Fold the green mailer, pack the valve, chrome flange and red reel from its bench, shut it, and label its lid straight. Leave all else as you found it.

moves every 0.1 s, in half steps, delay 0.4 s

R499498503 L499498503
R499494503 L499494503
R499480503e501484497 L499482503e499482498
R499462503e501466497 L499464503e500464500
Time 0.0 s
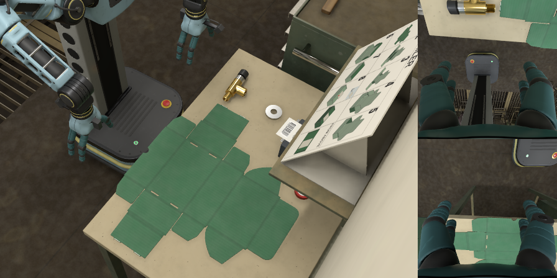C558 R420815445500600500551500586112t519434631i519566631m481566631r481434631e366725487 L493802522500600500449500414112t519566631i519434631m481434631r481566631e516769592

R499444503e500450500 L499444504e499448498
R499436504e501446502 L499436504e499442498
R499440504e500448500 L499438504e499444498
R499442503e501448497 L499442503e499446498
R499444503e501448497 L499446503e499446498
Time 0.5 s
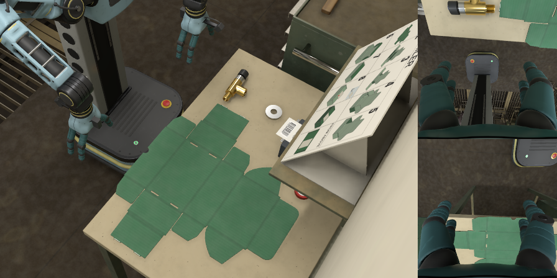C558 R420812445500600500551500586112t519434631i519566631m481566631r481434631e366723487 L493799522500600500449500414112t519566631i519434631m481434631r481566631e515766592

R499448503e501448497 L499450503e499448498
R499458503e504452492 L499460503e500454500
hold
hold
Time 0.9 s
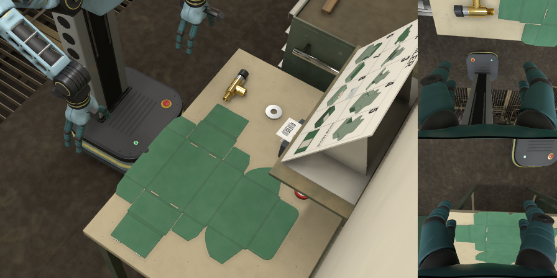C558 R420803445500600500551500586112t519434631i519566631m481566631r481434631e366713488 L493789522500600500449500414112t519566631i519434631m481434631r481566631e515757592

hold
hold
hold
L499496504
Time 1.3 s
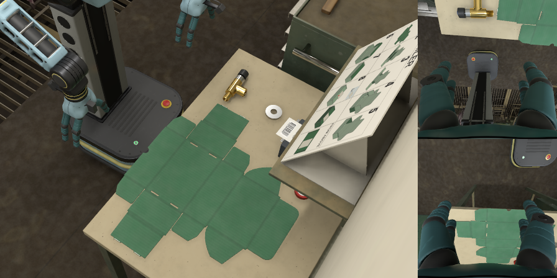C558 R420795445500600500551500586112t519434631i519566631m481566631r481434631e366705487 L492782522500600500449500414112t519566631i519434631m481434631r481566631e515749592

B501498500
B502492499
B504483499
B506474498
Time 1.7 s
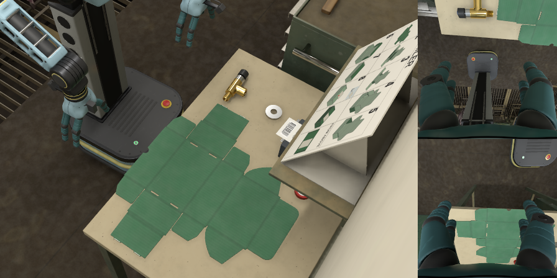C558 R420795445500600500551500586112t519434631i519566631m481566631r481434631e366705487 L493782522500600500449500414112t519566631i519434631m481434631r481566631e515749592

B508466497
B509459496
B511453496
B512448496
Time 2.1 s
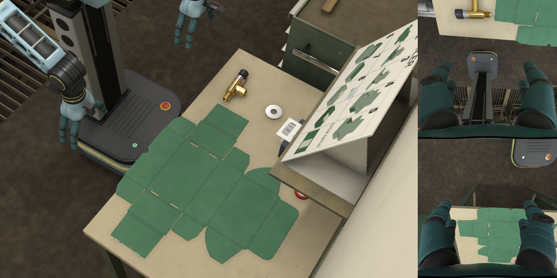C558 R419795441500600500551500586112t519434631i519566631m481566631r481434631e365705484 L492782519500600500449500414112t519566631i519434631m481434631r481566631e514749588

B513444495
B513441495
B514439495
B514439495
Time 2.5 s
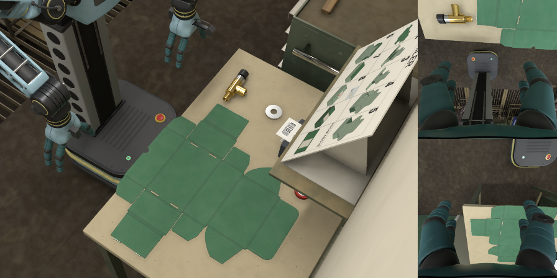C558 R411795423500600500552500586112t519434631i519566631m481566631r481434631e359705468 L485782500500600500448500415112t519566631i519434631m481434631r481566631e509749572

B514439495
B514441495
B513445495
B512450495
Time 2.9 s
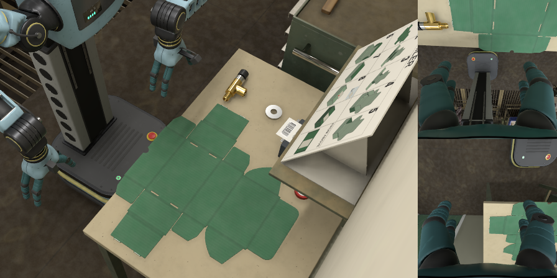C558 R401795399500600500553500585112t519434631i519566631m481566631r481434631e349705445 L476782474500600500447500415112t519566631i519434631m481434631r481566631e502749546

B510455496
B509461497
B507469498
B506477498
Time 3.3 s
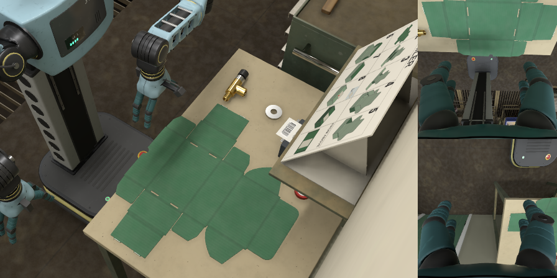C558 R391795375500600500554500584112t519434631i519566631m481566631r481434631e340705422 L467782449500600500446500416112t519566631i519434631m481434631r481566631e494749521

R502496506 B503485499
hold
hold
hold
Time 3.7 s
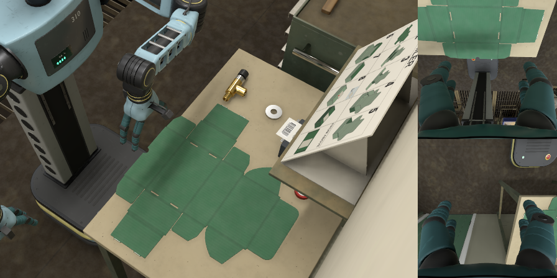C558 R384795361500600500555500584112t519434631i519566631m481566631r481434631e333705407 L461782434500600500445500417112t519566631i519434631m481434631r481566631e488749505

hold
hold
hold
hold
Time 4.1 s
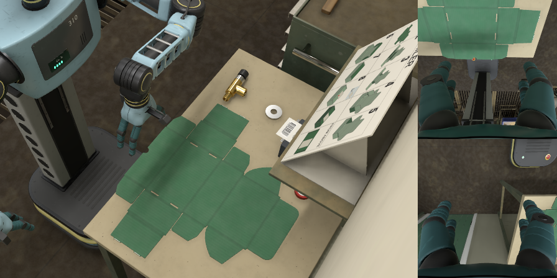C558 R384795359500600500555500584112t519434631i519566631m481566631r481434631e332705403 L460782432500600500445500417112t519566631i519434631m481434631r481566631e487749501

hold
hold
hold
hold
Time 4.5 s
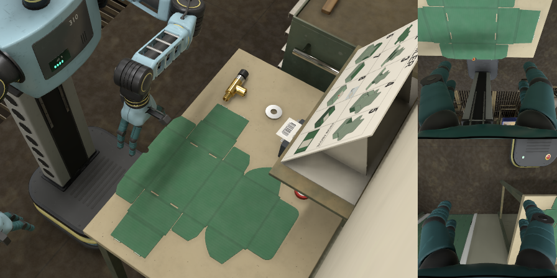C558 R384795358500600500555500584112t519434631i519566631m481566631r481434631e332705403 L460782432500600500445500417112t519566631i519434631m481434631r481566631e486749500

hold
hold
hold
hold
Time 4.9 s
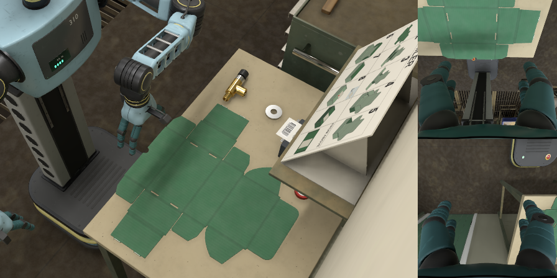C558 R384795359500600500555500584112t519434631i519566631m481566631r481434631e332705403 L460782432500600500445500417112t519566631i519434631m481434631r481566631e487749501

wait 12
Re489514493
Re472536486
Re455560482
Re452574478
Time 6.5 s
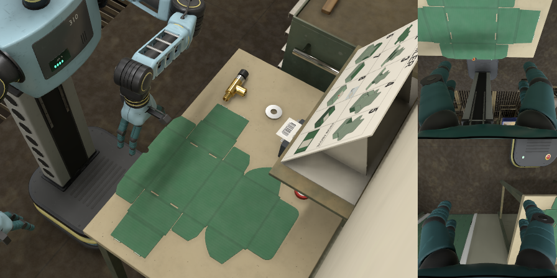C558 R384795359500600500555500584112t519434631i519566631m481566631r481434631e332705403 L460782432500600500445500417112t519566631i519434631m481434631r481566631e487749501

Re454580478
Re461578480
R506502506t500507500i500493500m500493500r500507500e471574478 L504504505t500493500i500507500m500507500r500493500
R528512520502500499500t500512500i500488500m500488500r500512500e493566468 L517520517496500501500t500488500i500512500m500512500r500488500e517496524
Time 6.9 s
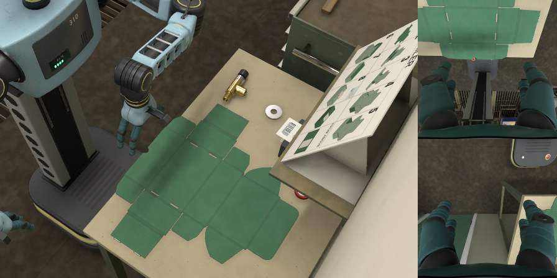C558 R384795359500600500555500584112t519434631i519566631m481566631r481434631e328709402 L460782432500600500445500417112t519566631i519434631m481434631r481566631e487749501

R554524532506500498500t500512500e512554460 L533536529495500504500t500488500i500512500m500512500r500488500e532490548
R572532543507500495500t500511500i500489500m500489500r500511500 L545548539493500505500t500489500i500511500m500511500r500489500e540494567
R580536546507500495500t500511500i500489500m500489500r500511500e534550450 L550552542493500505500t500489500i500511500m500511500r500489500e536506566
R580536548506500494500t500511495i500489498m500489498r500511498 L549552542494500506500t500489495i500511497m500511497r500489497
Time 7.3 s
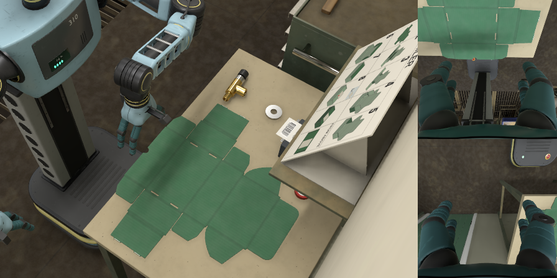C558 R384795359500600500555500584109t519438631i519563631m481563631r481437631e321722399 L460782432500600500445500417109t519562631i519437631m481437631r481563631e487749501

R578538549506500494500t500511490i500489493m500489493r500511493 L547552543494500506500t500489489i500511492m500511492r500489492
R578536547506500494500t500516482i500488486m500488486r500512486 L548552541493500505500t500484483i500513486m500513486r500487486
R578536547509500495500t500514485i500484483m500484483r500516483 L549554542491500505500t500486484i500516483m500516483r500484483
R580536546508500493500t500511488i500487485m500487485r500513485 L550554542491500505500t500489489i500513486m500513486r500487486
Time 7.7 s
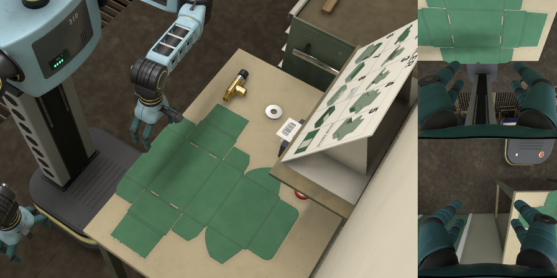C558 R396801365502600504555496583080t519453631i519549632m481549632r481451632e324730392 L468790438498600496445496417080t519548631i519451631m481451631r481549631e492748510

R580536546508500493500t500509493i500490489m500490489r500510489 L549554542493500505500t500491493i500510489m500510489r500490489
R580536546506500494500t500508496i500492493m500492493r500508493 L549554542493500505500t500492497i500508494m500508494r500491494e508538559
R580536546506500494500t500503498i500492496m500492496r500508496 L549554542493500505500t500497498i500508496m500508496r500492496e504540560
R580538546506500494500t500503499i500497498m500497498r500503498 L548552541493498505500t500497500i500503499m500503499r500497499
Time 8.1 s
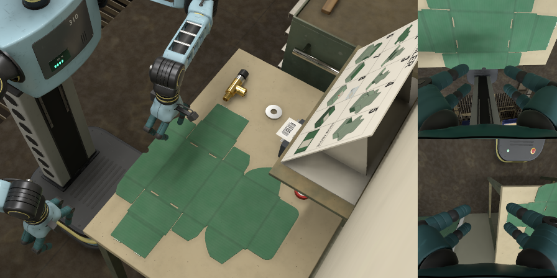C558 R409807373505600508555490583046t519471614i519533618m481533618r481467618e330743384 L476799444495600492445490417046t519530614i519468618m481468618r481533617e497753521

R580536548506500494500t500502500i500496499m500496499r500504499 L549552542493500505500i500504499m500504499r500497499
R578538547507500495500t500503499i500497498m500497498r500503498 L548552541491500505500t500497498i500503498m500503498r500497498
R578536547506500494500t500501500i500499500m500499500r500501500 L549554542491500505500t500499499i500501499m500501499r500499499
R578536547506500494500t500503499i500495498m500495498r500505498 L549554542491500505500i500501500m500501500r500499500
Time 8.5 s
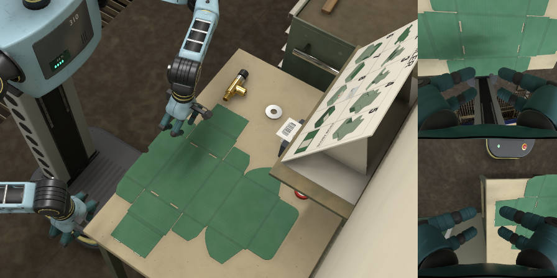C558 R423814380508599513554485583028t519478609i519523609m481523609r481477609e340759379 L484808450492599487445485418028t519522609i519477609m481477609r481522609e498759532

R580536546506500494500t500499501i500500501m500500501r500500501 L549554542493500505500t500500501
R580536546506500494500t500499501r500500501 L549554538493500505500t500500501
R580536546506500494500 L550554535493498505500
R578538543506500494500 L554552528492498503500
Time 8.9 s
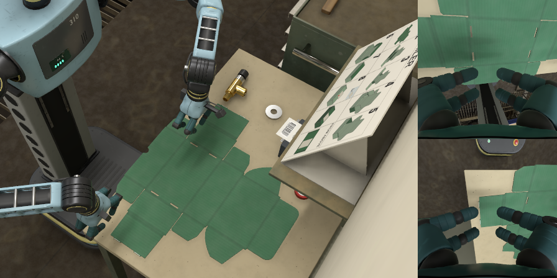C558 R436820388511598517554480582024t519480608i519520608m481520608r481480608e352772379 L492817457489598483446479418023t519520608i519480608m481480608r481520608e498764542

R580538536506500494500 L558552520492498503500
R583540524506500494500 L562550508492500503500
R585542513506502494500 L564546497493500505500
R585542496 L564542484494500502500
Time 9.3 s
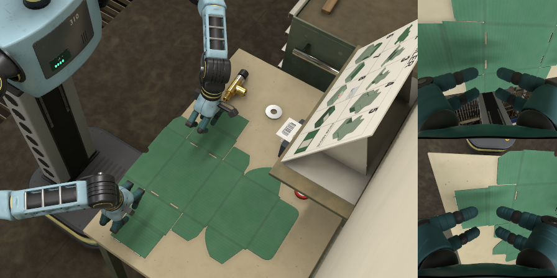C558 R450826395513597521553475581024t519480609i519520609m481520609r481480609e365780381 L501827463485597479447474419023t519520609i519480609m481480609r481520609e497767549

R583542482 L563538474
R580540468 L562536466
R576538457 L561532462
R576538450 L560530460
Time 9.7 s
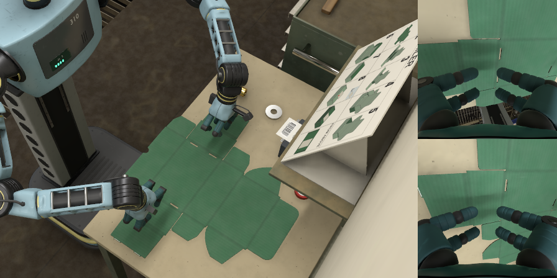C558 R464833399516595526553470580024t519480609i519520609m481520609r481480609e377786385 L511835464483595475448470420023t519520609i519480609m481480609r481520609e496770550

R568534451 L556526461
R546524467 L539518472
hold
R504502492
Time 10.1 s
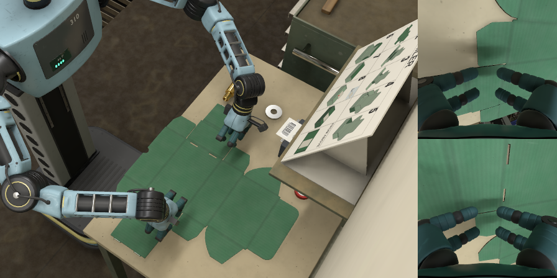C558 R478840394516595527553469579024t519480609i519520609m481520609r481480609e391786390 L522841458482595474448469421023t519520609i519480609m481480609r481520609e496773540

hold
hold
hold
hold
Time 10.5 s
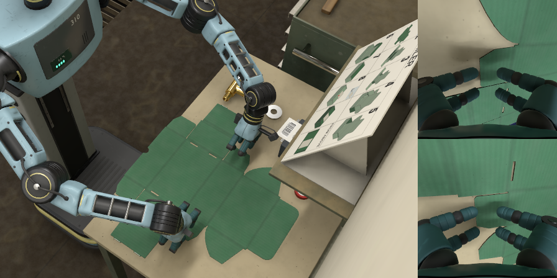C558 R486844389516595526553469579024t519480609i519520609m481520609r481480609e403783395 L529845454482595474448469421023t519520609i519480609m481480609r481520609e494774528

hold
R496496501 L494496502
R494496502
hold
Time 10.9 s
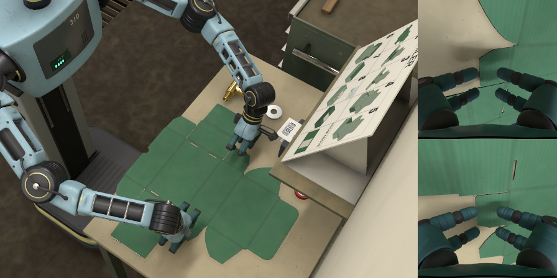C558 R486844389517595526553469579024t519480609i519520609m481520609r481480609e403783395 L529845453483595474448469421023t519520609i519480609m481480609r481520609e494774528

hold
hold
hold
R494502502 L496504501
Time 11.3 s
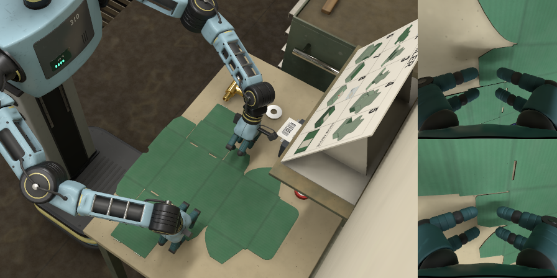C558 R486844389517595525553469579024t519480609i519520609m481520609r481480609e403783395 L528844453483595474448469421023t519520609i519480609m481480609r481520609e494774529

R492506503 L494508502
R492510503 L494510502
R494512502 L494510502
R496512501 L496510501
R498512501 L498512501
R498512501 L499512503
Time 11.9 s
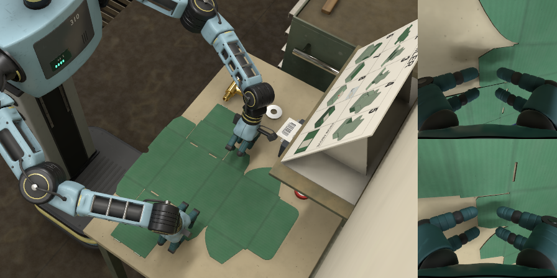C558 R485845389517595525553469579024t519480609i519520609m481520609r481480609e402784394 L528845453483595474448469421023t519520609i519480609m481480609r481520609e494774529

R498512501 L498512501
R496512501 L496512501
R497510503 L496510501
R499510503 L496510501
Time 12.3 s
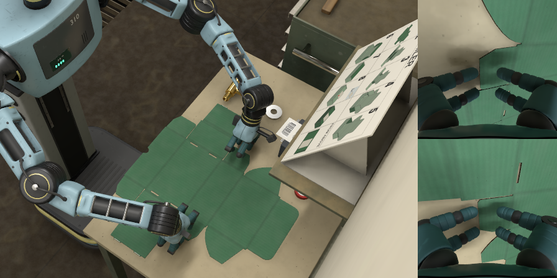C558 R485847389517595526553469579024t519480609i519520609m481520609r481480609e402784395 L528847453483595474448469421023t519520609i519480609m481480609r481520609e494775528

R498510501 L499510503
R498512501 L498514501
R498498501 L498498501
Li500498503m500498503
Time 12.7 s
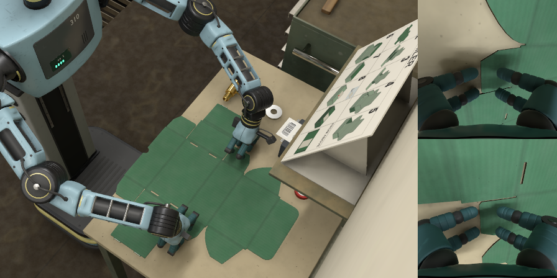C558 R485849389517595526553469579024t519480609i519520609m481520609r481480609e402785396 L528849453483595474448469420023t519520609i519480609m481480609r481520609e493776527

Li500497503m500497503
Rr500499501
Rt500499501 Li500497502m500497502
Li500497502
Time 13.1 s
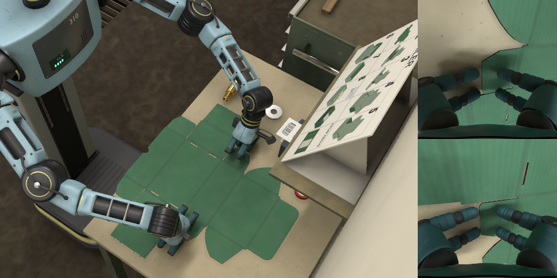C558 R485850389517595525553470579023t519481608i519520609m481520609r481481608e403785396 L528850454483595474448469421022t519520609i519482607m481482607r481520609e493776526

R499498503 L496500501
R502498506 L492500496
R503498509 L491500493498502501500
R506498511501500497500t500499500 L488500489
R506496511 L490498489
R503492509 L491492493
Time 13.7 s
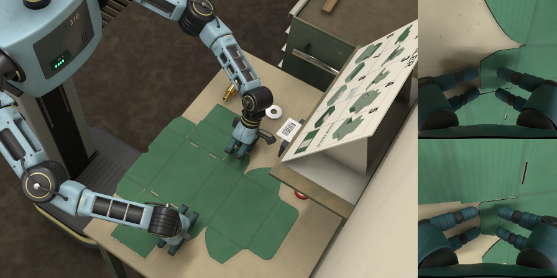C558 R485849389517595525553469579024t519480609i519520609m481520609r481480609e403785396 L528849453483595474448469421023t519520609i519480609m481480609r481520609e493776527

R503486508500500500500 L494486494
R500480506t500501500r500501499 L494482496
R503474508r500502499 L494476496i500501500m500502500
R501470510t500502499 L492470494500500500500i500503499m500503499
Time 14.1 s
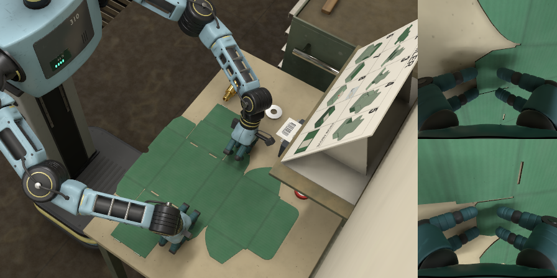C558 R486849390517595526553469579025t519479609i519520609m481520609r481480609e403785396 L527849452483595474447469421024t519520609i519479609m481479609r481520609e493776526

R505466513 L489466491
R508464516t500503498r500503498 L487464486i500504498m500505498
R512464521r500504498 L483464481i500505498
R514466527t500504499 L481466477i500506497m500506497
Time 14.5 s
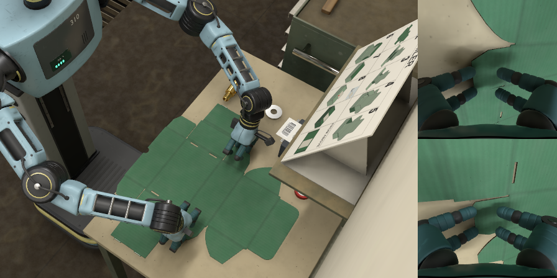C558 R486847391517595526553469579026t519478610i519520609m481520609r481478610e403784396 L526847451483595474447469421027t519520609i519476611m481476611r481520609e493775527

R517470530 L478470472i500506497m500506497
R518476534r500503499 L476476468i500506497m500506497
R521480535502500499500 L473480465499500503500m500505498
R521486537505500496500r500501500 L473486465495500504500i500503500m500504500
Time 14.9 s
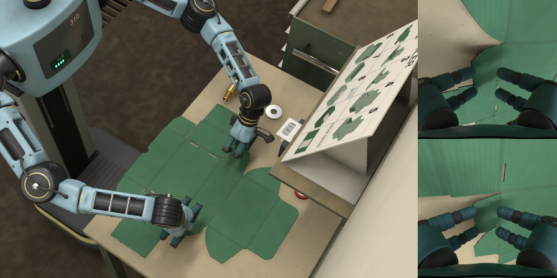C558 R487841392517595525553469579025t519479609i519520609m481520609r481479609e403783395 L525841450483595474447469421027t519520609i519477611m481477611r481520609e494773527

R521490537511500494500r500500501 L473490465490500508500m500502502
R521492535516500490500t500499502 L476492466484500510500i500499503m500500503
R520496533519500487500t500498502r500498502 L477496470481500513500i500497503m500498503
R517500532520500485500 L479500471479500514500i500496504m500496504
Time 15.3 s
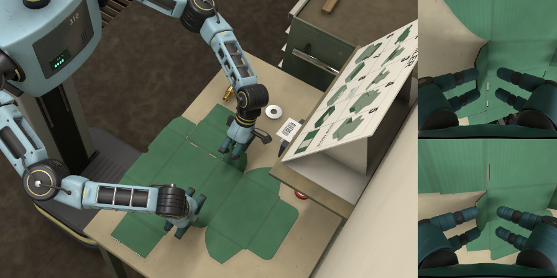C558 R490836397517595526553469579022t519482608i519520609m481520609r481482608e405782396 L522836445483595474447469421021t519520609i519482606m481482606r481520609e494771525

R517504532522500484500t500497503r500497503 L480504473477500514500i500495504m500495504
R517508530523500486500t500496503 L480508473477500514500i500495504
R517514530521500486500r500496503 L481514475479500514500i500494504m500494504
R516522526516500490500t500495503 L481522475485500512500i500493504m500493503
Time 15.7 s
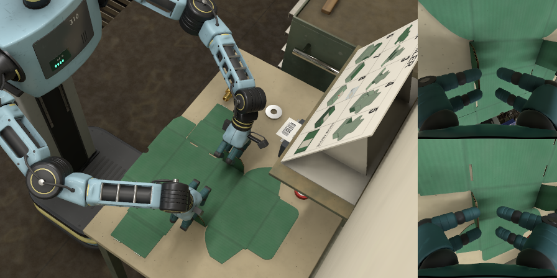C558 R494834402521592532551462577021t519483608i519520609m481520609r481483607e406782397 L518834439479592468449461423019t519520609i519484607m481485607r481520609e494772524

R512532523510500492500r500495503 L482530479490500508500i500494503m500493503
R511536519t500496502r500498501 L485532482i500499500m500495501
R505538515t500499500r500499500 L488536489i500500499m500500499
R501538508r500501499 L492540496i500501499m500502499
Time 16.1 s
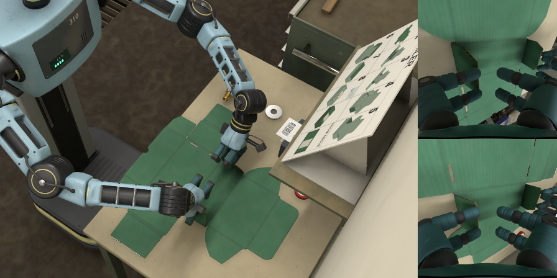C558 R497834407528586543547449572021t519483608i519520609m481520609r481482608e406784399 L515834434472586457452449429020t519520609i519483608m481484608r481520609e492775523

R499534504t500501499 L496534499i500501499m500503498
Rr500501499 L498522501
R496504499498500501500t500501499 L499504503
R494484496495500504500 L501484508503498497500
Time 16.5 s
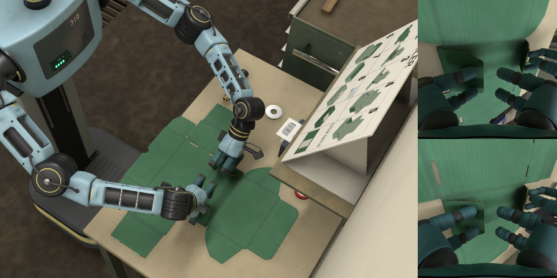C558 R500840411531583547546444569026t519478611i519520609m481520609r481479610e408786402 L513840431468583454454444431025t519520609i519479610m481477611r481520609e490778520

R488468489491500505500 L505468515508500493500
R483458483489500506500 L512458523512500492500
R477460470488500508500 L517458532514500491500
R471466459486500509500 L525466542514500491500
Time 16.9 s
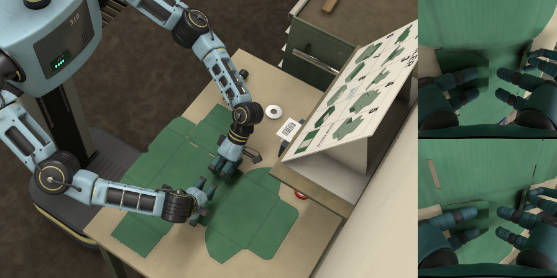C558 R500844411531583547546444569025t519479609i519520609m481520609r481480609e409787403 L513844431468583454454444431023t519520609i519480609m481480609r481520609e489779519

R468474456488500508500 L527474546513500494500
R471480459 L526480544
R478486472 L518486534
R486492484
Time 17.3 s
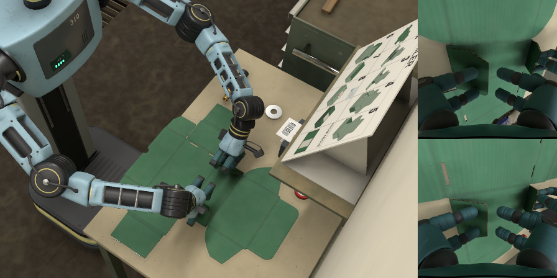C558 R498839408528586542547450572024t519480609i519520609m481520609r481480609e407785400 L515839434472586458452450428024t519520609i519480609m481480609r481520609e491776522

L503496509
hold
R498498501 L498498501
hold
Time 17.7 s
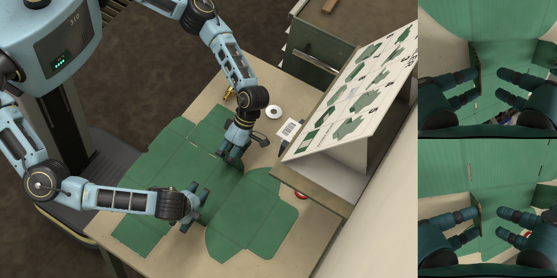C558 R493835401525589537549455575024t519480609i519520609m481520609r481480609e404783396 L519835441475589463451455426024t519520609i519480609m481480609r481520609e494774527

hold
hold
R465500523 L467500522
R434500542 L435500544
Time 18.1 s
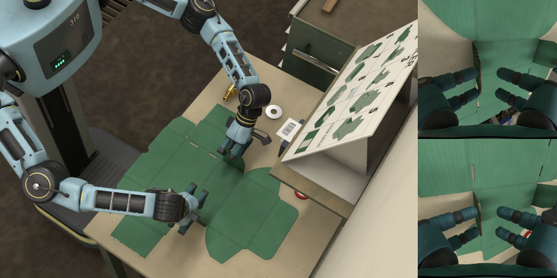C558 R492835400525589537549455575024t519480609i519520609m481520609r481480609e403783395 L520835442475589463451455426024t519520609i519480609m481480609r481520609e494773527

R408502557e407544475 L410502563
R398502561498500501500 L404502571502500499500
R393508552495500504500 L411508578506502498500
R391514540494498506500 L419514585509502497500
R390520530493498509500 L430518590511502494500
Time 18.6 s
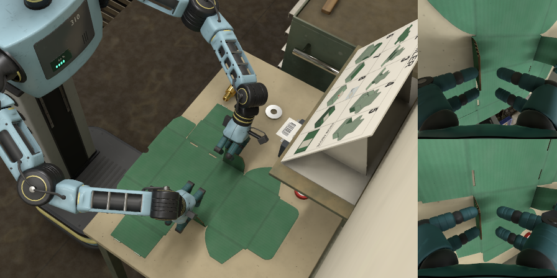C558 R489835402525590537549455575024t519480609i519520609m481520609r481480609e398786393 L516835444475590463451455425024t519520609i519480609m481480609r481520609e495774533

R388522524491498510500 L434520595511500494500
R385522521491500510500 L437520598513500494500
R388524520491500510500 L438524596513500495500
R402540517492498507500 L447540584511502496500
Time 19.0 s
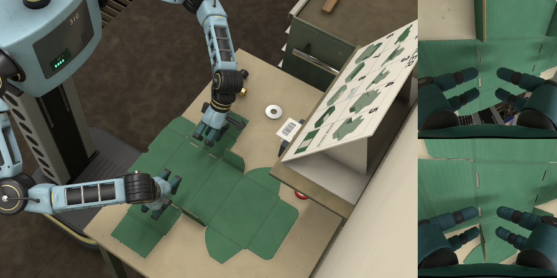C558 R472836411525591534550458576024t519480609i519520609m481520609r481480609e382791389 L502836457477591465450458425024t519520609i519480609m481480609r481520609e495774549

R422554514494498506500 L455556566508502497500
R450554509 L472556541
R476542504 L486542522
R490524501 L494524508
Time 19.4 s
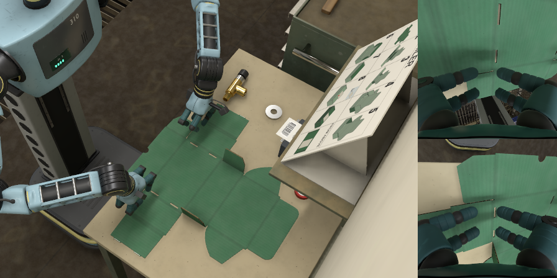C558 R453840415520594528552465578024t519480609i519520609m481520609r481480609e366790386 L491840473482594471448465422024t519520609i519480609m481480609r481520609e492772563

hold
hold
Lm500500501
hold
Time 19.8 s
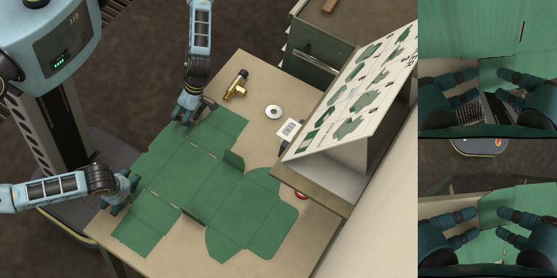C558 R443848416518595526552468579024t519480609i519520609m481520609r481480609e359789387 L486848481483595474447468421024t519520609i519480609m481480609r481520609e489773569

hold
R502500506 L497500497i500499501m500499501
R506500511 L493500492
R507500514t500501500 L492500488
R508498512 L492498488
R505494509 L492494490i500498501m500498501
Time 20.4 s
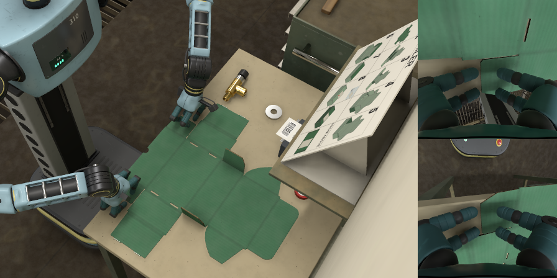C558 R443849416517595526552469579024t519480609i519520609m481520609r481480609e358790387 L486849481482595474447469421023t519520609i519481608m481481609r481520609e489774568

R503488508 L494488494
R503482508 L494482494i500500501
R503476508t500501500 L496478495m500501500
R503472508 L494472494
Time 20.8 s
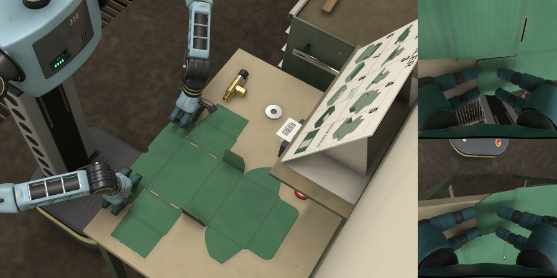C558 R444849418517595526552469579024t519480609i519520609m481520609r481480609e360790387 L485849480482595474447469421023t519520609i519480609m481480609r481520609e490774567

R506468511 L492470490500500500500i500503499m500504499
R507466514t500502499r500502499 L489466487i500504499m500504498
R510466518t500503499 L485466482i500505498m500505498
R514468523r500503498 L481466477m500506497
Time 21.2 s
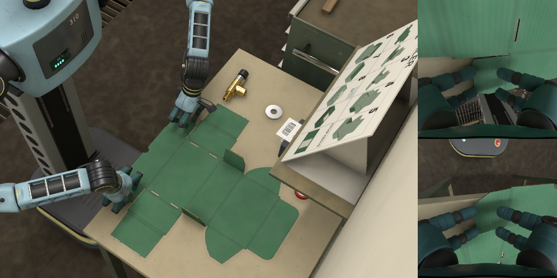C558 R444847419517595526552469579025t519479610i519520609m481520609r481479610e360790387 L484847479483595474447469421027t519520609i519477611m481477611r481520609e490774567

R516470528t500504498 L480468473i500506498
R519474531r500503499 L476474468i500506498m500506498
R520480533r500503499 L476480466m500506498
R523484535503500497500 L475484464497500503500i500504500
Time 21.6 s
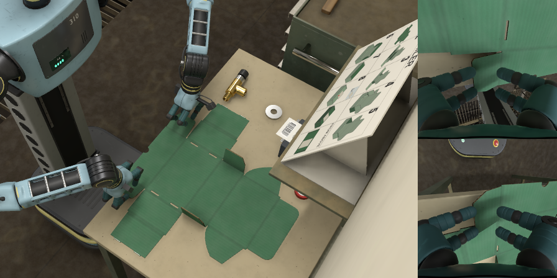C558 R445842420517595526552469579026t519478610i519520609m481520609r481478610e361790387 L484842478483595474447469421027t519520609i519477611m481477611r481520609e490773567

R523488535507500495500t500501501r500501501 L475488464493500505500m500502501
R521492535514500491500t500500502r500500502 L476492466486500509500i500500502m500500502
R520494533518500490500t500499502r500499502 L476496468481500513500i500498503m500498503
R519498531521500486500t500497503r500498503 L479498469479500514500i500496504m500497503
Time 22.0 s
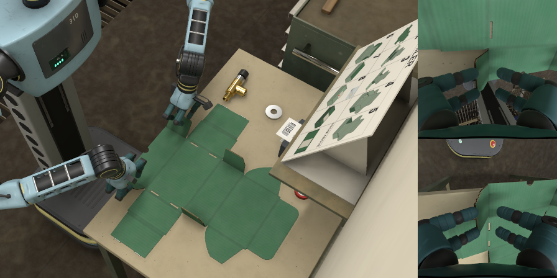C558 R448836424517595526552469579023t519481607i519520609m481520609r481481607e366790387 L481836474483595474447469421022t519520609i519482607m481482607r481520609e492772563

R519502531523500486500r500496503 L479502471477500514500i500495504m500496504
R519506529522500484500t500496503r500496503 L480506473477500514500i500494504m500495504
R516512528523500486500t500495503r500495503 L480510473478500516500i500494504m500494504
R516520526517500488500t500495503 L481518475481500513500i500493504m500493504e495512498
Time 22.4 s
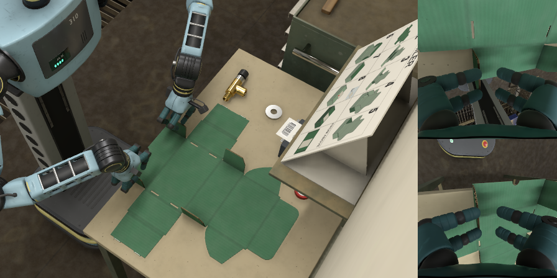C558 R452834430521593531551463578020t519484607i519520609m481520609r481483607e368792388 L477834468480593469448463423018t519520609i519485606m481485606r481520609e492774561

R515528524514500491500t500494503r500495503 L483526476486500509500i500492505m500493504
R512532521t500498501r500496503 L485530480i500498500m500495502
R508536516t500501499 L487536486i500500499m500500499
R503540509r500498501 L491540493i500501498m500502498
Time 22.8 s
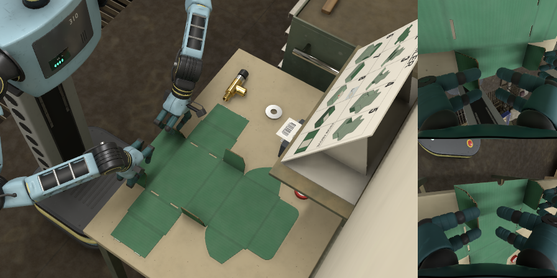C558 R455834435528586542547450572021t519483608i519520609m481520609r481483608e367794390 L473834463472587458452450428020t519520609i519484607m481484608r481520609e491776562

R499540504r500499500 L495538498i500501499
R498526501 L498528501i500501499m500502499
L499512503
R497490497496502501500r500499500 L502492506504500499500
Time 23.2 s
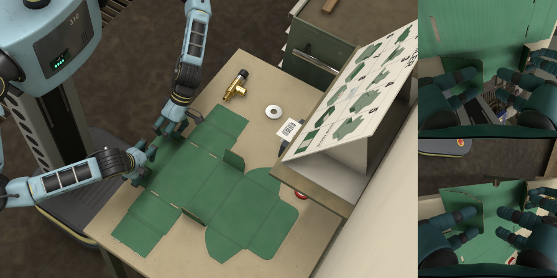C558 R458839438531583547545444569026t519478610i519520609m481520609r481478611e367797393 L471839459469583453454444431025t519520609i519478610m481478611r481520609e490779560

R493474492493502505500r500500499 L506474511507500495500
R488462483489500506500 L511462519510500492500
R481460475488500508500 L516460526512500492500i500500501m500499500
R475464464486500509500r500501500 L523464536514500491500
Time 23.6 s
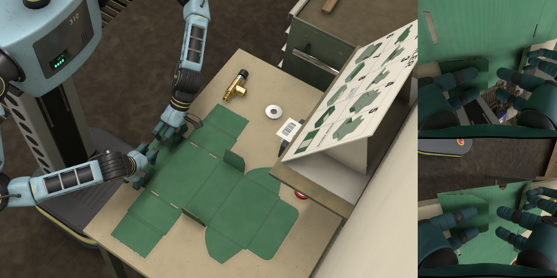C558 R458844439531583547545444569024t519479610i519520609m481520609r481479610e366798394 L471844459469583453454444431023t519520609i519480609m481480609r481520609e490781559

R470468455486500509500r500501500 L528466543514500491500
R470454457 L528452543
R473440465 L522438539
R482448479499500503500 L513448525
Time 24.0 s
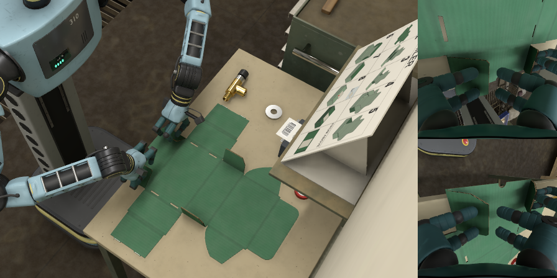C558 R456839436529586543547449572024t519479609i519520609m481520609r481479609e367796392 L472839461472586457452449429023t519520609i519480609m481481609r481520609e491778560

R490470491 L505470513
R497488497
hold
hold
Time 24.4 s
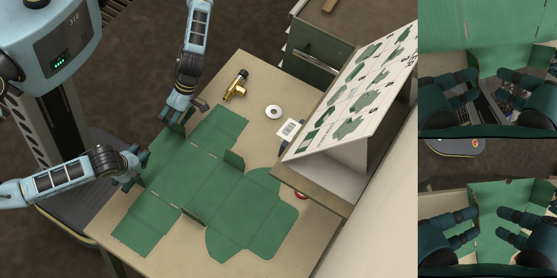C558 R451832429526589537549455574024t519479609i519520609m481520609r481480609e364791388 L477832468476589462450455426023t519520609i519480609m481480609r481520609e491772565

hold
R485502463 L528500526
R474504424 L559502554
R464504392498500501500 L585504574502500499500
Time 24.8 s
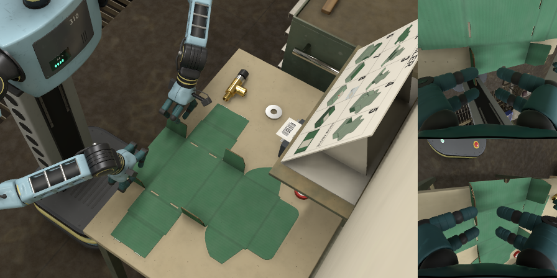C558 R450828428525589537550455574024t519479609i519520609m481520609r481480609e364790387 L478828470475589462450455426023t519520609i519480609m481480609r481520609e491771567

R464506385 L593506578
R481514384495500504500 L600514563505500496500
R502524385491500505500 L606524544509500495500
R525534388488500508500 L612534523512500492500
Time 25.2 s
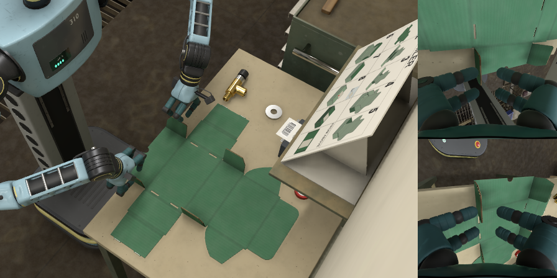C558 R449829423525589537549455574024t519479609i519520609m481520609r481480609e361788386 L482829473475589463450455426023t519520609i519480609m481480609r481520609e490769570

R537540392488500508500 L615540509512500492500
R544542394486500509500 L614544500512500492500
R543546398486500507500 L610546500512498492500
R539558412487500505500 L595558499509498490500
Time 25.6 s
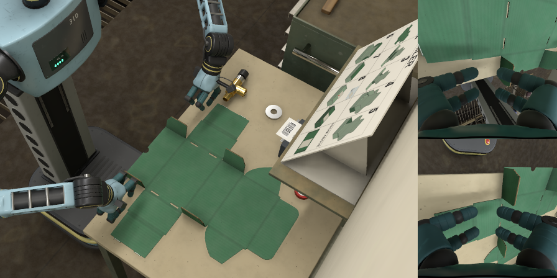C558 R445831403524590536550457575024t519479609i519520609m481520609r481480609e356783383 L498831484476590464450457425023t519520609i519480609m481480609r481520609e488766575

R531570430491502503500 L577570501507498491500
R519562457492502503500 L547564501
R508546480 L521546499502500495500
R503524497496500499500 L504524501
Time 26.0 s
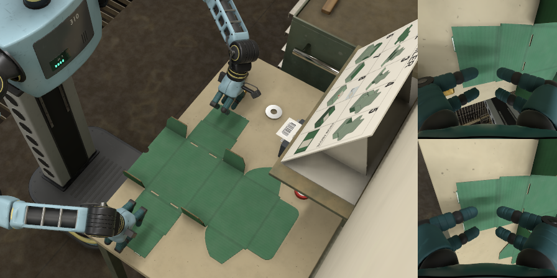C558 R452838385519593530551464578024t519479609i519520609m481520609r481480609e366785383 L518838485479593471448464422023t519520609i519480609m481480609r481520609e492770566

R499510503 L498510501
hold
Li500499500
hold
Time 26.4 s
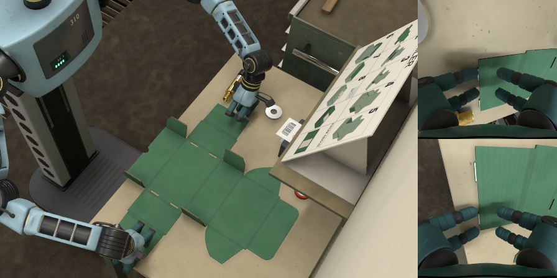C558 R456848375517595527552468579024t519479609i519520609m481520609r481480609e374787385 L528848485481595473448468421023t519520609i519480609m481480609r481520609e493774558

Lm500500501
R501500504 L497500497i500498501
R503500508 L495500493
R506500513 L492500488
R507500514 L489500487i500498501m500499501
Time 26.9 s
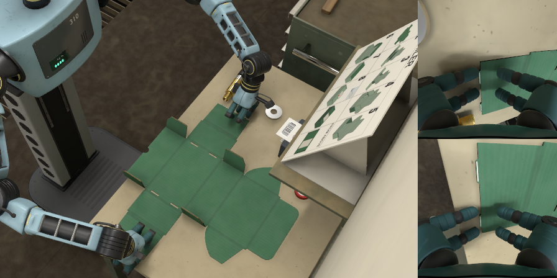C558 R456849375517595526552469579024t519480609i519520609m481520609r481480609e374787385 L528850485483595474447469421022t519520609i519481608m481480608r481520609e493775558

R506496513 L490496489
R505490509r500501500 L490492491m500499501
R503484508 L494484494i500501501
R503476508r500504499 L494478494
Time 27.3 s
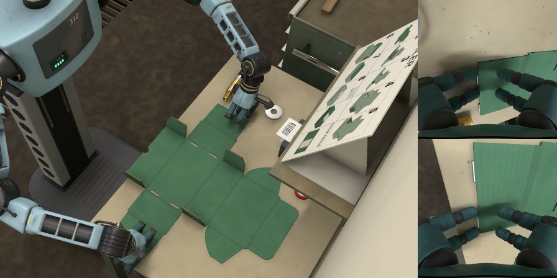C558 R457849376517595526552469579024t519480609i519520609m481520609r481480609e374787386 L528849484483595474447469421023t519520609i519480608m481481609r481520609e493775557

R503470508t500501499r500505498 L494470494i500504500e506484500
R504464511i500499500m500499500r500500499 L490464491i500506499m500502499
R507460514t500504498i500496498m500496498r500503498 L489460487i500507498
R511456519i500495498m500495498r500504498 L485456480i500508497m500504498
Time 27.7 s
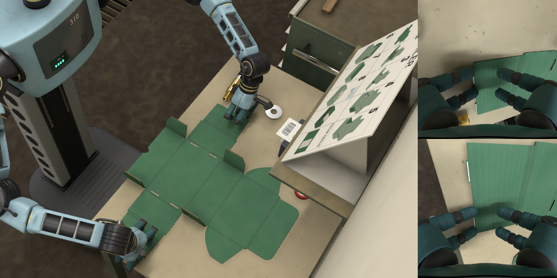C558 R457848377517595526553469579025t519479610i519520609m481520609r481476610e375787385 L527848483483595474447469421028t519520609i519476610m481478610r481520609e493774557

R515454524 L481454475i500509497
R519456531i500498499m500498499 L476454468i500511496m500501499
R524460538 L472460463i500513495
R526464544t500499501i500504502m500504502r500506500 L470464455i500514495
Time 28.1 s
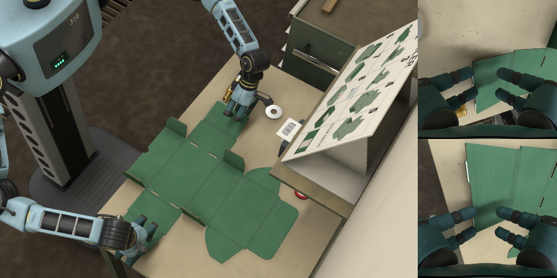C558 R458842378517595525553469579024t519478610i519518608m481518608r481475610e374786385 L527842482483595474447469421029t519520609i519474611m481478610r481520609e494772558

R528472543504500499500r500506500 L469472454499502503500i500508497
R526472544505500496500r500502500 L470472455495502504500i500499500
R526476544511500494500 L468476458490500508500i500495502
R523482543514500491500 L469482460484500510500
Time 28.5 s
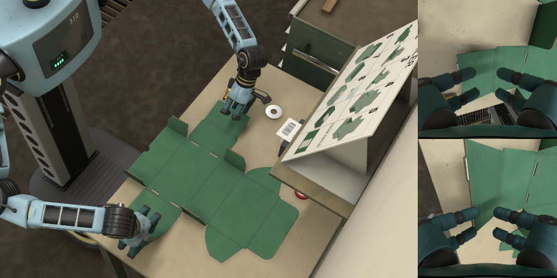C558 R461835383518595525553469579017t519482608i519516607m481516607r481477609e376784384 L523835478483595474447469421023t519520609i519481609m481480609r481520609e495769558

R525490540519500487500i500501500m500501500 L472490463481500513500
R524498538521500486500 L473496465479500514500
R523502536523500486500 L475502464479500514500
R521506537522500484500 L473506465477500514500
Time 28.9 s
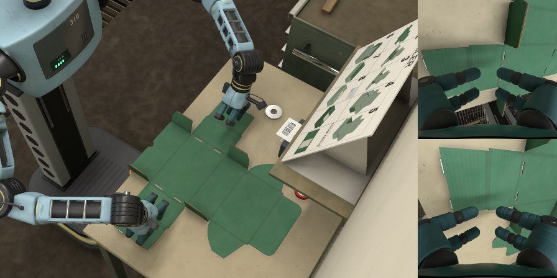C558 R466831390519594529552465578023t519480609i519519609m481519609r481480609e379785385 L519831470481594471448465422021t519520609i519482608m481480609r481520609e495769555

R519514538519500487500 L476514466479500514500
R521522535515500488500 L476522468484500510500
R517532532 L479532471
R515540524 L481540477
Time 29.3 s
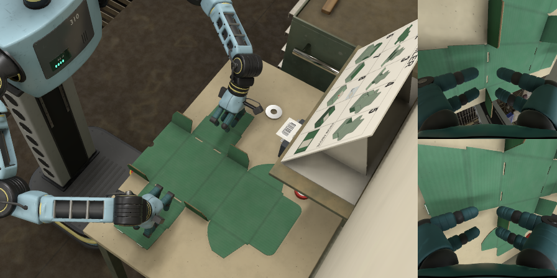C558 R470830397526588540549453573023t519480609i519520609m481520609r481480609e380787386 L514830464474588461451453427023t519520609i519481609m481480609r481520609e495771554

R510544518 L486546484498500501500
R504546511 L490548491
R500546506 L494546496
R499542504 L496540499
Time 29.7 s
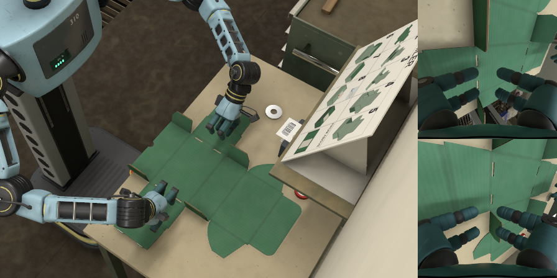C558 R474834403531583547546444569024t519480609i519520609m481520609r481480609e381790389 L510834458469583454454444431023t519520609i519480609m481480609r481520609e494775552

R499532503 L496532501
hold
R495498498 L501498504
R493474492 L505474509
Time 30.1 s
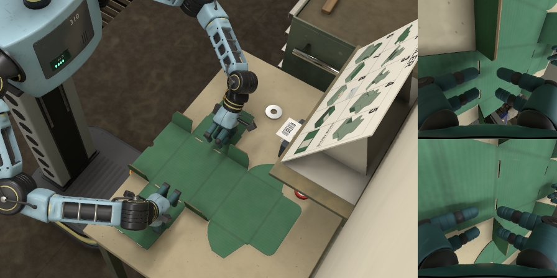C558 R475842404531583547546444569024t519480609i519520609m481520609r481480609e382793391 L509842456468583454454444431023t519520609i519480609m481480609r481520609e493779549

R488458485498500501500 L510456516501498497500
R485448480493500505500 L512448523507498495500
R481448475490500508500 L516448528511500494500
R476452466488500508500 L521452537513500494500
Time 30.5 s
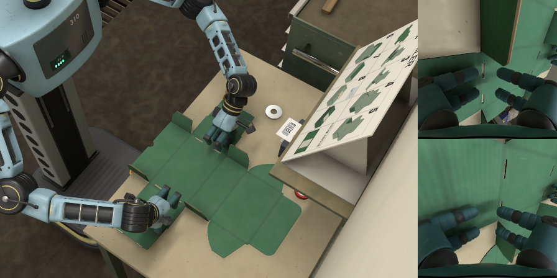C558 R475845404531583547546444569024t519480609i519520609m481520609r481480609e382794392 L509845456468583453454444431023t519520609i519480609m481480609r481520609e492780548

R471462459488500508500 L528460543512500492500
R467470452486500509500 L530470549514500491500
R467458452490500508500 L530460549
R468428458 L526430544507502495500
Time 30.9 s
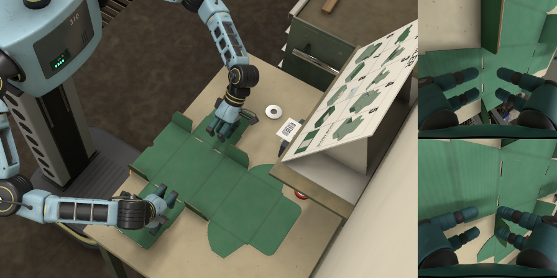C558 R473837401529585543547448571024t519480609i519520609m481520609r481480609e381791389 L512837460471585456453448429023t519520609i519480609m481480609r481520609e493776551

R476420468 L520420533
R485442482498498501500 L509442520
L503472509
R497492499 L501492502501500502500
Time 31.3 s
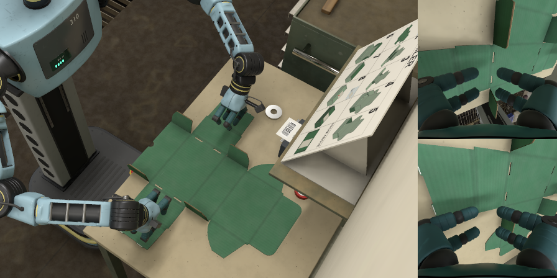C558 R467830393525589537550455574024t519480609i519520609m481520609r481480609e378787386 L517830468475589462451455426023t519520609i519480609m481480609r481520609e494772555

hold
hold
hold
hold
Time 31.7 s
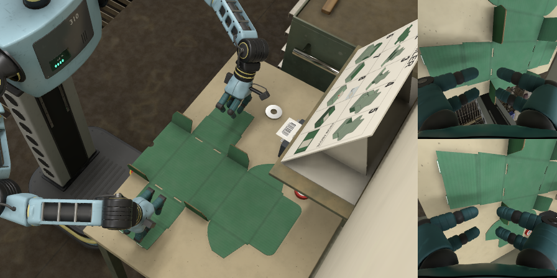C558 R465821389525590536549456575024t519480609i519520609m481520609r481480609e377783383 L519822471476590463450456426023t519520609i519480609m481480609r481520609e495768559

R488514489499502503500 L515518524505500496500
R478528478495502504500 L533538546508502493500
R470540468493502505500 L548556564512502492500
R467542465491502505500 L551560567512504492500
R467542465491502505500 L548566566512502492500
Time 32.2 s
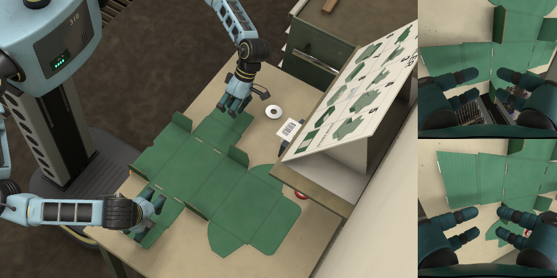C558 R465821389525590536549456575024t519480609i519520609m481520609r481480609e377783383 L519822471475590463450456426023t519520609i519480609m481480609r481520609e495768558

R467542465491502505500 L542574560512502492500
R469544466491502505500 L530586545510502492500
R472546469491502505500 L519590529
R476552472491502505500 L510574516
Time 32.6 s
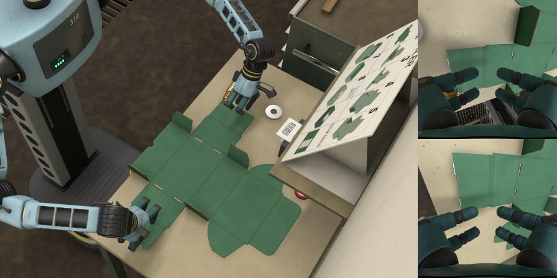C558 R461828384523592533551460576024t519480609i519520609m481520609r481480609e374783383 L527831481478593469447462424023t519520609i519480609m481480609r481520609e494769560

R479556477493502505500 L503552508
R487560486495500504500 L495526498
R491560493 L490510491
R495550498 L485502482
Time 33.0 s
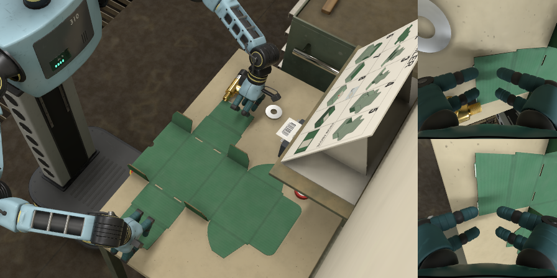C558 R456836378520594528553465577024t519480609i519520609m481520609r481480609e371783383 L533845488481595474446468423023t519520609i519480609m481480609r481520609e494772558

R497538499 L482500479
R498522501 L481500475i500499501
L479500476m500499501
L481500477i500498501
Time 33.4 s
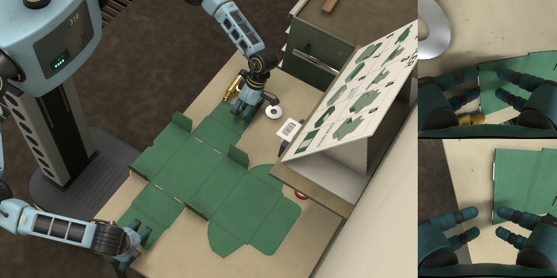C558 R454846376518595526554468578024t519480609i519520609m481520609r481480609e370785384 L532849488482595474445468423023t519520609i519481609m481480608r481520609e493775557

Rt500499500 L483500481
L489500487500500500500
Lm500499501
hold
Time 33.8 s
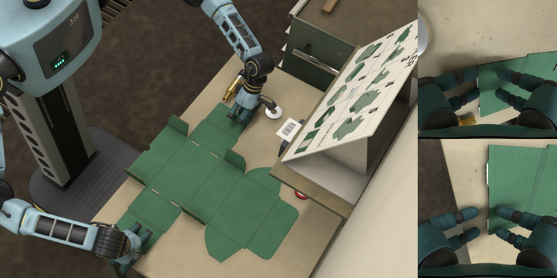C558 R453849375518595526554469578023t519481609i519520609m481520609r481480609e371787385 L529850484482595474445468423023t519520609i519481608m481480608r481520609e493775555

Li500499502m500499502
hold
hold
R505500502 L496502499
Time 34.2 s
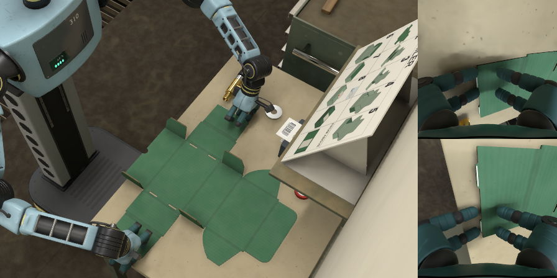C558 R453850376518595526554469578024t519480609i519520609m481520609r481480609e371787385 L528849482482595474445469422023t519520609i519480609m481480609r481520609e493775555

R511498507 L494502502500498500500m500498501
R514498510500498500500 L491502499i500498501
R511498513t500499501 L490500495
R508492512 L492496494e503494497
R504486511 L492488494
R503480509t500501499r500503500 L494482496i500501501
R503474509 L494474494m500502500
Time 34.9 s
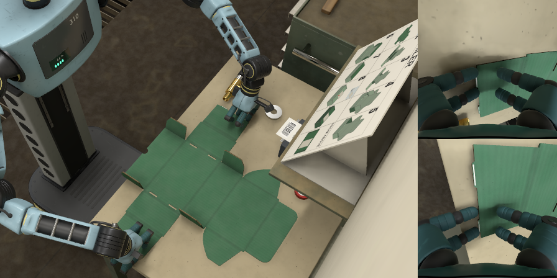C558 R455849376518595526554469578024t519480609i519520609m481520609r481480609e372787385 L528849482483595474446469422024t519520609i519480609m481480609r481520609e493775555

R505468509t500502499r500505499 L491468493i500504499
R506462513 L490462491i500505498m500504499
R508458516r500506499 L487456486i500506498m500505499
R512456521 L485454480i500507497m500506498
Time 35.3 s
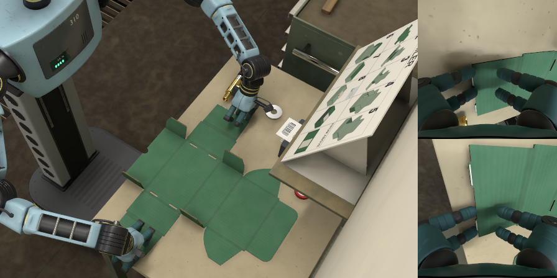C558 R455848377517595526554469578025t519479610i519520609m481520609r481477610e372787385 L527848481483595475446469422027t519520609i519476611m481477610r481520609e494774555

R516456528r500506498 L479454471i500507497
R520458533r500506498 L476456466i500507497m500506498
R524462538 L472458461i500506497
R525462540r500501500 L472462461m500501500
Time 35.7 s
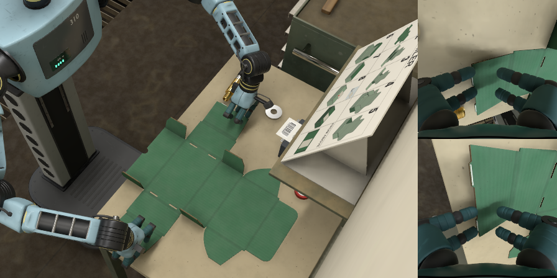C558 R456842378518595525554469578024t519480609i519520609m481520609r481478610e372785384 L527842481483595475446469422027t519520609i519476611m481477611r481520609e494772557

R528468543503500497500 L469468460497500503500
R529474547507500495500 L466474457493500505500i500501499m500499500
R528482543512500492500t500499500r500500499 L468482458486500509500m500498500
R527488541517500488500 L471488459483500512500
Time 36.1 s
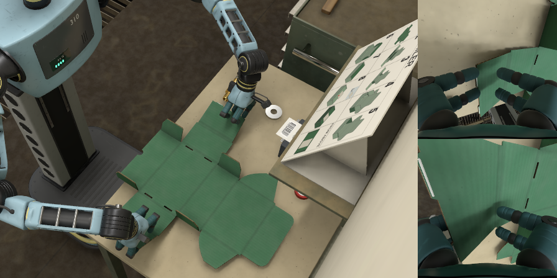C558 R459835383518595526554469578023t519480609i519520609m481520609r481482609e374784383 L523835476483595475446469422022t519520609i519482609m481482609r481520609e495770556

R524494538521500486500r500499500e507520514 L472494463479500514500i500501499m500498500
R522500539522500484500 L472500463477500514500i500501500m500498501
R523506536522500484500 L473506465477500514500
R521512537520500485500t500501500 L473512465479500514500i500499501
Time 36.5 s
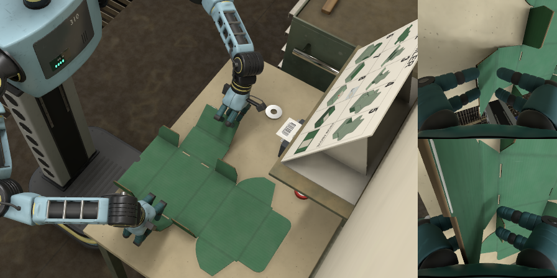C558 R464830390520594528553465577024t519480609i519520609m481520609r481482609e378784384 L519831469481594472447466423022t519520609i519482608m481482609r481520609e496770553

R523524536518500490500 L474520467483500512500
R524536538513500494500 L476530468488500508500i500497502m500501500
R519542531507500495500 L482536472493500505500
R513548525r500499500 L485544480
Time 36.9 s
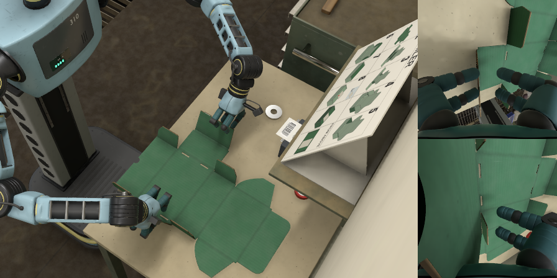C558 R469829396527588539550452572025t519479609i519520609m481520609r481480609e378787386 L514830462473588461450452428021t519520609i519483607m481480609r481520609e495772552

R507558514 L488548485i500499501
R502566506i500495499m500495499 L492550490
R497566499i500491497m500491497 L495546493500500500500
R493564492i500488495m500488495 L496546495m500498502
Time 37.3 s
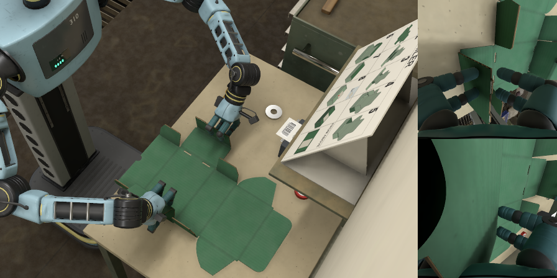C558 R473833402532583546547444568025t519480609i519522609m481522609r481481609e380791389 L510834457468583454453444432023t519520609i519481608m481480609r481520609e494776550

R493548492i500485493m500485493 L499540496t500497498i500497504m500495505r500497499
R490538489i500483491m500484491 L499528498i500495506m500493507
R488520483i500482490m500482490 L503510503t500497498i500500503m500499504r500491494
R483500474i500480488m500480488 L507492508t500490494i500507498m500506499r500482487
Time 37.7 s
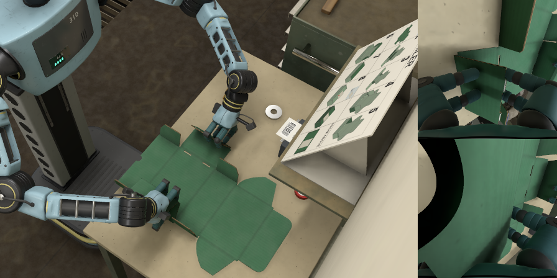C558 R475839405532582547546443568033t519480609i519530614m481530614r481480609e382793391 L509840455468583453453444432023t519522611i519482606m481484605r481522610e493779547

R476484468495500504500i500479487m500479487 L512474515502500499500t500485490i500512493m500512494r500476481
R475474464491500505500i500478485m500478485 L513458519505500496500t500488493i500511494r500480485
R473456465487500506500i500480485m500480485 L519448531508500493500t500503502i500489507m500488507r500509506
R467452467486500509500i500481483m500481483 L521450543510500492500t500506503i500484509m500484509r500514509
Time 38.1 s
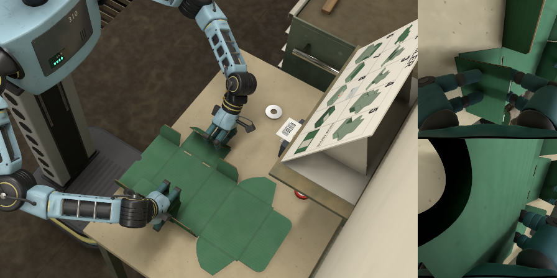C558 R475840406532582547546443568034t519480609i519530614m481530614r481480609e383793392 L509842456469583455452445431023t519525611i519486603m481487603r481524611e493779546

R465460459486500509500i500481482 L528462552512500492500i500482510m500481510r500517510
R465468453488500508500i500481481m500481481 L533468552512500492500i500492504m500492504r500508504
R468446452491500505500i500481480m500480480 L530446545i500499500m500499500r500501500
R473422459i500480480 L526420538m500503499
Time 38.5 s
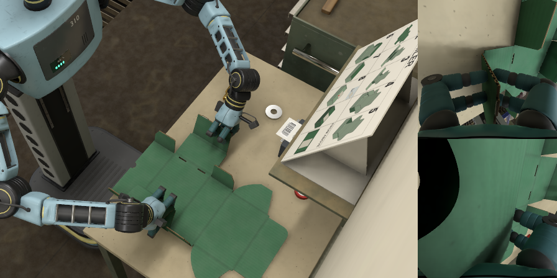C558 R471837399530585543548447570028t519480609i519525613m481525613r481480609e379791388 L511837458470585457451448430005t519514606i519492602m481492602r481509602e494776550

R481428475 L516428526i500502499m500503499
R488456489 L505456515502502499500
Rm500480480 Lr500499500
hold
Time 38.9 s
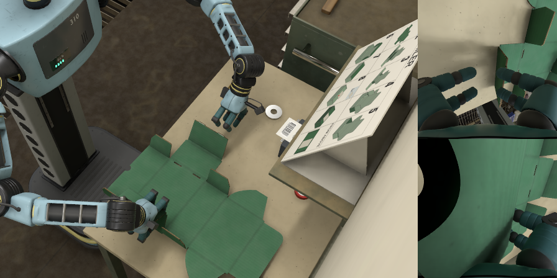C558 R466830392526589537551455573028t519480609i519524613m481524613r481480609e376786385 L517831466475589462449455427026t519520609i519478610m481477610r481522610e495772554

L500500500
hold
hold
Rm500479480
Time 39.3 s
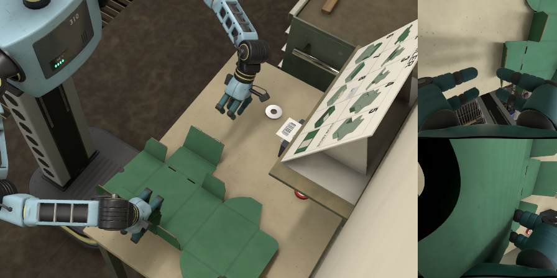C558 R463821389526589536551455574028t519480609i519524613m481524613r481480609e375783383 L519821470475590463449456427024t519520609i519479609m481480610r481521609e495768557

hold
Ri500480480
hold
hold
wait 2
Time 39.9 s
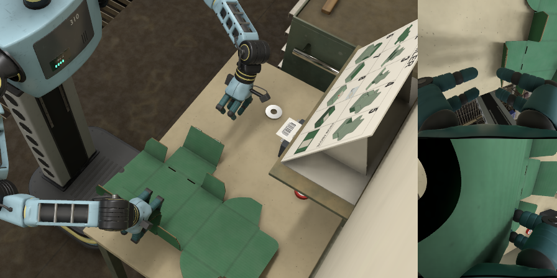C558 R464821389526589537551455574028t519480609i519524613m481524613r481480609e375783383 L519821470475590464449456426024t519520609i519479609m481480610r481520609e495768557

hold
hold
hold
hold
hold
Rm500479479
hold
hold
hold
hold
Ri500479479
hold
hold
hold
hold
hold
hold
hold
hold
hold
hold
hold
hold
hold
hold
Rm500479479
hold
hold
hold
hold
hold
hold
hold
Ri500480480
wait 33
R503504508500500500500
R506510513504500499500 L493498498
R512518523505500496500 L474492481502500499500
R519524531508500493500 L452486459504500499500
R525532540510500492500 L435480442505500496500
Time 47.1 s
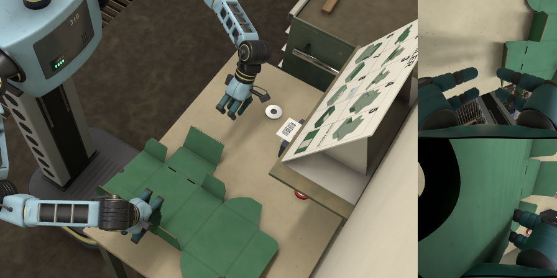C558 R464821389526589537551455574027t519480609i519524613m481524613r481480609e375783383 L519821470475590464449456426024t519520609i519479609m481480610r481520609e495768557

R528538545514500491500 L427480436505500496500e509494459
R530540549513500489500i500481480 L426486435505500496500e509494452
R530540551513500489500 L426494435505500496500
R530538549513500489500 L430502431505500496500
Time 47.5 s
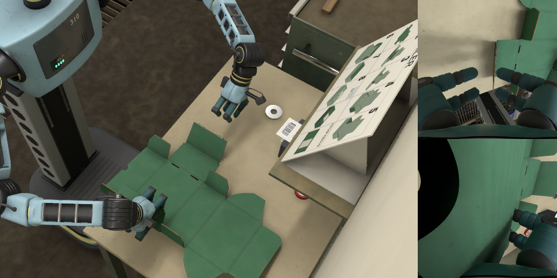C558 R466825393527588540550452572027t519480609i519523613m481524613r481480609e376785384 L515820466475590465449457426024t519520609i519479609m481480610r481520609e496768555

R528536545512500492500 L430512431505500496500
R524530538510500492500 L435524434505500496500
R519522531506500494500 L438538437505500496500
R512514523505500496500 L447554444505500496500
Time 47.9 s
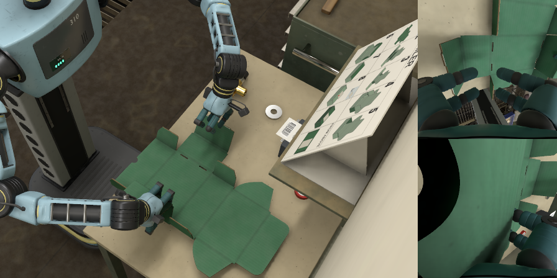C558 R472831401532582547547443568027t519480609i519524613m481524613r481480609e378789387 L503818455478592468448461424024t519520609i519479609m481480610r481520609e497767548

R505510515503500497500m500479479 L454566453505500496500
L463576460504500494500
L467578467
L478558478
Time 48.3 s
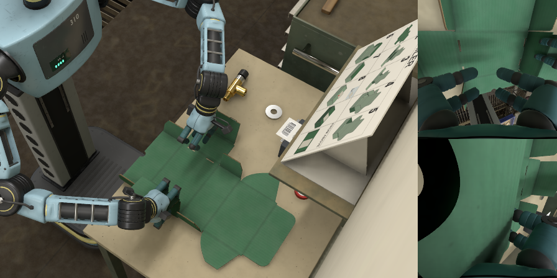C558 R476836407535578552544438564027t519480609i519524613m481524613r481480609e381793391 L492823443479594471447465423024t519520609i519479609m481480610r481520609e497769537

L489532491501500497500
hold
hold
hold
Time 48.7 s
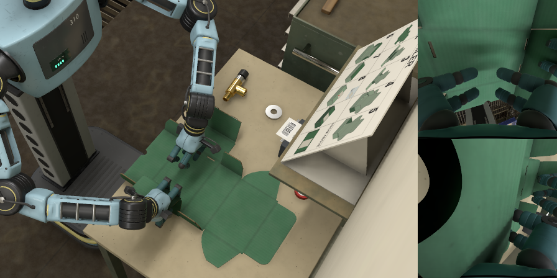C558 R477837408536577553544436564027t519480609i519524613m481523613r481480609e381794392 L486836436481595474446468422024t519520609i519479609m481480610r481520609e494774527

hold
hold
hold
L501498502
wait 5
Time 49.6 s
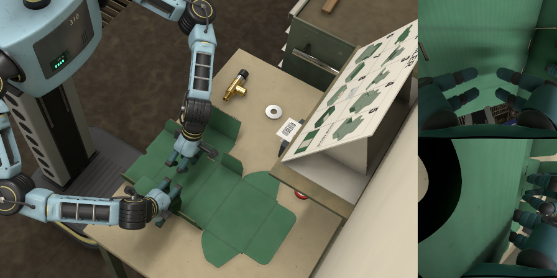C558 R477837408536577553544436564027t519480609i519524613m481523613r481480609e381794392 L485838435482595475446469422024t519520609i519479609m481480610r481520609e493776525

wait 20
R501500502
hold
hold
hold
hold
hold
hold
hold
hold
hold
hold
L498528501
L498552501500498500500
L498560501
Rt500492503i500487485m500485484r500493503 L499548503
Rt500481514i500496506m500493506r500479517 L499532503
Rt500479521i500499516m500496516r500478521 L498520501
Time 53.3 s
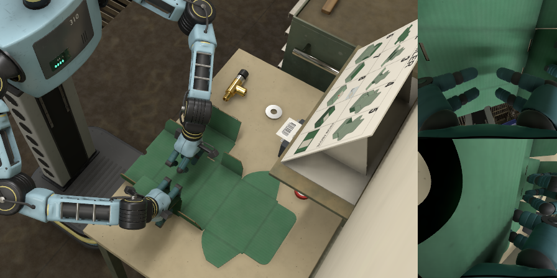C558 R477837408536577553543436564027t519480609i519524613m481523613r481480609e381794392 L485839435482595474446469422024t519520609i519479609m481480610r481520609e493776525

Ri500500518m500497518
R496502501i500502515m500499515r500491509
R496494499t500497503i500506509m500504509
R492484494i500509505m500508505
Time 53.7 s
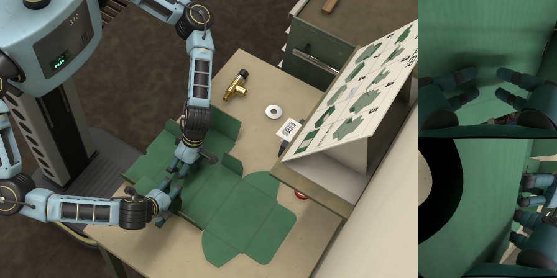C558 R477837408536577553543436564036t519473614i519525614m481525614r481474613e381794392 L485848435482595475446469421024t519520609i519479609m481480610r481520609e491779524

R489468487i500513500m500510502
R484454478i500513497m500513498e490490489 Li500499502m500499501
R477440470m500512496 Lm500498501
R473432465m500509496
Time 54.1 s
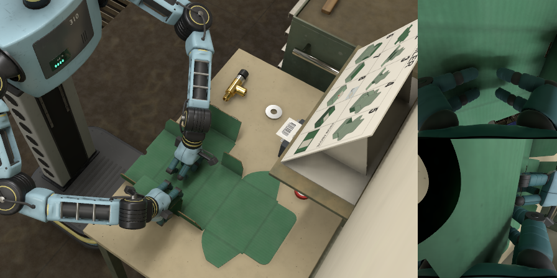C558 R477837408536577552543436564054t519458630i519528633m481526633r481456631e381793392 L485849435482595475446469421023t519520609i519480608m481481609r481520609e490780524

R468422456i500503499m500506497
R463416447
R458412440
R457410439
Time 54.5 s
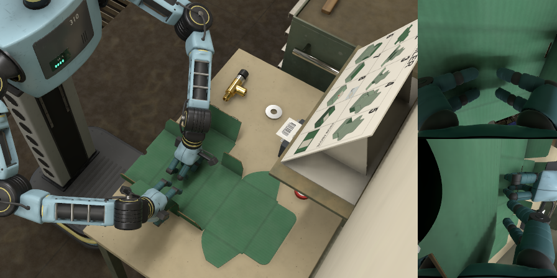C558 R474830405536577552543436564069t519456631i519541632m481538634r481456631e379792389 L485849435482595475446469421023t519520609i519481608m481481609r481520609e490780524

R457410439 Li500498502
R461414442
R471438459 Lm500498502
hold
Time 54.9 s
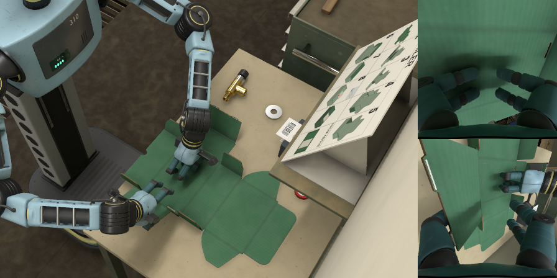C558 R469817396537577552543436564071t519456631i519544631m481544631r481456631e375787385 L485849435482595474446469421023t519520609i519481608m481480609r481520609e490780524

R494488496 Li500498503
Lm500498502
hold
hold
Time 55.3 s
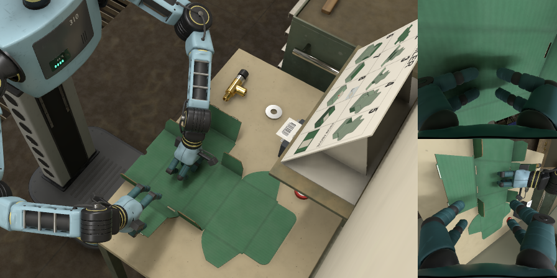C558 R462803386537577552543436564071t519456631i519544631m481544631r481456631e372780381 L485849435483595474446469421023t519520609i519480609m481480609r481520609e490780524

hold
hold
R501500504
Li500497502
Lm500497501
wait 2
R504514518491500505500t500507491i500488485m500488485r500512486
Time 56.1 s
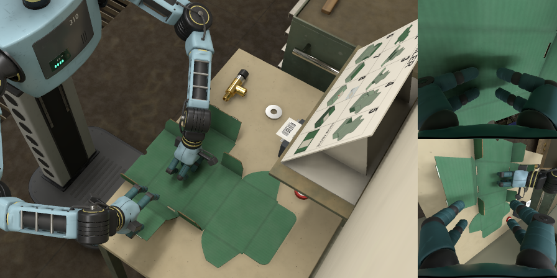C558 R461802386536577552543436564071t519456631i519544631m481544631r481456631e372780381 L485848435483595474446469421023t519520609i519480609m481480609r481520609e490780524

R509528533483500512500t500515482i500486482m500484482r500515483
R515540548476500517500t500514483i500487483m500486483r500514483 Lm500498501
R515542550474500517500t500510487i500491488m500491488r500509487
R516544552474500517500t500508492i500492492m500492492r500507491
R515544550474500517500t500508496i500492495m500492496r500508495
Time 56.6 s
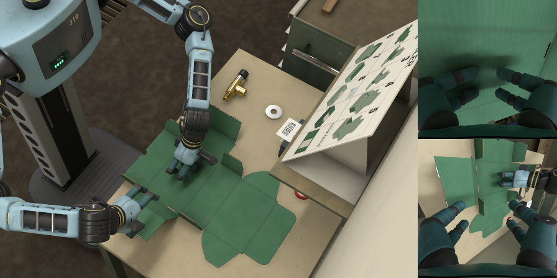C558 R462803387535579551544438565062t519460627i519538627m481538626r481461627e372780381 L485848435483595475446469421023t519520609i519480609m481479609r481520609e490780524

R515546550474500517500t500501499i500498499m500498499r500502499
R515546550472500518500t500506496i500490494m500490494r500510494
R513546550472500518500t500502498i500497498m500497498r500503498
R513546549474500516500t500507496i500490494m500490494r500510494 Lm500499501
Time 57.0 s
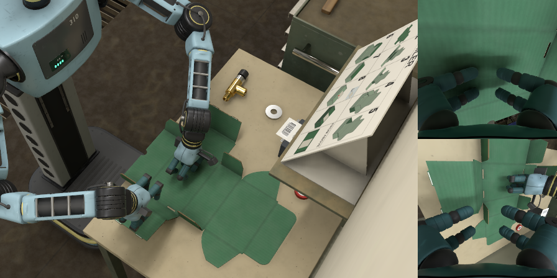C558 R464811394526588539550453573034t519475610i519525611m481525610r481474611e375781382 L485848435483595474446469421023t519520609i519480609m481480609r481520609e490780524

R511550545474500516500t500499502i500501502m500501502r500499502
R510552541476500515500t500499502m500502502
R505558534483500512500t500498502
R500560523m500503502
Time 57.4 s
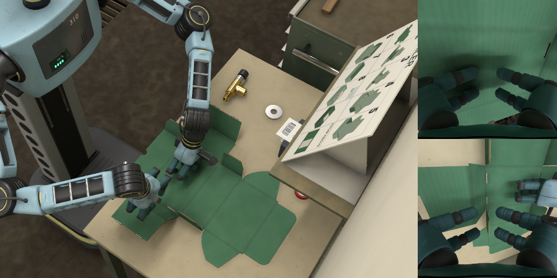C558 R467819402516596524554471579022t519480607i519519607m481518607r481481607e382782384 L485849435483595474446469421023t519520609i519480609m481480609r481520609e490780524

R488554502 Li500497501
R478544480
R474536467
R476532466 Li500497502
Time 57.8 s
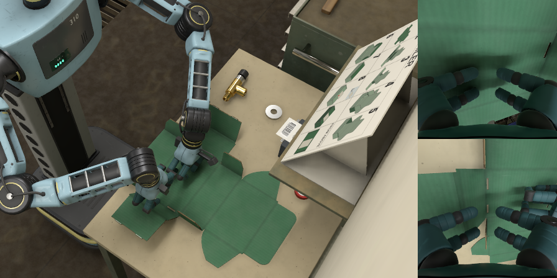C558 R468828408508599512556485582023t519480609i519519609m481519608r481481609e389784387 L485849435483595474446469422023t519520609i519480609m481480609r481520609e490780524

R476534468 Li500497502
R477540470
R480544473
R484546478
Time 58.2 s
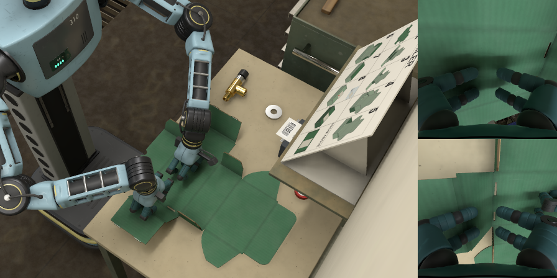C558 R465836405508599512556486582023t519480609i519520609m481520609r481480609e386786388 L485849435482595475446469422023t519520609i519480609m481480609r481520609e490780524

R488542485 Lm500499502
R490538491
R494530496
R495524498
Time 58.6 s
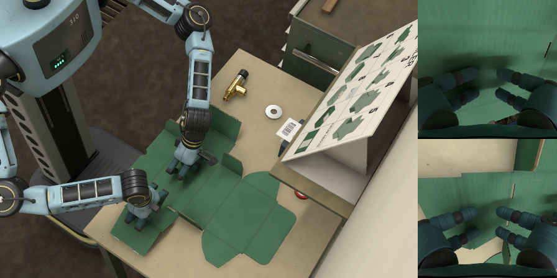C558 R462843400508599512556485582023t519480609i519520609m481520609r481480609e381787387 L485849435482595475446469422023t519520609i519480609m481480609r481520609e490780524

R497514499
Rr500499501
Rt500499501
R501500502r500498502 Li500497502m500498501
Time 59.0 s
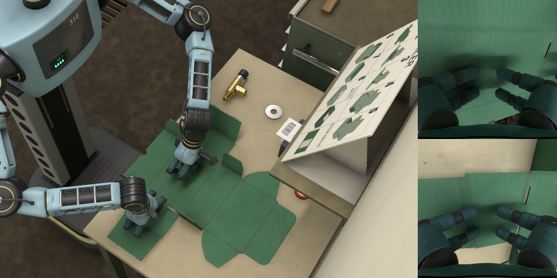C558 R460849398508599512556486582023t519480609i519520609m481520609r481481609e380789387 L485849435482595475446469422023t519520609i519480609m481480609r481520609e490780524

R501490504t500498502
R504476505r500497502
R508456512
R514442521r500499501
R519436531r500501500
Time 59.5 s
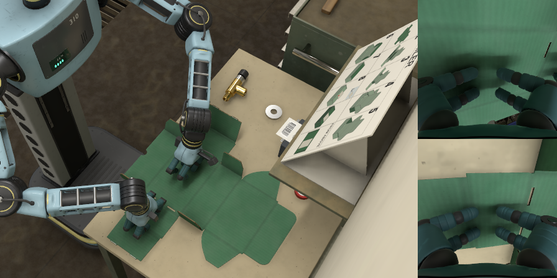C558 R460850398508599512556486582023t519481608i519520609m481520609r481481608e380789388 L485849435482595475446469422023t519520609i519480609m481480609r481520609e490780524

R525438540t500501499r500501499
R528446545
R529456547 Li500497503
R521472535
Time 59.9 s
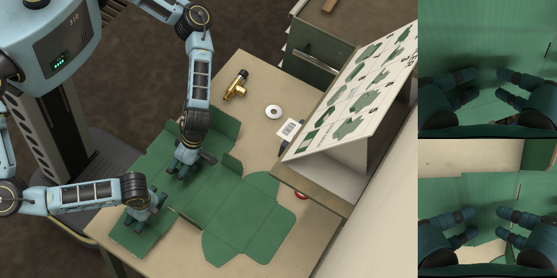C558 R462843400508599512556486582024t519479610i519520609m481520609r481479610e381788387 L485849435483595475446469421024t519520609i519480609m481480609r481520609e490780524

R512484521
hold
hold
hold
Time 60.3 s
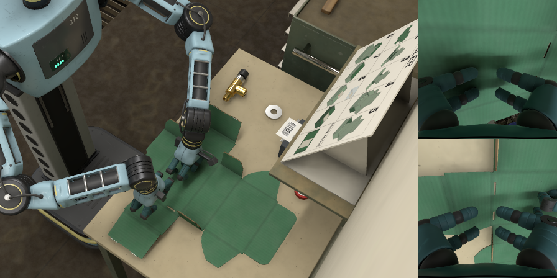C558 R466834407508599512556486582023t519480609i519520609m481520609r481480609e386786388 L485849435483595475446469421024t519520609i519480609m481480609r481520609e490780524

R489498491 L499488503t500506501i500491503m500492502r500505501
R479498482 L499474503t500517510i500476512m500477512r500518511
R471496476 L500464500502500499500t500524519i500463521m500466521r500525521
R468496475 L497464497505500496500t500533519i500455516m500464518r500534519
R468496475 L499472496509500495500i500465510m500469511r500525512
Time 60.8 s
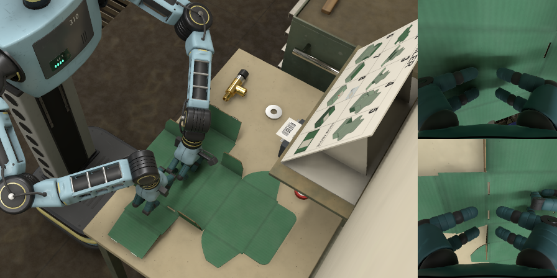C558 R467833409508599512556486582023t519480609i519520609m481520609r481480609e388786388 L485848435483595474446469421023t519520609i519480609m481480609r481520609e490780524

R469498473502500499500 L501484496509500495500i500473503m500473503
R472498474 L501486491509500497500i500482498m500487500
R471496476503500497500 L499484484507500495500m500501500
R466494476505500496500 L492482477507500495500i500503500m500507501
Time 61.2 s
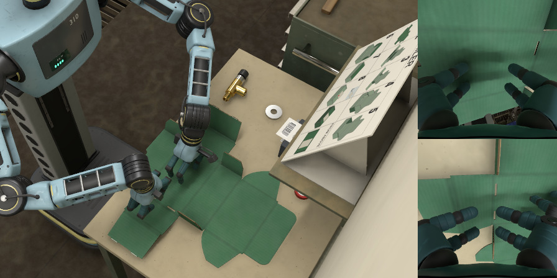C558 R463832405508599512556485582023t519480609i519520609m481520609r481480609e384786386 L485842434484595475446470421068t519544627i519460628m481458627r481543627e492777524

R464494475505500496500 L489486474508500493500i500508500m500507500
R466496474505500496500 L491490474509500495500
R467496473505500496500 L492494471509500495500i500505500
R467498473506500498500 L495496472509500495500m500501500
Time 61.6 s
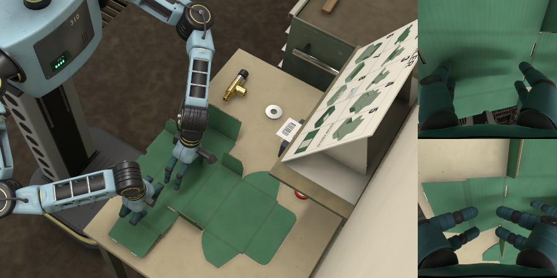C558 R459832401509599513556484582023t519480609i519520609m481520609r481480609e378785384 L485840433486597481445476420109t519558631i519433631m481434631r481558631e491775519

R469500473506500498500 L494496470508500493500i500501500
R468504475506500498500 L493496473508500493500
R470506474505500496500 L493496473508500493500
R470510474505500496500 L493496473508500493500
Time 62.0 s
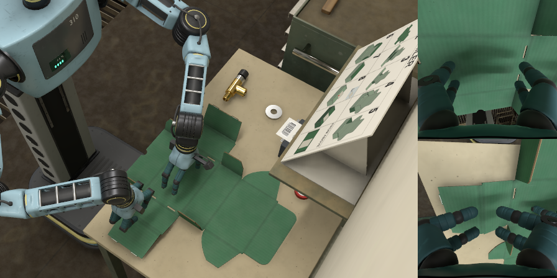C558 R453832396512598516555480581023t519480609i519520609m481520609r481480609e370783382 L484838428489598486444482419101t519558631i519441631m481441631r481558631e489773512

R472512474505500496500 L493494473508500493500
R474516475505500496500 L495496472508500493500
R474520475505500496500 L493496473508500493500
R477522476505500496500 L493500473508500493500
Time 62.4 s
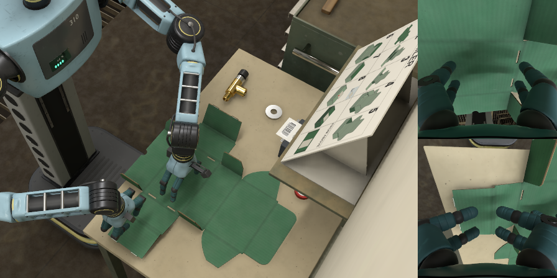C558 R448832391513597519555477580023t519480609i519520609m481520609r481480609e364781381 L483838423493599491444489418100t519558631i519442631m481442631r481558631e485771504

R478524478505500496500 L493504475507500491500
R479528482505500496500 L493512481507500491500
R482532485 L497520491506500494500
R489534493 L497528497
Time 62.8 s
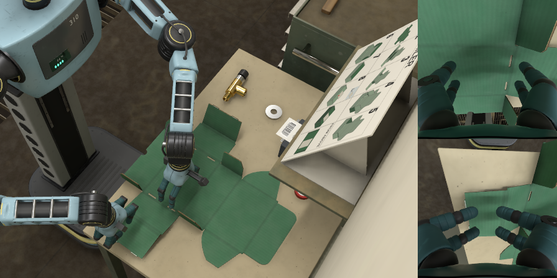C558 R444835387516596522554473579023t519480609i519520609m481520609r481480609e358779381 L482837418496600497444495418100t519558631i519442631m481442631r481558631e479770496

R496536499 L499532503501500497500
R501536504500500500500 L499530503
R499536504 L499524504
R499530503 L499518503
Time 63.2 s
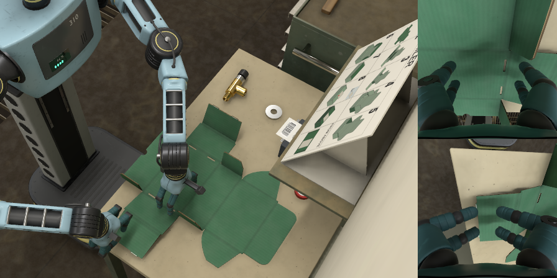C558 R440840383518595526554469578023t519480609i519520609m481520609r481480609e355779381 L481839414500600502443501418100t519558631i519442631m481442631r481558631e470769488

R499524503 L499516504
R501516502 L499512504t500499501
R500510500
R502506499 Lr500499501
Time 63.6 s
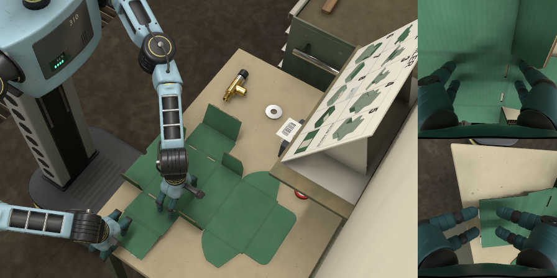C558 R440846383518595526554469578023t519480609i519520609m481520609r481480609e356781382 L481844414501600502443502418100t518559631i519442631m481442631r481558631e466770486

hold
Lt501498501
hold
hold
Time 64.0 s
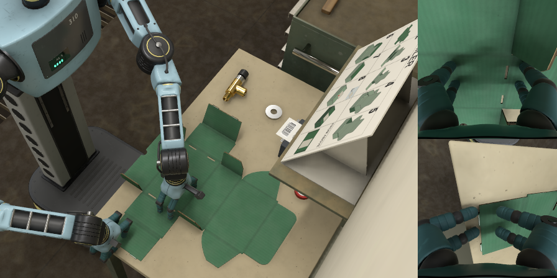C558 R440849383518595526554469578023t519480609i519520609m481520609r481480609e356782383 L481845414501600501443501418101t518559631i519442631m481442631r481559631e466771486

R504500505
R506500511t500499501
R508500516r500500501
R510498516 Lm500501500
R506494513 Lt501499500
R505488509 Li500501501
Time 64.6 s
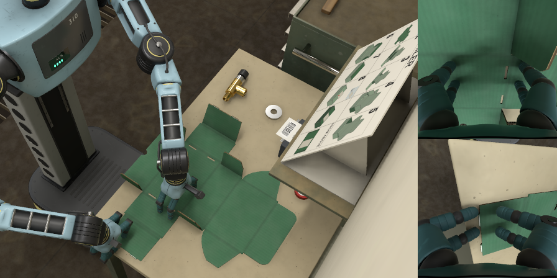C558 R440850383518595526554469578023t519480609i519520609m481520609r481480609e356782383 L481845413500600500443500418100t518558631i519442631m481442631r481558631e466771486

R505480507r500502499 Lt501499500
R505474507
R505468509t500502499r500503498
R506464513
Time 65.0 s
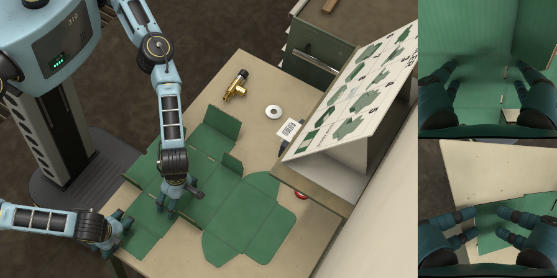C558 R441849385518595525554469578024t519479610i519520609m481520609r481478610e357783383 L481845413500600500443500418100t518558631i519442631m481442631r481557631e466771486

R510458518t500503499r500504498
R514456523t500503499r500504498
R518454528t500503499 Lr500501500
R522458533t500503499r500504498 Li500502500
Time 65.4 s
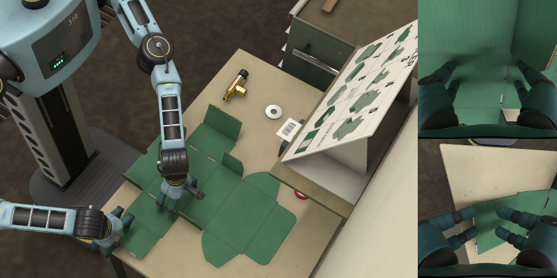C558 R441845385518595525554469578025t519478610i519520609m481520609r481478610e357782382 L481845413500600500443500418100t519558631i519442631m481442631r481557631e466771486

R526462540r500504498
R530468543502500499500
R531474546509500495500
R533478548516500490500t500500501r500502500
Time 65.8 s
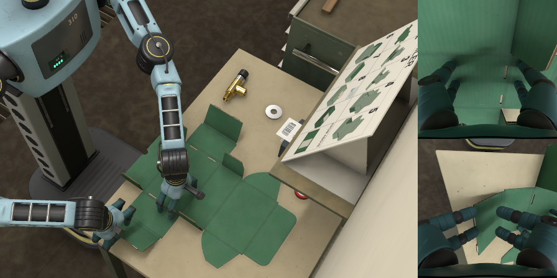C558 R443837388518595525554469578023t519480609i519520609m481520609r481479609e357780381 L481845413500600501443501418100t519558631i519442631m481442631r481557631e466771486

R531486546523500486500t500499502r500501501
R530492543526500483500t500498502
R526498540527500480500t500497502r500499502 Li500500499
R526502538527500480500t500496503r500498502
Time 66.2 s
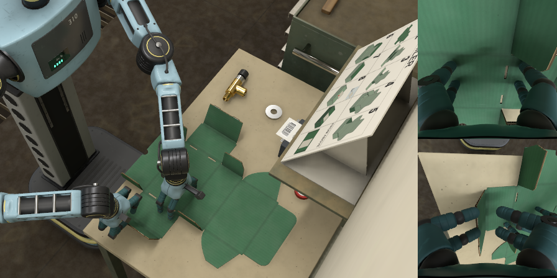C558 R447831395519594527554467578021t519482607i519520609m481520609r481482607e361781381 L481845413500600501443501418100t519558631i519442631m481442631r481558631e466771486

R524508538527500480500t500496503r500497502 Lm500499501r500501501
R523514536526500483500t500495503r500497503 Lm500499500
R523520535523500486500t500495503r500496503 Li500500501
R519526529516500490500t500494503
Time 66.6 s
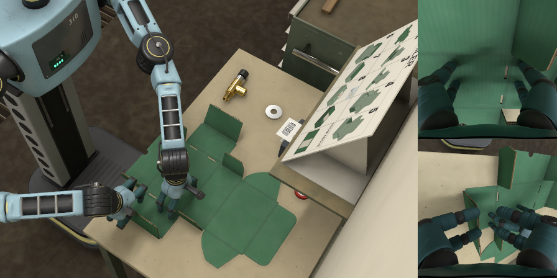C558 R453829402528588540550452572020t519483607i519520609m481520609r481483607e361783382 L481845414500600501443501418100t519559631i519442631m481442631r481558631e466771486

R515528524t500498501r500495503
R511524519505500496500t500501499
R506518513t500502499r500497501
R502508506t500502499
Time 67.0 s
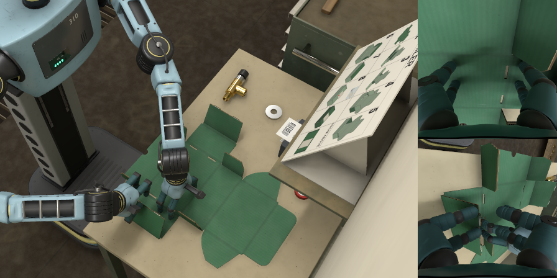C558 R457831408535579551544438565024t519479610i519520609m481520609r481482609e361786384 L481845414500600501443500418099t519558631i519442631m481442631r481558631e466771486

R493490492496500501500r500498500
R484474478493500505500r500499500 Lt499499500i500499500r500500499
R474468462486500509500
R468474452481500513500
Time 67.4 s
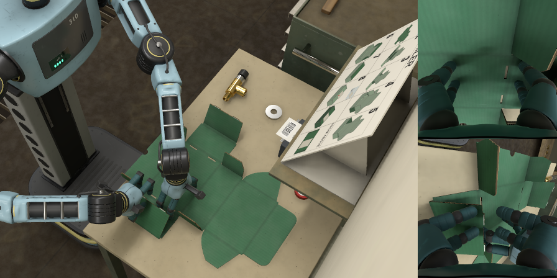C558 R458834411537576553543435563024t519479610i519520609m481520609r481479610e362789386 L481845414500600501443500418099t519558631i519442631m481442631r481558632e466771486

R464486445476500517500r500501500
R461498444476500517500r500502499 Lt500499501
R462508445480500515500 Lm500501500
R466508450485500512500
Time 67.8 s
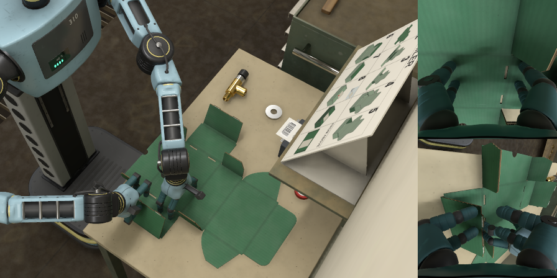C558 R455831407534580550545440566023t519480609i519520609m481520609r481478610e361786385 L481845413500600501443501418100t519558631i519442631m481441631r481558631e466771486

R469476454 Li500501500
R474442460
R482440472 Lr500501501
Lt500500501
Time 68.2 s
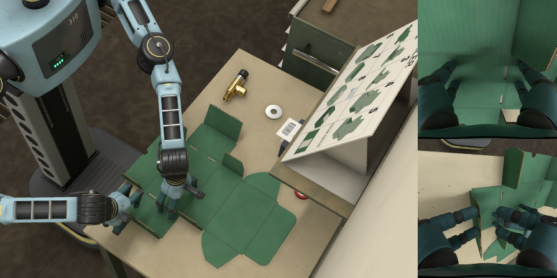C558 R449831397527588539550453573023t519480609i519520609m481520609r481479609e358782382 L481845413501600500443501418100t518558631i519441631m481442631r481558631e466771486

R497488497 Lr500500501
Lm500501501
Lt501499500
hold
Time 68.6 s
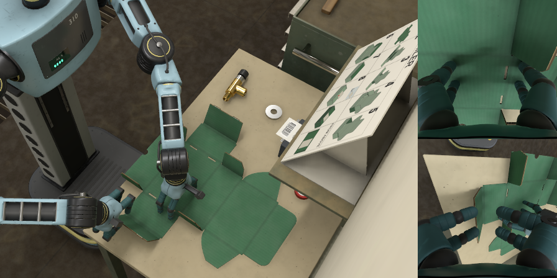C558 R445823391525590536551456574023t519480609i519520609m481520609r481480609e355777380 L481845413501600500443501418099t518558631i519442631m481442631r481558631e466771486

Li500504501m500505501r500496501
Lt500495501i500510502m500511502r500490502
R502500499 Lt500493501i500513502m500513502r500488502
Li500509502m500510502r500489502
Lt500496501i500505501m500505501r500492501
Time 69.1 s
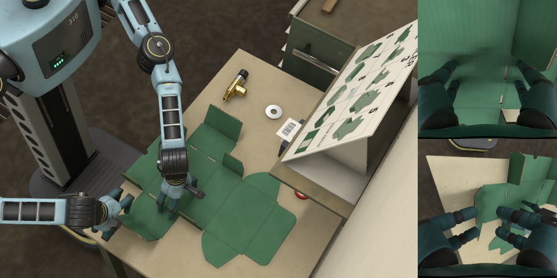C558 R444823390525590537551456574023t519480609i519520609m481520609r481480609e355776380 L481845413500600500443500418099t518558631i519442631m481442631r481558631e466771486

Lt500498501i500501500m500501500r500495501
Lt500499501i500499500m500499500r500497501
Li500498499
Lt501500500i500497499m500497499r500499500
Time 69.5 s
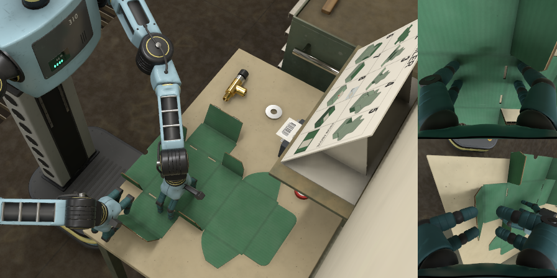C558 R444823390525590537551455574023t519480609i519520609m481520609r481480609e355776380 L481845413501600501443501418092t518556631i519448632m481447632r481557632e465771485

R502490499t500499500i500501500m500501500r500499500 L499508509i500496499
R506472498 L499500509t500501500m500496499r500499500
R515456495498500501500 L499484509t500492501i500511501m500511501r500487502
R525450493496500501500i500501500 L498464507t500480501i500529500m500529500r500470501
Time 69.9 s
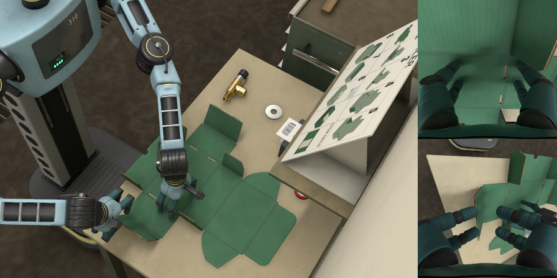C558 R445823390525590537551455574023t519480609i519520609m481520609r481480609e355776380 L481845413501600501443501418092t518556632i519448632m481448632r481557632e465771485

R537458496493500505500 L502446512t500469500i500546495m500546495r500453496
R546470499487500506500 L510438522t500469496i500545489m500545489r500454490
R555484500484500510500 L521440535t500504497i500490494m500490494r500509494
R551494501486500509500 L523452536t500506488i500488483m500488483r500511482
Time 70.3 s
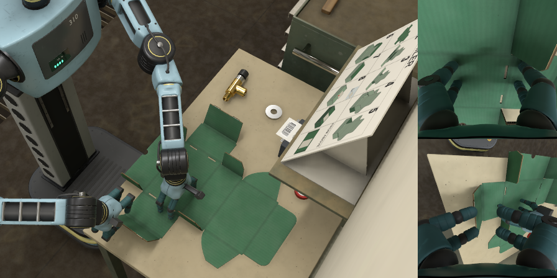C558 R446819389525590537551456574025t519479609i519520609m481521609r481479609e356776379 L481845413501600501444501418094t519556632i519446632m481446632r481555632e467771486

L517472526501500502500t500503483i500484486
Lt500493483i500498485m500498485r500502485
Lt500493488i500503490m500503490r500497490
L497498503t500493493i500507494m500506494r500493494
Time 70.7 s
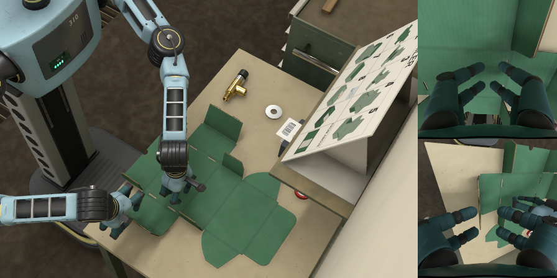C558 R452814388522592532552461576026t519479609i519521609m481521609r481479609e366776379 L483836416502600502443502418022t519526630i519488627m481488627r481513628e474767491

R499500503498500501500 Lt500497498i500505498m500504498r500495498
R501500504 Lt500491495i500513493m500513493r500487493
Lt500497500i500502500m500502500r500498500
Lt500498500
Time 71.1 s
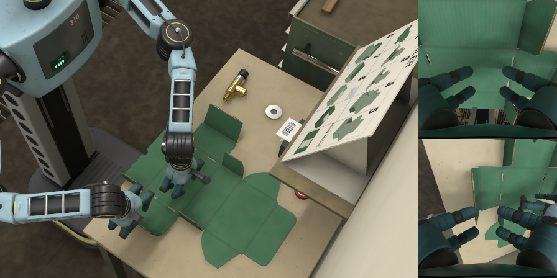C558 R457814388519594529553465577026t519479609i519521609m481521609r481479609e371777379 L485832419501600502443502418038t519528613i519473612m481473612r481527612e478766494

hold
R491496503501500497500 L493502498m500498501r500502501
R480496505503500497500 L487508492501500497500
R493496505500500500500 L493500498
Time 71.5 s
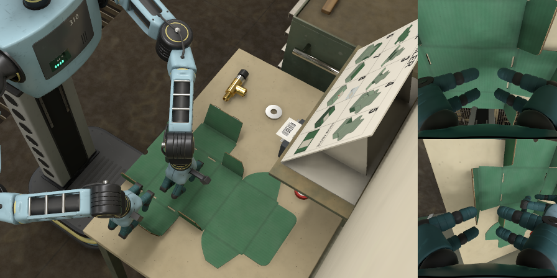C558 R457814388519594528553466578026t519479609i519521609m481521609r481479609e371777379 L485832419501600502443502418021t519520608i519483607m481483607r481517607e478766494

R518500502495500504500 L510482516499500498500
R545502501488500508500 L529468534498500501500
R560504502484500510500 L544466546
R565504505482500510500 L549470549
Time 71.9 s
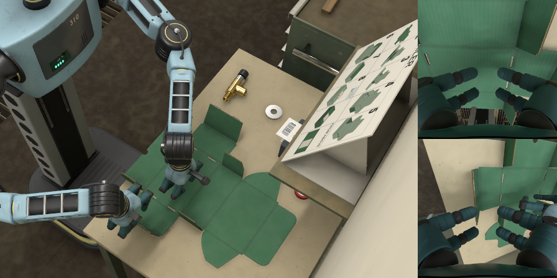C558 R456814388520594528553465577026t519479609i519521609m481521609r481479609e370777379 L484833418501600502443503418025t519521609i519479609m481479609r481521609e477766493

R561506504481500511500 L549474549
R556510510481500511500 L548476547
R553516518481502511500 L548478547499500503500
R548522528482502510500 L551480548
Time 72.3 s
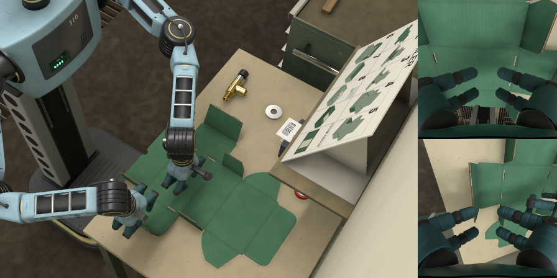C558 R461814388516596525554470579026t519479609i519521609m481521609r481479609e377777380 L488829421502600502443503418025t519521609i519479609m481479609r481521609e481765497

R542528536482500510500 L551482550
R535532541482500510500 L550492552
R528534543482500510500 L546502554
R523536543484500508500 L542516553500500500500
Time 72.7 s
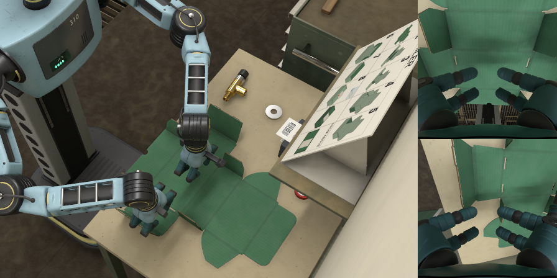C558 R470816388510598515556482581026t519479609i519521609m481521609r481479609e390776383 L496825429501600501443502418025t519521609i519479609m481479609r481521609e488763504

R518540540487500506500 L537530551
R514546533 L532540548498500501500
R509550525 L527546546
R503542516 L518538534
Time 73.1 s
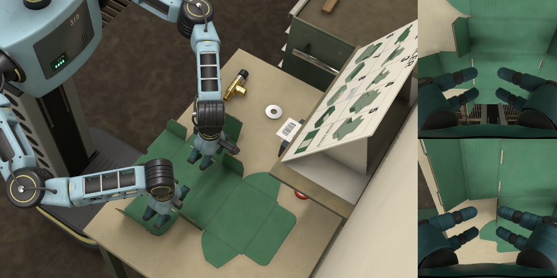C558 R477822394503600505557494582026t519479609i519521609m481521609r481479609e399776388 L505823437501600501443501418025t519521609i519479609m481479609r481521609e492762512

L509522520
hold
R496502501
hold
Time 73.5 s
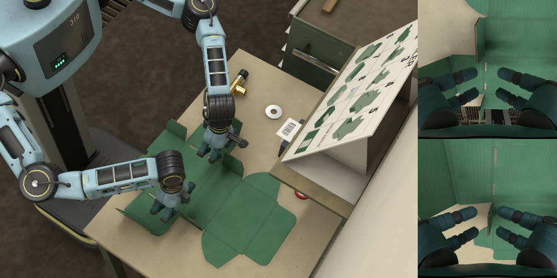C558 R480829400500600500557500582026t519479609i519521609m481521609r481479609e404778392 L511829445500600500443500418025t519521609i519479609m481479609r481521609e495765520

hold
hold
hold
R496498501
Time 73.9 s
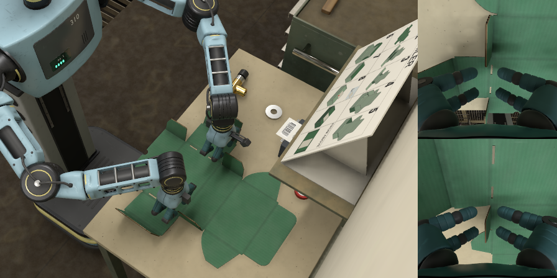C558 R480832401500600500557500582026t519479609i519521609m481521609r481479609e404780393 L512832447500600500443500418025t519521609i519479609m481479609r481521609e495766522

R496496501
hold
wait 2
R499530503t500503500i500497500m500497500r500503500 L501530497500502500500t500497500i500503500m500502500r500498500
R501556502500502500500t500502498i500497498m500497498r500503498 L503556497t500498498i500503498m500503498r500497498
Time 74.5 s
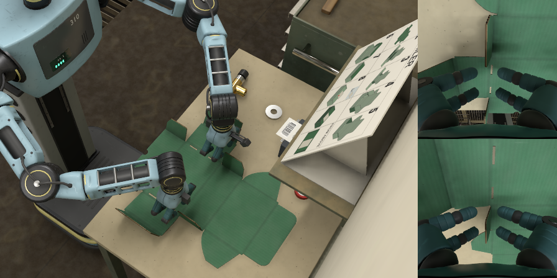C558 R480832401500600500557500582026t519479609i519521609m481521609r481479609e403780393 L512832447500600500443500418025t519521609i519479609m481479609r481521609e495766522

R501556504t500507496i500490494m500490494r500510494 L501556496t500493496i500510494m500510494r500490494
Rt500505500i500495500m500495500r500505500 Lt500495500i500505500m500505500r500495500
R501508504 L497508497
R499500504t500503502i500498503m500498503r500502503 Lt500497502i500502503m500502503r500498503
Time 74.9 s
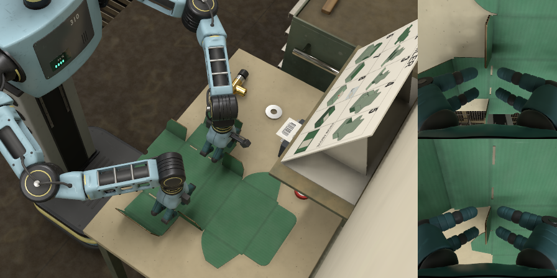C558 R480834401500600500557500582024t519480609i519520609m481520609r481480609e403780393 L512835447500600500443500418023t519520609i519480609m481480609r481520609e495766521

R500500506t500504501i500496502m500496502r500504502 L496498499t500496501i500503502m500503502r500497502
Rt500505500 L497498499t500495501i500504501m500504501r500496501
R502500506t500505500i500495500m500495500r500505500 L497500497t500495500i500505500m500505500r500495500
R502498506t500505500i500495500m500495500r500505500 L495498498t500495500i500505500m500505500r500495500
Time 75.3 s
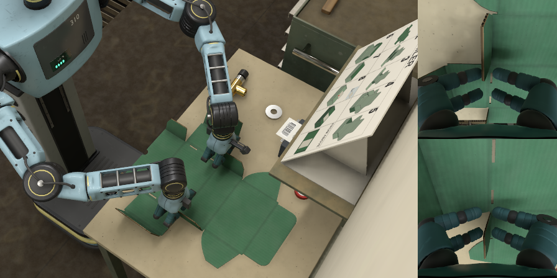C558 R480840401500600500557500582013t519485609i519514608m481514608r481485608e404782395 L512840446500600500443500418012t519514609i519486608m481486608r481514608e493769519

Rt500505500i500495500m500495500r500505500 L495498498t500495500i500505500m500505500r500495500
R499498503t500504500i500495500m500495500r500505500 Lt500499500i500500499m500505500r500495500
R496502501t500503497i500494495m500493495r500507495 L496502501t500496497i500507495m500505496r500495496
R496506501t500507492i500487487m500487487r500513487 L497508503t500492492i500514488m500511489r500489489
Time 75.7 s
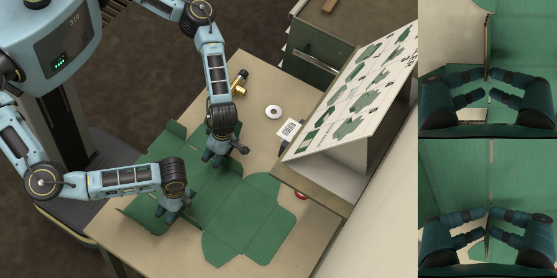C558 R481840402500600500557500582003t519491609i519510609m481510609r481490609e404782395 L512840446500600500443500418002t519509609i519490609m481490609r481510609e493769519

R495512504497500499500t500511488i500483481m500482480r500518480 L495512504499500498500t500488488i500519481m500516482r500484482
R493514505497500497500t500510490i500484483m500483482r500517482 L493514505499500496500i500518483m500515484
R490514508495500493500t500509492i500485485m500484484r500516484 L490514508495500493500t500489491i500517485m500515486r500485486
R486514509494500489500i500485486m500485485r500516485 L489514510493500492500
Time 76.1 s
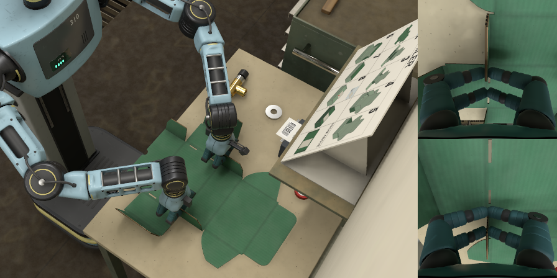C558 R481840402500600500557500582000t519494609i519506609m481507610r481492610e404782395 L512841445500600500443500418000t519507609i519492609m481494609r481506609e493769518

R484514510491500486500m500485486r500516486 L485514512491500486500t500489493
R483514512488500483500m500485487 L483516512488502483500
R479516514485500482500 L480520515487502481500
R476518517485500482500 L477522519487500481500
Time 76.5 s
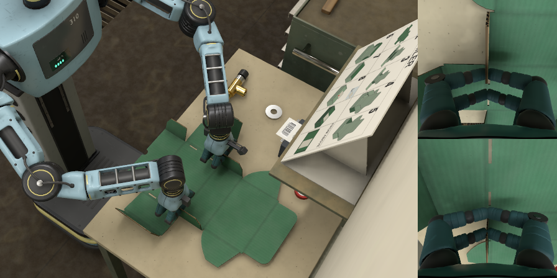C558 R480841403503600498557500582000t519495606i519505607m481505606r481493606e403783395 L511841446503600498443500418000t519505606i519493607m481495606r481505606e493770519

R472518518492500490500 L472522522492500490500
R471518521499500498500 L470522523500500500500
R471520521505500507500 L469524521505500509500
R472520518507500508500 L471524521508500510500
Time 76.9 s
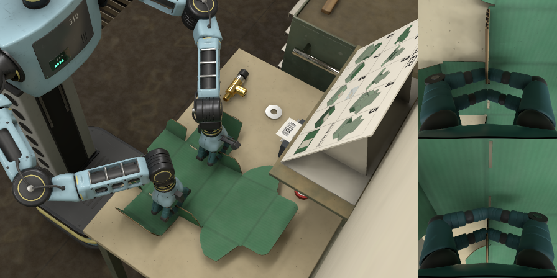C558 R478842404514599490558500582000t519495606i519505607m481506606r481494606e397785392 L509842447514599490442500418000t519505606i519493607m481495606r481505606e495770526

R479516514505500509500 L478520516507500508500
hold
R495506504
Lt500489491i500517485
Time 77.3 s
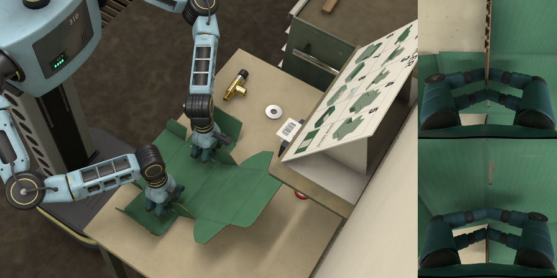C558 R474844407516598488558500582000t519495606i519505607m481506606r481493606e392787391 L505844450516598488442500418000t519505607i519493607m481495606r481505606e496771530

hold
hold
R491510505503500503500 L492516507504500505500
R486518509505500507500 L487524511505500507500
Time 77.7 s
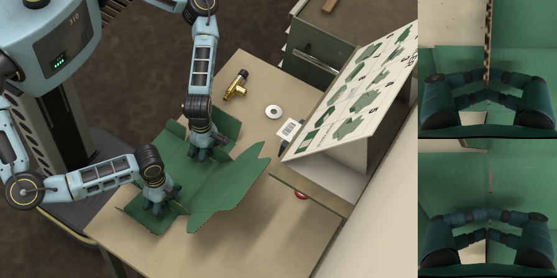C558 R472846408514599490557500582000t519495606i519505607m481506606r481493606e392788391 L503845451514599490442500418000t519505607i519493607m481495606r481505606e495771531

R485524512 L483530512505500507500
R487524511504500505500 L487530511505500507500
R492518507 L491522510
Rt500508493i500486486
R498504501503500503500t500503496i500492491m500491492r500510491
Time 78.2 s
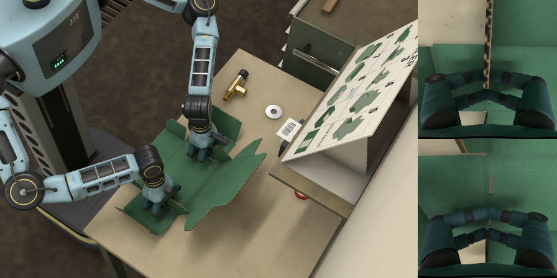C558 R471847409513599491557500582000t519495606i519505607m481506606r481493606e391788391 L502846452513599491442500418000t519505607i519493607m481495606r481505606e495772531

R502502499t500492501i500505499m500504500r500497499 L499506503
R503500497t500488503i500515502m500514503r500487502 L502498499500500500500
R505498496501502504500t500487503i500516503m500516503r500485503 L506488498499500498500
Rt500489503m500514503r500486503 L513478494496500495500
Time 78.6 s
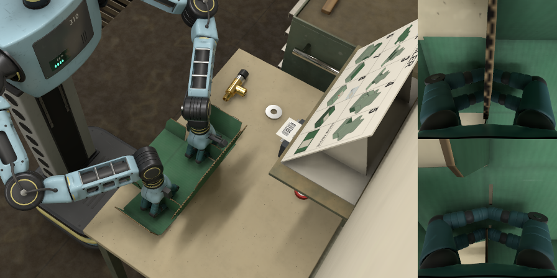C558 R470850410511599492557500582000t519495606i519505607m481506606r481493607e391789392 L501849453511599492442500418000t519505607i519493607m481495606r481505606e495773531

R502500499501500502500t500490502m500507501r500493501 L518476490495498493500
Rt500493502m500502501r500498501 L521474486495498491500
R498500501t500494501r500501500 L523476486495500493500t500492494i500514489m500512491r500488491
Rt500497501m500499500r500501500 L516480490496500495500t500497498i500505496m500504497r500496497
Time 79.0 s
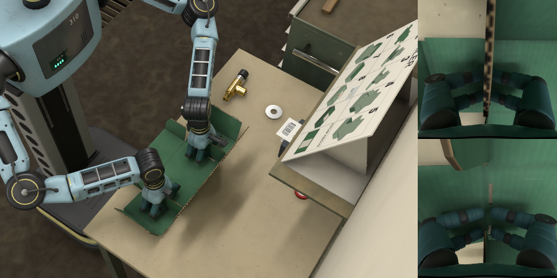C558 R470850410509599493558500582012t519486607i519515608m481515608r481485608e392789392 L501848453511599492442500419000t519505607i519493607m481495606r481505606e495773531

Ri500500501 L509486497t500501500i500499500m500499500r500501500
Rt500503499i500497499m500496498r500503498 L505490502t500503499i500497499m500497499r500503499
Rt500506498i500493497m500493497r500507497 L503494503499500498500t500505499i500496499m500495499r500505499
R495498504501500502500t500507496i500491495m500492495r500509495 L501494504499500498500t500513500i500487499m500487500r500513500
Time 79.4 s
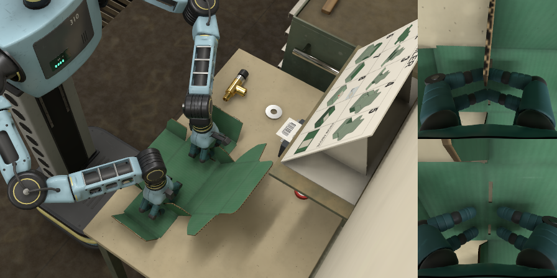C558 R471850409508599494558500582027t519477609i519520609m481522609r481478609e392789392 L504844451515598489442500418000t519506607i519493608m481495606r481505606e496771531

R490494508503500503500t500501501i500503501m500502501r500498501 L498494507t500514502i500487501m500488502r500512502
R476494517t500498502 L479492520497500497500t500509502i500491501m500490502r500510502
R464496525m500506503 L457490536496500495500i500497501
R454498531501500502500 L438488547495500493500m500497501
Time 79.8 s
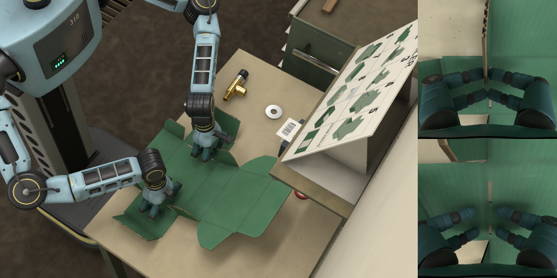C558 R471850409508599494558500582024t519478608i519518608m481519608r481481608e392789392 L506843450517598488442500418002t519509607i519490608m481492607r481508607e496770531

R452500533 L429488552496500495500
R464504525501500504500 L427488553496500495500
R478506516 L433490551496500495500
L451492536
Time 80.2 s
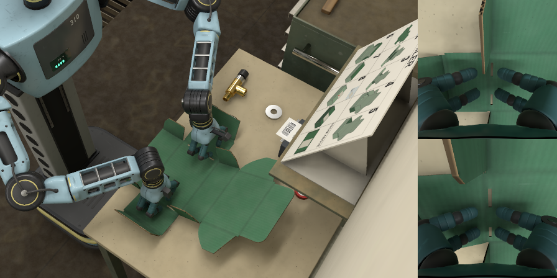C558 R468849411507600495558500582024t519480609i519520608m481519608r481480608e390789391 L504841453518597487442500418026t519521609i519479609m481480608r481520608e496770534

hold
R498502501
hold
L498500501
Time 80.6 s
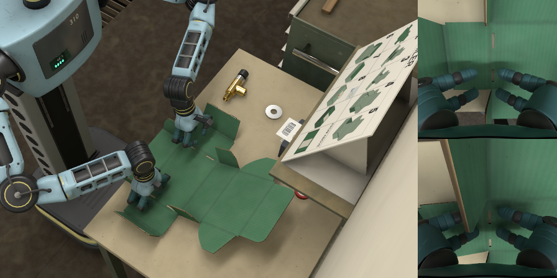C558 R461849416506600495558501582026t519479609i519521609m481521609r481479609e387790391 L492839461522596484442500418025t519521609i519479609m481479609r481520608e497769543

Rt500499501
hold
hold
R498500501 L498500501
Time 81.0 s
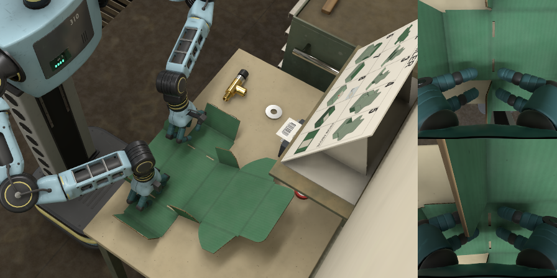C558 R461850416505600496557501582025t519479609i519521609m481521609r481479609e387790391 L489839463523596484442500418025t519521609i519479609m481479609r481520608e497770544

hold
Rt500499501
L498500501
hold
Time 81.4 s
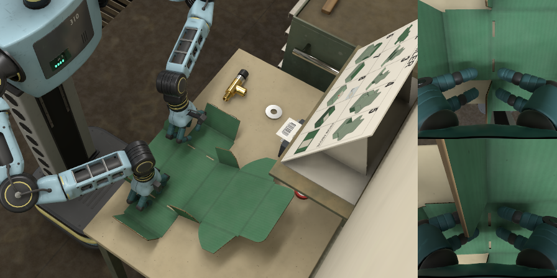C558 R461850416505600496557501582026t519479609i519521609m481521609r481479609e387790391 L489839463523596484442500418025t519521609i519479609m481479609r481520608e497770544

hold
Rt500501499i500498499m500498499r500502499 L491500505500498500500t500495500i500505500m500505500r500496500
Rt500505497i500492496m500492496r500508496 L486498507500496500500
Rt500510494i500486491m500486491r500514491 L486498507t500495500i500505500r500496500
Rt500512492i500483488m500483488r500517488 Lt500495500i500505500m500505500r500496500
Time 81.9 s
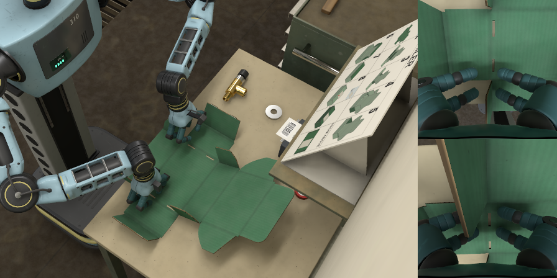C558 R461850416505600496557501582026t519479609i519521609m481521609r481479609e387790391 L489839463523596484442500418025t519521609i519479609m481479609r481520608e497770544

Rt500509495i500488493m500488493r500512493 Lt500495500i500505500m500505500r500496500
Rt500496503i500508507m500508507r500492507 Lt500495500i500505500r500496500
Lt500495500i500505500m500505500r500496500
R496496501499500498500 Lt500495500i500505500m500505500r500496500
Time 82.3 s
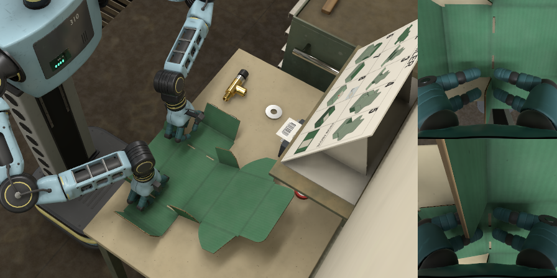C558 R461850416505600496557501582011t519485606i519512604m481512604r481488604e387790391 L488839464523596484444500417015t519516609i519484609m481484609r481517608e497770545

R487478505494500489500 Lt500495500i500505500m500505500r500496500
R477458508486498479500t500497501 Lt500495500i500505500m500505500r500496500
R468442511482498472500t500499501 Li500504500m500505500r500496500
R466438512482496472500t500505500i500495500m500495500r500505500 Lt500500499i500501500m500501500r500500501
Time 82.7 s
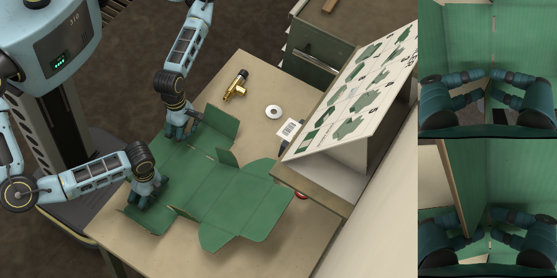C558 R461850416505600496557501582013t519485608i519514607m481514607r481486607e387790391 L487839464523596484444500417004t519510609i519489609m481489609r481512608e497770545

R476456510487498481500t500505500i500495500m500495500r500505500 Lt500497497i500505496m500505496r500496497
R490476508t500505500i500495500r500505500 Lt500493493i500512489m500511490r500489490
R498492505t500505500i500495500m500495500r500505500 Lt500489490i500517483m500516484r500483484
R502496506t500505500i500495500m500495500r500505500 L497500499t500489490i500517483m500516484r500483484
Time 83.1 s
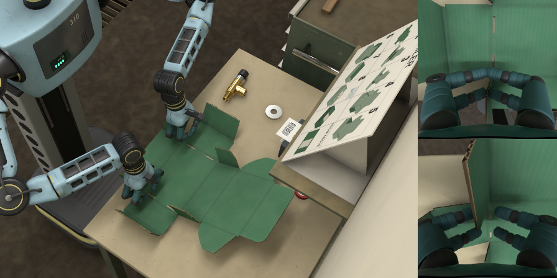C558 R458843417517598488557500582019t519482609i519517609m481517609r481483609e382789388 L487839464523596484444500417000t519505610i519493610m481493609r481509609e497770545

R502498506t500505500i500495500m500495500r500505500 L495500498i500516484
R502498506t500505500i500495500m500495500r500505500 L494500496r500484486
R502500506t500501500i500495500m500495500r500505500 L494500496
Rt500502498i500496497m500497498r500503498 L496498495
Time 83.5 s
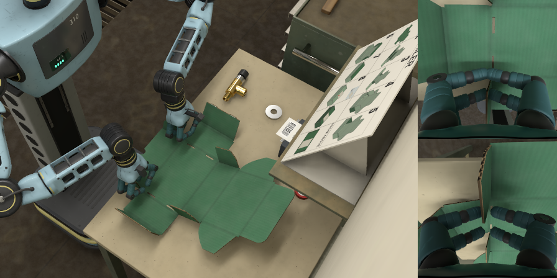C558 R456839418523596484556500583006t519489609i519511609m481511609r481489609e378788387 L487839464523596484444500417000t519504607i519495608m481495608r481507607e497770545

Rt500507493i500489490m500490491r500510491 L497498497
R499500503t500512488i500484483m500485483r500515483 L497500499
R501506502t500512488i500483483m500484483r500516483 L497506499
R502512499t500512490m500484485r500516485 L499514498
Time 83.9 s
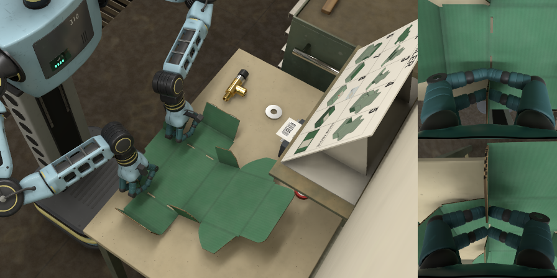C558 R457839419523596484556500583000t519492610i519508610m481507609r481494610e379788387 L487839463523596484444500417000t519504607i519495607m481495607r481507607e497770544

R504518499t500511491i500484485 L503518497503500501500
R505518496503500503500t500511492i500484486 L506522498503500503500m500515486r500485486
R509518495505500509500m500485486 L509522497507500508500r500485487
R512516492510500516500 L513518494509500514500m500515488
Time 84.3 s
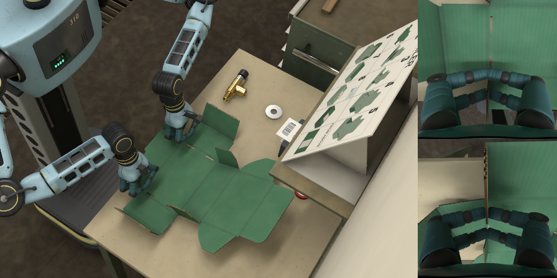C558 R457839419523596484556500583000t519493607i519506607m481505606r481495607e379789387 L487839463523596484444500417000t519504607i519495607m481495607r481507607e496771543

R517516488513500519500 L518518490513498519500r500486489
R520516485514500523500 L521518488516498522500m500514490r500486490
R522520484517500526500 L524520485517500526500
R525522481517500526500 L526522483517500526500
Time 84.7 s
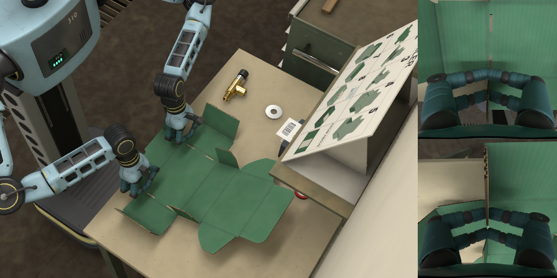C558 R457840419520597486556500583000t519494606i519506606m481505606r481495607e380789388 L487840463520597487444500417000t519504607i519495607m481495604r481507604e496771542

R527522480513500519500 L529522481513500519500
R529524479 L531524481
R527526480 L529526481
R523526481 L526526484
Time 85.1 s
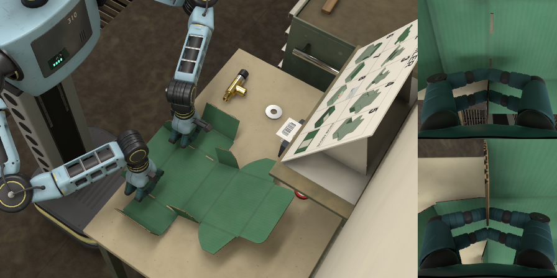C558 R459841418507600495556500583000t519494605i519506606m481505606r481495607e386788389 L489841461506600496444500417000t519504607i519495607m481495604r481507604e496771538

R518526485 L519526487m500515489
R517528488 L518528490m500515488
R514530491 L514530491
R512530492 L513530494r500485489
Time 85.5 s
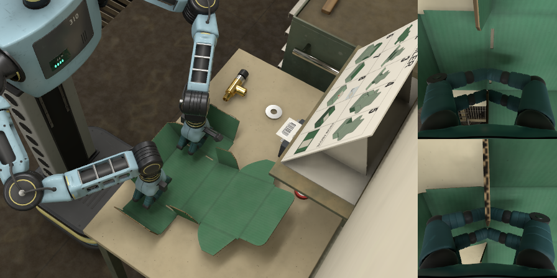C558 R464844414499600500556500583000t519494606i519506606m481505606r481495607e391788391 L494844458499600501444500417000t519504607i519495607m481495605r481507604e496772532

R507528495i500483485 L508526497
R503524497 L504522499
L502516499
Lr500485488
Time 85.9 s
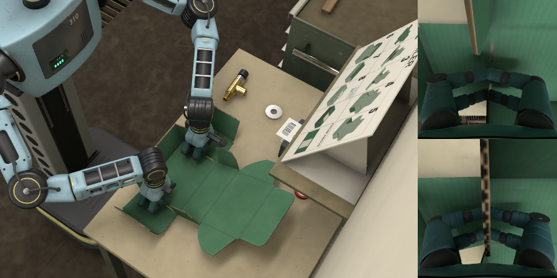C558 R467848412500600500556500583000t519494606i519506607m481505606r481495607e393789392 L497848456500600501444500417000t519504607i519495607m481495606r481507605e495773530

hold
hold
R498512501496502495500t500509495i500486489m500488490r500512490 Lt500492494i500513489m500512491r500488492
R498514501492504490500t500507496i500488491m500490492r500510492 Lt500494495i500511491m500510493r500490494
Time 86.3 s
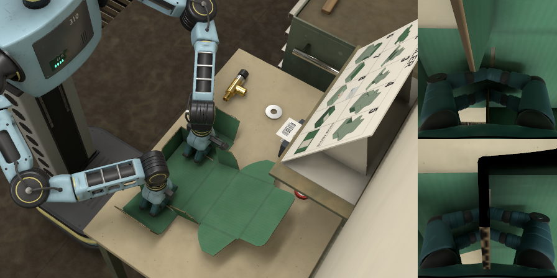C558 R468850412500600500556500583000t519494606i519506607m481505606r481495607e394789393 L498851455499600501444500417000t519504607i519495607m481495606r481507605e494774528

R498516501488502483500t500506497i500490493m500492494r500509494 L501506502t500499498i500505495m500505496r500495497
R498518501487502481500t500505498i500491494m500493495r500507495 L501502504t500509501i500493500m500494501r500505501
R498518501488500485500t500504499i500492496m500494496 L502498506t500512502i500485502m500486503r500513503
Ri500493497r500506496 L504494505t500512502i500485502m500484503r500514503
Rm500495496 L510488503t500511502r500512503
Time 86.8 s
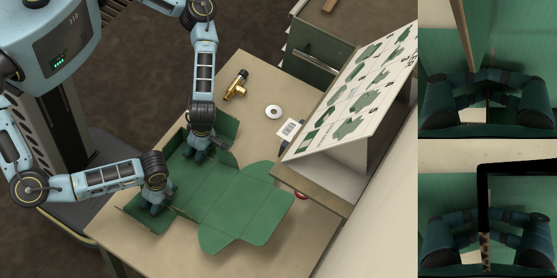C558 R468850411501600499557500582000t518494606i519506607m481505607r481495607e394789393 L498851455499600501444500417000t519505607i519495607m481494606r481507606e494774528

R496522499t500504499i500494497r500505496 L520482495t500508501m500494501r500505501
L536472481493500492500t500504500
Rm500495496r500505496 L552464467488500483500t500501500
Rt500503499m500495497 L564460459483500476500t500499500
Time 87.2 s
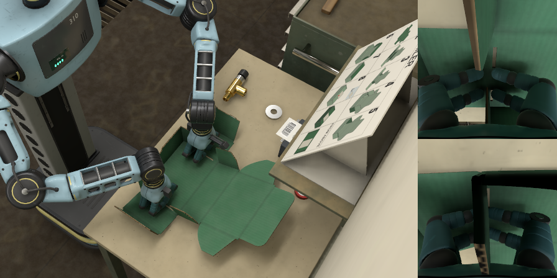C558 R469850411507600495557500582000t519494607i519507607m481506608r481495608e392790393 L498850456500600500444500417014t519515608i519484608m481484609r481516608e494774529

L568456453483502474500
L568456453483502474500
L568456453483502474500
Rr500504497 L568456453482500472500
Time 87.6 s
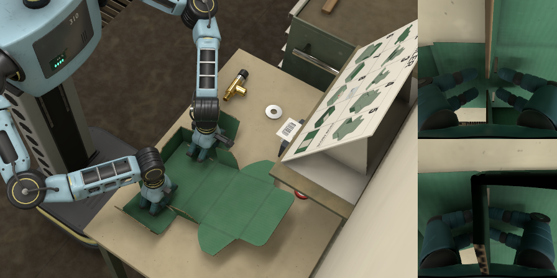C558 R469850411506600496557500582000t519494607i519507607m481506608r481495608e392790393 L503846454503600497444500417026t519522609i519479609m481479609r481521609e495772529

L565460454483500474500
L546470467487500481500
L525484481
hold
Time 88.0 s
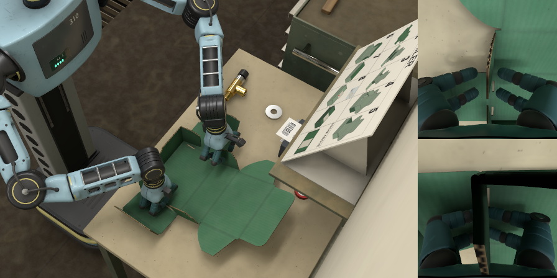C558 R469850411506600496557500582000t519493607i519507607m481506608r481495608e392790393 L515839446517598488443500418026t519521609i519479609m481479609r481521609e495769526

hold
L498500501499500498500
L498500501
hold
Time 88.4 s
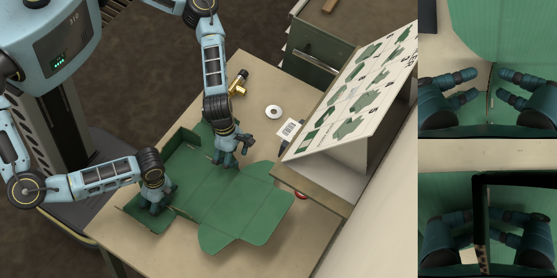C558 R469850411506600496557500582000t519493607i519507607m481506608r481494608e392790393 L524834440528594480443500418026t519521609i519479609m481479609r481521609e495767524

hold
hold
hold
L499500498
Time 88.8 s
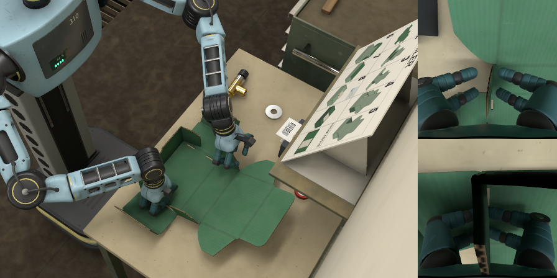C558 R469850411506600496557500582000t519493607i519507607m481506608r481494608e392790393 L524834439529593480443500418026t519521609i519479609m481479609r481521609e495767524

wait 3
L499500498t500495500i500505500m500505500r500495500
L499500496
L496500495t500495500i500505500m500505500r500495500
Lt500495500i500505500m500505500r500495500
L496500495t500495500i500505500m500505500r500495500
L496500495t500495500i500505500m500505500r500495500
L496500495t500495500i500505500m500505500r500495500
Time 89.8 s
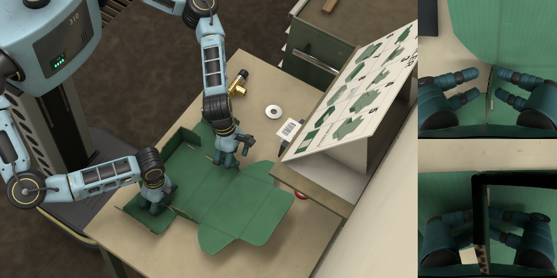C558 R469850411506600496557500582000t519493607i519507607m481506608r481494608e392790393 L525834439529593480443500418019t519518609i519482609m481481609r481518609e495767524

L496500495t500495500i500505500m500505500r500495500
Lt500495500i500505500m500505500r500495500
L497500499t500495500i500505500m500505500r500495500
L491498505499500498500t500498500i500503500r500497500
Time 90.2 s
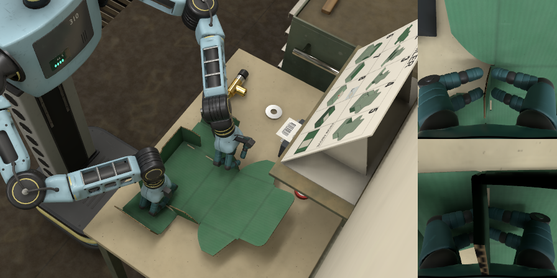C558 R469850411506600496557500582000t519493607i519507607m481506608r481494608e392790393 L524834438529593480443500418008t519512609i519487609m481487609r481513609e495767523

L484498510496500495500t500498497i500504496m500505495r500496496
L477498514495500491500t500494493i500510490m500511489r500489490
L472498518492500490500t500490490i500516484m500517483r500484484
L469500521492500490500t500490490i500516484m500517483r500483483
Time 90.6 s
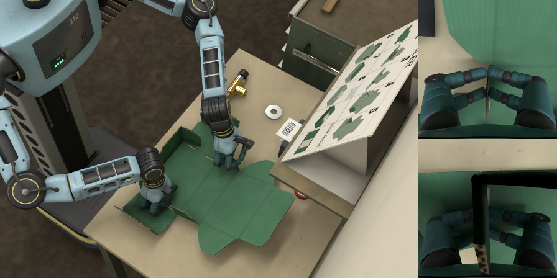C558 R469850411506600496557500582000t519493607i519507607m481506608r481494608e392790393 L524834438529593480443500418000t519506609i519493609m481492610r481508609e495767523

L465500523492500488500t500490492i500515486m500516485r500484485
L464504523492500488500
L464506523492500488500
L464510523492500488500
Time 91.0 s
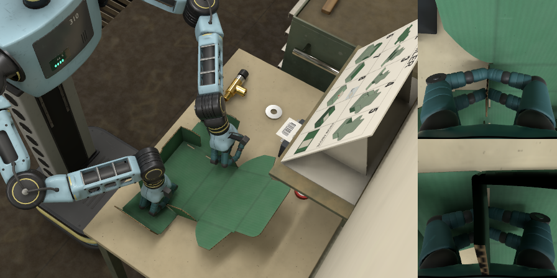C558 R469850411506600496557500582000t519493607i519507607m481506608r481494608e392790393 L521833439533592477443500418000t519505607i519495607m481493608r481506607e496767527

L464514523491500486500
L466516524493500486500
L468520524494500487500
L469522521494500489500
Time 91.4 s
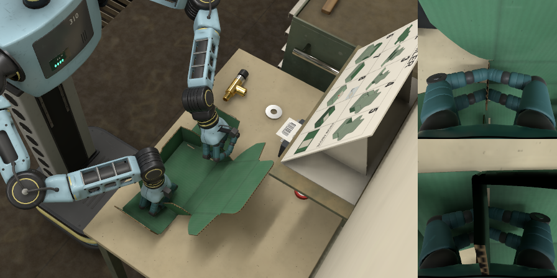C558 R469850411506600496557500582000t519493607i519507607m481506608r481494608e392790393 L516832443540588472443500418000t519505607i519495606m481494607r481506607e497767533

L469524519492500490500r500485487
L471528521495500493500t500491493
L474530517i500514488
L481530513r500484486
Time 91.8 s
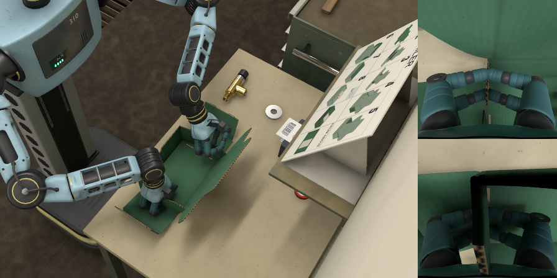C558 R469850411506600496557500582000t519493607i519507607m481506608r481494609e392790393 L511832447547582468443500418000t519505606i519495606m481494607r481506606e497769537

hold
hold
Lt500492496i500514491
Lm500516484
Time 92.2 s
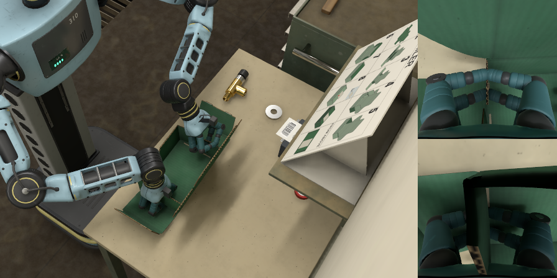C558 R468850412505600496557500582000t519493607i519507607m481505609r481493610e392790393 L507833449551578464443500418000t519504605i519495605m481494607r481506607e496771540

hold
L497524503
hold
Rt500506496i500490494m500489490r500511490 Lt500494497i500512492m500514486r500486486
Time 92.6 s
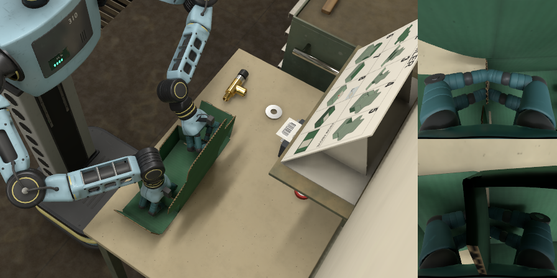C558 R468850412506600496557500582000t519493607i519507607m481507610r481493610e392790393 L506833450552578464443500418000t519504604i519495603m481493608r481506608e496771541

Rt500510492i500484487m500484483r500517483 L499520503t500501501i500504499m500506494r500495494e501498496
Rt500512491i500483485m500482481r500519481 L499518503t500509505i500493505m500495500r500506500
Rm500482481 L501516502t500512506i500489506m500491501r500510501
L493504505t500515506i500486506m500486502r500514502
Ri500483485 L481484513i500483508
L469466521i500482509r500506501
L466450524t500502500i500491504m500498500r500502500
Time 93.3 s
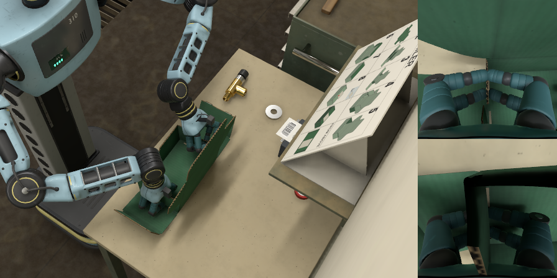C558 R468850412505600496557500582000t519494607i519506607m481507610r481494610e392790393 L506834450551578464443500418000t519508606i519494602m481492608r481509607e496771540

L469452532496492506500t500508502i500491503m500492502r500507502
L476460542490478514500i500495502m500493502
L480470553479458531500
L483476561468434547500i500499501
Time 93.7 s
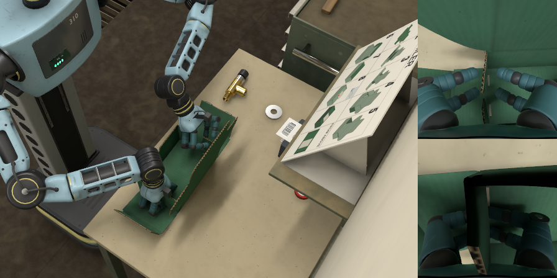C558 R468850412506600496557500582000t519494607i519506607m481506609r481494609e392790393 L503831452550579465443500418025t519520609i519478610m481479610r481520609e497770542

L486478564459418559500
L487478566455408566500
L489478565454404569500
L489478565457402570500e471480593
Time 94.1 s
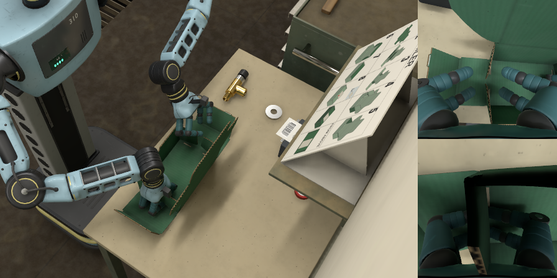C558 R468850412507600496557500582000t519494607i519506607m481506609r481494609e392790393 L498824459547581465456488411038t519527611i519473612m481473611r481526611e497768548

L495482565463400570500
L504486566472398571500
L518492564479398573500
L531498559481398574500
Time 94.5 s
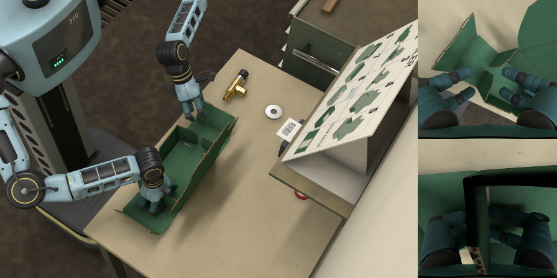C558 R468850412507600496557500582000t519494607i519506607m481506609r481494609e392790393 L496820470533587464514458410038t519527611i519473612m481473612r481527611e494768563

L542506553484398575500
L551512548486398575500
L555516542491396573500
L557520537501396570500
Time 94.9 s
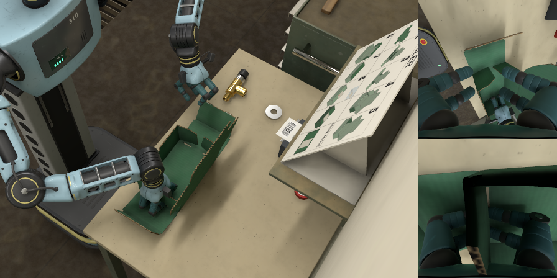C558 R468850412507600496557500582000t519494607i519506607m481506609r481494609e392790393 L497818482517592464575464445038t519527611i519473612m481473612r481527611e488764576

L555530530510396571500
L550540523514398571500
L543550513515400569500e517520471
L535558505515404567500
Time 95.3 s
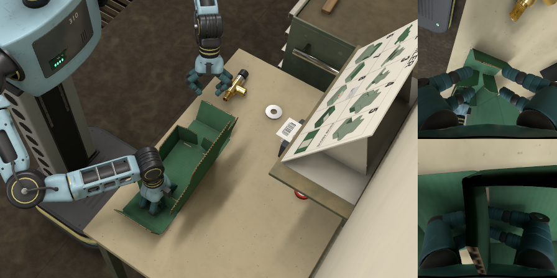C558 R468850412507600495557500582000t519494607i519506607m481506609r481494609e392790393 L505820490499592462600501502038t519527611i519473612m481473612r481527611e484760583

L528562496512422553500
L523566492507452532500
L514556491
L508534493501494502500
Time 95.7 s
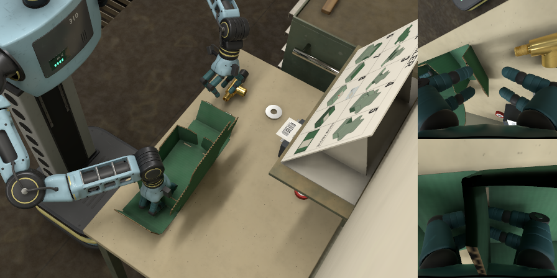C558 R468850412507600495557500582000t519494607i519506607m481506609r481494609e392790392 L513827494483591463573537557038t519527611i519473612m481473612r481527611e486763580

hold
L499504498
hold
hold
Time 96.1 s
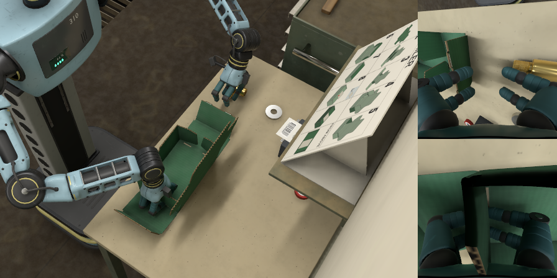C558 R468850412507600495557500582000t519494607i519506607m481506609r481494609e391790392 L516837493476589461547546576038t519527611i519473612m481473612r481527611e488768575

L490496478
L482494460
L473498446500502500500
L471506447
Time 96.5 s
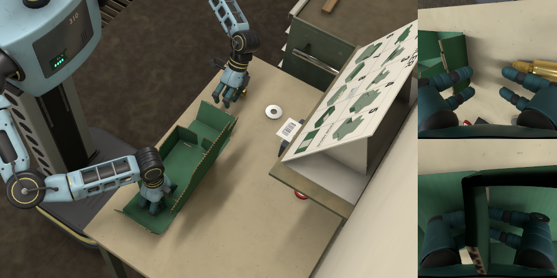C558 R468850412507600495557500582000t519494607i519506607m481506609r481494609e392790392 L516838493476589461546546576038t519527611i519473612m481473612r481527611e488768575

L470512449
L471514453
L470516451
L470518451
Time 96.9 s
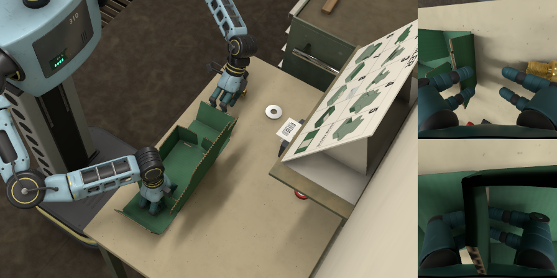C558 R468850412507600495557500582000t519494607i519506607m481506609r481494609e392790392 L513838487476589461547546576038t519527611i519473612m481473612r481527611e489769572

L470522451
L472526455
L480530467
L487528481i500499500
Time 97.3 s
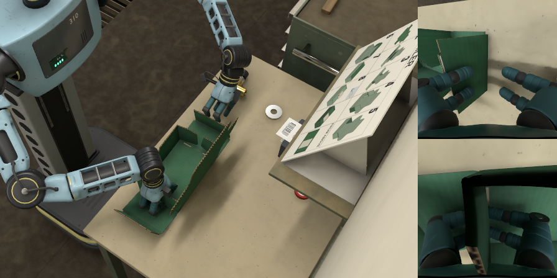C558 R468850412507600495557500582000t519494607i519506607m481506609r481494609e392790392 L509840479476589461547546575038t519527611i519473612m481473612r481527611e490772568

L492522490
L495512491
L494506489i500499500
L492500488m500499501
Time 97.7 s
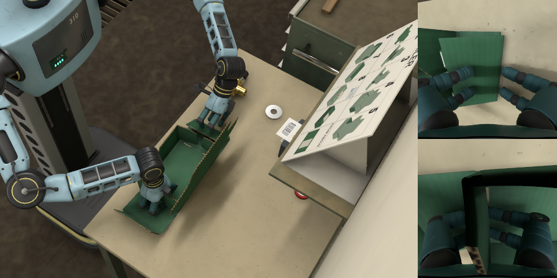C558 R468850412507600495557500582000t519494607i519506607m481506609r481494609e392790392 L505844472476589461547546575037t519527611i519473612m481473611r481527611e491775562

L494494489
L495486491496500501500i500499500
L495476491493500505500
L495466491488500508500
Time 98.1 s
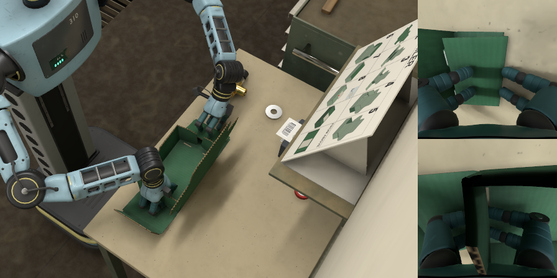C558 R468850412507600495557500582000t519494607i519506607m481506609r481494609e392790392 L504846471476589461547546575038t519527611i519473611m481473611r481527611e491777561

L492458490486500509500
L491452486486500509500
L486450479489500506500
L481446471
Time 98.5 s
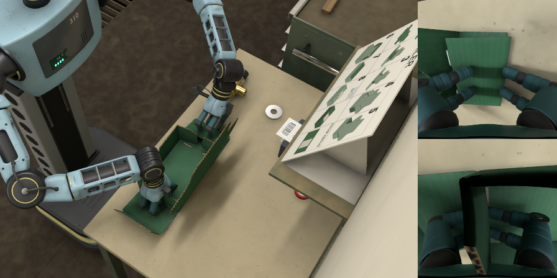C558 R468850412507600495557500582000t519494607i519506607m481506609r481494609e392790392 L503844470475588459546548575039t519528612i519473611m481473612r481527612e491776561

L475446460502500499500
L470450449509500495500
L465458442514500491500
L463468441516500490500r500501501e520486442
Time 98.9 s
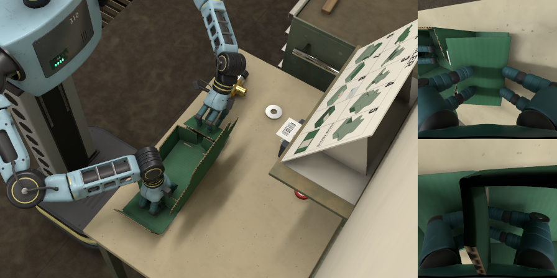C558 R468850412507600495557500582000t519494607i519506607m481506609r481494609e391790392 L502836469471584453544555571038t519528612i519473611m481472612r481527612e491775564

L468480450512500492500
L478490467t499501501
L497500497496500501500
L515508524490500508500t500503503i500498502m500499501r500503503
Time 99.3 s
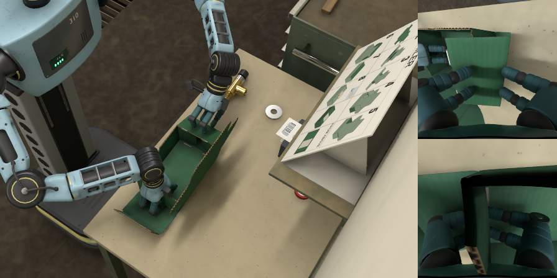C558 R468850412507600495557500582000t519494607i519506607m481506609r481494609e391790392 L498828461474587458546550574037t519527611i519473611m481472612r481527611e493773559

L529512547478500516500
L536516560469500521500t501505504i500496503m500497502r500506504
L538524561462498524500t501505504m500496503r500505504
L536528555461498522500t500503502r500502502
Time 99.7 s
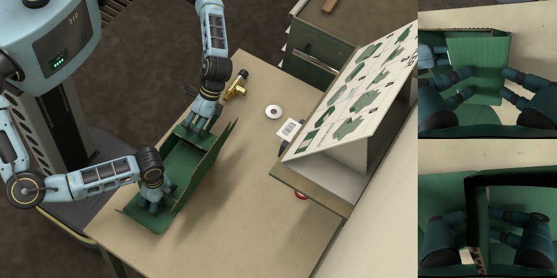C558 R468850412507600496557500582000t519494607i519506607m481506609r481494609e392790393 L495826457476589460547546575038t518527611i519473611m481472612r481527612e495771553

L526524540472498516500t499500500m500497502r500499500
Lt500499499r500499499
Lt500499499r500499499
L500500500498500501500m500501499
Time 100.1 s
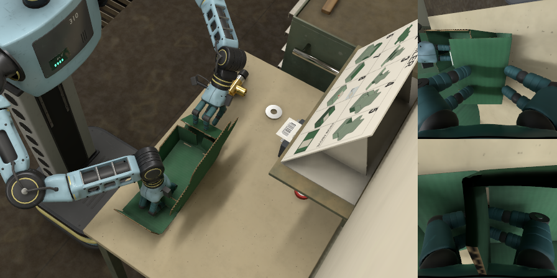C558 R468850412507600495557500582000t519494607i519506607m481506609r481494609e391790393 L501828466466577446541564565046t519532616i519470614m481469614r481532616e492773564

L499500498
hold
hold
hold
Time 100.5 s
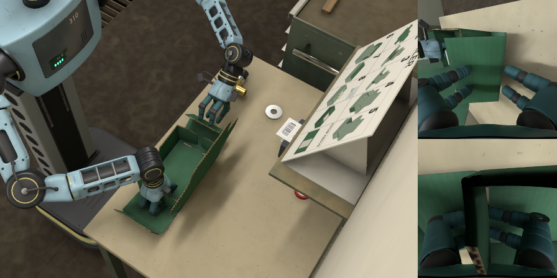C558 R468850412507600495557500582000t519494607i519506607m481506609r481494609e391790393 L503830470462570439537572559046t519531615i519469615m481468616r481531615e489775569

L500512500497500503500t500501501i500499501m500499501r500501501
L500522500493500505500
L494530487
L484530474t500499499r500499499
L479516465503500497500i500501499m500501499r500499499
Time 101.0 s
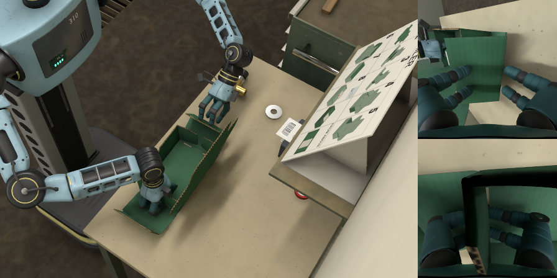C558 R468850412507600495557500582000t519494607i519506607m481506609r481494609e392790393 L503830470462569439537572559046t519531615i519469615m481469615r481531615e489775569

L479500465511500494500t500499500i500501500m500501500r500499500
L479486465518500490500t500497499i500505498m500505498r500496499
L477482465521500486500t500495498i500508497m500508497r500492497
L476482462524500485500t500492497i500512495m500512495r500488495
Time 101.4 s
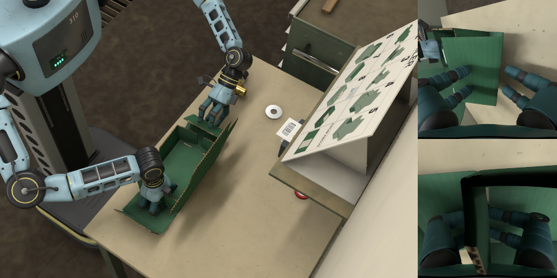C558 R468850412507600495557500582000t519494607i519506607m481506609r481494609e392790393 L502834469460566437535575556048t519532616i519468615m481468615r481532616e488777567

L475484460526500484500t500491496i500514494m500514494r500486494
L476488462526500484500t500495498i500508497m500508497r500491497
L477494464524500485500t500497497i500503497m500503498r500495496
L481500469521500486500t500501499i500497500m500497500r500500498
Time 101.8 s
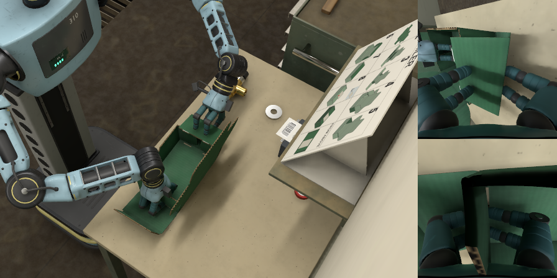C558 R468850412507600495557500582000t519494607i519506607m481506609r481494609e392790393 L499834463464573442539568562041t519529614i519472614m481471614r481529615e490776564

L483504474519500487500t500501499i500498500m500498500
L486510479523500486500t500500501i500500501m500500501r500500501
L488518483526500484500t500498500i500504501m500504501r500497502
L491530486531500481500t500499501i500502500m500502500r500500501
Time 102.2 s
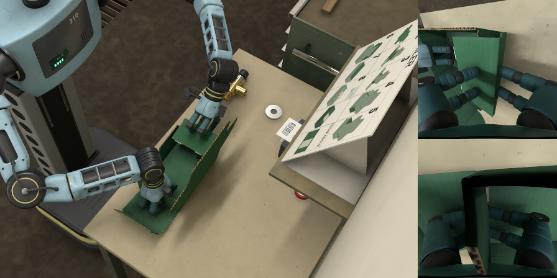C558 R468850412506600496557500582000t519494607i519506607m481506609r481494609e392790393 L496831458471583453544555571026t519523612i519480610m481480610r481522612e493774556

L495542491535500479500t500501498i500497499m500498499r500502498
R497518499496500495500 L500558500539500478500t500501497m500497498r500502496
R497518499499498498500 L501570504541500477500t500499497i500499501m500500499r500506504
R497516499501496502500 L505578509545500476500t500497498i500501503m500501502r500503505
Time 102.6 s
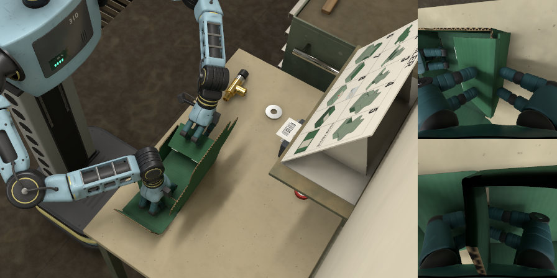C558 R468850412506600496557500582000t519494607i519506607m481506609r481494609e392790393 L493832454478590464548543577028t519523611i519478610m481478610r481523611e495773549

R504502499500500500500 L505504496500500500500
hold
hold
hold
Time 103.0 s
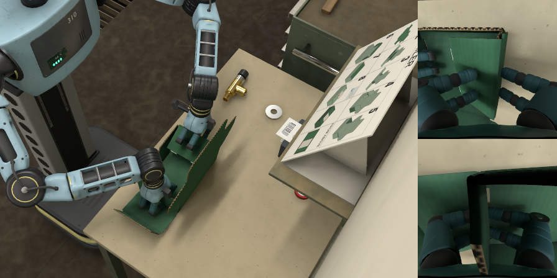C558 R468850412505600497556500583000t519494607i519506607m481506609r481494610e393789393 L493833453488597479551525582029t519525609i519479604m481479605r481526610e496772540

hold
hold
L498500501500500500500
hold
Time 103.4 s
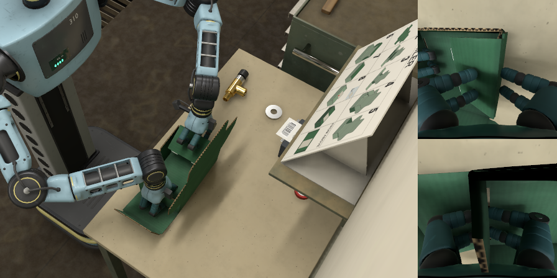C558 R468850411503600498556500583000t519494607i519506607m481506609r481494609e393790393 L493833452487597478551526582029t519524609i519479605m481479606r481527615e496772540

hold
hold
L498500501
R500504500
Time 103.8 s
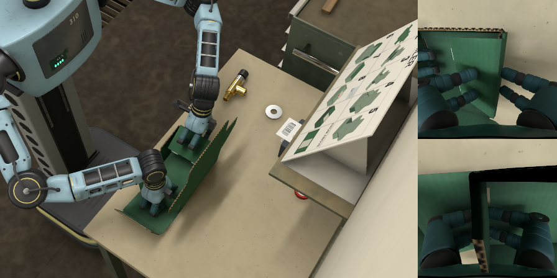C558 R468850411504600498556500583000t519494607i519506607m481506609r481494609e393789393 L493833452487597478551525582028t519524609i519479606m481479606r481527615e496772540

Lt500498499i500501501m500501500
L497500499t500497499i500502499m500502500r500497497
L498500501
hold
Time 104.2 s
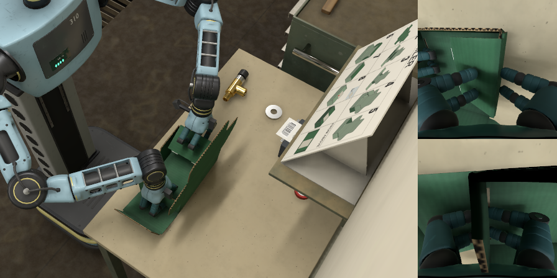C558 R468850411504600498556500583000t519494607i519506607m481506609r481494609e392789393 L494833452487597478551526582028t519524609i519479607m481479607r481527615e496771541

hold
hold
hold
Rt500506495i500490492m500490492r500510492 Lt500498500m500501500r500499500
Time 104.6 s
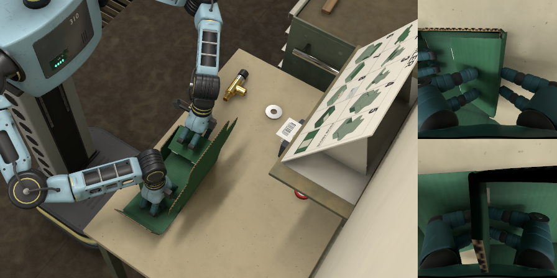C558 R468850411504600498556500583000t519494607i519506607m481506609r481494609e392789393 L493832453487597478552526582027t519524609i519480606m481479607r481526613e496771541

Rt500501500i500501500m500500501r500500501 Lt500501500i500499500m500500499r500500501
Rt500498500i500502500m500502500r500498500 Lm500498500r500502502
Rt500496500i500504500m500504500r500496500
Rt500496499i500503499m500504499r500496499 Li500499500
hold
Rt500499500i500501500
Rr500498500
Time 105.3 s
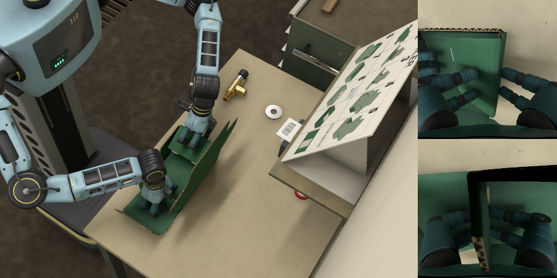C558 R469850411504600497556500583000t519492608i519509608m481508610r481492610e392789393 L493832453487597478551526582028t519525610i519480606m481479607r481526614e496771541

R496502501497498497500 Li500499501r500497497
R493500498496494495500 Lr500496495
R493498498495494493500t500503502i500496502m500495500r500504501 Lr500496495
Ri500496501r500505500 Li500499501r500496496
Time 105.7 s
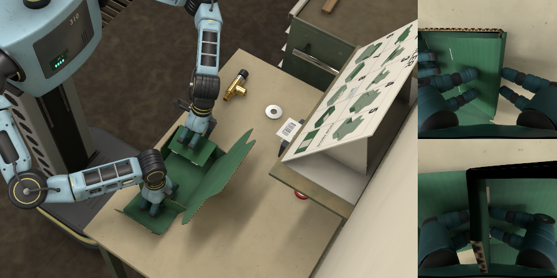C558 R469850411504600497556500583006t519489607i519511607m481512609r481489609e392789393 L493832453487597478551526582029t519525610i519480606m481477607r481527615e496771541

R496502499497498497500t500504501i500496501m500495500 Lm500501500
Rt500501500i500495500m500495500r500505500 Li500499501r500496497
Rt500504496i500493495m500494495r500506495
Rt500509492i500487488m500488488r500513488
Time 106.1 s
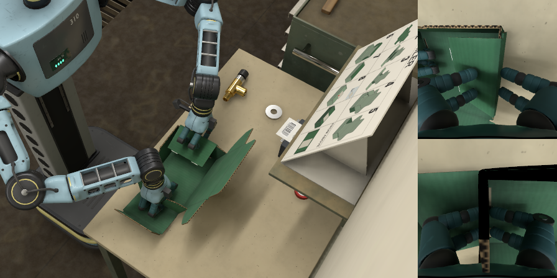C558 R468850411507600496554500584003t519490608i519510609m481510609r481490609e391789392 L494833453487597478551526582029t519525609i519479606m481477607r481525611e496771541

Rt500512489i500483482m500483482r500517482 L501498502495500504500t500502501i500497502m500499501r500498500
Rm500485484r500516484 L503496509487500511500i500496503m500499502
R498502501t500511490i500483483m500484485r500516485 L505492515480500515500t500503503i500493506m500496505r500500503
Rt500511491i500483484 L507486519474500517500i500495504m500495505r500502502
L505486515479500512500i500497503m500495505r500504502
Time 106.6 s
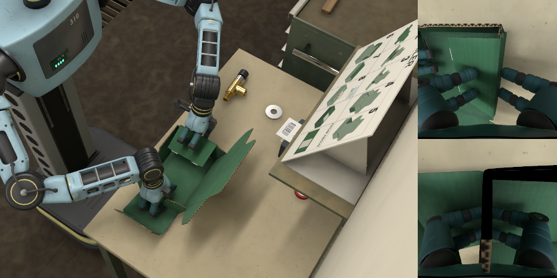C558 R468850411507600495554500584000t519493608i519507609m481505608r481494608e391789392 L494833453487597478551526582030t519525609i519479606m481477608r481523609e496771541

L503492509486500507500m500496503r500504501
Li500499501m500497502
hold
Lr500502500
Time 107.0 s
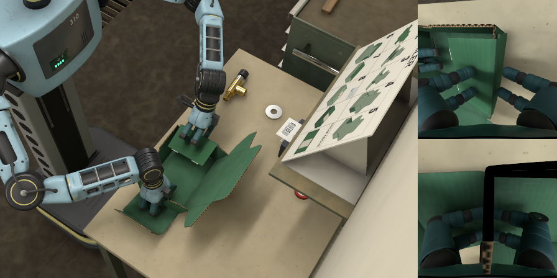C558 R468850411507600495554500584000t519493608i519506608m481505607r481495607e391789392 L494831454480593469549537579038t519528612i519473611m481474611r481523611e496772547

Lr500501500
Lm500500499
Lm500501499
hold
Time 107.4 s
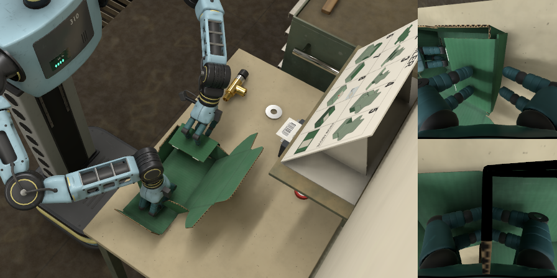C558 R468850411507600495554500584000t519493608i519506608m481505607r481495607e391789392 L495830455477590463548543576040t519528612i519472612m481470614r481527612e495773551

L496500501m500501499
Lm500501498
Lm500501498
Lm500501499
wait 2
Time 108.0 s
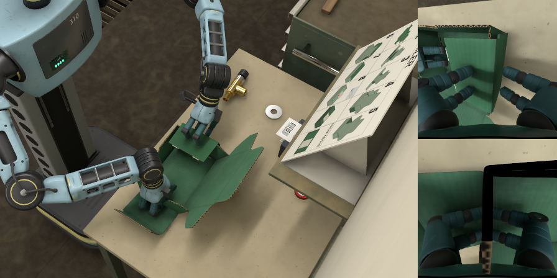C558 R468850411507600495554500584000t519493608i519506608m481505607r481495607e391789392 L495830455477590463548543576040t519528612i519472612m481471613r481528612e495773551

R497512499503500503500 Lt500499499i500502499m500502499r500498499
R497518499505500507500 Lt500495498i500508497m500508497r500492497
R497518499 L492500503501502502500t500491496i500514494m500513494r500487494
R498516501 L486500507t500490495i500515492m500515492r500486492
L474502516t500503500i500496501m500495501r500505501
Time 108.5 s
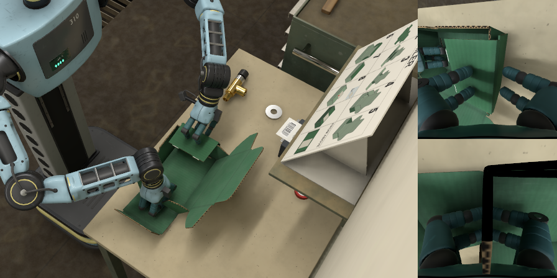C558 R468850411507600495554500584000t519493608i519506608m481505607r481495607e391789392 L495830455477590463548543576040t519528612i519472612m481472612r481528612e495773551

L463502521i500490503m500489504r500510503
L456500526499500498500t500507503i500486505m500485506r500513505
L457500528497500497500i500489503m500489503r500506502
L462502524495500493500i500496501m500493502r500501500
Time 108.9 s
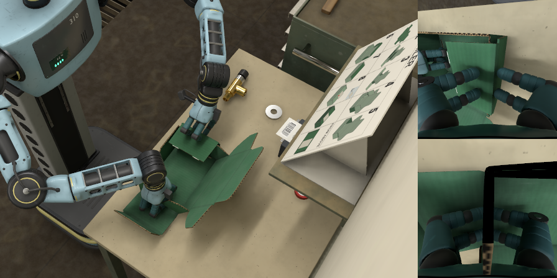C558 R468851411503600498554500584000t519493607i519506608m481505607r481495607e392789393 L493830456477590463548544576019t519519608i519484607m481484606r481517607e495773551

L469504519492500488500i500499500
L479506514486500479500i500500499
L486508507481500471500i500501499
L494508502480500467500m500496500
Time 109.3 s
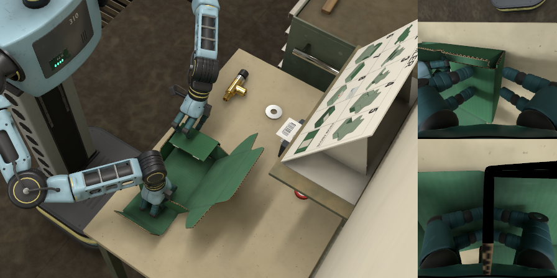C558 R468851411503600498554500584000t519493607i519506608m481505607r481495607e393789393 L487830460478590462549544576037t519526611i519473611m481473612r481527611e494772556

L501508497481502469500
L505506496485500476500m500497499
L505504496490500484500
L503504497
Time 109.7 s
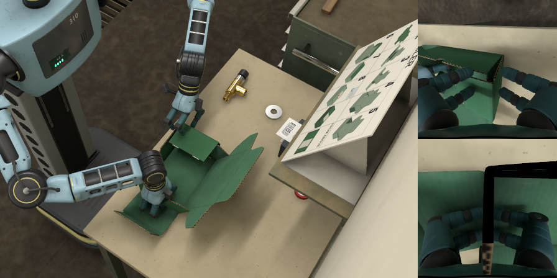C558 R468851411503600498554500584000t519493607i519506608m481505607r481495607e393789393 L484831462489588455554544572037t519527611i519473611m481472612r481526611e492772562

Lm500497499
Li500499501
hold
hold
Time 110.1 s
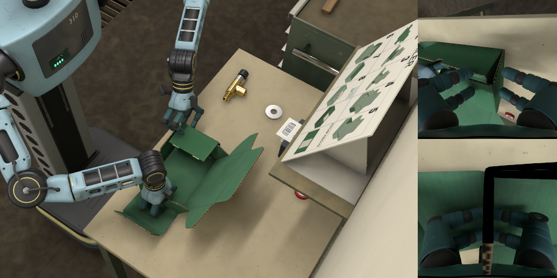C558 R468851411503600498554500584000t519493607i519506608m481505607r481495607e393789393 L484831462501585447560542568036t519527611i519474610m481473612r481526611e491773566

R498508501t500506496i500491492m500492493r500509493
R498504501499502498500t500501500i500501500m500501500r500499500
Rt500498500i500502500m500502500r500498500 Li500498502
R497504499t500496500i500504500m500504500r500496500
R497504499t500489500i500510500m500510500r500490500
Rt500485500i500516500m500514501r500486501
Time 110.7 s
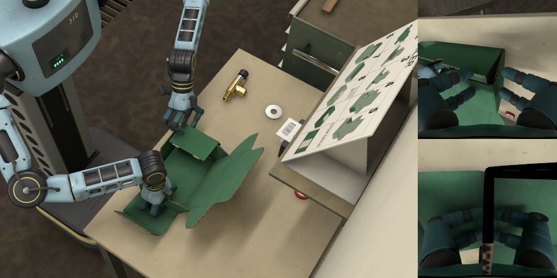C558 R468851411503600498554500584000t519493607i519506608m481505607r481495607e393789393 L484831462501584447560542568036t519527611i519474610m481473611r481526611e491773566

Rt500483501i500516500
Rt500485502i500510501m500508501r500492501 Li500498502
Rt500490502i500506501m500504501
R498502501
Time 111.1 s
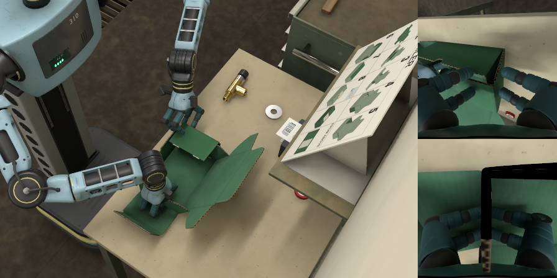C558 R468850411503600498554500584005t519489607i519510608m481509607r481491607e393789393 L484831462501584447560542568036t519527611i519474611m481473611r481526611e490773566

R499490496497500497500t500495501
R502474493495500493500t500501500i500498500m500497499r500502499
R503464490495500491500t500504499i500494498m500494498r500505498
R505462490494500489500t500506497i500491496m500492496r500508496
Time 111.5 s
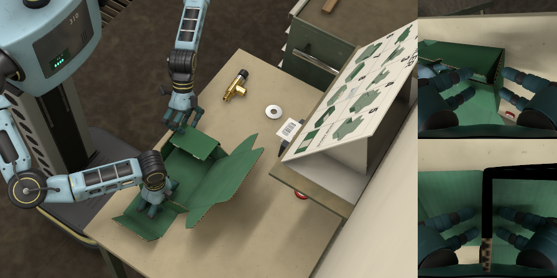C558 R468850411503600498554500584031t519476608i519523608m481521609r481479609e393789393 L484831462501584447560542568037t519527611i519474611m481473611r481526611e490773566

R502472495t500505498i500493497m500494497r500506497
R501484497t500499502i500502502m500505502r500496502
Rt500498502
hold
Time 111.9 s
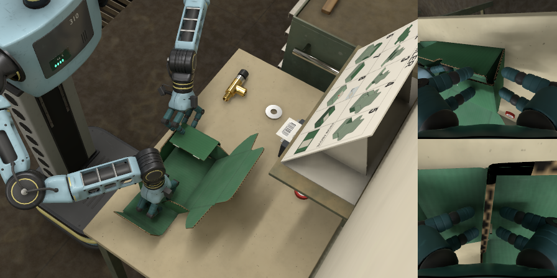C558 R469847410506600496554500584030t519476608i519523608m481520608r481480608e392788392 L484831462501584447560542568037t519527611i519474611m481473611r481526611e490773566

hold
hold
hold
hold
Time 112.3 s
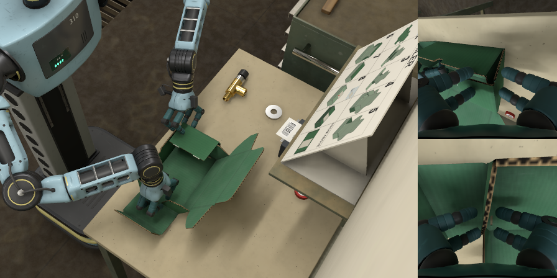C558 R469844409509599495554500584025t519479609i519520608m481519608r481481608e391787390 L484831462501584447560542568037t519527611i519474611m481473611r481526611e490773566

R499502498 Li500497503
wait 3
R500498500t500505500i500495500m500495500r500505500
R503498501500502500500
Rt500505500i500495500m500495500r500505500
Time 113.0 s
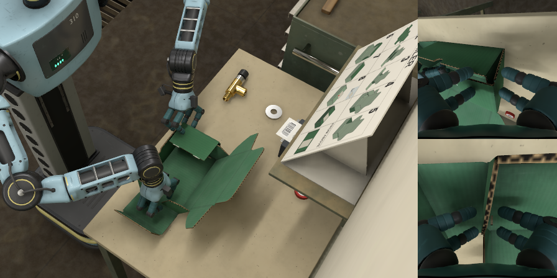C558 R469844409509599495554500584027t519478609i519522609m481522609r481479609e391787390 L484831462501584447560542568037t519527611i519473611m481473611r481526611e490773566

Rt500505500i500495500m500495500r500505500
Rt500505500i500495500m500495500r500505500 Li500498502
Rt500505500i500495500m500495500r500505500
Rt500505500i500495500m500495500r500505500
Rt500505500i500495500m500495500r500505500
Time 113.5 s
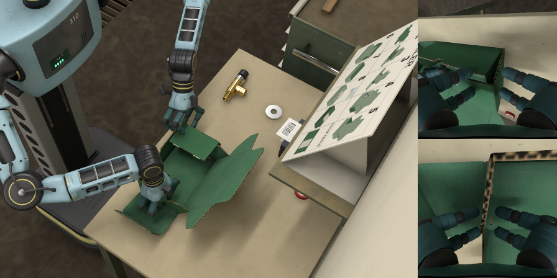C558 R470844409509599494555500583019t519483609i519518609m481518609r481483609e391787391 L485831462501584446560542568037t519527611i519473611m481473611r481526611e490773566

Rt500505500i500495500m500495500r500505500
R498500501t500505500i500495500m500495500r500505500
R499504503t500503500i500495500m500495500r500505500 Lm500496501
R497508503501500502500t500501499i500498499m500499499r500501499
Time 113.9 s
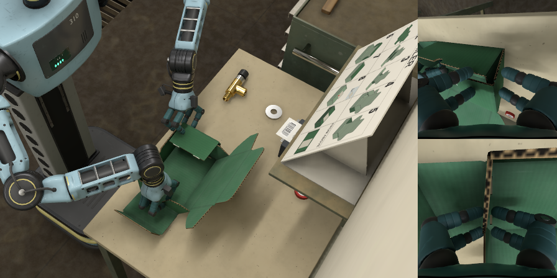C558 R470844409509599494555500583008t519488609i519512609m481512609r481488609e391787391 L485831462501584446560542568037t519527611i519473611m481473611r481526611e490773566

R498516505501500504500t500502497i500496496m500496496r500504496
R495522504502500506500t500504495i500494494m500494494r500506494
R493528505504500505500
R491532503505500507500t500504498i500495497m500495497r500505497 Lm500497500
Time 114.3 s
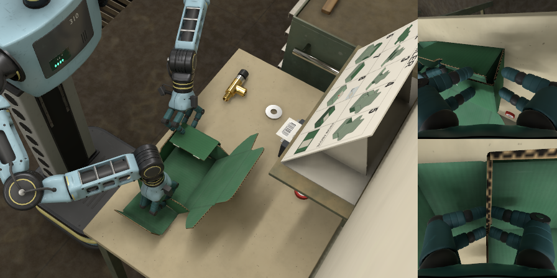C558 R470844409509599494555500583000t519493610i519508610m481508610r481492610e391787391 L485831462501584446560542568037t519527611i519473611m481473611r481526611e490773566

R489534504505500507500t500503499
R491534503505500507500m500496499
R492530503505500507500 Li500501499
R494524502 Lr500501501
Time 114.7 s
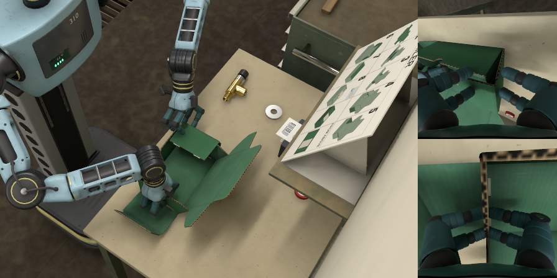C558 R470845410507600495555500583000t519493607i519507607m481507607r481493607e392788392 L485831462501584446560542568037t519527611i519473611m481473612r481526611e490773566

Li500502498m500498499
R496518499
R496518499501500502500m500495497
hold
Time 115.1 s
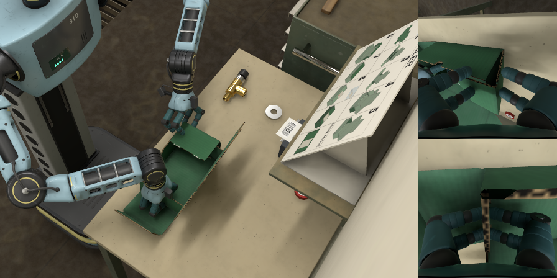C558 R469848411504600498555500583000t519493607i519507607m481507607r481493607e393789392 L485832462501585447560542568039t519527611i519471613m481473611r481526610e491773566

hold
hold
R497516499500498500500i500496499m500496499 L500500500510500509500r500499499
Rt500502500m500497499r500504499 L501500502516500522500m500497500
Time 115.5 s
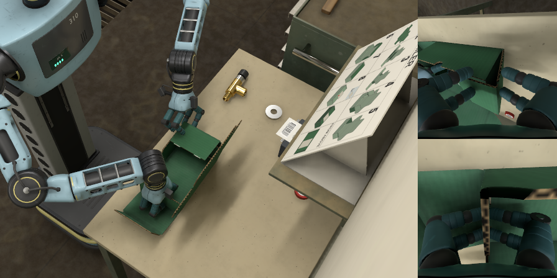C558 R468849411502600499555500583000t519493607i519507606m481507607r481493607e393789393 L485832462501585447560542568037t519527611i519473611m481473611r481527611e491773566

R497520497i500497500 L503498501520500527500
R497522497501498502500m500497499r500503499 L502496499518502528500e514490472
R496524499 L503492497515502524500r500500501
R496520499t500502500i500497500m500498500 L506492494514500523500t500501500m500496501r500501501
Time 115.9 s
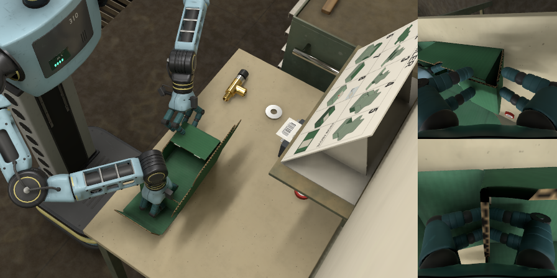C558 R468849411502600499555500584000t519493607i519507606m481507606r481493607e393789393 L485832462501585448559542569037t519527611i519473611m481474611r481527611e491773566

L522494484513500519500
L538496474512500517500t500501501i500499501m500495502r500501501
R496512499501500504500r500503499 L544496468
R496508499505500507500 L539496467
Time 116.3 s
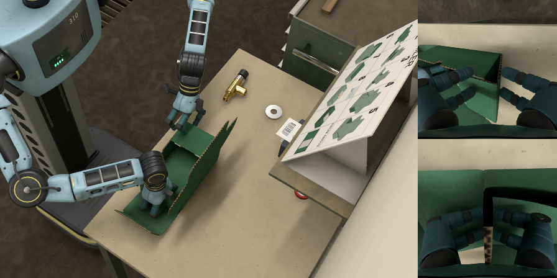C558 R468850411502600499554500584000t519493607i519507606m481507607r481493607e393789393 L485831463487589457553543573037t519527611i519473611m481474611r481526611e493772562

R494506500505500509500 L534496469
R494502500505500509500 L531494472m500497500
R496502499505500507500 L521496480
R496504501 Lm500498499
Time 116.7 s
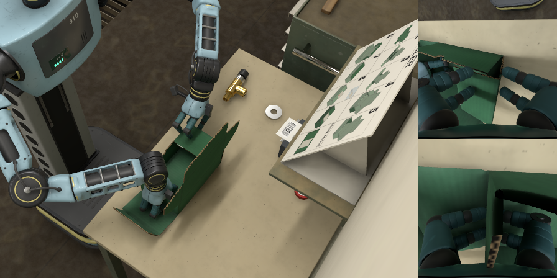C558 R468851411501600499554500584000t519493607i519507607m481507607r481493607e394789393 L490830459478590463549543576038t519528612i519473611m481472612r481528612e494772555

Lm500500499
hold
Lt500499499
Ri500496498r500502500 Lm500500499
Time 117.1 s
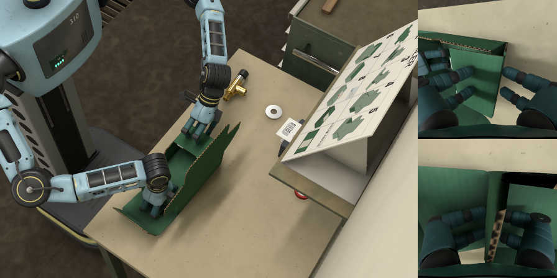C558 R468850411497600502554500584000t519493608i519508608m481507607r481493607e395789394 L495830455477590464549543576039t519528612i519473612m481471613r481528612e495772550

Rt500505497i500492494m500493496r500507497 Lm500500499
Rt500509493i500486488m500487491r500513491 Lm500500501
R496508499501504504500t500512490i500483483m500484486r500517486 Lm500500501
R497508499504512505500t500511490m500484486
R497508499505514507500 L502498499500502500500t500501500m500499500
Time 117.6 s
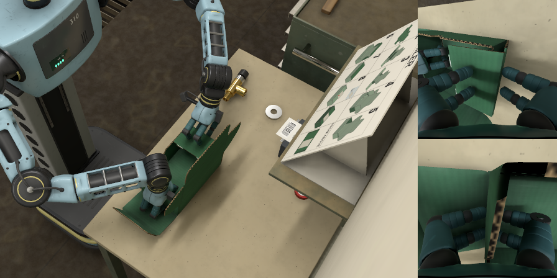C558 R468850411497600503554500584000t519493608i519508608m481507607r481493607e395789394 L495830454477590464549543576039t519527612i519472612m481473612r481528612e495772549

R497510499505510507500 L509498495501506502500t500501501m500499500
R497510499505506507500i500484485 L514496493501508502500
L518496492499510503500
L514496493498508501500
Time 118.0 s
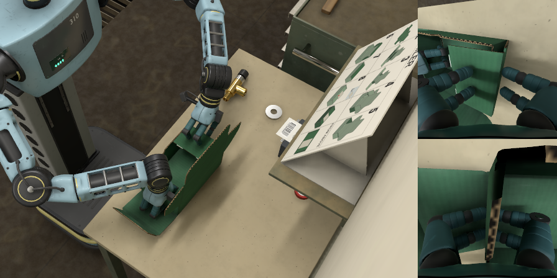C558 R468850411496600503557500582000t519494607i519507606m481506607r481494607e395789394 L495830454477590463549543576038t519527611i519472612m481473612r481528612e495772549

hold
R497510499504500505500
hold
hold
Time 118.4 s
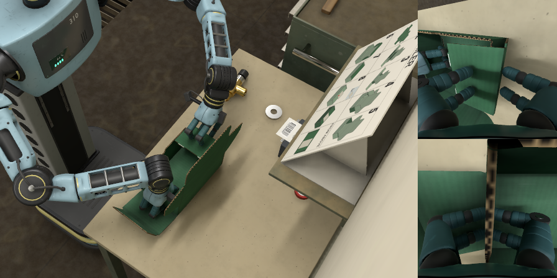C558 R468850411495600504560500580000t519494607i519507606m481506607r481494607e396789394 L498829454474590464552544573039t519528612i519472612m481472612r481528612e496772548

hold
L499500498
L501500497
L502500495
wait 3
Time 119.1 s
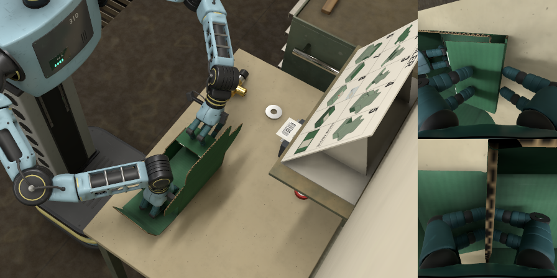C558 R468850411495600504559500580000t519494607i519507606m481506607r481494607e396789394 L498829453474590464553544573039t519528612i519472612m481472612r481528612e496772547

hold
L499502496502502499500t500498499i500503499m500503499r500497499
L497504492t500496499i500506498m500506498r500494498
L496504489504502499500t500493497i500509496m500510496r500490496
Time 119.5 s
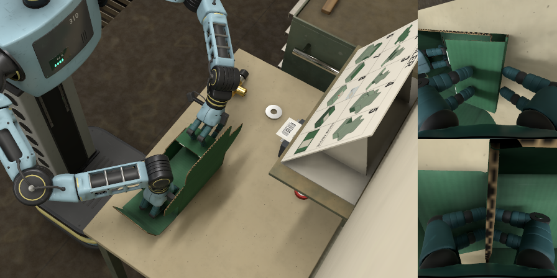C558 R468850411495600504560500580000t519494607i519507606m481506607r481494607e396789394 L499829453474590464553544573039t519528612i519472612m481472612r481528612e496772546

L497506486503502497500t500495498i500507497m500507497r500493497
L497506484503504497500t500496496i500504496m500505496r500495496
L495506485503504497500t500496497i500504498m500504498r500495497
L495506487t500497498r500497498
Ri500484483r500515487 L496508489503502497500t500499500i500501501m500501500r500499500
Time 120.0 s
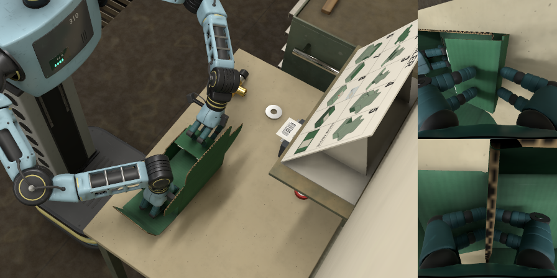C558 R468850411495600504560500580000t519494607i519507606m481506607r481494607e396789394 L499829452474590465554543573029t519524611i519479610m481478610r481522610e496772545

L497512492503502497500m500499501
L495514493505500496500m500499501
L496518495505500496500i500499500m500499500
L496518495507500495500t500501500i500498500r500501501
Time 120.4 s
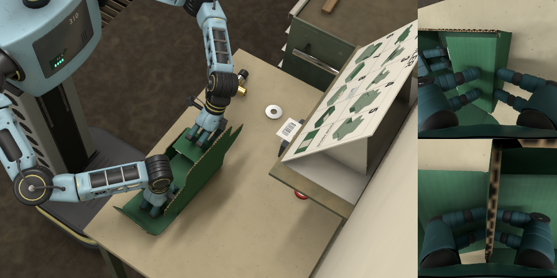C558 R468850411495600504560500580000t519494607i519507606m481506607r481494607e396789394 L498830450475591467556541572021t519520608i519483607m481482607r481519608e496773542

L496518495507500495500t500502500m500499500r500502501
L496518495509500495500t500503501i500496500m500496500r500504501
L496518495509500495500t500503501i500496500r500504501
L497518497510500492500t500503501m500496500
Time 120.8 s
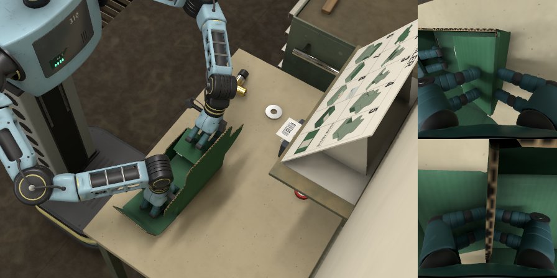C558 R468850411495600504560500580000t519494607i519506606m481506607r481494607e396789394 L498832450477592470557538573021t519520608i519482607m481481608r481519607e496773541

L497516497510500492500m500497500
L497516499510500492500r500501500
L497516499508500493500t500499499i500501500m500501500r500499500
L497516499510500492500i500502500m500502500
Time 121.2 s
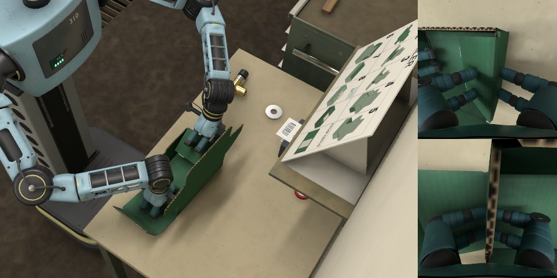C558 R468850411495600504560500580000t519494607i519506606m481506607r481494607e396789394 L498835449480594474558533575028t519523609i519479607m481478608r481523608e496773538

L500516500510500492500t500498499r500498499
L500516500512500492500i500502500m500502500r500498499
L500516500512500492500m500502500r500497499
L500516500512500492500
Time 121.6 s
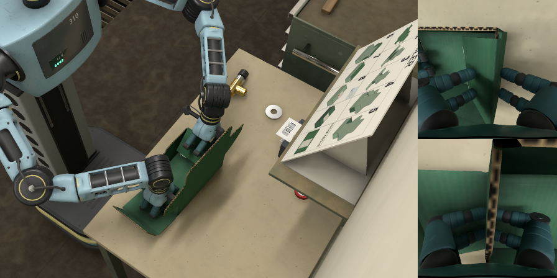C558 R468850411495600504560500580000t519494607i519506606m481506607r481494607e396789394 L498837449484596479559527576030t519524608i519478607m481477608r481524608e495773536

L501516502512500492500t500499500r500498500
L500514500508500493500i500501501
hold
hold
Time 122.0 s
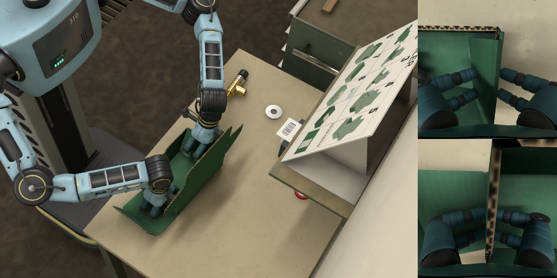C558 R468850411495600504560500580000t519494607i519506606m481506607r481494607e396789394 L498840450488598485560519578027t519523608i519480607m481479607r481522607e495773533

hold
hold
L501514502514502491500t500500501i500501501m500501501r500499501
L501524504522502484500t500497500i500505499m500505499r500495499
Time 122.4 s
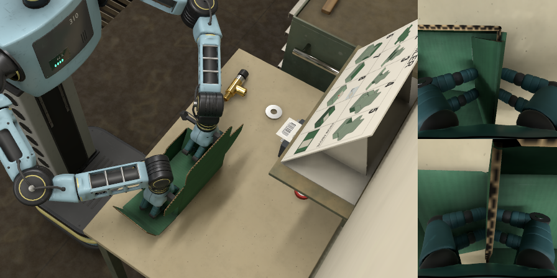C558 R468850411495600504560500580000t519494607i519506606m481506607r481494607e396789394 L499842450491599489561514578026t519522608i519480607m481480607r481522607e495773530

L504528505522500484500t500493497i500511495m500511495r500489495
L504524505t500489493i500516489m500516489r500484489
L504518505t500489492i500515489m500515489r500483488
L504514505t500491493i500512491m500512491r500486491
L501508504i500508494m500508494r500489495
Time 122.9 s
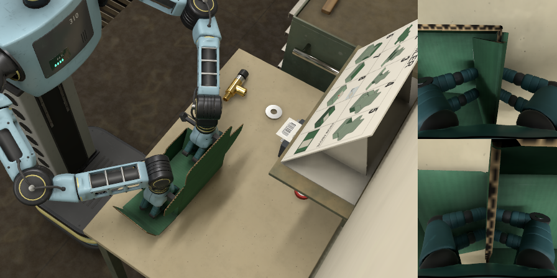C558 R468850411495600504560500580000t519494607i519506606m481506607r481494607e396789394 L499843450495600495561507579024t519522608i519481608m481481608r481521608e494773527

L501508504500502500500t500495494i500508495m500507495r500491496
L501506504r500492497
L501508504m500508494
L501512502
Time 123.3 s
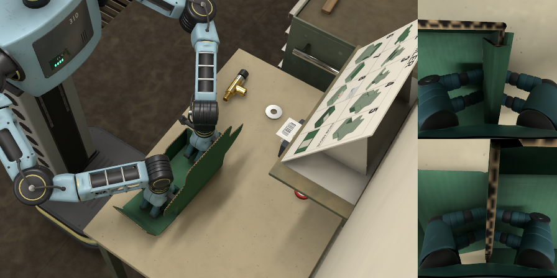C558 R468850411495600504560500580000t519494607i519506606m481506607r481494607e396789394 L500846452500600500561500579008t519514606i519490604m481489604r481513603e494773525

L498518501r500494498
L498522501
L498524501i500506496m500505496
L498526501t500496494i500504498m500504498
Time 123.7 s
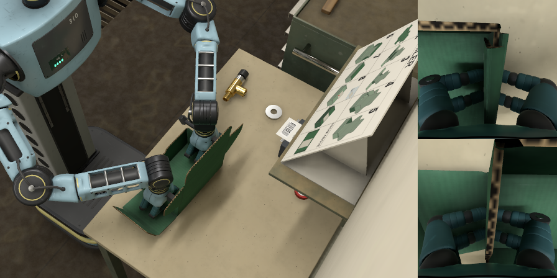C558 R468850411495600504560500580000t519494607i519506606m481506607r481494607e396789394 L500846452500600500561500579007t519513606i519490604m481490604r481512602e494773526

L498530501t500497495i500505497m500505497r500492496
hold
Lt500497496i500503498m500503498r500494497
L501528504504502501500t500499499i500501500m500501500r500498499
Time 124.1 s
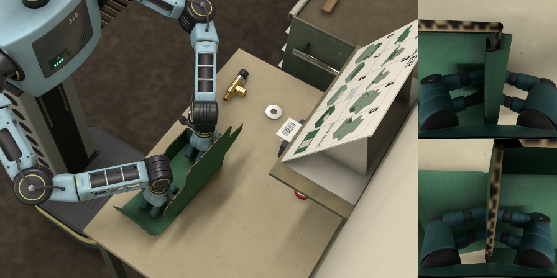C558 R468850411495600504560500580000t519494607i519506606m481506607r481494607e396789395 L500847452500600500561500579004t519513606i519493602m481492602r481512602e494774526

L501528504506502498500t500499500i500501500m500501500r500499500
L502528506509502495500m500501500r500499500
L505528507509502495500i500501500m500501500
hold
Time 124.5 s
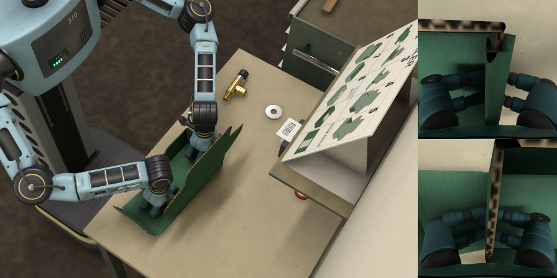C558 R468850411495600504560500580000t519494607i519506606m481506607r481494607e397789395 L500847452501600499561500579004t519513606i519493601m481492601r481512602e493774525

Rt500510492r500515488 L505526507506500498500
hold
hold
L502524506i500503500m500502500
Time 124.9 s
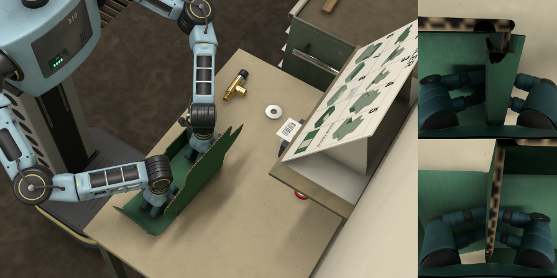C558 R468850411495600504560500580000t519494607i519506606m481506607r481494607e397789395 L500848452503600503561496579005t519513606i519492601m481492601r481513603e493774524

Lr500497500
Li500503499r500497499
Li500504499m500503500
R498510501503500503500t500505496i500491492m500491494r500508495
R498508501501502502500t500499500i500499500m500499500r500499500 Lr500497499
R498506501499502498500t500498500i500502500m500502500r500498500 Li500504499
R498504501497504497500t500496500i500504500m500504500r500496500 Lm500504500
R499502503496504495500t500490500i500511500m500511500r500490500 Lt500499499m500504499
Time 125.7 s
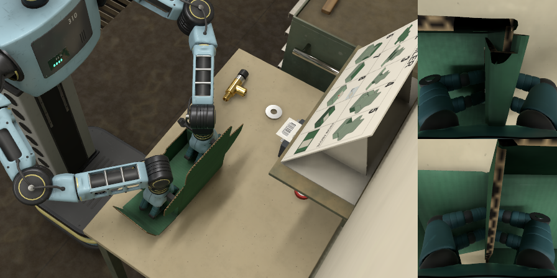C558 R468850411495600504560500580000t519494607i519506606m481506607r481494607e397789395 L501848452504600504561494579005t519513606i519492601m481491602r481512603e493774523

R499500503496504495500t500487501i500514501m500514500r500487500 Li500505498r500496498
R499476503t500488501i500513502m500512501r500485501
R499440503t500488504i500512505m500512504r500480504 Lm500504499
R499402503499500498500t500492504r500487504
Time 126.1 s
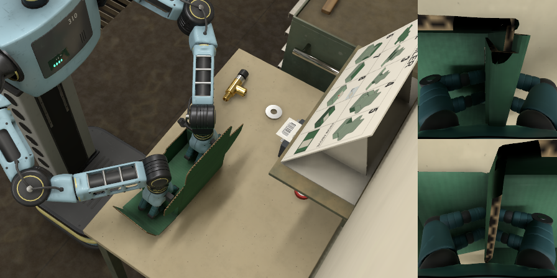C558 R468850411497600503561500579003t519491607i519509607m481509607r481491608e396789394 L501848452504600504561495579005t519513606i519492601m481492602r481512603e493774523

R497384503r500495503 Li500505498
R493380498503500497500r500498501 Lt500498499r500495498
R485382488511500494500r500499501 Li500506498
R471400466519500487500 Lr500495497
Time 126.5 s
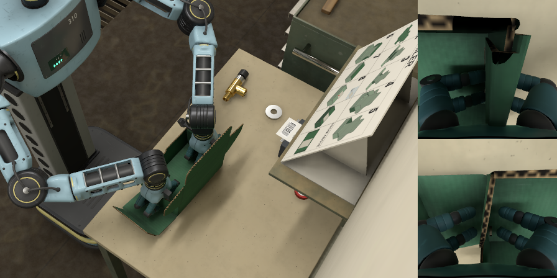C558 R467844411499600502562499579032t519475610i519524610m481523609r481475609e394788393 L501848452504600504561495579005t519513606i519492601m481492602r481512603e493774524

R451428439525500481500 Lm500505498
R437458416529500475500
R429476404533500472500
R427488398534500471500
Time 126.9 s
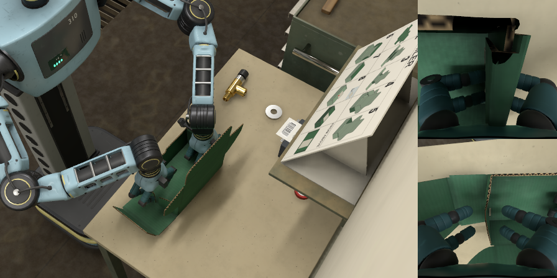C558 R465824410503600504562495578038t519473612i519527612m481527611r481473612e393783388 L501848452504600504561495579004t519513606i519492602m481492602r481512603e493774523

R427496398534500471500 Lr500494497
R437522410533500472500 Li500506497
R455558431531500474500
R473594454523500479500 Lr500494496
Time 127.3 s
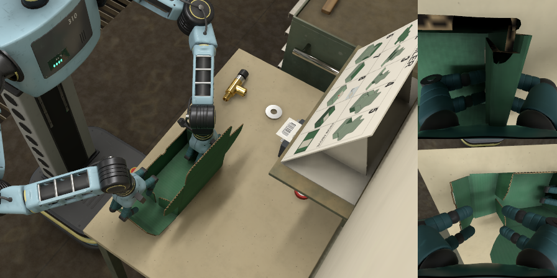C558 R455817397517596521559473576039t519473612i519527612m481527611r481472612e375780381 L501848452504600504561495579004t519513606i519493602m481492602r481512603e493774524

R487614475513500489500 Lm500505498
R494600487 Li500507497
R499564496 Lt500498499r500493496
hold
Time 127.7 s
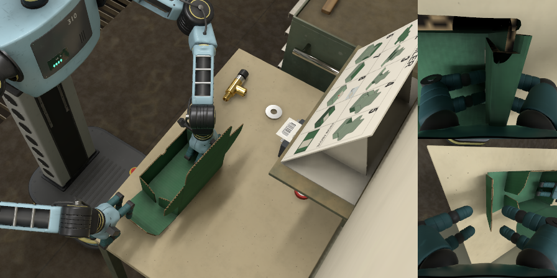C558 R445821383532586539553450568039t519473612i519527612m481527611r481472612e355776380 L501848452504600504561495579004t519513606i519493602m481492602r481512603e493774524

hold
hold
hold
Li500507497
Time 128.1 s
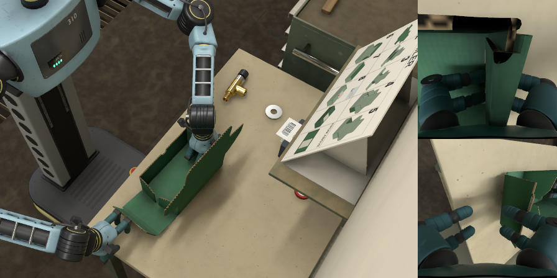C558 R444836381535583542551445566039t519473612i519527612m481527611r481472612e353780382 L501848452504600504561495579004t519513606i519493602m481492602r481512603e493774524

Li500507496
R507502502 Lm500506498r500492495
hold
hold
Lt500497499m500505497
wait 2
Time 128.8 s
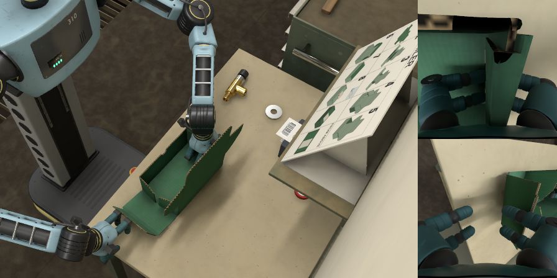C558 R444837381535584542551445567039t519473612i519527612m481527611r481472612e353781382 L501848452504600504561495579004t519513606i519493602m481492602r481512603e493774524

R517494517498500505500 Lt500497498i500507495
R529488534493500511500 Lr500491494
R537488544491498511500
R536494543491500510500
R533504539492500507500 Lm500506497
R532512538493500505500
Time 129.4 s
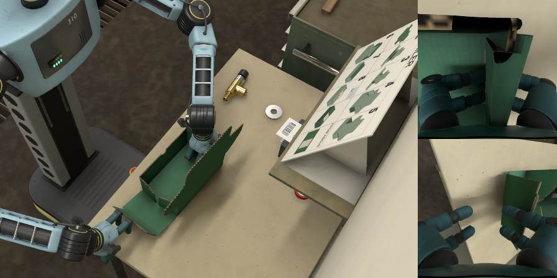C558 R445837381535584542551446567039t519473612i519527612m481527611r481472612e354781382 L501848452504600504561494579004t519513606i519493601m481492602r481512603e493774524

R533524539
R533532539
R533538539
R530542536
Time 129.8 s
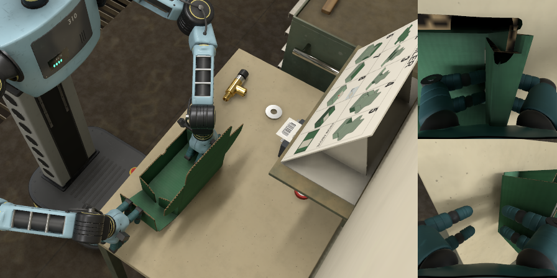C558 R450835388529588537554452569039t519473612i519527612m481527611r481472612e360782382 L501848452504600504561494579004t519513606i519493601m481492602r481512603e493774523

R522542528m500502501
R514538516i500502501m500503502 Lr500490493
R510526509
R507516508i500502501 Li500508495
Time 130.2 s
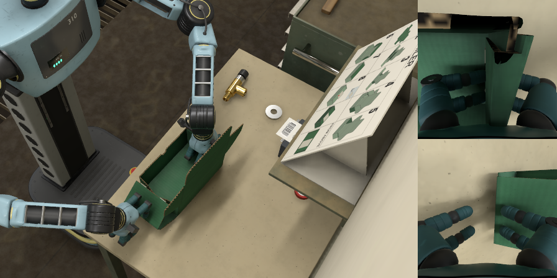C558 R455840394528589536554454570037t519473612i519526611m481526611r481472612e364786384 L501848452504600504561494579004t519513606i519493601m481492602r481512603e493774523

R508508510i500502501
R511502513
R510494511502500499500
R510486511504500499500
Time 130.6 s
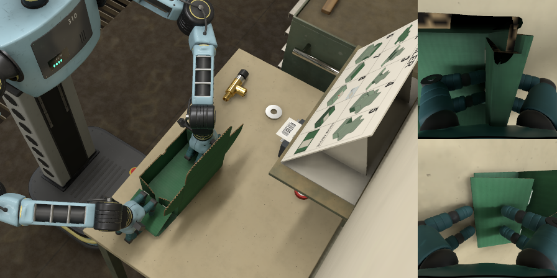C558 R458846398528589536554454570038t519473612i519527611m481527611r481472612e367789386 L501848452504600504561494579004t519513606i519493601m481492602r481512603e493774523

R510476511507500495500r500501499
R510468511510500492500
R511460513513500489500 Li500508494m500506496
R513456514515500488500t500501499r500501499 Lr500490492
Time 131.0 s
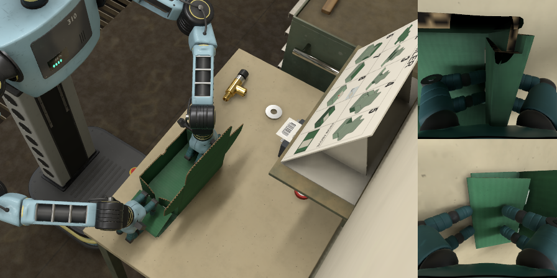C558 R458846398528589536555454570039t519472612i519528612m481528612r481472612e367789386 L501848452504600504561494579003t519513606i519493601m481492602r481512603e493774524

R515452520
R521448524m500499499
R526446533497500503500
R533448541492500507500 Lr500489492
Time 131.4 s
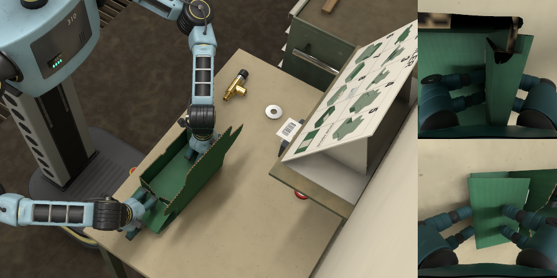C558 R459841399532586540553449568039t519472612i519528612m481528612r481472612e366788386 L501848452504600504561494579004t519513606i519493601m481492602r481512603e493774524

R541458551487500511500 Lr500489492
R544466554485500512500
R536478543487500511500 Li500507495
R522486526493498505500t500500501 Lm500505497
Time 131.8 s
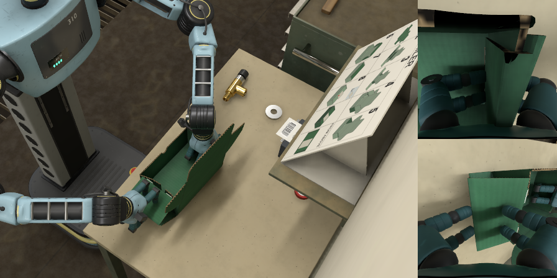C558 R461833403534583543551445566038t519473611i519528612m481527612r481473612e367787385 L501849452504600504561494579003t519513606i519493601m481493601r481512603e493774524

R500498500502500499500t500499501i500500499
R481506477510500492500t500498502i500501501m500502502r500498502 Lm500505498r500488492
R465510455520500485500 Li500507496
R458514445529500479500t500497502i500504503m500504503r500496503
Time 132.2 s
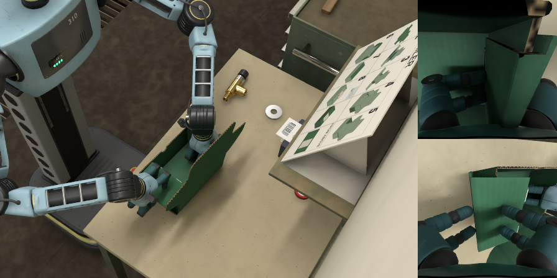C558 R468826411529588537554453570039t519473611i519528612m481527611r481473611e376787385 L501849452505600505561493579003t519513606i519494601m481493601r481513603e493774523

R457522443535500473500t500497502m500503503 Lt500496497r500487491
R463528447535500473500m500503503
R475524464524500479500t500499501i500501501r500499501
R489514481513500489500 Li500506496
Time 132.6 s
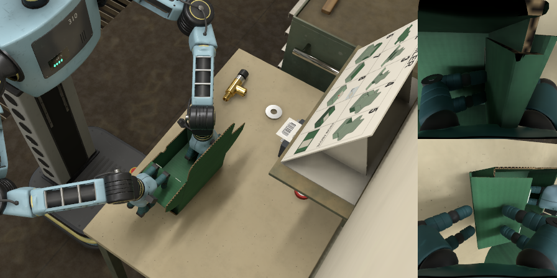C558 R466826409532586540553449568041t519471613i519528613m481528612r481472613e373787385 L501849452505600505561493579003t519513606i519494601m481493601r481512603e493774523

Rm500501500
hold
Lr500486490
Lt500495497i500506497m500504499
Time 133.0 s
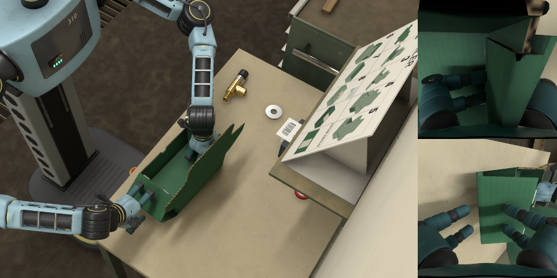C558 R459830400543571556544430556046t519469615i519531615m481532616r481469615e361788385 L501849452505600505561493579003t519513606i519494601m481493601r481512603e493774523

Rm500500499
Rt500499500i500501500m500501500r500499500
R503506503502502499500m500501500 L499522504496502506500
R505512507r500499501 L499520503493502509500r500486490
R512520517504502499500 L499520503491502510500r500485490
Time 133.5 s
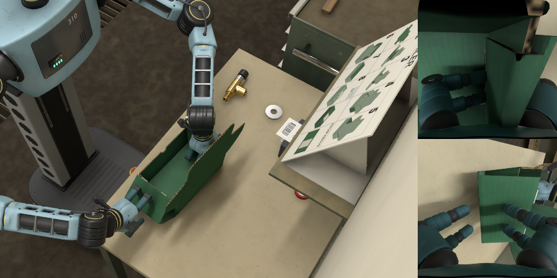C558 R459830399544569557542428555046t519469615i519531615m481532616r481469615e361788385 L501849452505600505561493579003t519513606i519494601m481493601r481512603e493774523

R520524527502500499500t500501500i500499500m500500499r500501500 L496520501493502509500
R524516532496500501500t500501500i500499500m500500499r500501500 Li500505497
R523502530491500505500m500499500
R523490530487500511500t500501499i500499499m500499500r500502499 Lm500504500
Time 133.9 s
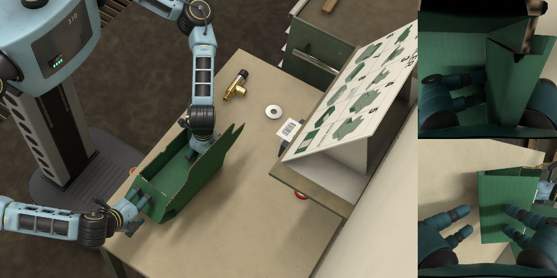C558 R459831399545569557542427554047t519469615i519531615m481532615r481469615e360788386 L501849452504600504561495579003t519513606i519494601m481493601r481512603e493774524

R525484529484500514500t500499500r500500499 L497520503496502506500i500505498
R528484533482500515500t500502499i500496499m500495499r500504499 Lm500503500r500485489
R528486533480500515500t500505499i500493498m500493498r500507498 Lt500494497
R529490534480500515500t500506498i500492498m500492498r500508498 Lr500484489
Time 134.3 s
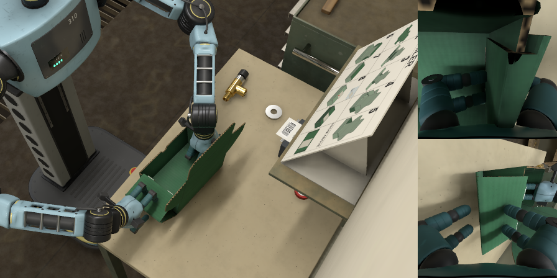C558 R462833403545569557543428554045t519469615i519531614m481531614r481469615e363790387 L501849452502600502561497579003t519513606i519494601m481493601r481512603e493774524

R527492535480500515500t500503499i500496499m500495499r500505499
R526496533475500519500
R523498530472500522500 L496520501i500504498
R518500521477500519500
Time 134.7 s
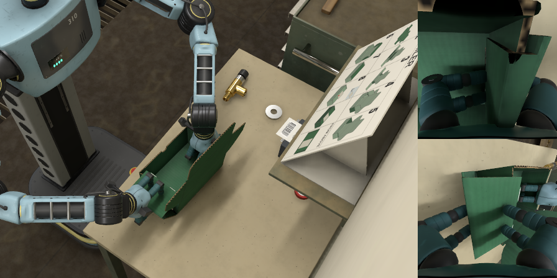C558 R465831408539577550548437561043t519470614i519529614m481529614r481470615e368789386 L501849452502600502561497579003t519513606i519494601m481493601r481512603e493774525

Lr500484488
hold
Lt500494496
Lm500503500
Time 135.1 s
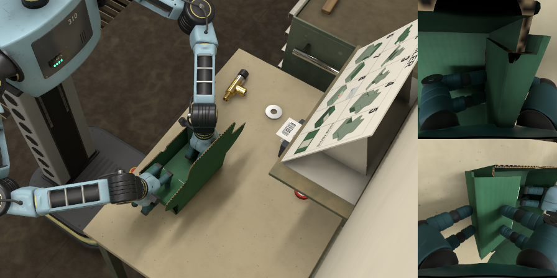C558 R469830413531587539554451568037t519473613i519526613m481526613r481473614e377788386 L501849452502600502561497579003t519513606i519494601m481493601r481512603e493774525

hold
L496518501t500496497i500503499m500501501r500486489
L496512501i500502499
L496504501t500497497
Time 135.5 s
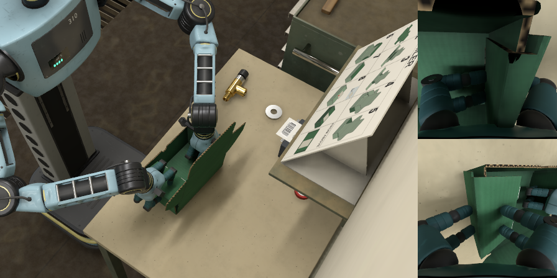C558 R470829414527590534556457571037t519472614i519526613m481526613r481473614e380787387 L501849452502600502561497579003t519513606i519493601m481492601r481512603e493774525

R501502502 L496498501i500502499m500501501
L496496501i500502499r500487489
L496496499t500498497i500502499m500501500
Rt500502499i500497498m500497498r500503498 Lr500488488
Li500503498
Lm500502499r500489488
Rt500502498m500498498r500503498 Lt500499497i500503497r500490488
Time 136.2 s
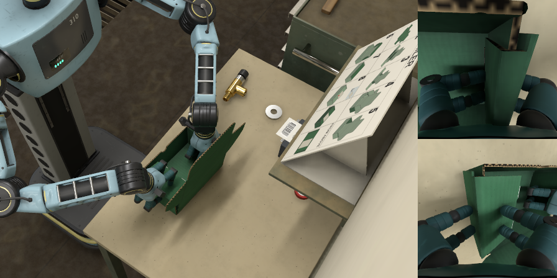C558 R471830414527590534556457571037t519472614i519526613m481526613r481473614e380787387 L501848452501600501561498579005t519513606i519492602m481491602r481511603e493774525

Ri500499499r500503498
Lt500499497m500503498r500491488
Rt500503497i500497497m500498497r500504496 Lt500499497i500504497
Lt500500499r500492488
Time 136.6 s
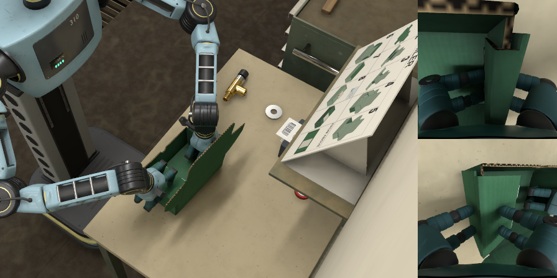C558 R470830414527590534556457571034t519474613i519524611m481524612r481474613e380787386 L500848452500600501561499579005t519513606i519491602m481490603r481511603e494774526

Rt500502498 L498498505i500504497m500503498r500492488
Rt500503498i500496498m500497498r500504497 Lt500501500
Rt500502499i500498499m500498500r500503499 L498498505i500504497m500503498r500492488
Rr500502500 Lr500493489
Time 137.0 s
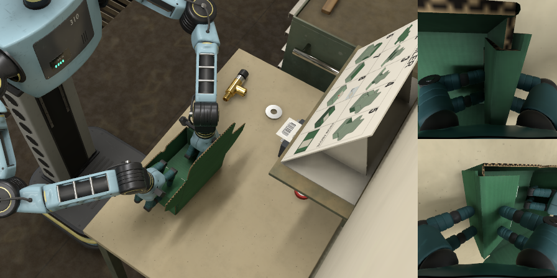C558 R471830414527590534556457571031t519476611i519523610m481523610r481476611e380787386 L500848452500600500561500579006t519514606i519491602m481490602r481511603e494774526

Rm500500501r500501500 Lt500499500i500503497m500503498
Ri500500501
Rt500500501r500500499
Rt500499501 Li500503497
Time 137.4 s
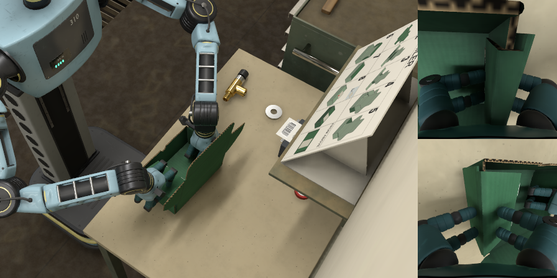C558 R471830414527590534556457571026t519479608i519521608m481520608r481479608e380787387 L500848452500600500561500579007t519515606i519492602m481491602r481511602e494774526

Rm500501500 Lt500500499r500493489
hold
Ri500501500 Lt500499499i500502497
Rr500500501 Lr500493489
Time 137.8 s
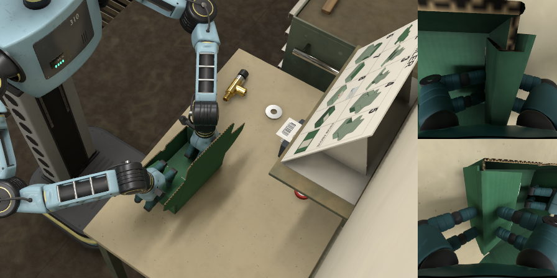C558 R471830414527590534556457571025t519479608i519521609m481520609r481479609e380787387 L500848452500600500561500579006t519514607i519492601m481491602r481512602e494774526

hold
hold
hold
Lr500494489
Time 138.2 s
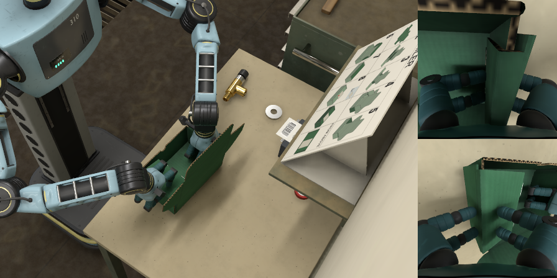C558 R471830414526590534556457571027t519478609i519521609m481521609r481478608e380787387 L500848452500600501561500579006t519515606i519492601m481491602r481512602e494774526

R498502501 Lt500502499i500498497m500499498r500497489
R498506501t500499500i500501500m500502501r500499500 Lt500503499r500497490
R499510503t500496502i500504502m500505503r500496502 Li500497498m500498499r500497490
R499508503t500494504i500507504m500507504r500494503 Lt500501499i500499499m500498498r500497490
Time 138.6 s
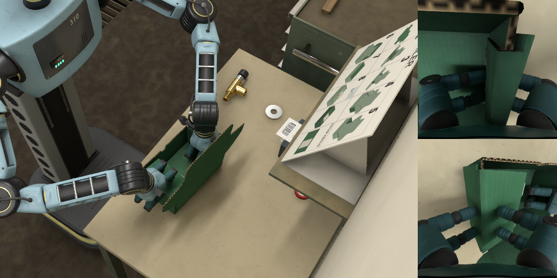C558 R471830414526590534556457571027t519478609i519522609m481521609r481478609e380787387 L500848452500600501562500579006t519515606i519492601m481491602r481512602e494774526

Rt500495503m500507504 Lm500499498
Rm500506503 Lt500499499i500500499m500499499
Lm500500499r500497491
Lr500500497
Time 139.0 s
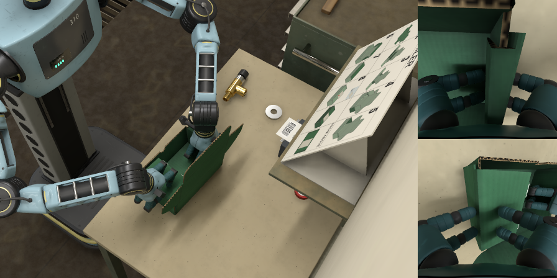C558 R471831414527590534556457571029t519477609i519522609m481522609r481477610e380788387 L500848452500600500562500579013t519518607i519489602m481489602r481514603e494774526

R499498503498500501500m500500499 L499500503r500501499
R493494505498502501500m500499499 L498502505500502500500t500501500i500497501m500498501r500501501
R491490505 L498504507t500501501i500495504m500495504r500502503
R491490503500502500500 Lt500502501i500494505m500494505r500503504
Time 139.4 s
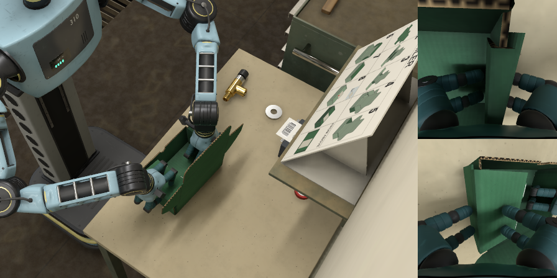C558 R471831414526590534556457571040t519472612i519528613m481529613r481472612e380788387 L500848452500600500562500579014t519518607i519488603m481487603r481515603e494774527

L498502505500502500500t500501502i500495505m500495505r500503505
L499502503t500501501i500496503m500496503
Li500497502r500502502
hold
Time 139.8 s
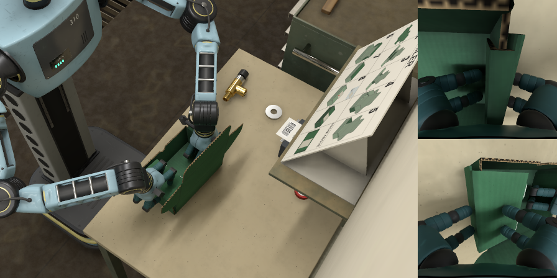C558 R470830414527591533557458571040t519472612i519528613m481528612r481472613e379788387 L500848453500600500562500578018t519519607i519485604m481485605r481517605e494774527

Lm500499501
hold
R499498503
R497498503
hold
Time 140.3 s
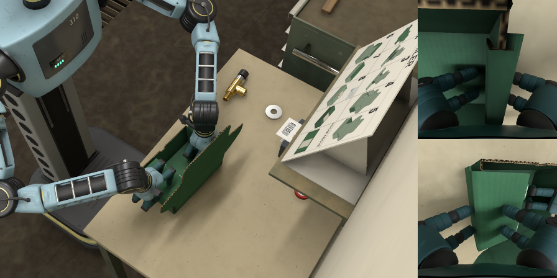C558 R469830414527590533557457570040t519472612i519528613m481528612r481472613e379787386 L500848453500600500563500578024t519520609i519480609m481480609r481520609e494774527

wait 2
R498500505498502501500t500501499i500499498m500499499r500501499 L500504506t500498500i500502500m500502500r500498500
R499500509t500502499i500497499m500497499r500503499 L499506509500502500500i500503499m500503498r500497499
R498500513t500504499i500493498m500493498r500507498 L499510509t500495497i500509495m500509495r500491495
R501500515499502503500t500505498i500493498m500492497r500508497 L500516506t500498500i500503499m500503499r500497499
Rt500502499i500496499m500496499r500504499 Lt500495497i500508496m500508496r500492496
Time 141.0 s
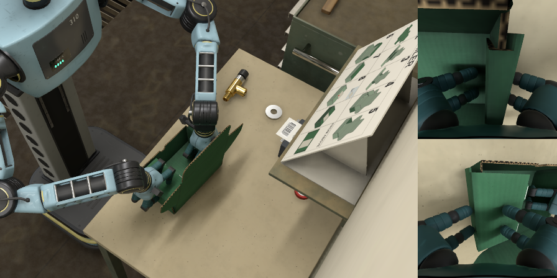C558 R469830414527590533557457570040t519472612i519528613m481528612r481472613e379787386 L500848453500600500563500578024t519520609i519480609m481479609r481520609e494774527

Rt500501498i500498498m500499498r500502498 Lt500500501i500500501m500500501r500500501
Rt500504498i500497497m500497498r500504497 Lt500501502i500497503m500497503r500503503
Rt500496501i500505501m500506502r500495501
Ri500506503r500494502
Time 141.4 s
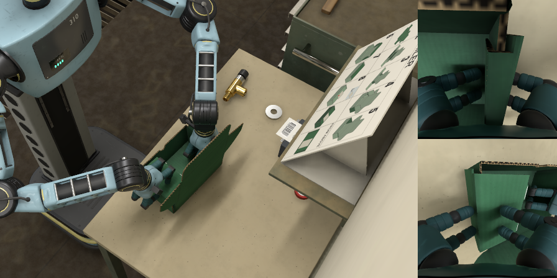C558 R469830416527591532558458570032t519475611i519524611m481523611r481476611e379788386 L500848453500600500564500577014t519516607i519485606m481485606r481515606e494774527

Ri500506503m500508503r500492503 Lm500499501
Rt500498501m500506502r500494502
Rm500503501r500498501 L501500502
Ri500501500m500501500r500500499
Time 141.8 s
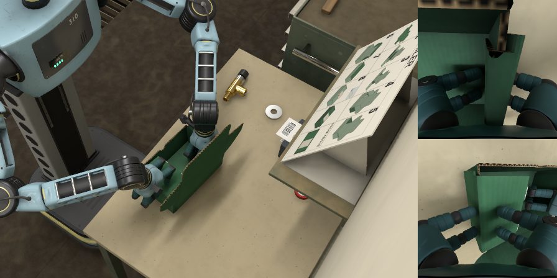C558 R469830416526591532559459570028t519478609i519521609m481521609r481478610e380788387 L500848453500600500564500577016t519516609i519484608m481484608r481516608e494774527

Rm500500499r500501499
hold
hold
hold
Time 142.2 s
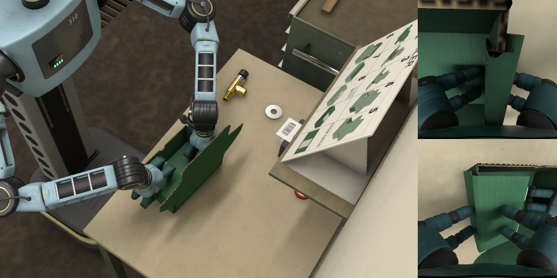C558 R469830416526591532559459570038t519473611i519527612m481528612r481472613e380788387 L500848453500600501564500577017t519517609i519483609m481483609r481517609e494774527

R497500499 L499506504
R497500497 L498510507
R497500499 L498514507498502501500
R499500504m500501501 L499518504
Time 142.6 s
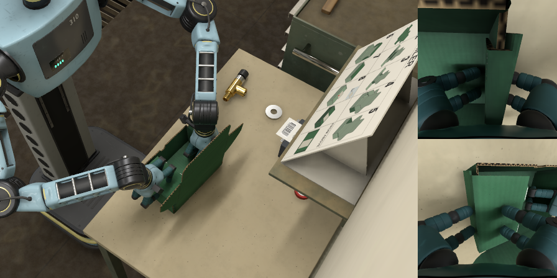C558 R469830416526591532559459570039t519473612i519527612m481527611r481472612e380788387 L500848453500600500564500577017t519517609i519483609m481483609r481517609e494774527

L499518504
R502502506498500501500 L499518504500500500500
hold
hold
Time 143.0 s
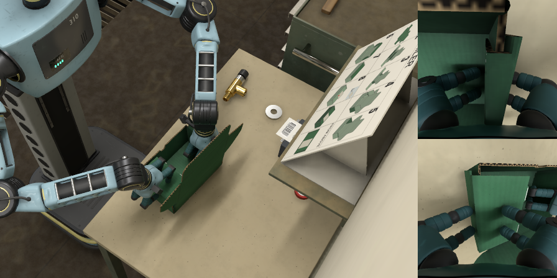C558 R469830416526591532559459570039t519473612i519527612m481527611r481473612e379787386 L500848454500600500564500577017t519517609i519483609m481483609r481517609e494774527

R501500502
hold
R501502504m500499499
R502506506
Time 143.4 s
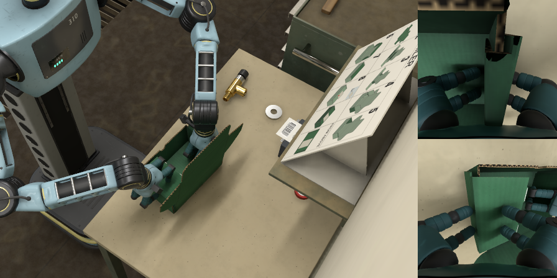C558 R469830416526591531559459570038t519473612i519527612m481528612r481473612e380788387 L500848453500600500564500577017t519517609i519483609m481483609r481517609e494774527

R503510508498502501500
R503512508497502503500t500501500i500499500m500499500r500501500
R502514506495502504500
R501514504493500505500
R501516502493500505500m500499500
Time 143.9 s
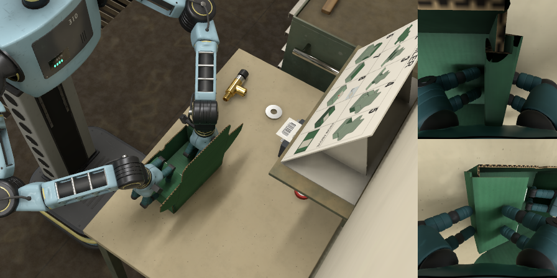C558 R469831417526591531559459570038t519473612i519527612m481527612r481473612e380788387 L500848453500600500564500577017t519517609i519483609m481483609r481517609e494774527

R501514502494500506500t500503499i500495498m500495498r500505498
R501514502492500507500
R501514502492500507500t500503498
R501516502490500508500i500497498m500497498r500503498
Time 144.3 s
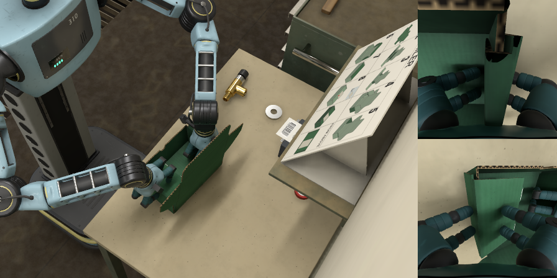C558 R469833417525593529560462570037t519473612i519527612m481527611r481473612e381788387 L500848453500600500564500577017t519517609i519483609m481483609r481517609e494774527

R503516501490500508500t500503497i500496497m500496497r500503497
R503516501490500508500t500504498i500496498m500495498r500504498
R501514502490500508500t500501500i500499500m500499500r500501500
R501516502490500508500t500498502i500503502m500503502r500498502
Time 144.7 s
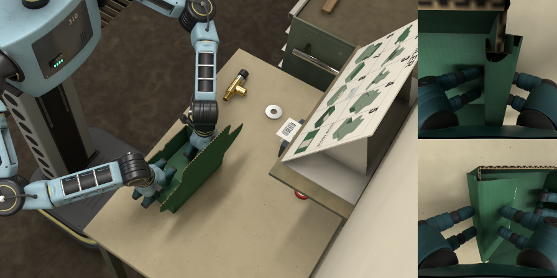C558 R469835417521594525561467572031t519476610i519524610m481523610r481477610e382789388 L500848453500600500564500577017t519517609i519483609m481483609r481517609e494774527

R501516502491500510500t500496502r500497502
R501516502491500510500
R500516500489500510500
R499516498488500508500t500500499i500499499m500499499
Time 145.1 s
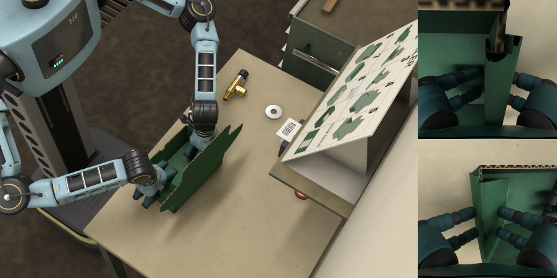C558 R468837417517597520562474574025t519479608i519521608m481520608r481479608e385789389 L500848453500600500564500577017t519517609i519483609m481483609r481517609e494774527

R499514498490500508500i500496498m500497498r500503498
R500508500t500503499i500493497m500494497r500506497
Rt500501500i500501500m500501500r500500499
Rr500498501
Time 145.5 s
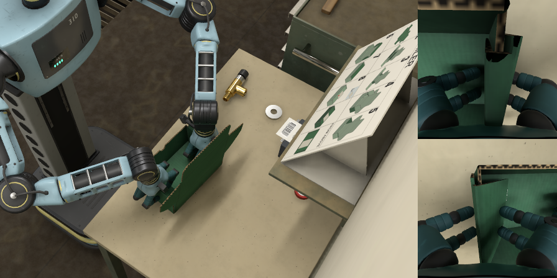C558 R468840417512598514564481575033t519475610i519524610m481524610r481476609e388789390 L500848453500600500564500577017t519517609i519483609m481483609r481517609e494774527

hold
Ri500503500m500503501
hold
Ri500501500
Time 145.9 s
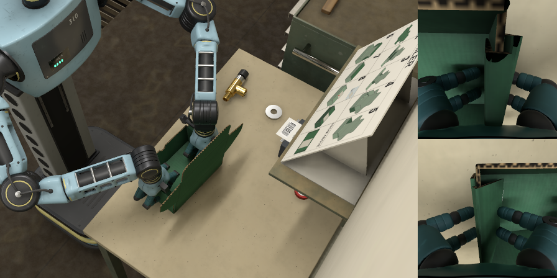C558 R468842417509599510564487576027t519477609i519521608m481521608r481479608e390789391 L500848453500600500564500577017t519517609i519483609m481483609r481517609e494774527

hold
R500502500m500500501
hold
Ri500499500m500499500
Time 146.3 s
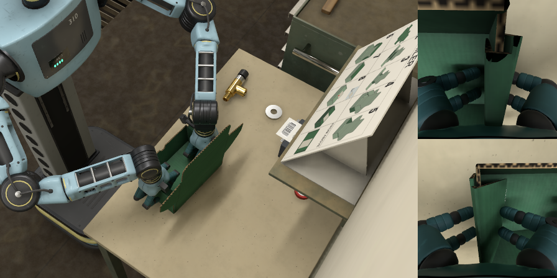C558 R468842416509599510564487576032t519477609i519525609m481525609r481476609e390789391 L500848453500600500564500577017t519517609i519483609m481483609r481517609e494774527

hold
Ri500499501m500498500
hold
Rm500498500
Ri500499500m500498499
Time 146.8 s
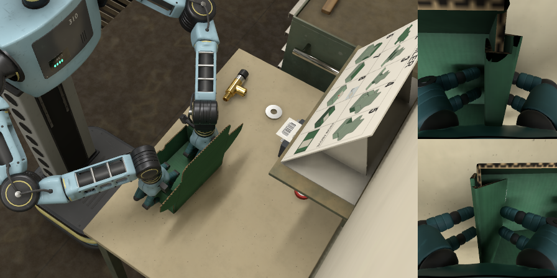C558 R468842416509599510564487576032t519477609i519525609m481525610r481476609e390789391 L500848453500600500564500577017t519517609i519483609m481483609r481517609e494774527

R502502499498500501500
R500512500491500510500t500502499i500496498m500496498r500503498
R499524498481500517500t500505497i500493496m500492496r500507496
R497526497481500517500t500509495i500487493m500487493r500513493
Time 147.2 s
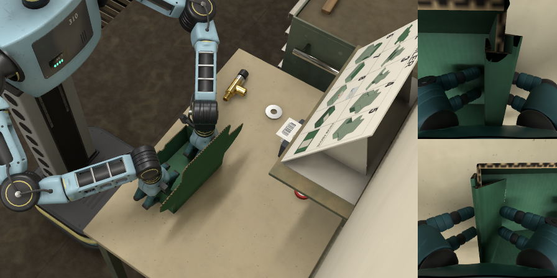C558 R468842416509599510564487576031t519477609i519524610m481524610r481476609e390789391 L500848453500600500564500577017t519517609i519483609m481483609r481517609e494774527

R497524497t500509495i500487492m500487492r500514492
R496518495t500510493i500486490m500486490r500515490
R496514495498500501500t500509493i500488492m500488492r500513492
R497510497i500490494m500490494r500511495
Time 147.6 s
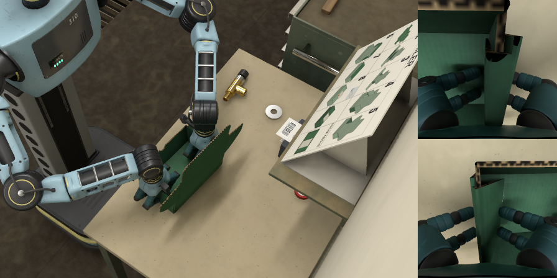C558 R468843416505600506564492576027t519478608i519521608m481521608r481479608e392789392 L500848453500600500564500577017t519517609i519483609m481483609r481517609e494774527

R497506497t500505494i500492495m500492495r500509496
R497506497r500507497
Ri500494496r500506498
R500510500
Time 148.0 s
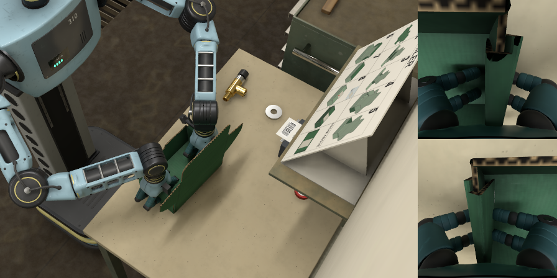C558 R467846415500600500565500576010t519486606i519512603m481512603r481487603e394789393 L500848453500600500564500577017t519517609i519483609m481483609r481517609e494774527

R501516502r500505499
R501520502
R501522502t500504494m500494496
R501526502i500496499m500495498
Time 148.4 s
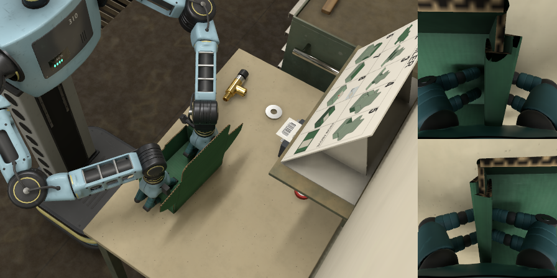C558 R467846414500600499565500576007t519488606i519511604m481511604r481489602e393789393 L500848453500600500564500577017t519517609i519483609m481483609r481517609e494774527

R500528500t500503495i500496497m500495497r500507496 L499518504
R498528501
R498528501t500502496i500497498m500496498r500506497
R497528499499498504500t500501498i500499499m500499499r500502499
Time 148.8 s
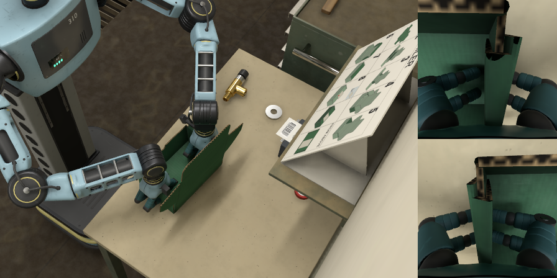C558 R467847414501600499565500576005t519488606i519509601m481509602r481489602e393789393 L500848453500600500564500577017t519517609i519483609m481483609r481517609e494774527

R497528499498498505500t500501500i500499500m500499500r500501500
R495528498494498508500t500501500m500499500r500501500
R494528496493500509500i500499500m500499500r500501500
hold
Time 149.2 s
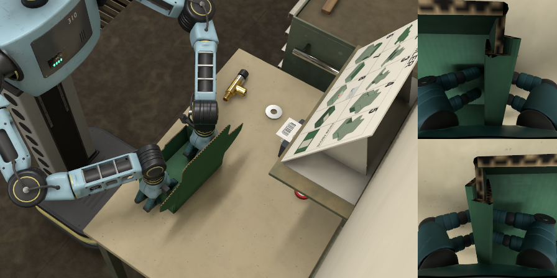C558 R467848414501600499565500576005t519487606i519508601m481509601r481489602e393789393 L500848454500600500564500577017t519517609i519483609m481483609r481517609e494774527

hold
hold
R497508497504498499500t500495500i500503500m500503500r500497500 L499506503t500504500i500496500m500496500r500504500
R497494497509498495500t500494500i500504500m500504500r500496500 L499496503
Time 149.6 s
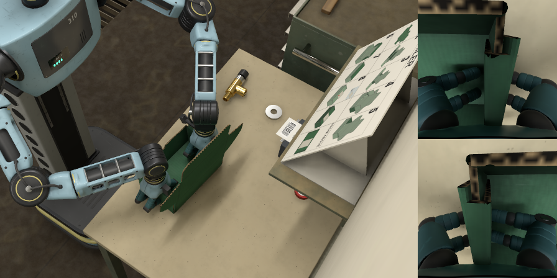C558 R466848414498600497565504576005t519487606i519509602m481510602r481488602e395789394 L500848454500600500564500577017t519517609i519483609m481483609r481517609e494774527

R497490497t500494500i500504500m500504500r500495500 L499494503
R497486499505500496500t500495500i500507501m500506501r500495501 L497488503t500505500i500495500m500495500r500505500
R497458503t500495501i500510503m500508503r500494503 L496460501497502499500
R498428505t500495502i500511506m500510506r500493505 L494426502t500504501i500496501m500495501r500504501
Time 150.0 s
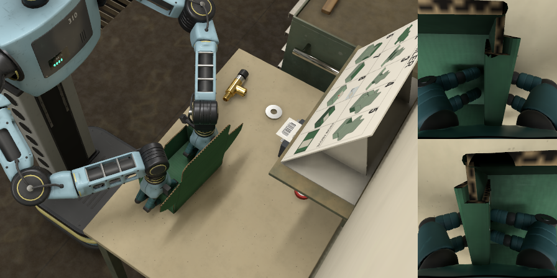C558 R466848414498600496565504576007t519487606i519510602m481510602r481488602e395789394 L500848454500600500564500577019t519517609i519482609m481483609r481518609e494774527

R497410503t500485512i500520516m500520516r500481516 L497404503t500514510i500485511m500485511r500515511
R494410502t500487511i500516514r500483514 L496400508t500512510
R489416500i500512510 L498404518501504502500t500511508
R482418498501496502500t500495503i500506504m500507504r500493504 L500408530501514502500
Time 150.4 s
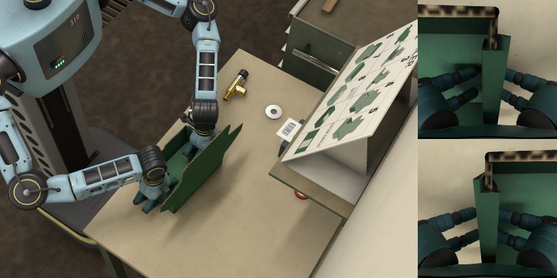C558 R466846414500600500565500576023t519479607i519518604m481517604r481482604e393789392 L500846454500600500564500576030t519523610i519477609m481477609r481523609e494773528

R466428495501478502500 L503422552503536501500t500502501m500498501
R452438489501450502500t500498501 L503438571502558499500
R437454484500414500500 L504454585502574499500
R428464481500384500500 L507464588501576502500
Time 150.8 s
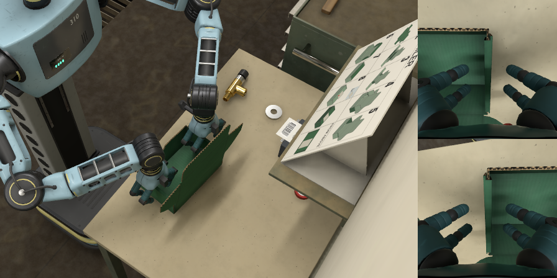C558 R466831414501600500565500576054t519465618i519535618m481535618r481465618e393784389 L500830455500600499565500576055t519536619i519464619m481464619r481536619e497767531

R423472478501366502500 L506476566501556502500
R420476477501358502500
R422480476501354502500
R422480476501354502500
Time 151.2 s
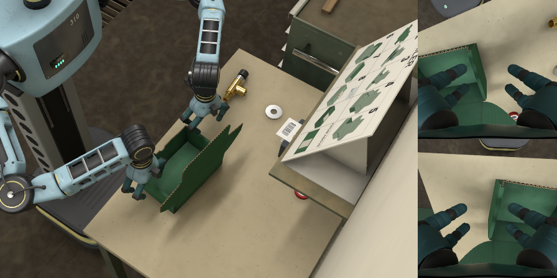C558 R459820412501600500545500589059t519462620i519538620m481538620r481462620e389780385 L500819465501600499583500556059t519538620i519462620m481462620r481538620e499762542

R420480477499354503500
R420478477499356503500
R420478477498356501500
R420478477501356502500
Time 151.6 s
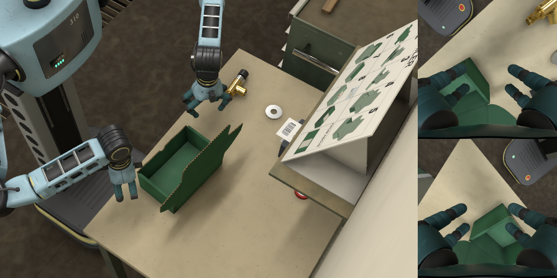C558 R446816408501600500469500595059t519462620i519538620m481538620r481462620e376774379 L501816473500600499594500534059t519538620i519462620m481462620r481538620e498760550

R420478477501356502500
R421478479501356502500
R423478478501356502500
R427480479501364502500
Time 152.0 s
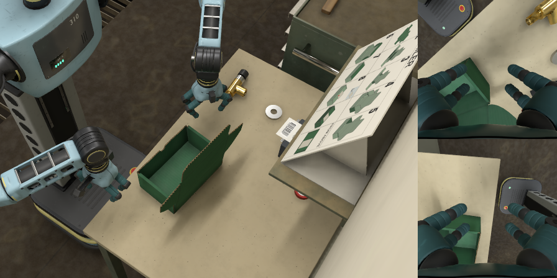C558 R433812404501600500408501540059t519462620i519538620m481538620r481462620e363767376 L501816473500600499594500534059t519538620i519462620m481462620r481538620e498760550

R446486485500402500500
R470492493500446500500
hold
hold
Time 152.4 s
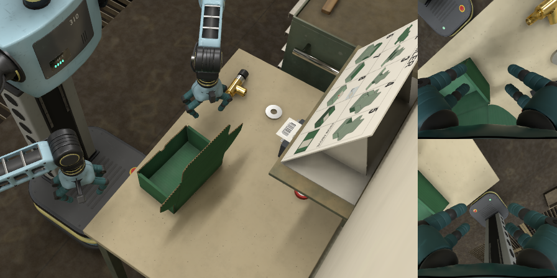C558 R420809400501600500409500458060t519462620i519538620m481538620r481462620e347759377 L501816473500600500594500534059t519538620i519462620m481462620r481538620e498760550

hold
hold
hold
hold
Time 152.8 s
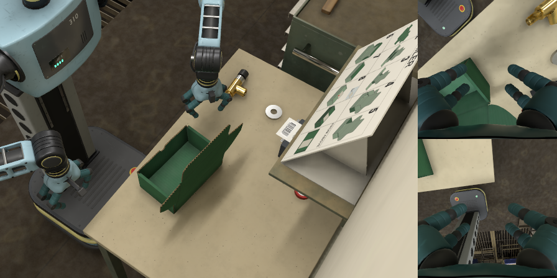C558 R413807398501600500435501424060t519462620i519538620m481538620r481462620e339753379 L501816473500600500594500534059t519538620i519462620m481462620r481538620e498760550

R497498503
hold
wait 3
Lt500504503i500496503m500496503r500504503
Lt500513509i500487509m500487509r500513509
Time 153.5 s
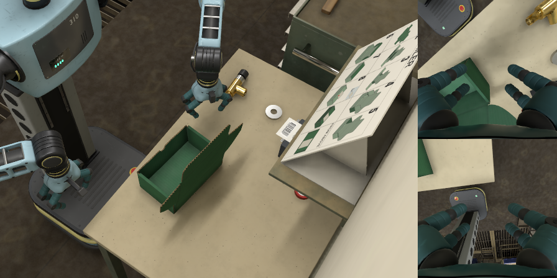C558 R413807399500600500435500424060t519462620i519538620m481538620r481462620e339753379 L501816473500600500594500534059t519538620i519462620m481462620r481538620e498760550

Lt500520511i500480511m500480511r500520511
Lt500521508i500477508m500477508r500523508
Lt500513503i500486504m500486504r500514504
Lt500509500i500490501m500490501r500510501
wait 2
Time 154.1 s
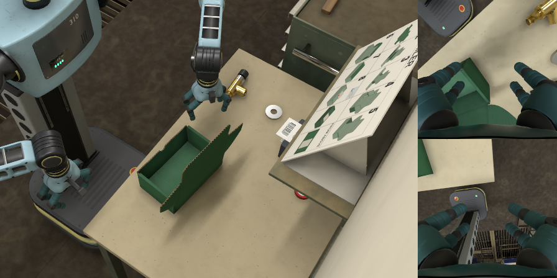C558 R413807399500600500435500424060t519462620i519538620m481538620r481462620e339753379 L501816473500600500594500534090t519554630i519448629m481448629r481553629e498760550

hold
Rt500496504i500504504m500504504r500496504
Rt500487509i500513509m500513509r500487509
Rt500480511i500520511m500520511r500480511
Rt500479508i500523508m500523508r500477508
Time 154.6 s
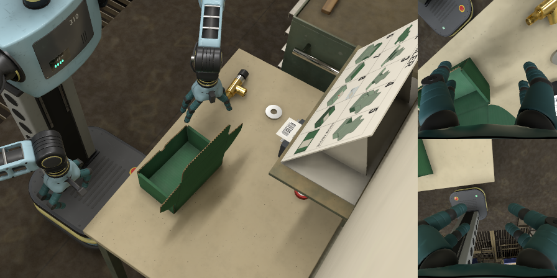C558 R413807399500600500435500424060t519462620i519538620m481538620r481462620e339753379 L501816473500600500594500534112t519566631i519434631m481434631r481566631e498760550

Rt500487503i500514504m500514504r500486504
Rt500491500i500510501m500510501r500490501
hold
hold
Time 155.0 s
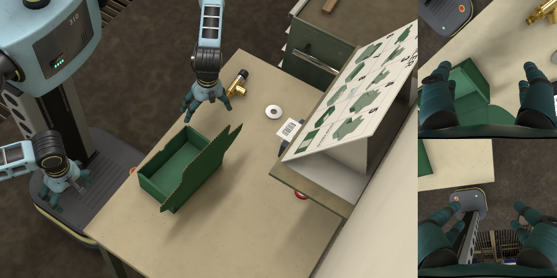C558 R413807399500600500435500424090t519446630i519553629m481553629r481448629e339753379 L501816473500600500594500534112t519566631i519434631m481434631r481566631e498760550

R515498471t500501500i500500499m500500499r500500499
R528498446t500501500i500499500m500499500r500501500
R528500448
hold
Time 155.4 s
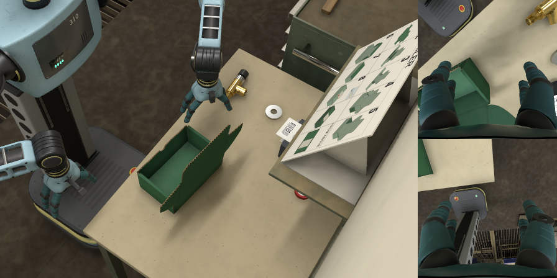C558 R413807399500600500435500424112t519434631i519566631m481566631r481435631e339753379 L501816473500600500594500534112t519566631i519434631m481434631r481566631e498760550

R506498492
hold
hold
hold
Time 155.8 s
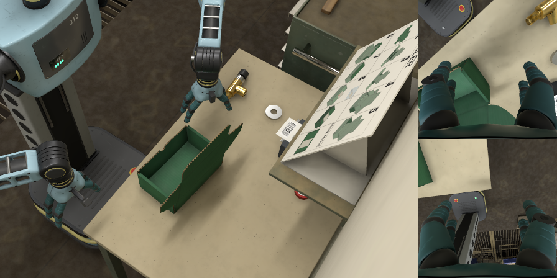C558 R417807391500600501435500424112t519435631i519565631m481565631r481435631e341755378 L501816473500600500594500534112t519566631i519434631m481434631r481566631e498760550

B503500499
B511500497
B519500495
R504502499 B519500495
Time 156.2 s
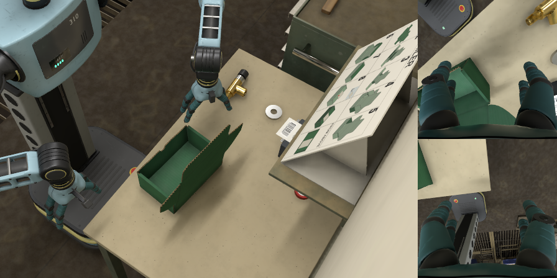C558 R417807391500600500435500424112t519435631i519565631m481565631r481435631e342755378 L501816473500600500594500534112t519566631i519434631m481434631r481566631e498760550

hold
hold
hold
hold
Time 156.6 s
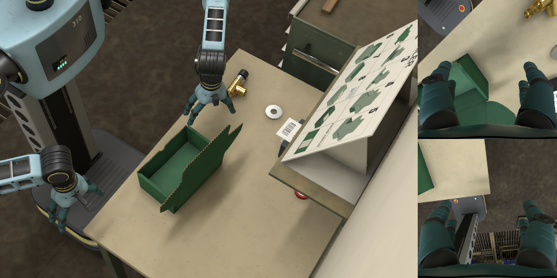C558 R420806388500600500434500424112t519435631i519565631m481565631r481435631e344755376 L505815469500600499594500533112t519566631i519434631m481434631r481566631e502760546

hold
hold
hold
hold
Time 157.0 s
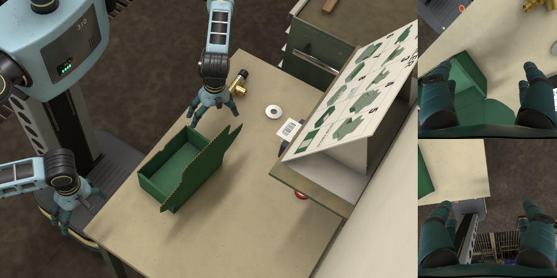C558 R421806387501600500434500425112t519435631i519565631m481565631r481435631e345755375 L506815468500600499595500533112t519566631i519434631m481434631r481566631e505760545

hold
hold
hold
hold
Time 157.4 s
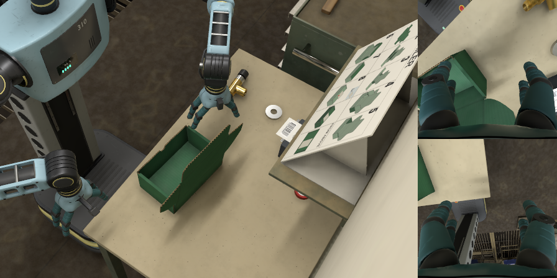C558 R422807387500600500434500425112t519435631i519565631m481565631r481435631e346755375 L507816467500600500595500533112t519566631i519434631m481434631r481566631e504760544

Rt500501500i500499500m500499500r500501500 L503502508500502500500t500499500i500501500m500501500r500499500
Rt500512500i500488500m500488500r500511500 L513510538500518500500t500488500i500512500m500512500r500488500
L527520573500534500500t500488500
Rt500511500i500489500m500489500r500511500 L537528599500548500500t500489500i500510499m500510499r500490499
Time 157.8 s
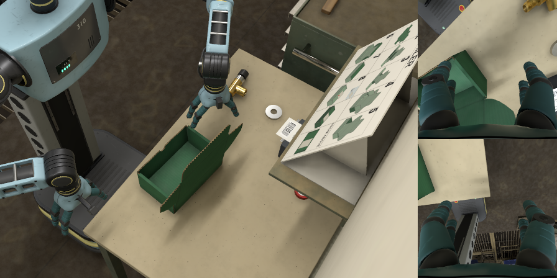C558 R422807387500600500434500425112t519435631i519565631m481565631r481435631e346755375 L506816468500600500595500533112t519566631i519434631m481434631r481566631e504760545

Rt500511499i500490499m500490499r500510499 L543530610500554500500t500489500i500509499m500510499r500491499
Rt500511500i500489500m500490500r500510500 L544530614500554500500t500488500i500510499m500510499r500490499
Rt500512500i500489500m500489500r500511500 L543530612500554500500t500489500i500511500m500512500r500489500
Rt500512500i500488500m500489500r500511500 L543530612499554498500t500489500i500512500m500512500r500488500
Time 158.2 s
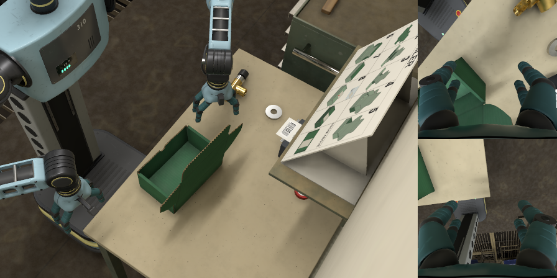C558 R421807387500600500434500425094t519446631i519555632m481555632r481444632e346755375 L509818474500600500598500521095t519556631i519444632m481444632r481556632e504760549

Rt500512500i500489500m500489500r500511500 L543532612499556498500t500489500i500512500m500512500r500488500
Rt500512500i500489500m500489500r500511500 L543532612501556497500t500495500i500511500m500510500r500489500
Rt500512500i500488500m500489500r500511500 L543532612502552499500t500495500i500505500m500505500r500495500
Rt500511500i500488500m500488500r500512500 L543532610502544499500t500499500i500501500m500501500r500499500
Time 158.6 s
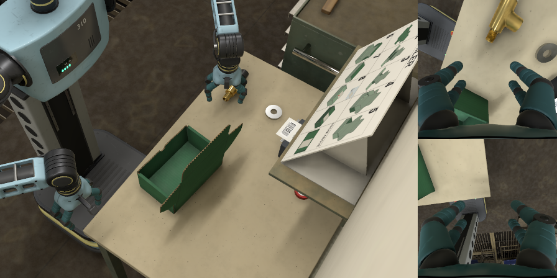C558 R422807387500600500434500425069t519458631i519544631m481544631r481455632e346755375 L517823493499600499599500490072t519543631i519454631m481455631r481546631e499759565

Rt500505500i500488500m500488500r500512500 L541530606500532500500t500493499i500508499m500508499r500492499
Rt500504500i500494500m500494500r500506500 L528520575t500499500i500501500m500501500r500499500
Ri500495500m500494500r500506500 L514510542499508498500t500494499i500510499m500510499r500490499
Rt500506499i500493498m500493498r500507498 Lt500502500i500499500m500499500r500501500
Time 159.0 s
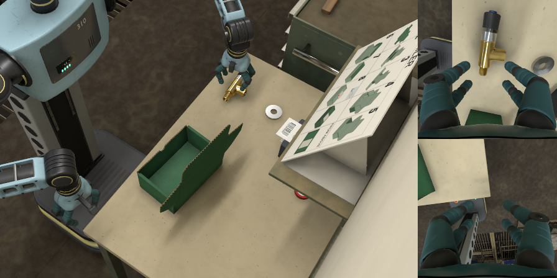C558 R422807387500600500434500425042t519473631i519531631m481532632r481468632e346755375 L524829511500600500591500460053t519535631i519465631m481465631r481535631e492757577

Rt500501499i500498499m500498499r500502499
Rt500499500m500499500r500501500 L500498500502500499500
Rt500498501i500502501
hold
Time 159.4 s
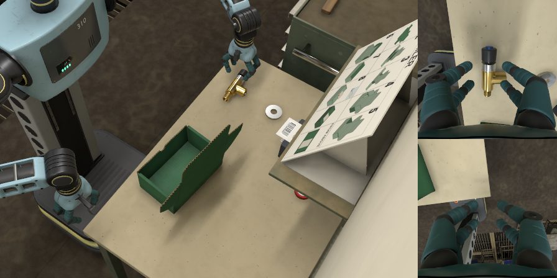C558 R422807387500600500434500425028t519478631i519523631m481523632r481477632e346755375 L529832523500600499586500450044t519530631i519470631m481470631r481530631e487755584

L498498501
L497518499
L501550496500504500500
L500570494
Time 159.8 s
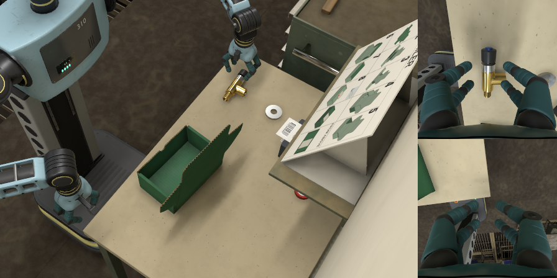C558 R422807387500600500434500425026t519479631i519521631m481521631r481479631e346755375 L529832523500600500586500449049t519533631i519468631m481468631r481533631e487755584

L501566496
L499546498t500497500i500504500m500504500r500496500
L498526501t500491499i500514498m500514498r500486498
L496514499t500483496i500526493m500525493r500474493
Lt500481495i500528491m500528491r500472491
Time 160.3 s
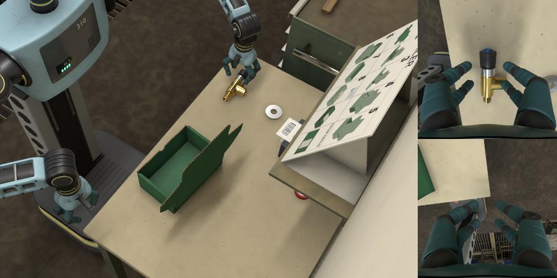C558 R422807387500600500434500425027t519479632i519522631m481521631r481479631e346755375 L530838523499600500586500448049t519533631i519467631m481468631r481533631e488757582

Lt500506502i500492502m500492502r500508502
Lt500509502i500487502m500489502r500512502
Lt500495500i500507499m500508499r500492499
Lt500482495i500524492m500524492r500476492
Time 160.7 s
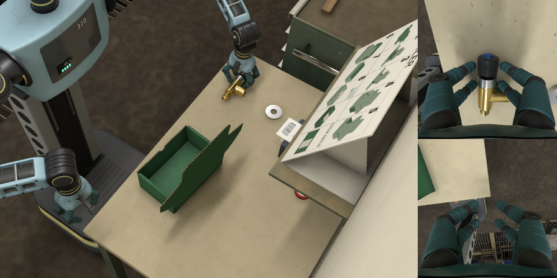C558 R422807387500600500434500425027t519479632i519522631m481521631r481479631e346755375 L530845523499600500585500448030t519525630i519478629m481478629r481522630e489759580

Lt500473490i500538483m500538483r500462483
Lt500478491m500533483
L498494501t500483494i500525489m500527488r500474489
L498486501
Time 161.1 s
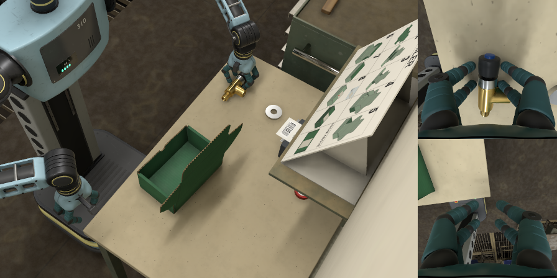C558 R422807387500600500434500425027t519479632i519522631m481521631r481479631e346755375 L530845522500600500585500448038t519528631i519474630m481473631r481527631e489759580

L498458501t500483494i500526488m500528487r500473488
L498420501t500481493i500528486m500530485r500471486
L498410501t500479491i500532483m500534482r500467482
L498432501t500476489i500535480m500537479r500464479
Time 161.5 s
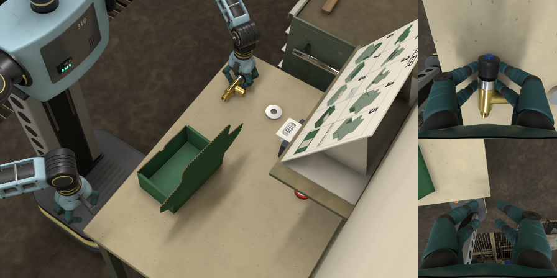C558 R422807387500600500434500425027t519479632i519522631m481521631r481479631e346755375 L530845522500600500585500448024t519521630i519481629m481479630r481520630e489759580

hold
hold
L498494501
hold
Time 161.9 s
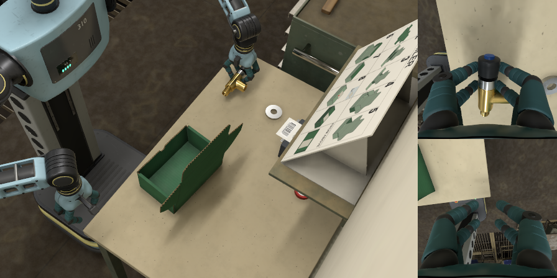C558 R422807387500600500434500425027t519479632i519522631m481521631r481479631e346755375 L530836522500600500585500448023t519521630i519482629m481479630r481520630e488757582

L494492494
L481484462
L466474425e527506467
L453468396e540504450
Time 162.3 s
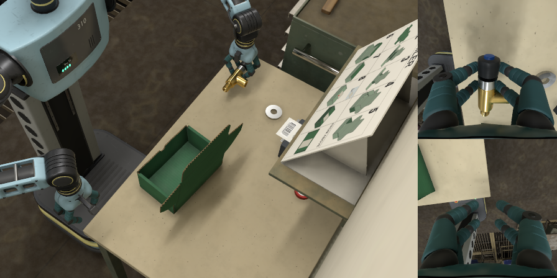C558 R422807387500600500434500425027t519479632i519522631m481521631r481479631e346755375 L530832522500600500585500448023t519521629i519482629m481480630r481519630e488756583

L449466384e544508438
L449464382e545512429
L447464383e543514424
L447464383497502499500e541512418
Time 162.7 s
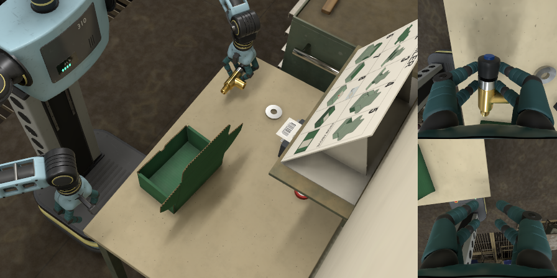C558 R422806387500600500434500425027t519479632i519522631m481521631r481479631e346755375 L528830518500600500585500448023t519521629i519482629m481480630r481519630e489756581

L447464385e539508410
L445466386494506496500
L443470384493508492500
L439476386490510489500
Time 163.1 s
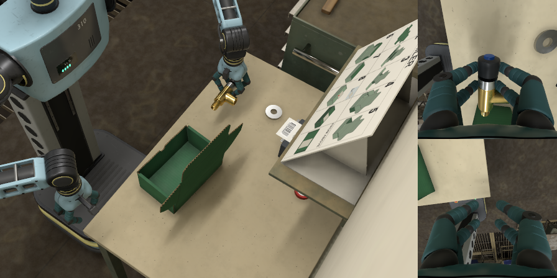C558 R422807387500600500434500425027t519479632i519522631m481521631r481479631e346755375 L519825498500600500586500448023t519521629i519482629m481480630r481519630e496758570

L435480387490510489500
L434484390489510487500
L432490390489510487500
L432496388489512487500
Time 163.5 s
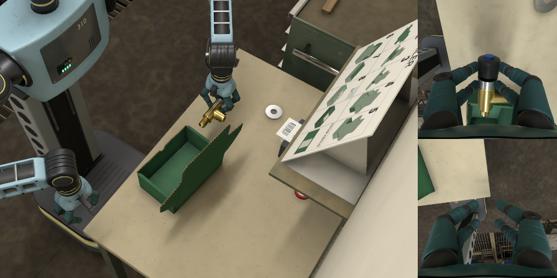C558 R422807387500600500434500425027t519479632i519522631m481521631r481479631e346755375 L511820478503600499584497446023t519521629i519482629m481480630r481519630e502759555

L433506392490512489500
L448534406490510491500e486516410
L466566425491508493500
L487596450
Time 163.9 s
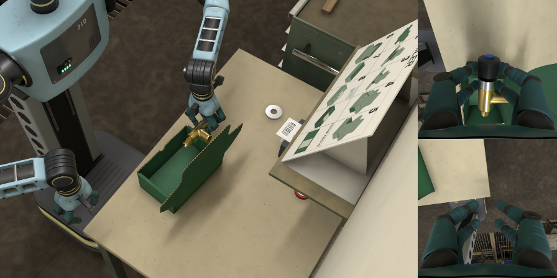C558 R422807387500600500434500425027t519479632i519522631m481521631r481479631e346755375 L500818459510599494580488442023t519521629i519482629m481480630r481519630e505761539

L503610472t500477490i500535479m500537478
L507600489
L504578501
L502550506
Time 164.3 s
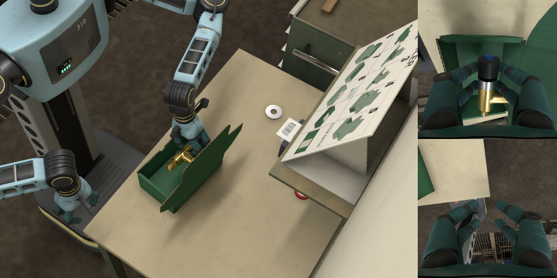C558 R421807387500600500434500425027t519479632i519522631m481521631r481479631e346755375 L491823442515598489576481438023t519521629i519482629m481480630r481519630e502764522

L500532506t500483493i500528486m500530485r500471485
Lt500494499i500510497m500511497r500490497
Lt500501500i500499500m500499500r500501500
Lt500503500i500497500m500497500r500503500
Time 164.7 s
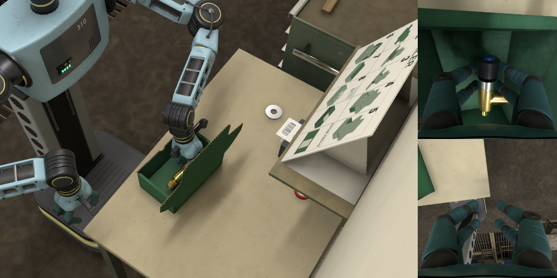C558 R422807387500600500434500425027t519479632i519522631m481521631r481479631e346755375 L491840437515598487575480437022t519521629i519482629m481480630r481519630e499771518

Lt500504500i500495500m500495500r500504500
hold
Lm500495500
Lt500500499i500497500m500495501r500500499
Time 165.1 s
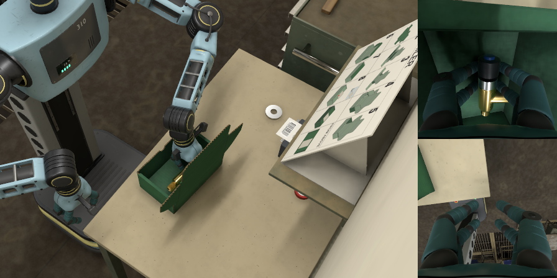C558 R421807387500600500434500425027t519479632i519522631m481521631r481479631e346755375 L491844438516598487575479437025t519523630i519481630m481479630r481521631e499773518

Li500497500m500495501
Lm500495501
Li500497501
Lm500494502
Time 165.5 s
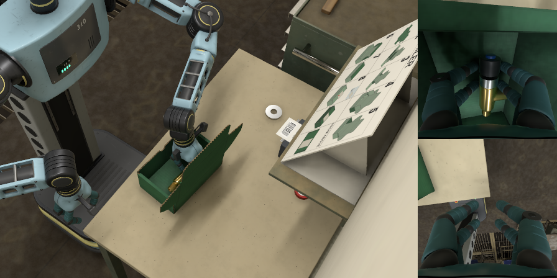C558 R421807387500600500434500425027t519479632i519522631m481521631r481479631e346755375 L491844438516598487575479437032t519527630i519478629m481477629r481525631e499773518

Lt500499500
hold
Lm500494501
L499498503
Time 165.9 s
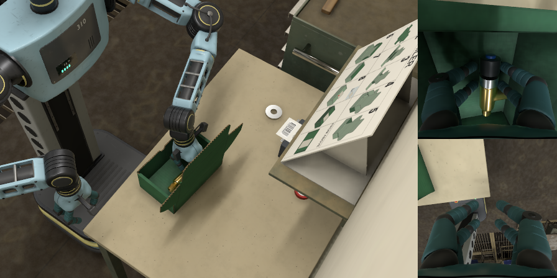C558 R421807387500600500434500425027t519479632i519522631m481521631r481479631e346755375 L491844438516598486575479437034t519527629i519476630m481475630r481525630e499773518

L499492503m500493501
L499478503
L501458504i500501500
L498432505i500500499m500502500r500501501
L493404511t500501501i500498500r500503501
L497392528t500502502i500497501m500502500
L509398556i500497501
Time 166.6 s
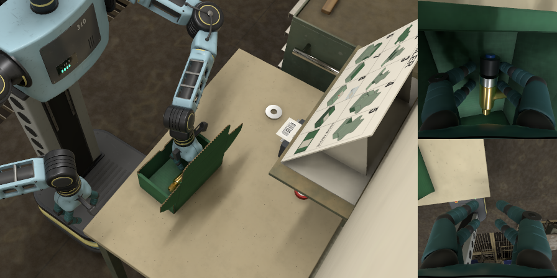C558 R422807387500600500434500425027t519479632i519522631m481521631r481479631e346755375 L491842438516598486575479437035t519526629i519475630m481470631r481525630e499773518

L527424584503500501500t500502501r500502500
L541452606506500504500
L551476618508500510500i500499500e510472607
L555488623511500513500e501478614
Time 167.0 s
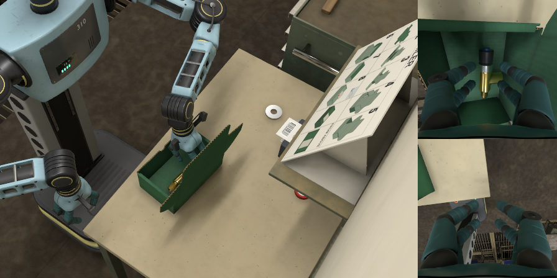C558 R421807387500600500434500425027t519479632i519522631m481521631r481479631e346755375 L491829439516598486575479437037t519527630i519474630m481471631r481527631e501767521

L556492625513500514500e494478610
L556492625514500516500
L558492624514500516500
L558492624514500516500
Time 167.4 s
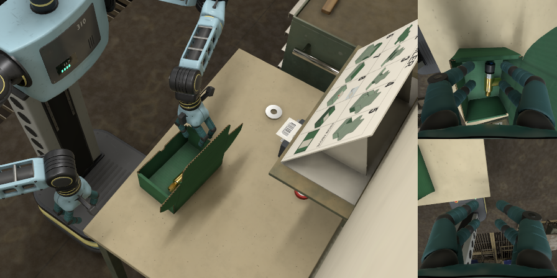C558 R422807387500600500434500425027t519479632i519522631m481521631r481479631e346755375 L497819454514598487575481437040t519529631i519472631m481471631r481529631e505762536

L546494603513500512500
L529496564
hold
L503498509
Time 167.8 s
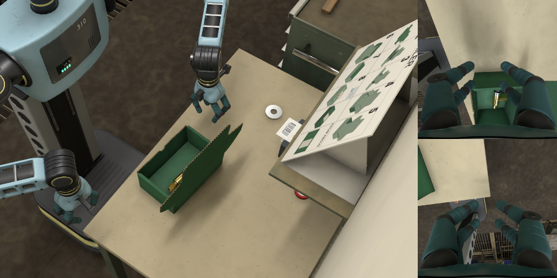C558 R422807387500600500434500425027t519479632i519522631m481521631r481479631e346755375 L506817475506600494576492436041t519529631i519472631m481471631r481529631e503758554

hold
hold
hold
B506501498
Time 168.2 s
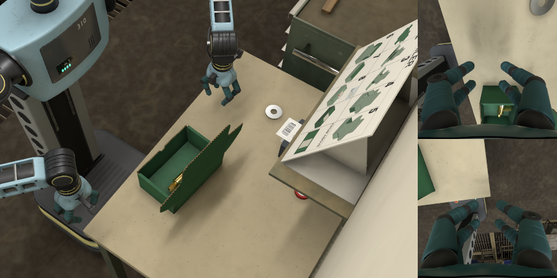C558 R422807387500600500434500425027t519479632i519522631m481521631r481479631e346755375 L512817488500600499576499435041t519529631i519472631m481471631r481529631e500757563

L498500501 B518504494
B530506490
B541508486
B548509484
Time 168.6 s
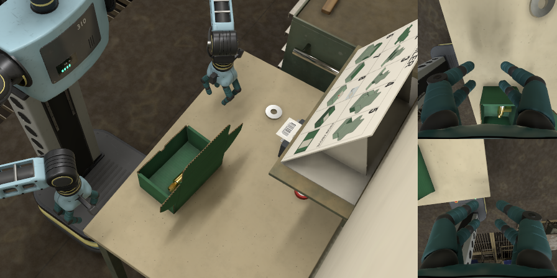C558 R422807387500600500434500425027t519479632i519522631m481521631r481479631e346755375 L512817488500600500576500436041t519529631i519472631m481471631r481529631e500757564

B552510483
B552510483
B550509483
B544508485
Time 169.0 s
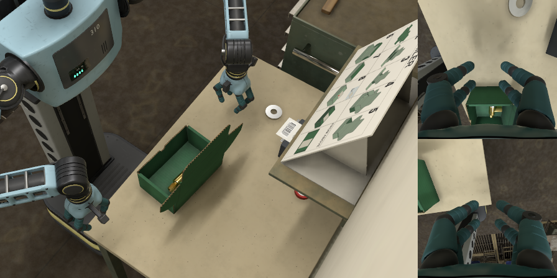C558 R430807381500600500432500427027t519479632i519522631m481521631r481479631e353755372 L524817479500600500574499433041t519529631i519472631m481471631r481529631e512757556

B534506489
B522504493
hold
hold
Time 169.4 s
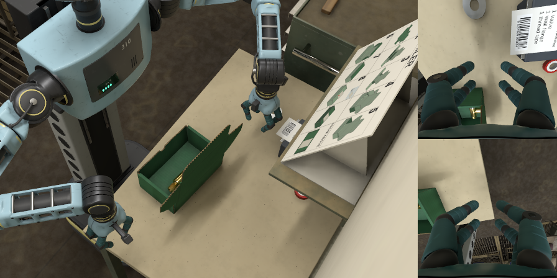C558 R445807370500600500428500430027t519479632i519522631m481521631r481479631e367755365 L543817463500600500571500430041t519529631i519472631m481471631r481529631e535757541

hold
hold
hold
hold
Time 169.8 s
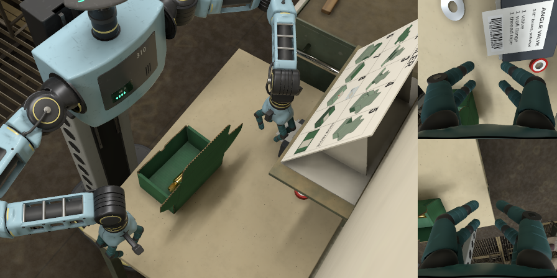C558 R450807366500600500427500431027t519479632i519522631m481521631r481479631e373755362 L550817457500600500570500428041t519529631i519472631m481471631r481529631e545757534

hold
hold
L502500537500536500500t500506500i500493500m500494500r500506500
L512504572500572500500
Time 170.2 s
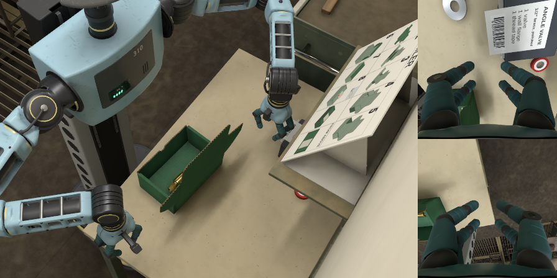C558 R450807366500600500427500431027t519479632i519522631m481521631r481479631e373755362 L550817457500600500570500428041t519529631i519472631m481471631r481529631e545757534

L518506600500602500500m500494500
L519506610500610500500
L517506610500612500500
L516510607500612500500
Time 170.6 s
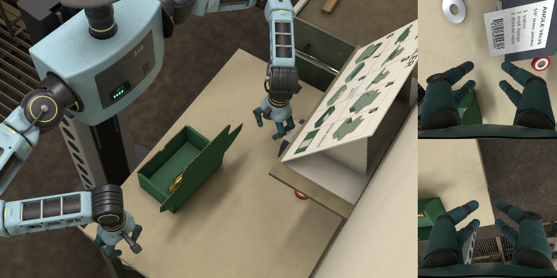C558 R449807366500600500427500431027t519479632i519522631m481521631r481479631e373755362 L550817460500600500563500422046t519531631i519469631m481469631r481531631e544757535

L516524600500612500500
L514544588500610500500
L509568563502594499500
L505582534502574499500
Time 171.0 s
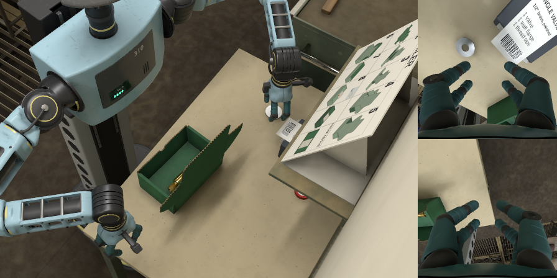C558 R450807366500600500427500431027t519479632i519522631m481521631r481479631e373755362 L553818478500600500505499400053t519535631i519465631m481465631r481534631e537754550

L501566515502546499500
L499536504
hold
hold
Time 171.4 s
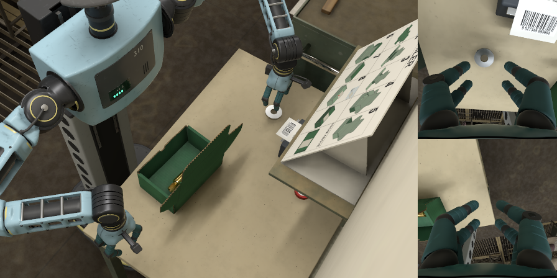C558 R449807366500600500427500431027t519479632i519522631m481521631r481479631e373755362 L556826491500600500448500415053t519535631i519465631m481465631r481535631e530752561

hold
hold
hold
hold
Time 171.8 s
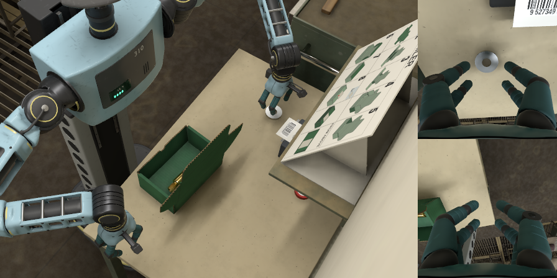C558 R450807366500600500427500431027t519479632i519522631m481521631r481479631e373755362 L556833492500600500436500423053t519535631i519465631m481465631r481535631e530753560

L499498498
hold
hold
L500500500
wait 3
L499534503
L501564504
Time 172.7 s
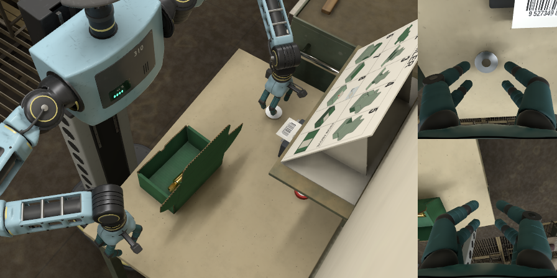C558 R450807366500600500427500431027t519479632i519522631m481521631r481479631e373755362 L556833492500600500436500423053t519535631i519465631m481465631r481535631e530754560

L501574504
L501558504m500501500r500499500
L499536503t500496500i500506500m500506500r500494500
L497520503t500497500i500503500m500503500r500498500
L496508501t500495499i500508499m500508499r500492499
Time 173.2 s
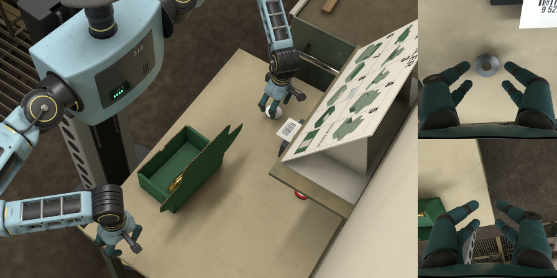C558 R449807366500600500427500431027t519479632i519522631m481521631r481479631e373755362 L556839492500600500436500423053t519535631i519465631m481465631r481535631e531755558

Lt500499500i500500501m500499500r500501500
Lt500501500m500499500
Lt500495501i500505501m500505501r500495501
Lt500489500i500512500m500511500r500489500
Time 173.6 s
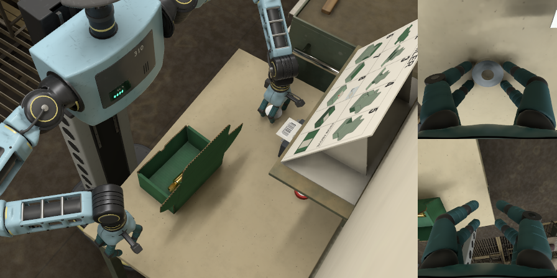C558 R450807366500600500427500431027t519479632i519522631m481521631r481479631e373755362 L556845492500600500436500423048t519532631i519468631m481468631r481532631e533757557

Lt500488500m500512500
L498494501t500499499i500503499m500502499r500498499
L498482501t500496498i500509497m500509497r500492497
L498446501t500491496i500516494m500517494r500485495
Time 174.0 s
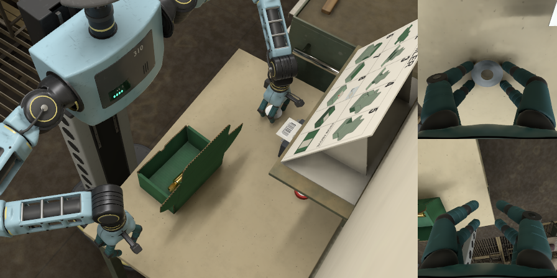C558 R449807366500600500427500431027t519479632i519522631m481521631r481479631e373755362 L556845492500600500436500423042t519530631i519471631m481471631r481529631e533757557

L498414501t500488496i500518494m500519494r500482494
L499422503m500517495
Lt499490498
L498484501
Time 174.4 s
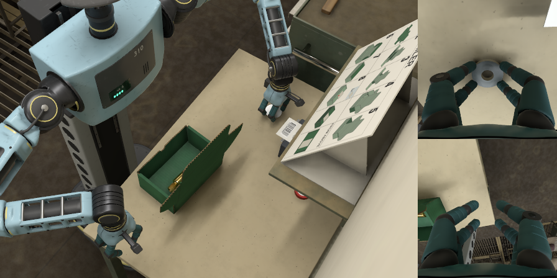C558 R450807366500600500427500431027t519479632i519522631m481521631r481479631e373755362 L556844492500600500436500423035t519527631i519475631m481475631r481525631e532757557

hold
L500498500
hold
L475492500
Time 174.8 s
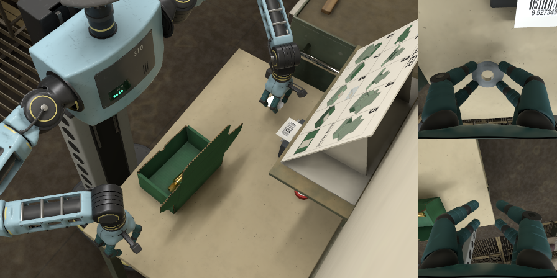C558 R449807366500600500427500431027t519479632i519522631m481521631r481479631e373755362 L556833492500600500436500423033t519525630i519476630m481476630r481524630e530754560

L431478496
L390468494503500509500
L368460491509500526500
L362460493519500542500
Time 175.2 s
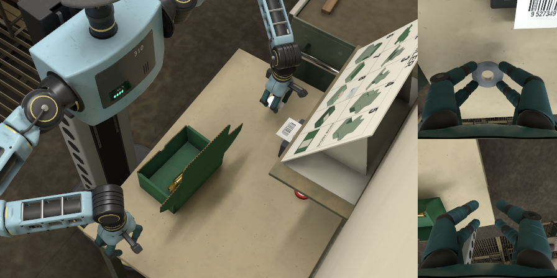C558 R450807366500600500427500431027t519479632i519522631m481521631r481479631e373755362 L556833492500600500436500423033t519525630i519476630m481476630r481524630e530754560

R500500500 L363460490528500552500
L364462486537502551500e552522437
L364462480545502546500
L369466463550506527500
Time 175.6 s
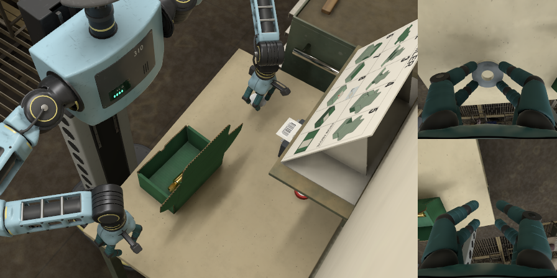C558 R449807366500600500427500431027t519479632i519522631m481521631r481479631e373755362 L539828491493600503436498423033t519525630i519476630m481476630r481524630e528752562

L375472440547508503500
L388480414535510477500
L402486394514510461500e540532287
L411492383489506457500e516514304
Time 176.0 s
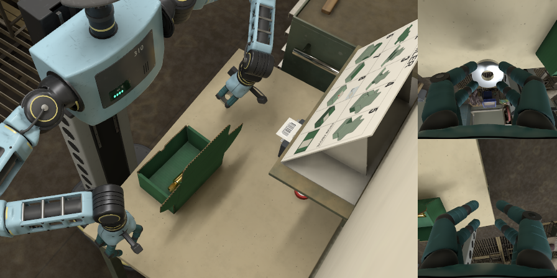C558 R450807366500600500427500431027t519479632i519522631m481521631r481479631e373755361 L516821489467592523437497423033t519525630i519476630m481476630r481524630e535755553

L416494381467504461500
L419494382455502467500
L421494383450502477500
L423496381450500485500
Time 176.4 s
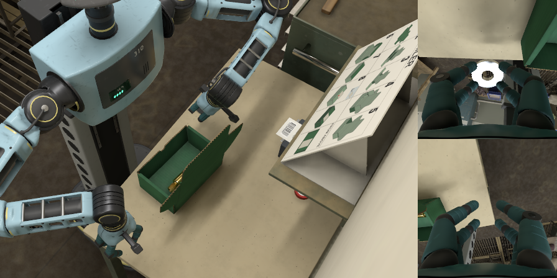C558 R450807366500600500427500431027t519479632i519522631m481521631r481479631e373755362 L498818474480589541434518427033t519525630i519476630m481476630r481524630e546763523

L423500381456500494500
L430518389463500498500
L439552405
L457588432
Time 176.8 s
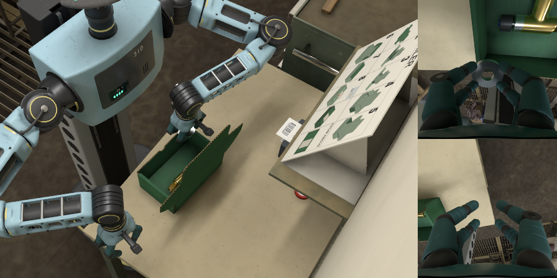C558 R449807366500600500427500431027t519479632i519522631m481521631r481479631e373755362 L485818454499598519436514425033t519525630i519476630m481476630r481524630e544763496

L476618462
L493620486
L499600498
L501570504
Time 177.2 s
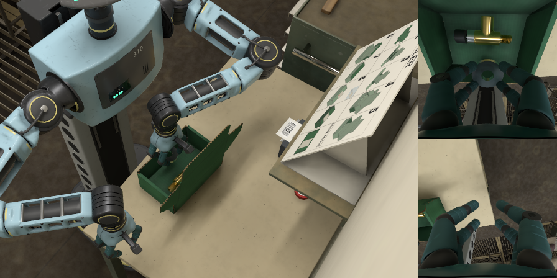C558 R449807366500600500427500431027t519479632i519522631m481521631r481479631e373755362 L474822435501600502436502423033t519525630i519476630m481476630r481524630e537765480

L501542504
L501524502t500495499i500508498m500508498r500492498
Lt500499500i500501500m500501500r500501500
Lt500502500i500498500m500498500r500502500
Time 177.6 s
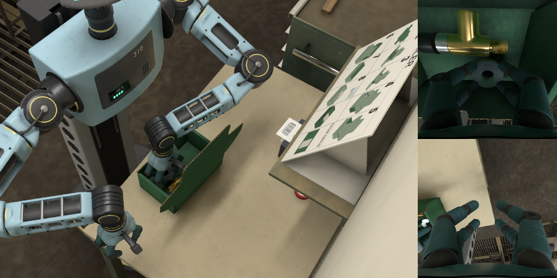C558 R450807366500600500427500431027t519479632i519522631m481521631r481479631e373755362 L472840432500600501436501423033t519525630i519476630m481476630r481524630e532774476

Lt500504500i500496500m500496500r500504500
Lt500509500i500491500m500491500r500509500
Lt499510500i500489500m500490500r500510500
Lt499510500i500489500m500491500r500511500
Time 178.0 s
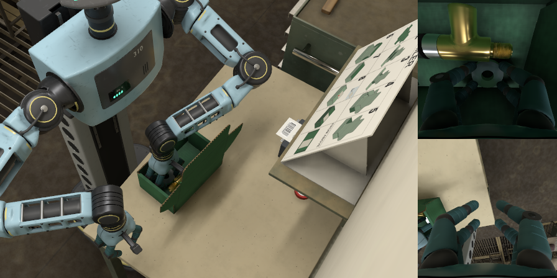C558 R449807366500600500427500431027t519479632i519522631m481521631r481479631e373755362 L472845432500600500436500423035t519526630i519475631m481475631r481525630e532776477

Lt499507500i500491500m500496500r500508500
Lt500503500r500506500
Lt500501501i500499501r500502501
Lt500494500i500510500m500508500r500491500
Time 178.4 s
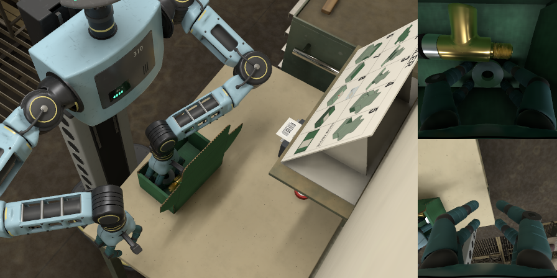C558 R449807366500600500427500431027t519479632i519522631m481521631r481479631e373755362 L472845432500600500436500423051t519535630i519467631m481467631r481533630e532776477

Lt500488499i500518498m500516498r500482498
Lt500485498i500524496m500521496r500476496
Li500517497m500514497r500484497
Lt500493500i500508499m500507499r500492499
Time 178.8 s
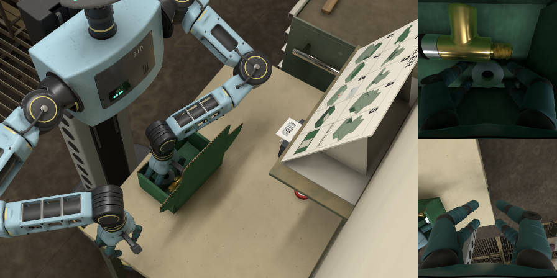C558 R449807366500600500427500431027t519479632i519522631m481521631r481479631e373755362 L472845432500600500436500423061t518539631i519461631m481465631r481539631e532776477

Lt500501501i500497501m500495501r500503501
hold
hold
hold
L501494502
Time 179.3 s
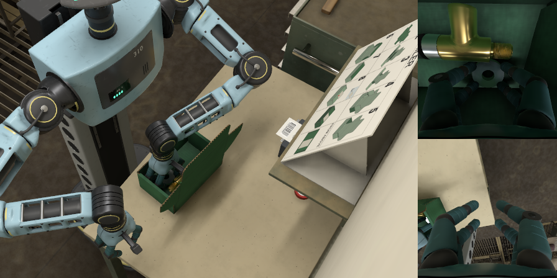C558 R450807366500600500427500431027t519479632i519522631m481521631r481479631e373755362 L472845432500600500436500423037t518528630i519475630m481477629r481525630e532776477

L501484502
L501466502t500506500i500493500m500493500r500507500
L499446504t500505501i500494501m500494501r500506501
L496416508t500505500i500493500m500493500r500507500
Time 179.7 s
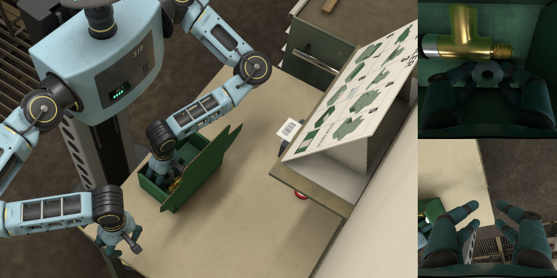C558 R449807366500600500427500431027t519479632i519522631m481521631r481479631e373755362 L472845432500600500436500423039t518528631i519473631m481473630r481527630e532776477

L495392517500498500500m500496500r500504500
L513390538500488500500i500498500
L536406562502478499500m500499500r500501500
L565440583513468500500
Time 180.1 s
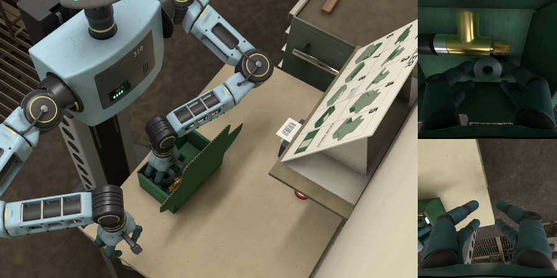C558 R450807366500600500427500431027t519479632i519522631m481521631r481479631e373755362 L472838432500600500436500423049t518533631i519468631m481468631r481532631e532774477

L582470596525462500500
L592490601535460503500
L595496603538460506500
L597498602537458510500
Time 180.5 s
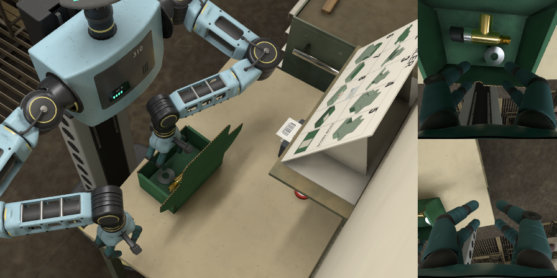C558 R449807365500600500427501431027t519479632i519522631m481521631r481479631e373755362 L475821438500600499442500419053t518535631i519465631m481465631r481535631e537767480

L597498604534458513500
L598498606529458517500
L598498606522458520500
L599498608509458520500
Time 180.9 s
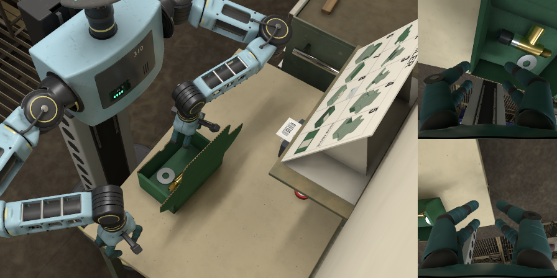C558 R450807366500600500427500431027t519479632i519522631m481521631r481479631e373755362 L490819455496599516461514409053t518535631i519465631m481465631r481535631e545764498

L599500608499456515500
L603498602489456504500
L604498585485458493500
L594498527482460472500
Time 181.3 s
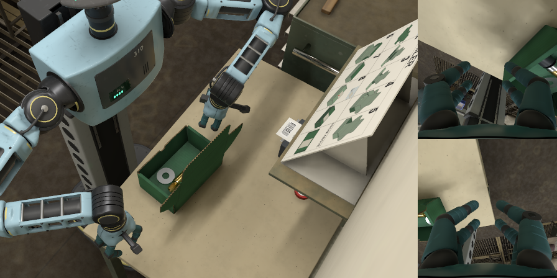C558 R450807366500600500427501431027t519479632i519522631m481521631r481479631e373755362 L506819472480594528482525405053t518535631i519465631m481465631r481535631e546762523

L580500462483460457500
L565502406482460449500
L553502378484460453500e548514424
L546502370486460467500
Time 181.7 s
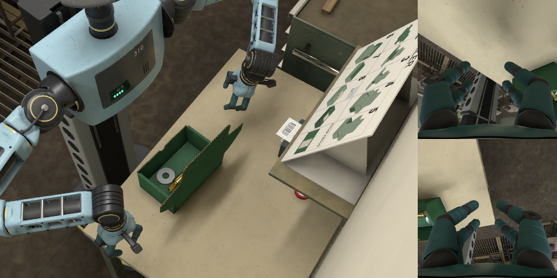C558 R450807366500600500427500431027t519479632i519522631m481521631r481479631e373755362 L523818487472595516506518402053t518535631i519465631m481465631r481535631e537755551

L543500369492458482500
L543502369495458491500
L545508368499458496500
L548528375499458496500
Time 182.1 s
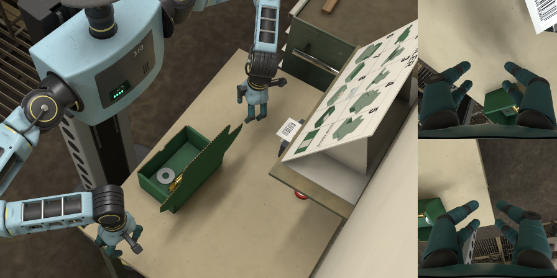C558 R450807366500600500427500431027t519479632i519522631m481521631r481479631e373755361 L535819472495600503531505405053t518535631i519465631m481465631r481535631e538756549

L552550389497460499500
L556578413497460497500
L562596434497460497500
L573592443497466497500
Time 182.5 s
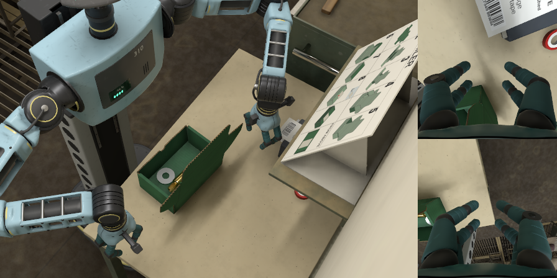C558 R450807366500600500427500431027t519479632i519522631m481521631r481479631e373755362 L543820451499600501553501415053t518535631i519465631m481465631r481535631e546759529

L587576440497474497500
L603548430
L605526430
L577508448499498496500
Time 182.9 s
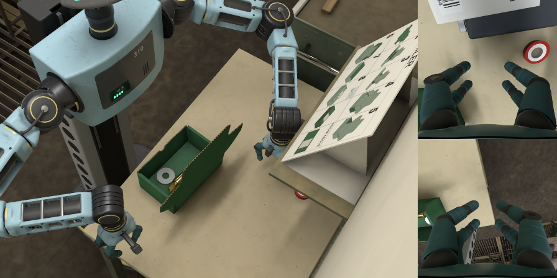C558 R450807366500600500427500431027t519479632i519522631m481521631r481479631e373755362 L552832436499600501571501429053t518535631i519465631m481465631r481535631e547764512

hold
hold
hold
L501500504
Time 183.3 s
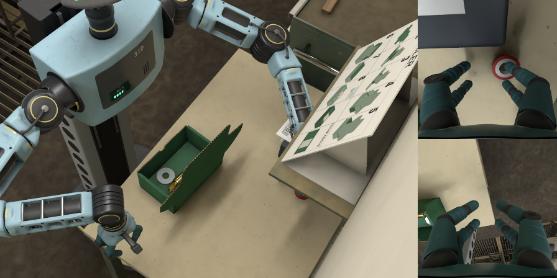C558 R450807366500600500427500431027t519479632i519522631m481521631r481479631e373755362 L569841424498600500577502436053t518535631i519465631m481465631r481535631e543769497

hold
L504506499
L511514496499500498500
L513520495
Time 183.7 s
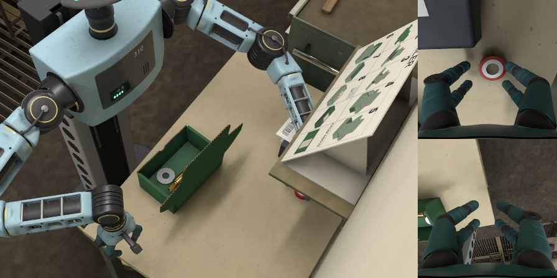C558 R449807366500600500427500431027t519479632i519522631m481521631r481479631e373755362 L572840422500600500577500436053t518535631i519465631m481465631r481535631e541769491

L509524497
L504522499t500498500i500503500m500503500r500497500
L500518500t500493499i500510498m500510499r500490499
Lt500497500i500504500m500504500r500496500
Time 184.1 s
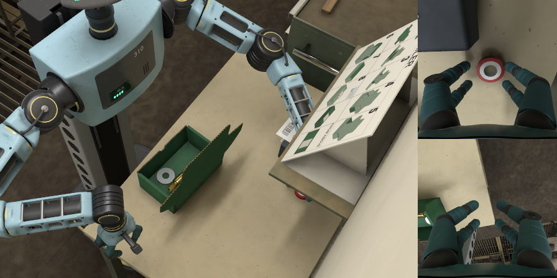C558 R450807366500600500427500431027t519479632i519522631m481521631r481479631e373755362 L573842422500600500577500436053t518535631i519465631m481465631r481535631e541769490

Lt500492499i500512498m500511498r500489498
Lt500502501i500498501m500497501r500503501
L501504502i500497501
Lt500501501i500498501m500508501r500491501
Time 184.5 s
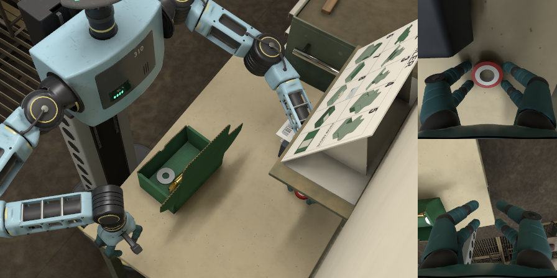C558 R450807366500600500427500431027t519479632i519522631m481521631r481479631e373755362 L574846421500600500577500436046t518531630i519469631m481470630r481531631e539771487

Lt500495499i500506499m500507499r500493499
Lt500489498i500515497m500515497r500485497
Lt500485496i500522494m500519494r500481493
Lr500484495
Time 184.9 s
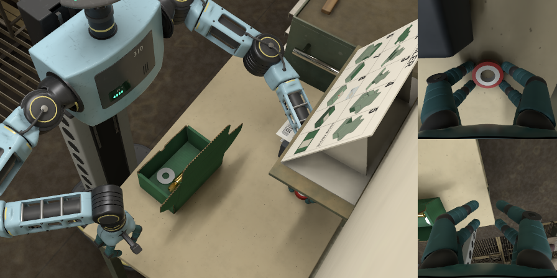C558 R449807366500600500427500431027t519479632i519522631m481521631r481479631e373755362 L574845421501600500577500436043t518531631i519471631m481471631r481529631e539771486

Lm500513496r500488496
L501500504m500511497r500490497
L501492504
L501480504m500511496
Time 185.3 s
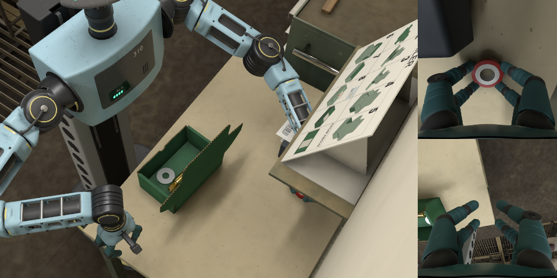C558 R449807366500600500427500431027t519479632i519522631m481521631r481479631e373755362 L574846421500600500577500436038t519527630i519473630m481480629r481519629e539771486

L499468503t500490498i500517496m500508497r500492498
L497466503t500492499i500514497m500505499r500495499
L497476503i500515497
Li500515496
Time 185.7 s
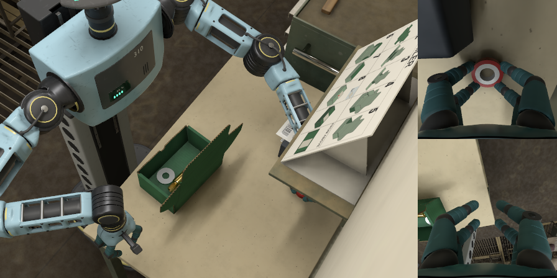C558 R450807366500600500427500431027t519479632i519522631m481521631r481479631e373755362 L574845421501600500577500436037t519526630i519473630m481480630r481519630e539771486

Lt499492498m500506498
hold
hold
hold
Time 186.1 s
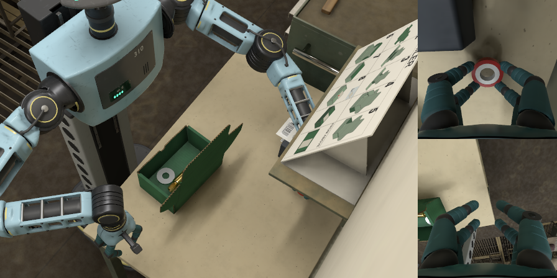C558 R449807366500600500427500431027t519479632i519522631m481521631r481479631e373755362 L574841421501600500577499436038t519527631i519473631m481480630r481520630e541769489

hold
hold
L498500505
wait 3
L499498503
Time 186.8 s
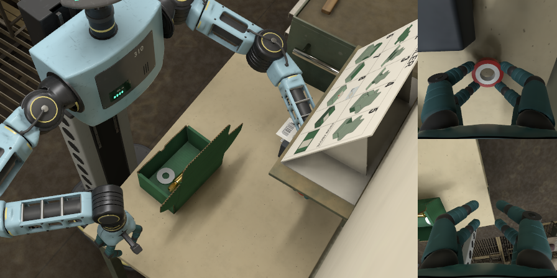C558 R450807366500600500427500431027t519479632i519522631m481521631r481479631e373755362 L574840421501600500577499436038t519527631i519473631m481480630r481520630e541769489

hold
L494498506
L460500526
L425498552
L398488571500508500500t500491498i501516496
L389470577501518502500t500489497i501518495m501508497r501492497
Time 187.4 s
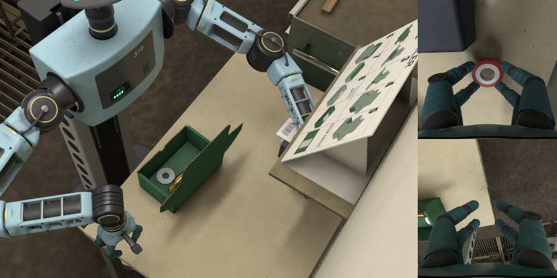C558 R450807366500600500427500431027t519479632i519522631m481521631r481479631e373755362 L574841421501600500577499436038t519527631i519473631m481480630r481520630e541769489

L399440569501528502500t500488497i501520494m501510497r501490497e518470587
L413416562501536504500t499487496i501521493m501511496r501489496e514458571
L427406565501542504500
L435412580503544503500i501520494m501510497
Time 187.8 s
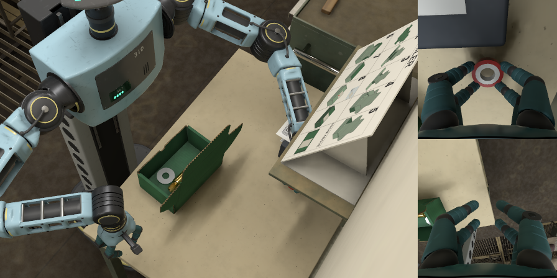C558 R450807366500600500427500431027t519479632i519522631m481521631r481479631e373755362 L565840427502600500576498435038t519527631i519473631m481480630r481520630e544769500

L440436601503546503500
L446460618503546503500
L450482630503544503500
L452492635503544503500
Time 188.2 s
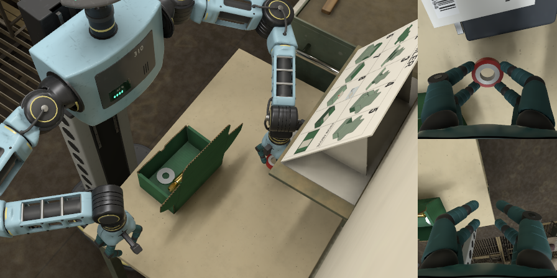C558 R450807366500600500427500431027t519479632i519522631m481521631r481479631e373755362 L550828438502600499563498422037t519527630i519473631m481480630r481520630e547763515

L454496635506544513500
L454498635512546523500
L452498631516544539500
L446498618517544549500
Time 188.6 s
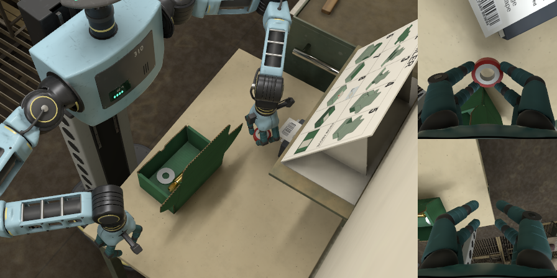C558 R450807366500600500427500431027t519479632i519522631m481521631r481479631e373755362 L541820456502600499541498409037t519527630i519473631m481480630r481519630e545758533

L426496568519544548500
L408496509523544541500
L398496451522546522500e566532386
L399496417519546506500e574538347
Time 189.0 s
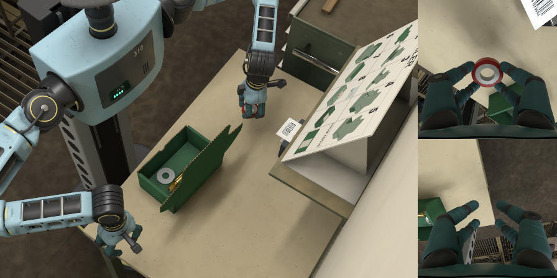C558 R450807366500600500427500431027t519479632i519522631m481521631r481479631e373755362 L533820478492600504516505401037t519527630i519473631m481480630r481519630e536755552

L402496401507548491500t500488497i501521493m501511496r501490497e563530328
L401496399496546482500t500489497i501519494m501509497r501492498e543526324
L401496399487546481500t500488497i501521493m501511496r501490497e522524327
L401496399480544484500i501521494m501510497r501490497
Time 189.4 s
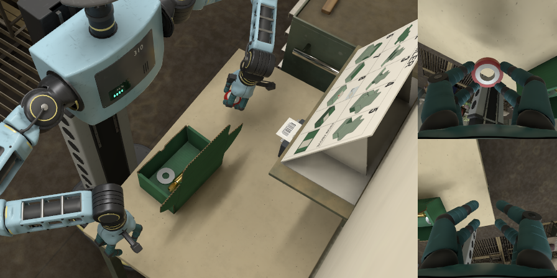C558 R450807366500600500427500431027t519479632i519522631m481521631r481479631e373755361 L519819484473594520489518402037t519527630i519473631m481480630r481519630e538756549

L401498399470544487500t499488497i501521494m501510497r501490497
L405506404462544488500i501521494m501510497r501490497
L419536418459540491500
L437572435460532495500
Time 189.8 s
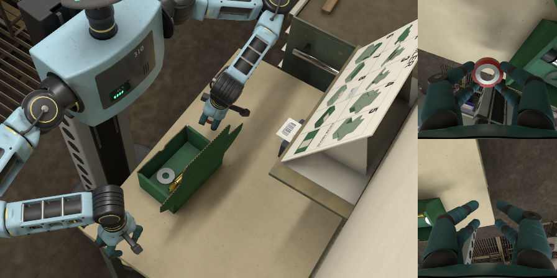C558 R450807366500600500427500431027t519479632i519522631m481521631r481479631e373755362 L503819467487595528464522409037t519527630i519473631m481480630r481520630e547761519

L463606462470520500500
L483622483
L495608498492504501500
L501584502
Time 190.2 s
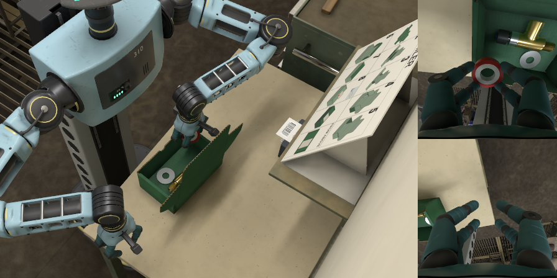C558 R449807366500600500427500431027t519479632i519522631m481521631r481479631e373755362 L488820451500599512443510418037t519527630i519473631m481480630r481520630e544765496

L501554504
L501532504t500491498i501516496m501508498r501493498
Lt500497499i500505499m500503499r500498499
Lt500501500i500499500m500499500r500501500
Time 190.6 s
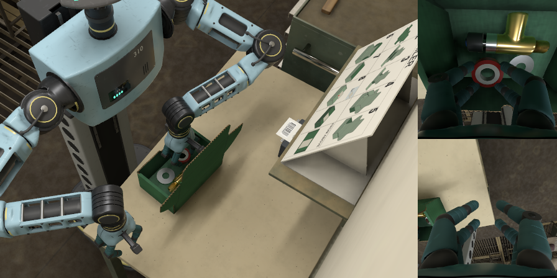C558 R450807366500600500427500431027t519479632i519522631m481521631r481479631e373755362 L483838445501600501436501423037t519527630i519473631m481480630r481520630e541773493

Lt500503500i500497500m500497500r500503500
Lt500505500i500495500m500495500r500505500
Lt500510501i500491501m500485501r500515501
Lt500511501i500489501m500483501r500518501
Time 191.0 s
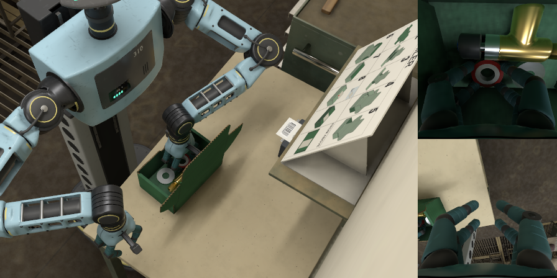C558 R449807366500600500427500431027t519479632i519522631m481521631r481479631e373755362 L483845445501600500436500423038t519527630i519473631m481480630r481520630e540776494

Lt499511501i500488501m500482501r500519501
Lt499509501i500490501m500485501r500515501
Li500491500m500489500r500511500
Lt500500501i500498501m500497501r500503501
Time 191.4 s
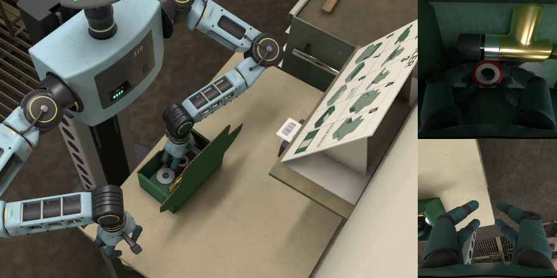C558 R449807366500600500427500431027t519479632i519522631m481521631r481479631e373755362 L483845445501600499436500423044t519530630i519470630m481476630r481523629e540776494

Lt500495500i500509500m500510500r500490500
Lt500489499i500519498m500521498r500479498
Lt500484498i500525496m500527496r500474496
Lt500486498i500522495m500523496r500477496
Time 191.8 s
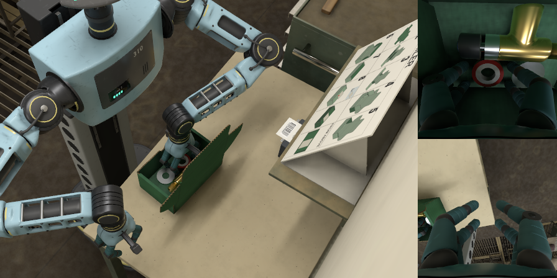C558 R449807366500600500427500431027t519479632i519522631m481521631r481479631e373755362 L483845445501600499436500423061t518539631i519462631m481459631r481541631e540776494

Lt500489499i500513497m500513498r500487498
Lt500492500i500508499m500501501r500497501
L504504505t500495500i500504500m500494502r500502501
L504498505t500497500i500502500m500494502r500503501
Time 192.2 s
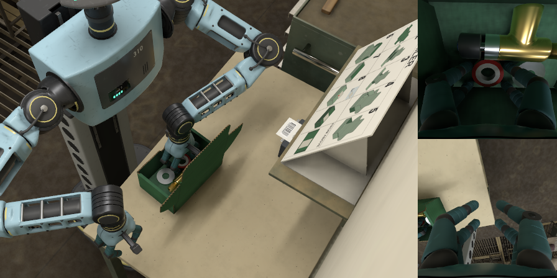C558 R449807366500600500427500431027t519479632i519522631m481521631r481479631e373755362 L483845445501600499436500423042t518531630i519473630m481472630r481528630e540776494

L503482503i500501500m500494501r500504501
L501462504t500498500i500501500r500504501
L498438505t500500501i500499500m500495500r500504500
L492418507t500501500r500503500
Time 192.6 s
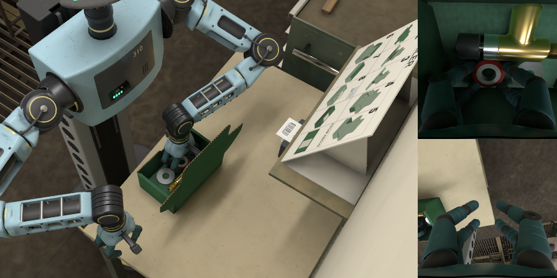C558 R449807366500600500427500431027t519479632i519522631m481521631r481479631e373755362 L483845445501600499436499423039t518530631i519474630m481480629r481523630e540776494

L487406506502500499500
L482402504506500500500t500504499i500494500m500493500r500506500
L469410496t500505500i500493500r500507500
L451428481503500501500
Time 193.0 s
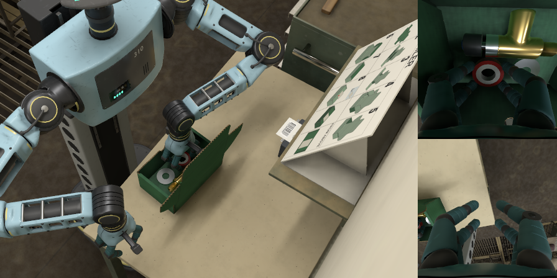C558 R450807366500600500427500431027t519479632i519522631m481521631r481479631e373755362 L483840445501600499436500423041t518530631i519473631m481474630r481527631e541774494

L457456481498500501500
L473478488
hold
hold
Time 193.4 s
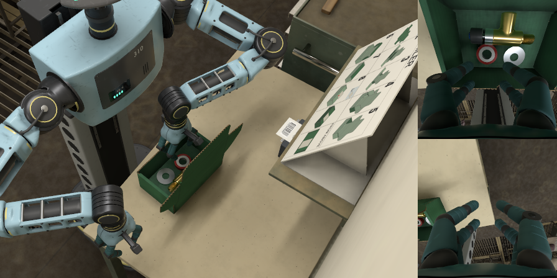C558 R450807366500600500427500431027t519479632i519522631m481521631r481479631e373755362 L480824446501600501436501423048t518533631i519469631m481468630r481532631e541768490

hold
hold
L519508512503500501500
L532512519505500502500
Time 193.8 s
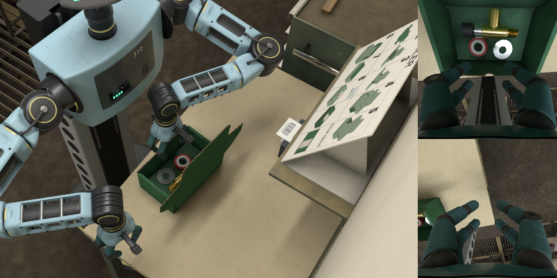C558 R449807365500600500427500431027t519479632i519522631m481521631r481479631e373755362 L475818443501600500436501423053t518535631i519466631m481466630r481535631e539767483

L511500507503500501500
L477482489498500501500
L464476481496500499500
hold
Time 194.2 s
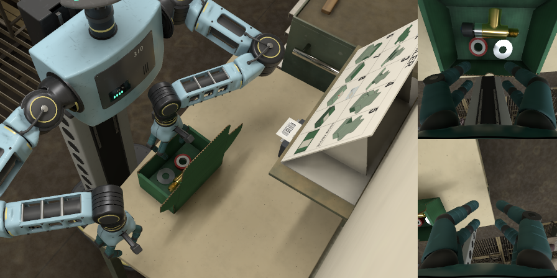C558 R449807366500600500427500431027t519479632i519522631m481521631r481479631e373755362 L475819443501600501436501423053t518535631i519466631m481466630r481535631e539767484

hold
L499498503
hold
hold
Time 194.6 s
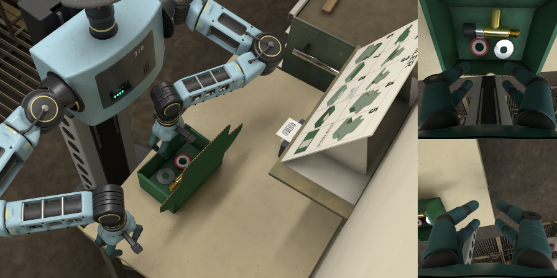C558 R450807366500600500427500431027t519479632i519522631m481521631r481479631e373755362 L475817443500600501436501423053t518535631i519466631m481466630r481535631e539767483

B497500500
B487500500
B473501499
B460501498
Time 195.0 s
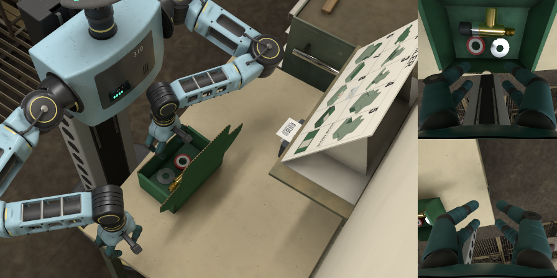C558 R450807366500600500427500431027t519479632i519522631m481521631r481479631e373755362 L474817442500600500436500423053t518535631i519466631m481466630r481535631e538766482

B449501498
B441501498
B437501498
B436501498
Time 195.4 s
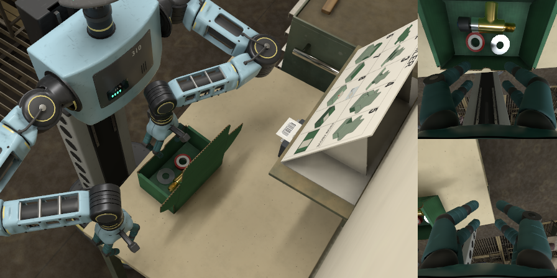C558 R446807368500600501427500431027t519479632i519522631m481521631r481479631e369755365 L470817444499600501436500423053t518535631i519466631m481466630r481535631e534766485

B439501498
B446501498
B455501498
B467501499
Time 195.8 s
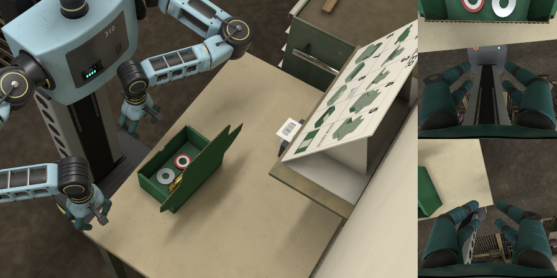C558 R427807384500600500427500432027t519479632i519522631m481521631r481479631e350755381 L451816460500600500436500424053t518535631i519466631m481466630r481535631e517766500

B481500500
hold
hold
hold
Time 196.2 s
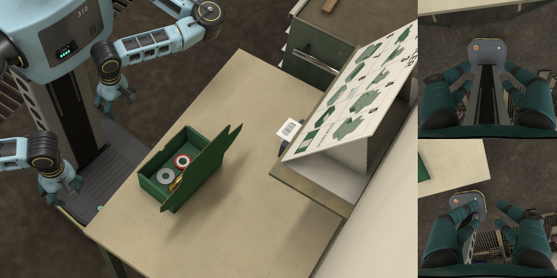C558 R409806400501600500426500432027t519479632i519522631m481521631r481479631e333756396 L434816475500600500435500424053t518535631i519466631m481466630r481535631e499766514

hold
hold
hold
hold
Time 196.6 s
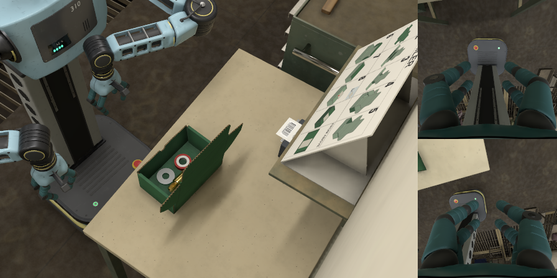C558 R405807402500600500426500432027t519479632i519522631m481521631r481479631e329755399 L430817478500600500435500424053t518535631i519466631m481466630r481535631e496766517

hold
R528492496502476493500 L545488495492522501500t500495500i500505500m500505500r500495500
R557484493503452484500 L588478491484544501500t500488500i500512500m500512500r500488500
R581480489505434477500 L623468487476560504500t500488500
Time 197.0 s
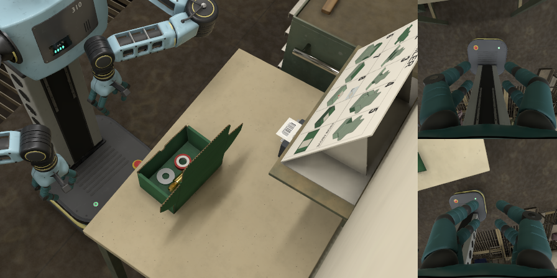C558 R405807402500600500426500432027t519479632i519522631m481521631r481479631e329755399 L430816478500600500435500424053t518535631i519466631m481466630r481535631e496766517

R589478488504428475500 L635468487476566504500t500496500i500504500m500504500r500496500
R591480487506426475500 L636466484473566503500t500496499i500507499m500506499r500493499
R588478486506426475500 L636466482473568501500t500497500i500504500m500503500r500496500
R588478484505426473500 L636466482473568501500t500495499i500506499m500506499r500494499
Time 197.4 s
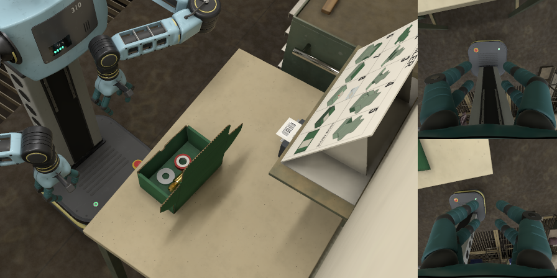C558 R409806401504600501434503425027t519479632i519522631m481521631r481479631e331757398 L436815477499600497428497431045t518531631i519469631m481470631r481531631e499765523

R588478484503428473500 L636466482475568500500t500491498i500512497m500512497r500488497
R590480484503428473500 L636466482475566502500t500498500i500503500m500502500r500498500
R590480486504428475500 L638466482473566503500t500495499i500508498m500507498r500492498
R590480486506426475500 L638466482473568503500t500504501i500494502m500495502r500505502
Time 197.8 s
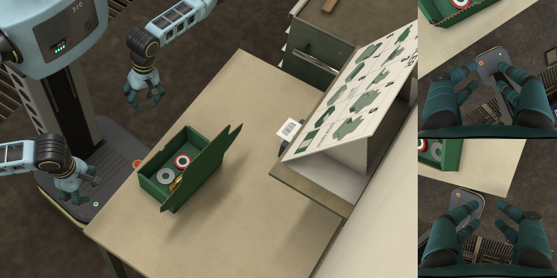C558 R425802399515598509472513405027t519479632i519522631m481521631r481479631e341761395 L458810474493598484408487464029t518523631i519478630m481477630r481523630e505760545

R590480484505426473500 L638466482473568501500t500504501m500495502
R590482484505426473500 L636466482473568501500
R589486482503428473500 L635468481473566501500
R590490479505436477500 L631472469477560500500
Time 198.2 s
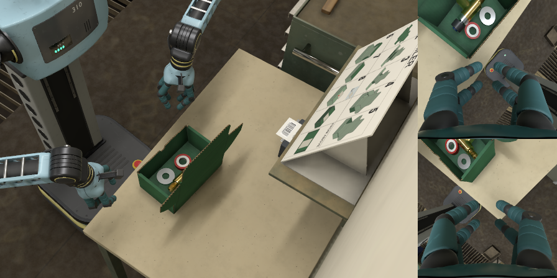C558 R440799396523595521516517403027t519479632i519522631m481521631r481479631e353765393 L481804470483595475401483503016t518517630i519485629m481484629r481516629e505758559

R590496477504446480500 L624478455480550498500
R589502475502466487500 L607490429487532498500
R583508477 L584500412
R556506485 L549506428
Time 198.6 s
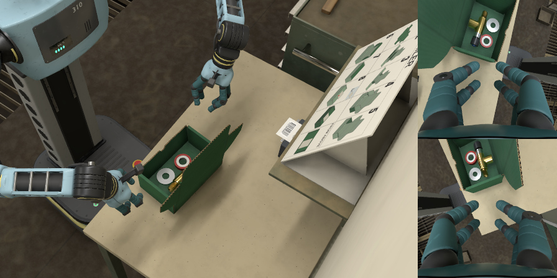C558 R455796393524590535557516419027t519479632i519522631m481521631r481479631e370767394 L504798467470591470411485543025t518521631i519480631m481480631r481520631e505758558

R527504493
hold
hold
hold
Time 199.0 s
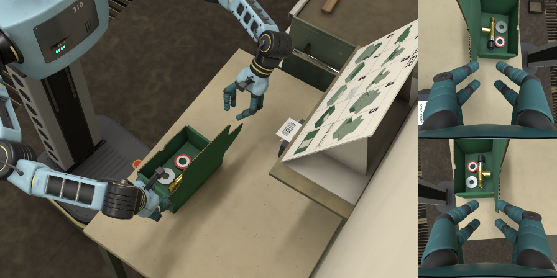C558 R470796389522587543576512437027t519479632i519522631m481521631r481479631e390762399 L524796456461587470424488563026t518521631i519479631m481479631r481521631e505757538

hold
R500500500
hold
L496500499
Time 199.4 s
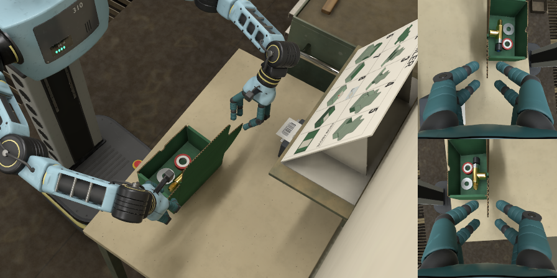C558 R474796388523588542576511436027t519479632i519522631m481521631r481479631e394761400 L527796451462588470424489564026t518521631i519479631m481479631r481521631e503756531

hold
hold
hold
hold
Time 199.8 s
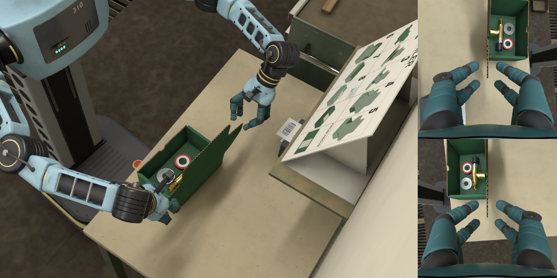C558 R474797388523588542576511436027t519479632i519522631m481521631r481479631e394761401 L527797451463588470423489563026t518521631i519479631m481479631r481521631e503756531

R501514510t500503499i500496499m500496499r500504499 L489512498t500498499i500504499m500504499r500496499
R504530518t500509497i500488496m500488496r500512496 L481526494500502500500t500490497i500515495m500515495r500485495
R509544525t500504499i500495499m500495499r500505499 L475542490t500496499i500506498m500507498r500494498
R509550526t500508497i500488496m500488496r500512496 L474548486t500490497i500515494m500515494r500485494
R509542525t500502502i500499502m500499502r500501502 L476544487t500500502i500499503m500499503r500501503
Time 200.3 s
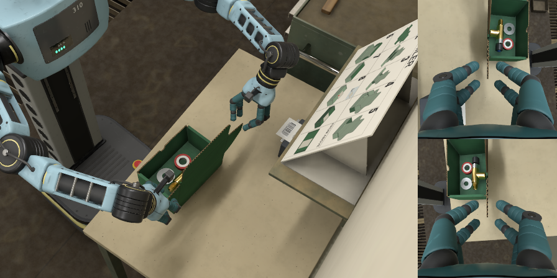C558 R474797388523588542576511436027t519479632i519522631m481521631r481479631e394761401 L527797451463588470423489563026t518521631i519479631m481479631r481521631e503756531

R507532519i500499502r500501502 L484530491t500500502m500499503
Rt500501502i500500503m500501503r500500503 L488518496t500501503i500492504m500492504r500508504
Rt500504500i500497501m500498501r500503501 Lt500497501
R497502503t500506500i500495500m500496500r500505500 Lt500495500
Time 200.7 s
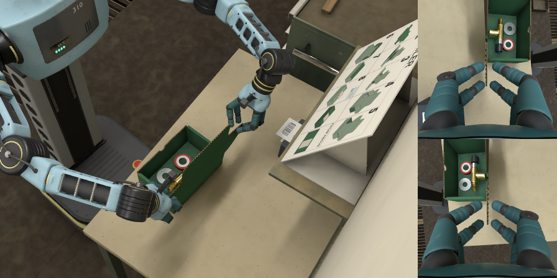C558 R476803391523588542576511436012t519485630i519514629m481513629r481487629e394764401 L524803449462588470424489564010t518515629i519489628m481489628r481511628e503759530

Rt500505500i500494500m500495500r500505500 Lt500494500r500502500
Rt500505500i500495500m500495500r500505500 Lt500495500m500499500
Rt500501500i500499500m500497500r500501500 Lt500495500
Rt500511495i500484492m500484492r500516492 Lt500495498i500509497m500509497r500491497
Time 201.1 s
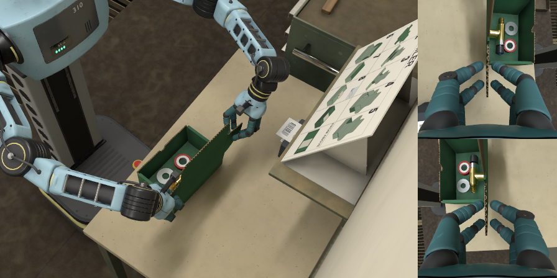C558 R477807393523588542576511436007t519488631i519512631m481512631r481489631e395766402 L522807448463588470424489564011t518513631i519485631m481486631r481515631e502761530

Rt500520488i500470480m500471481r500529481 Lt500488493i500522490m500522490r500478490
Rt500526482i500462469m500463470r500538470 Lt500480487i500534481m500534481r500466481
Rm500464471r500536471 Lt500477483i500534476m500534476r500467476
Rt500524484i500463470m500465472 Lt500477484i500532477m500530479r500472480
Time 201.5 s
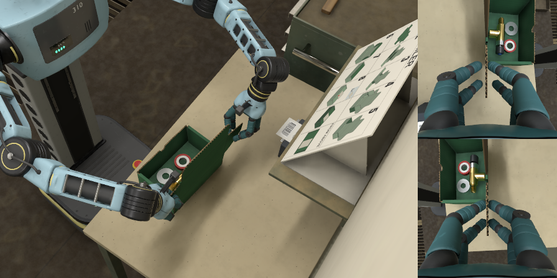C558 R477807393523588542576511436000t519492632i519508632m481509632r481492632e394766402 L522807448463588470424489564007t518507631i519484631m481484631r481516631e502761530

R494496502500502500500 L498496505499496498500m500530479
R490496508498518501500i500463471 L493494509501480497500t500478485
R484496514496538501500 L486494513503460497500e514494552
R480494522495560504500 L476494517505440496500e515494573
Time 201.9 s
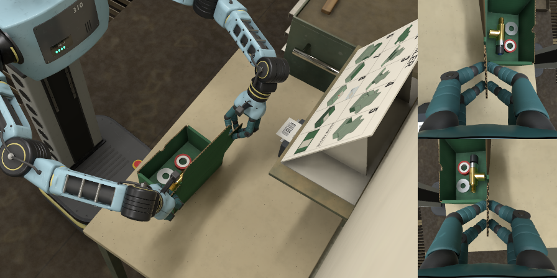C558 R477807393523588542576511436000t519494630i519507631m481506630r481494630e394766402 L522807447462588470424489564000t518504629i519491629m481493629r481505627e502761530

R478494527493574505500 L468492517505426496500
R478494533493584505500 L463492515505416496500
R482494538493592505500 L460494512507408495500
R487494541493596505500 L458494506507404495500
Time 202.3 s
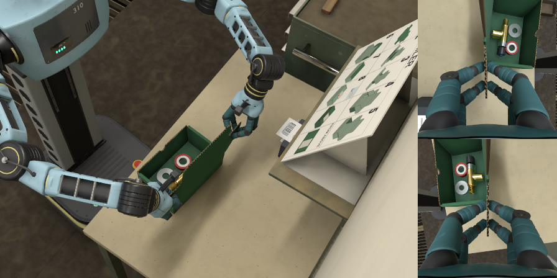C558 R476807394527589538567510427000t519494630i519507631m481506630r481494630e391768400 L521807448468589467416490554000t518504629i519492629m481492629r481505627e504761534

R493494541494596506500 L458494502507402495500
R497494541493596505500 L460494495506404494500
R504496541493596505500 L461494490506404494500
R509496539493592505500 L464496483504408494500
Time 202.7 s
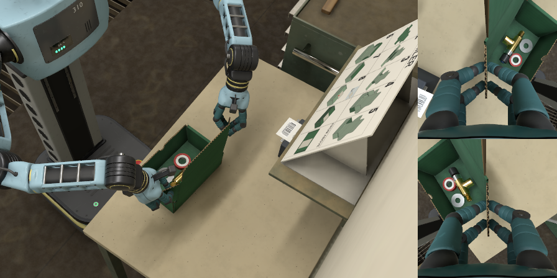C558 R473807399538591517525508404000t519494630i519506631m481507630r481494630e378771397 L515806450490591460401492508000t518504629i519492629m481492629r481505627e505759546

R512496536495588504500 L467496480504412494500
R515496531495580504500 L472496480504420494500
R514498527494570500500 L475498483502430493500
R498506526485546488500 L472504497490454484500
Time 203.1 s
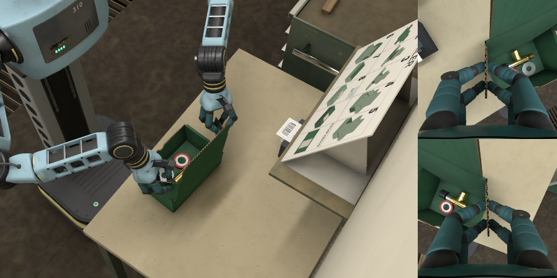C558 R473806405537593492471503404000t519494630i519506630m481507631r481495630e378771397 L509806449515593465411497454000t518504629i519492629m481492629r481505627e506757546

R478512529478522474500 L467512516478478474500
R466520529470506464500 L463520528470494464500
R462524530467500459500 L462524532467500461500i500531479
R467526526469500460500 L467526528468500462500
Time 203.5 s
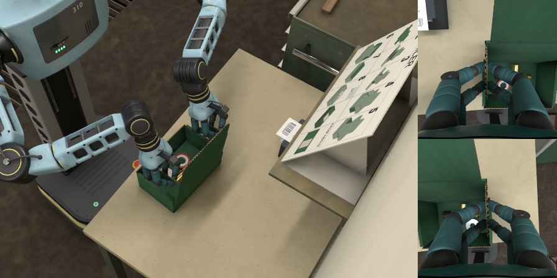C558 R476806409527593474432499427000t519494630i519506631m481507630r481494630e388771400 L506806446531592477440501420000t518504629i519492629m481492629r481505627e504756535

R472526524470500464500 L472526524469500466500
R479524524474500467500e483482487 L475528519472500469500
R482526527476498468500e522404473 L476528517474500469500e497516497
R482530527477498470500e576326480 L473530514473500471500e499446454
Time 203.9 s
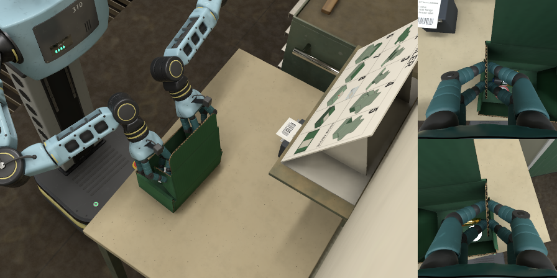C558 R471809414543579457428501430000t518494630i519506630m481507630r481495630e383775400 L501809449550579465444499417000t518505629i519492629m481492629r481505627e504758537

R481532517478500472500e565360492 L477532514475500471500e487378401
R483522500481502481500t500522486i500462470r500535472e604334532 L489522512481500477500t500479486i500533477r500472479e480378401
R489510493488500489500e573390534 L500512511e481416433
hold
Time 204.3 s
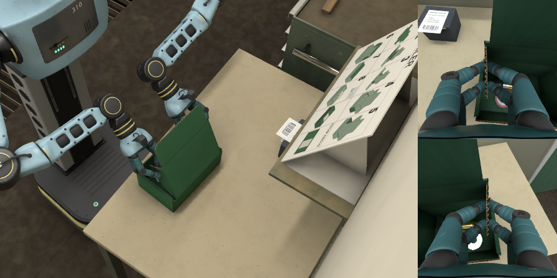C558 R468813418558561446429505429000t519495630i519507631m481506630r481494630e379773398 L497813452563562454444496418000t518504629i519492629m481493629r481505627e504763540

hold
R499498498501502502500
Li500531478
hold
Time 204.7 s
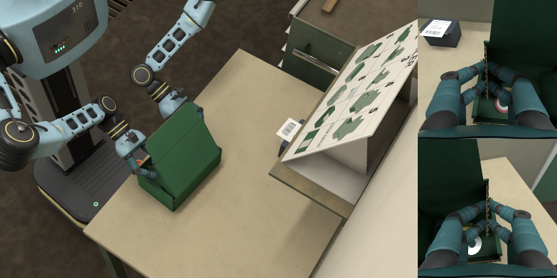C558 R466816419565548441430506429000t519494630i519506630m481506630r481494630e394748399 L495816454570548447443494418000t518504629i519492629m481492629r481505627e502747527

L501500504502504499500t500487493i500518490m500518490r500483490
L503502509507510495500t500499499i500502499m500502499r500498499e499482503
L503502514510512492500t500502500i500498500m500498500r500502500e497470499
L502502512t500503500i500496500m500497500r500504500e496472495
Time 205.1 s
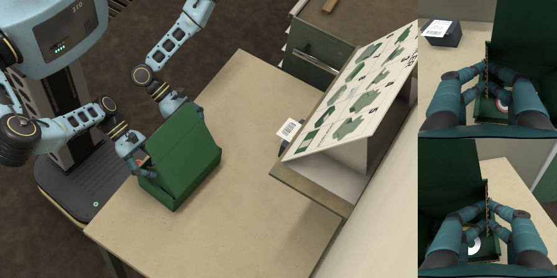C558 R466816419564549441430505429000t519494630i519506630m481507630r481494630e396745401 L495816454570549448443494418000t518504629i519492629m481492629r481505627e502745526

Lt500502500m500498500
L499500503502502499500i500498500
Li500501500m500501499
Lt500500499i500501500m500501500r500499500
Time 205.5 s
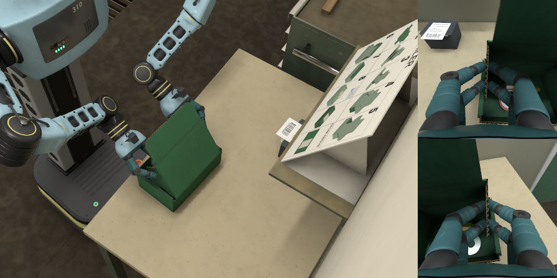C558 R466816419564549441430505429000t519494630i519506630m481506630r481494630e396744401 L495816455569549446438499421001t518507630i519491629m481489629r481507628e502743526

L485490512503500503500
R497500499 L459474535507502508500m500501500
L450470558513502512500
L472484573519498517500
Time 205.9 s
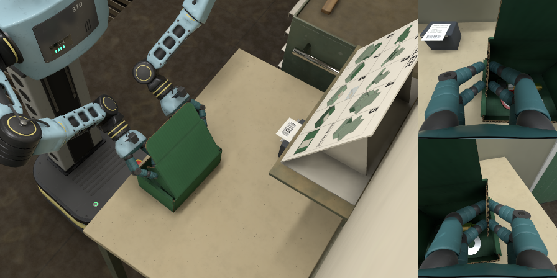C558 R466816418564549441430505429000t519494630i519506630m481506630r481494630e396744401 L496817456568549445437500422004t518509630i519489629m481489629r481509628e501741525

Rm500464471 L504506579524494519500t500501500
L528520579526490521500t500504501i500498501m500498501r500503502
L539504571525492523500t500504502i500497502m500497502r500505503
L547460551522494528500t500504502i500497502m500496502r500506503e503482637
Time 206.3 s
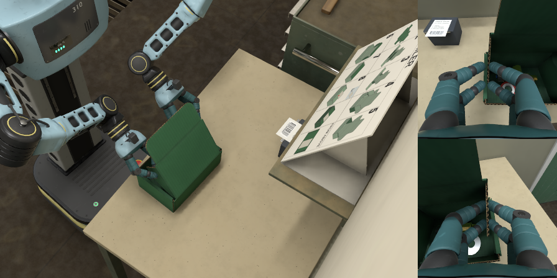C558 R466816418564549441430505429000t519494630i519506630m481506630r481494630e396744401 L490813462565554447436501423004t518510629i519489629m481490629r481508628e502738528

L546414524517498532500i500497501e496492647
L530384496514502533500r500503501e490492618
L515370476512504534500t500501500m500498500
L502366463510504535500
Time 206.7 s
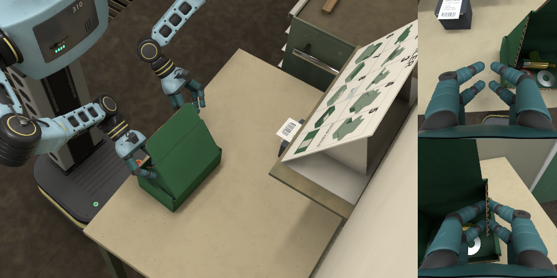C558 R466816418564549441430505429000t519494630i519506630m481506630r481494630e395744401 L494815475560569458439505421009t518513630i519488630m481488630r481511630e504735541

L490368453510504535500m500499500
L475380441510504535500
L457406426512504534500
L437442410512504534500e492460397
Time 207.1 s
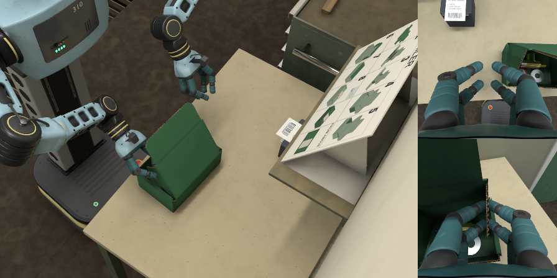C558 R466816418564549440430505429000t519494630i519506630m481506630r481494630e395745400 L500797475545582465439500421013t518515631i519485631m481486631r481514631e503732561

L423472400509502526500
L415490394504502518500
L419510401
L431540416
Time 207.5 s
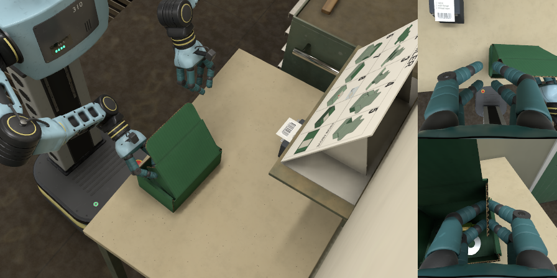C558 R466816418564549440430505429000t519494630i519506630m481506630r481494630e395745400 L495779465527592470438493422013t518515631i519485631m481485631r481514631e501725557

L448562442
L466568474
L479554495
L489532504
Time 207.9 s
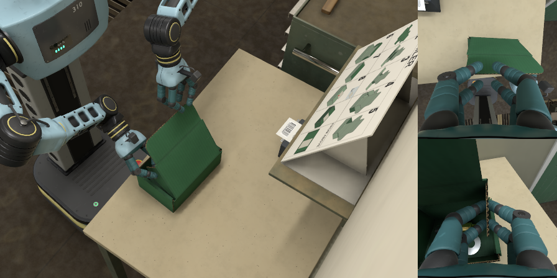C558 R466816418564549441430505429000t519494630i519506630m481506630r481494630e396744401 L482778448517595474438490422013t518515631i519485631m481485631r481514631e498720537

hold
hold
Li500499501
hold
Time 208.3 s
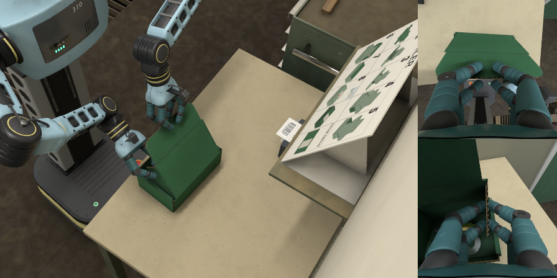C558 R466816418564549441430505429000t519494630i519506630m481506630r481494630e396744401 L476788443517595473438489422013t518515631i519485631m481485631r481514631e497723527

R499498498500500500500t500519490i500470479m500469478r500530480
R496498499497490503500t500508497i500487494m500487494r500512494e505474507
R493500498491480505500t500499500i500501500m500501500r500499500e515440518 Le497496499
R491500499491480505500t500497500i500503500m500503500r500497500e519438523
Rt500495500i500504500m500504500r500495500 L499500503
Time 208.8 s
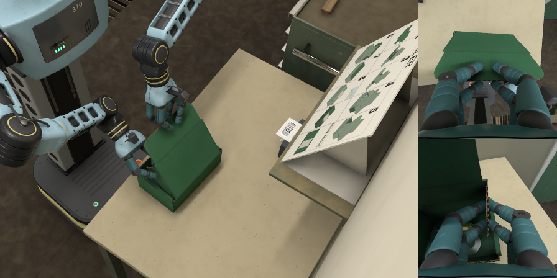C558 R466816418564549441430505429000t519494630i519506630m481506630r481494630e396744401 L476789443517595473438489423013t518515631i519486631m481485631r481514631e497723527

Rt500492500i500507500m500507500r500492500 Li500499500
Rt500494500i500507499m500507499
Ri500504500m500505500
R495496504501500502500m500502500r500498500
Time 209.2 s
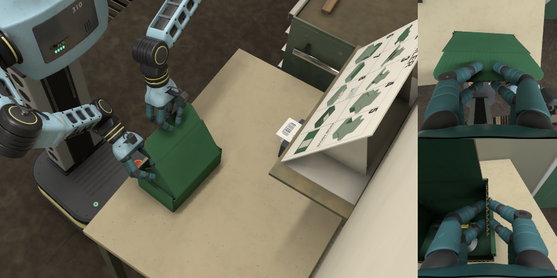C558 R465817418568548445437501423002t519491630i519509631m481510631r481492631e397738403 L476789443517595473438489423014t518515631i519485631m481485631r481514631e497723527

R471482521505498507500
R444468539507496514500m500499500
R424476526511500519500 Li500498500
R422496495513504525500
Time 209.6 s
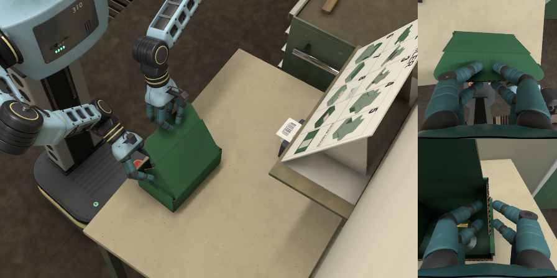C558 R465817418568548445437500422014t519485630i519515631m481516631r481485631e398736404 L476789443517595473438489423013t518515631i519485631m481485631r481514631e496723527

R426514464514508529500e421488466 Li500498501
R433522447517508530500t500494500i500506500m500506500r500494500e401508460
R461516425525504529500t500492500i500508500m500508500r500492500e367522453
R495504400539498527500i500507500m500507500e346530460 L495502504
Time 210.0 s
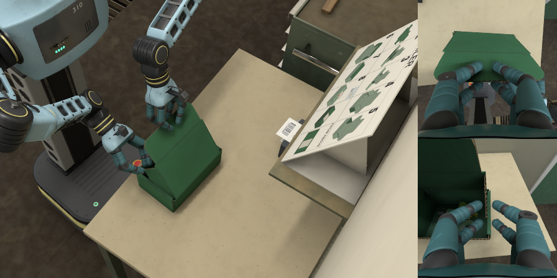C558 R456813422565556448438499421014t519485630i519515631m481516631r481485631e394732402 L476789443517595473438489423014t518515631i519485631m481485631r481514631e496723528

R540498391548492523500e385534474 L482516515496498495500
R571498395553490520500e444538486 L464534530492498490500
R598502409553490518500e514542493 L449554543492498488500i500501500
R612506421555490517500e563544499 L445568549
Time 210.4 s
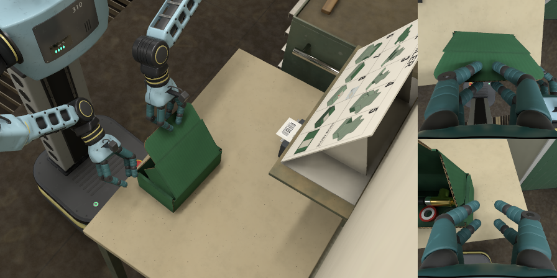C558 R447817413552572453436496423025t519479631i519520631m481521631r481479631e378731396 L476789443517595473438489423015t518515631i519484631m481485631r481514631e496723528

R622508430555490517500 L445578549
R626510441555490517500 L447584544
R624516478552490516500 L454588539i500501499
R620522522547490513500 L461592533
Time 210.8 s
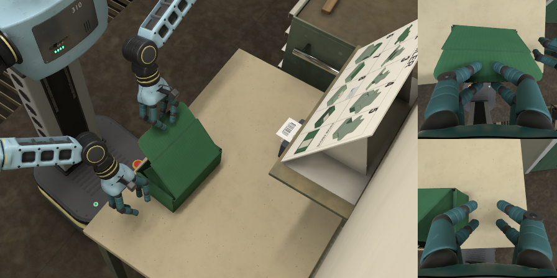C558 R458818395542588480439511422030t519477630i519523631m481523631r481477631e365737392 L470795448522592469438489422015t518515631i519484632m481485631r481514631e496722528

R608528568532494508500 L469594528
R595530596 L476590523
R583532611 L484566516
R580532614 Le498516488
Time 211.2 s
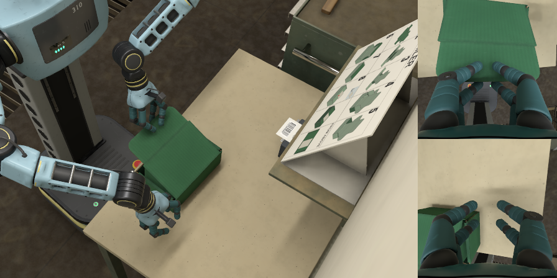C558 R478820386532594510441529425030t519477630i519523631m481523631r481477631e385746395 L462809454523592469438489422014t518515631i519485631m481485631r481514631e496725523

R576536615
R573540612 Li500498501
R551530586500498500500
R527518554
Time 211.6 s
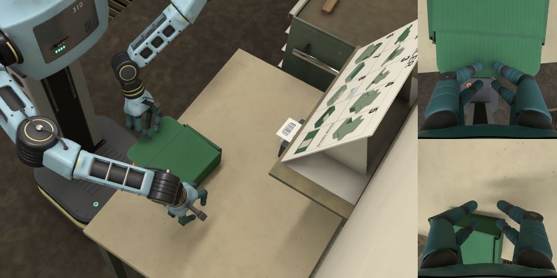C558 R494825400530593521441535427030t519477630i519523631m481523631r481477631e404755406 L459823457523592469438489422013t518515631i519486630m481485631r481514631e496733518

hold
hold
Li500498501
Li500498501
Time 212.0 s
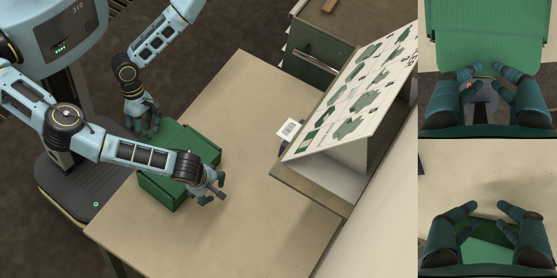C558 R506831416530593522441536427030t519477630i519523631m481523631r481477631e416760420 L459824458522592469438489422013t518515631i519486631m481485631r481514631e496733517

hold
hold
L501500502
hold
hold
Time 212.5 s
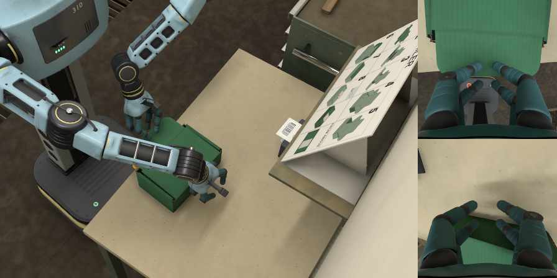C558 R506831417530593522442536427030t519477630i519523631m481523631r481477631e417761422 L458824457523592469438489422014t518515631i519485631m481485631r481514631e496733517

hold
R482496508498502501500 L497512503495500493500
R467496516498504501500 L493522505490500489500
R462496519 L491532505483498481500
R468498517 L493534505476496474500
R481498513 L494536502472496469500i500498500
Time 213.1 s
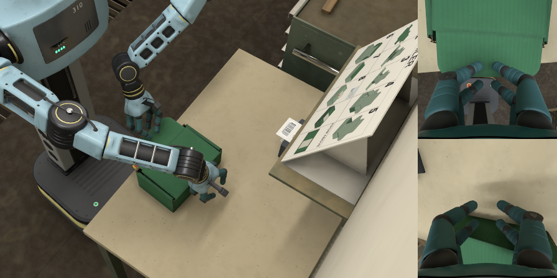C558 R506831417529593522442535427030t519477630i519523631m481523631r481477631e417761422 L459824457523592469438489422014t518515631i519485631m481485631r481514631e496733517

L499538498469496466500
L504538494465494468500
Rm500498500 L507528491467494471500
L509494490480496486500e485510482
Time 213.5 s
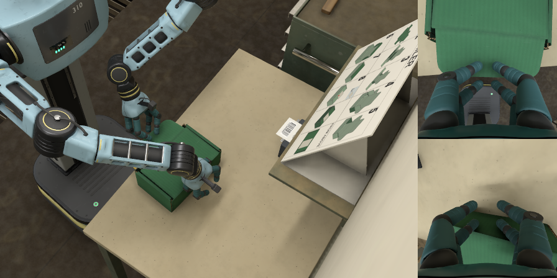C558 R502831420530593520441535427030t519477630i519523631m481524631r481477631e412757414 L458828458533585460438488423014t518515631i519485631m481485631r481514631e494737513

L509458490497500499500i500498502
L514432487507502508500
Rm500498500 L518424485509502507500
L524432479500500500500r500502501
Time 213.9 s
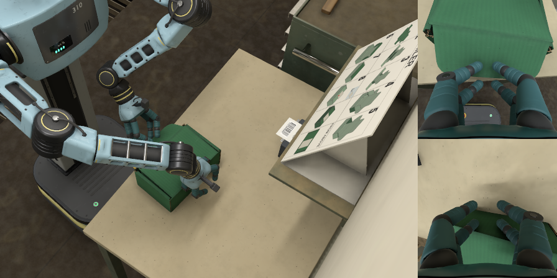C558 R501831420529593521441535427030t519477630i519523631m481524631r481477631e411757413 L459833457549569447438486423014t518515631i519485630m481485631r481514631e489746504

Rm500497500 L528444476491498493500i500499501r500503501
Rt500500501 L533460472480496484500
L534474469474496479500
Rr500501501 L533490472474494479500r500503501
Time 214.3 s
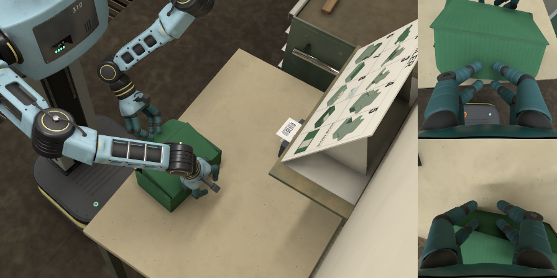C558 R501831420530593521441535427030t519477630i519523631m481524631r481477631e411757414 L461823455547572449438486423014t518515631i519484631m481485631r481514631e490739507

Rm500496500 L529502473480496486500
L524510479495500498500
L522514484510504509500r500501500
R498500505m500497499 L521514488524506521500e517476532
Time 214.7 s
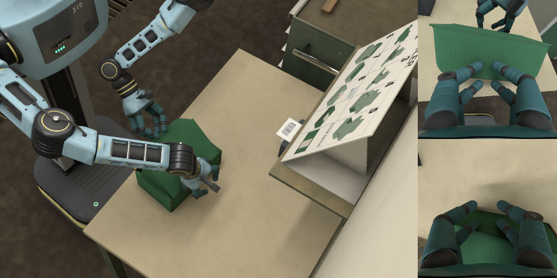C558 R501831420529593521441535427030t519477631i519523631m481524631r481477631e411757414 L466816451554562443438484423013t518515631i519485631m481485631r481514631e490735509

L518512490528506526500r500499499
Rr500500499 L513506494522504522500
L507502495i500499501r500499500
Li500501500
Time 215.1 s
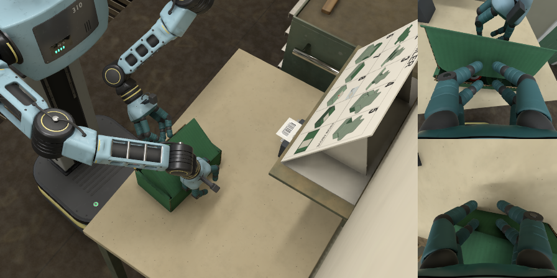C558 R501831420530593521441535427030t519477631i519523631m481523632r481477632e411757413 L470818448555561443438484423014t518515631i519485631m481485631r481516632e490736508

Li500501499
Rm500499500 Lt501501501
Rr500501500 Li500501499
hold
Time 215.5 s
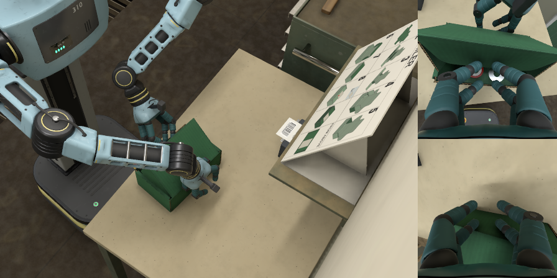C558 R501831420530593521441535427030t519477631i519523631m481522631r481477631e411757413 L471819447546572449438486423014t518514630i519484632m481485631r481515631e492733512

Lt500502501
Rm500500499 L499500503501500502500t500502501
L489498510504500505500
R498498505t500506500i500495500m500495500r500505500 L477494519506502506500
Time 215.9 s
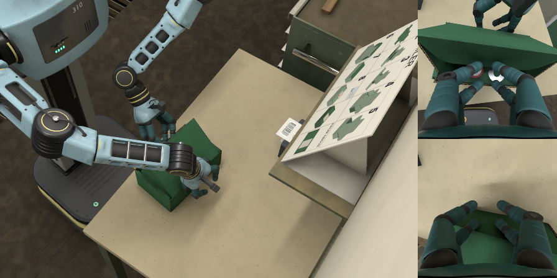C558 R501831420529593521441535427030t519477631i519523631m481522631r481477631e411757413 L471819446546573449438486423013t519514631i519485631m481485631r481515631e493732513

R504488499m500496500 L471486525503500501500t500502501
R507474491t500506499i500495500r500505500 L470478523496500495500
R497452480497500503500t500504500i500495500m500495500r500505500 L479480518494498494500
R475434471494500508500m500496500r500504500
R452424477492500513500t500505498i500493498m500493498r500507498 Lt500499499
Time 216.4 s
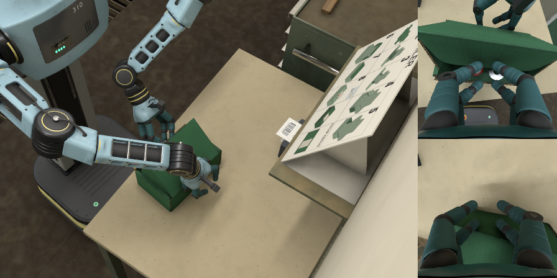C558 R501831420529593521441535427029t519478631i519523631m481522631r481478631e411757413 L470819448545574450438486423013t519515631i519485631m481485631r481515631e493732513

R434420493492498513500t500501500i500499500m500498500r500502500e459426461 L498498501499500498500
R422424514491498516500
R418430531491498516500
R416440544491498516500
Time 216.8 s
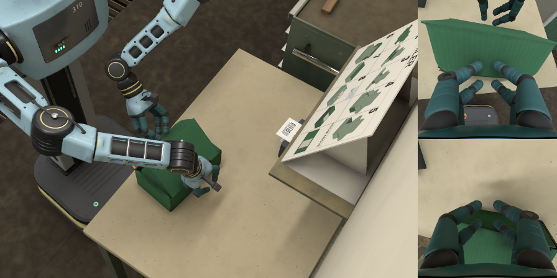C558 R501825417528594519440533427016t519484631i519516631m481517631r481483631e411754413 L466816451546572449438486423015t519516632i519485631m481485631r481515631e492731512

R419450554493498515500r500499500 L500502500
R439470543494498513500 L505514496504500505500
R465490527 L512530492510502511500i500499501
R485504512 L520538485517504517500
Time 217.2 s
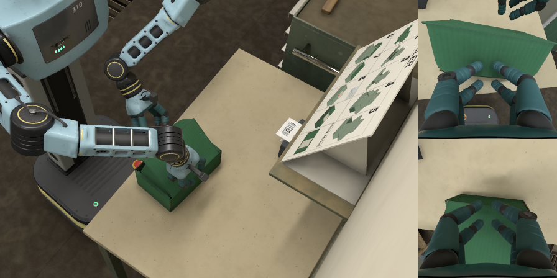C558 R489812418521597514438524425013t519485631i519515631m481515631r481486631e403741406 L466816451547572448438486423014t519515631i519485631m481485631r481515631e492731512

R494508506 L526540483522504522500
R489512510 L519532487522504522500e509502514
R482516515 L508524497520504521500e506498511
R477522519 L496512506517504519500
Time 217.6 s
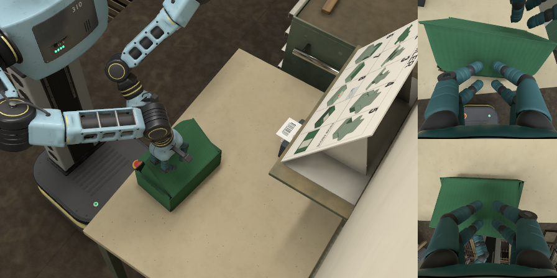C558 R478806425515598510438517424014t519485631i519515631m481515631r481485631e398733404 L467818450545574450438486423014t519515631i519485631m481485631r481515631e492732512

R476524521 L487506511515502518500i500500499
R481520517 L488502508509502514500
hold
hold
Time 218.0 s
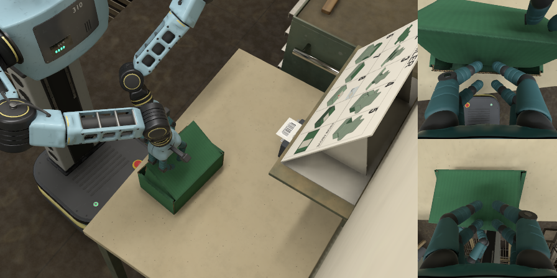C558 R477808426513599510438516424014t519485631i519515631m481515631r481485631e397734404 L470824448535584459437489423014t519515631i519485632m481485631r481515631e494733515

Rm500501501
L499498503
hold
L491498511
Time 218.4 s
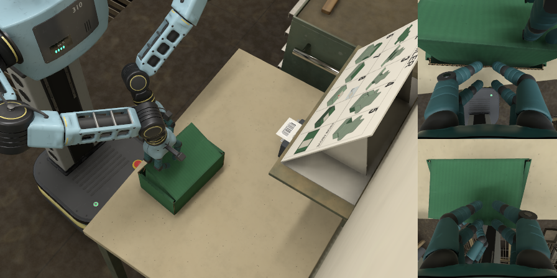C558 R474811428513599510438516424014t519485631i519515631m481515631r481485631e396734403 L468825449527589464437488423014t519515631i519485631m481485631r481515631e495733516

L475496532
R499510503500502500500 L470504540502500499500
R499530504497506503500 L479522526503502501500
R500548506494506506500 L494542506503504503500
R501558510491506511500 L506554492504506505500e499528485
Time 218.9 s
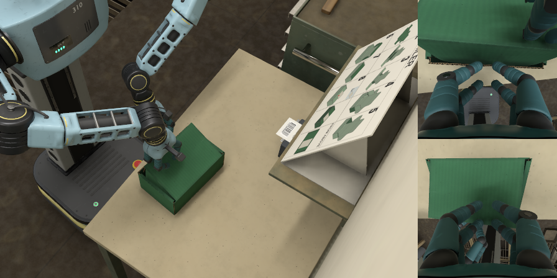C558 R474812428513599510438516424014t519485631i519515631m481515631r481485631e396734403 L468825450527589464437488423014t519515631i519485631m481485631r481515631e495732516

R503558514491502511500m500502501 L509548489504506505500e497526484
R501552515492500513500
R500538513493500511500 L501512497
R499522509496500506500
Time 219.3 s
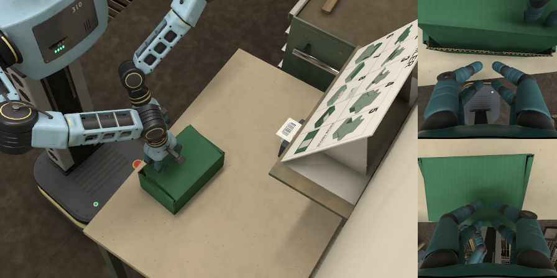C558 R474817429511599508435514425014t519485631i519515631m481515631r481485631e398736403 L465829454526590465436489424014t519515631i519485631m481485631r481515631e495734516

hold
Rm500499499 L498498501
hold
Ri500500501
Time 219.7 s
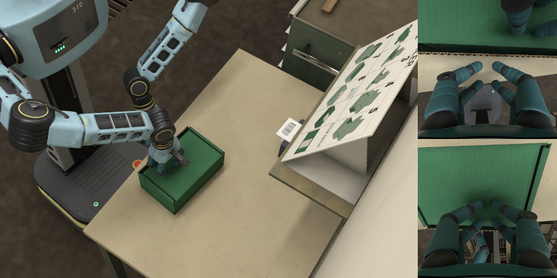C558 R474825431503600504434505425014t519485631i519515631m481516632r481485631e404739407 L466835453523591466435489425014t519515631i519485631m481485631r481515631e495737514

Rm500499500
hold
R509496495504500499500t500492500i500509501m500508500r500492500
R531480481508500493500i500511501
R558470465510500486500i500512501
R578474456512500481500i500506500
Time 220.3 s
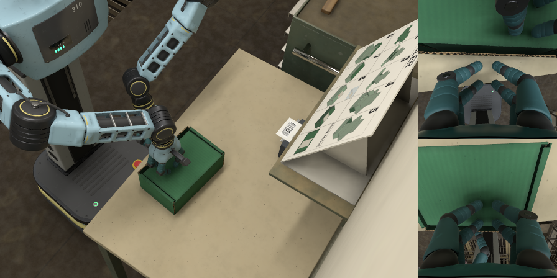C558 R474825431504600503434504425014t519485631i519515631m481515631r481485631e405740408 L465835452523591466435489425014t519515631i519485631m481485631r481515631e495737514

R590486454512500481500i500500499
R596496454512502479500i500498500
R598500453512502479500i500498500
R598506453512502479500
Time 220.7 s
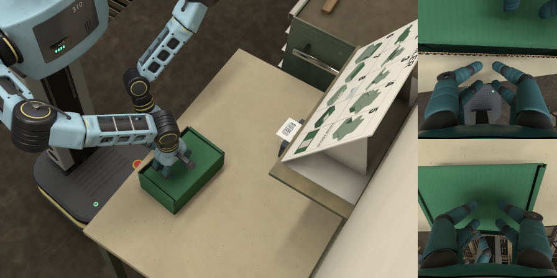C558 R480822427508599507434510425031t519478631i519525632m481522631r481478631e405741408 L466835452523591466435489425014t519515631i519485631m481485631r481515631e495737514

R580526462512502479500i500499500 L502500499
R549558477512502479500 L508500493
R519570493508502480500 L513498489
R496552506 L512498487
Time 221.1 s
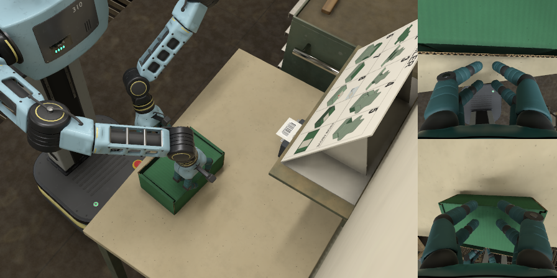C558 R497821419518597515436523427030t519477631i519524631m481523631r481477631e411748412 L465834452523591466435489425014t519515631i519485631m481485631r481515631e495737514

R482524515 L509498490
R477506519
R479500518 L504500499
Li500500501
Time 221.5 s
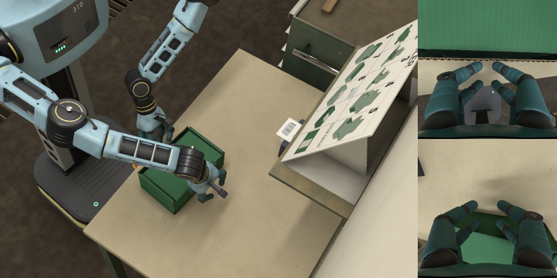C558 R505830416528594521438534429030t519477631i519523631m481523631r481477631e417759422 L467835451523591466435488425014t519515631i519485631m481485631r481515631e495737514

Li500501501
Lt501502501
R496500506m500498500
hold
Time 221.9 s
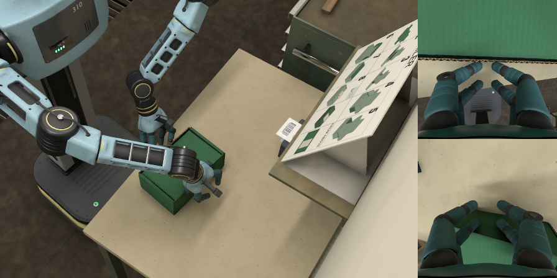C558 R503832418530593520439535429030t519477631i519523631m481524631r481477631e413759416 L468835450523591466435489425013t518514630i519484631m481485631r481515631e495737514

Lt501503501
Rm500498500
R498498505t500502500i500498500m500496500r500502500 L499498498t501506502i500497500m500497501r500503500
R506490498t500504499i500494499m500494499r500505499 L490492508t501507502
R513478489t500509497i500487496m500487496r500512496 L481482517t502508501i500496499m500497500
R502450474496502501500t500501500i500499500m500498500r500501500 L490454533t501507501
R481422462491502503500t500498501i500503501m500502501 L511424543t500500499i500499500
R454406453487502506500 L529402547t499497499e515428580
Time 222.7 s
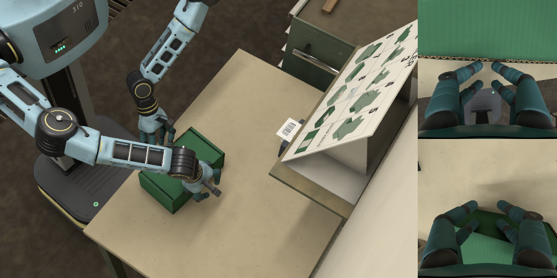C558 R502832418529593521439535429029t519477631i519523631m481524631r481477631e413759415 L468834450523591466435489425012t518514631i519485632m481485631r481515631e495737515

R435406448487502506500e449422446 L536394549
R416426447488500508500e432428443 L543396551
R399446448488500508500 L553404554
R387466450489500510500 L569420559e513480629
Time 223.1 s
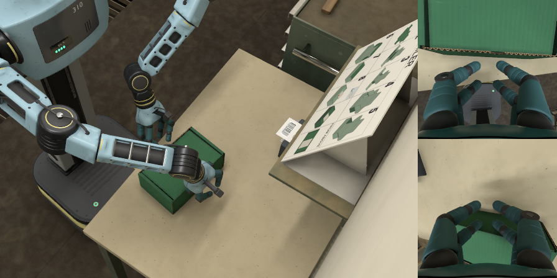C558 R503825414529594519438533429020t519481631i519518630m481518630r481482630e413756415 L467828454523591466435488425024t519522632i519481631m481482631r481518631e496733519

R383478450487500511500 L583438562e518516638
R382484452487500511500 L593454565e518546642
R384486453489500510500 L600462567e510564638
R415490468492500507500 L602466568e498568630
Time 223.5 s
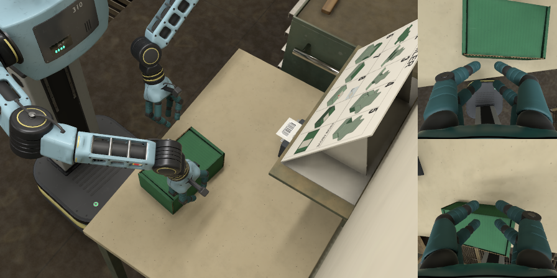C558 R491812405526596512437526427025t519479631i519521631m481521631r481479631e402743405 L475811463523591465435488425021t519518631i519481631m481482631r481518631e498722536

R452492483 L604468568e487558615
R481498494 L604470568e478546601
L601472565
L574478548
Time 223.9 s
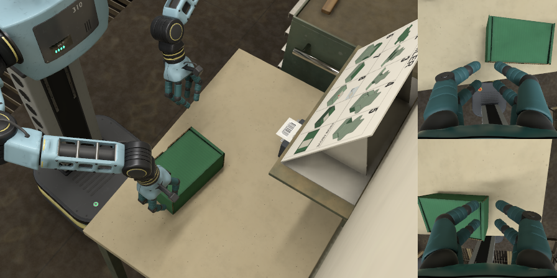C558 R472809397521598504436517425025t519479631i519521631m481521631r481479631e385736397 L489802473523591465435488425021t519518631i519481631m481482631r481518631e501726560

hold
L512494511
hold
hold
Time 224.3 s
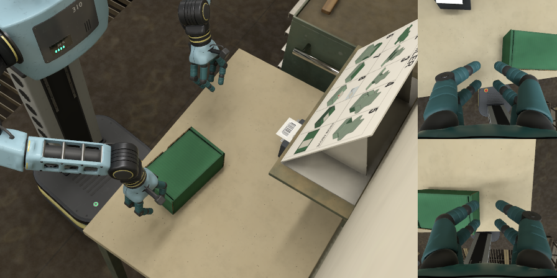C558 R466808394520598502435515425025t519479631i519521631m481521631r481479631e380735395 L507797484523591466435488425021t519518631i519481631m481482631r481518631e498735578

hold
L497500499498500501500
L490504491495502504500
L481512475488504513500
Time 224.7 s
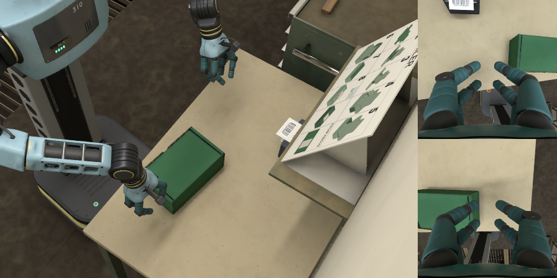C558 R466808394519598502435514425025t519479631i519521631m481521631r481479631e380735395 L512795487523591466435489425021t519518631i519481631m481482631r481518631e497737582

L467522452477508525500
L456528428464510536500
L449526408451508547500
L450520392438500553500
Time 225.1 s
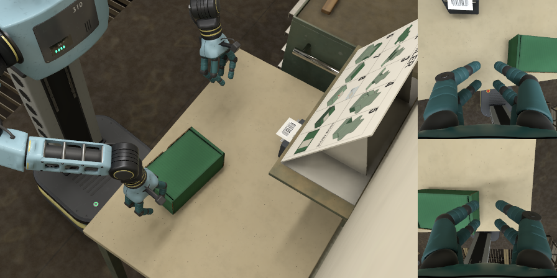C558 R466808394519598502435514425025t519479631i519521631m481521631r481479631e380735395 L511796486522591465435487425021t519518631i519481631m481482631r481518631e497737582

L462510384427488557500e518550473
L490502385419474558500
L528500397413456555500
L572506420415438549500
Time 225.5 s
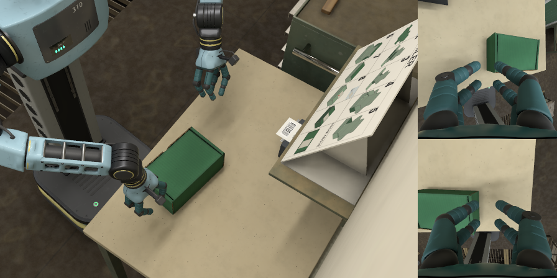C558 R466808394519598502435514425025t519479631i519521631m481521631r481479631e380735395 L504800473501584446437459434020t519518631i519481631m481482631r481518631e499739579

L611522455423420540500e503578484
L640544496435406531500e496584489
L655572539449396524500e492584488
L654594578465394516500e487578494
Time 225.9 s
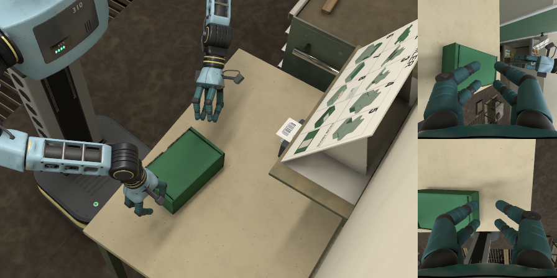C558 R466808394519598502435514425025t519479631i519521631m481521631r481479631e380735395 L502800453489551415467417455020t519518631i519481631m481482631r481518631e502748574

L637606607480398509500e485570494
L609604619493408505500e484562497
L578594615501424504500e485550499
L551572597505442502500
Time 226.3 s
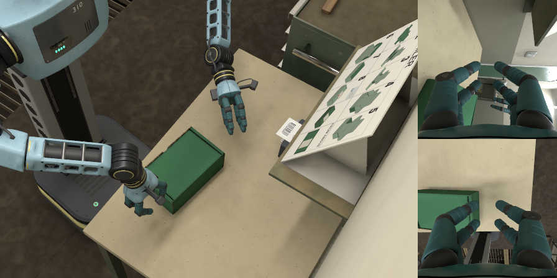C558 R466808394519598502435514425025t519479631i519521631m481521631r481479631e380735395 L526807452530519406501402481020t519518631i519481631m481482631r481518631e502761572

L529546566504462501500
L512522534
L503508514502490499500
L499502504
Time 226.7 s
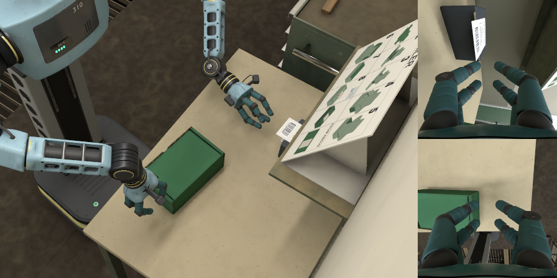C558 R466808394519598502435514425025t519479631i519521631m481521631r481479631e380735395 L545823470570516430512401489020t519518631i519481631m481482631r481518631e499771572

hold
hold
hold
hold
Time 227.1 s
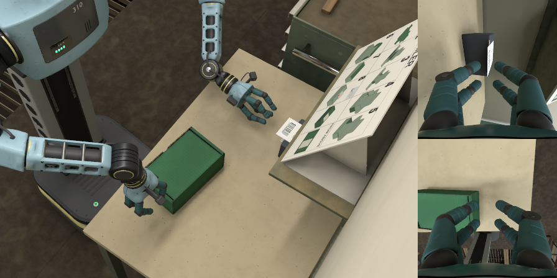C558 R466808394519598502435514425025t519479631i519521631m481521631r481479631e380735395 L548828477578517440514402489020t519518631i519481631m481482631r481518631e498774572

hold
L498496501
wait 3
L501500497t500499500i500502500m500501500r500498500
L526506478t500498500i500504499m500503500r500496499
L551510457t500495498i500509497m500508497r500491497
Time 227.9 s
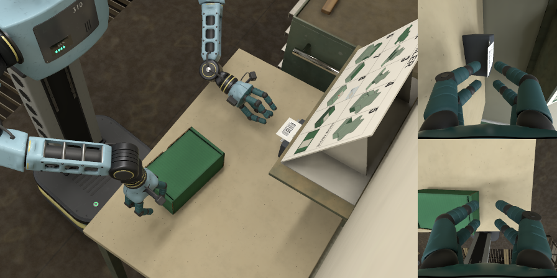C558 R466808394519598502435514425025t519479631i519521631m481521631r481479631e380735395 L548828477578518440514402489020t519518631i519481631m481482631r481518631e498774572

L559510452t500499499i500503499m500502499r500497499
L549508460t500496499i500506498m500505498r500494498
L531506474t500501501i500499501m500499501r500501501
L518502485t500498500i500504499m500504499r500496499
L508500493t500497499i500505499m500505499r500496499
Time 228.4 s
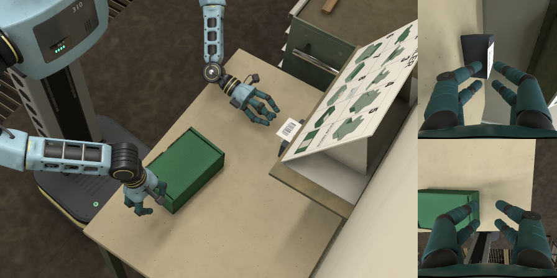C558 R466808394519598502435514425025t519479631i519521631m481521631r481479631e380735395 L552829474578517440514401489015t519516631i519485631m481484631r481515630e499775569

L503500497t500500501i500500501m500499501r500501501
Lt500498499i500503499m500503499r500497499
Lt500501501i500499501m500498501r500501501
Lt500497499i500505499m500505499r500495499
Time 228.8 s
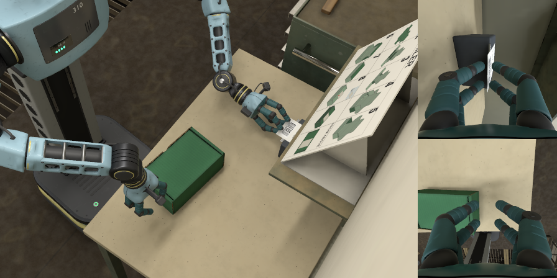C558 R466808394519598502435514425025t519479631i519521631m481521631r481479631e380735395 L559830468578517440514402489010t519515630i519488630m481487630r481511630e499777562

Lt500498501i500501502m500501502r500499502
Lt500497501i500502502r500501502
Lt500498501i500502501m500501501r500504501
Lt500496500i500503500m500503500
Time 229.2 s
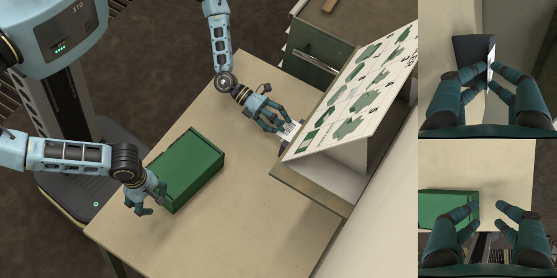C558 R466808394519598502435514425025t519479631i519521631m481521631r481479631e380735395 L560830467578518440514402489005t519513630i519491630m481489629r481509629e499777562

Lt500495500i500503500m500504500
Lt500499500m500504500
Lt500499499i500502499m500501500r500497499
Lt500496497i500508496m500505497r500492497
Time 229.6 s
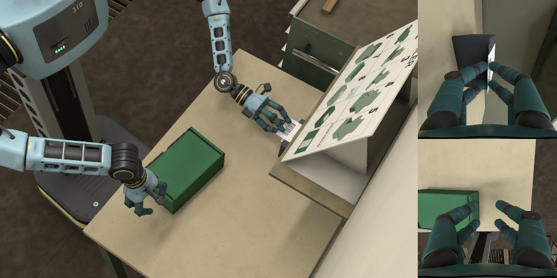C558 R466808394519598502435514425025t519479631i519521631m481521631r481479631e380735395 L560830468578518440514402489000t519510631i519493631m481491631r481510631e499777562

Lt500495498m500505497r500491497
Lt500494498i500508496
Lr500495498
L498494501
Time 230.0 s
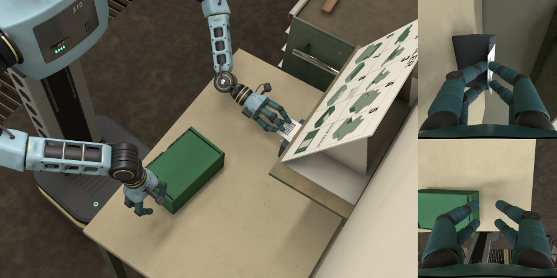C558 R466808394519598502435514425025t519479631i519521631m481521631r481479631e380735395 L560830468578518440514402489000t519509631i519494631m481494631r481511631e499777562

L498486501t500495498
L489462504
L472432512
L447412512
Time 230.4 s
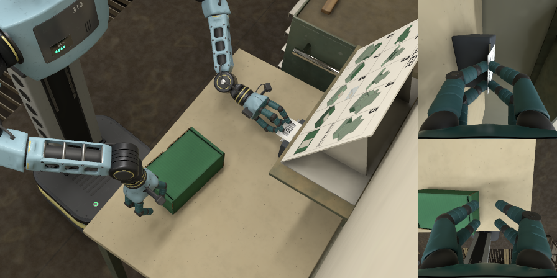C558 R466808394519598502435514425025t519479631i519521631m481521631r481479631e380735395 L560830468578517440514402489000t519508631i519495631m481495630r481508630e499777562

L426408507500502500500
L411420493
L398438480501504502500
L390458470e505494490
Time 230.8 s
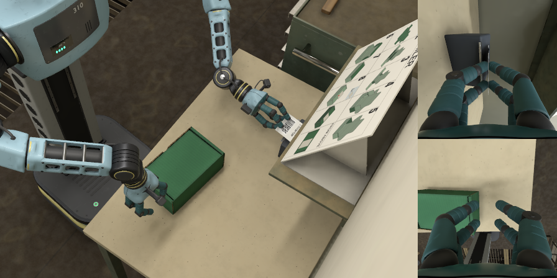C558 R466809394519598502435514425025t519479631i519521631m481521631r481479631e380735395 L557824468578518441514402489000t519508631i519495631m481495630r481508630e500775564

L385474462501504502500
L384486458503504501500
L383494456503504501500
L383498456503504501500
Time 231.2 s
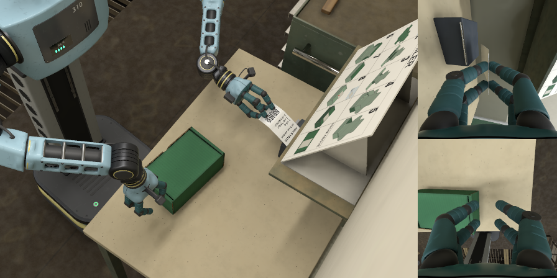C558 R466808394519598502435514425025t519479631i519521631m481521631r481479631e380735395 L543811467578519440515402488000t519508631i519495631m481495630r481508630e500770571

L382498454501506502500
R506500506499500503500 L382498454
R520504516496502506500 L382498454501506502500
R534506524495502510500 L383498456503504501500e486538416
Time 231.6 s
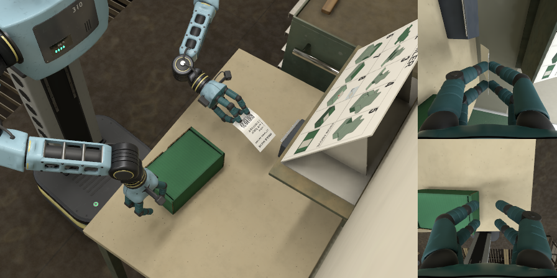C558 R466808394519598502435514425025t519479631i519521631m481521631r481479631e380735395 L523809461576520438516402487000t519508631i519495631m481495630r481508630e501772565

R542508530493502511500 L384500458503504503500e481536414
R545508531493502511500 L385500455503504503500e474536407
R545510531493502511500 L386504451
R545510531493502511500 L393512442501504502500
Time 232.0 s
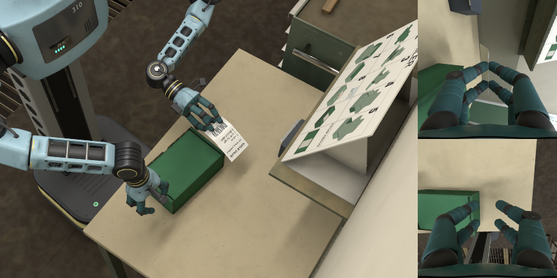C558 R467809395517599501435512425025t519479631i519521631m481521631r481479631e382735396 L504809453574522436516402486000t519508631i519495631m481495630r481508630e500779554

R545508531493502511500 L402524432
R536506525494502508500 L426526439
R521504518 L457518462
L482508485
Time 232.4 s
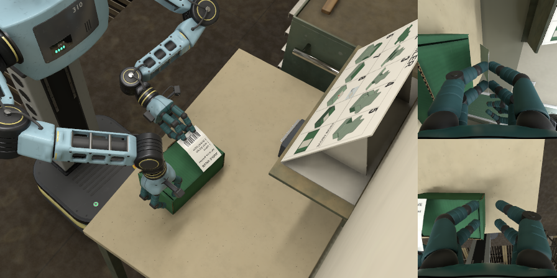C558 R475811400510599498433505426025t519479631i519521631m481521631r481479631e394736401 L485809445573524435518403484000t519508631i519495631m481495630r481508630e496785539

hold
hold
hold
hold
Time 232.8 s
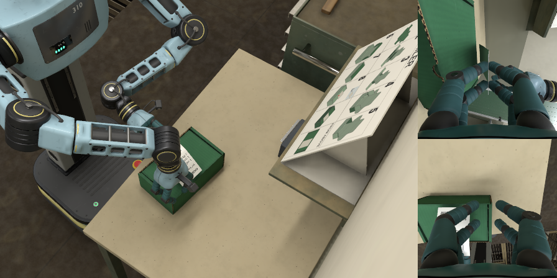C558 R481812404505600495432500426025t519479631i519521631m481521631r481479631e403738407 L474813436572524435518403484000t519508631i519495631m481495630r481508630e487791526

hold
hold
L501500502
hold
hold
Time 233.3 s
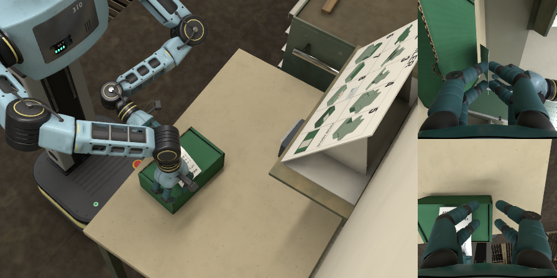C558 R481812404505600495432500426025t519479631i519521631m481521631r481479631e403738407 L473813435572524435518403484000t519508631i519495631m481495630r481508630e487791526

hold
L498510501
R502500506 L499520503501500502500
R519512531 L495528504507500508500
R542526560 L494528506516500516500m500503499
R558536581 L494526508523498524500
R560540587 L494522508524498528500
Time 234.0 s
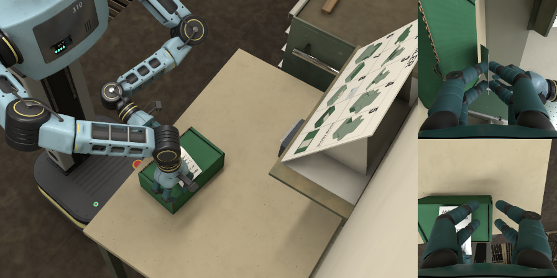C558 R481812404505600495432500426025t519479631i519521631m481521631r481479631e403738407 L474814435572524435518403484000t519508631i519495631m481495630r481508630e487791526

R544544565 L496516506518500521500
R521546537
R504542511
R499534503
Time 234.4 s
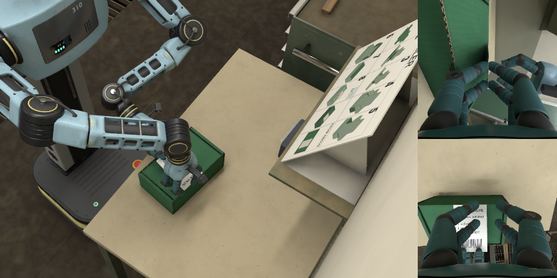C558 R487816413505600495432500426025t519479631i519521631m481521631r481479631e409741412 L473819436569536438527407475000t519508631i519495631m481495630r481508630e486792526

R497524499
R498520501
R498520501
Rm500501501r500500501
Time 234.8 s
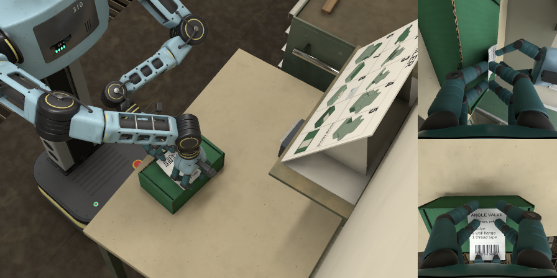C558 R492824419505600495432500426025t519479631i519521631m481521631r481479631e415746418 L473821437566545440534411470000t519508631i519495631m481495630r481508630e486792527

hold
hold
L498496501t500497499i500504498m500502499r500498499
Rr500500502 L498492501t500499500i500499500m500499500r500501500
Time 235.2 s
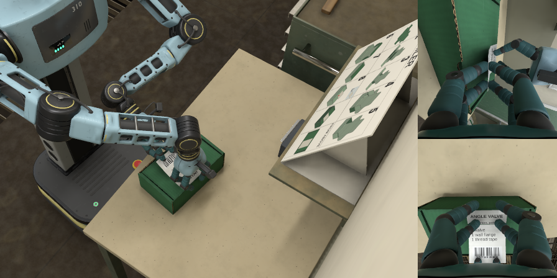C558 R492824419505600495432500426025t519479631i519521631m481521630r481479630e416747418 L473821437566545440533411470000t519508631i519495631m481495630r481508630e486792527

Rm500501502 L498490501t500502500i500498500m500498500r500502500
L498490501t500505500i500496500m500496500r500504500
Rr500499502 L495492504t500510500i500489499m500490500r500509500
Rm500501502 L494494506i500488499r500508501
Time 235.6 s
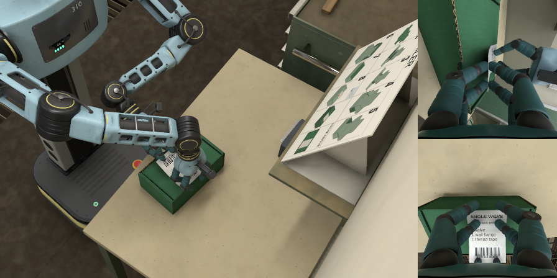C558 R492824419505600496432500426025t519479631i519521631m481521630r481479630e416748418 L473821437566545440533411470000t519508631i519495631m481494630r481508630e486792527

L492498507i500490498m500492501r500505501
L489498510i500494498r500502501
R498520501497500499500r500499502 L488498513
L486498513i500499498r500501500
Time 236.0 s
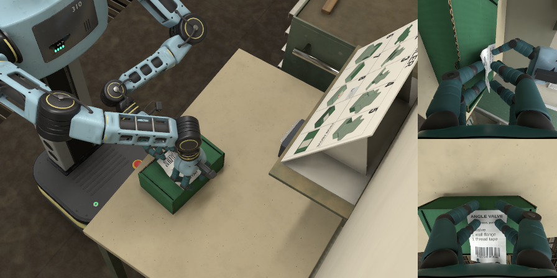C558 R492824419505600496432500426025t519479631i519521631m481521631r481480631e416748418 L472820437566545440533411470012t519514631i519485632m481488630r481514630e487792527

L484498514503498501500i500501498m500499500
Rr500498502 L484498514i500503499
R499520498 L486500513i500504500
L488498519
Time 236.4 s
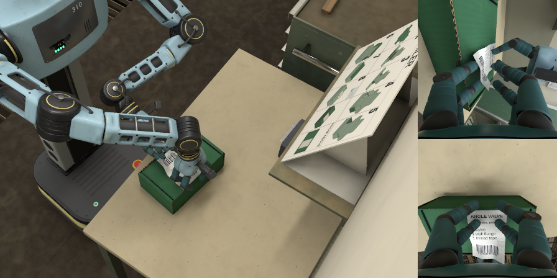C558 R492824419504600496432500426025t519479631i519521631m481521631r481480631e416748418 L472820437566544439533410470024t519518631i519477632m481483631r481517631e487792527

L511488543i500502501
L543478563i500501501
Rr500497501 L578474577
L598478574e558450607
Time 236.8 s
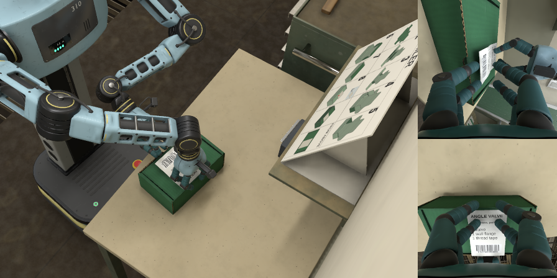C558 R492824419505600496432500426025t519479631i519521631m481521631r481480631e416748419 L469819440566545440534411470021t519518631i519480630m481482631r481518631e486793527

Rm500502502 L611484563
L617488550
L623492536
L626492526
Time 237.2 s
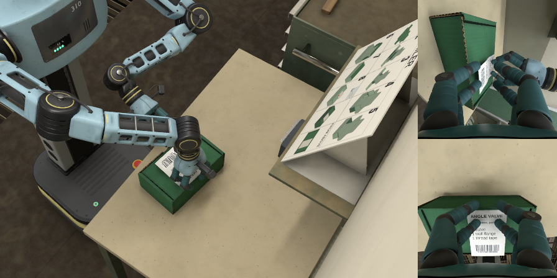C558 R492824419505600496432500426025t519479631i519521631m481521631r481480631e416748419 L476816450566545440534411470020t519518631i519481631m481482631r481518631e491791536

L627494519
L620492516
L586496510
Rm500503501r500497501 L546496505
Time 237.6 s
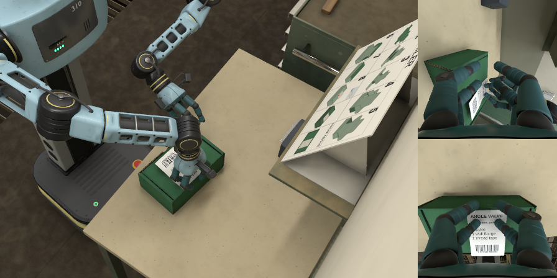C558 R492824419504600496432500426025t519479631i519521631m481520631r481479631e416748419 L495814459566545440534411470020t519518631i519482631m481482631r481518631e499781554

hold
hold
Rr500496502
hold
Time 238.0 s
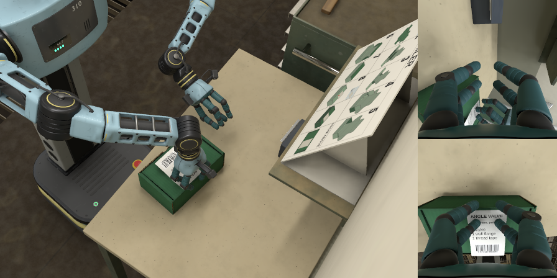C558 R492824419504600496432500426025t519479631i519521631m481521631r481480631e416748419 L513813461566545440533411470020t519518631i519482631m481482631r481518631e500774564

hold
Rr500495502
L498502494
L498504494
Rm500502502
hold
Rr500494502
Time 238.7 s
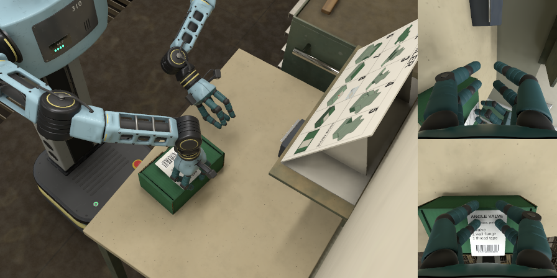C558 R492824419504600496432500426025t519479631i519521631m481521631r481480631e416748419 L514813461566545440533411470020t519518631i519482631m481482631r481518631e500773565

hold
Rm500503502
R497510499
R494492502500500500500
R484484514501500502500
R459484535503500501500m500504502r500495502
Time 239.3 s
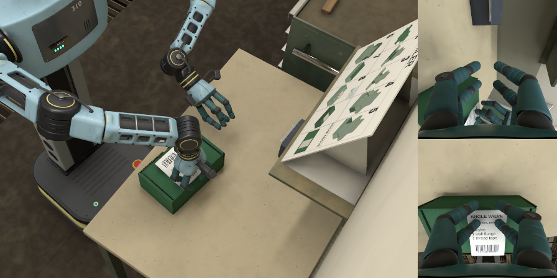C558 R492824419504600496432500426025t519479631i519521631m481521631r481479631e416748419 L514813461566545440533411470020t519518631i519482631m481482631r481518631e500773565

R435488556503500503500m500501500r500501500
R418494569m500498499r500503499e465458466
R426504562504500505500r500504499e473468478
R451516540m500498499r500503499
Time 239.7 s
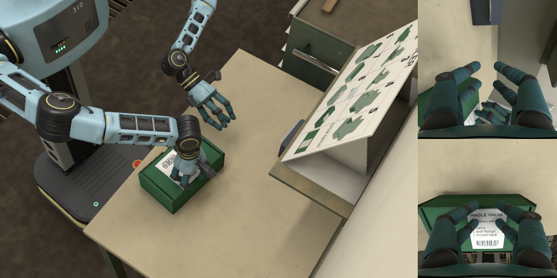C558 R491823420503600496432500426025t519479631i519521631m481523632r481475632e416747418 L515814460566546440534411469020t519518631i519482631m481482631r481518631e500774565

R476524521503500503500m500499499
R490526508
R494520502
hold
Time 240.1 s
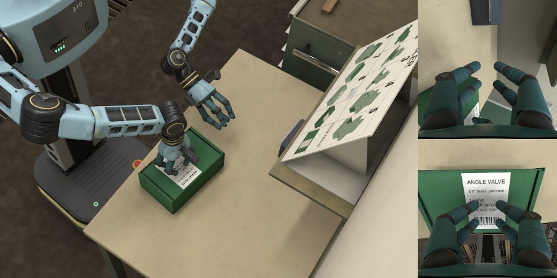C558 R479823431502600497432500426025t519479631i519521631m481522632r481477632e410740412 L514813461566545440533411470020t519518631i519482631m481482631r481518631e500773565

Rt500499500
hold
Rt500499500r500501500
hold
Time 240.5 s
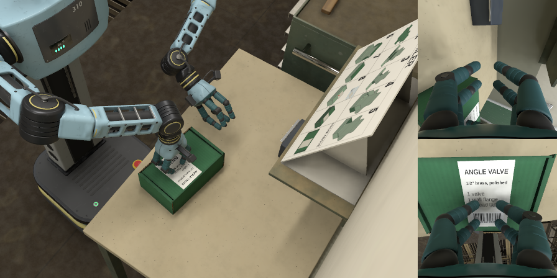C558 R478825432502600498432500426025t519480631i519521631m481521631r481479631e409740412 L514813461566545440533411470020t519518631i519482631m481482631r481518631e500773565

Rt500499501
Rt500498501
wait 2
R494490502
R493466498
R479436482i500500501
R462416463t500501500
R441418446
R428428434i500500499
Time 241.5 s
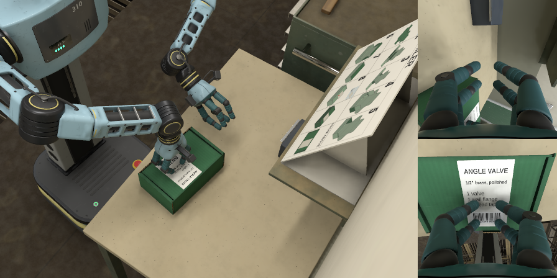C558 R478825432502600498432500426026t519479631i519521631m481521631r481479631e409740412 L514814461566545440534411469020t519518631i519482631m481482631r481518631e500773565

R421446426
R416460421
R411468421e407480463
R409472420
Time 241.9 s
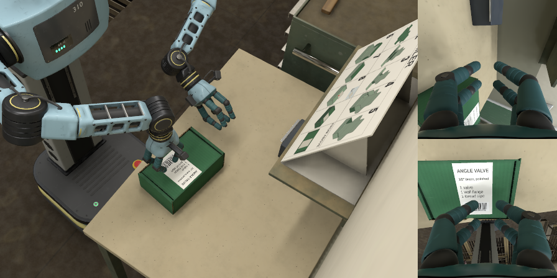C558 R472812426502600498432500426026t519479632i519521632m481521631r481479631e402733407 L514814461566545440533411470020t519518631i519482631m481482631r481518631e500773565

R409472420
R414474424
R437482448
R465490472
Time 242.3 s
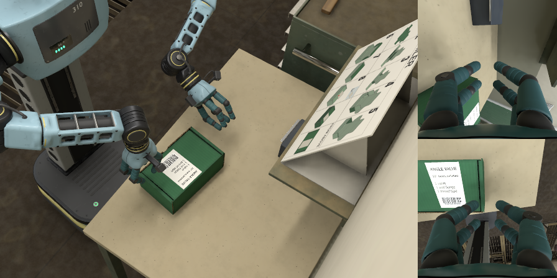C558 R458805413502600499432500426026t519479631i519521631m481521631r481479631e387729399 L514814460566545440534411469020t519518631i519482631m481482631r481518631e500773565

hold
R497498499
hold
hold
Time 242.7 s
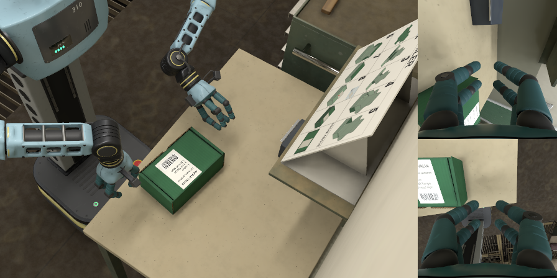C558 R445802402502600499432501426026t519479631i519521631m481521631r481479631e371728395 L514814460566545440533411469020t519518631i519482631m481482631r481518631e500773565

R495498498t500489499i500511500m500511500r500488500 L517488519t500512500i500488500m500488500r500512500
R492496494 L539480539
R489494491t500491500r500490500 L555472555
R489492491 L561470559
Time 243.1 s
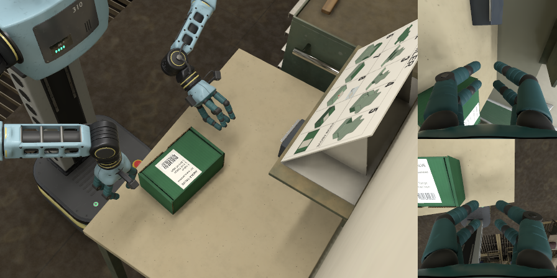C558 R445801401501600499432500426026t519479631i519521631m481521631r481479631e369728395 L514814460566545440534411469020t519518631i519482631m481482631r481518631e500773565

R489494491 L561470559498500501500
R489494491 L557472554
R491496493 L541480539
hold
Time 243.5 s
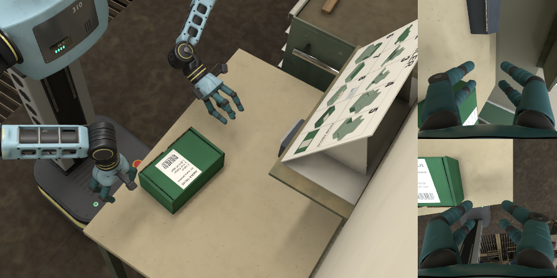C558 R444801400501600499432500426046t519469631i519531631m481531631r481469631e368729395 L521811466566545440534411469042t519529631i519471631m481471631r481529631e500770571

hold
R498500501
hold
hold
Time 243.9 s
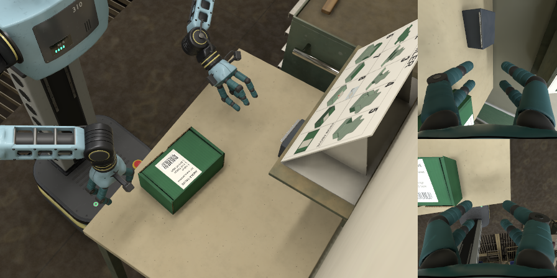C558 R442800399501600499432500426048t519468631i519532631m481532631r481468631e367729395 L530807475566545440534411470044t519530631i519470631m481470631r481530631e497763581

hold
hold
L498498505
hold
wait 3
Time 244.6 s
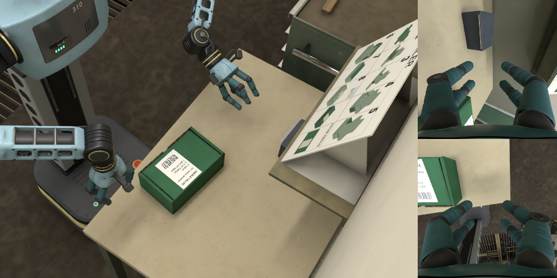C558 R442800398501600499432500426048t519468631i519532631m481532631r481468631e366729395 L530807475566545440534411470044t519530631i519470631m481470631r481530631e497763582

hold
hold
hold
hold
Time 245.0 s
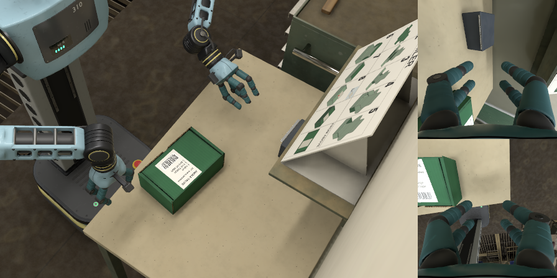C558 R442800398501600499432500426048t519468631i519532631m481532631r481468631e366729395 L530806475566545440534411470044t519530631i519470631m481470631r481530631e496763583

hold
hold
hold
hold
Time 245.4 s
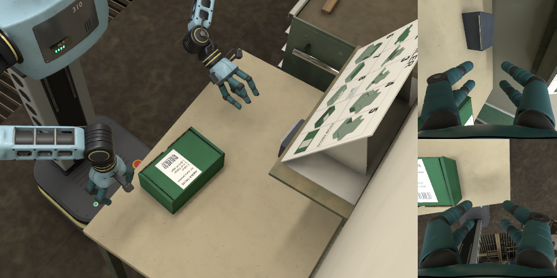C558 R442800398501600499432500426048t519468631i519532631m481532631r481468631e366729395 L530806475566545440534411470044t519530631i519470631m481470631r481530631e496763583

hold
hold
hold
hold
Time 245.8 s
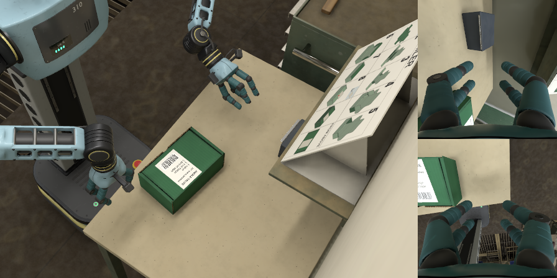C558 R442800398501600499432500426048t519468631i519532631m481532631r481468631e366729395 L530806475566545440534411470044t519530631i519470631m481470631r481530631e496763583

done
